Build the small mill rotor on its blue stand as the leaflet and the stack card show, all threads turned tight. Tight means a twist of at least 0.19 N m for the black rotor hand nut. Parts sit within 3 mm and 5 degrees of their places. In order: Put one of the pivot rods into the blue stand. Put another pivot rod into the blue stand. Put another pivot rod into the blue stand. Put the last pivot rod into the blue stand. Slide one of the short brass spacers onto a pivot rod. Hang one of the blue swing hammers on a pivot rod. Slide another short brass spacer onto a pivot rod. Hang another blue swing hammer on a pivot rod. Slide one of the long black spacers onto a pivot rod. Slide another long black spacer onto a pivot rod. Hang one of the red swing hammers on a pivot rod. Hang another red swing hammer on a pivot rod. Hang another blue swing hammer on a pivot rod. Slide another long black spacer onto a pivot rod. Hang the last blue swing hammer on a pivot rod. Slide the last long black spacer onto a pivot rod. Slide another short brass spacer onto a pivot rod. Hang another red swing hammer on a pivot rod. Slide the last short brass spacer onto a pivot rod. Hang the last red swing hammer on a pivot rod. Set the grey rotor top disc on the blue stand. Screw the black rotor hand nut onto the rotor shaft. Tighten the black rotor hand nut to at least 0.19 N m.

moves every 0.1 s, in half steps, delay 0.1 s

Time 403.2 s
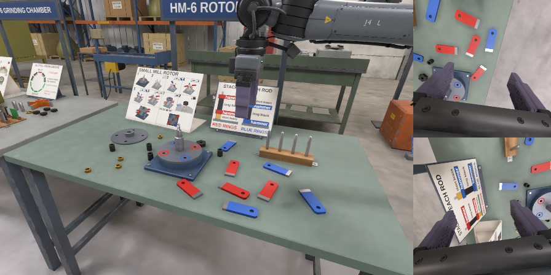C526 R552533495500600500464500407094e640489475 L524548383500600500464500407094e611501359

hold
B501499502
B503496508
B505492516
B508487524
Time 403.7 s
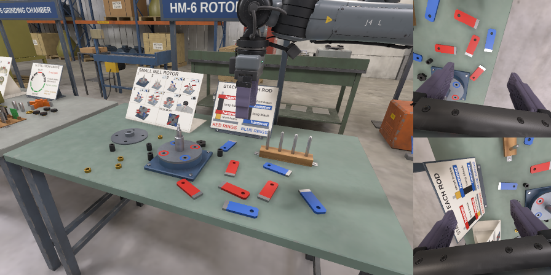C526 R550533494500600500465500406094e639490476 L524548382500600500465500406094e611501360

B511483532
B513480540
B516477546
B518474552
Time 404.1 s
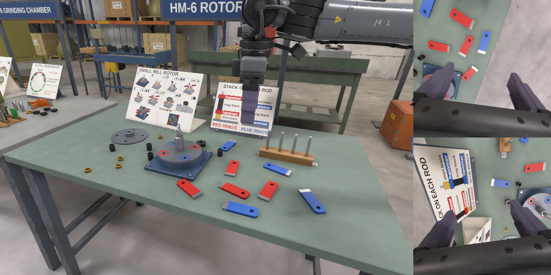C526 R539533488500600500476500403094e630489480 L525548374500600500476500403094e614501361

B521471558
B523469564
B524467569
B525465572
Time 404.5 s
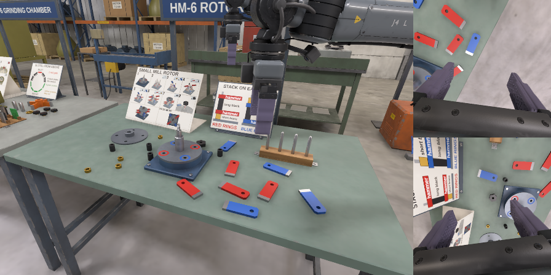C526 R521533475500600500494500400094e613489484 L528548361500600500494500400094e618501364

B527463575
B528462578
B529461580
B529461580
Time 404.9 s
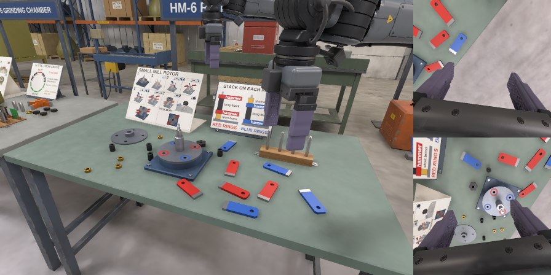C526 R502533455500600500518500402094e589489485 L536548345500600500518500402094e622501370

B529461580
B528462579
B528462577
B527463575
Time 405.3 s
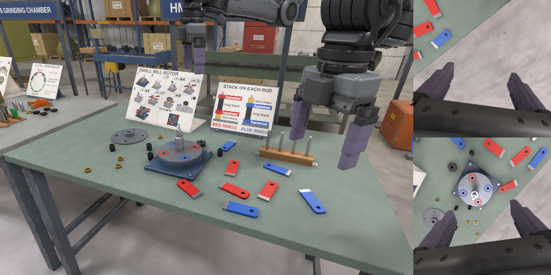C526 R488533429500600500542500409094e565489479 L548548331500600500542500409094e626501376

B526465572
B524467568
B522469563
B520471558
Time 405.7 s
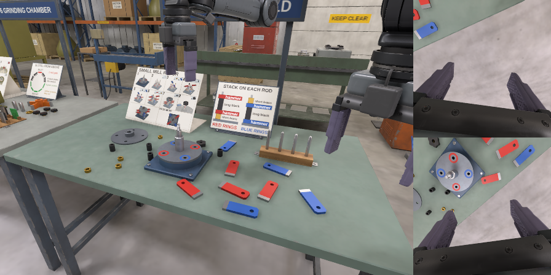C526 R481533403500600500561500421094e545489470 L561548321500600500561500421094e627501383

B518474552
B516478545
B513481538
B510484532
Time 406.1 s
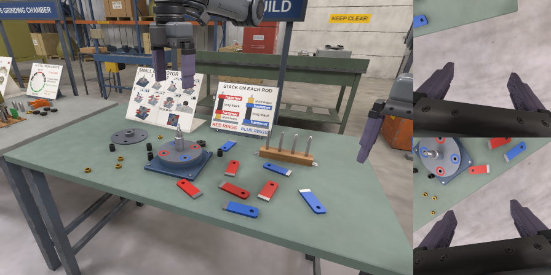C526 R479533385500600500572500431094e532489460 L571548316500600500572500431094e627501388

B508488524
B505492516
B502496508
hold
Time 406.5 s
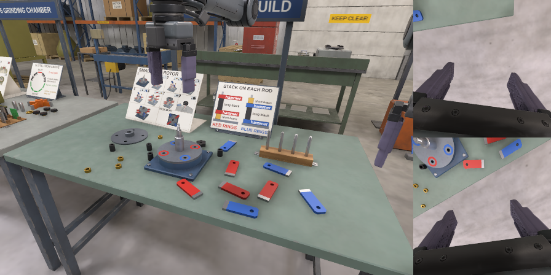C526 R480533377500600500577500436094e526489454 L576548315500600500577500436094e627501390

hold
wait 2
L498500499
L495496496498500499500
L488490492492502499500
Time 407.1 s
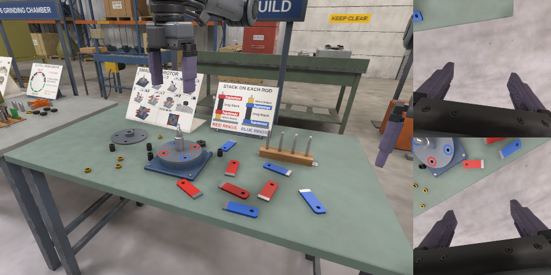C526 R480533377500600500577500436094e526489454 L576548315500600500577500436094e627501390

L478482484487504500500
L471476479483506500500
L461468478478506501500
L450464479476508502500
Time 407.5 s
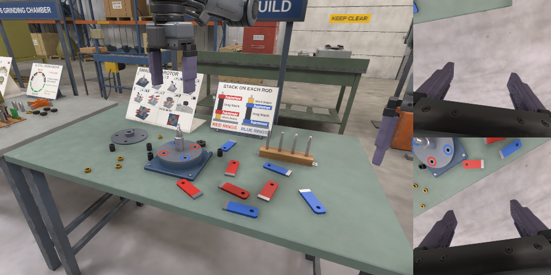C526 R480533377500600500577500436094e526489454 L572545312500600491575494434094e627500388

L444460479473510504500
L436458482469514504500
L430456489468516506500e508484471
L424458499470516507500e507482467
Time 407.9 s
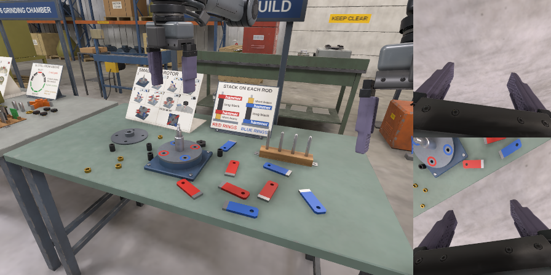C526 R480533377500600500577500436094e526489454 L559536307497595470570480431094e628498383

L421462509470520509500e507482467
L420472523471524509500e510482470
L424484535475526511500e513480468
L431498548480528510500e514478467
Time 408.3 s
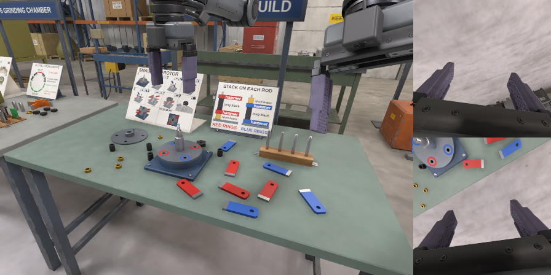C526 R480533377500600500577500436094e526489454 L542528309486585450560467427094e630493376

L444516559487530508500e515478467
L460534569492532506500e517478468
L478550577496532501500e519476469
L494566585501534496500e517476470
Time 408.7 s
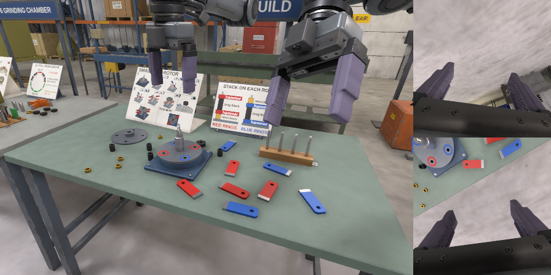C526 R480533377500600500577500436094e526490454 L529531321470578445545460420094e633488368

L505576590504542489500e512476472
L509578603501554479500e503476478
L510576613499568472500e491476482
L520576615496578469500e486476485
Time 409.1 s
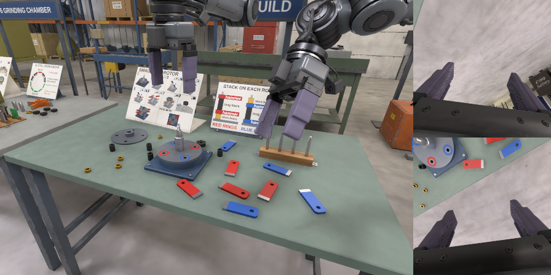C526 R480533377500600500577500436094e526490454 L529547342461581456513458410094e636482362

L535574607497580467500e486478485
L552572596497574467500e486478487
L567570582498570468500e486478487
L580566568500564468500e488476485
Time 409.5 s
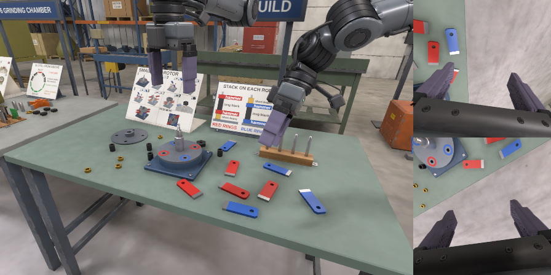C526 R480533377500600500577500436094e526489454 L536564366462590477451460422094e633477359

L588560551502558469500e491480489
L589552541502552471500e492482491
L589544531503546473500e492482491
L586536521505540474500e492484491
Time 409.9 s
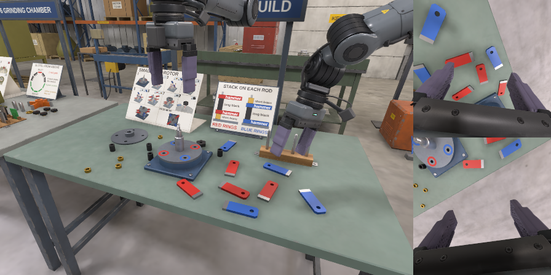C526 R480533377500600500577500436094e526489454 L555577379477597492415476454094e631473356

L581528511504534476500e494486492
L568522506503528480500e494488494
L558516505501520484500e495490496
L542510502502514488500e497492497
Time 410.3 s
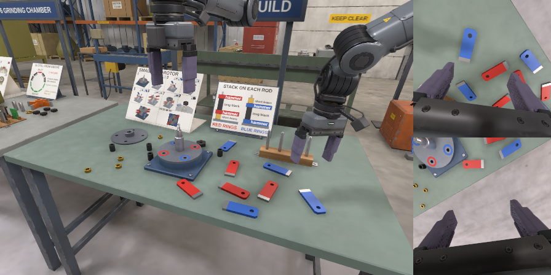C526 R480533377500600500577500436094e526490454 L573584382494600499403493479094e630470354

L530508500503510492500e499494497
L515504499501506496500
hold
hold
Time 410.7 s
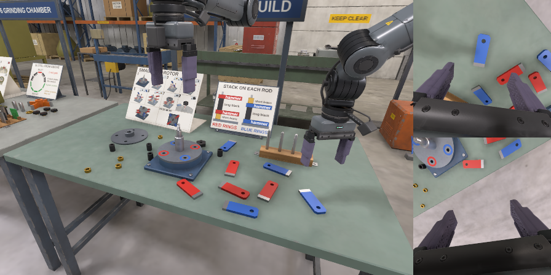C526 R480533377500600500577500436094e526489454 L580586382500600500401500487094e630468353

hold
R499498497
R496494494498496506500
R490488486496492511500
R487482476494488517500
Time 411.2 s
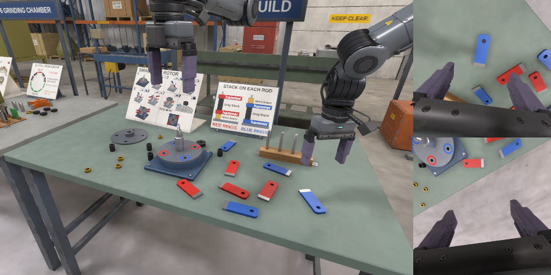C526 R479533376498600499578501437094e526489454 L580586382500600500401500487094e630468353

R484472467492484523500
R483464458490480528500
R485458451486476533500
R492452442483470537500
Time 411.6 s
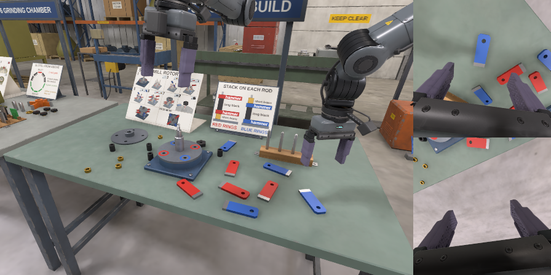C526 R476527369482598492584511446094e523488455 L580586382500600500401500487094e630468353

R503452436483464538500
R517452432482460540500
R535456429483454538500e465492515
R557466433485448537500e463488517
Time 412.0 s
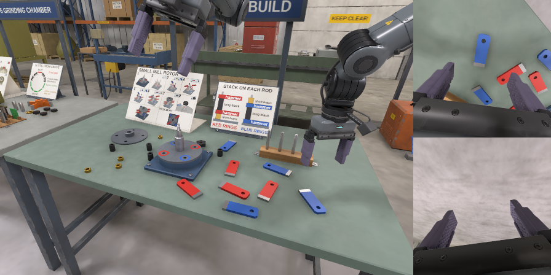C526 R477516355459587472589532467094e518487457 L580586382500600500401500487094e630468353

R578480440486444533500e466490520
R601502452490440530500e464490524
R616526470493436525500e464490526
R629550494500432519500e465490528
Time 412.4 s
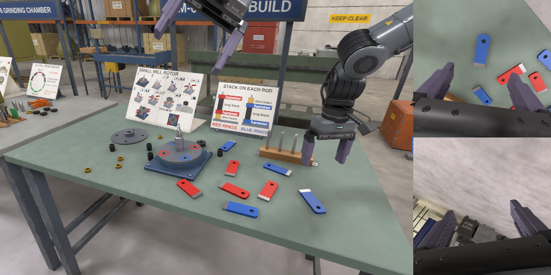C526 R494512342456570445584554500094e510485461 L580586382500600500401500487094e630468353

R636576522506430513500e464488530
R638598554513432506500e464486532
R639614588521434501500e466486531
R639618618530438500500e473486524
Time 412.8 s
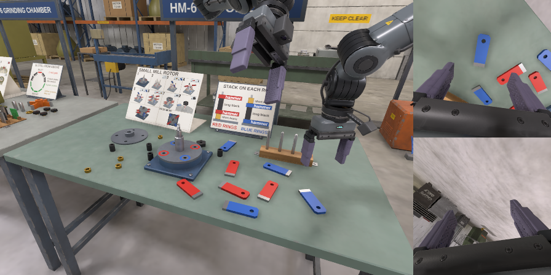C526 R524528347481569430566561543094e501482468 L580586382500600500401500487094e630468353

R635614648536442500500e480486516
R626600670541446504500e485486507
R605586686543450511500e490488499
R577570689542452514500e492488493
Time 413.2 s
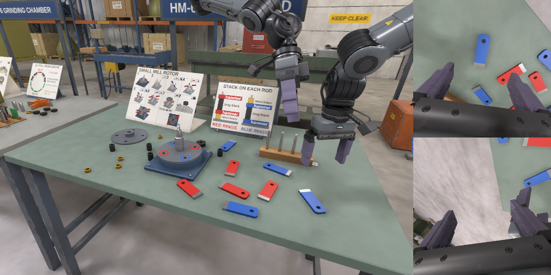C526 R553552379508585448537546581094e496479472 L580586382500600500401500487094e630468353

R549556684539456516500e494488492
R526542672535462516500e496490492
R508530655531468515500e496490492
R496518634527472514500e496492492
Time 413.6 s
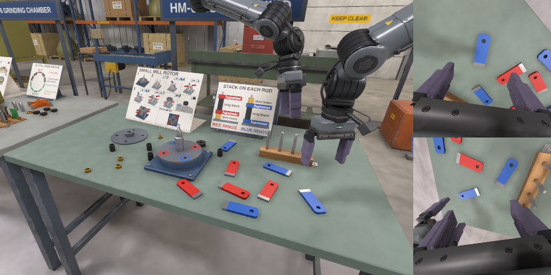C526 R565565420509597478502522597094e494476471 L580586382500600500401500487094e630468353

R489510611523476512500e498494493
R487506587518480510500e499496496
R489502564512486508500e499496496
R490500541509492505500
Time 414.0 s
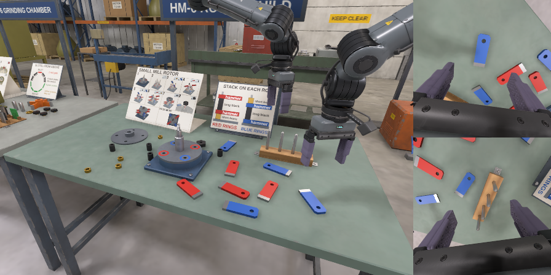C526 R563568446503600496483505598094e493475471 L580586382500600500401500487094e630468353

R496500518506494502500
hold
hold
hold
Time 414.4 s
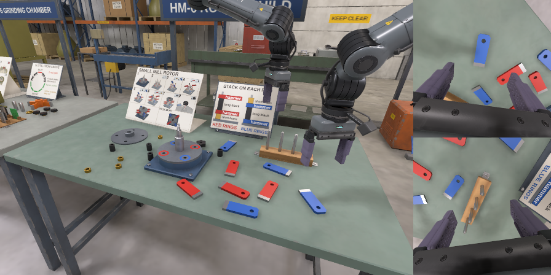C526 R562568452500600500478500598094e493474471 L580586382500600500401500487094e630468353

hold
R500510500500500500460
R500522500500500500460
R502542501500502500460
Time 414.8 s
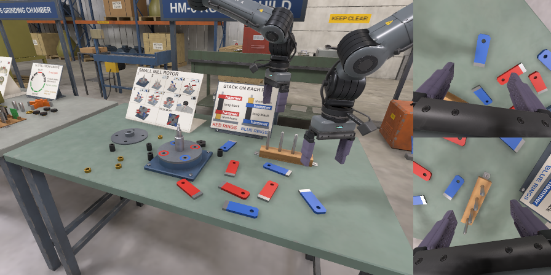C526 R562570451500600500478500598094e493475471 L580586382500600500401500487094e630468353

R502558501
R502564501500500500460
R499562502500500500460
R500546500498500499469e510512501
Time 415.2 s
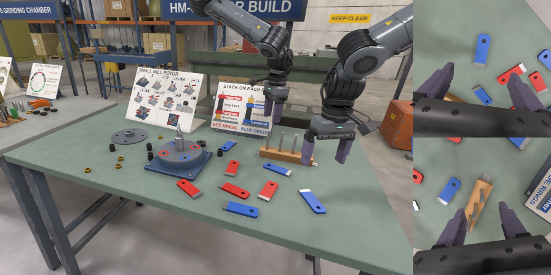C526 R562583452500600501479499598050e496480473 L580586382500600500401500487094e630468353

R500526500
R500512500
R502504501500500500500
R500500500
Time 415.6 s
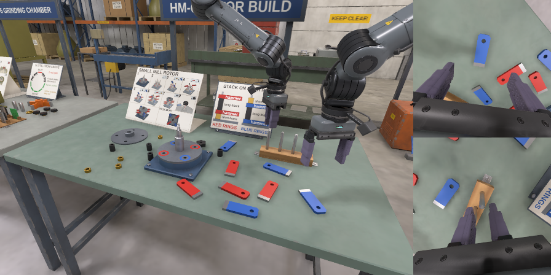C526 R562588452500600500479500598026e498482473 L580586382500600500401500487094e630468353

hold
R500502500
R500514500
R500528500
R499544502
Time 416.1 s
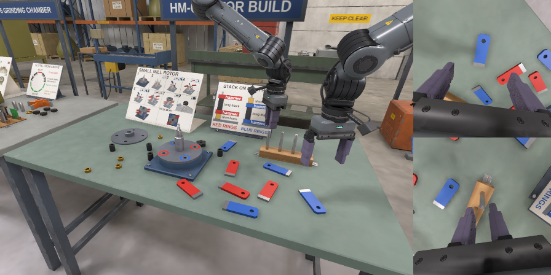C526 R562590452500600500479500598026e498482473 L580586382500600500401500487094e630468353

R498554499
R500544500
R500526500500500500474
R500512500
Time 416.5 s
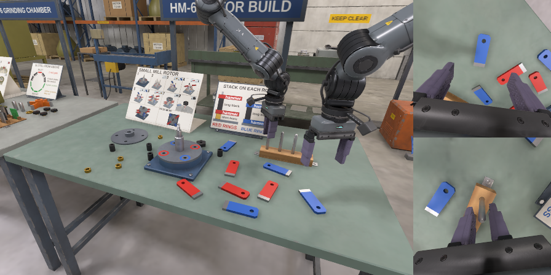C526 R562600452500600500478500598026e502486473 L580586382500600500401500487094e630468353

hold
hold
hold
hold
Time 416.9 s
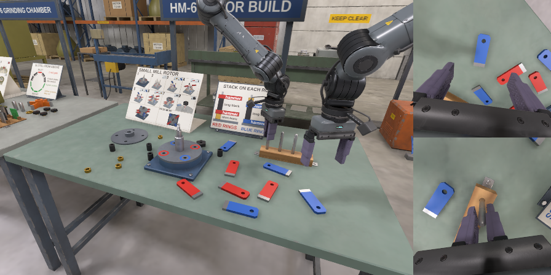C526 R562601452500600500478500598011e503487473 L580586382500600500401500487094e630468353

R498498499
R498488499
R500476500
R500456500e482482498
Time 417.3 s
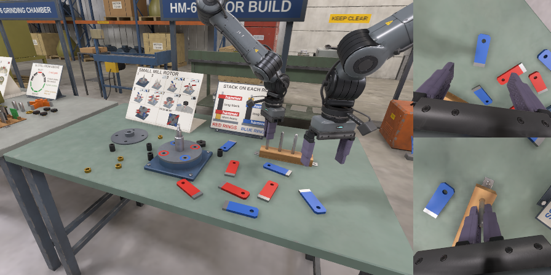C526 R562600452500600500479500598011e502486474 L580586382500600500401500487094e630468353

R500440500e478476497
R496430501e477474500
R489432501e474472502
R468448502
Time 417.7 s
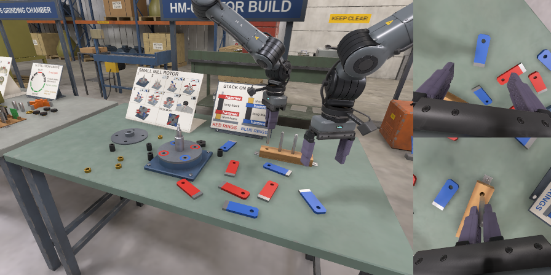C526 R561588452500600500479500598011e498481474 L580586382500600500401500487094e630468353

R441466501
R411486501
R389502502
R379510503
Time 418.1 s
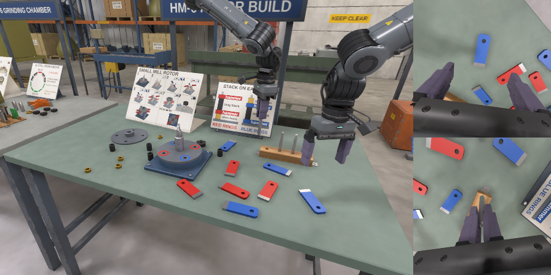C526 R549580452500600500479500598011e488473479 L580586382500600500401500487094e630468353

R379510501e462452550
R377510500e469456542
R377510502e476462540
R377510502e482470534
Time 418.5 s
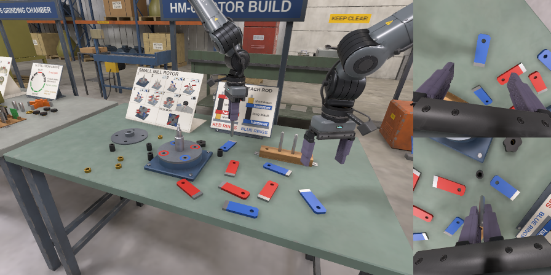C526 R521582451500600500478500598011e479463490 L580586382500600500401500487094e630468353

R377508500e486474527
R379508501e492480518
R379510503e495486509
R385510503e496492499
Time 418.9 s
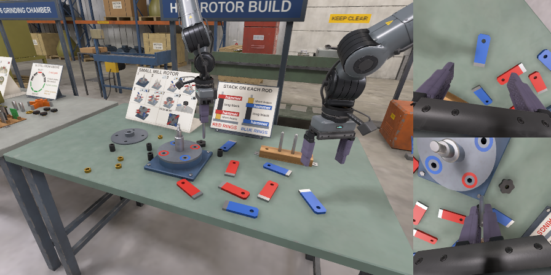C526 R494584452500600500478500598011e476457496 L580586382500600500401500487094e630468353

R396508502
R423504501
R453502501
R479502499
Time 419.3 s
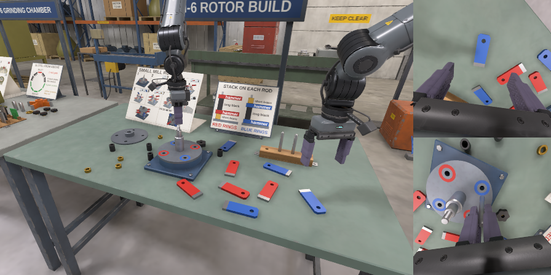C526 R471586452500600500478500598011e476456495 L580586382500600500401500487094e630468353

hold
R500500500
hold
hold
R500502500
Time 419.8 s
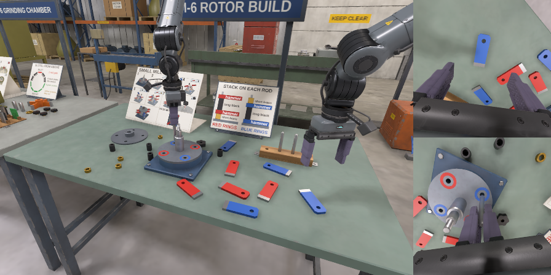C526 R469586452500600500479500598011e476456495 L580586382500600500401500487094e630468353

R499506502
R497512501
R498516499
R499520497
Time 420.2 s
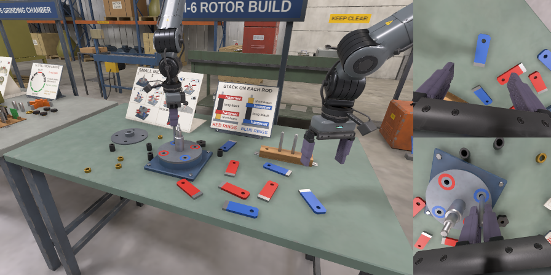C526 R468589452500600500478500598011e477457494 L580586382500600500401500487094e630468353

R500526500
R500534500
R500536500
R500526500
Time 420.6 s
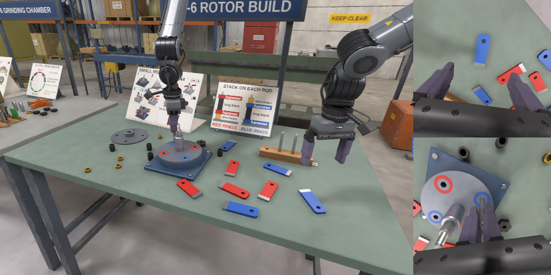C526 R468595452500600500479500598011e479462492 L580586382500600500401500487094e630468353

R499516502500500500515
hold
hold
hold
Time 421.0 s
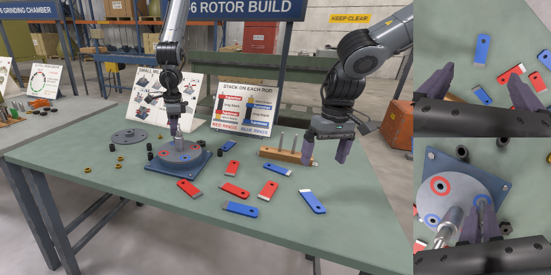C526 R468598452500600500479500598018e481465490 L580586382500600500401500487094e630468353

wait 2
R501498498
R500488500
R500472500
R498446499
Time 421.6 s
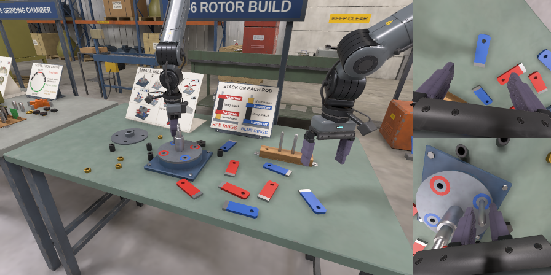C526 R468597452500600500478500598026e480464491 L580586382500600500401500487094e630468353

R502426501
R515424501e476444532
R534436499e483454526
R563462496e492478516
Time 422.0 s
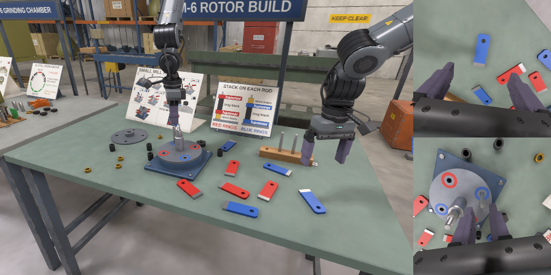C526 R470583452500600500479500598026e475454497 L580586382500600500401500487094e630468353

R586488496e499498502
R606506494
R612512494
R615514493
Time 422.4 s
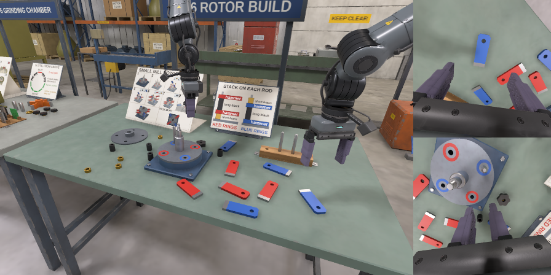C526 R487578451500600500479500598026e474452498 L580586382500600500401500487094e630468353

R613514492
R613514492
R612514494e521536457
R612514494
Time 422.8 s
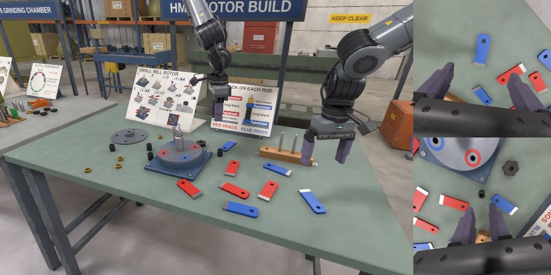C526 R513581450500600500479500598026e478460492 L580586382500600500401500487094e630468353

R615514493
R615514493
R612514494
R612514494e554550447
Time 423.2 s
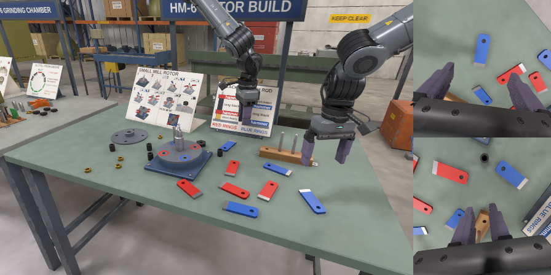C526 R538584449500600500479500598026e486470481 L580586382500600500401500487094e630468353

R610514493
R604512493
R593510494
R567508496
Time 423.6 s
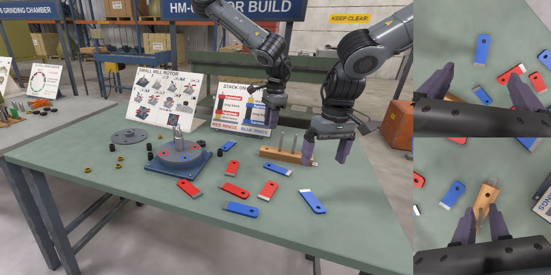C526 R563587448500600500479500598026e499482471 L580586382500600500401500487094e630468353

R541506497
R517502500
R504500499
hold
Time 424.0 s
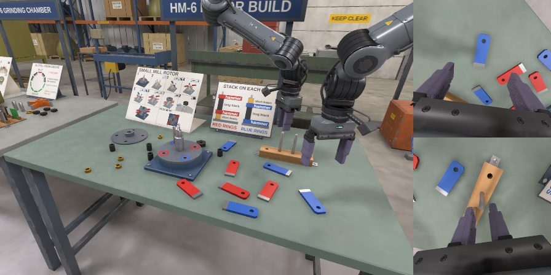C526 R574589447500600500479500598026e507487467 L580586382500600500401500487094e630468353

hold
R500514500
R500530500
R501546503
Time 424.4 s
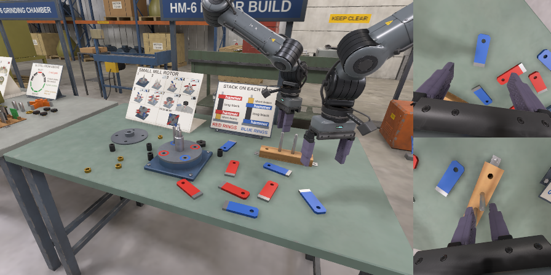C526 R573591447500600500479500598026e508487468 L580586382500600500401500487094e630468353

R500554500
R499542502
R500524500498500499474
R498512499
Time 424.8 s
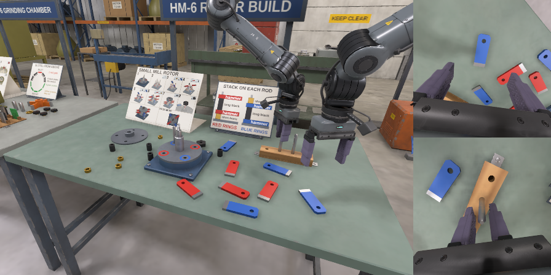C526 R574601447500600500479500598026e511490468 L580586382500600500401500487094e630468353

Re501496492
hold
hold
hold
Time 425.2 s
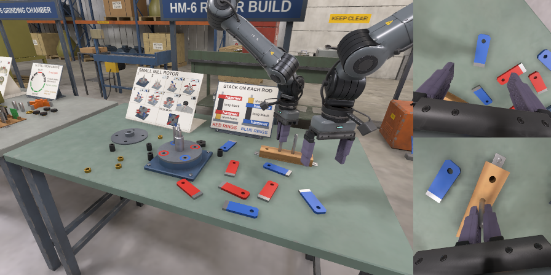C526 R574602447500600500478500598011e512490467 L580586382500600500401500487094e630468353

R500498500
R500490500
R500478500
R500462500
R500446500
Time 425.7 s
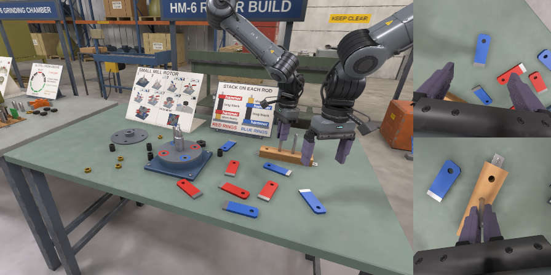C526 R574599447500600500479500598011e510489467 L580586382500600500401500487094e630468353

R498436499
R492436499
R471448498
R448466499
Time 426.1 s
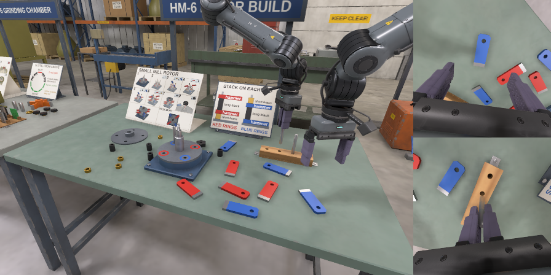C526 R573586447500600499478501598011e505486468 L580586382500600500401500487094e630468353

R420486498
R401500498
R391506498e442450539
R387508497
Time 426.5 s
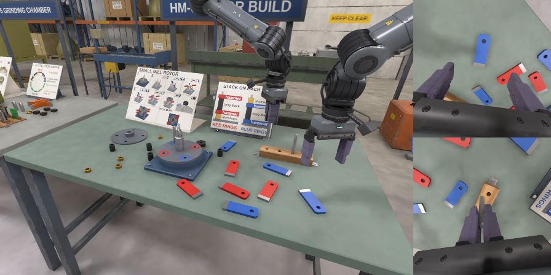C526 R556582447500600500479500598011e494478474 L580586382500600500401500487094e630468353

R386508494
R387508497
R387508497
R385508496
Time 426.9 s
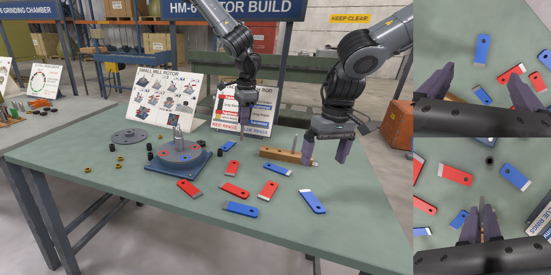C526 R531584445500600500478500598011e484468484 L580586382500600500401500487094e630468353

R387508497
R387506497
R395506498e489478509
R404506497
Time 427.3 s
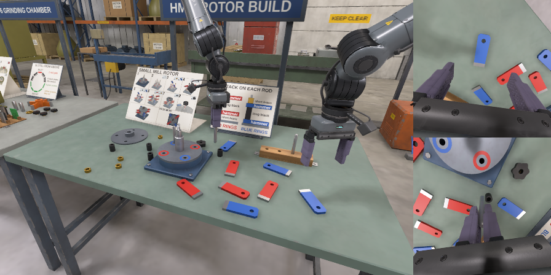C526 R505586444500600500478500598011e479462490 L580586382500600500401500487094e630468353

R431504497
R458504500
R482502498
hold
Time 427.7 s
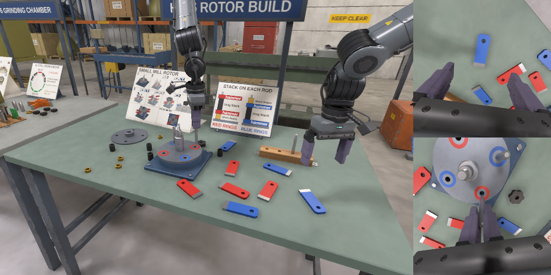C526 R489587444500600500478500598011e478460491 L580586382500600500401500487094e630468353

hold
hold
R499502502
R499506502
R499510502
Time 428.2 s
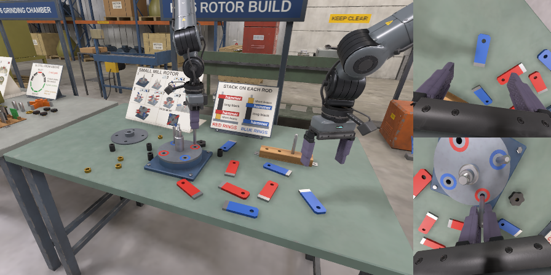C526 R489587444500600500479500598011e478460491 L580586382500600500401500487094e630468353

R500516500
R500522500
R502526501
R500532500
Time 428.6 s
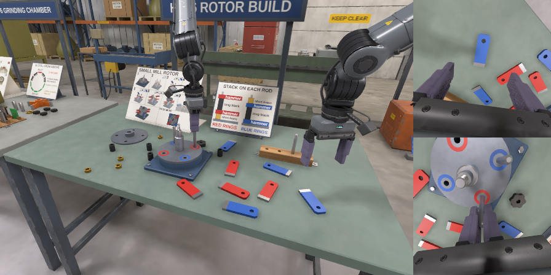C526 R489591444500600500478500598011e479462489 L580586382500600500401500487094e630468353

R500534500
R499526502
R499514502500498500515
R499506502
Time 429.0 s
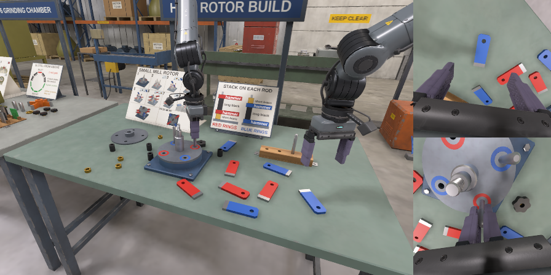C526 R489597444500600500479500598011e482467487 L580586382500600500401500487094e630468353

hold
R500500500
R501496498
R500486500
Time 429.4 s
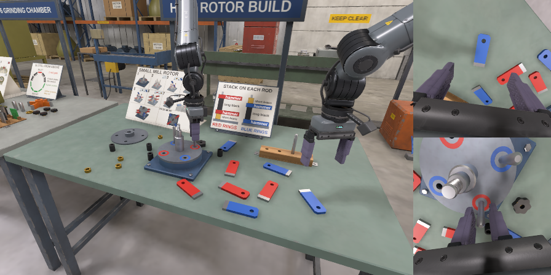C526 R489598444500600500478500597026e483467487 L580586382500600500401500487094e630468353

R498470499
R500446500
R504426499e473452523
R519428500e477454517
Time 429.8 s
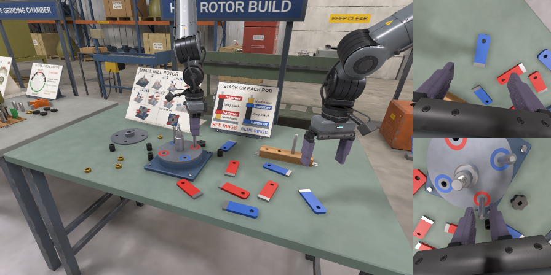C526 R489591444500600500478500597026e480463490 L580586382500600500401500487094e630468353

R542442500
R572470499
R596494497
R611510496
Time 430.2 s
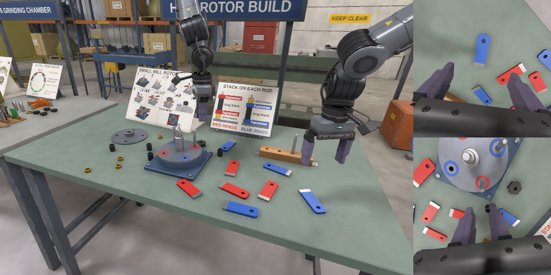C526 R498579444500600499478501597026e476456493 L580586382500600500401500487094e630468353

R615514497
R617514498e528540455
R617514498e535542448
R616514495
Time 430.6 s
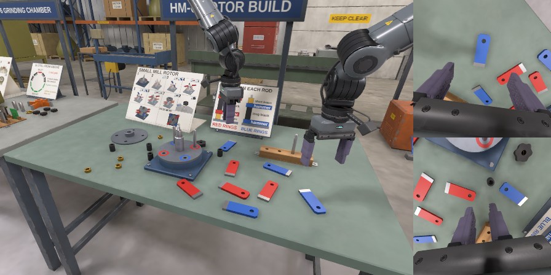C526 R523581444500600500478500597026e481464485 L580586382500600500401500487094e630468353

R615514497
R615514497
R615514497
R615514497e571550448
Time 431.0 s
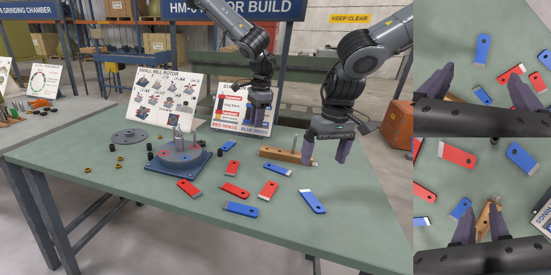C526 R549584443500600500478500597026e492475474 L580586382500600500401500487094e630468353

R615514497
R607512497
R596510499
R570508499
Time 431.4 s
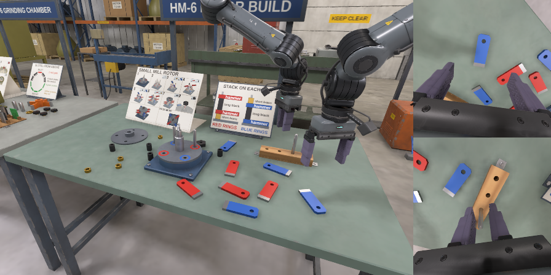C526 R574587443500600500478500597026e508486465 L580586382500600500401500487094e630468353

R543506498
R517502500
hold
hold
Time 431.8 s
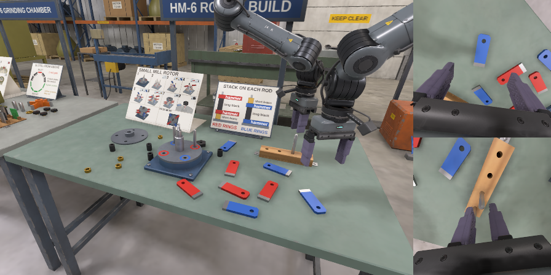C526 R585589443500600500478500597026e517490462 L580586382500600500401500487094e630468353

hold
R500514500
R500530500
R500546500502502501500
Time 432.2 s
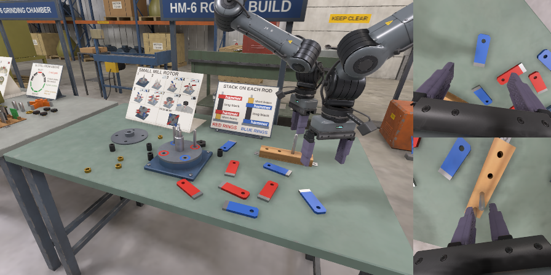C526 R585591443500600500478500597026e517491462 L580586382500600500401500487094e630468353

R498556499
R500544500e516506497
R500524500498500499474
R499510497
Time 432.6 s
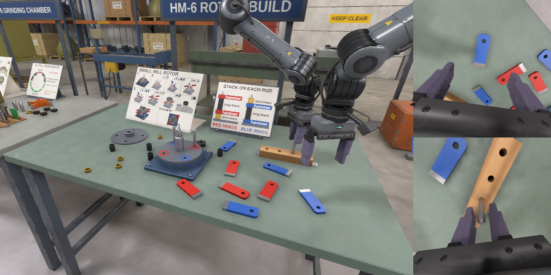C526 R585601443500600500479500598026e521493462 L580586382500600500401500487094e630468353

hold
hold
hold
hold
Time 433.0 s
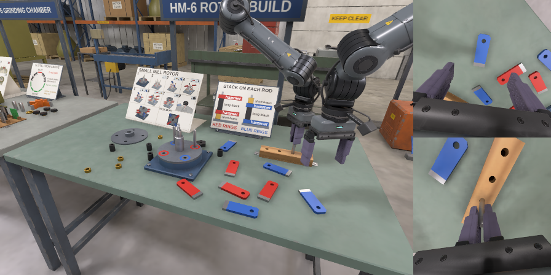C526 R585602443500600500479500598011e522493462 L580586382500600500401500487094e630468353

hold
R500490500
R500476500
R500456500
R500440500
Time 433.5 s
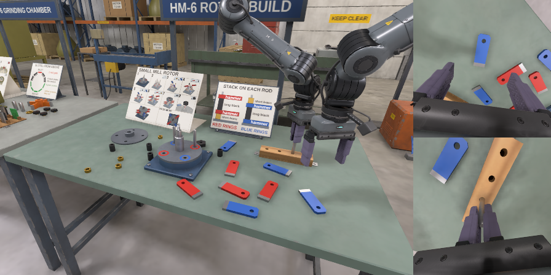C526 R585599443500600500479500598011e521492462 L580586382500600500401500487094e630468353

R498430499
R491432497
R468446493
R442466491e453468503
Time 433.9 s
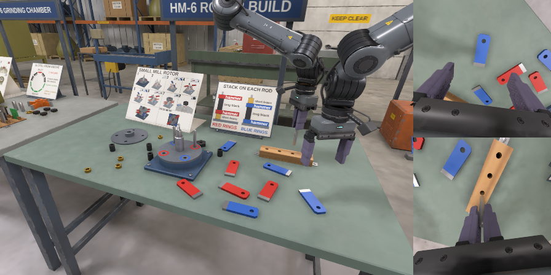C526 R584584442500600500479500598011e516490462 L580586382500600500401500487094e630468353

R412486487
R392500482
R382508481
R381510478
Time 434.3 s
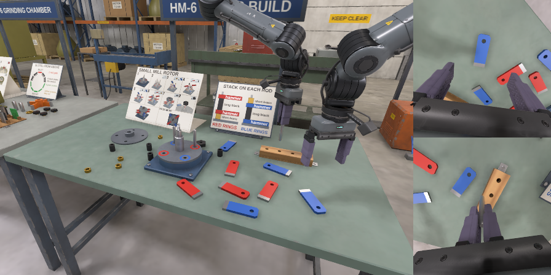C526 R566580439500600500479500598011e502481466 L580586382500600500401500487094e630468353

R381508478
R380508480
R379508482e462460525
R380508480
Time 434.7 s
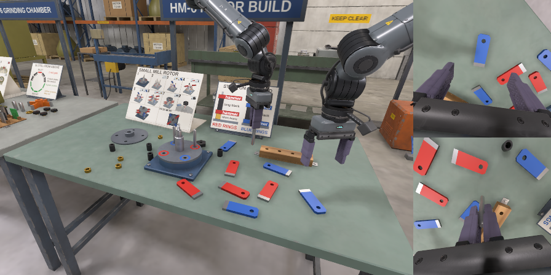C526 R539582434500600500479500598011e490473475 L580586382500600500401500487094e630468353

R379508477
R380508480
R380508480
R380508480
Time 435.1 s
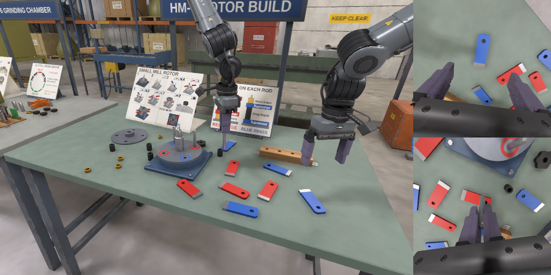C526 R512585429500600500478500598011e484466478 L580586382500600500401500487094e630468353

R386508480
R398506482
R424504487
R452502492
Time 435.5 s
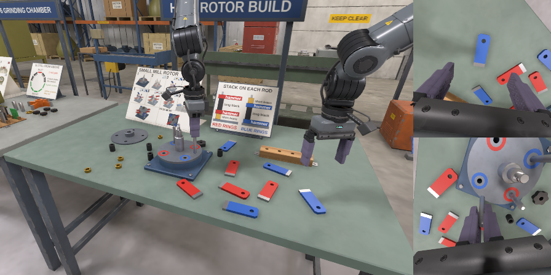C526 R487586424500600500479500598011e484464477 L580586382500600500401500487094e630468353

R478502497
hold
hold
hold
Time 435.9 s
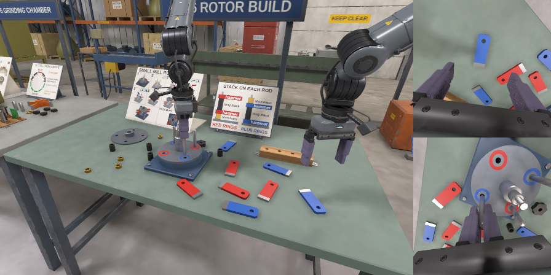C526 R481587423500600500479500598011e484464476 L580586382500600500401500487094e630468353

R500502500
R500506500
R500510500
R500516500
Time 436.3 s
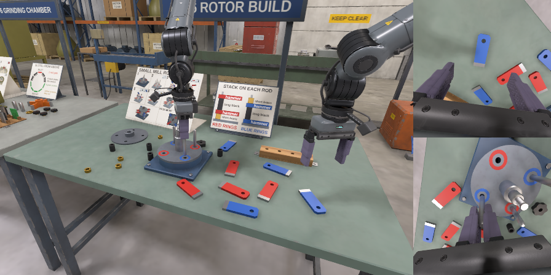C526 R481588423500600500479500598011e485465475 L580586382500600500401500487094e630468353

R500522500
R500526500
R500532500
R499534502
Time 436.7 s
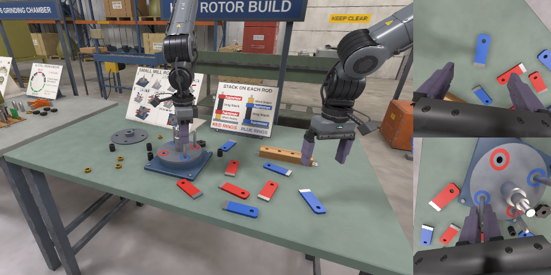C526 R481592423500600500479500598011e487468474 L580586382500600500401500487094e630468353

R499526502
R500514500500500500515
R500506500
hold
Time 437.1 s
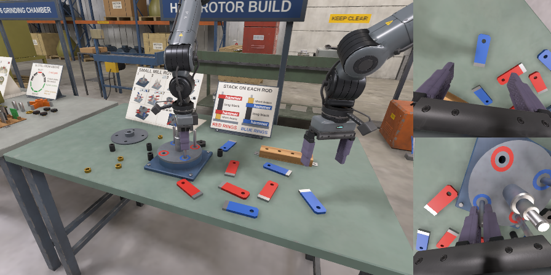C526 R481598423500600500479500598011e491472471 L580586382500600500401500487094e630468353

hold
hold
hold
R500498500
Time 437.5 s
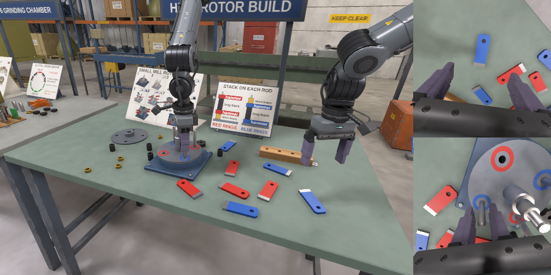C526 R481598423500600500479500598026e491472471 L580586382500600500401500487094e630468353

R500488500
R500472500e481474506
R500446500
R500426500
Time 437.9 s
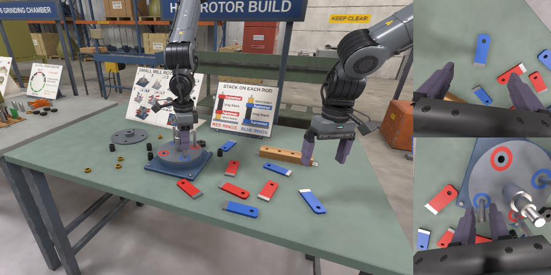C526 R481595423500600500479500598026e489469472 L580586382500600500401500487094e630468353

R512424502
R532436505
R561462506
R586486508
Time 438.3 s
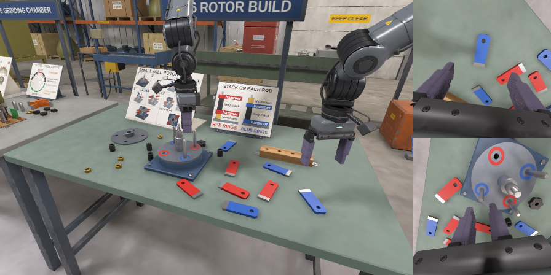C526 R484579424500600499479500598026e481459479 L580586382500600500401500487094e630468353

R604502512
R610510512
R612514511e518524479
R612514511
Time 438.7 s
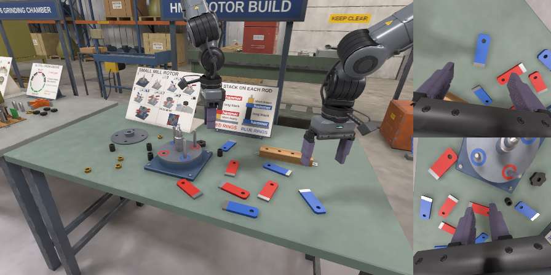C526 R506578427500600500479500598026e482462480 L580586382500600500401500487094e630468353

R612512513
R612512513
R612512513
R612512513
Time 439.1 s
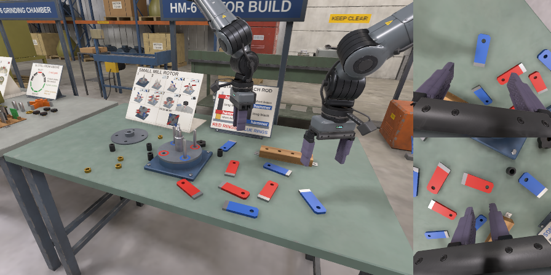C526 R531581430500600500479500598026e488469474 L580586382500600500401500487094e630468353

R612514513
R612514513
R612512513e563540458
R612512513
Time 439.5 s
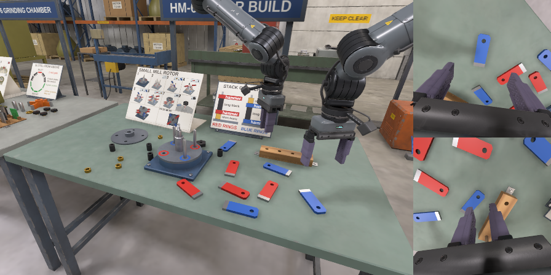C526 R556584433500600500479500598026e499479467 L580586382500600500401500487094e630468353

R611512511
R609512514
R604512512
R592510510
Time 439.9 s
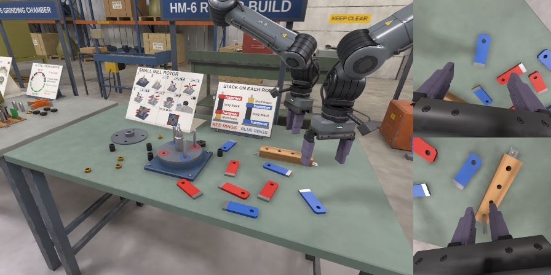C526 R581587436500600500479500598026e515488460 L580586382500600500401500487094e630468353

R567506508
R540504505
R516502501
R504500499
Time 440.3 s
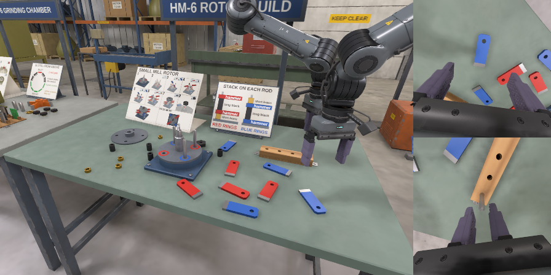C526 R596589438500600500479500598026e528493458 L580586382500600500401500487094e630468353

hold
hold
R498514499
R498530499
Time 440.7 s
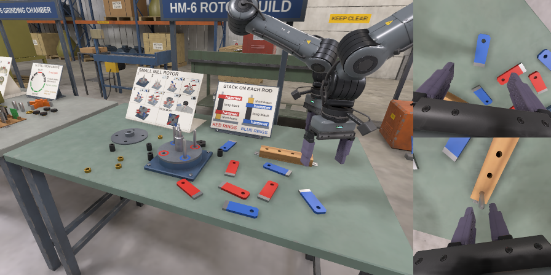C526 R597589438500600500479500598026e528493458 L580586382500600500401500487094e630468353

R500546500500498500500
R500554500
R500542500500500500500
R500524500500500500474
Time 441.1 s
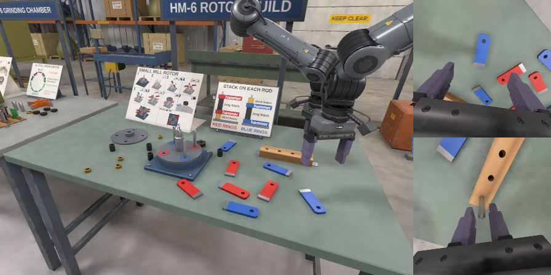C526 R597598438500600500478500598026e531495459 L580586382500600500401500487094e630468353

R500512500
hold
hold
hold
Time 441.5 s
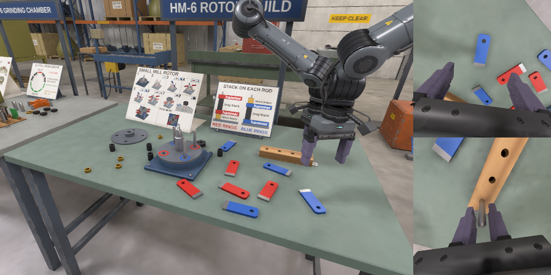C526 R597602438500600500478500598017e532496459 L580586382500600500401500487094e630468353

hold
R500498500
R500490500e498494493
R500478500
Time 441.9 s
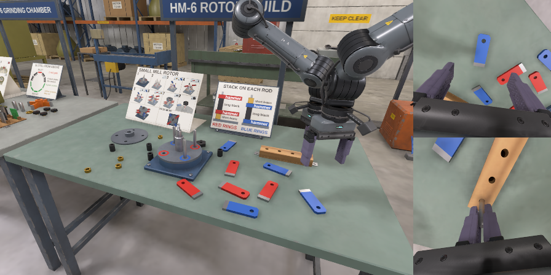C526 R597601438500600500478500598011e532496459 L580586382500600500401500487094e630468353

R500458500
R500442500
R498432499
R494430498
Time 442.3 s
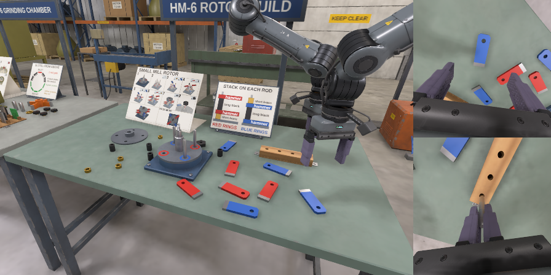C526 R597591438500600500478500598011e529494458 L580586382500600500401500487094e630468353

R473440497
R450450498
R420464498
R399476497e416462522
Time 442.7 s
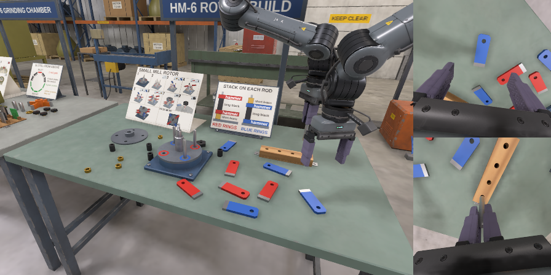C526 R589578438500600500478500598011e522490458 L580586382500600500401500487094e630468353

R387480495e411454531
R384482494
R383482496
R382482498
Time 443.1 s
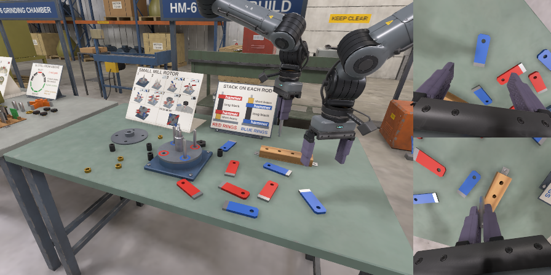C526 R563574436500600500478500598011e502481465 L580586382500600500401500487094e630468353

R385482496
R386482494
R383482496
R383482496
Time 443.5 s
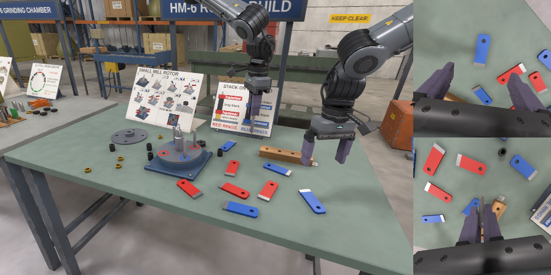C526 R537570435500600500478500597011e487470477 L580586382500600500401500487094e630468353

R383482496
R384482494e471454536
R384482494
R383482496
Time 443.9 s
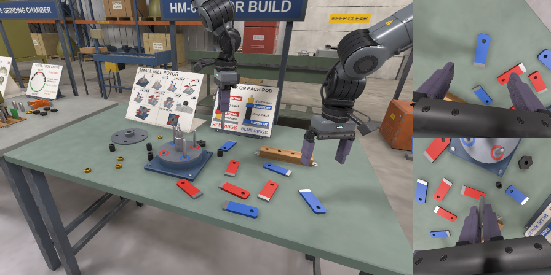C526 R511565433500600500478500597011e479460488 L580586382500600500401500487094e630468353

R383482496
R385482496
R389494496
R398514496
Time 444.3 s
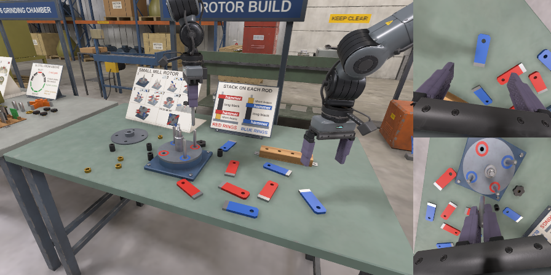C526 R485562432500600500478500598011e475453493 L580586382500600500401500487094e630468353

R415546496
R431572497
R445586500
R454586499
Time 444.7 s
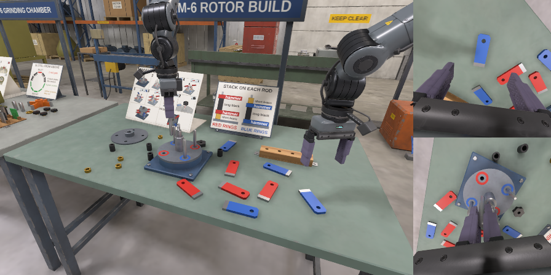C526 R467574431501600500478500598011e477456489 L580586382500600500401500487094e630468353

R469566498
R484540499
R492520499
R498506499
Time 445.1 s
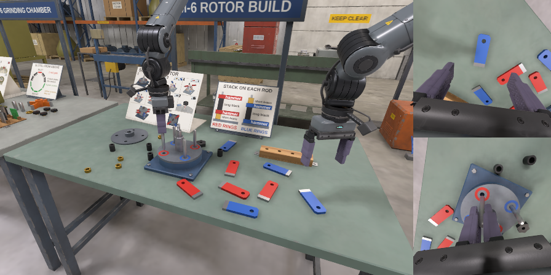C526 R460586431500600500478500597011e484465480 L580586382500600500401500487094e630468353

hold
hold
R500502500
R500506500
R502512501
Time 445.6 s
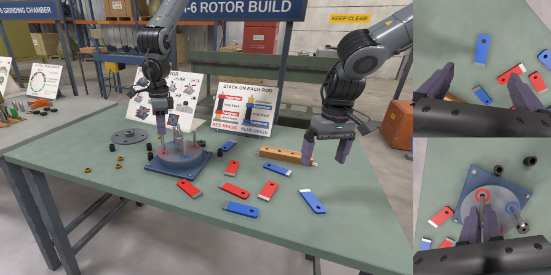C526 R460587431500600500478500598011e484466480 L580586382500600500401500487094e630468353

R499516502
R499522502
R500526500
R500532500
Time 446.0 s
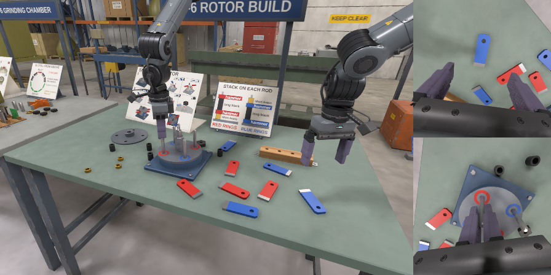C526 R460591431500600500478500598011e486469478 L580586382500600500401500487094e630468353

R500536500
R500528500
R500516500500500500515
hold
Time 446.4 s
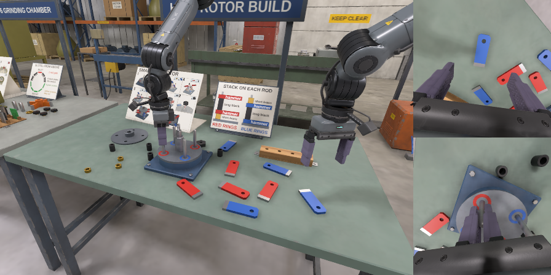C526 R460598431500600500478500598011e492474473 L580586382500600500401500487094e630468353

hold
hold
hold
hold
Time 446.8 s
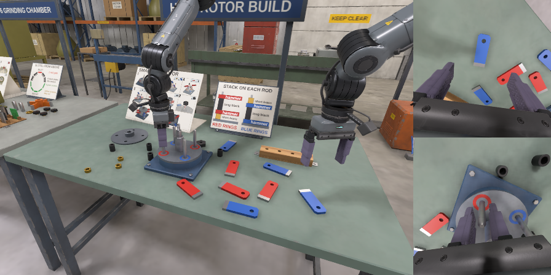C526 R460598431500600500478500598026e493475472 L580586382500600500401500487094e630468353

R500498500
R500486500
R498468499
R497440501
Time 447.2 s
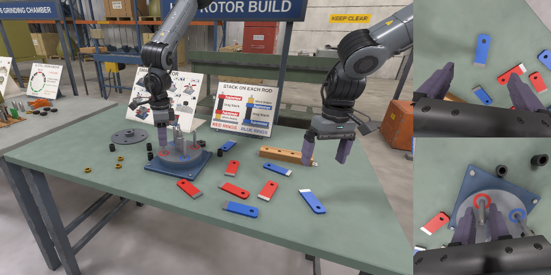C526 R460596431500600500478500598026e492474473 L580586382500600500401500487094e630468353

R495420502e445438544
R475426504
R455448508
R433478515
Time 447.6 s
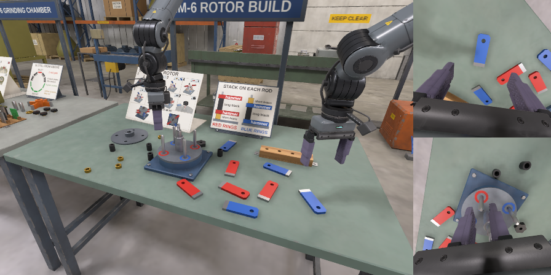C526 R456581432500600500478500598026e482462481 L580586382500600500401500487094e630468353

R418504518
R434512513
R458510507
R477506505
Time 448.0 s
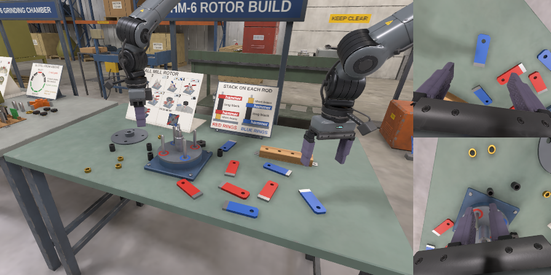C526 R441581435501600500478500598026e485464475 L580586382500600500401500487094e630468353

hold
hold
hold
L500488500
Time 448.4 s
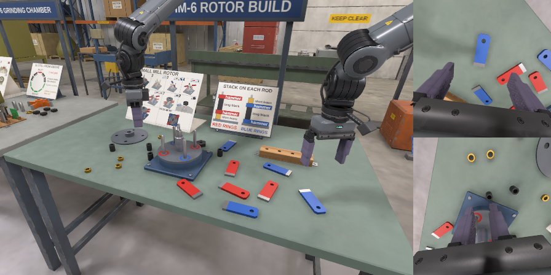C526 R439581435500600500478500598026e487466471 L580586382500600500401500487094e630468353

L500472500
L500450500
L500432500
L500422500
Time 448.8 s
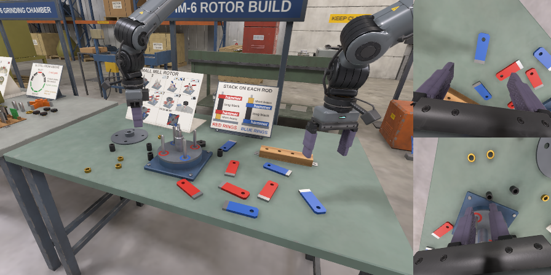C526 R439581435500600500478500598026e487466471 L580578383500600500401500487094e631465351

L500426500
L500446500
L500466500
L500484500
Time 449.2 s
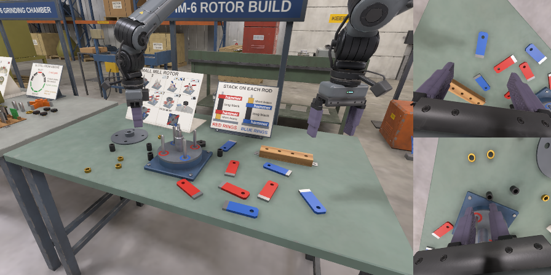C526 R439581435500600500478500598026e487466471 L580563382500600500401500487094e634458347

L500496500
hold
hold
R503500499
R506500496 B501500498
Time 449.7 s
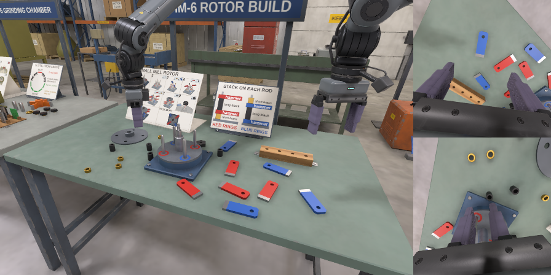C526 R440581435500600500478500598026e487466471 L580562382500600500401500487094e634457347

R508500490500498500500 B503499495
R511500487 B505498492
R515498482500496500500 B507498490
R519498481500494500500 B508498488
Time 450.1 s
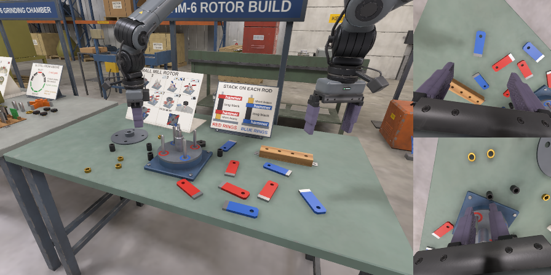C526 R440581435500600500478500598026e486466472 L577562382500600500401500489094e631457346

R526500475500494500500 B509497486
R527502476500494500500 B510496484
R529500470500492500500 B512496482
R532500469500492500500 L500500500 B513496480
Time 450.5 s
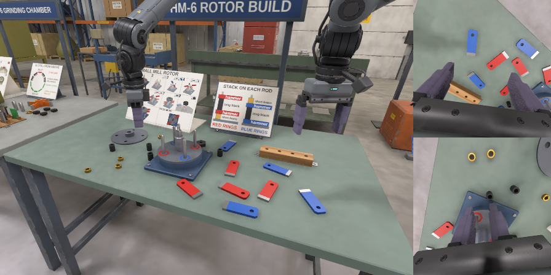C526 R440581435500600500478500598026e482465475 L569562381500600500400500493094e622457343

R535500466500492500500 B513496479
R537500466500492500500 B513495479
R536500464500492500500 B514495478
R536500464500492500500 B515495477
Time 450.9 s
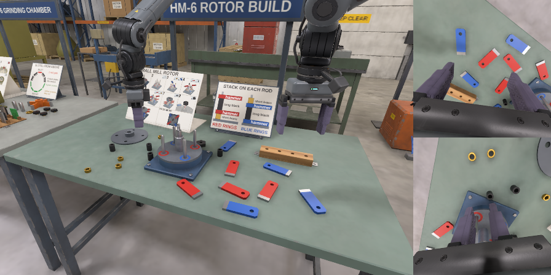C526 R440581435500600500478500598026e478464478 L558562381500600500400500500094e608457339

R536500464500490500500 B515496477
R538500464500490500500 B514496478
R538500464501492498500 B513495479
R534500467500492500500 B513495479
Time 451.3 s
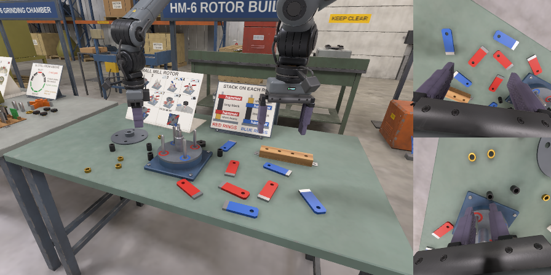C526 R440581435500600500478500598026e473464481 L546562381500600500400500507094e593457336

R532498469500492500500 B513496480
R529500470500492500500 B512496481
R527500471500494500500 B511496483
R527500477500494500500 B510497485
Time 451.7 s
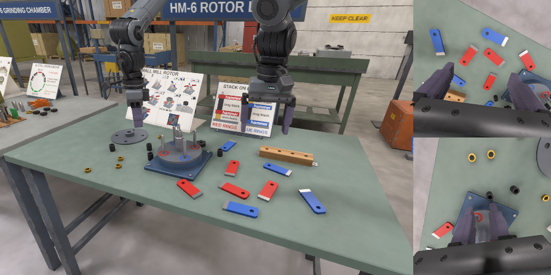C526 R440581435500600500478500598026e470464483 L535562382500600500401500513094e579457334

R522500478500494500500 B508498487
R519500481500496500500 B507498489
R515502488 B505498492
R507500492500498500500 B504499494
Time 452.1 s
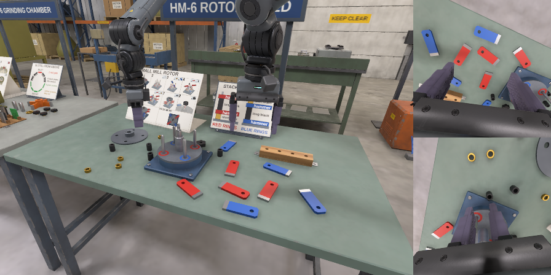C526 R440581435500600500478500598026e468464485 L529562383500600500401500517094e570457333

R506500494 B502499496
hold
hold
hold
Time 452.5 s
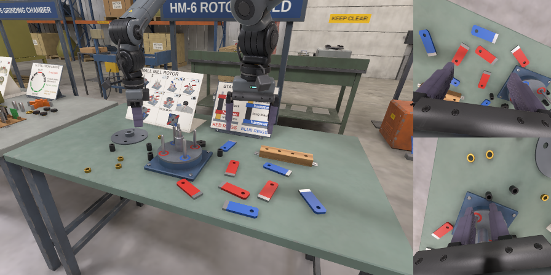C526 R440581435500600500479500598026e467464486 L527562384500600500402500518094e567457333

hold
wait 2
L500502500
R500498500e496502505 L500506500e500506500
Re493504508 L500512500e500512500
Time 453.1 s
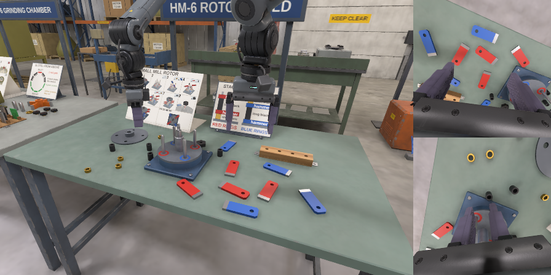C526 R440581435500600500478500598026e467464486 L527562384500600500402500518094e568457333

Re492506510 L500516500e500516500
Re492506510 L500518500e500518500
Re490508511 L500522500e500522500
Re489510513 L500526500e500526500
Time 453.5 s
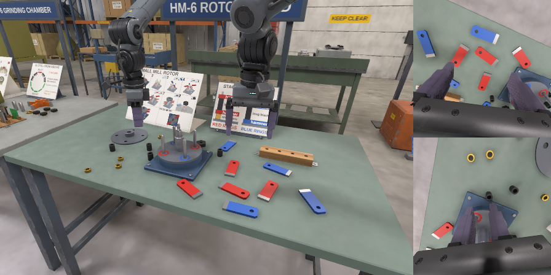C526 R440581435499600500479500598026e466466488 L527566384500600500402500518094e568460333

Re489512513 L500528500e500530500
Re489512513 L500530500e500532500
Re488514515 L500534500e500534500
Re488516515 L500538500e500538500
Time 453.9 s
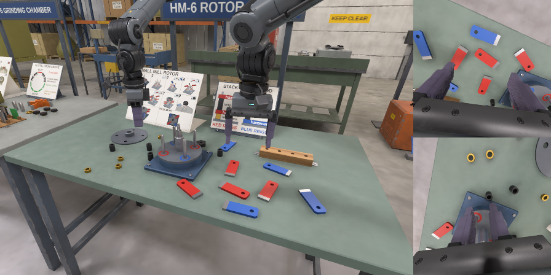C526 R440581435499600500479500598026e463468491 L527573384500600500402500518094e568467333

Re488518515 L500540500e500540500
Re490518516 L500540500e500540500
Re491518514 L500540500e500540500
Re492518512 L500542500e500542500
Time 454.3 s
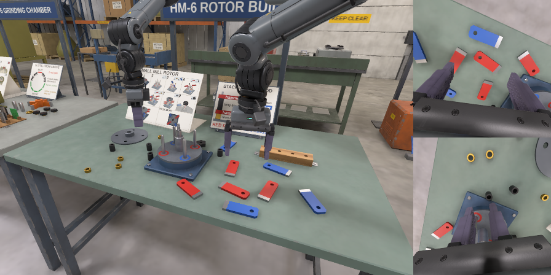C526 R440581435499600500478500598026e461472494 L527582384500600500402500518094e568476333

Re492520512 L500544500e500544500
Re492520512 L500544500e500544500
Re494520511 L500544500e500544500
Re494520511 L500542500e500542500
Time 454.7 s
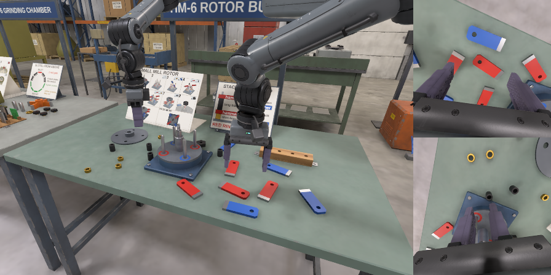C526 R440581435499600500479500598026e459477497 L527592384500600500402500518094e568485333

Re495520509 L500540500e500542500
Re495520509 L500540500e500540500
Re495520509 L500538500e500538500
Re496520507 L500536500e500538500
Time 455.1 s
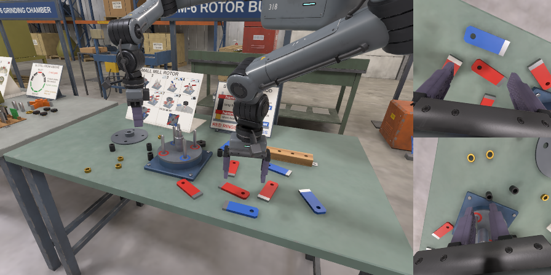C526 R440581435499600500479500598026e458481499 L527602384500600500402500518094e568495333

Re496520505 L500534500e500536500
Re498516506 L500532500e500532500
Re499514504 L500528500e500528500
R500502500e499514504 L500524500e500524500
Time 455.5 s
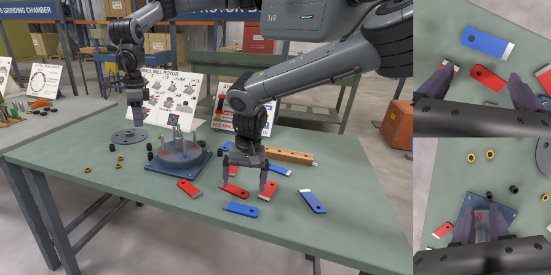C526 R440581435499600500479500598026e457485501 L527609384500600500402500518094e568503333

Re499512502 L500520500e500520500
Re499508502 L500518500e500518500
L500514500e500514500
L500510500e500510500
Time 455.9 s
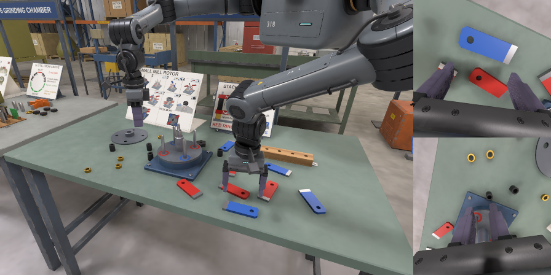C526 R440581435499600500479500598026e456488502 L527613384500600500402500518094e568508333

R500502500
L500502500
hold
hold
R489514502500500500510e501496498 L515498499500498500500
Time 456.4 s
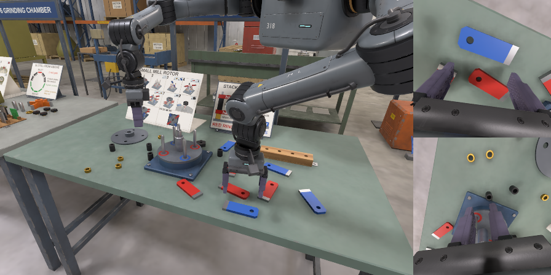C526 R440581435500600500479500598026e456488502 L527614384500600500402500518094e568509333

R473530505e499496485 L532496498500494500460
R451552508e502512475 L560492497500490500460
R432572513 L584488497500486500460
R425582516 L601488495500484500500
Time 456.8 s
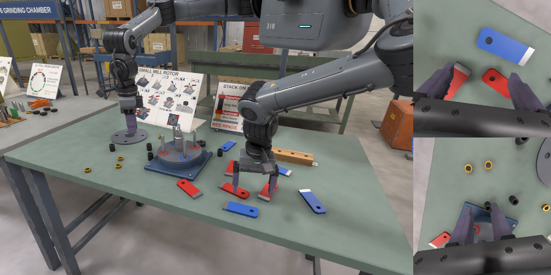C526 R431590437500600500479500598036e457489499 L537612383500600500401500512090e573509330

R425580514 L609486495500482500467
R444558510 L613484497500482500500
R464536507 L612486494501482498500e586484477
R482518504 L605488496501484498500
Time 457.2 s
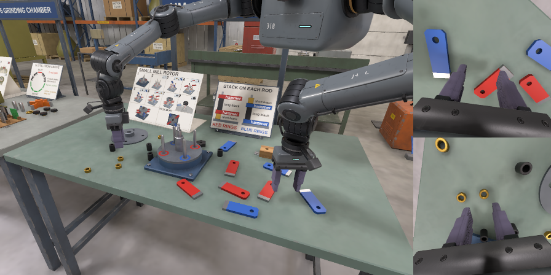C526 R417604439500600500479500598036e460498488 L561609383500600500400500498054e591508324

L590488497500486500500
L568490498500488500500
L540494499500492500500
L517498500
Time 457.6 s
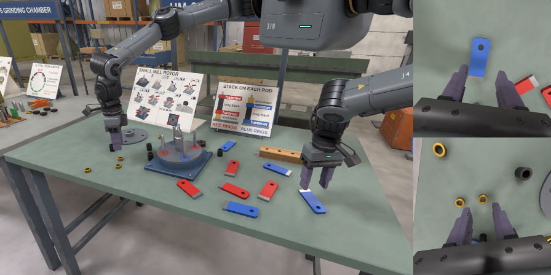C526 R416606439500600500478500598036e461500486 L579607382500600500401500488050e610504321

R497500501
hold
hold
R500510500
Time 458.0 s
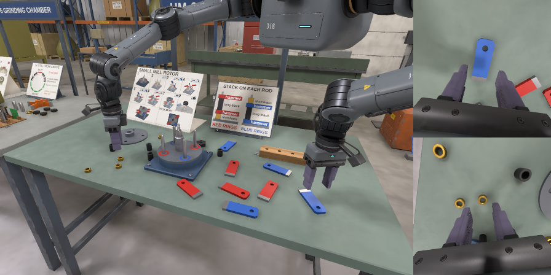C526 R416606440499600500479500598036e461500486 L580606382500600500401500487050e613503321

R500522500
R502536501499498497500
R501548503
R499550502500500500500
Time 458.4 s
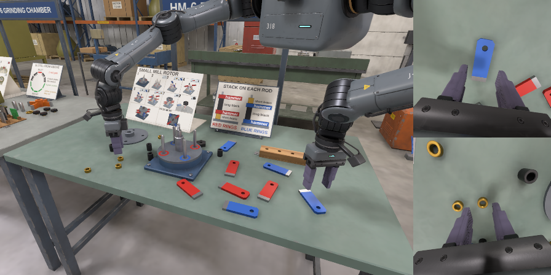C526 R416612440501600500478500598036e463503483 L580606382500600500401500487050e613503321

R500544500
R498530499
R498516499499500502464
hold
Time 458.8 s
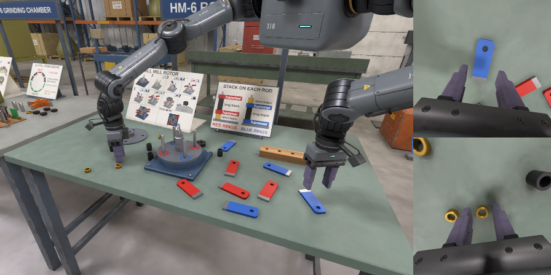C526 R416620440501600500478500598036e468511476 L580606382500600500401500487050e613503321

hold
hold
hold
hold
hold
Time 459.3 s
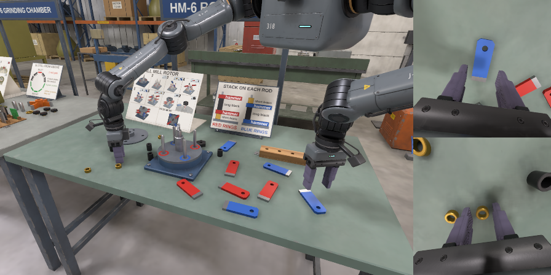C526 R416620440500600500478500598036e468512476 L580606382500600500401500487050e613503321

hold
hold
hold
R500498500
R500486500
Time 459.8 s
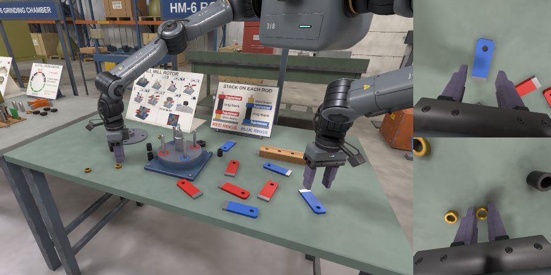C526 R416620440500600500478500598020e468511476 L580606382500600500401500487050e613503321

R500466500
R498438499
R502416501
R516410497501498498500
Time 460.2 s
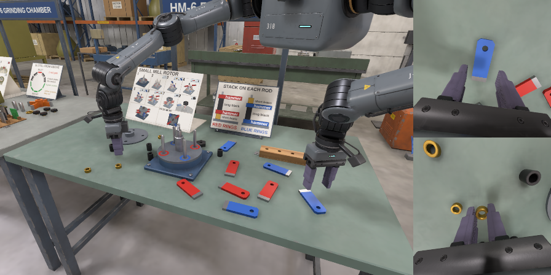C526 R416610440499600499478500598020e463505483 L580606382500600500401500487050e613503321

R536416493501496498500
R568436485501492498500
R595454482501488498500e488466540
R610464476501486498500
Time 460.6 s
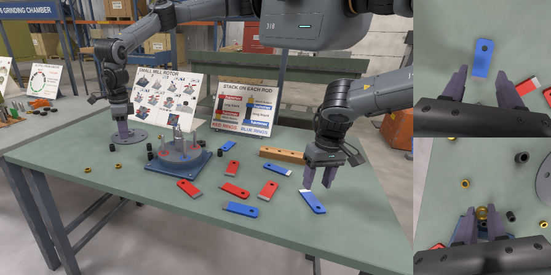C526 R427594438500600500473500596020e458494495 L580607382500600500401500487050e613503321

R614468476500486500500
R612474477500486500500
R603480478501488498500
R575488484501490498500
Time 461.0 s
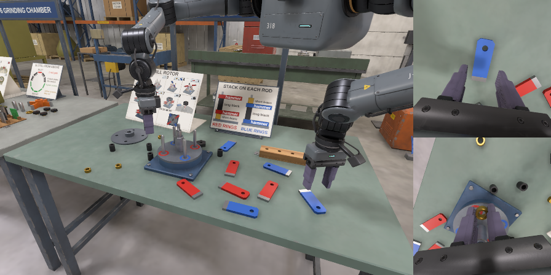C526 R451587433499600500463500593020e456489501 L580607382500600500401500487050e613503321

R546496488501494498500
R523500495
R507500498
hold
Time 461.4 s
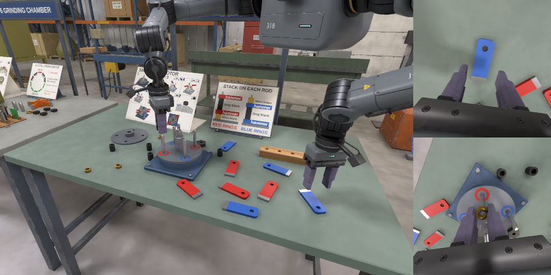C526 R460585431500600500460500592020e457490499 L580606382500600500401500487050e613503321

R500500500
hold
R500504500 L500506500
R500508500 L500514500
R502514501 L500520500
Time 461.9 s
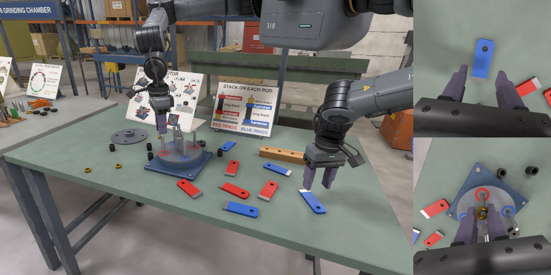C526 R460586431500600500460500592020e457490499 L580607382500600500401500487050e613503321

R499518502 L500522500
R499528502 L500528500
R500536500 L500534500
R500548500 L500532500
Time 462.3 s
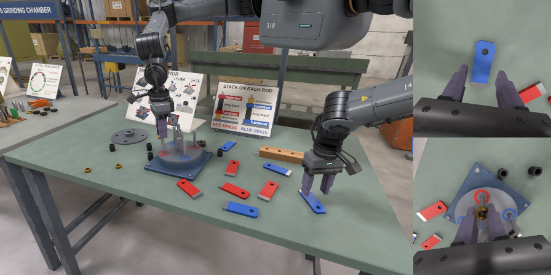C526 R460591431500600500460500592020e457492498 L580613382500600500401500487050e612506322

R500556500 L500528500
R500556500 L500524500
R500550500 L500518500
R500534500 L499512502
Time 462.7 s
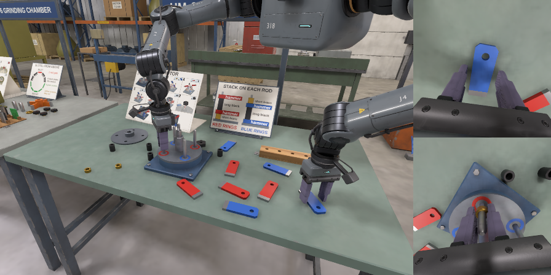C526 R460603431500600500460500592020e459499496 L580619382500600500401500487050e612509323

R500518500500498500515 L500508500500500500460
R500508500 L500504500500500500460
L500502500500500500460
L500500500
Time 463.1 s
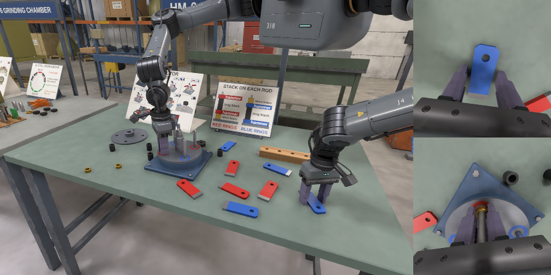C526 R460607431500600500459500591020e460501495 L580621382500600500401500487042e611510324

L500498500500500500464
hold
R500496500 L500496500
R500484500 L500484500
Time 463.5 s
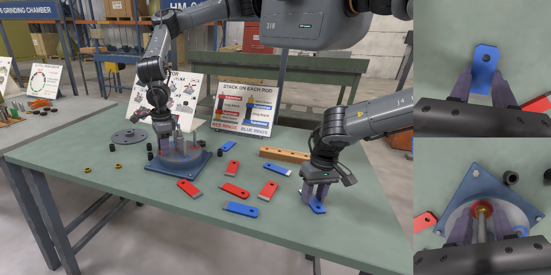C526 R461607431500600500459500591035e460502495 L580621382500600500401500487036e611510324

R498466499e494476506 L500468500e496482492
R499440497e490462511 L499440497
R498416499e488452515 L496414499
R498404499 L492406504501506498500
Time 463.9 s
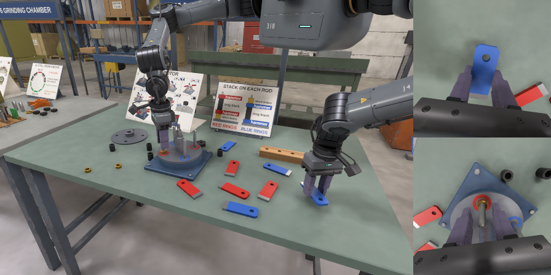C526 R460597431500600500459500591035e458497496 L580611382500600500401500487035e612506322

R494408500e492444512 L480414508499518497500
R473440499e495446502 L454436516498540499500
R450480498e498470493 L428458526500560500500
R428522494e502500482 L409476532500576500500
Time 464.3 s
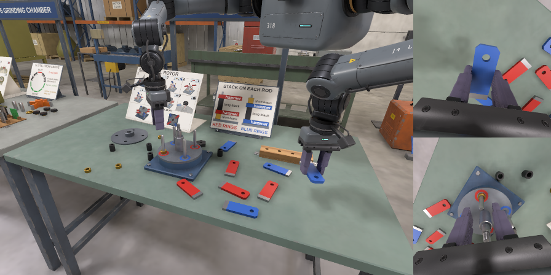C526 R456581431500600500459500591035e456485499 L573594385500600500400500510035e603500320

R412554493 L398486537500586500500e358478532
R405570493 L393488539500590500500e363468542
R403574492 L394490538500590500500
R410570492 L396490538500588500500
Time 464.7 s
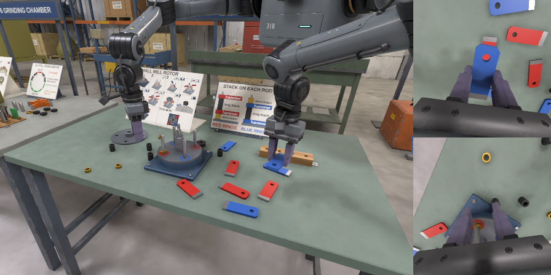C526 R437592429501600501459500591035e457488492 L550591393500600500428500569035e573496326

R418564493 L398490537500588500500
R436548495 L397488536502588501500
R461532497 L397488536502588501500e431474554
R481518500 L396490538499590502500e431470559
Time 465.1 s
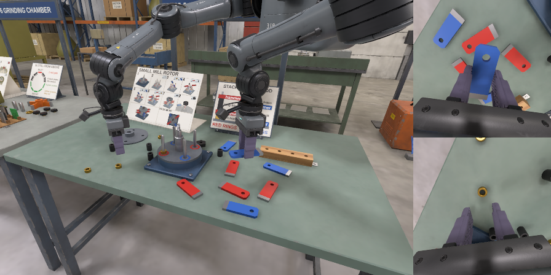C526 R421605428501600500459500591035e463498477 L527589401501600500488500599035e554493337

L393490539499590502500e436472563
L394490538502590501500e441472566
L396490538502590501500
L401490536500586500500
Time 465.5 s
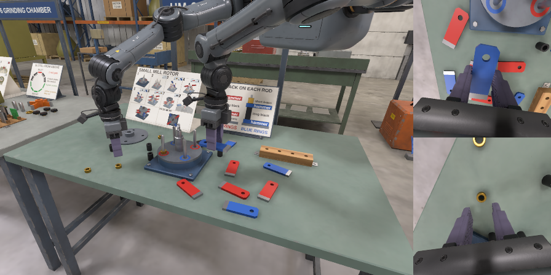C526 R419606428500600500459500591035e465501474 L503587409501600500555500584035e539486351

L408490534499580502500
L430494525501560503500
L457496515502538501500
L482498504500518500500
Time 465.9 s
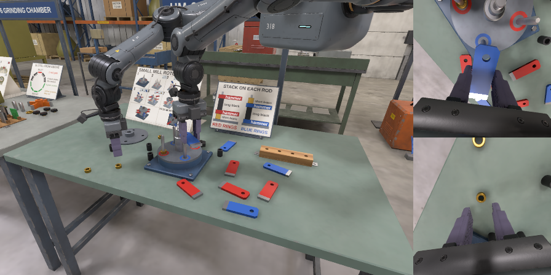C526 R419606428500600500459500591035e465500474 L485586415500600500589500545035e529482367

hold
hold
hold
hold
R498506499 L499502502
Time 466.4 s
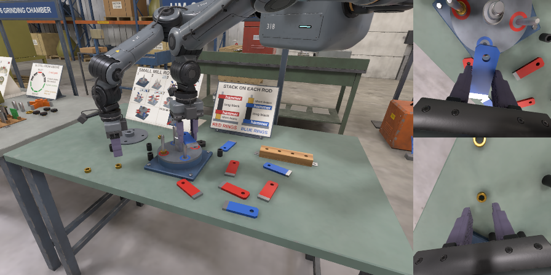C526 R419606428500600500459500591035e465501474 L484586416500600500591500541035e529481369

R498512499500502500500 L500508500500502500500
R500518500 L500514500
R500522500 L500518500
R501530498 L500526500
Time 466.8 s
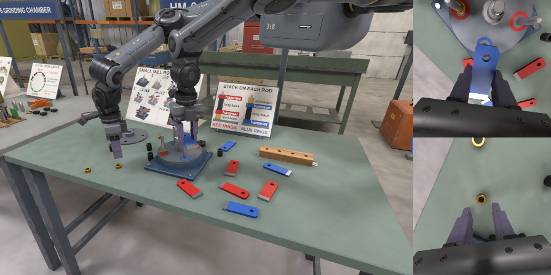C526 R419608428500600500460500592035e466503472 L484588416500600500592500540035e528483369

R500536500 L500534500
R501532498 L502546501
R500528500 L500554500
R498524499e531530477 L500556500
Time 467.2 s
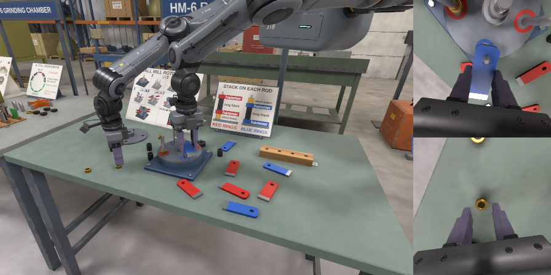C526 R419615428500600500460500592035e472509467 L484596416500600500592500540035e528488371

R498520499e525526481 L500548500
R498514499e517518489 L500532500
R498508499499500502464e508510496 L500520500500500500514
Re504504499
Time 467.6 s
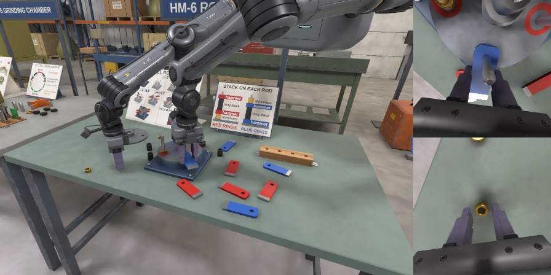C526 R419620427500600500460500592035e477515462 L484607416500600500592500540035e528495374

hold
hold
hold
hold
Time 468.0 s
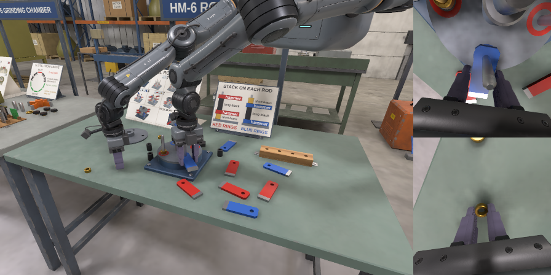C526 R419620427500600500460500592021e478515462 L484608416500600500592500540048e528495375

R500498500 L500498500
R500488500e480480514 L500486500
R499472502 L498468499
R497444501 L496440499
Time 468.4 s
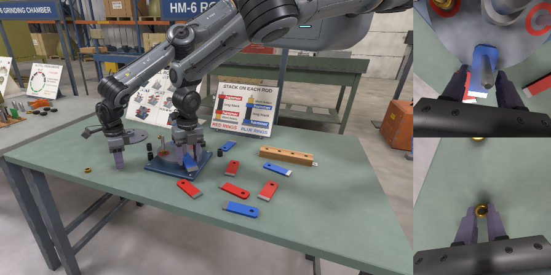C526 R419619427500600500460500592020e476513464 L484607416500600500592500540049e528495374

R502422501 L502418501
R510410501 L515420505500496500500
R525414507 L535438510500492500486
R553430512 L564472518501484498500
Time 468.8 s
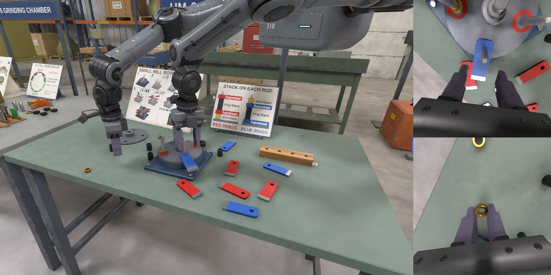C526 R420604428499600500460500592020e463499477 L485591416500600500591500541049e529485369

R576444518 L590504522501478498500
R594454522e482466572 L607524526500474500500
R604460523e489472564 L612532530500472500500
R608462524e493480552 L614534531501472498500
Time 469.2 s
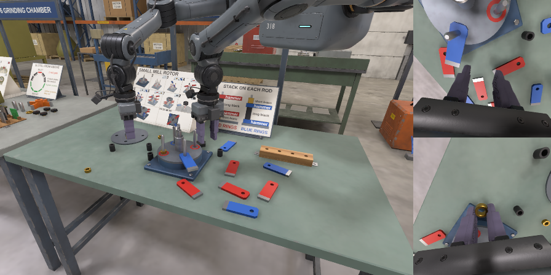C526 R435590431499600500460500592020e457490494 L504589421500600500584500555035e532486362

R608462524 L615534529501472498500
R608466524e498476531 L615534529498472499500
R608468524e498470518 L612532530498472499500
R608482524e498470506 L606532530500474500500
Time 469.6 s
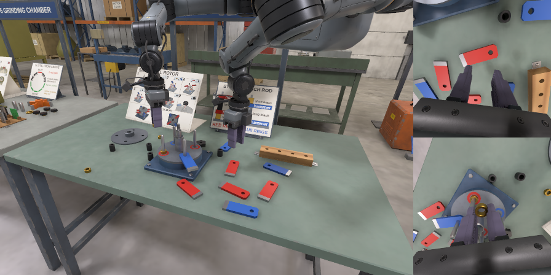C526 R458581437499600499460500591020e456485505 L529597428500600500570500572035e534496362

R608500524501500496500e499480491 L598530523500476500500
R598518521e500504487 L573520517500482500500
R580534519e502526482 L543512511501488498500
R557534511e503526480 L520506505
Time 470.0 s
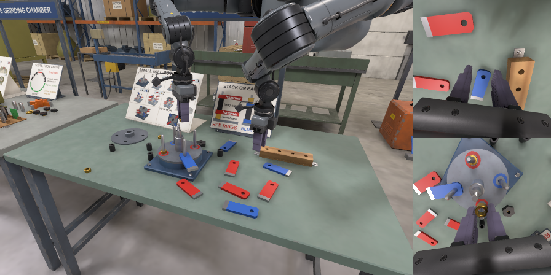C526 R481580442500600499460500591020e456481504 L550603434499600500556500583035e535507367

R533524507
R514512503
R504504501
L500500500
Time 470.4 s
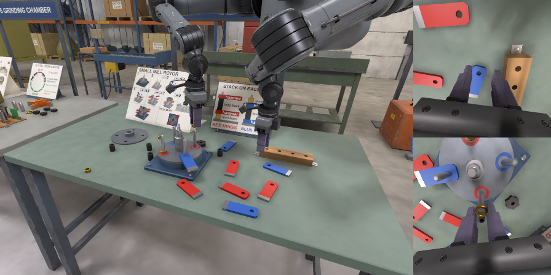C526 R490585444500600500460500591020e456485502 L552604434500600500554500584035e535508368

hold
hold
R500502500 L507500498
R500508500 L513500494
R503514499 L515500493
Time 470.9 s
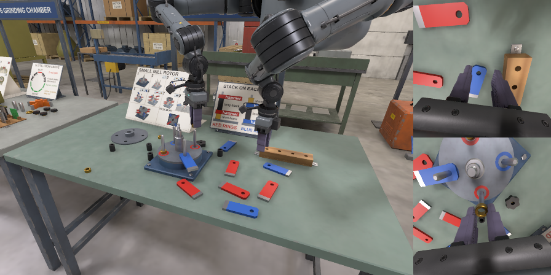C526 R490585444500600500460500591020e456486502 L553604434500600500554500584035e535509368

R503520499 L515500494
R500528500 L510500497
R498538499
R500548500
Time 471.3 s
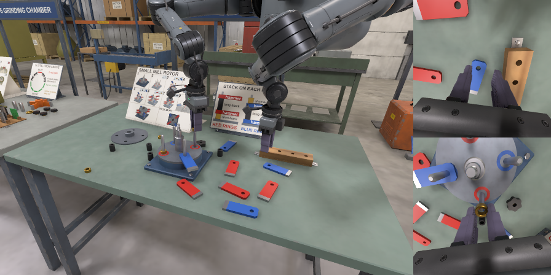C526 R490590444500600500460500591020e456489501 L556604433500600500554499584035e536509367

R500554500
R499554502
R500548500
R500534500 L500500500499500502500
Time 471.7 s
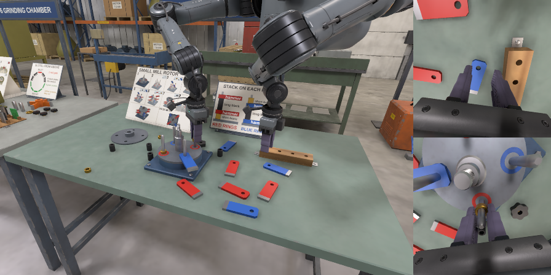C526 R490602444500600500460500591020e458496500 L556604433500600500554500584035e536509367

R500518500500500500515
R500508500
hold
hold
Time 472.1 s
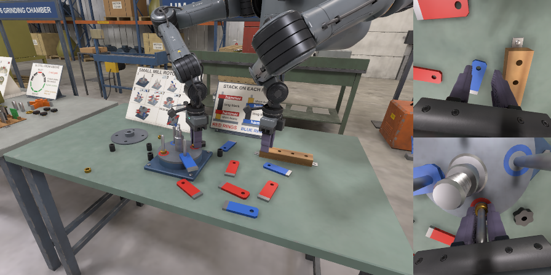C526 R490607444500600500460500591020e458499499 L556604433500600500554500584035e536509367

L500500500
hold
R500496500
R500486500e497486497
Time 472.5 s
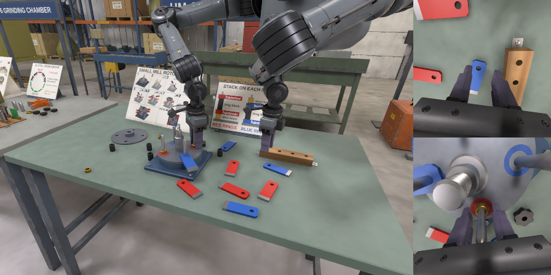C526 R490607444500600500460500591035e458499499 L556604433500600500554500584035e536509367

R500472500
R500450500
R500428500
R500412500
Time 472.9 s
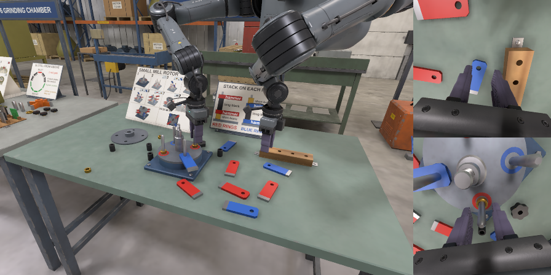C526 R490598444500600500460500591035e457495500 L556604433500600500554500584035e536509367

R501410503500500500514
R509428510500494500500e495448509
R522452516502488501500e496456499
R541492529502478501500e499488496
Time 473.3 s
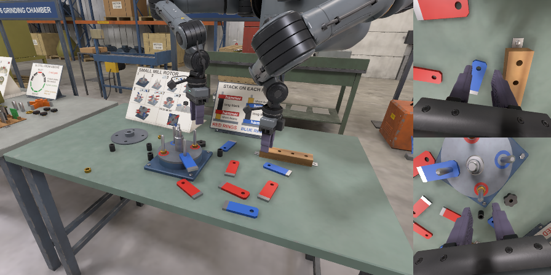C526 R492581446500600499457501590035e456483502 L556604433500600500554500584035e536509367

R556530540500470500500e501518496
R567554551501466498500
R570562554501462498500
R571566552500460500500
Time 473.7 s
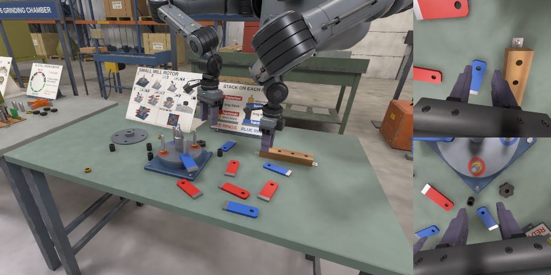C526 R504588455500600500437500577049e456486502 L556604433500600500554500584035e536509367

R571566552500462500500
R568560549500466500500
R558552545500470500500
R542538531500478500500e515550505
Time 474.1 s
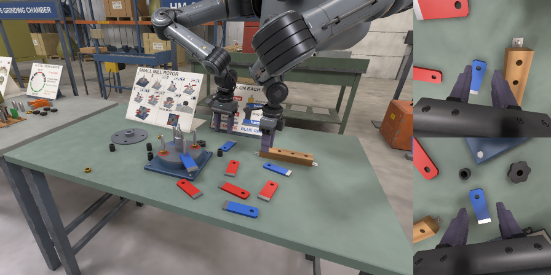C526 R519602467500600500418500557049e459500499 L556604433500600500554500584035e535509367

R525524519500486500500e514540515
R510512508500494500500e506522515
R501504503500498500500
hold
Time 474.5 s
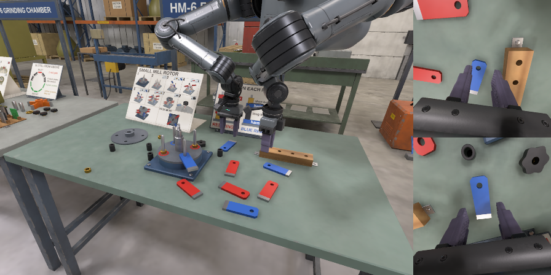C526 R524607470500600500413500549049e461509501 L556604433500600500554500584035e536509367

hold
R500508500500502500500
R500520500500506500500
R503536499500508500500
R501546498500508500500
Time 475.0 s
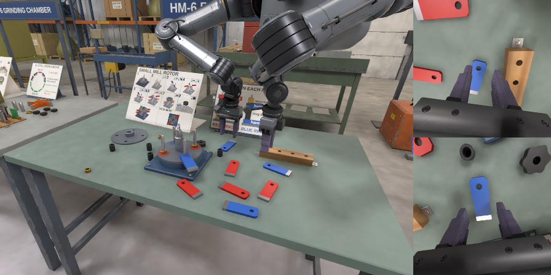C526 R524609470500600500414500550049e462510502 L556604433500600500554500584035e536509367

R501546498e515532524
R500542500e516536533
R500528500e511524523
R500514500497502501460e505510510
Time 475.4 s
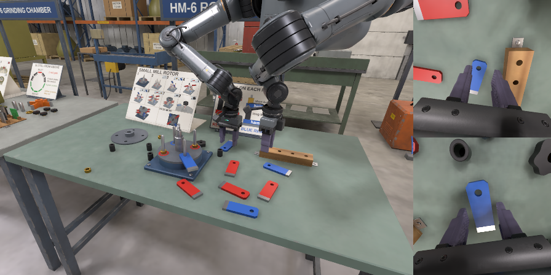C526 R524619470500600500415500553049e465518506 L556604433500600500554500584035e536509367

R500506500497502501460e503502503
R500502500500500500460
hold
hold
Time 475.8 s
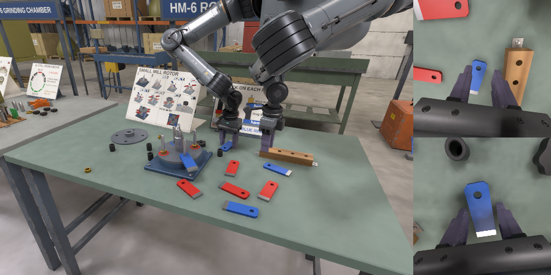C526 R524621470500600500416500554049e466519507 L556604433500600500554500584035e536509367

R500500500500500500460
hold
hold
R500498500
R500488500
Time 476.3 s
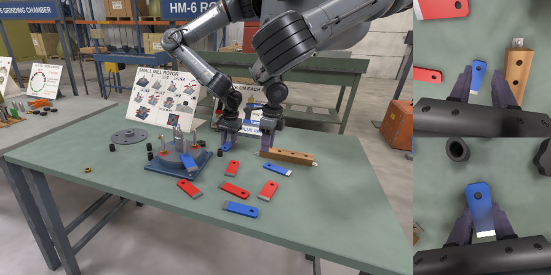C526 R524621470500600500416500554035e466519507 L556604433500600500554500584035e536509367

R500470500
R500446500
R499424502
R494412500500498500500
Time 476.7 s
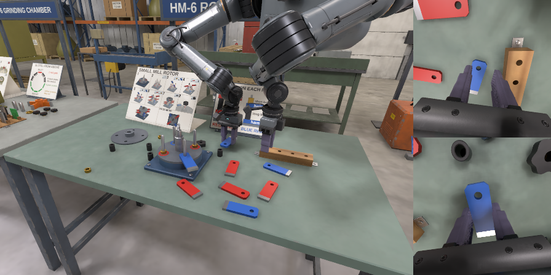C526 R524614470500600500416500554035e464516507 L556604433500600500554500584035e536509367

R486412497500494500500
R464426494502482501500
R440446490502470501500
R414464485500460500500e487432555
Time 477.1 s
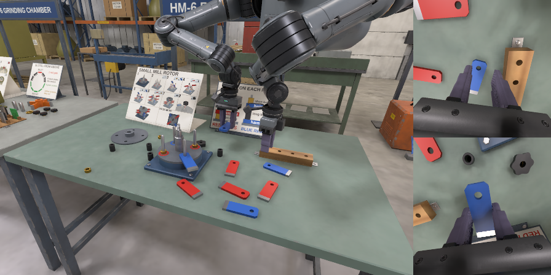C526 R521596470500600499412500548035e460505505 L556604433500600500554500584035e536509367

R398476482500452500500 L497500501
R390480481500450500500 L485500506
R390482481500450500500 L466500512
R388482481500448500500 L438500525
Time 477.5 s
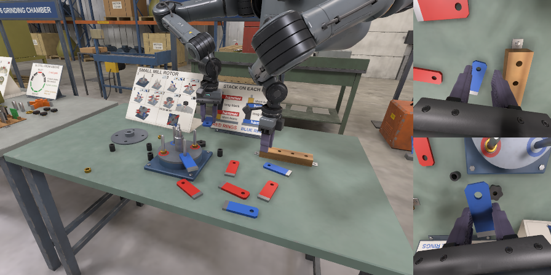C526 R499590466500600500401500515035e457492519 L554604434500600500554500584035e535509367

R390484481499448502500 L414500536e479480531
R396486483499452502500 L397500541
R408490485500456500500e498472499 L391500545
R434494488500468500500e498480495 L396500543
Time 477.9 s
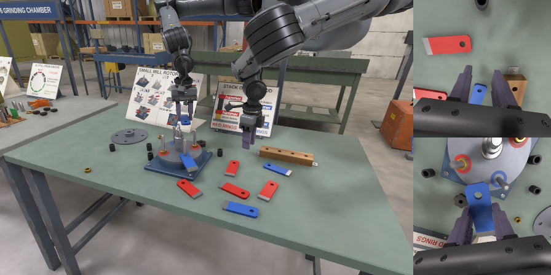C526 R475586461500600500403500477035e458485525 L537604440500600500554500584035e531506374

R460496493499480502500 L407498538
R482498496499490502500 L431498527
L458500517
L480500508
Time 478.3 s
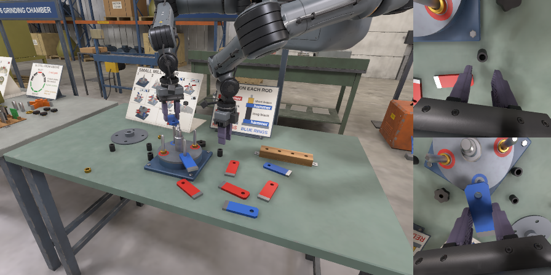C526 R465586459500600500408500460035e457482524 L516604448500600500554500584035e528504383

L495500502500498500500
hold
hold
R500502500501500498500 L500506500
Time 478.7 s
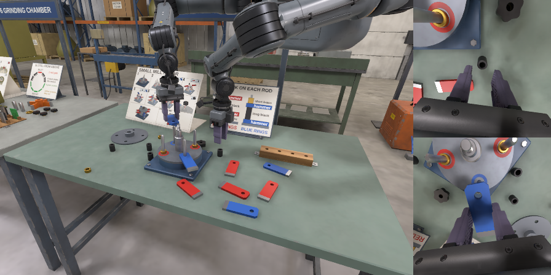C526 R465586459499600500408499460035e457482524 L514604449500600500553500585035e527504385

R500506500 L500514500
R500512500 L501520498
R500518500 L500524500
R500526500 L500528500
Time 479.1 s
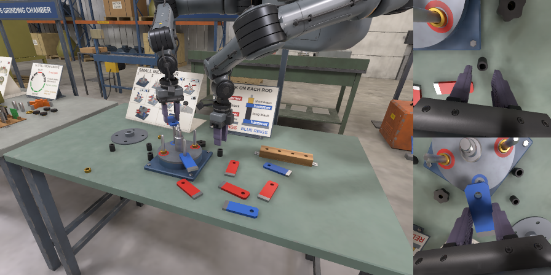C526 R465587459500600500408500460035e457483523 L514606449500600500553500585035e528505385

R500534500 L500532500
R500546500 L500534500e512528502
R500554500 L500530500e515536499
R500556500 L501524498e513530498
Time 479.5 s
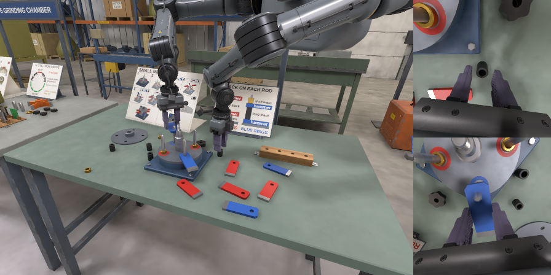C526 R465596459500600500408500460035e457488521 L514613449500600500553500585035e529510386

R500550500 L500518500e506516502
R500534500 L499512502
R500518500500500500514 L499508502500502500464
R500506500 L500504500
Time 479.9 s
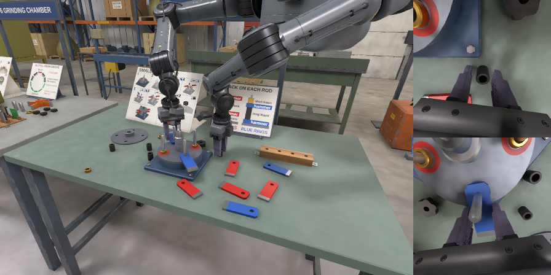C526 R465607459500600500408500460035e458494519 L514618449500600500553500585035e531514387

hold
hold
hold
R499500502
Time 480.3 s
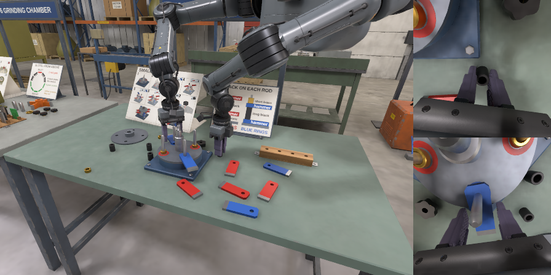C526 R465607459500600500408500460049e458494518 L514618449500600500554500584021e531514387

R499498502 L500498500
R500486500 L500486500
R500468500 L500468500
R498440499 L498440499
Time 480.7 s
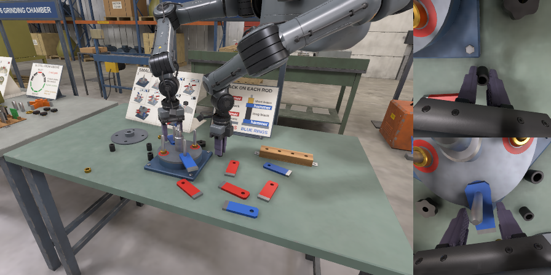C526 R465606459500600500408500460049e458493519 L514617449500600500554500584021e531514386

R497420501500500500486 L496416499
R485426501500502500500 L489410494500498500500
R470452502500506500500 L478414484500496500500e484430480
R446496503500512500500 L457430466500492500500e487428476
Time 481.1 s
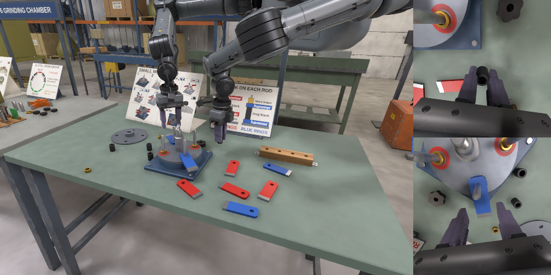C526 R464591459500600500408500460049e458486523 L513601449500600500553500585021e528505382

R425536504500516500500 L433448449500488500500e495444471
R418558506500518500500 L418462436499486497500e499452472
R420562506500518500500 L411468431501486498500e500448477
R439548504500514500500 L411474433500486500500e501458484
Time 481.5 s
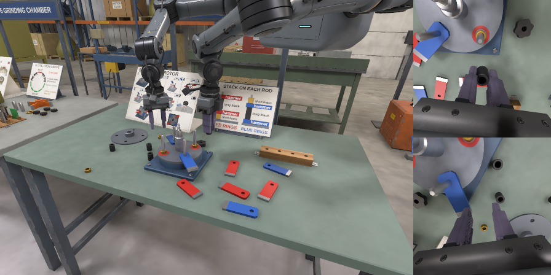C526 R449596460500600500404500471035e457488522 L500588438500600500546500589021e527491377

R463530502500508500500 L420480439499486502500
R484514503 L444490455499490502500
L465496473500494500500
R500500500 L481498487
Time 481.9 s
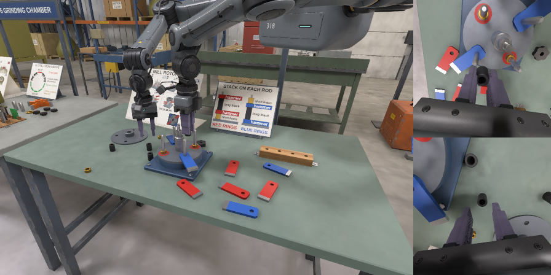C526 R439604461501600500402501478035e457491518 L483583425500600500537500593021e527485374

hold
L500500500499500502500
hold
hold
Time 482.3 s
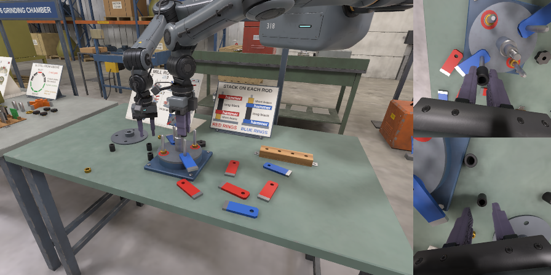C526 R439604461501600500402501478035e457491518 L481583423500600500536500593021e527485374

R500506500 L500502500
R500512500 L503506499
R500518500 L503512499
R500524500 L500518500
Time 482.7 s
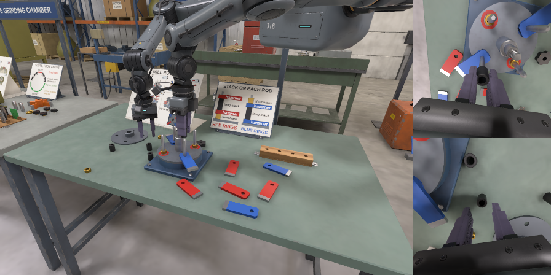C526 R439605461501600500402501478035e457492518 L481584423500600500536500593021e527485374

R500530500 L499526502
R500532500 L502532501
R503532499499500502500 L500542500
R500528500 L500550500
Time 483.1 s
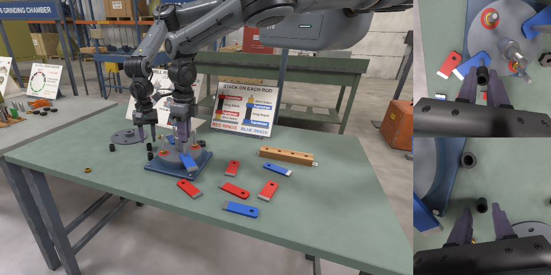C526 R439612461501600500402501478035e458496515 L481590423500600500536500593021e527489375

R499524502 L500550500
R500518500 L500546500
R501512498 L500532500
R500508500500500500464 L500516500500500500515
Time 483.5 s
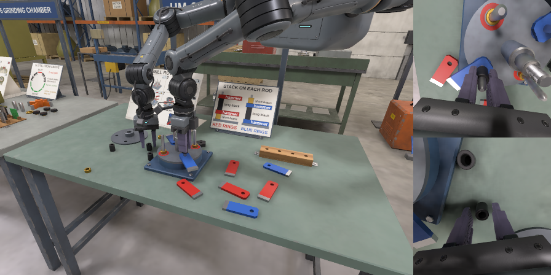C526 R439617461500600500402500478035e458499514 L481601423500600500536500593021e527495378

L500506500
R500502500 L500502500
hold
R500500500
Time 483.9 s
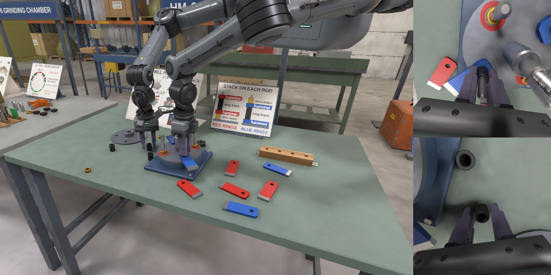C526 R439618461500600500402500478024e459500513 L481603423500600500536500593021e527497379

hold
L500498500
L500488500
R500498500 L500472500
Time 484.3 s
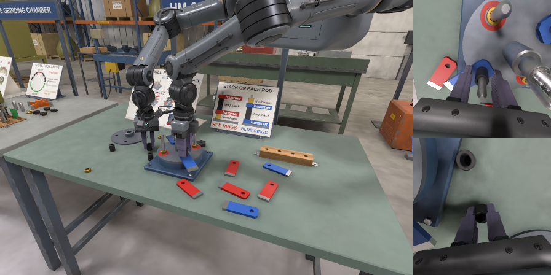C526 R439618461500600500402500478020e459500513 L481603423500600500536500593036e527497379

R500486500 L500448500
R498468499 L500426500
R498440499 L500414500500502500500
R503416499 L506416500501508498514
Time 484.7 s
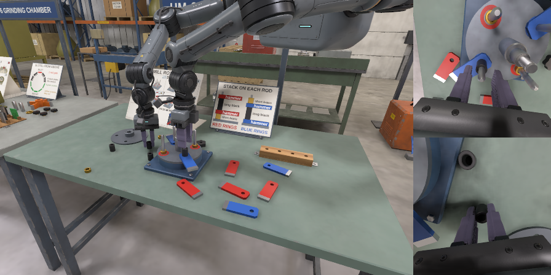C526 R439615461500600500402500478020e458498515 L481592423500600500536500593036e527490376

R511412498503498499500e495448521 L521444501501522498500
R526420492503496499500e497452516 L540480501500540500500
R545436486500492500500e498462512 L561518502500560500500
R559450482500488500500e498476506 L573544502500574500500e508500482
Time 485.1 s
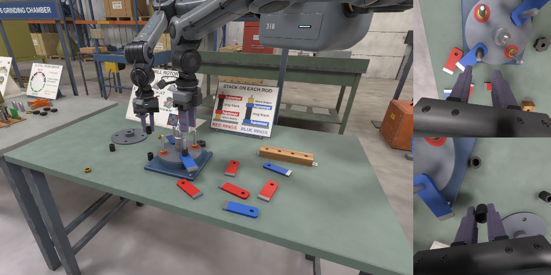C526 R442596460500600500403500477020e457487520 L486579423500600500552500585041e528482370

R569458479501486498500 L582558503501580498500
R572462476501486498500 L582560503500582500500
R570472475501486498500 L583562503500584500500
R565480478500488500500 L582560503500582500500
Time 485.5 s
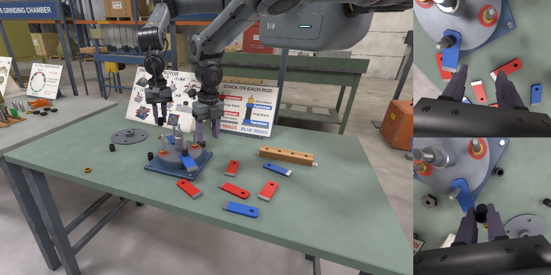C526 R457586455500600500406500467020e457483520 L503591424500600500592500540050e529483367

R548488485500492500500 L575556503500576500500
R530496491500494500500 L566548504501568498500
R514500496 L547534504501550498500
L530522500500530500500
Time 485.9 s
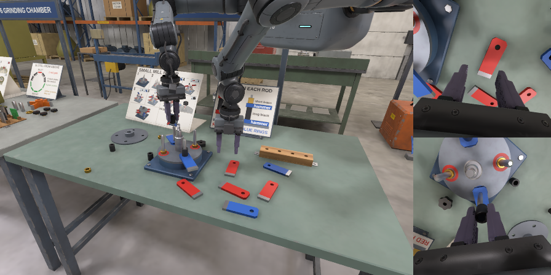C526 R468583452499600500408499460020e456482517 L520603425500600500598500482050e529487368

L515510499500514500500
L504502499500504500500
hold
L497500501
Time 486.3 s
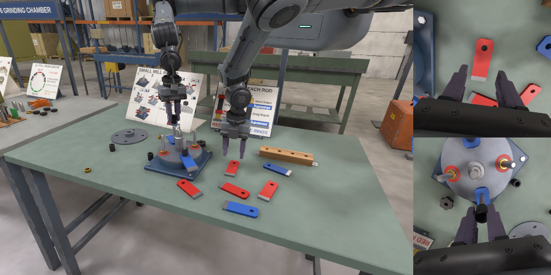C526 R468583452500600500408500460020e456482517 L524606425500600500595500468050e529488369

hold
R501502498 L499506502
R501506498501500498500 L500512500e504516495
R501512498 L500520500e508528490
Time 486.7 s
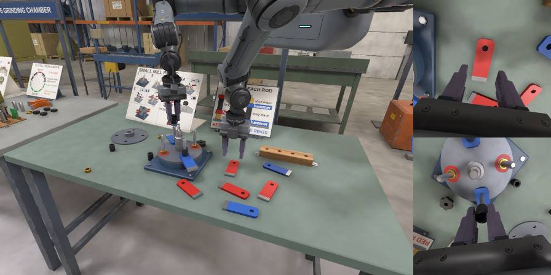C526 R468583452500600500408500460020e456483517 L524607425500600500595500468050e529489369

R501518498 L500524500e508532494
R500526500 L500530500e506532500
R499532502 L498534499e510538497
R502542501 L500532500e515546493
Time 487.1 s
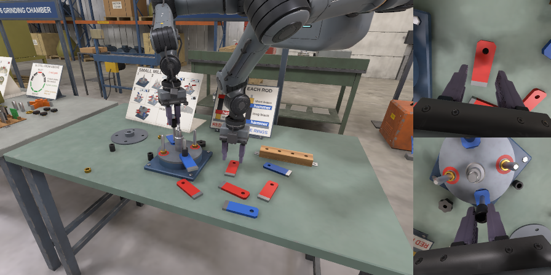C526 R468588451500600500408501460020e456485515 L524612425500600500595500468050e531495368

R503550499 L500528500500498500500
R500550500 L500524500
R498546499 L500520500
R500532500 L500514500
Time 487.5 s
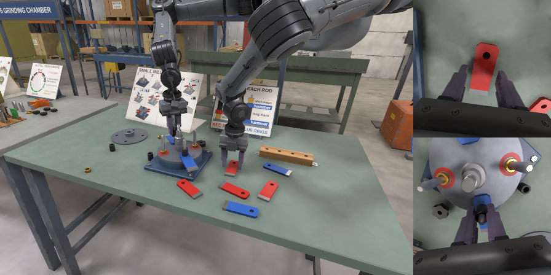C526 R468598452500600500408501460020e457490513 L524619425500600500595500469050e533503368

R500516500499500502516 L500508500500500500460
R500506500 L500504500500500500460
L500500500500500500460
hold
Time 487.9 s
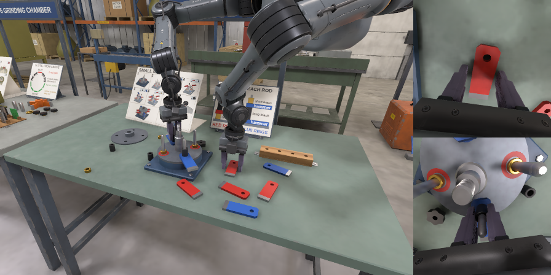C526 R468603451500600500408500460020e457493512 L524621425500600500595500469050e533504368

L500500500500500500461
hold
R500498500
R500486500
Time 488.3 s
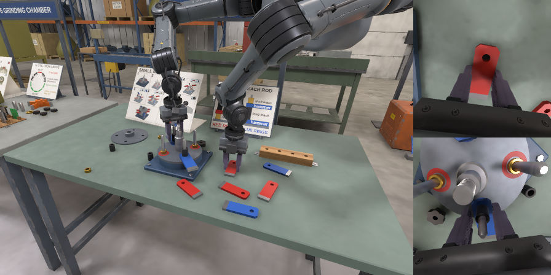C526 R468603451500600500408500460036e457493512 L524621425500600500595500469036e533504368

R498470499
R498446499
R500424500e496454511
R501412498500502500500e497446509
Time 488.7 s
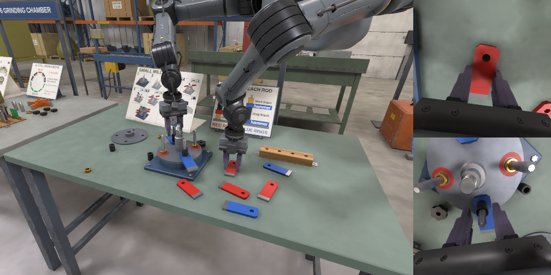C526 R468596451500600500408500460036e457490514 L524621425500600500595500469035e533504368

R502414494501510498514
R503436484501528498500
R505460474500548500500 L500498500
R508482465500566500500e495492465 L500486500
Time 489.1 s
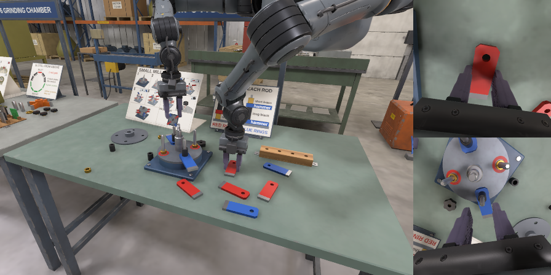C526 R468578450500600500405500470036e456480516 L524621425500600500595500469035e533504368

R509498456501578498500e496488450 L500466500e498488499
R507506454500584500500e497498448 L498438499e494460485
R509506456500586500500 L498414499500498500500
R509504455500586500500e500510456 L492412504500484500500
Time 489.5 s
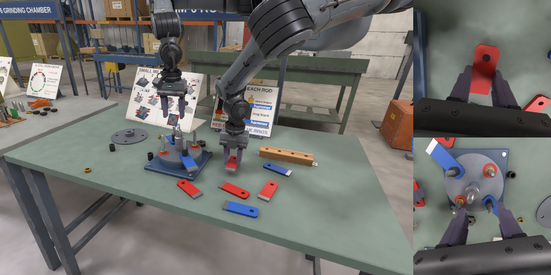C526 R470576441500600500404500527050e456478506 L524613426500600500595500469035e532500367

R509506455500586500500e500498449 L485424512500468500500
R507506454500586500500e504500453 L476444519500444500500
R507506456500586500500 L468460525500424500500
R509510456500586500500e506506451 L464470530500416500500
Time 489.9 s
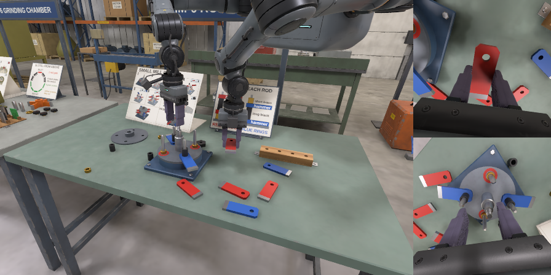C526 R473578431500600500441500581050e456480496 L521597428500600500600500494035e531491365

R509512456500586500500e507502448 L464474532500412500500
R507516456500586500500 L462474529500408500500e485490531
R509522456500584500500 L462474529500408500500e485486533
R508522458500580500500 L462476531500410500500e484482535
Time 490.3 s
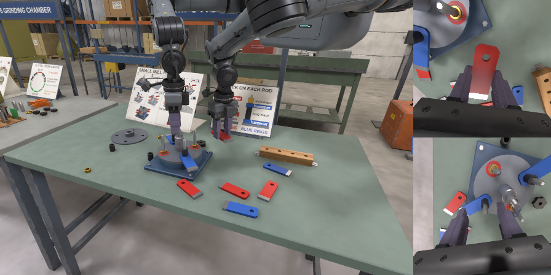C526 R475580421501600500503500600050e458482486 L513591434500600500581500559035e529491370

R507520462500572500500 L462482529500410500500e486486533
R505514472499552502500e509510474 L461486529499410502500e491504533
R502508482499532502500e506490477 L462492529500410500500e490502537
R500506494500516500500e502490488 L464496530500414500500e488494540
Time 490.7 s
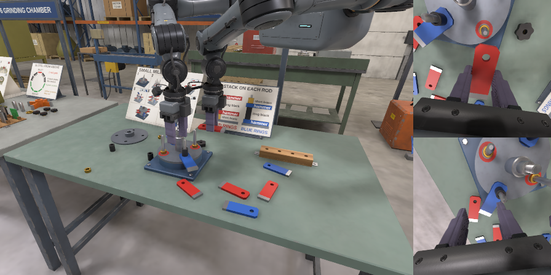C526 R476585413500600500554500584050e461488478 L504586441500600500524500597035e526490377

L467496527500422500500
L476496519500442500500
R502500501 L486498510500464500500
L494500504499484502500
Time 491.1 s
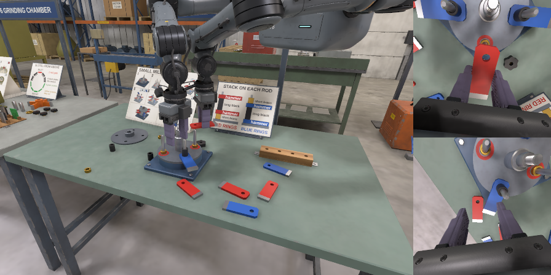C526 R476585412500600500560500580050e461487477 L497586446500600500467500594035e524491384

L497500501499496502500
L500498500500500500500
hold
hold
L500502500
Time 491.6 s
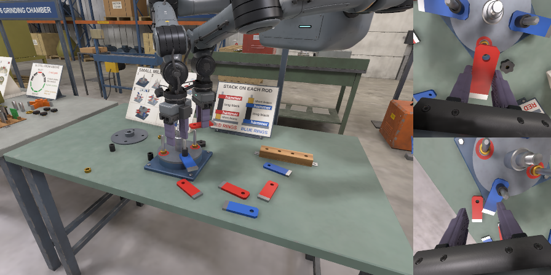C526 R476585412500600500559500580050e461487477 L496586447500600500460500592035e524492385

L501506498
L501510498
L501516498
L500522500
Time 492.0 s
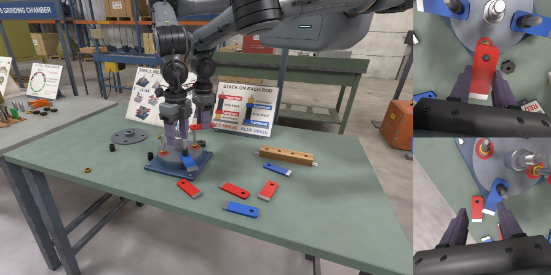C526 R476585412500600500559500581050e461487477 L496588447500600500460500592035e525493385

L499528502
L500538500
L500546500
L500548500
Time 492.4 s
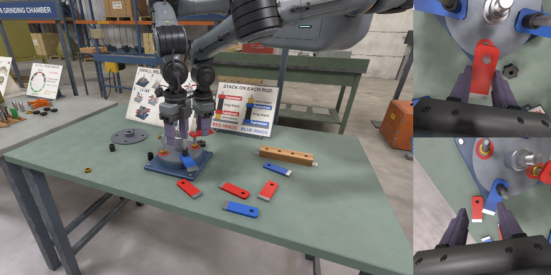C526 R476585412500600500559500581050e461487477 L496596447500600500460500592035e525496386

L500542500
L500528500
L500516500500498500514
hold
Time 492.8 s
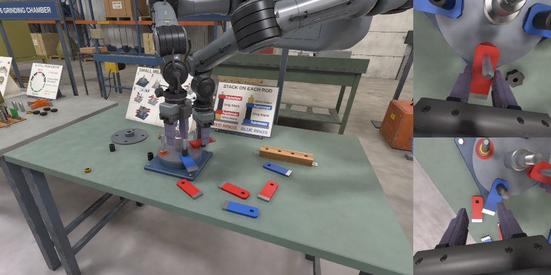C526 R477585412500600500559500581050e461487477 L496604447500600500460500592035e526502388

L500500500500500500500
hold
hold
hold
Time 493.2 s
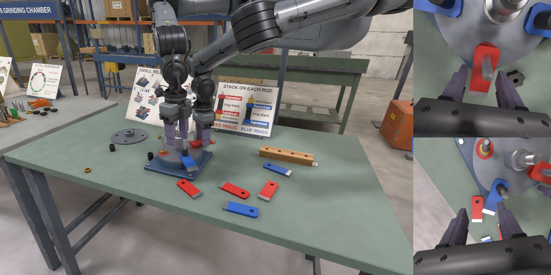C526 R476585412500600500559500581050e461487477 L496604447500600500459500591049e526502389

L498498499
L498486499
L500466500
L502440501
L505420498500502500500
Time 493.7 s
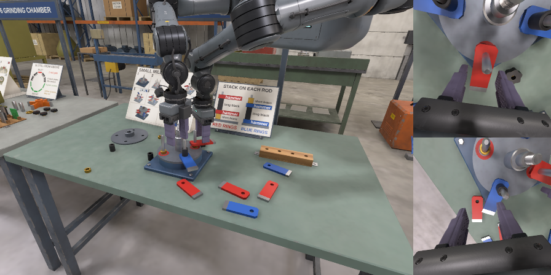C526 R476585412500600500559500581050e461487477 L496599447500600500459500591049e526500388

L520426492500510500500
L541450485500520500500e497446472
L572486476501532498500e501452466
R503500499 L594518467499542497500
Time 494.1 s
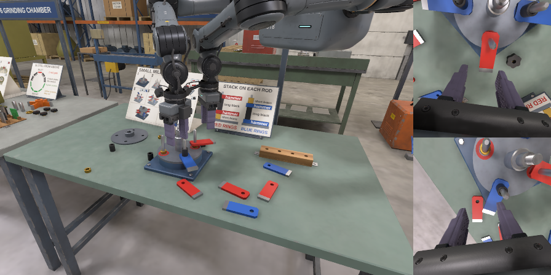C526 R476585412500600500559500581050e461487477 L503585445499600500470500595049e525490382

R513504494 L607532465500546500500
R527510488 L612538464500548500500
R551520480 L613540461501550498500e520530460
R571530472 L612538462501550498500e521534465
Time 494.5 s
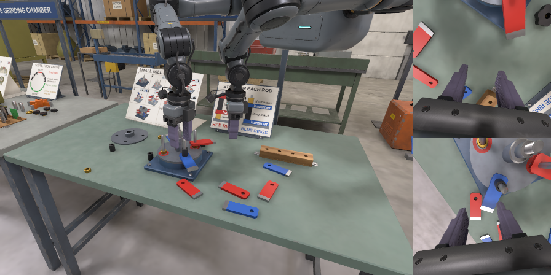C526 R481587410500600500559500580050e462488475 L527593437499600500506500600049e528489373

R586540466 L610538462500550500500
R593546464 L610540464500550500500
R596546461 L605538464500548500500
R593544462 L596532467501542498500
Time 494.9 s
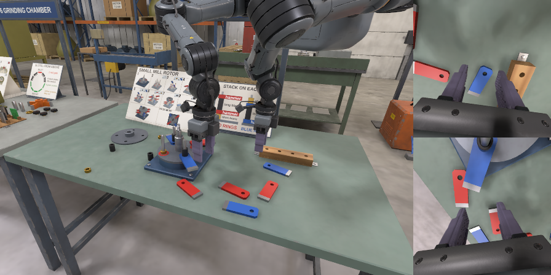C526 R500596403500600500559500581050e469495464 L552601429500600500544500590049e532497366

R586542464 L570524475499530497500e520540486
R576538469 L541516485498520499500e524542481
R554526478 L522506493500510500500
R532514486
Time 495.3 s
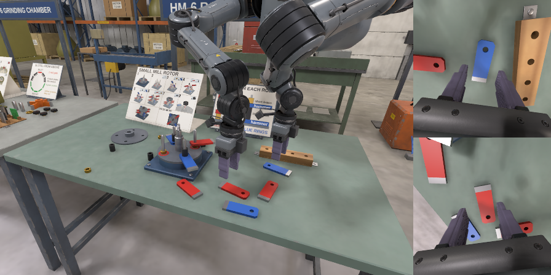C526 R519605395500600500559500581050e481504451 L566606424500600500562500578049e536505363

R513508494
hold
hold
hold
R500508500
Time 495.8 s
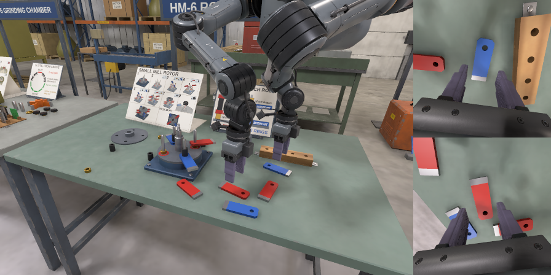C526 R522606394500600500559500580050e484506449 L566606424500600500562500578049e537506362

R502520501
R501536503
R501546503
R502548501
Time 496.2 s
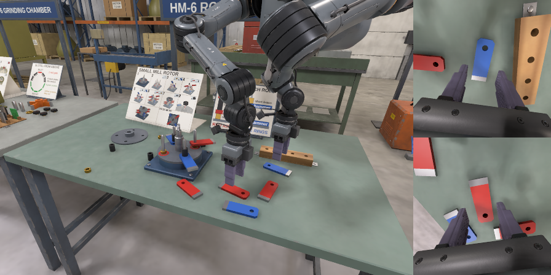C526 R522611394500600500559500581050e486508449 L566606424500600500562500578049e537506362

R502542501e515516494
R500528500 L500502500
R500514500500500500460
R500506500500500500460
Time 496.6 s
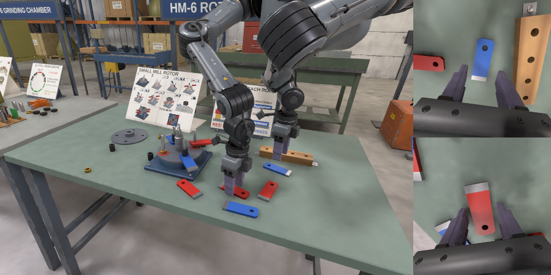C526 R522620394500600500559500581050e489512448 L566606424500600500562500578049e537506362

R498502499500500500460
hold
R500500500500500500464
hold
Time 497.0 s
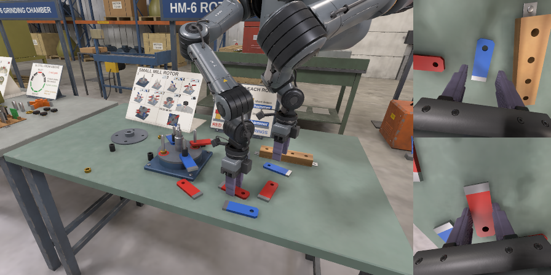C526 R522621394500600500559500580035e489513448 L566606424500600500562500578049e537506362

R500498500
R500486500
R500470500
R498444499
R498420499
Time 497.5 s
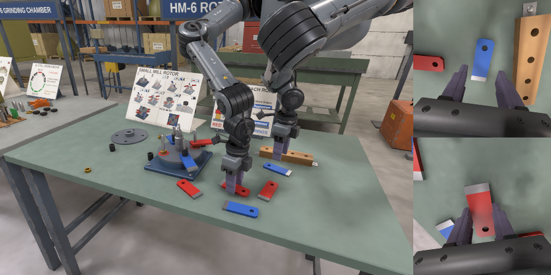C526 R522618394500600500559500581035e488511448 L566606424500600500562500578049e537506362

R493410502500496500500
R482414509500492500500
R459430522500482500500
R434448532502472501500
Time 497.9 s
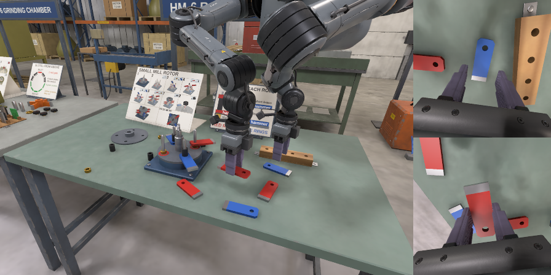C526 R520599395500600500557500582035e481502450 L566606424500600500562500578049e537506362

R414462542502464501500e448450552
R403472547500458500500e446450564
R400476550500456500500e450454572
R400478550500456500500
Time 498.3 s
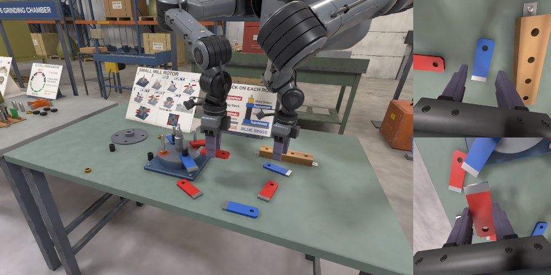C526 R502590404500600500533500594035e469491462 L566606424500600500562500578049e537506362

R398482550500456500500
R398486550500456500500
R396490551502454501500
R398494550502456501500
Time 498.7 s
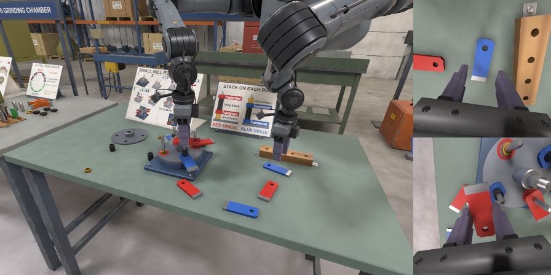C526 R479586415500600500499500600035e461483478 L566606424500600500562500578049e537506362

R403498547500458500500e486474548
R414498542500462500500e489476538
R439498530500472500500e493484525
R462498519499484502500
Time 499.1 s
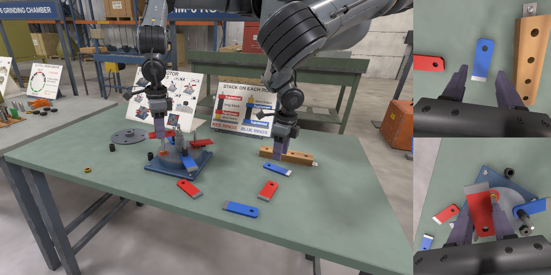C526 R458586425500600500467500594035e458478488 L566606424500600500562500578049e537506362

R482498509499492502500
hold
hold
hold
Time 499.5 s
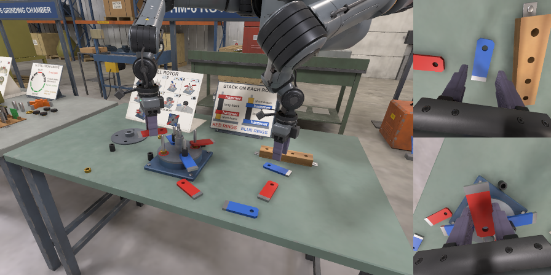C526 R453586428500600500459500591035e457477490 L566606424500600500562500578049e537506362

R503502499 L500506500e508512494
R503506499501500498500 L498512499e517522489
R502512501501502498500 L500520500e518526489
R500516500 L500524500e521530488
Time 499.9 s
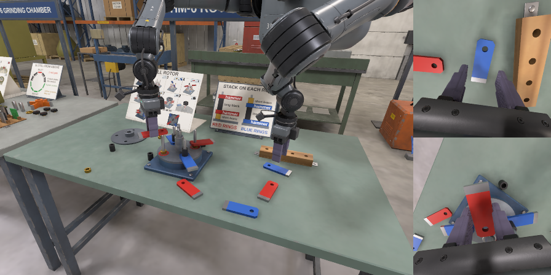C526 R453587428500600500460500591035e457477490 L566608424500600500562500579049e539509361

R500522500 L500530500e531538485
R500528500 L498534499e538544481
R501538498 L500534500e540544482
R500546500 L500530500e539540484
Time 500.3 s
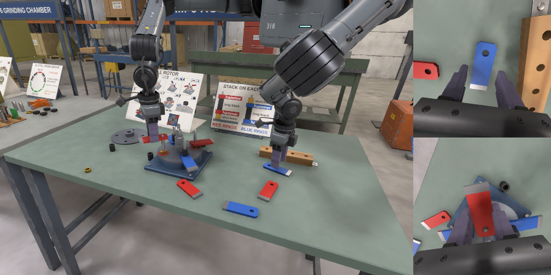C526 R453593428500600500460500592035e457480489 L565615424500600500562500578049e545517357

R500548500 L500524500e527526490
R500546500 L500520500e514514496
R500530500 L500514500e512512496
R500516500500500500514 L500508500500500500460e515512494
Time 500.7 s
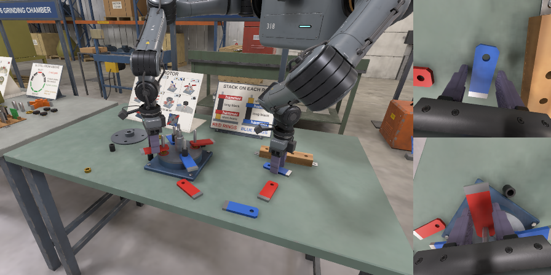C526 R453603428500600500460500592035e459487486 L565620424500600500562500578049e551523355

L500502500500500500460
L498500499499500502460
R502502501
hold
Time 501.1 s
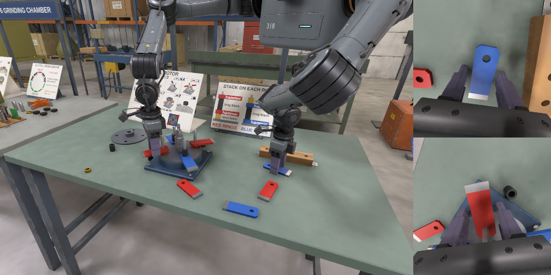C526 R453604428500600500460500592049e459489485 L565621424500600500562500578049e553525355

R500500500 L500500500500500500460
L500500500501500498490
L500500500501500498490
R500496500 L500498500500498500490
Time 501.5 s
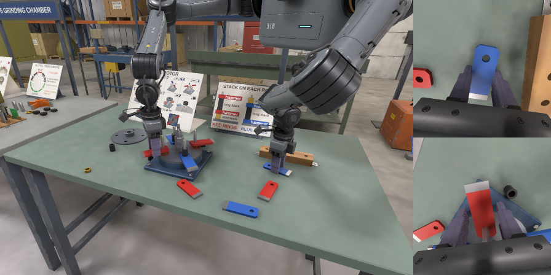C526 R453605428500600500460500592049e459489485 L565621424500600500562500578035e553524355

R500484500 L500486500
R500468500 L500468500500500500500
R497440501 L500440500
R497420501500502500486 L498416499e454448512
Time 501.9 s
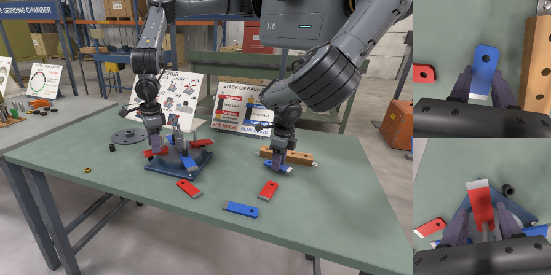C526 R453599428500600500460500592049e458486486 L566616424500600500562500579035e552523355

R492434510500516500500 L489406501500502500500e430416525
R487462521500534500500 L477410499500504500500e427394528
R482508534500558500500 L451432494498508499500e449398512
R476546545500574500500 L423454490498514499500e479418493
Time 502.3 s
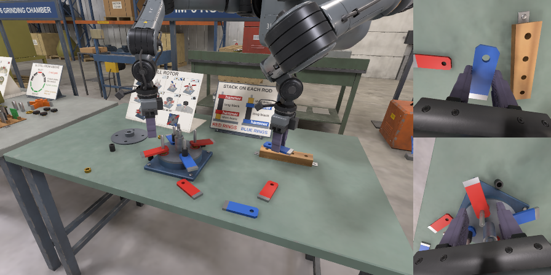C526 R451587431500600500479500598043e457479493 L562596424500600500563500577035e540506358

R476564545500574500500 L400472491501518498500e497436478
R476564538500564500500 L385482490500520500500
R485550525500542500500 L379486490500520500500
R492530512500520500500 L379486490502520501500
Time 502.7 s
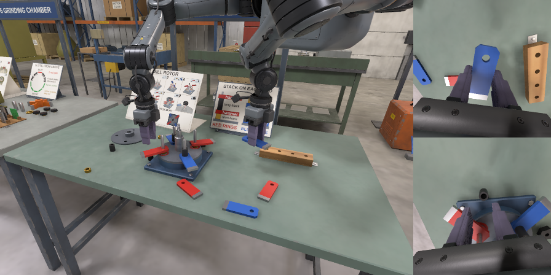C526 R446601440500600500531499595035e456489499 L539591421500600500574500568035e537492356

R497514503500508500500 L379486488501520503500
L380486486499520502500
L381486489500520500500
L381486489500520500500
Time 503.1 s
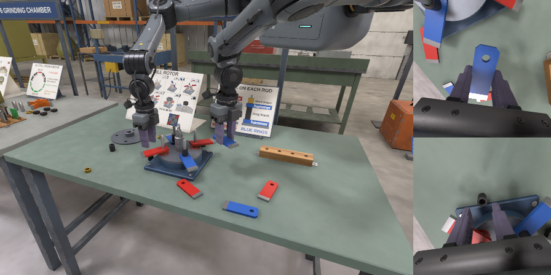C526 R445604441500600500536500593035e457492500 L512588418501600500583500555035e535485357

R500500500 L387488491499520502500
L399492493499518502500
L426494494499512502500
L453496494499508502500
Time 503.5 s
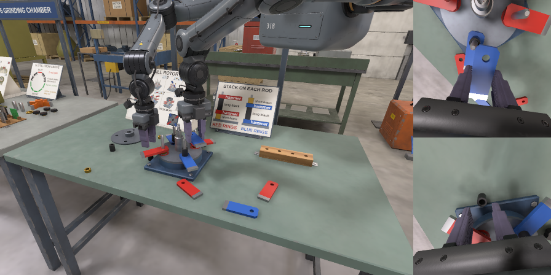C526 R445604441500600500536500593035e457492500 L488586416501600500590500543035e530482366

L480498497
hold
L501500498
hold
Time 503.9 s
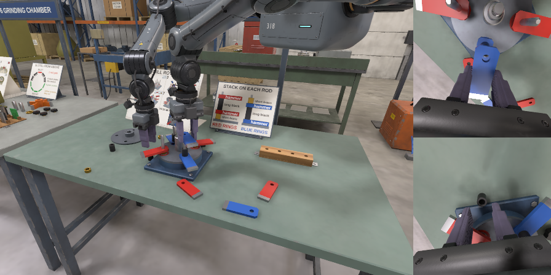C526 R445604441500600500536500593035e457492500 L484586416500600500591500541035e529482369

L500498500
hold
R500504500 L500500500
R500510500 L500504500500502500500
R500520500499500502500 L499508502
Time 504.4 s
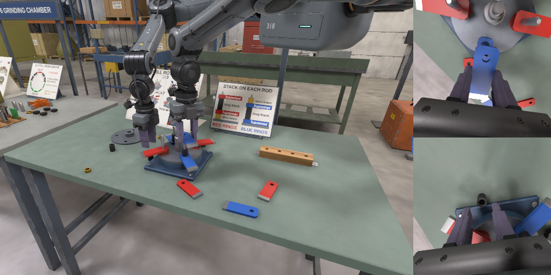C526 R445604441501600500536500593035e457492500 L484586416500600500591500541035e529482369

R497530501 L499512502
R497536501 L499518502
R500538500 L500524500
R500534500 L502530501
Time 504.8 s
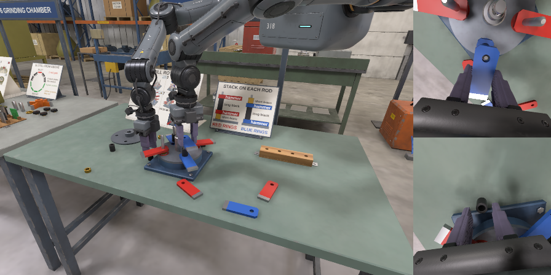C526 R445611441500600500536500593035e458496498 L484590416500600500592500540035e528484370

R500532500 L502536501
R498524499 L499532502
R500514500 L500520500
R500506500500500500464 L500510500500500500514
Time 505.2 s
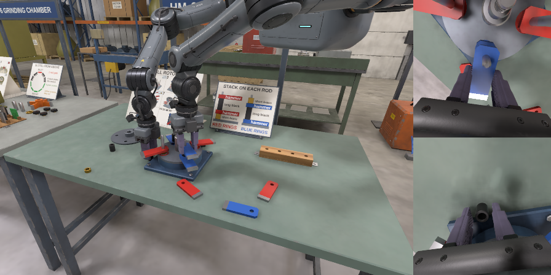C526 R445618441500600500536500593035e459500496 L484597416500600500592500540035e528489371

L500504500
hold
hold
hold
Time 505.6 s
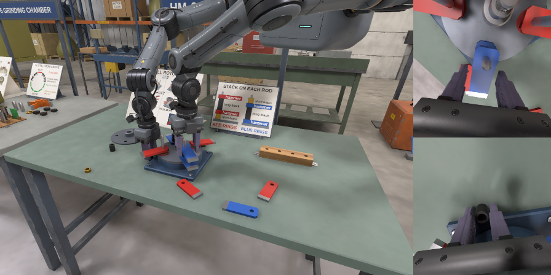C526 R445618441500600500536500593021e459501496 L484598416500600500592500540049e528490372

hold
R500494500e497490497 L500494500
R500482500 L500480500
R498458499 L501460498
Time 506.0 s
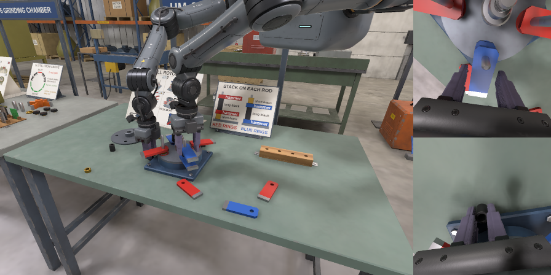C526 R445617441500600500536500593020e459500496 L484597416500600500592500540049e528489372

R500434500 L501438496e503454484
R504418499 L516434491e507450473
R515410501 L537444479
R535412502 L560464466501500498500
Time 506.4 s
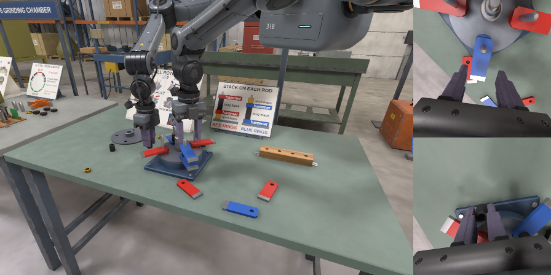C526 R446602441499600500536500593020e457491500 L487584414500600499592501540049e529481367

R556418502 L581484454
R573426502e498460518 L592496449
R586432502e498464512 L589502450
R590444503e498472506 L571504461
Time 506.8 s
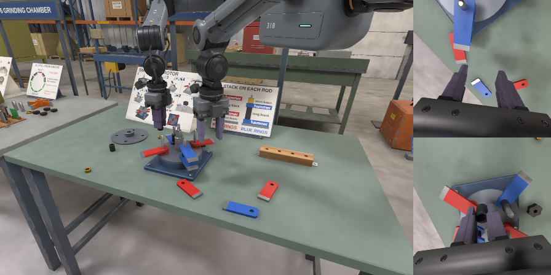C526 R459583442499600500536501593020e456482507 L505580404500600500592500540049e538476352

R597466506 L549502475
R594490503 L524500485
R586518502 L509502492
R569530503
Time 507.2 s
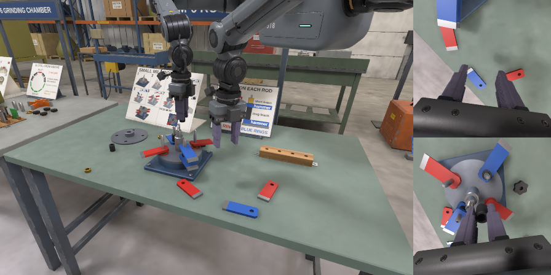C526 R480578443499600500536500593020e456479506 L514581399500600500592500540049e545475344

R546528503
R523516501
R508506501
hold
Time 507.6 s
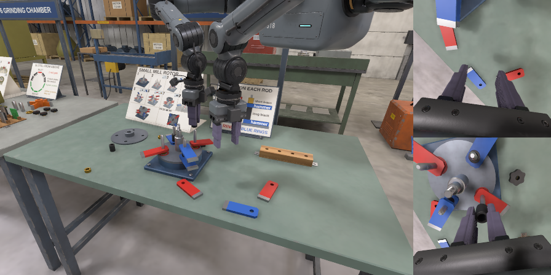C526 R489583444500600500536500593020e456484501 L514581399500600500592500540049e545475344

hold
hold
R501502498 L507500498
R501508498 L515500494
R501516498 L515500493
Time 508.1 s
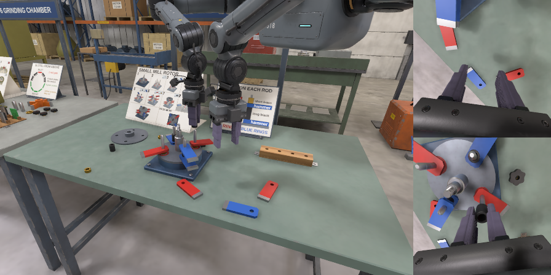C526 R489583444500600500536500593020e456484501 L515581399500600500592500540049e545475343

R500522500 L513500494
R499530502 L510500497
R500540500e502522494
R500550500e503524491 L500500500
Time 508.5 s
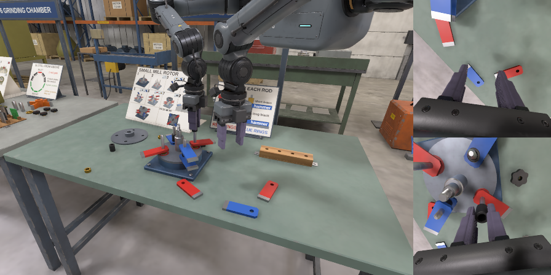C526 R489589444500600500536500593020e456487501 L518581398500600500592500540049e547475342

R500550500e503524492
R500536500
R500520500500500500515
R500508500
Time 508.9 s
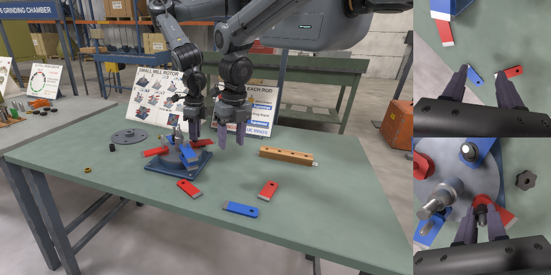C526 R489599443500600500536500593020e457492499 L518581398500600500592500540049e547475342

hold
R500502500
R500498500
R500484500
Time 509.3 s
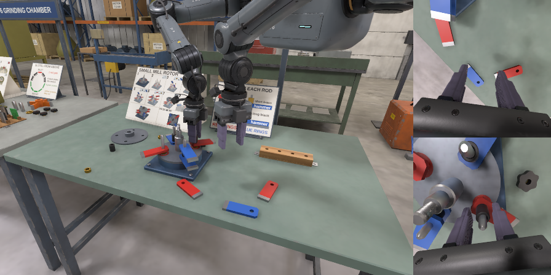C526 R489600443500600500536500593035e457493498 L518581398500600500592500540049e547475342

R498466499
R498438499
R499418496
R495422479
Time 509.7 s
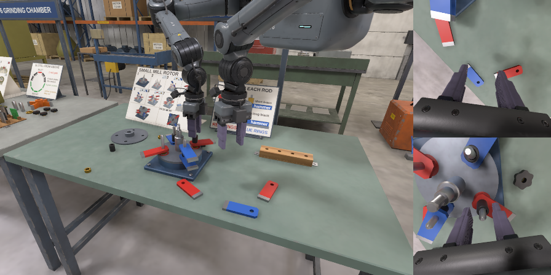C526 R489592443500600500536500593035e456489500 L518581398500600500592500540049e547475342

R488438456
R479466421e506476441
R473492395e513490413 Le500502500
R470506384500498500500e521500403
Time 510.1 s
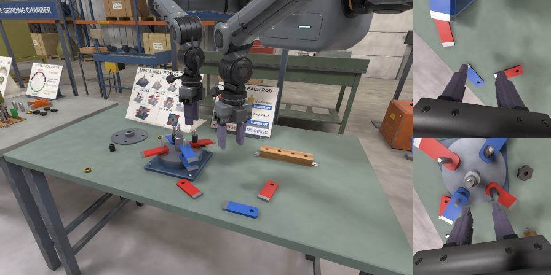C526 R486578433500600500536500593035e457481493 L518581398500600500592500540049e547476342

R468510383
R469512388
R472510397
R480506423
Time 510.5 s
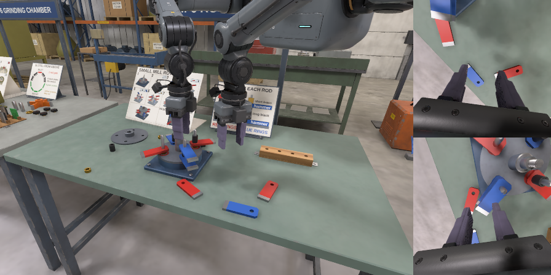C526 R479580407500600501535499594035e463482472 L518581398500600500592500540049e547476342

R487504453
R493504478
hold
hold
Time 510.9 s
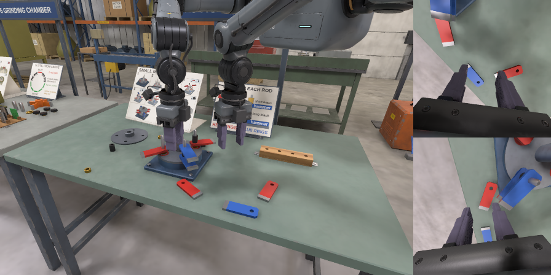C526 R476581395500600500535500594035e468483462 L518581398500600500592500540049e547476342

R499500502500498500500
hold
hold
hold
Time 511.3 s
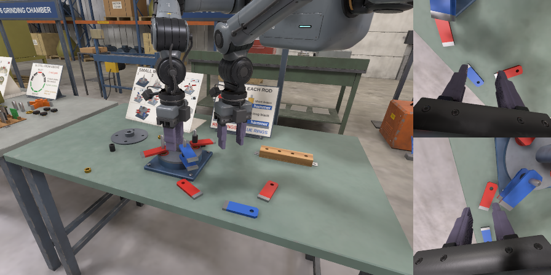C526 R476581395500600500534500594035e468483462 L518581398500600500592500540049e547476342

R499500502 L499500502500502500500 B500500501
R497500503500502500500 L497500503 B500500502
R496500507 L497500503 B500500504
R495500509500502500500 L494500504500502500500 B500500506
R494500511500504500500 L494500506500504500500 B500500508
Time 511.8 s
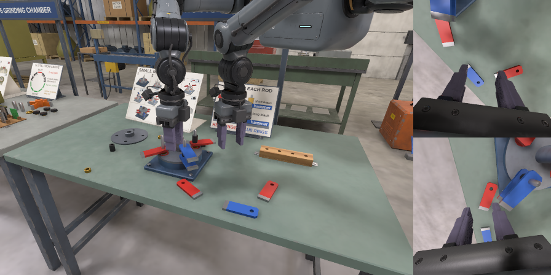C526 R476581396500600500535500594035e468483462 L518581398500600500592500540049e548476342

R493500514500504500500 L493500508500504500500 B500500509
R490500516500504500500 L492500510500504500500 B500500510
R490500518500504500500 L490500511500504500500 B500500512
R489500520500506500500 L487500513500506500500 B500500514
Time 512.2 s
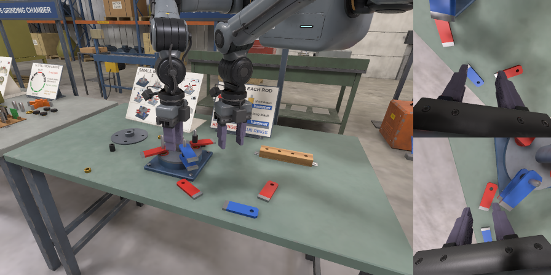C526 R476581396500600500535500594035e466483462 L518581398500600500592500540049e549476343

R488500521500506500500 L487500513500506500500 B500500515
R485500525500506500500 L488500517500506500500 B500500516
R485500526500506500500 L486500516500508500500 B500500517
R484500528500508500500 L484500516500508500500 B500500518
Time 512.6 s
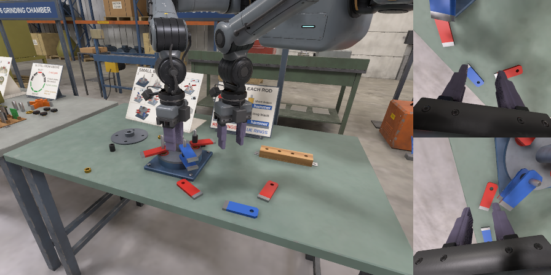C526 R476581396500600500535500594035e463483461 L518581398500600500592500540049e551476344

R484500528500508500500e486492527 L483500518502508501500 B500500519
R483500530500508500500 L483500519502508501500 B500500520
R483500532500508500500 L483500519500508500500 B500500521
R482500534500508500500 L482500521500508500500 B500500522
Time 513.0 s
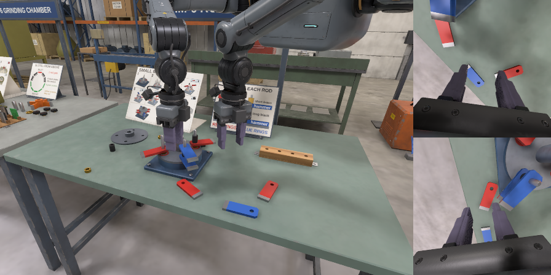C526 R476581395500600500535500594035e459482460 L517581398500600500592500539049e555476346

R482500534500510500500 L482500521500508500500 B500500523
R480500533500510500500 L482500521500510500500 B500500523
R479500535500508500500 L480500521500510500500 B500500523
R479500535500510500500 L480500523500510500500 B500500523
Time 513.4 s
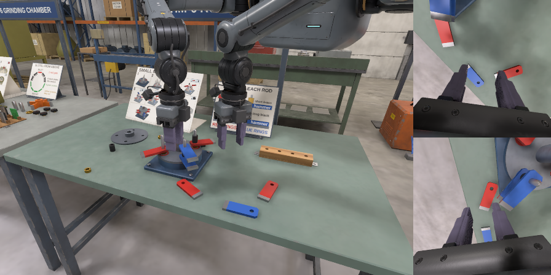C526 R476581396500600500535500594035e456482459 L518581398500600500592499539049e558476348

R479500535500510500500 L480500523499508502500 B500500524
R479500535500510500500 L482500521499508502500 B500500524
R481500536500510500500 L480500521500510500500 B500500523
R482500534500508500500 L480498523500510500500 B500500523
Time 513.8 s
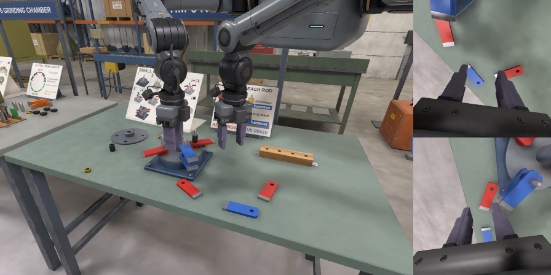C526 R476581395500600500535500594035e452482458 L518581398500600500592500540049e562477351

R482500534500508500500 L482498521500510500500 B500500523
R482500534500510500500 L483500519500508500500 B500500523
R480500533500510500500e488492530 L480500521500508500500 B500500522
R481500531500508500500 L480500521500508500500 B500500521
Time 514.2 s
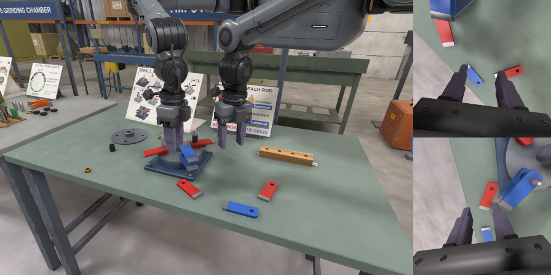C526 R476581395500600500535500594035e448482456 L518581398500600500592500540049e565477354

R481500530500508500500 L483500519500508500500 B500500521
R483500530501508498500 L485500518500508500500 B500500520
R486500529501506498500 L486500516500508500500 B500500518
R486500527502506501500 L484500516500508500500 B500500517
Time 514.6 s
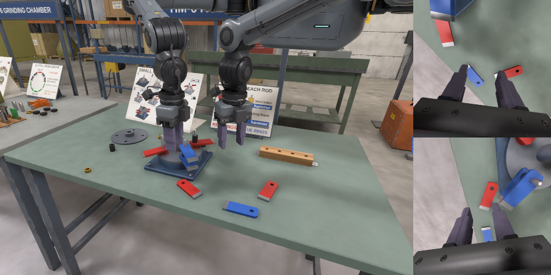C526 R476581395500600500535500594035e446481455 L518581398500600500592500540049e568477357

R485500525502506501500 L487500514500506500500 B500500517
R486500523500506500500 L489500513500506500500 B500500516
R489500520500506500500 L489500513500506500500 B500500514
R490500518500506500500 L490500511500504500500 B500500512
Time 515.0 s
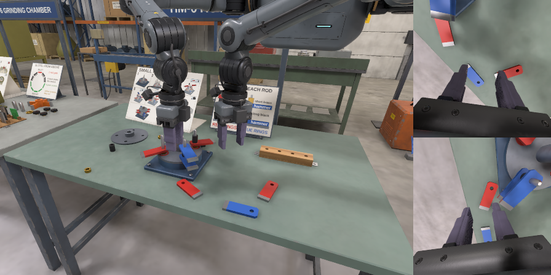C526 R476581395500600500534500594035e444481453 L518581398500600500592500539049e570477360

R490500516500504500500 L490500509500504500500 B500500511
R491500514500504500500 L490500509500504500500 B500500509
R494500513 L493500508 B500500508
R495500509500502500500 L496500505500502500500 B500500506
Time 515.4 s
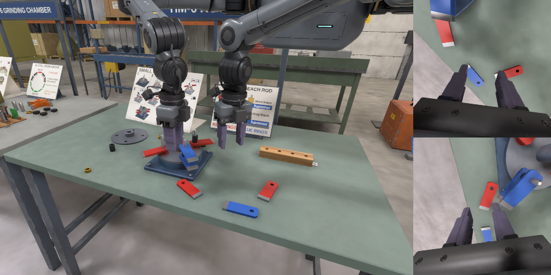C526 R476581395500600500535500594035e443481452 L517581398500600500592500540049e571477362

R496500505 L497500503 B500500505
R499500504 L497500501500502500500
R499500504 L499500502
R499500502
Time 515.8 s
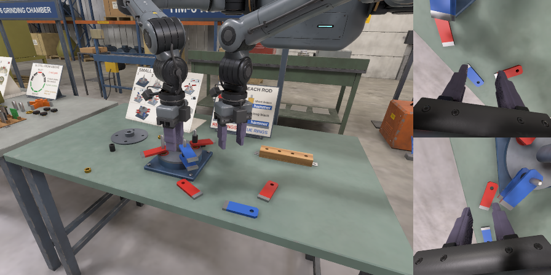C526 R476581395500600500534500594035e442481452 L518581398500600500592500540049e572477362

hold
hold
R500500500 L515500494
L534500486
L562500473
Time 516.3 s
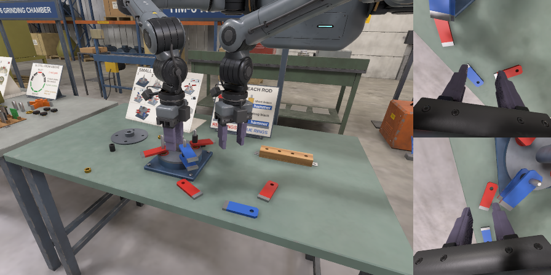C526 R476581395500600500534500594035e442481452 L519581398500600500592500540049e573477361

L586500464
L601500459
L608500457500500500500
L605502458
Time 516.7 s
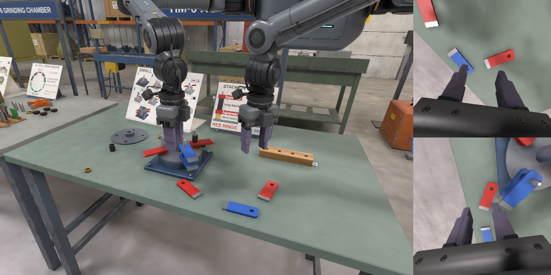C526 R476581395500600500534500594035e442481452 L537581390500600500592500540049e587475351

L594500460
L569500473
L544500483
L520502492
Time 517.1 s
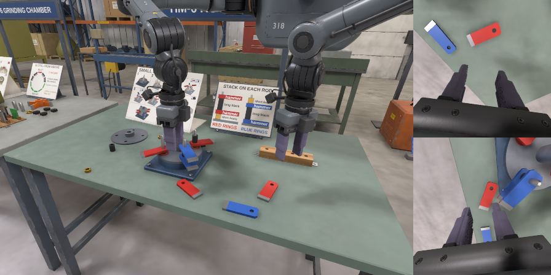C526 R477581395500600500534500594035e442481452 L557581383500600500592500540049e605473342

hold
hold
hold
R513506494 L512500496
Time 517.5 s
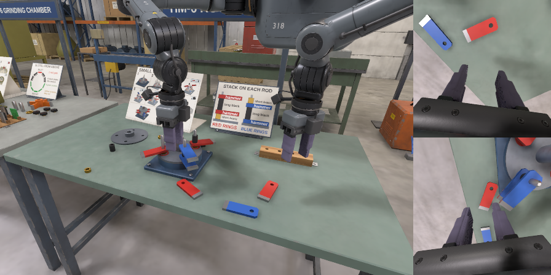C526 R476581395500600500534500594035e442481452 L560581382500600500592500540049e608473341

R531516485 L527500488
R556530473 L552498478
R576540463497500501514 L572498470e573484485
R592546455 L581500467
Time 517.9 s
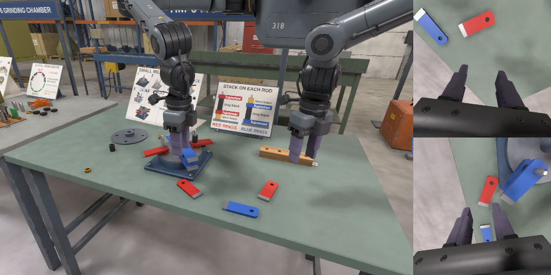C526 R483585392500600500534500594035e445484446 L566581379500600500592500540049e614473339

R597550453500500500500 L578502470
R597552453 L557500477
R596552455e570540420 L534500486e547508497
R589548457e571536429 L515500494e527512496
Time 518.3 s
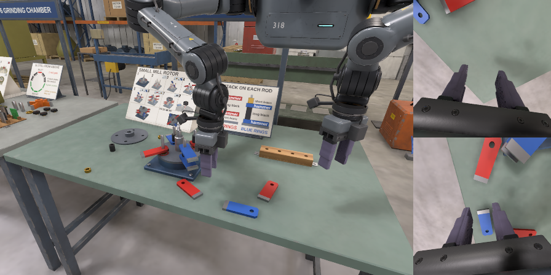C526 R504596382500600500534500594042e457494428 L582581373500600500592500540049e632470338

R581542460e568534443 L505500498
R561530470
R537518483
R515508493
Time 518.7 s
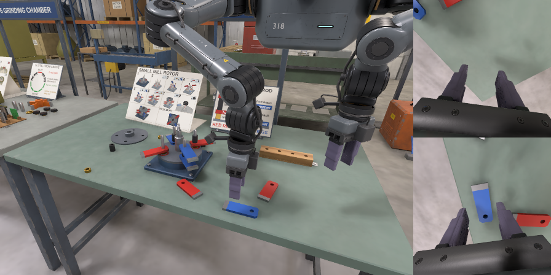C526 R522605374500600500534500594049e472501415 L584581372500600500592500540049e636472338

hold
hold
hold
hold
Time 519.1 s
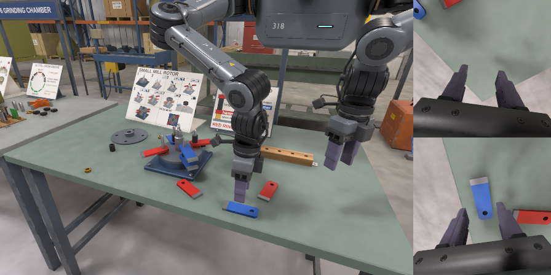C526 R524606373500600500534500594049e474502414 L584581372500600500592500540049e636472338

R500510500
R500520500500502500500
R502536501
R500548500
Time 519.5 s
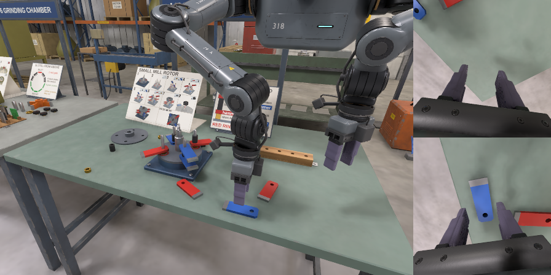C526 R524610373500600500535500594049e475503414 L584581372500600500592500540049e636472338

R499548502
R502542501
R500528500
R500514500500500500460
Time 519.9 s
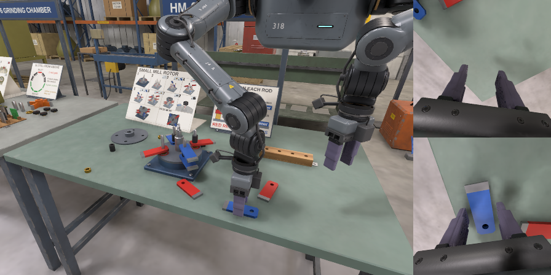C526 R524620373500600500535500594049e478509414 L584581372500600500592500540049e636472338

R500506500500500500460
R500502500500500500460
R500500500500500500460
R500500500500500500464
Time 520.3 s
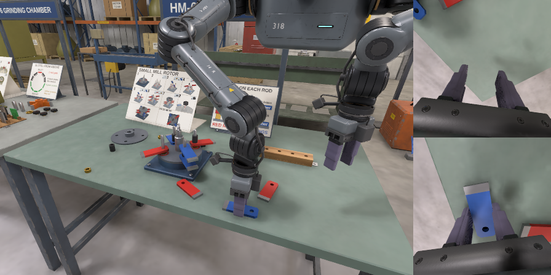C526 R524621373500600500535500594035e479511414 L584581372500600500592500540049e636472338

hold
R500498500
R500486500
R498466499
R499438497e480460497
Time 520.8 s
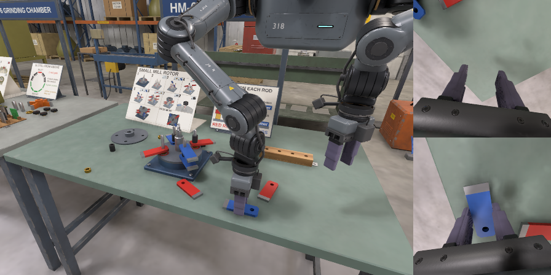C526 R524619373500600500535500594035e478510414 L584581372500600500592500540049e636472338

R498414499e475448498
R496404507500502500500e469446504
R487410519500506500500e464452513
R472426543500510500500e452460530
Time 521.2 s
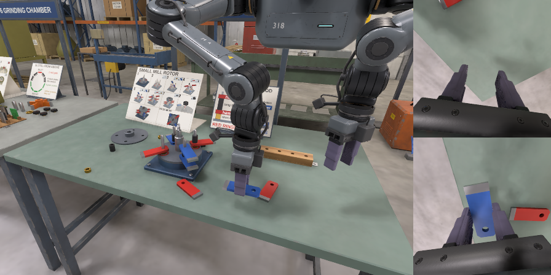C526 R524600374500600499536501593035e472500414 L584581372500600500592500540049e636472338

R456444565501516498500e438468551
R444462582501522498500e432458563
R436470594502526501500e430456575
R435472598502526501500e433472589
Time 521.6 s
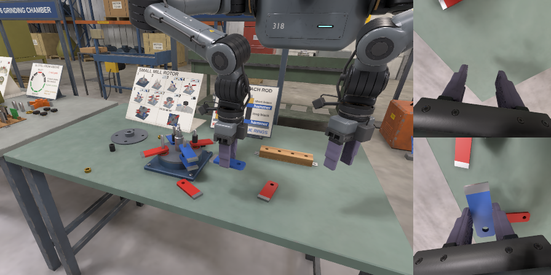C526 R513589390500600499549501587035e459491425 L584581372500600500592500540049e636472338

R435472598502526501500e435478602
R435472598500526500500e445478612
R435472598500526500500e451480625
R435474598503526499500e459482636
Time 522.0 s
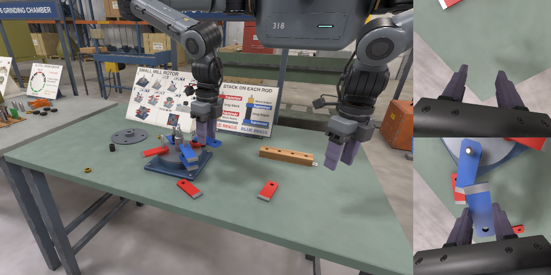C526 R498582412500600499566501575035e444485447 L584581372500600500592500540049e636472338

R433476597502526501500e474486643
R434482600500526500500e491486656
R435488598500526500500
R435496598500526500500
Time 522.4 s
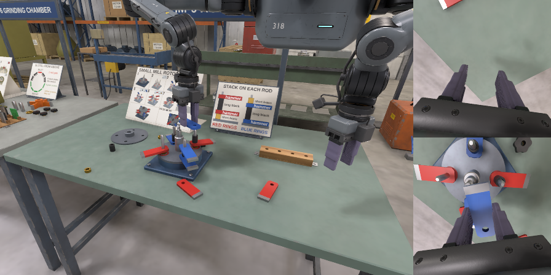C526 R483578434500600499580500561035e438482480 L584581372500600500592500540049e636472338

R435504596500524500500
R443522586502522501500
R452536572502520501500
R465534552500514500500
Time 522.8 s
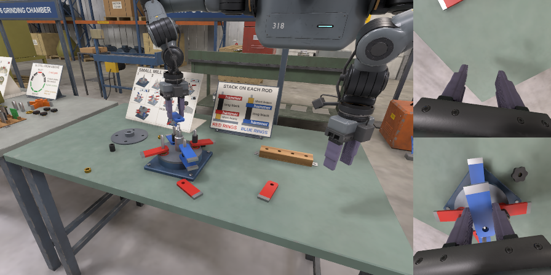C526 R469581454500600500589500545035e445482514 L584581372500600500592500540049e636472338

R479526531500508500500
R490514511
hold
R500498500
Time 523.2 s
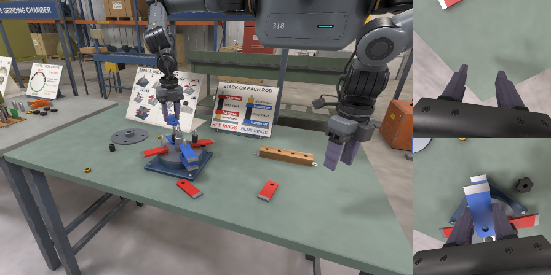C526 R465586459500600500591500540035e450482523 L584581372500600500592500540049e636472338

hold
hold
R500502500
R501504498
R501510498
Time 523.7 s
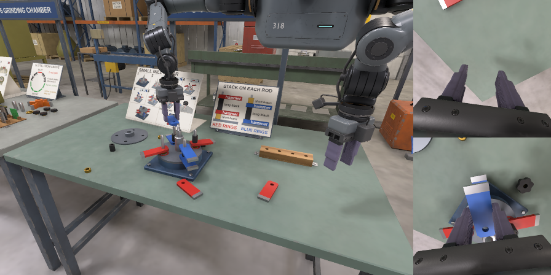C526 R465587459500600500592500540035e450482523 L584581372500600500592500540049e636472338

R500516500
R500522500
R500528500
R500534500
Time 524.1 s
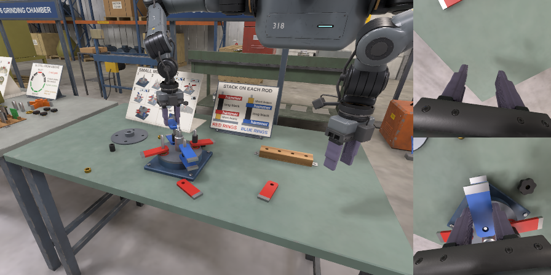C526 R465591459500600500592500540035e448482520 L584581372500600500592500540049e636472338

R500534500 L500500500
R500524500
R500514500500500500514
R500506500
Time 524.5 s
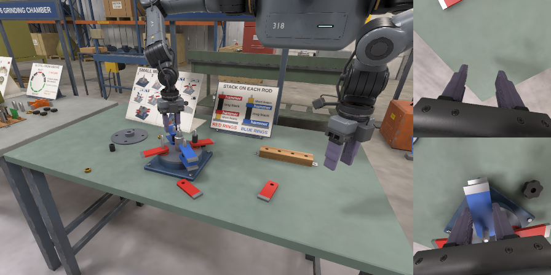C526 R465598459500600500592500540035e446483516 L584581372500600500592500540049e636472338

hold
hold
hold
hold
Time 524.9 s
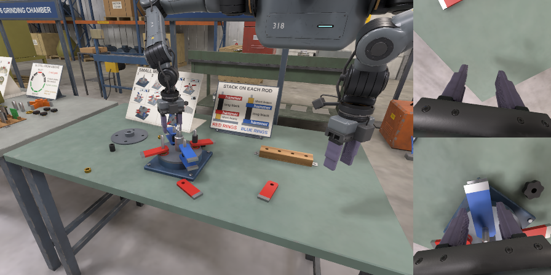C526 R465598459500600500592500540049e446483516 L584581372500600500592500540049e636472338

R500498500
R500488500
R500472500
R498450499
R494436500500500500486
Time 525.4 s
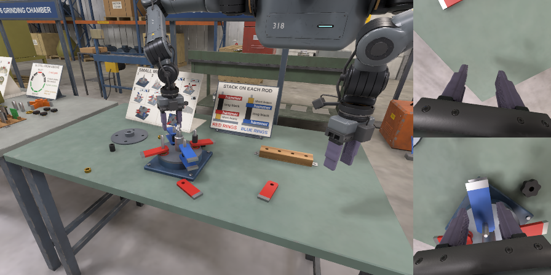C526 R465593459500600500592500540049e447483518 L584581372500600500592500540049e636472338

R478442501
R460460501
R435490499
R413518500
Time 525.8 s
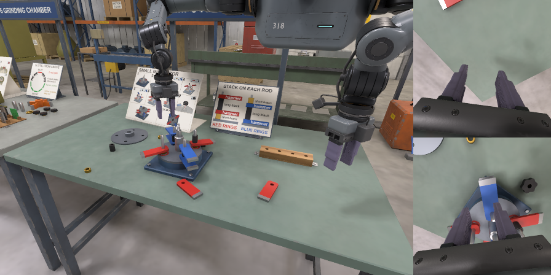C526 R458583459500600499592500540035e451481525 L584581372500600500592500540049e636472338

R401534500
R396538500
R396538500
R396540500
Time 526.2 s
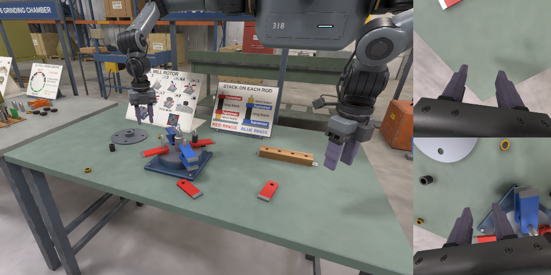C526 R436590459501600500591499540035e449481521 L584581372500600500592500540049e636472338

R396540500
R398538501
R404536501
R417532501
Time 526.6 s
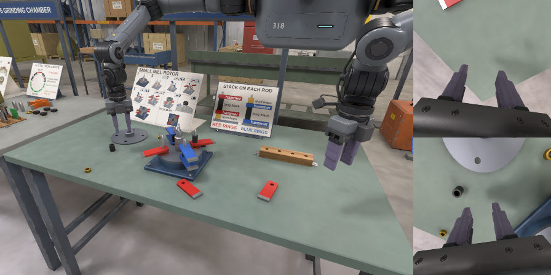C526 R413599459501600500591499540035e444483510 L584581372500600500592500540049e636472338

R439522500
R464514500e490504469
R483508500
hold
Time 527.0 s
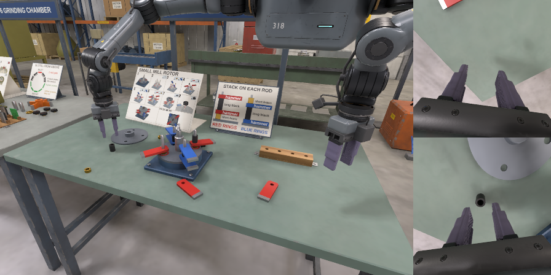C526 R401604458501600500591500540035e441486500 L584581372500600500592500540049e636472338

hold
hold
R500508500
R500520500
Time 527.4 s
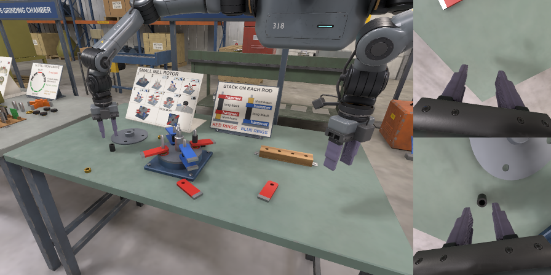C526 R401604458500600500592500540035e441486500 L584581372500600500592500540049e636472338

R503536499
R503548499
R502548501
R500542500
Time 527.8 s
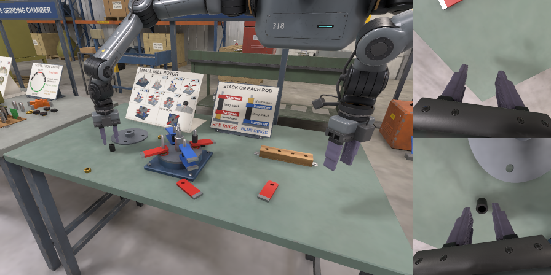C526 R401613458500600500592500540035e440489495 L584581372500600500592500540049e636472338

R500528500
R500516500500500500464
hold
hold
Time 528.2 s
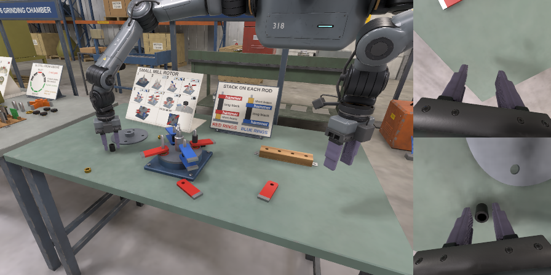C526 R401618458500600500591500540035e440493491 L584581372500600500592500540049e636472338

hold
hold
hold
R500498500
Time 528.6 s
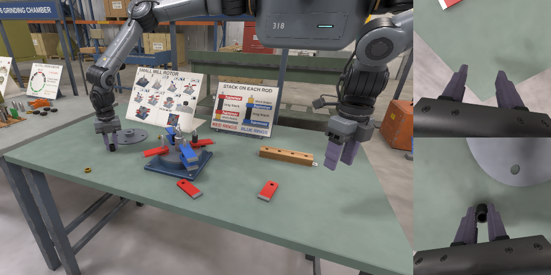C526 R401618458500600500591500540021e440493491 L584581372500600500592500540049e636472338

R500488500
R500470500
R500444500
R500424500
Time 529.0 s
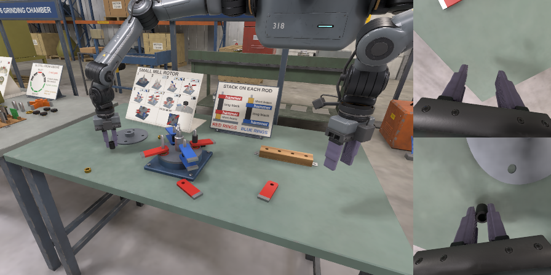C526 R401613458500600500592500540021e440491493 L584581372500600500592500540049e636472338

R510418495500500500500
R523420489
R548438476
R571456465
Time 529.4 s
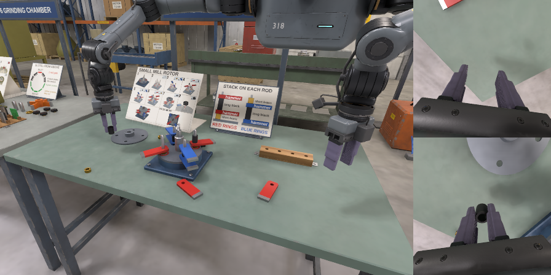C526 R405596457499600499592501540021e442484504 L584581372500600500592500540049e636472338

R589470457
R598478454
R603482453
R604482451
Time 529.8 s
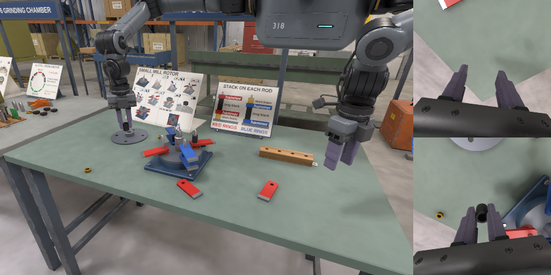C526 R425589447499600500592501540021e443483509 L584581372500600500592500540049e636472338

R602480450
R599480452e486496461
R594484454e484494454
R584486459
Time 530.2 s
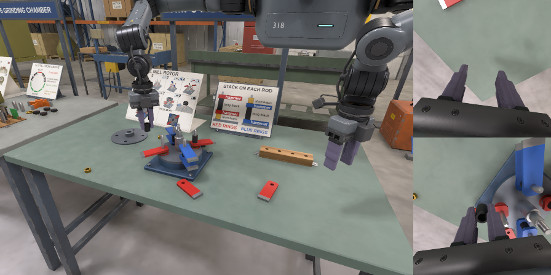C526 R448585437500600500592501540021e441482503 L584581372500600500592500540049e636472338

R562492473
R537496483
R518498491
R505500498
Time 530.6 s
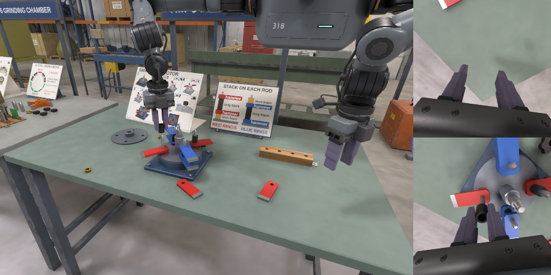C526 R460583431500600500592500540021e439482494 L584581372500600500592500540049e636472338

hold
hold
R498502499
R498508499
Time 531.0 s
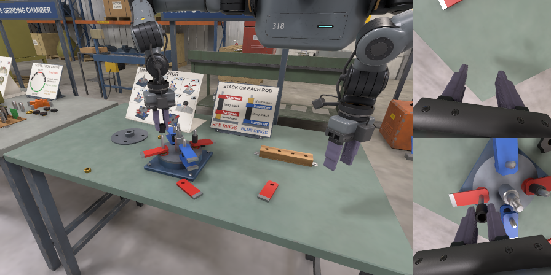C526 R460583431500600500592500540021e439483494 L584581372500600500592500540049e636472338

R498514499
R498522499
R500532500
R500540500
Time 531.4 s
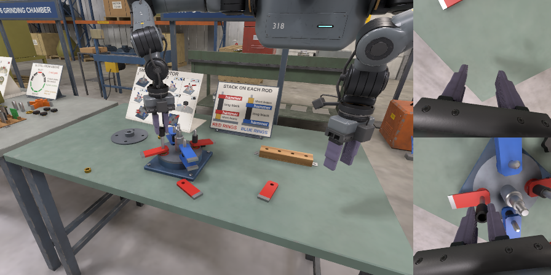C526 R460587431500600500592500540021e439483493 L584581372500600500592500540049e636472338

R500548500
R500552500
R500538500
R500520500500500500515
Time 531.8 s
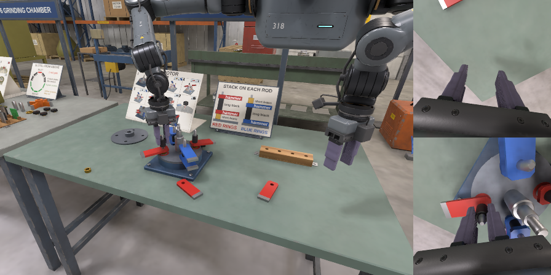C526 R460598431500600500592500540021e439487489 L584581372500600500592500540049e636472338

R499508502
hold
hold
hold
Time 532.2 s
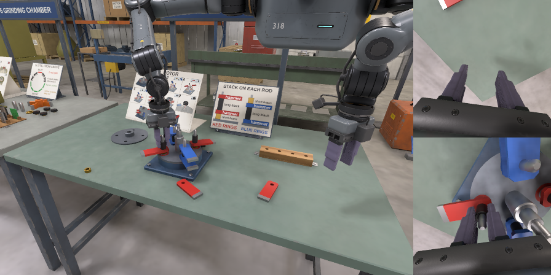C526 R460600431500600500592500540026e439488488 L584581372500600500592500540049e636472338

hold
R501498498
R501486498
R500466500
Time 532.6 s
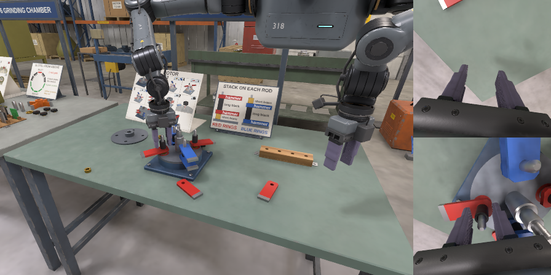C526 R460599431500600500592500540036e439488488 L584581372500600500592500540049e636472338

R499440502e500472519
R496420499e502472524
R482426496e502476526
R463446496e504484520
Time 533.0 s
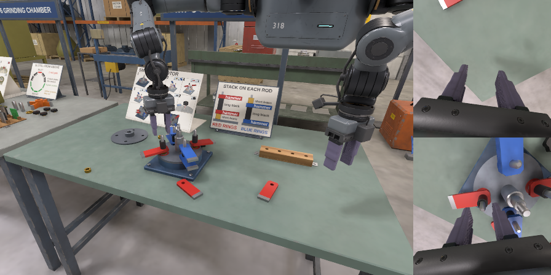C526 R459585431500600500591500540036e439483492 L584581372500600500592500540049e636472338

R433484492
R409520488
R398538484
R392544482
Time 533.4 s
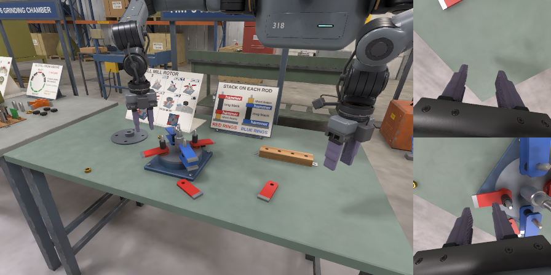C526 R443584428500600500592500540036e439482494 L584581372500600500592500540049e636472338

R389548483
R389548485
R389548485e497512435
R389548483
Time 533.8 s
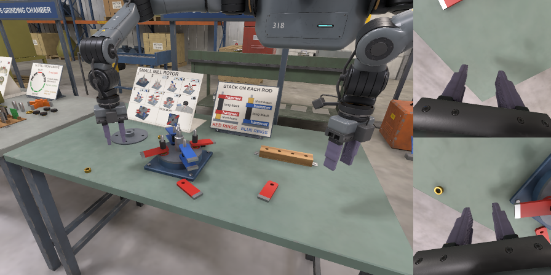C526 R419595425501600500592499540036e438485485 L584581372500600500592500540049e636472338

R395544481
R406542485
R430530489
R458518494
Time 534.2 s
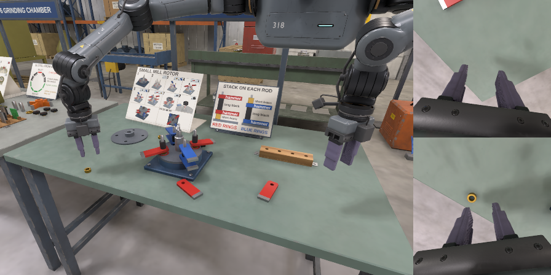C526 R397604421501600500592499540036e440492466 L584581372500600500592500540049e636472338

R480508497
hold
hold
hold
R500510500
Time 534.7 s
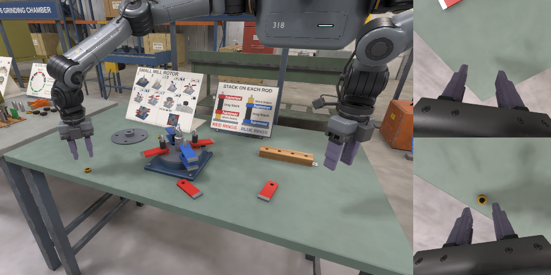C526 R393605420500600500591500540036e442495460 L584581372500600500592500540049e636472338

R500522500
R502538501
R500550500
R500552500
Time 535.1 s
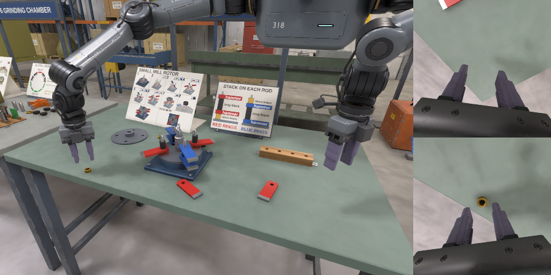C526 R393610420500600500592500540036e443499458 L584581372500600500592500540049e636472338

R500544500
R500528500
R498516499499500502464
hold
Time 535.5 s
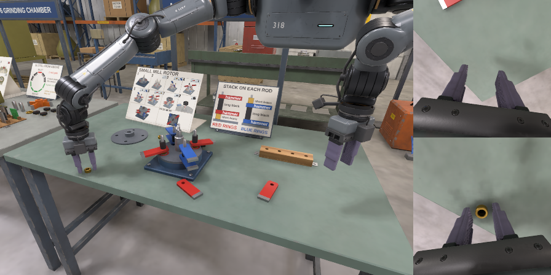C526 R393620420500600500591500540036e448508452 L584581372500600500592500540049e636472338

R500502500
hold
hold
hold
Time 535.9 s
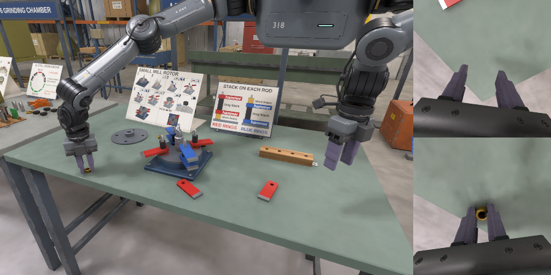C526 R393621420500600500592500540019e449509452 L584581372500600500592500540049e636472338

R500498500
R500486500
R500470500
R499446502
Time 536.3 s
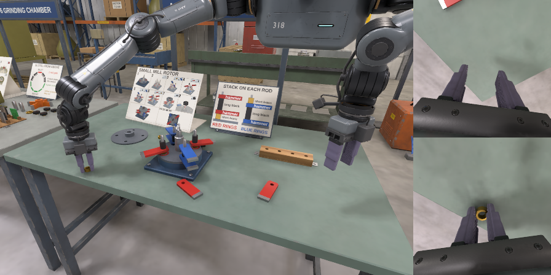C526 R393619420499600500592501540019e448507453 L584581372500600500592500540049e636472338

R502426501
R506416500
R519416500e476434551
R546434503e480440557
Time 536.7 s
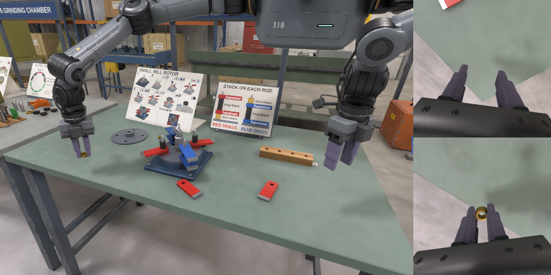C526 R394602420499600499592501540019e441495463 L584581372500600500592500540049e636472338

R571454503e487460561
R592472502
R607482503
R613486503
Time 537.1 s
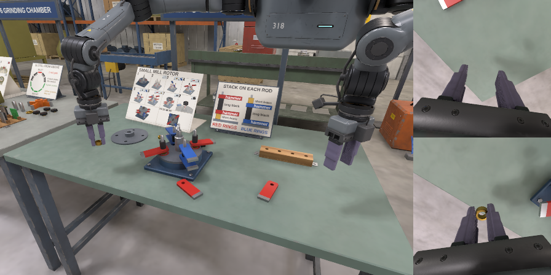C526 R411592421499600500592501540019e438485477 L584581372500600500592500540049e636472338

R614486501
R614486501
R613488503
R613488503e500496500
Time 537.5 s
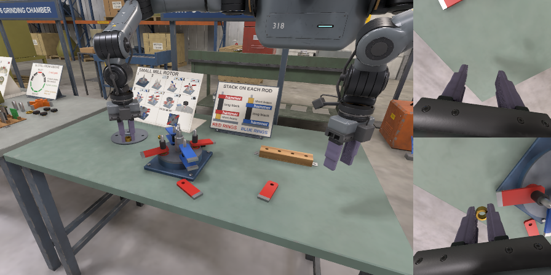C526 R436589422499600500592501540019e438484486 L584581372500600500592500540049e636472338

R612488500e499498491
R612490500e498500480
R613494505
R605496502
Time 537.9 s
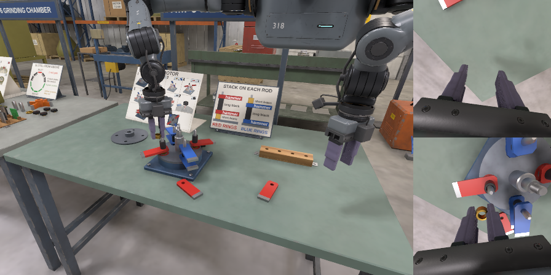C526 R461587423499600500592501540019e438483484 L584581372500600500592500540049e636472338

R592498502
R568496500
R542498500
R519500500
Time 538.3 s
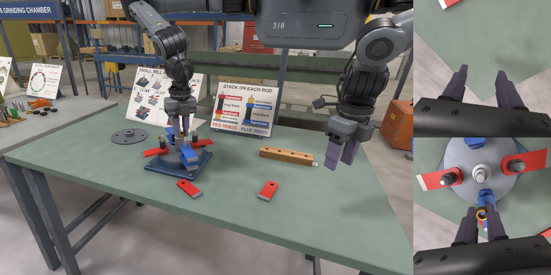C526 R479586423499600500592501540019e438485476 L584581372500600500592500540049e636472338

hold
hold
R498502499
R498508499
R499516502
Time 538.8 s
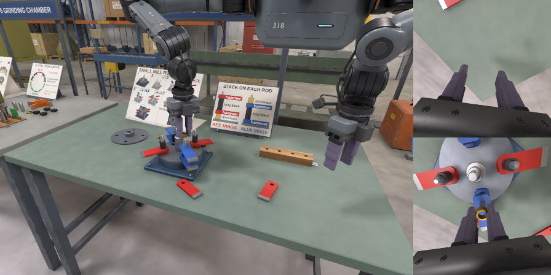C526 R481586423500600500592500540019e438486474 L584581372500600500592500540049e636472338

R499522502
R500530500
R500534500
R500528500e501508490
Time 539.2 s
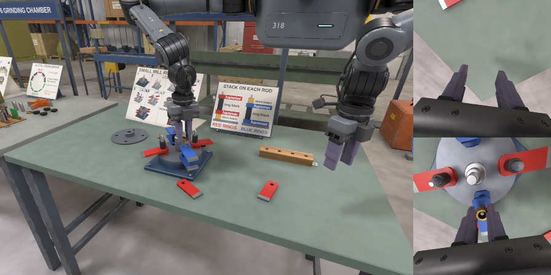C526 R481591423500600500592500540019e439488473 L584581372500600500592500540049e636472338

R500516500500500500516e501502492
R498506499
R499502502
hold
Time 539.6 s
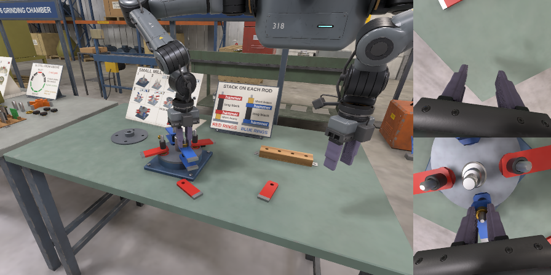C526 R481595423500600500592500540019e439489472 L584581372500600500592500540049e636472338

hold
hold
R500498500
R500488500
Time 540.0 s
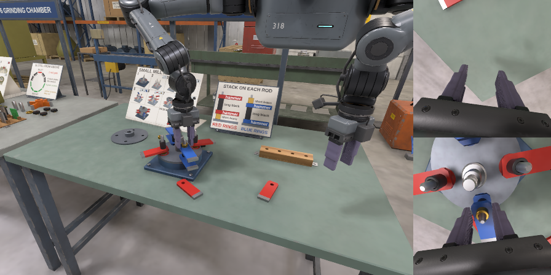C526 R481595424500600500592500540035e439490472 L584581372500600500592500540049e636472338

R501472498
R501448498
R505432498500496500514
R520440492500482500500
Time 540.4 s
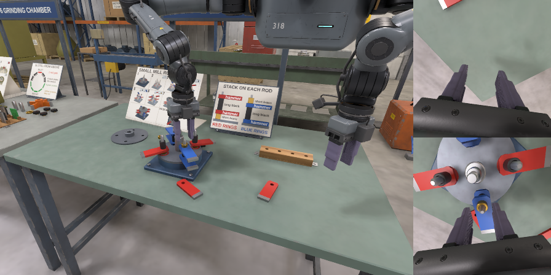C526 R481587423500600500591500541035e438487474 L584581372500600500592500540049e636472338

R537462483500466500500
R562494473502446501500e509498418
R580520464502430501500e519508388
R591534457500420500500
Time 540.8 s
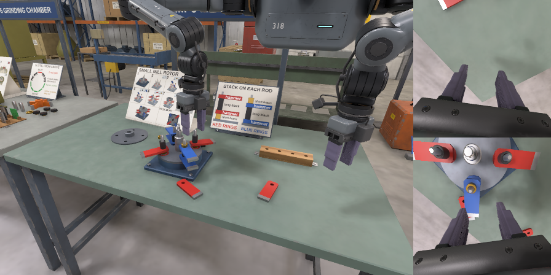C526 R491581419499600500573500568049e439484465 L584581372500600500592500540049e636472338

R593540458501416498500
R595542459500416500500
R595542459500416500500e566530387
R595542459500416500500
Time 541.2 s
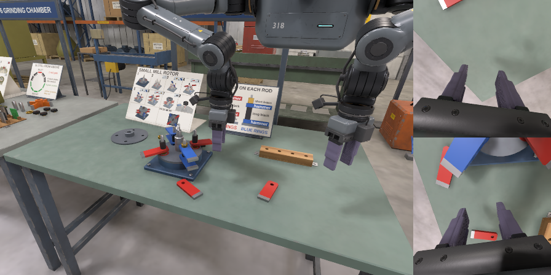C526 R512590410500600500517500599049e449491439 L584581372500600500592500540049e636472338

R593540458500418500500
R593540458500418500500
R593540458501418498500e587520426
R587538462501422498500
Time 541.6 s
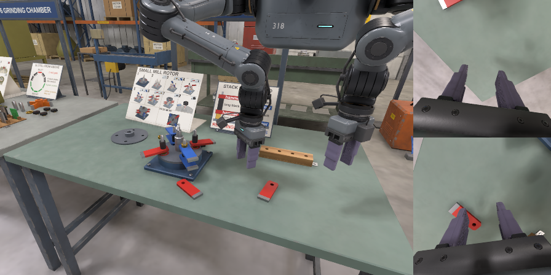C526 R534600400499600501454499589049e467497418 L584581372500600500592500540049e636472338

R576532465498430499500
R555522476498450499500
R532514486498470499500
R515506493500486500500
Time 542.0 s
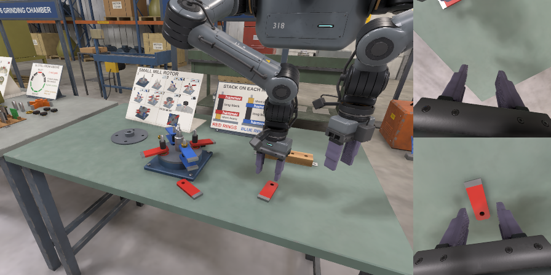C526 R549606394500600500419500559049e485500407 L584581372500600500592500540049e636472338

hold
R500500500
hold
hold
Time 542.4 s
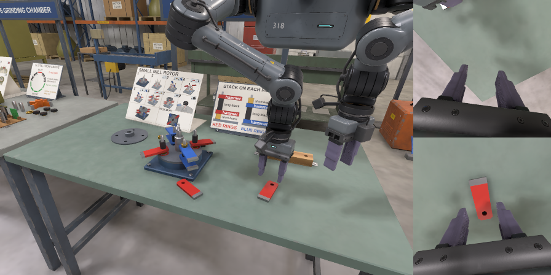C526 R550606394500600500417499556049e487501406 L584581372500600500592500540049e636472338

hold
R500508500
R500520500
R502536501
R502548501498500499500
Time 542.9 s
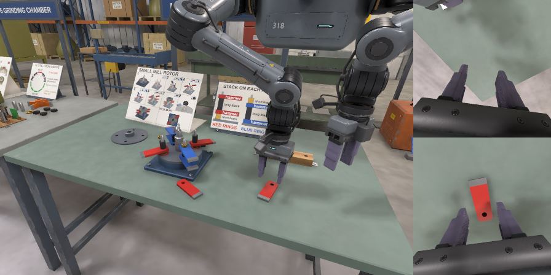C526 R550609394500600500417499556049e487502406 L584581372500600500592500540049e636472338

R501548503
R499542502
R498528499
R501514498500500500460
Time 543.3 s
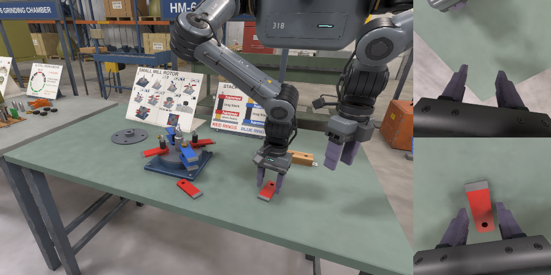C526 R550619394500600500417500556049e489509407 L584581372500600500592500540049e636472338

R501506498500500500460
R500502500500500500460
hold
hold
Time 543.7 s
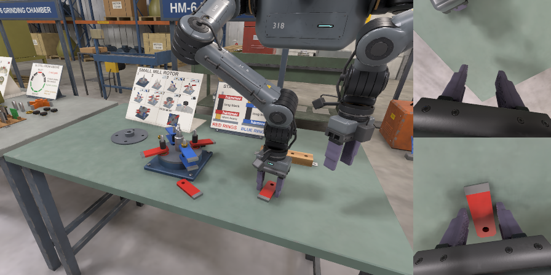C526 R550621394500600500417500556049e490510408 L584581372500600500592500540049e636472338

R500500500500500500461
hold
hold
R500498500
R500486500
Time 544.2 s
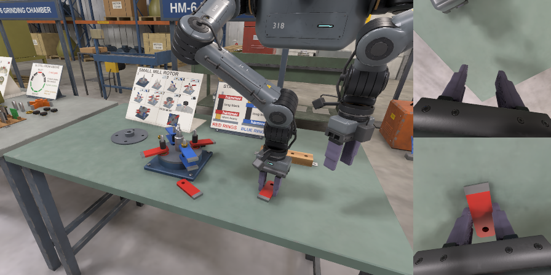C526 R550621394500600500417500556035e490510408 L584581372500600500592500540049e636472338

R500468500e494478494
R499442497e489460490
R498418499e484450490
R490410503e474444495
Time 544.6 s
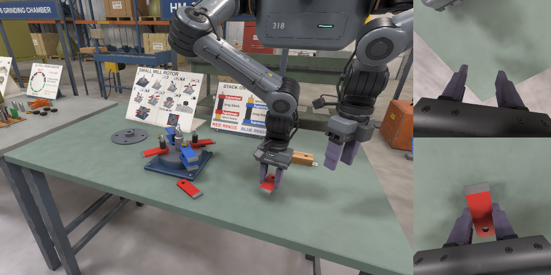C526 R550611394500600500417500556035e488505406 L584581372500600500592500540049e636472338

R478414509500504500500e465448505
R452432517500508500500e444454521
R425452527502512501500e428460539
R405466535502516501500e415468557
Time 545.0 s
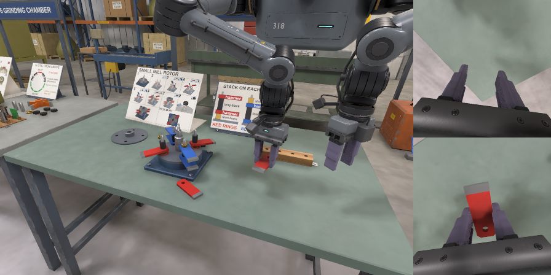C526 R542594397500600499420500560035e479494408 L584581372500600500592500540049e636472338

R396474538500518500500e407468574
R393478539500518500500e409468585
R393478539500518500500e419470595
R391478539502518501500e424472605
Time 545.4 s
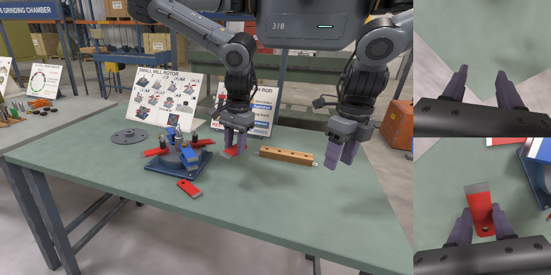C526 R518588405500600499429500570035e459486423 L584581372500600500592500540049e636472338

R391476541502518501500e431470614
R391476541500518500500e443472622
R393478539500518500500e454476622
R393478539500518500500e468480624
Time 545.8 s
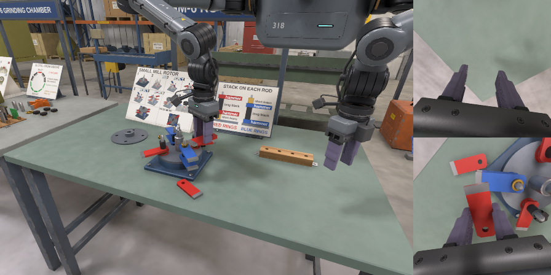C526 R494583413500600500439500580035e443480449 L584581372500600500592500540049e636472338

R391478539500518500500e479484622
R393484539500518500500
R396494538502516501500
R404512535501516503500
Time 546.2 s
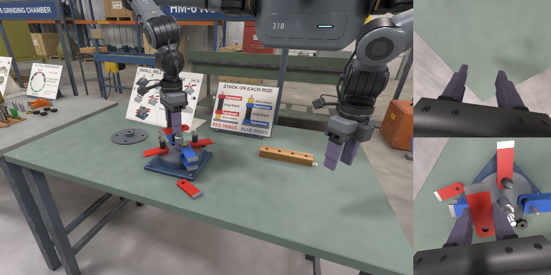C526 R470580422501600500451500587035e438477477 L584581372500600500592500540049e636472338

R416526528499514502500
R442528520500510500500
R466520514500506500500
R485510506
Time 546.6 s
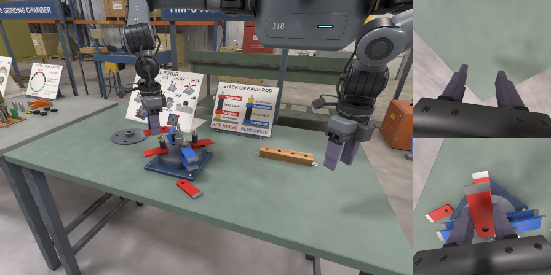C526 R454585428501600500459500591035e438479489 L584581372500600500592500540049e636472338

R496502501
hold
hold
R501502498
R501506498
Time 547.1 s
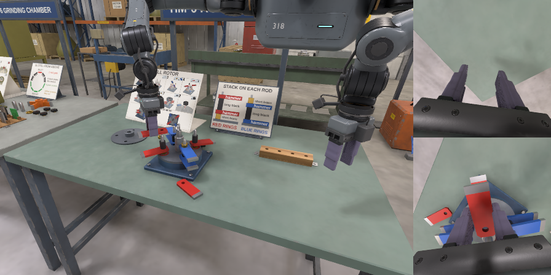C526 R453586428500600500460500591035e439480490 L584581372500600500592500540049e636472338

R500514500
R500520500
R500526500
R500530500
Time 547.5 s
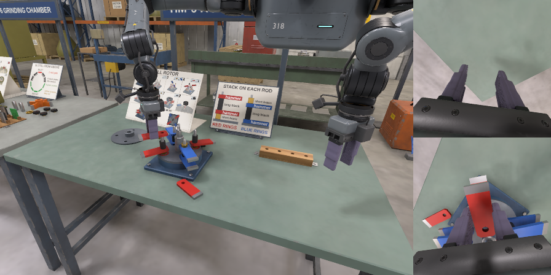C526 R453589428500600500460500591035e438481489 L584581372500600500592500540049e636472338

R502526501
R502516501499500502514
R500508500
hold
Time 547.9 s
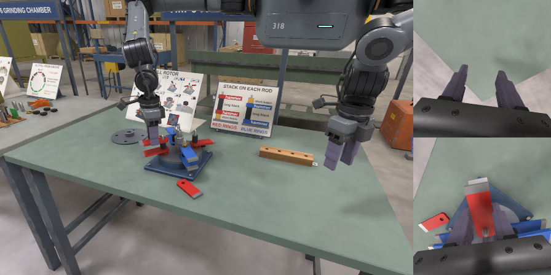C526 R453595428500600500460500591035e438482486 L584581372500600500592500540049e636472338

hold
hold
hold
R500498500
R500488500
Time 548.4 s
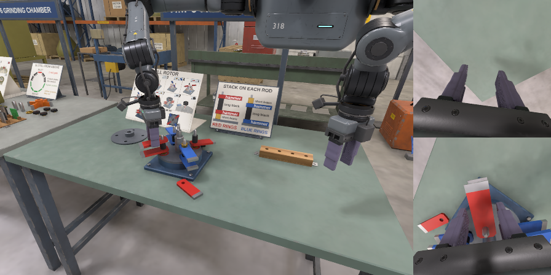C526 R453595428499600500460500591049e438483486 L584581372500600500592500540049e636472338

R500474500
R499454504
R498440512
R496442530
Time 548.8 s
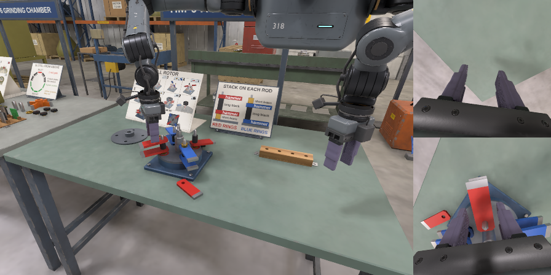C526 R453589428499600500460500591049e438481489 L584581372500600500592500540049e636472338

R496458556
R494478580
R491496599
R489504606
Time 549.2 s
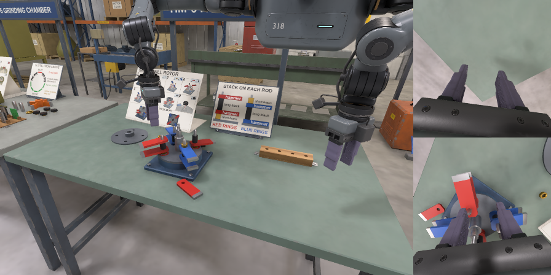C526 R451579440499600500460500592049e442481506 L584581372500600500592500540049e636472338

R490506609501500498500
R490506609
R489504606e573496591
R489504600e566476573
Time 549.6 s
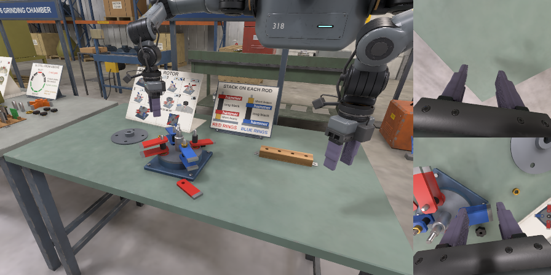C526 R449580464500600500460500591049e456484531 L584581372500600500592500540049e636472338

R489504587
R493502563
R496500537
R499500516
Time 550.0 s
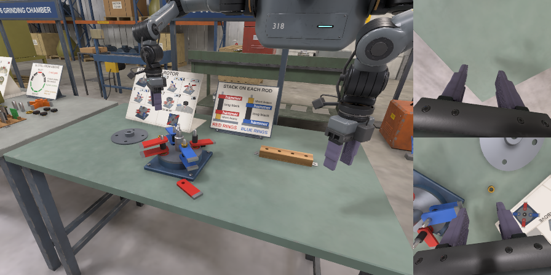C526 R446581483500600500460500591049e469480545 L584581372500600500592500540049e636472338

hold
hold
hold
R499502497 B500500499
R498502495500498500500 B500500498
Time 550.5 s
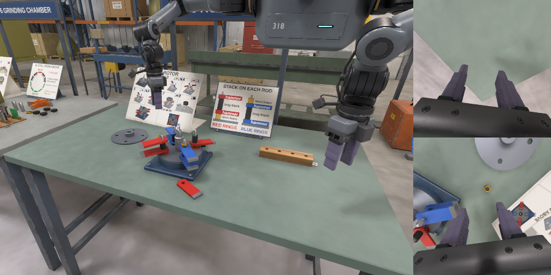C526 R446581485500600500460500591049e470479546 L584581372500600500592500540049e636472338

R499500491 B500500496
R498498489500498500500 B500500494
R496500486500498500500 B500500492
R497500484500496500500 B500500491
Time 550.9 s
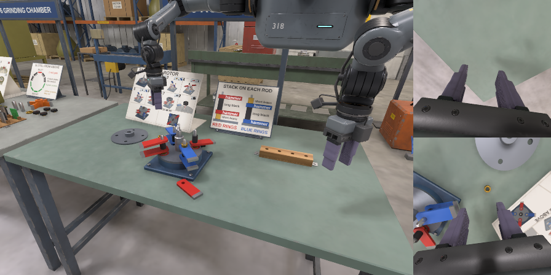C526 R446581485500600500459500591049e470479546 L583581372500600500592500538049e634472337

R496500480500496500500 B500500490
R496500475500496500500 B500500488
R495500473500494500500 B500500487
R495500473500494500500 B500500485
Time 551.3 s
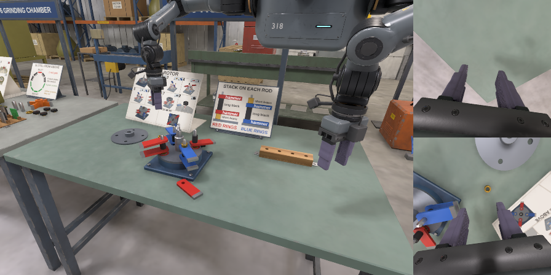C526 R446581485500600500460500591049e468480546 L580581372500600500594500535049e630472335

R495500471500494500500 B500500484
R495500466500492500500 B500500483
R493500464500492500500 B500500482
R492498461499492502500 B500500480
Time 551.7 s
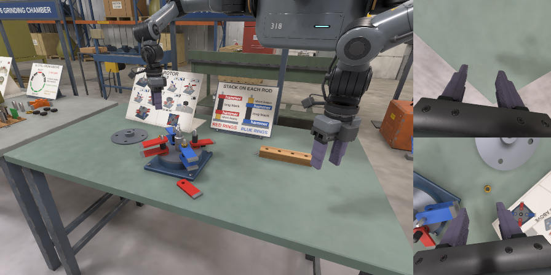C526 R446581485500600500459500591049e467480547 L575581372500600500595500530049e624472333

R492498461499492502500 B500500479
R492500461500492500500 B500500479
R493502459500492500500 B500500479
R492500457500490500500 B500500478
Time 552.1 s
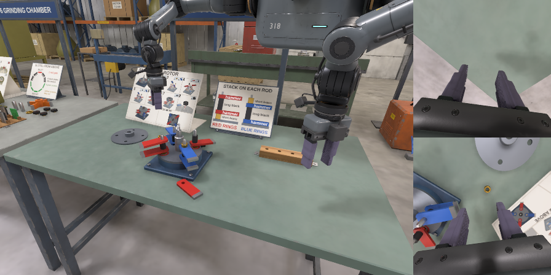C526 R446581485500600500460500591049e466480548 L570581373500600500597500524049e616472331

R492500455500490500500 B500500477
R492500455500492500500 B500500477
R492500455500490500500 B500500476
R492500455500490500500 B500500476
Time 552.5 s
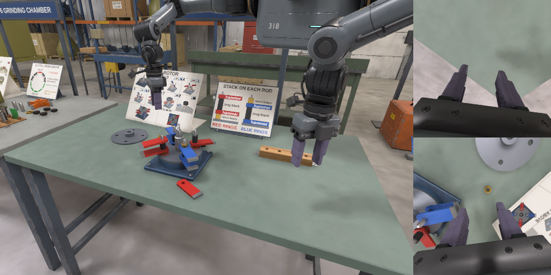C526 R446581484500600500459500591049e465481548 L563581374500600500599500517049e607472329

R492500457500490500500 B500500476
R492500455500490500500 B500500477
R494500456500492500500 B500500477
R494500456500492500500 B500500477
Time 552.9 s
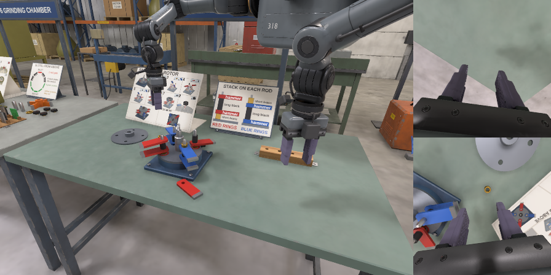C526 R446581484500600500459500591049e465482548 L557581376500600500600500509049e597472327

R492500457500490500500e472498465 B500500477
R491500459500490500500e473494463 B500500478
R491498459500492500500 B500500479
R494500462500492500500 B500500480
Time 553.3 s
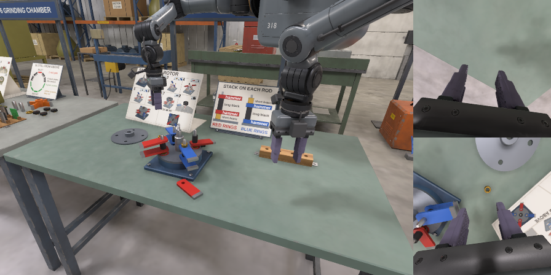C526 R446581485500600500459500591049e465482548 L551581378500600500600500502049e587472327

R495500465500492500500 B500500481
R495500466500494500500 B500500481
R493500466500494500500 B500500482
R494500468500492500500 B500500484
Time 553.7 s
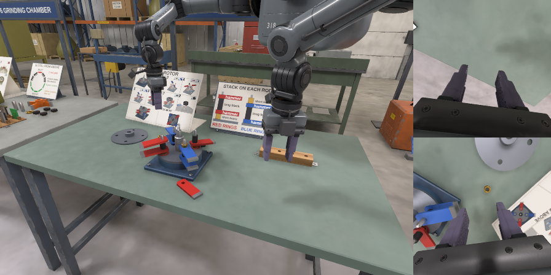C526 R446581485500600500460500591049e465482548 L546581380500600500600500496049e579472326

R495500471500494500500 B500500485
R496500475500496500500 B500500486
R495500477500494500500 B500500488
R496500480 B500500489
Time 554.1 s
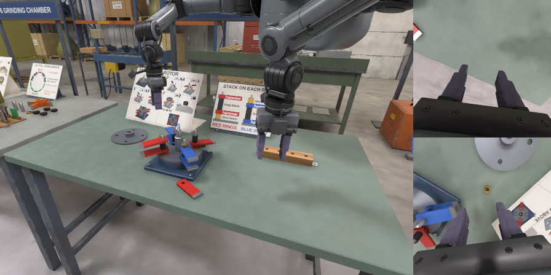C526 R446581485500600500460500591049e466482548 L543581381500600500600500492049e573472327

R498500482500496500500 B500500491
R496500486 B500500492
R498500489498498499500 B500500494
R499498491 B500500496
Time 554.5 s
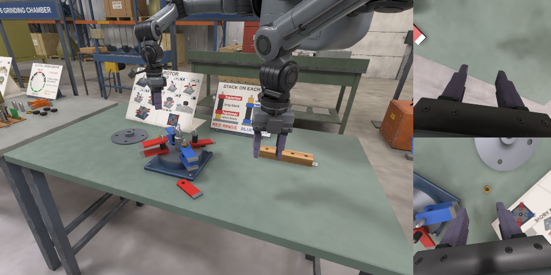C526 R446581485500600500459500591049e466482548 L540581382500600500599500489049e569472327

R499498496500498500500 B500500497
R499500497
hold
hold
R499512502500500500486 L486506504500494500500
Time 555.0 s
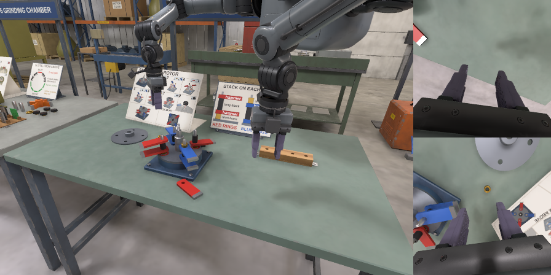C526 R446581485500600500459500591049e467482548 L540581383500600500599500488049e567472327

R500528506 L468516506500486500500
R499552510 L443528512500474500500
R500572513 L418540516500462500500
R499580515 L402548519500454500500
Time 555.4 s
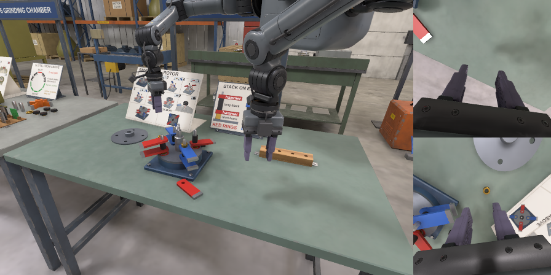C526 R446588486500600500459500591035e467485548 L533585384500600500600500500049e562475330

R499576515500502500500 L397550522500452500500
R500558513 L397550524499452502500
R499534508 L395550521499450502500
R499516504 L400548521500454500500
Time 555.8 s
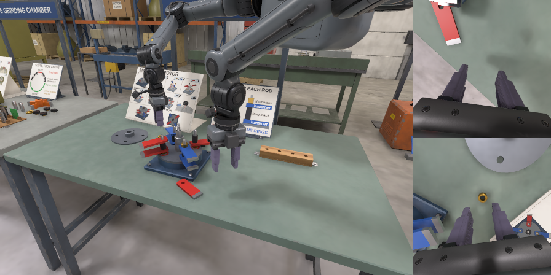C526 R446604489501600500460500592035e466491545 L510596388500600500593500536049e548485341

L411542518499458502500
L437532512499470502500
L461520508499482502500
L480508502499490502500
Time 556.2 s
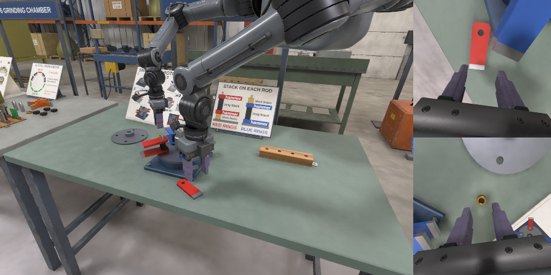C526 R446606489500600500460500592035e466492545 L491605392501600500578499563049e539495354

L494502500
hold
hold
R500508500
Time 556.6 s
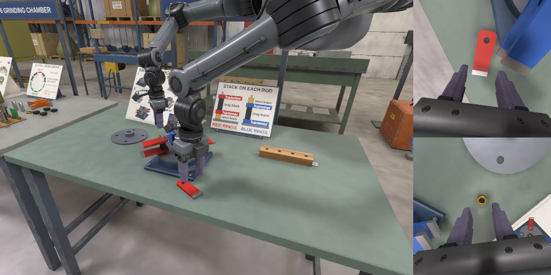C526 R446606489500600500460500592035e466492545 L489606393500600500575500566049e538496356

R500520500
R500536500
R501548498e493516478
R502548501
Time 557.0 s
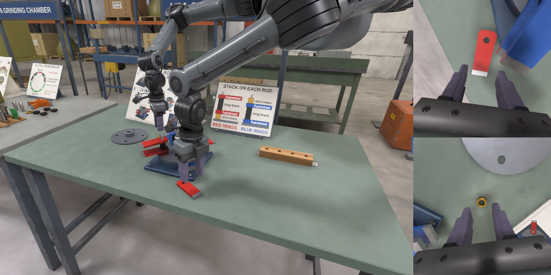C526 R446610489500600500460500592035e466494543 L489606393500600500575500566049e538496356

R498540499499500502500
R500528500
R500516500500500500464
R498506499
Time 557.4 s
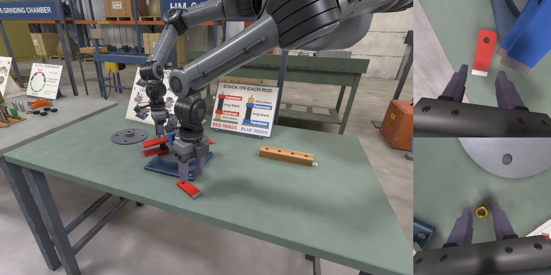C526 R446620489500600500460500592035e465498539 L489606393500600500575500566049e538496356

R500502500
hold
hold
hold
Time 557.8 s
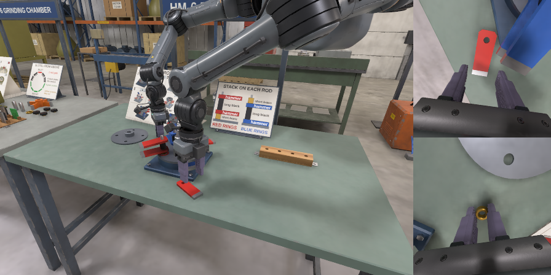C526 R446620489500600500460500592021e465498539 L489606393500600500575500566049e538496356

R500498500
R500486500
R500468500
R500440500
R499418497
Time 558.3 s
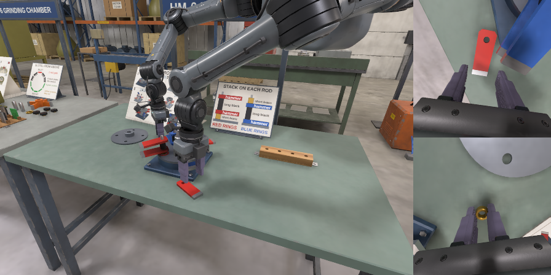C526 R446617489500600500460500592021e465497540 L489606393500600500575500566049e538496356

R506412487
R516416472
R532434445
R546450423e476488454
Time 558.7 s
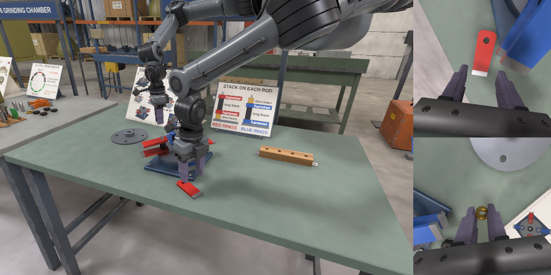C526 R448598486500600500460500592021e466489546 L489606393500600500575500566049e538496356

R555462407e468490432
R557466401
R556472405
R551480414
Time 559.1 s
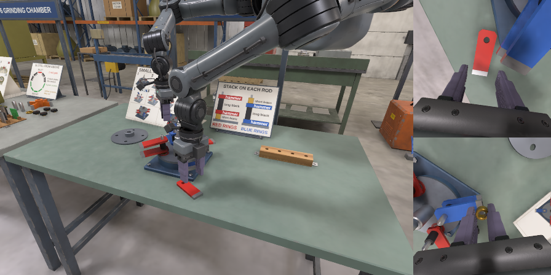C526 R459588467500600500460500592021e460487533 L489606393500600500575500566049e538496356

R539488437
R524494462
R510498482
R502500494
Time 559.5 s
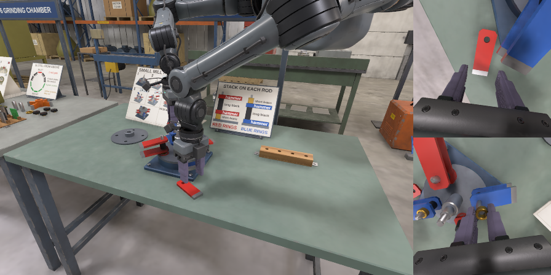C526 R468585453500600500460500592021e457488519 L489606392500600500575500566049e538496356

hold
hold
R500502500 L500506500
R500506500 L500516500500502500500
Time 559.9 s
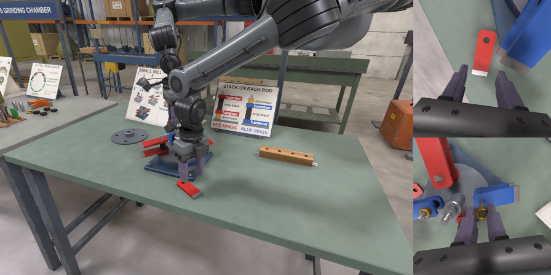C526 R468585452500600500460500592021e457489518 L489607393500600500575500566049e538496356

R500512500 L500526500
R500516500 L500534500
R500520500 L500536500
R500524500 L501536498
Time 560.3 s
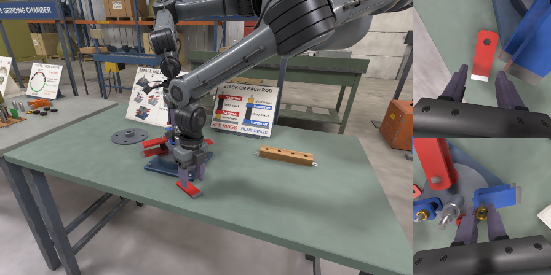C526 R468588452500600500460500592021e457490518 L489613393500600500576500565049e538500358

R500528500 L499534497
R500530500 L500528500
R500524500 L499520502
R500514500500500500515 L500512500500500500460
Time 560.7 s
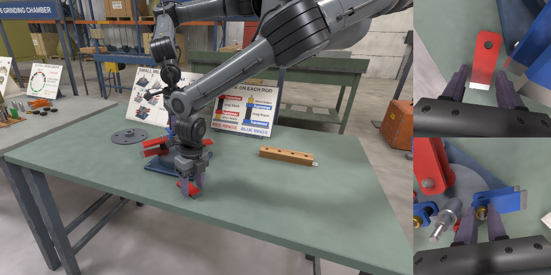C526 R468595452500600500460500592021e458493517 L489620392500600500576500565049e538504360

Re499496497 L500506500500500500460
L500502500500500500460
hold
L501498498500500500460
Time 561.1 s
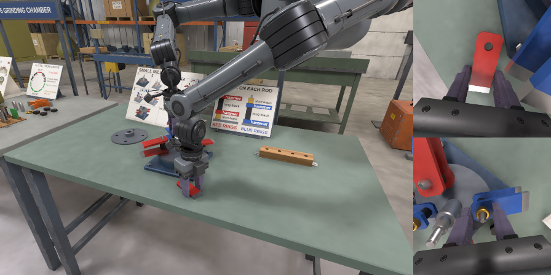C526 R468596452500600500460500592036e457493516 L489621392500600500576500565036e538506361

R500500500 L501498498500500500490
R500498500 L498498499500500500490
R500486500 L498498495500500500490
R498468499 L499496491
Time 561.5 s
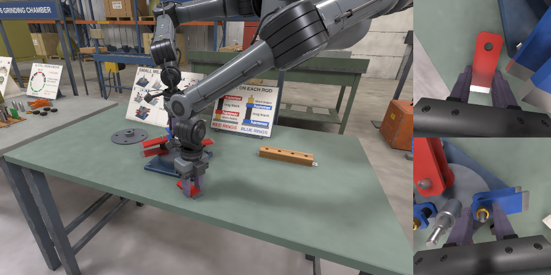C526 R468595452500600500460500592036e457493516 L489621392500600500576500565036e538506361

R498444499 L498496489
R492426504500498500522 L497494490
R477436517500490500500 L498484495
R458462530500484500500e503456535 L499468497
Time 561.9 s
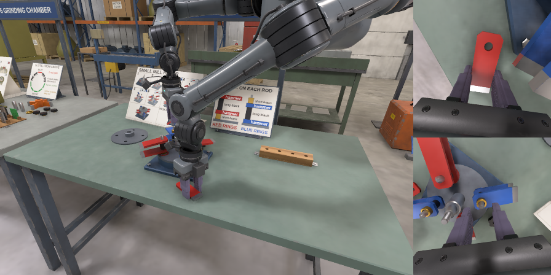C526 R467582452500600500458500591036e457488519 L488620390500600500576500565035e538505360

R436496546500476500500e506464538 L500440500
R417522558500468500500e509486541 L498414499
R410536564500466500500e513508547 L498402499
R408538566500464500500 L501398504500496500500
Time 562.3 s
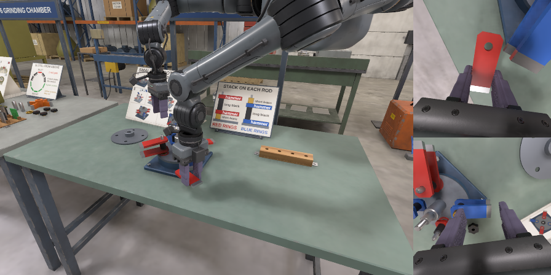C526 R451583463500600500440500580058e458481528 L488605390500600500576500565035e539497355

R408538566500464500500 L505408523500486500500e500446487
R405538567499464502500 L508428543501474498500e492464504
R406540569499464502500 L514454575501456498500e484490522
R410540566500464500500 L522474601500440500500
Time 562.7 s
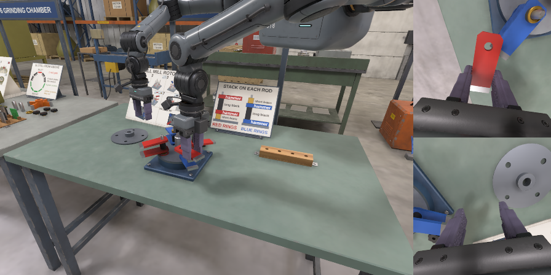C526 R430591478500600500421500561058e460483533 L490587397500600500565500576035e539486352

R413536561502466501500 L525486612500432500500e470506549
R422532556501470503500 L524490614500428500500e463490564
R441522541499478502500 L524494614500426500500e461492576
R464514526499486502500 L524496616500428500500e466496579
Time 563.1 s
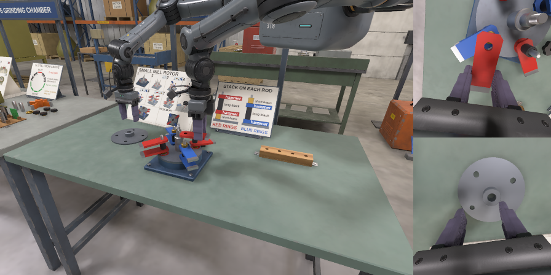C526 R412599491500600500408500540058e459487530 L495584422500600500517500599036e532487363

R484508509 L524502608502432501500e470508581
L522506596502438501500
R500500500500500500500 L516506571500454500500
L510504544500472500500
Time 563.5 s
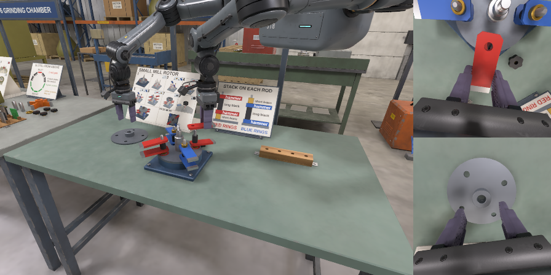C526 R409600493500600500407500536058e459488528 L500585445500600500468500595036e525489380

L504502518
L501502504500496500500
hold
hold
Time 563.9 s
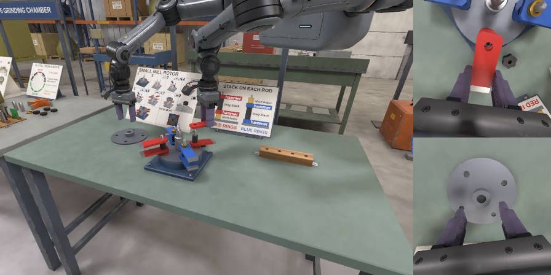C526 R409600493500600500407500536058e459488528 L500586449500600500459500591035e524491385

R500512500 L498500499499502502500
R503526499 L498506499
R503544499500502500500 L500514500500502500500
R501558498 L500520500
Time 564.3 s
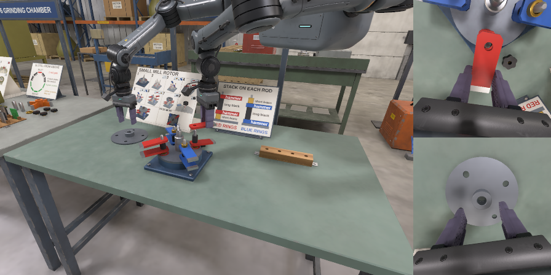C526 R409605493500600500407500536058e459490527 L500587449500600500460500592035e524491385

R501562498500502500500 L498526499
R500554500 L500530500
R498538499 L500524500
R498520499500500500460 L498516499500500500514
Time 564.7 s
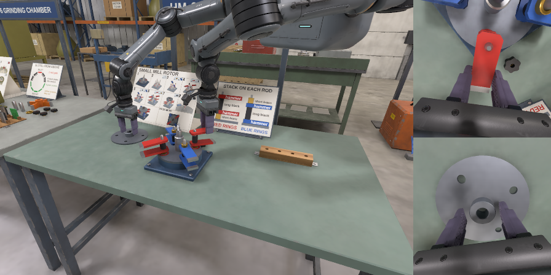C526 R409617493500600500407500537058e459498521 L500593449500600500461500592035e525495386

R498508499500500500460 L498508499
R499502502499500502460 L500502500
hold
R500500500500500500460
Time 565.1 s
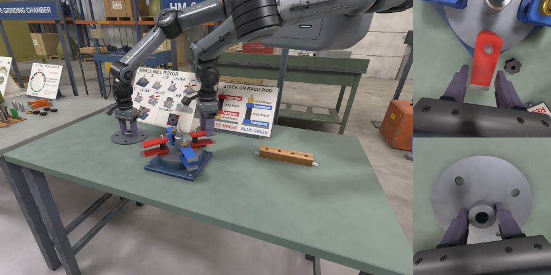C526 R409619493500600500407500537041e459500519 L500595449500600500461500592050e525496387

R500500500500500500490
R500498500500500500490 L500498500
R500488500500500500490 L500488500
R500476500 L500472500
R494450498 L503452497
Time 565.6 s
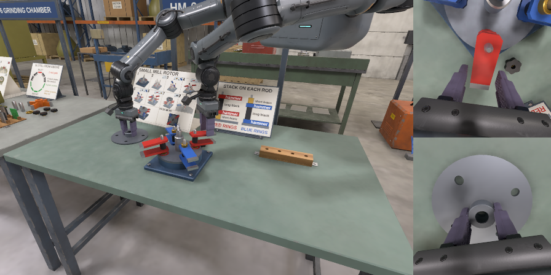C526 R409619493500600500407500537040e459500520 L500594449500600500461500592049e525496387

R491426497 L510438495e495450484
R494410498 L535446485e499444472
R501414496 L562464475e505456461
R516428484500498500500 L584484465500500500500e507460460
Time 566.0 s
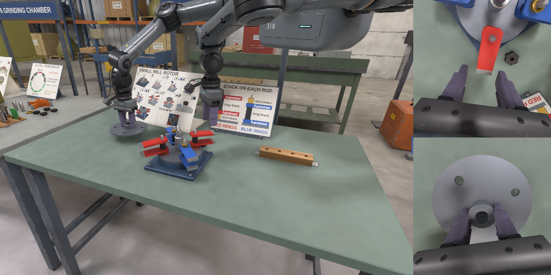C526 R409606493500600500407500537040e459491526 L505582447500600500461500592049e524486382

R531440472500494500500 L597500459e512480458
R545450456500490500500 L597504459e515500457
R554460447500490500500 L586504466e514506460
R564466444499490497500 L562504473
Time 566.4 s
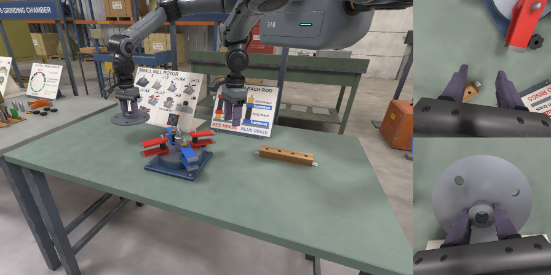C526 R416593487499600500406499533040e460483531 L525581439499600500461500592049e527481372

R564464444499488497500 L537500485
R559464444500488500500 L515500494
R562464443500488500500
R562464443500488500500e494480481
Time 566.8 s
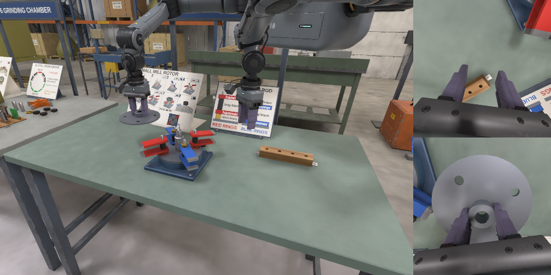C526 R431587475500600500403500525040e459481532 L535581435500600500461500592049e529482368

R562464443500488500500e491480476
R564464444498488499500e491488471 Le498502499
R564466444498488499500e493486470
R564470442500488500500
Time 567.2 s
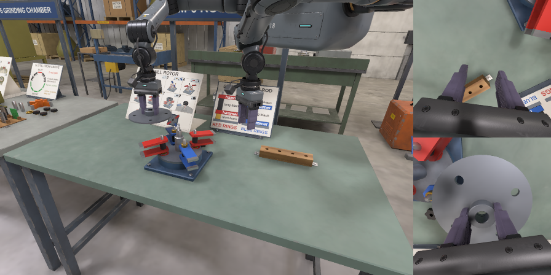C526 R445580462500600500401500516040e458478526 L535581435500600500461500592049e529483368

R563476441500488500500
R565482440501488498500
R566488442501488498500
R564492444500488500500
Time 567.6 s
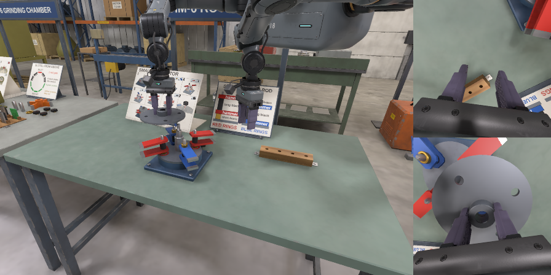C526 R460576449500600500400500507040e456477516 L535581435500600500461500592049e529482368

R557492450498488499500
R540492463498492499500
R524492479500496500500
R510492489
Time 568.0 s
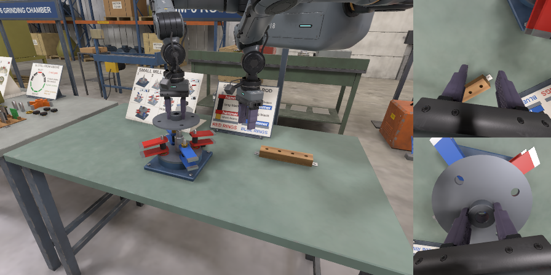C526 R473576439500600500400500499040e456478504 L535581435500600500461500592049e529482368

hold
hold
hold
hold
hold
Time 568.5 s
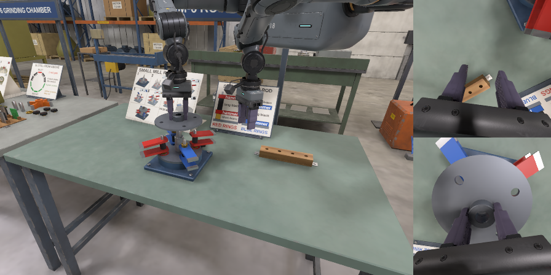C526 R475576438500600500400500498040e456478502 L535581435500600500461500592049e529482368

hold
R496492499
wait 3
R498494499500498500500
R497500501
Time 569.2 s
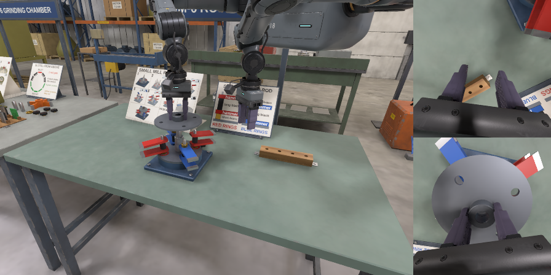C526 R475576437500600500400500498040e456478502 L535581435500600500461500592049e529482368

R499508502
R499512502e499502497
R500516500e500506494
R498520499e501512492
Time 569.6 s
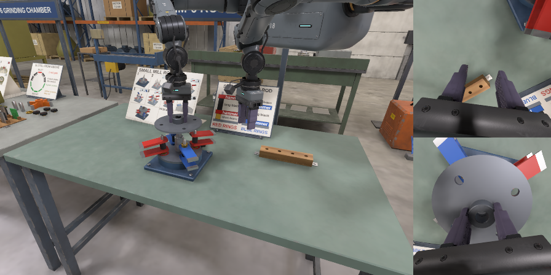C526 R475579438500600500400500498040e456479501 L535581435500600500461500592049e529482368

R498520499e501510492
R498516499
R498512499
R498512499
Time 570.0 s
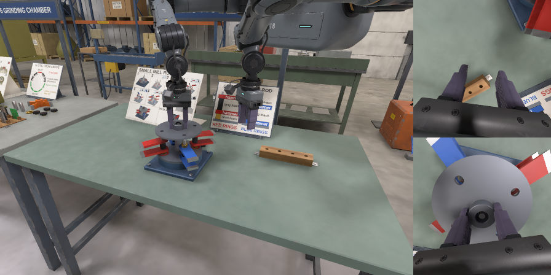C526 R475585438500600500400500498040e456482500 L535581435500600500461500592049e529483368

R498512499
R500512500
R500508500
R498510499500500500517
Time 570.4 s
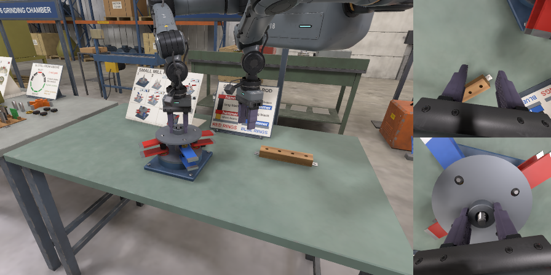C526 R474589438500600500400500498040e456485499 L535581435500600500461500592049e529483368

hold
hold
hold
hold
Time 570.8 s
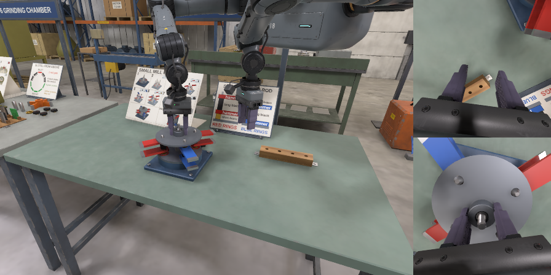C526 R474591437500600500400500498040e456486499 L535581435500600500461500592049e529483368

L500500500
R501498503
R502488501
R500470500
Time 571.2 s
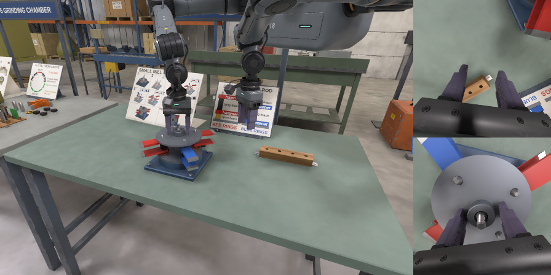C526 R474591438500600500400500498057e456486499 L535581435500600500461500592049e529483368

R500444500
R501424503500498500500
R506428515500488500500
R518448527500476500500
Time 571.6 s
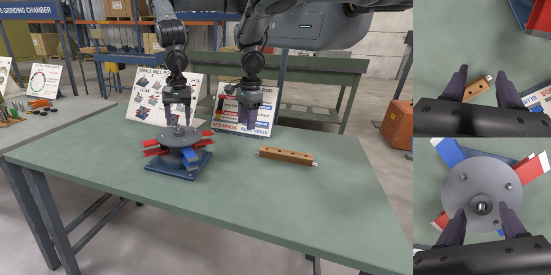C526 R474579438500600500400500497057e456479502 L535581435500600500461500592049e529483368

R532488549502456501500
R542524567502438501500e500502542
R550546581501430498500e503516547
R552556583500426500500e503526552
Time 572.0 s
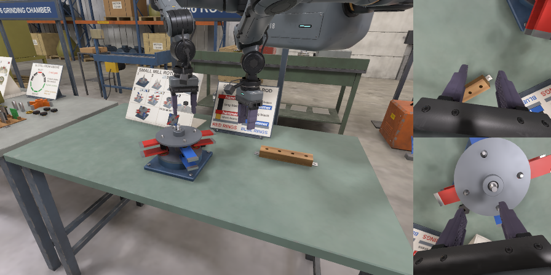C526 R481575448499600500406499465057e456476510 L535581435500600500461500592049e529483368

R550568576500432500500
R541578565500442500500
R528586548500458500500
R519586530500474500500
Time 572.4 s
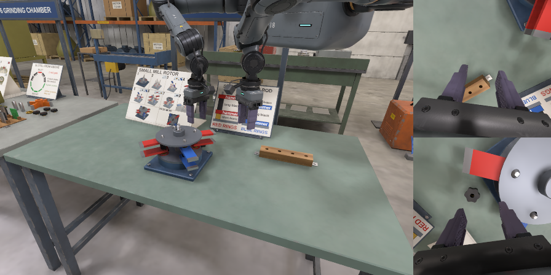C526 R491590465500600500436500423057e457484520 L535581435500600500461500592049e529482368

R509568516500484500500e511554512
R504542508500492500500e510540514
R501518504
R500504500
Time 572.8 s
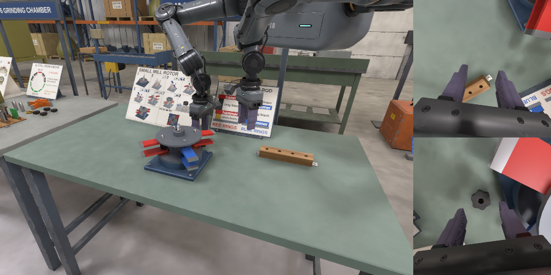C526 R494605470500600500448500415057e459495522 L535581435500600500461500592049e529482368

hold
hold
hold
hold
R500510500
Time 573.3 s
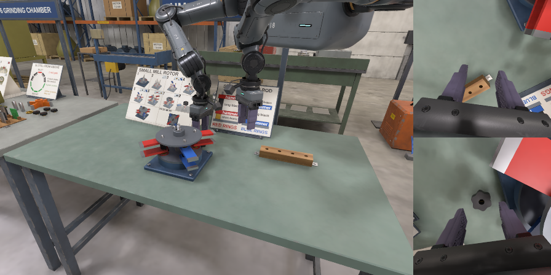C526 R494606470500600500448500415057e459496522 L535581435500600500461500592049e529482368

R500520500
R502536501
R502548501
R502548501
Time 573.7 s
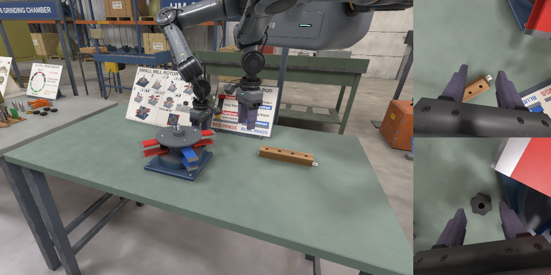C526 R494612470500600500447500415057e459499521 L535581435500600500461500592049e529482368

R500542500
R500528500
R500514500500500500460
R498506499500500500460
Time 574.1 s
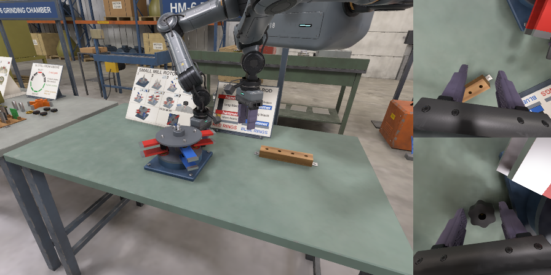C526 R494620470500600500448500415057e461504520 L535581435500600500461500592049e529482369

R498502499500500500460
R500500500500500500460
R502500501500500500490
R502500501500500500490
R500498500500500500490
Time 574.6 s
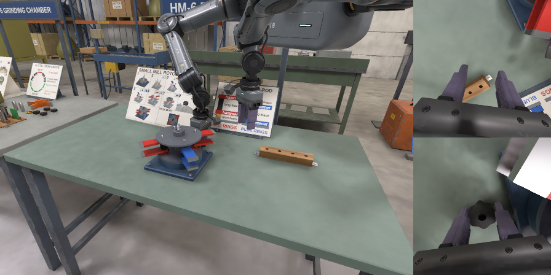C526 R494621470500600500448500415043e461504519 L535581435500600500461500592049e529482368

R500486500
R500468500
R498442499
R496418499
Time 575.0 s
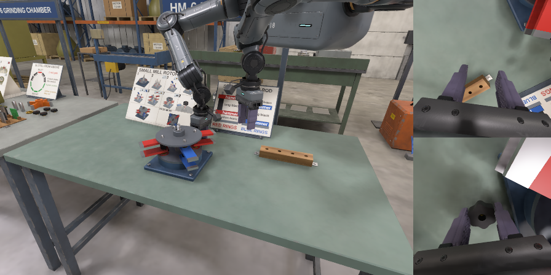C526 R494615470500600500448500415043e460503520 L535581435500600500461500592049e529482368

R494404492500498500500e487442506
R489402482501494498500
R475408462503488499500
R463418441502482501500
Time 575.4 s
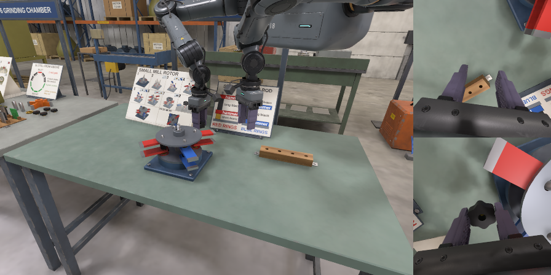C526 R492594467500600500451500413043e458491523 L535581435500600500461500592049e529483368

R453432422500478500500
R446444416500476500500
R447460414500474500500
R451474420500476500500e499476436
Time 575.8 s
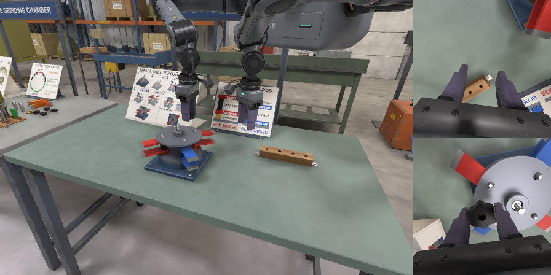C526 R482580450500600500466500406043e456481512 L535581435500600500461500592049e529483368

R462486438500482500500e498480451
R475494462500488500500
R489500483
hold
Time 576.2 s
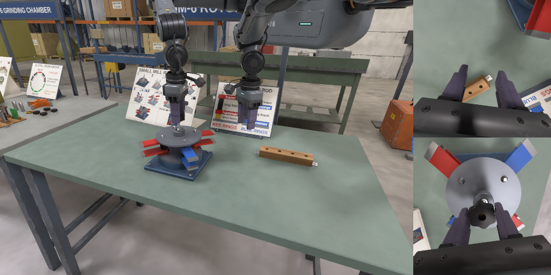C526 R474577438500600500478500402043e456477501 L535581435500600500461500592049e529482369

hold
hold
R498502499
R498508499
R500514500
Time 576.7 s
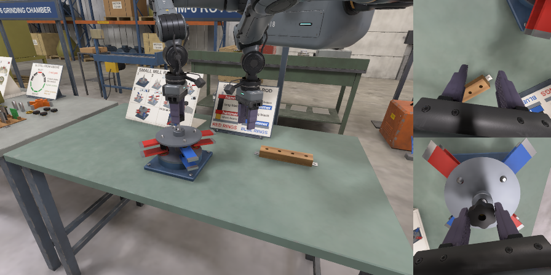C526 R474578437500600500478500402043e456477501 L535581435500600500461500592049e529482369

R500518500
R497520501
R497520501
R500516500
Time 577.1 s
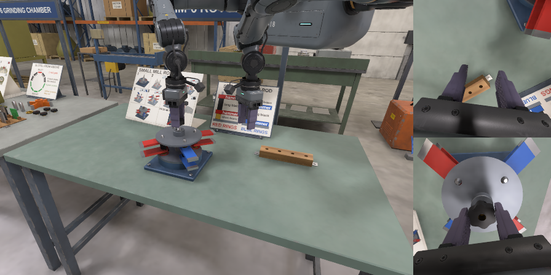C526 R474582437500600500478500402043e456479500 L535581435500600500461500592049e529482369

R500510500499508502500
R500504500499548502500
R499502502500590500500
R499502502500610500500
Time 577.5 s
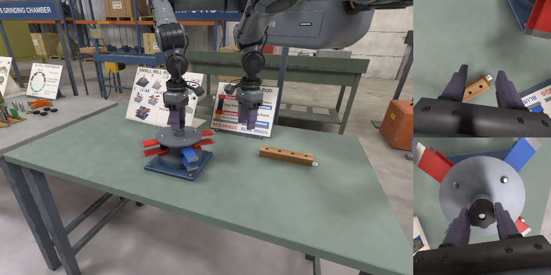C526 R474584437500600500463500407043e456482500 L535581435500600500461500592049e529482369

R499502502500614500500
R499502502500614500500
R499502502500612500500e502516507
R500502500500612500500e499498502
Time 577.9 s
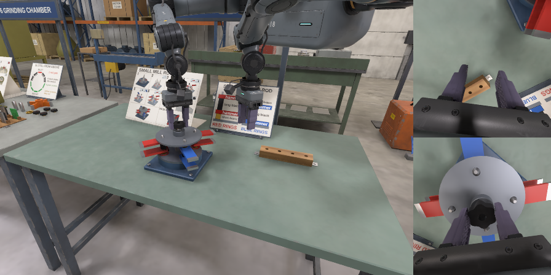C526 R474584437500600500405500468043e456487502 L535581435500600500461500592049e529482369

R500502500500612500500e499492497
R500502500500612500500
R500502500500614500500e500502500
R500502500500614500500e499494496
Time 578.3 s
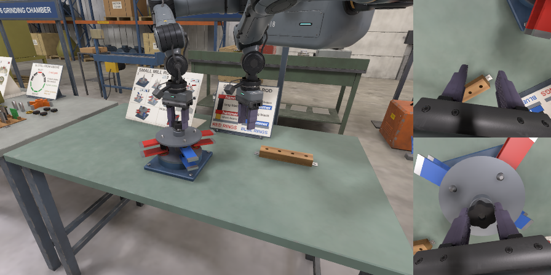C526 R475584437500600500414500551043e456487502 L535581435500600500461500592049e529482369

R500502500500612500500
R500502500500612500500e501502498
R500502500500612500500e500498500
R500502500500612500500
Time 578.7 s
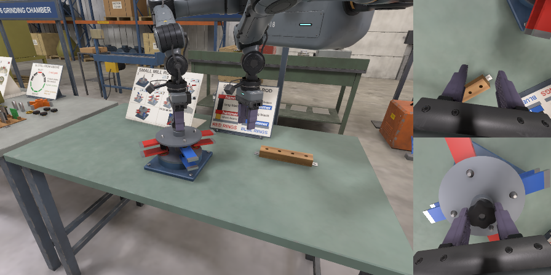C526 R475584437500600500484500599043e456487502 L535581435500600500461500592049e529482369

R500502500500614500500e500498500
R498502499500612500500e499494496
R498502499500612500500
R498502499500614500500e500502500
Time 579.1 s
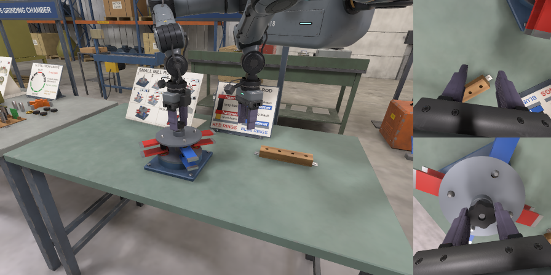C526 R475584437500600500565500576043e456487502 L535581435500600500461500592049e529482369

R498502499500614500500e499492496
R498502499500612500500
R498502499500612500500e500502500
R498502499500612500500e499494496
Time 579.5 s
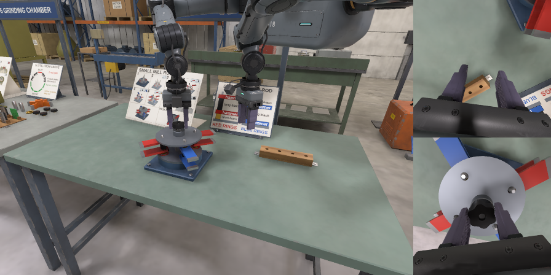C526 R474584437500600500600500498043e456488502 L535581435500600500461500592049e529482369

R498502499500606500500
R498502499500564500500
R498502499500522500500
hold
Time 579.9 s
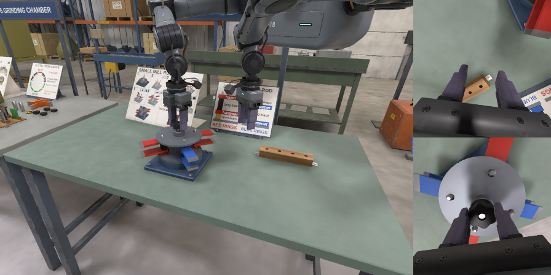C526 R474584437500600500575500434043e456488502 L535581435500600500461500592049e529482369

hold
R498502499500498500513
hold
hold
hold
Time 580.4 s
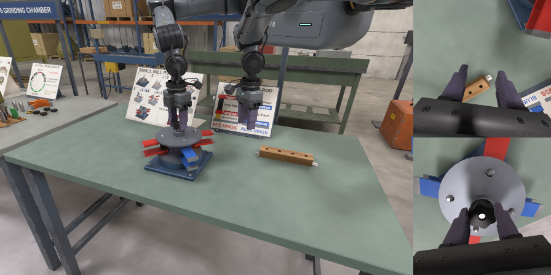C526 R474584437500600500574500432048e456488503 L535581435500600500461500592049e529482369

R502500501500492500500
R502498501500452500500
R500496500500408500500e498478493
R500498500500390500500
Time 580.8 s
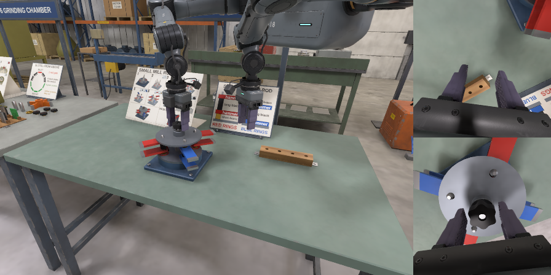C526 R474584437500600500584500445056e456488502 L535581435500600500461500592049e529482369

R500500500500388500500
R502500501500388500500e499478491
R500498500500388500500
R498498499500388500500
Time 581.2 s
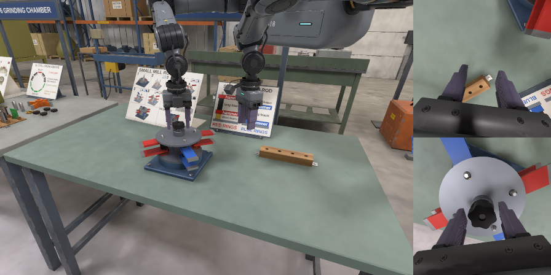C526 R475584437500600500596500528056e456483501 L535581435500600500461500592049e529482369

R500500500500386500500e500478487
R500500500500386500500
R500500500500388500500
R500500500500388500500e499476489
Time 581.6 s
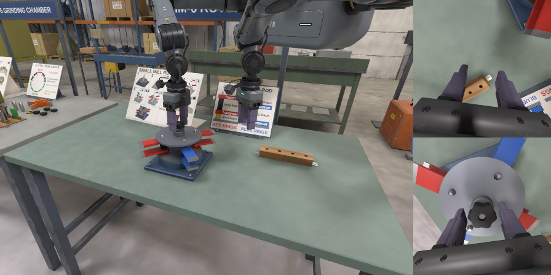C526 R474584437500600500540500592056e456478498 L535581435500600500461500592049e529482369

R500500500500388500500
R498500499500388500500
R502502501500388500500
R500500500500388500500e501492498
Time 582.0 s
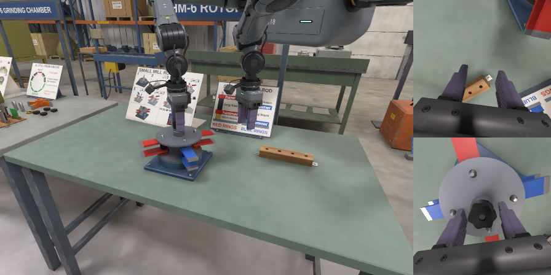C526 R474584437500600500456500590056e456473495 L535581435500600500461500592049e529482369

R500500500500388500500
R501498503500388500500e501504504
R500498500500386500500
R500502500500388500500e499504504
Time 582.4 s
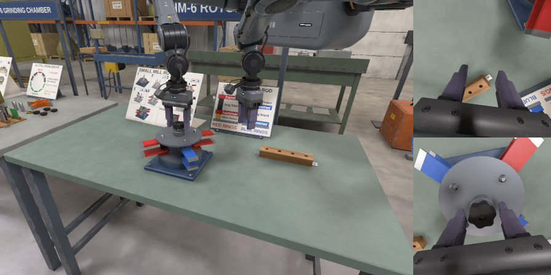C526 R474584437500600500403500524056e457472495 L535581435500600500461500592049e529482368

R499498497500388500500
R500500500500388500500e500500500
R500502500500388500500e499504502
R499502502500388500500
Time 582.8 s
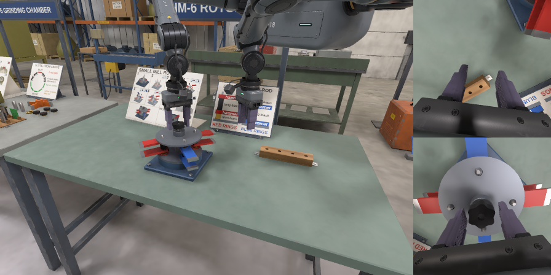C526 R474584437500600500419500441056e456472495 L535581435500600500461500592049e529482369

R498500499500396500460
R501498498500436500460
R502500501500478500460
hold
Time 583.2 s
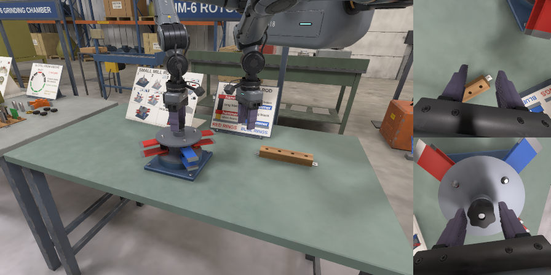C526 R474584437500600500477500403056e457470494 L535581435500600500461500592049e529482369

R500500500500500500460
R500500500500502500490
R500500500500510500490
R500500500500548500490
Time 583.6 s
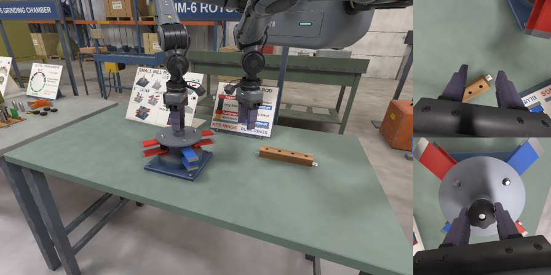C526 R474584437500600500478500402043e457470494 L535581435500600500461500592049e529482369

R500500500500590500500
R500500500500610500500
R500500500500612500500
R500500500500612500500e498518512
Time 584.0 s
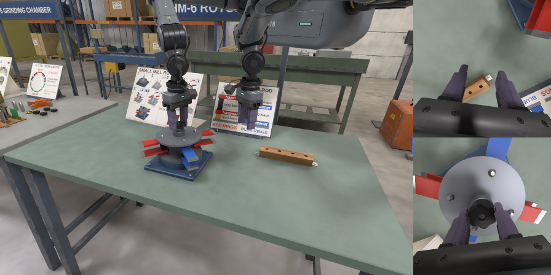C526 R474584437500600500428500431043e456474496 L535581435500600500461500592049e529482369

R500500500500612500500
R500500500500612500500
R498500499498614499500
R498500499498614499500e500520513
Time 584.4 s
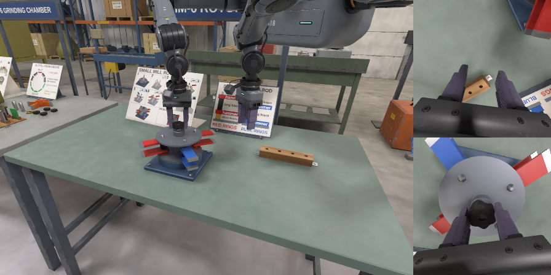C526 R474584437500600500401500510043e456479498 L535581435500600500461500592049e529482369

R498500499500612500500
R498500499500612500500
R498500499500614500500e501520511
R498500499500612500500
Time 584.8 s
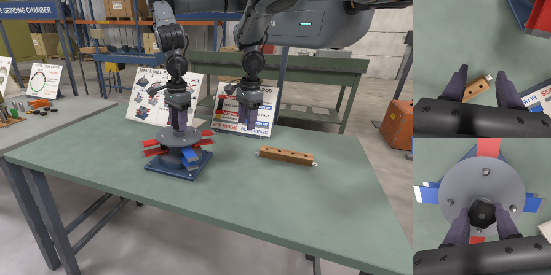C526 R475584437500600500444500583043e456484501 L535581435500600500461500592049e529482369

R498500499500612500500e501518509
R498500499500614500500e501508504
R498500499500614500500e499496502
R498500499499612502500e499498502
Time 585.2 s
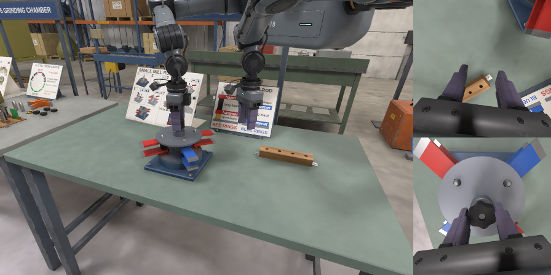C526 R475584437500600500528500596043e456487502 L535581435500600500461500592049e529482369

R498500499499612502500e500502500
R498500499500612500500e499496502
R498500499499612502500e499498502
R498500499499612502500e500502500
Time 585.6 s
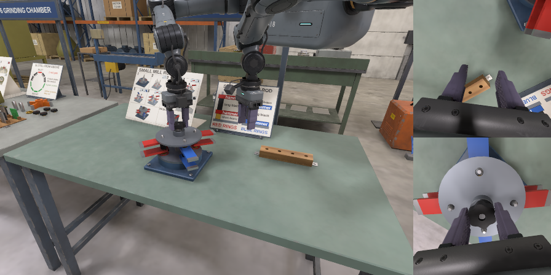C526 R475585437500600500591499541043e456487502 L535581435500600500461500592049e529482369

R498500499499612502500e499494497
R498500499499612502500
R500500500499606502500
R500500500500564500500e501506503
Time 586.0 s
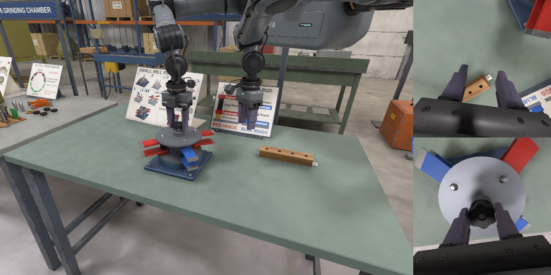C526 R474585437500600500590500456043e456488502 L535581435500600500461500592049e529482369

R500500500500520500500
hold
hold
hold
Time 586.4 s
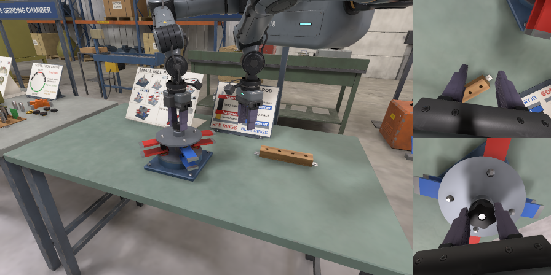C526 R474585437500600500574500433043e456488503 L535581435500600500461500592049e529482369

hold
hold
hold
hold
R502500501500500500513
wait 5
R498500499500474500500
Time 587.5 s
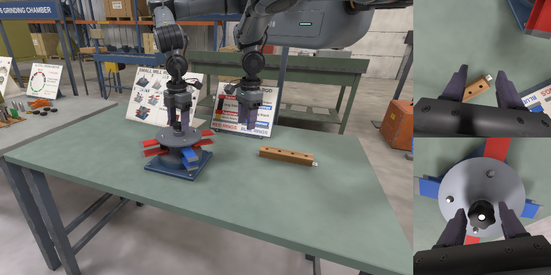C526 R475585437500600500574500433056e456488503 L535581435500600500461500592049e529482369

R498500499500428500500
R500500500500398500500
R500500500500390500500e498480493
R500498500500388500500
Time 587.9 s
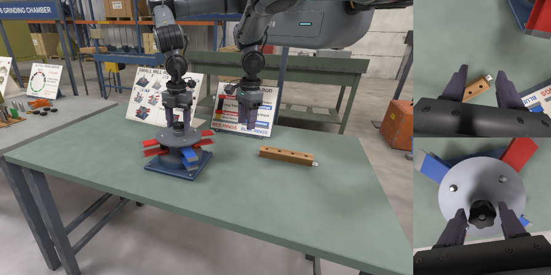C526 R475585437500600500597500474056e456487502 L535581435500600500461500592049e529482369

R500500500500388500500e499478491
R500500500500388500500
R500500500500388500500e499478491
R500500500500388500500
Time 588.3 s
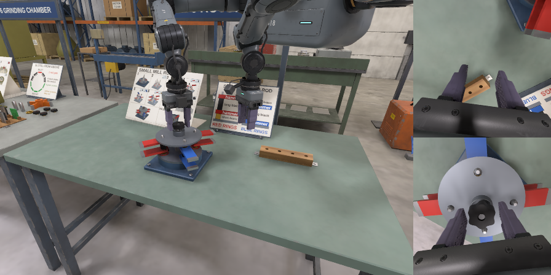C526 R475585437500600500582500557056e456482500 L535581435500600500461500592049e529482369

R500498500500388500500e500478487
R500498500500386500500
R500500500500388500500e500472487
R500500500500388500500
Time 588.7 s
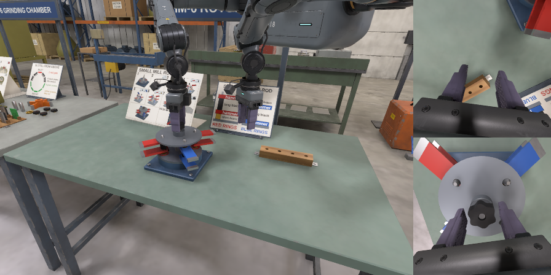C526 R475584437500600500509500600056e456477497 L535581435500600500461500592049e529482369

R498500499500388500500
R500502500500388500500
R500500500498388499500e502496501
R500500500500388500500
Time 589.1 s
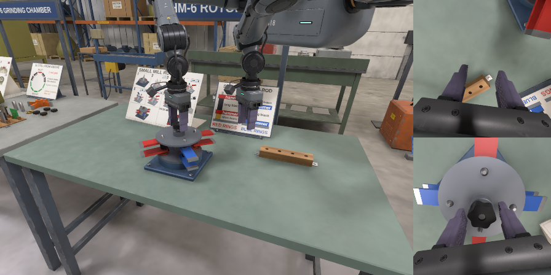C526 R475585437500600500430500571056e456472494 L535581435500600500461500592049e529482369

R502498501500386500500e499502502
R499496497500386500500
R497502501500388500500e499504502
R502502501500388500500
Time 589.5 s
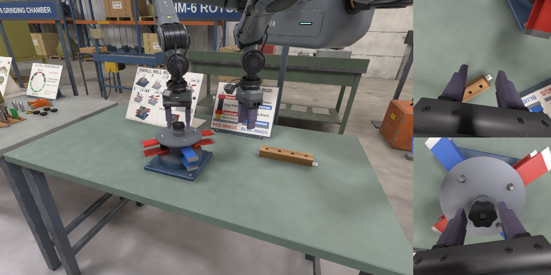C526 R474584437500600500400500491056e457471494 L535581435500600500461500592049e529482369

R502500501500388500500e499502502
R498500499500388500500e499502502
R500500500500388500500
R500500500500414500460
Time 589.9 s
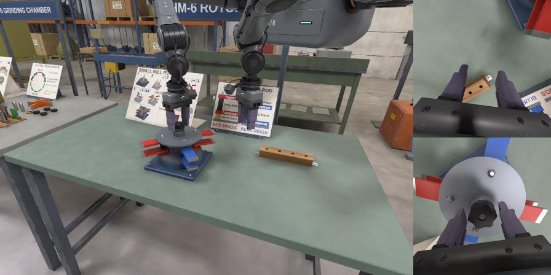C526 R474585437500600500442500418056e456472495 L535581435500600500461500592049e529482369

R500500500500460500460
R500500500500490500460
R500500500500500500460
R500500500500502500490
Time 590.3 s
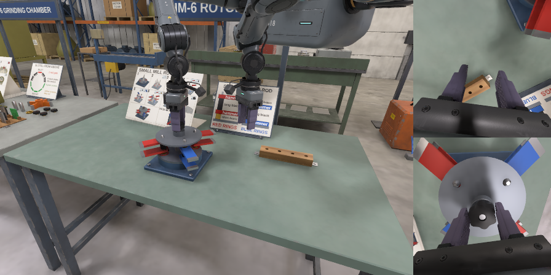C526 R475585437500600500479500402044e457470494 L535581435500600500461500592049e529482369

R500500500500500500490
R500500500500526500490
R500500500500572500500
R500500500500602500500
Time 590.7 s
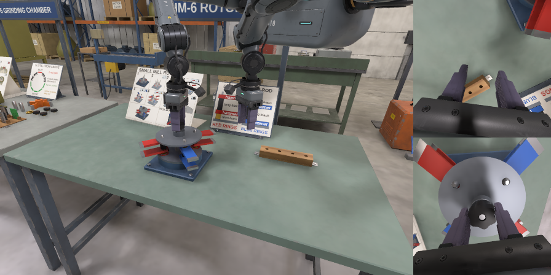C526 R475585437500600500471500404043e457471494 L535581435500600500461500592049e529482369

R500500500500612500500
R500500500500614500500
R499500502500612500500
R499500502500612500500e499516510
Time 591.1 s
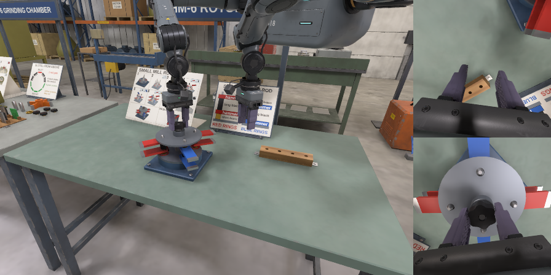C526 R475585437500600500410500457043e456477497 L535581435500600500461500592049e529482369

R502500501500614500500
R502500501498614499500
R502500501498612499500
R502500501500612500500
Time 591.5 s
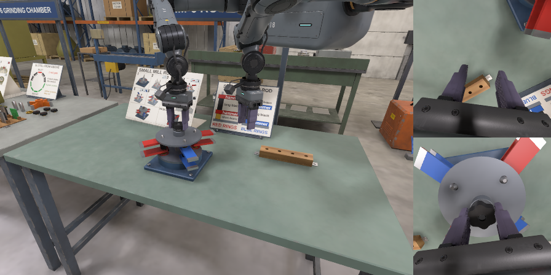C526 R474585437500600500409500542043e456482499 L535581435500600500461500592049e529482368

R502500501500612500500e501518509
R502500501500612500500
R502500501500612500500
R502500501498612499500e501508504
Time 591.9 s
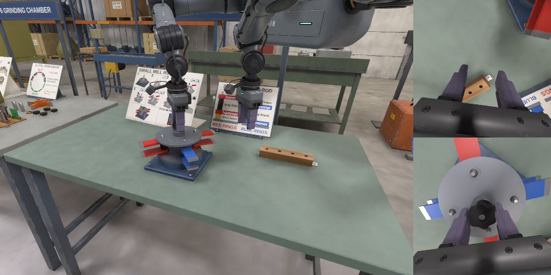C526 R474585437500600500474500596043e456486501 L535581435500600500461500592049e529482369

R502500501498614499500e499490497
R502500501500612500500
R502500501500612500500e501514509
R502500501498614499500e500496500
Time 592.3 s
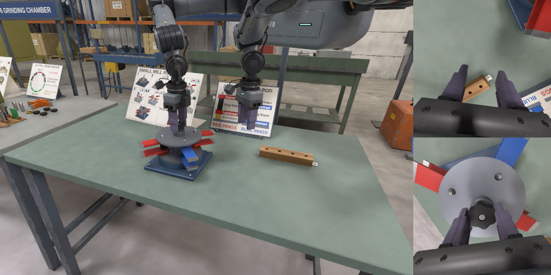C526 R474585437500600500557500582043e456487502 L535581435500600500461500592049e529482369

R502500501500612500500
R502500501500612500500e501508504
R500500500499614502500e499496502
R500500500499612502500e499498502
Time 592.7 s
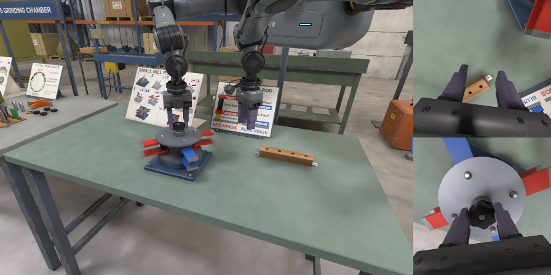C526 R474585437500600500600500509043e456488502 L535581435500600500461500592049e529482369

R500500500500612500500
R500500500500586500500e501510503
R500500500499540502500
hold
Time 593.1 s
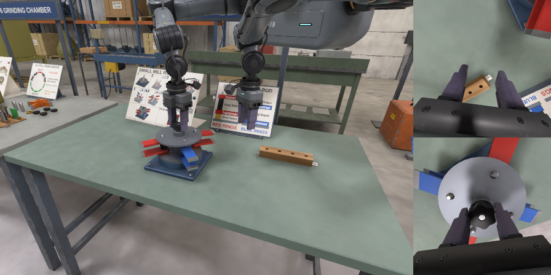C526 R475585437500600500577500436043e456489503 L535581435500600500461500592049e529482369

R500500500500502500500
hold
hold
R500500500500500500513
hold
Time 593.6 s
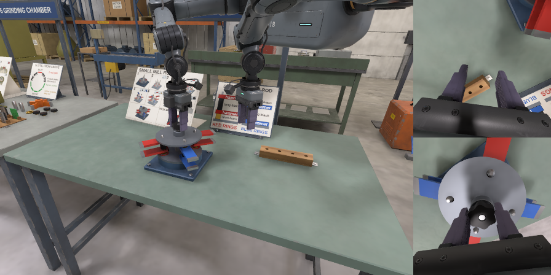C526 R475585437500600500574500432043e456489503 L535581435500600500461500592049e529482369

hold
hold
hold
hold
R500500500500474500500
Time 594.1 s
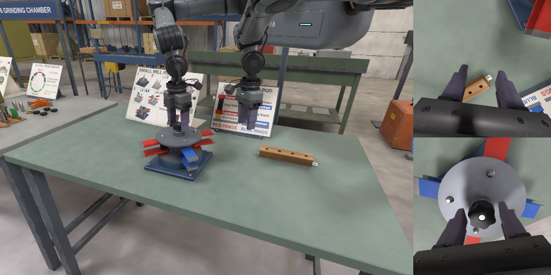C526 R475585437500600500574500432056e456489503 L535581435500600500461500592049e529482369

R500500500500428500500
R500498500500398500500
R500500500500388500500e498478493
R500500500500386500500
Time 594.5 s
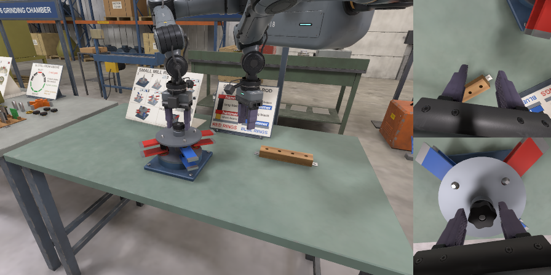C526 R475585438500600500599500484056e456488502 L535581435500600500461500592049e529482369

R500500500500388500500
R500500500500388500500e498476487
R500500500500388500500
R500498500500388500500
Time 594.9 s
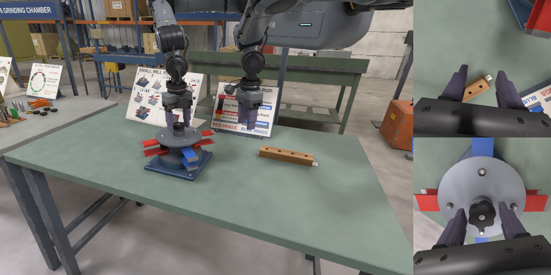C526 R475585437500600500575500566056e456482500 L535581435500600500461500592049e529483369

R500498500500388500500
R500500500500388500500e501476485
R501500498500388500500
R498500499499386502500
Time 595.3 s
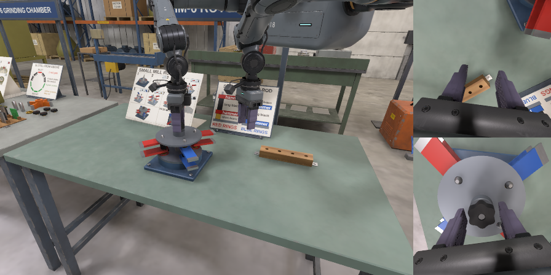C526 R475585437500600500498500600056e456478498 L535581435500600500461500592049e529482368

R499502502500388500500e501476490
R502500501500388500500
R500498500500388500500e500494500
R500498500500388500500
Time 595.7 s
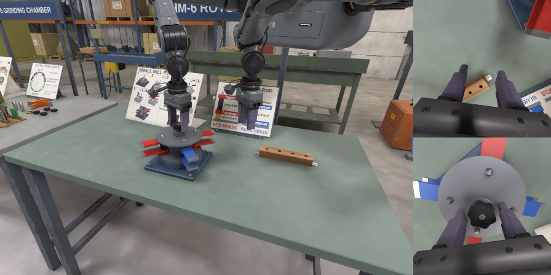C526 R475585437500600500422500563056e457473495 L535581435500600500461500592049e529482369

R500502500500388500500e499502502
R500500500500388500500
R500500500500388500500e500500500
R500500500500386500500e499502502
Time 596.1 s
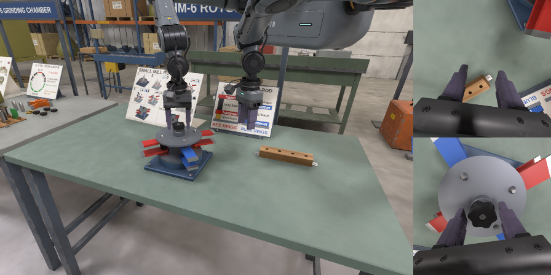C526 R475585438500600500402500481056e456472495 L535581435500600500461500592049e529482369

R500500500500386500500e501500498
R500500500500388500500e500500500
R500500500500388500500
R500500500500414500460
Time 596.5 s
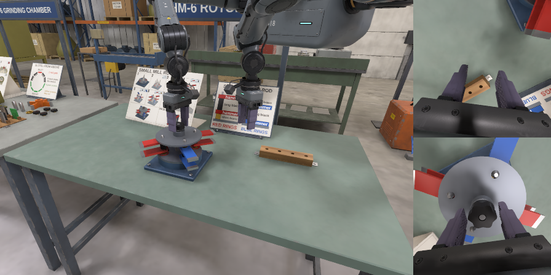C526 R475585438500600500451500413056e456472495 L535581435500600500461500592049e529482369

R500498500500460500460
R500500500500490500460
hold
R500500500500502500460
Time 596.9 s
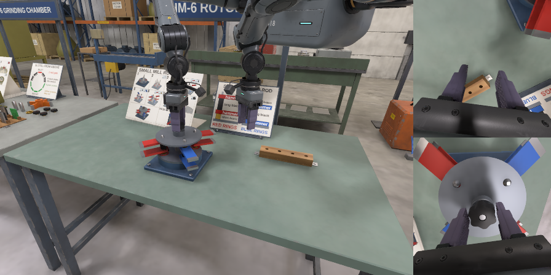C526 R475585437500600500479499402043e457471494 L535581435500600500461500592049e529482369

R500500500500502500490
R500500500500526500490
R500500500500572500490
R500500500500604500500
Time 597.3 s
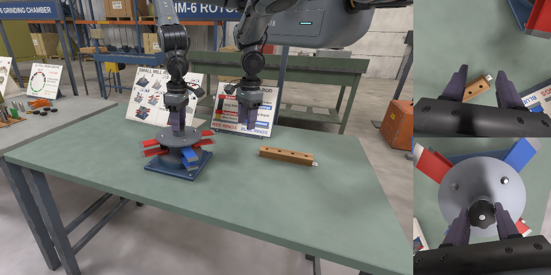C526 R475585437500600500463500407043e457471494 L535581435500600500461500592049e529482369

R500500500500612500500
R500500500500612500500
R500500500500612500500
R500500500500612500500
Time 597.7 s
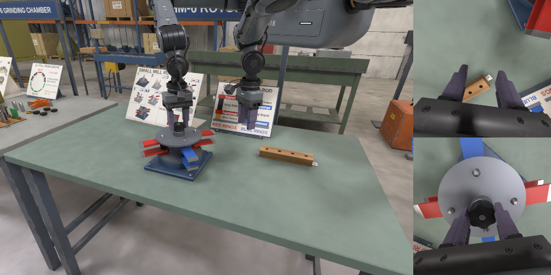C526 R475585437499600500405500467043e456477497 L535581435500600500461500592049e529482369

R502500501500612500500e499518508
R502500501498612499500
R502500501498612499500
R502500501500614500500
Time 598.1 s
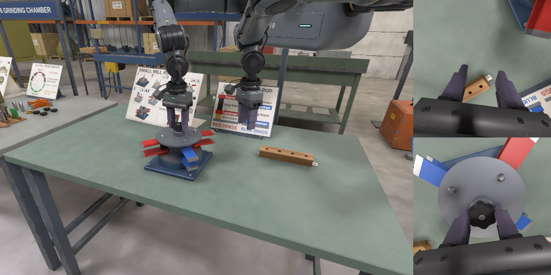C526 R474585437499600500414500551043e456482500 L535581435500600500461500592049e529483368

R502500501500612500500e501518509
R502500501498612499500
R502500501498614499500
R502500501498612499500e501506503
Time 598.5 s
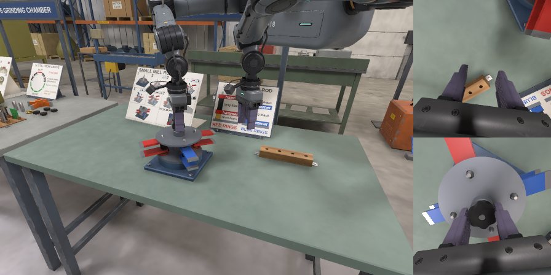C526 R474585437499600500484500599043e456487502 L535581435500600500461500592049e529482369

R502500501498612499500e499488496
R502500501498614499500
R502500501498612499500e500500500
R502500501498612499500e500496500
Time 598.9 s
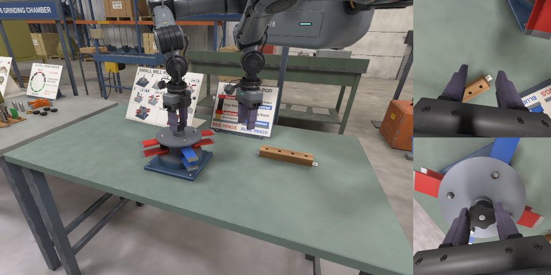C526 R474585437500600500566500575043e456488502 L535581435500600500461500592049e529482369

R502502501498612499500
R502502501500612500500e500500500
R500502500500614500500e499494497
R500502500500614500500
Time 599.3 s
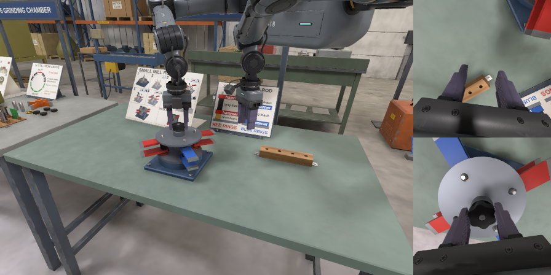C526 R475585437500600500600500499043e456487502 L535581435500600500461500592049e529482369

R500502500500612500500
R500502500500586500500e502514507
R500500500500540500500
hold
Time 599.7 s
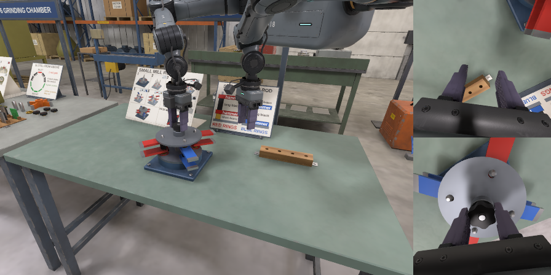C526 R475585437500600500575500434043e457490503 L535581435500600500461500592049e529482369

hold
hold
R500500500500500500513
hold
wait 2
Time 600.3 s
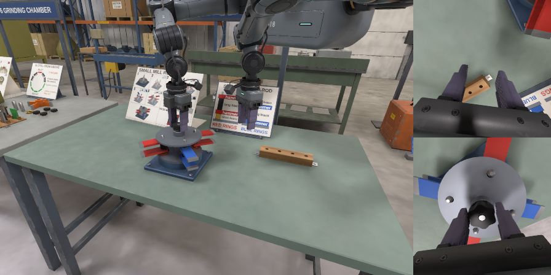C526 R475585437500600500574500433054e457490503 L535581435500600500461500592049e529482369

hold
hold
R500500500500474500500
R500500500500428500500
R500500500499398502500e498482493
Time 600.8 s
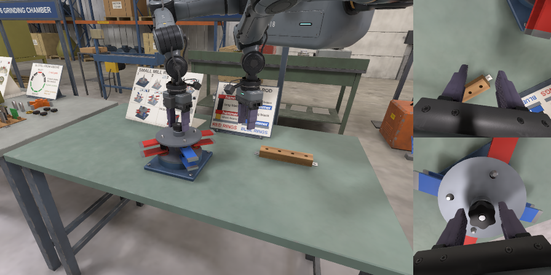C526 R475585437500600500584500446056e457490503 L535581435500600500461500592049e529482369

R500500500499390502500
R500500500500388500500e498476489
R500500500500388500500
R500498500500386500500
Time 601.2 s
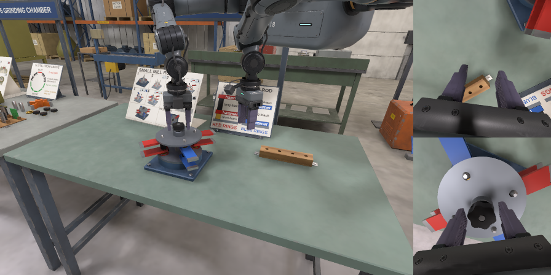C526 R475586437500600500596500527056e456485501 L535581435500600500461500592049e529482369

R500498500500386500500
R500500500500388500500e500476487
R500502500502388501500
R498500499500388500500
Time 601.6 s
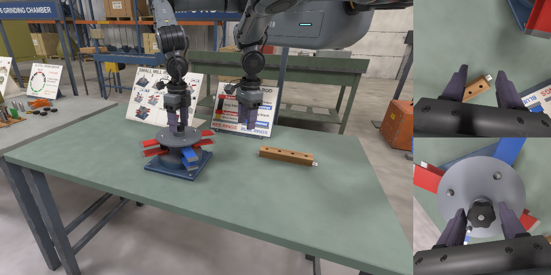C526 R475585438500600500540500591056e456481499 L535581435500600500461500592049e529482368

R500500500500388500500e499476491
R500498500500388500500
R500500500500388500500
R500500500500388500500e502476488
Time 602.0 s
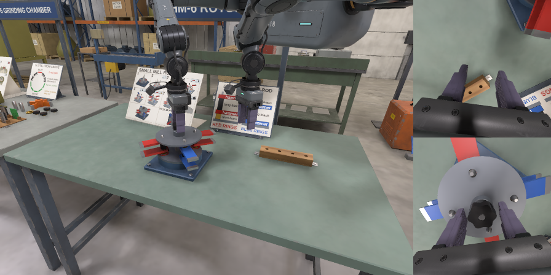C526 R474585437500600500456500590056e456476496 L535581435500600500461500592049e529482369

R500500500500388500500e501484490
R500500500500388500500e500498500
R500500500500388500500
R502500501500388500500e500498500
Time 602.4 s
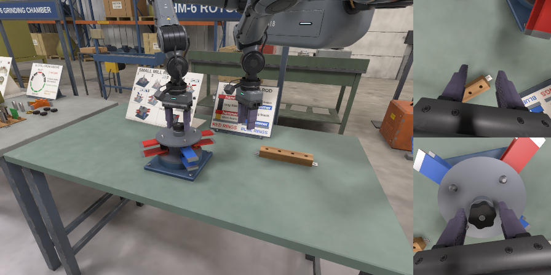C526 R474586437500600500403500524056e456473495 L535581435500600500461500592049e529482369

R501498498500386500500e499504504
R499502502500388500500e499506504
R500500500500388500500
R500500500500388500500e501502503
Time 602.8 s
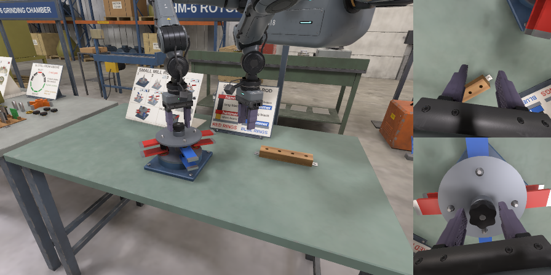C526 R475585438500600500419500441056e456473495 L535581435500600500461500592049e529482369

R500500500500388500500
R502498501500414500460
R499498497500460500460
R498502499501490498460
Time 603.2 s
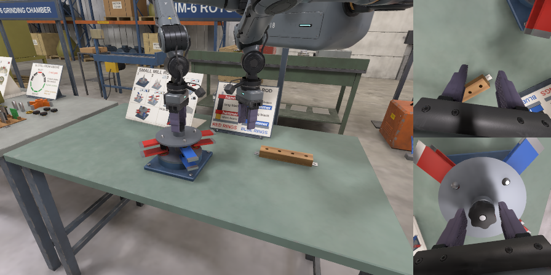C526 R475585437500600500477500403056e457472494 L535581435500600500461500592049e529482368

hold
R500500500500500500460
R500500500499500502490
R500500500500526500490
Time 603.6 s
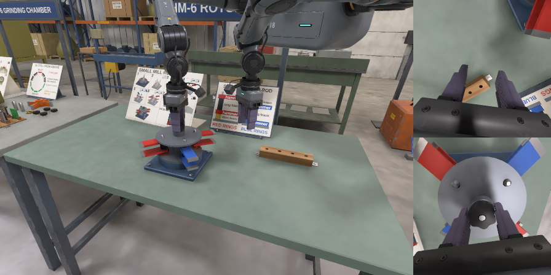C526 R475585437500600500479500402043e457471494 L535581435500600500461500592049e529483368

R500500500500572500490
R500500500500602500500
R500500500500610500500
R500500500500610500500
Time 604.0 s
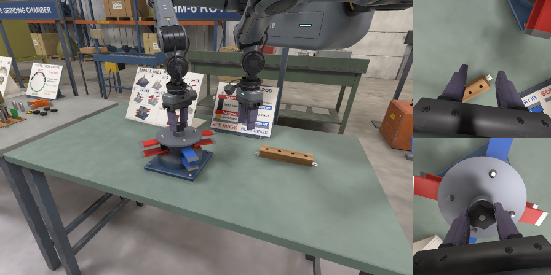C526 R475585437500600500429500430043e456475496 L535581435500600500461500592049e529483368

R500500500500610500500
R500500500500610500500e500518506
R500500500500610500500
R502500501500610500500
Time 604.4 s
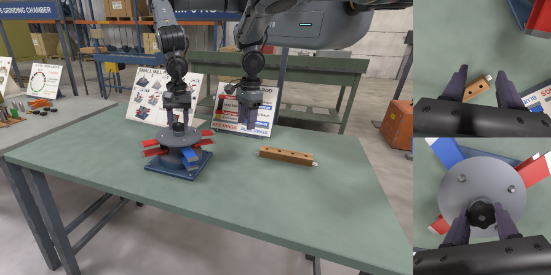C526 R474586437500600500400500508043e456480499 L535581435500600500461500592049e529482368

R502500501500610500500
R502500501500610500500
R502500501500612500500e501518509
R502500501500610500500
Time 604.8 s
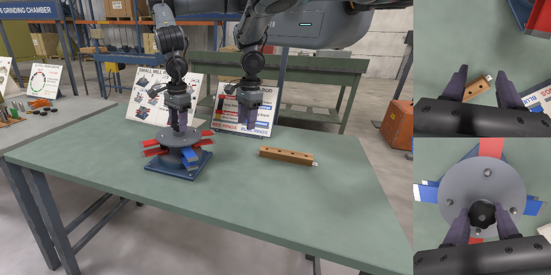C526 R474586437500600500441500580043e456485501 L535581435500600500461500592049e529482369

R502500501500610500500
R502500501500610500500e500502500
R502500501500610500500e498490499
R502500501500610500500
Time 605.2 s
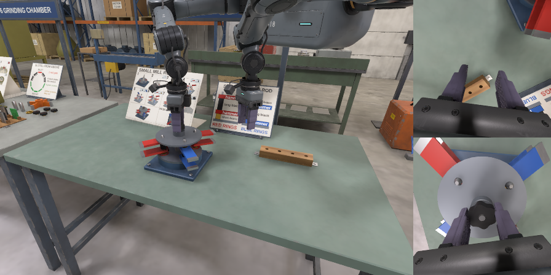C526 R474586437500600500522500598043e456488502 L535581435500600500461500592049e529482369

R502500501500610500500e499498502
R502500501500610500500e499490497
R502500501500612500500
R502500501500612500500e499498502
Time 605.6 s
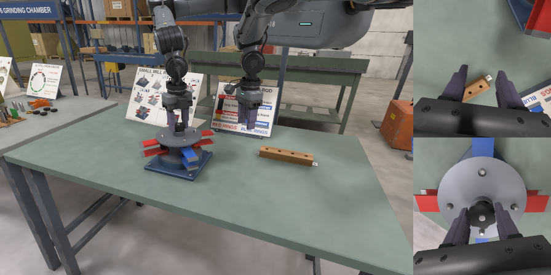C526 R474586437500600500588500548043e456487502 L535581435500600500461500592049e529482369

R500500500500612500500e499492496
R500500500500586500500
R501500503500542500500
R501500503500514500500
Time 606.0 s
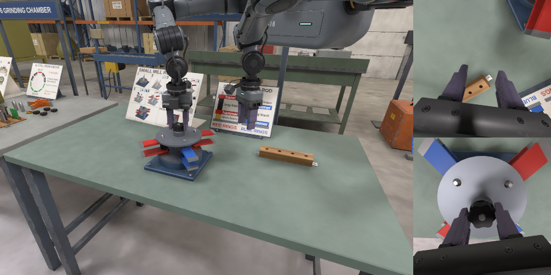C526 R474586437500600500598500482044e456488502 L535581435500600500461500592049e529482368

hold
hold
R500500500500502500513
hold
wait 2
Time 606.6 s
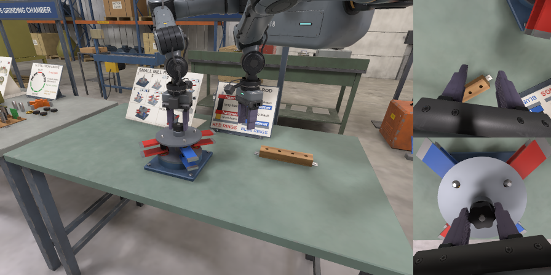C526 R475586438500600500598500480045e456488502 L535581435500600500461500592049e529482369

R500500500500502500500
hold
R500494500
R500486500
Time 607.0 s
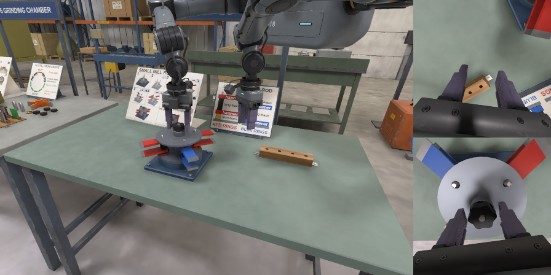C526 R475586438500600500598500478056e456488502 L535581435500600500461500592049e529482369

R498470499e497474503
R497452501e496452501
R490438503e495430502
R480428508e500428513
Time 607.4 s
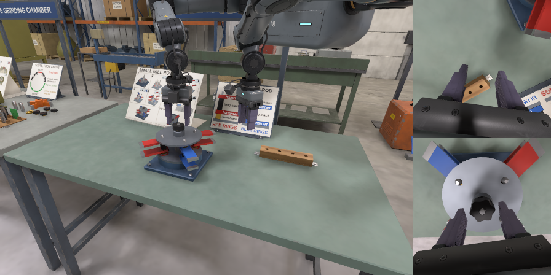C526 R474579438500600500598500478056e456482503 L535581435500600500461500592049e529482368

R471426511e502430524
R467432516e506434525
R468446512e506448519
R478466507e504466512
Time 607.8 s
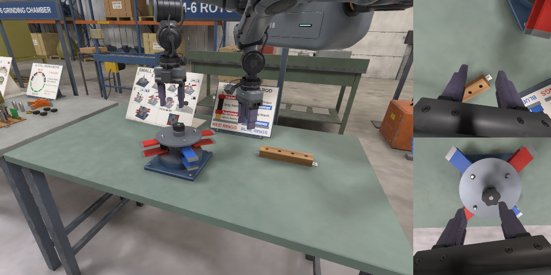C526 R469563440500600500598500478056e456466507 L535581435500600500461500592049e529482368

R490482505e503482503
Re502492501
R498500499
hold
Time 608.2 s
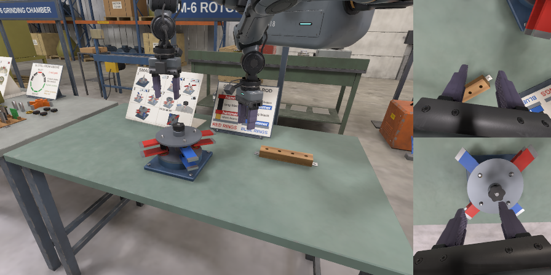C526 R465558441500600500598500478056e457461509 L535581435500600500461500592049e529482369

hold
hold
hold
hold
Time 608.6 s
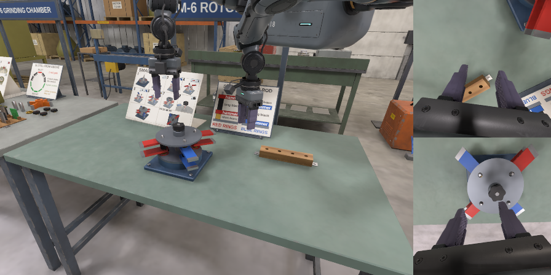C526 R465558441500600500598500478056e457461508 L535581435500600500461500592049e529482369

hold
hold
hold
hold
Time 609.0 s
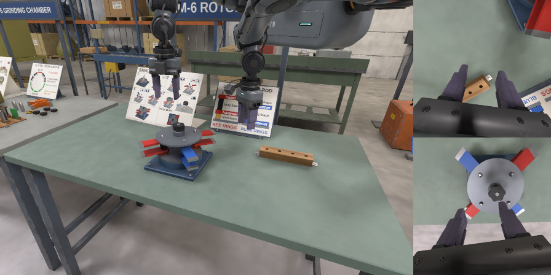C526 R465558441500600500598500478056e457461508 L535581435500600500461500592049e529482369

done
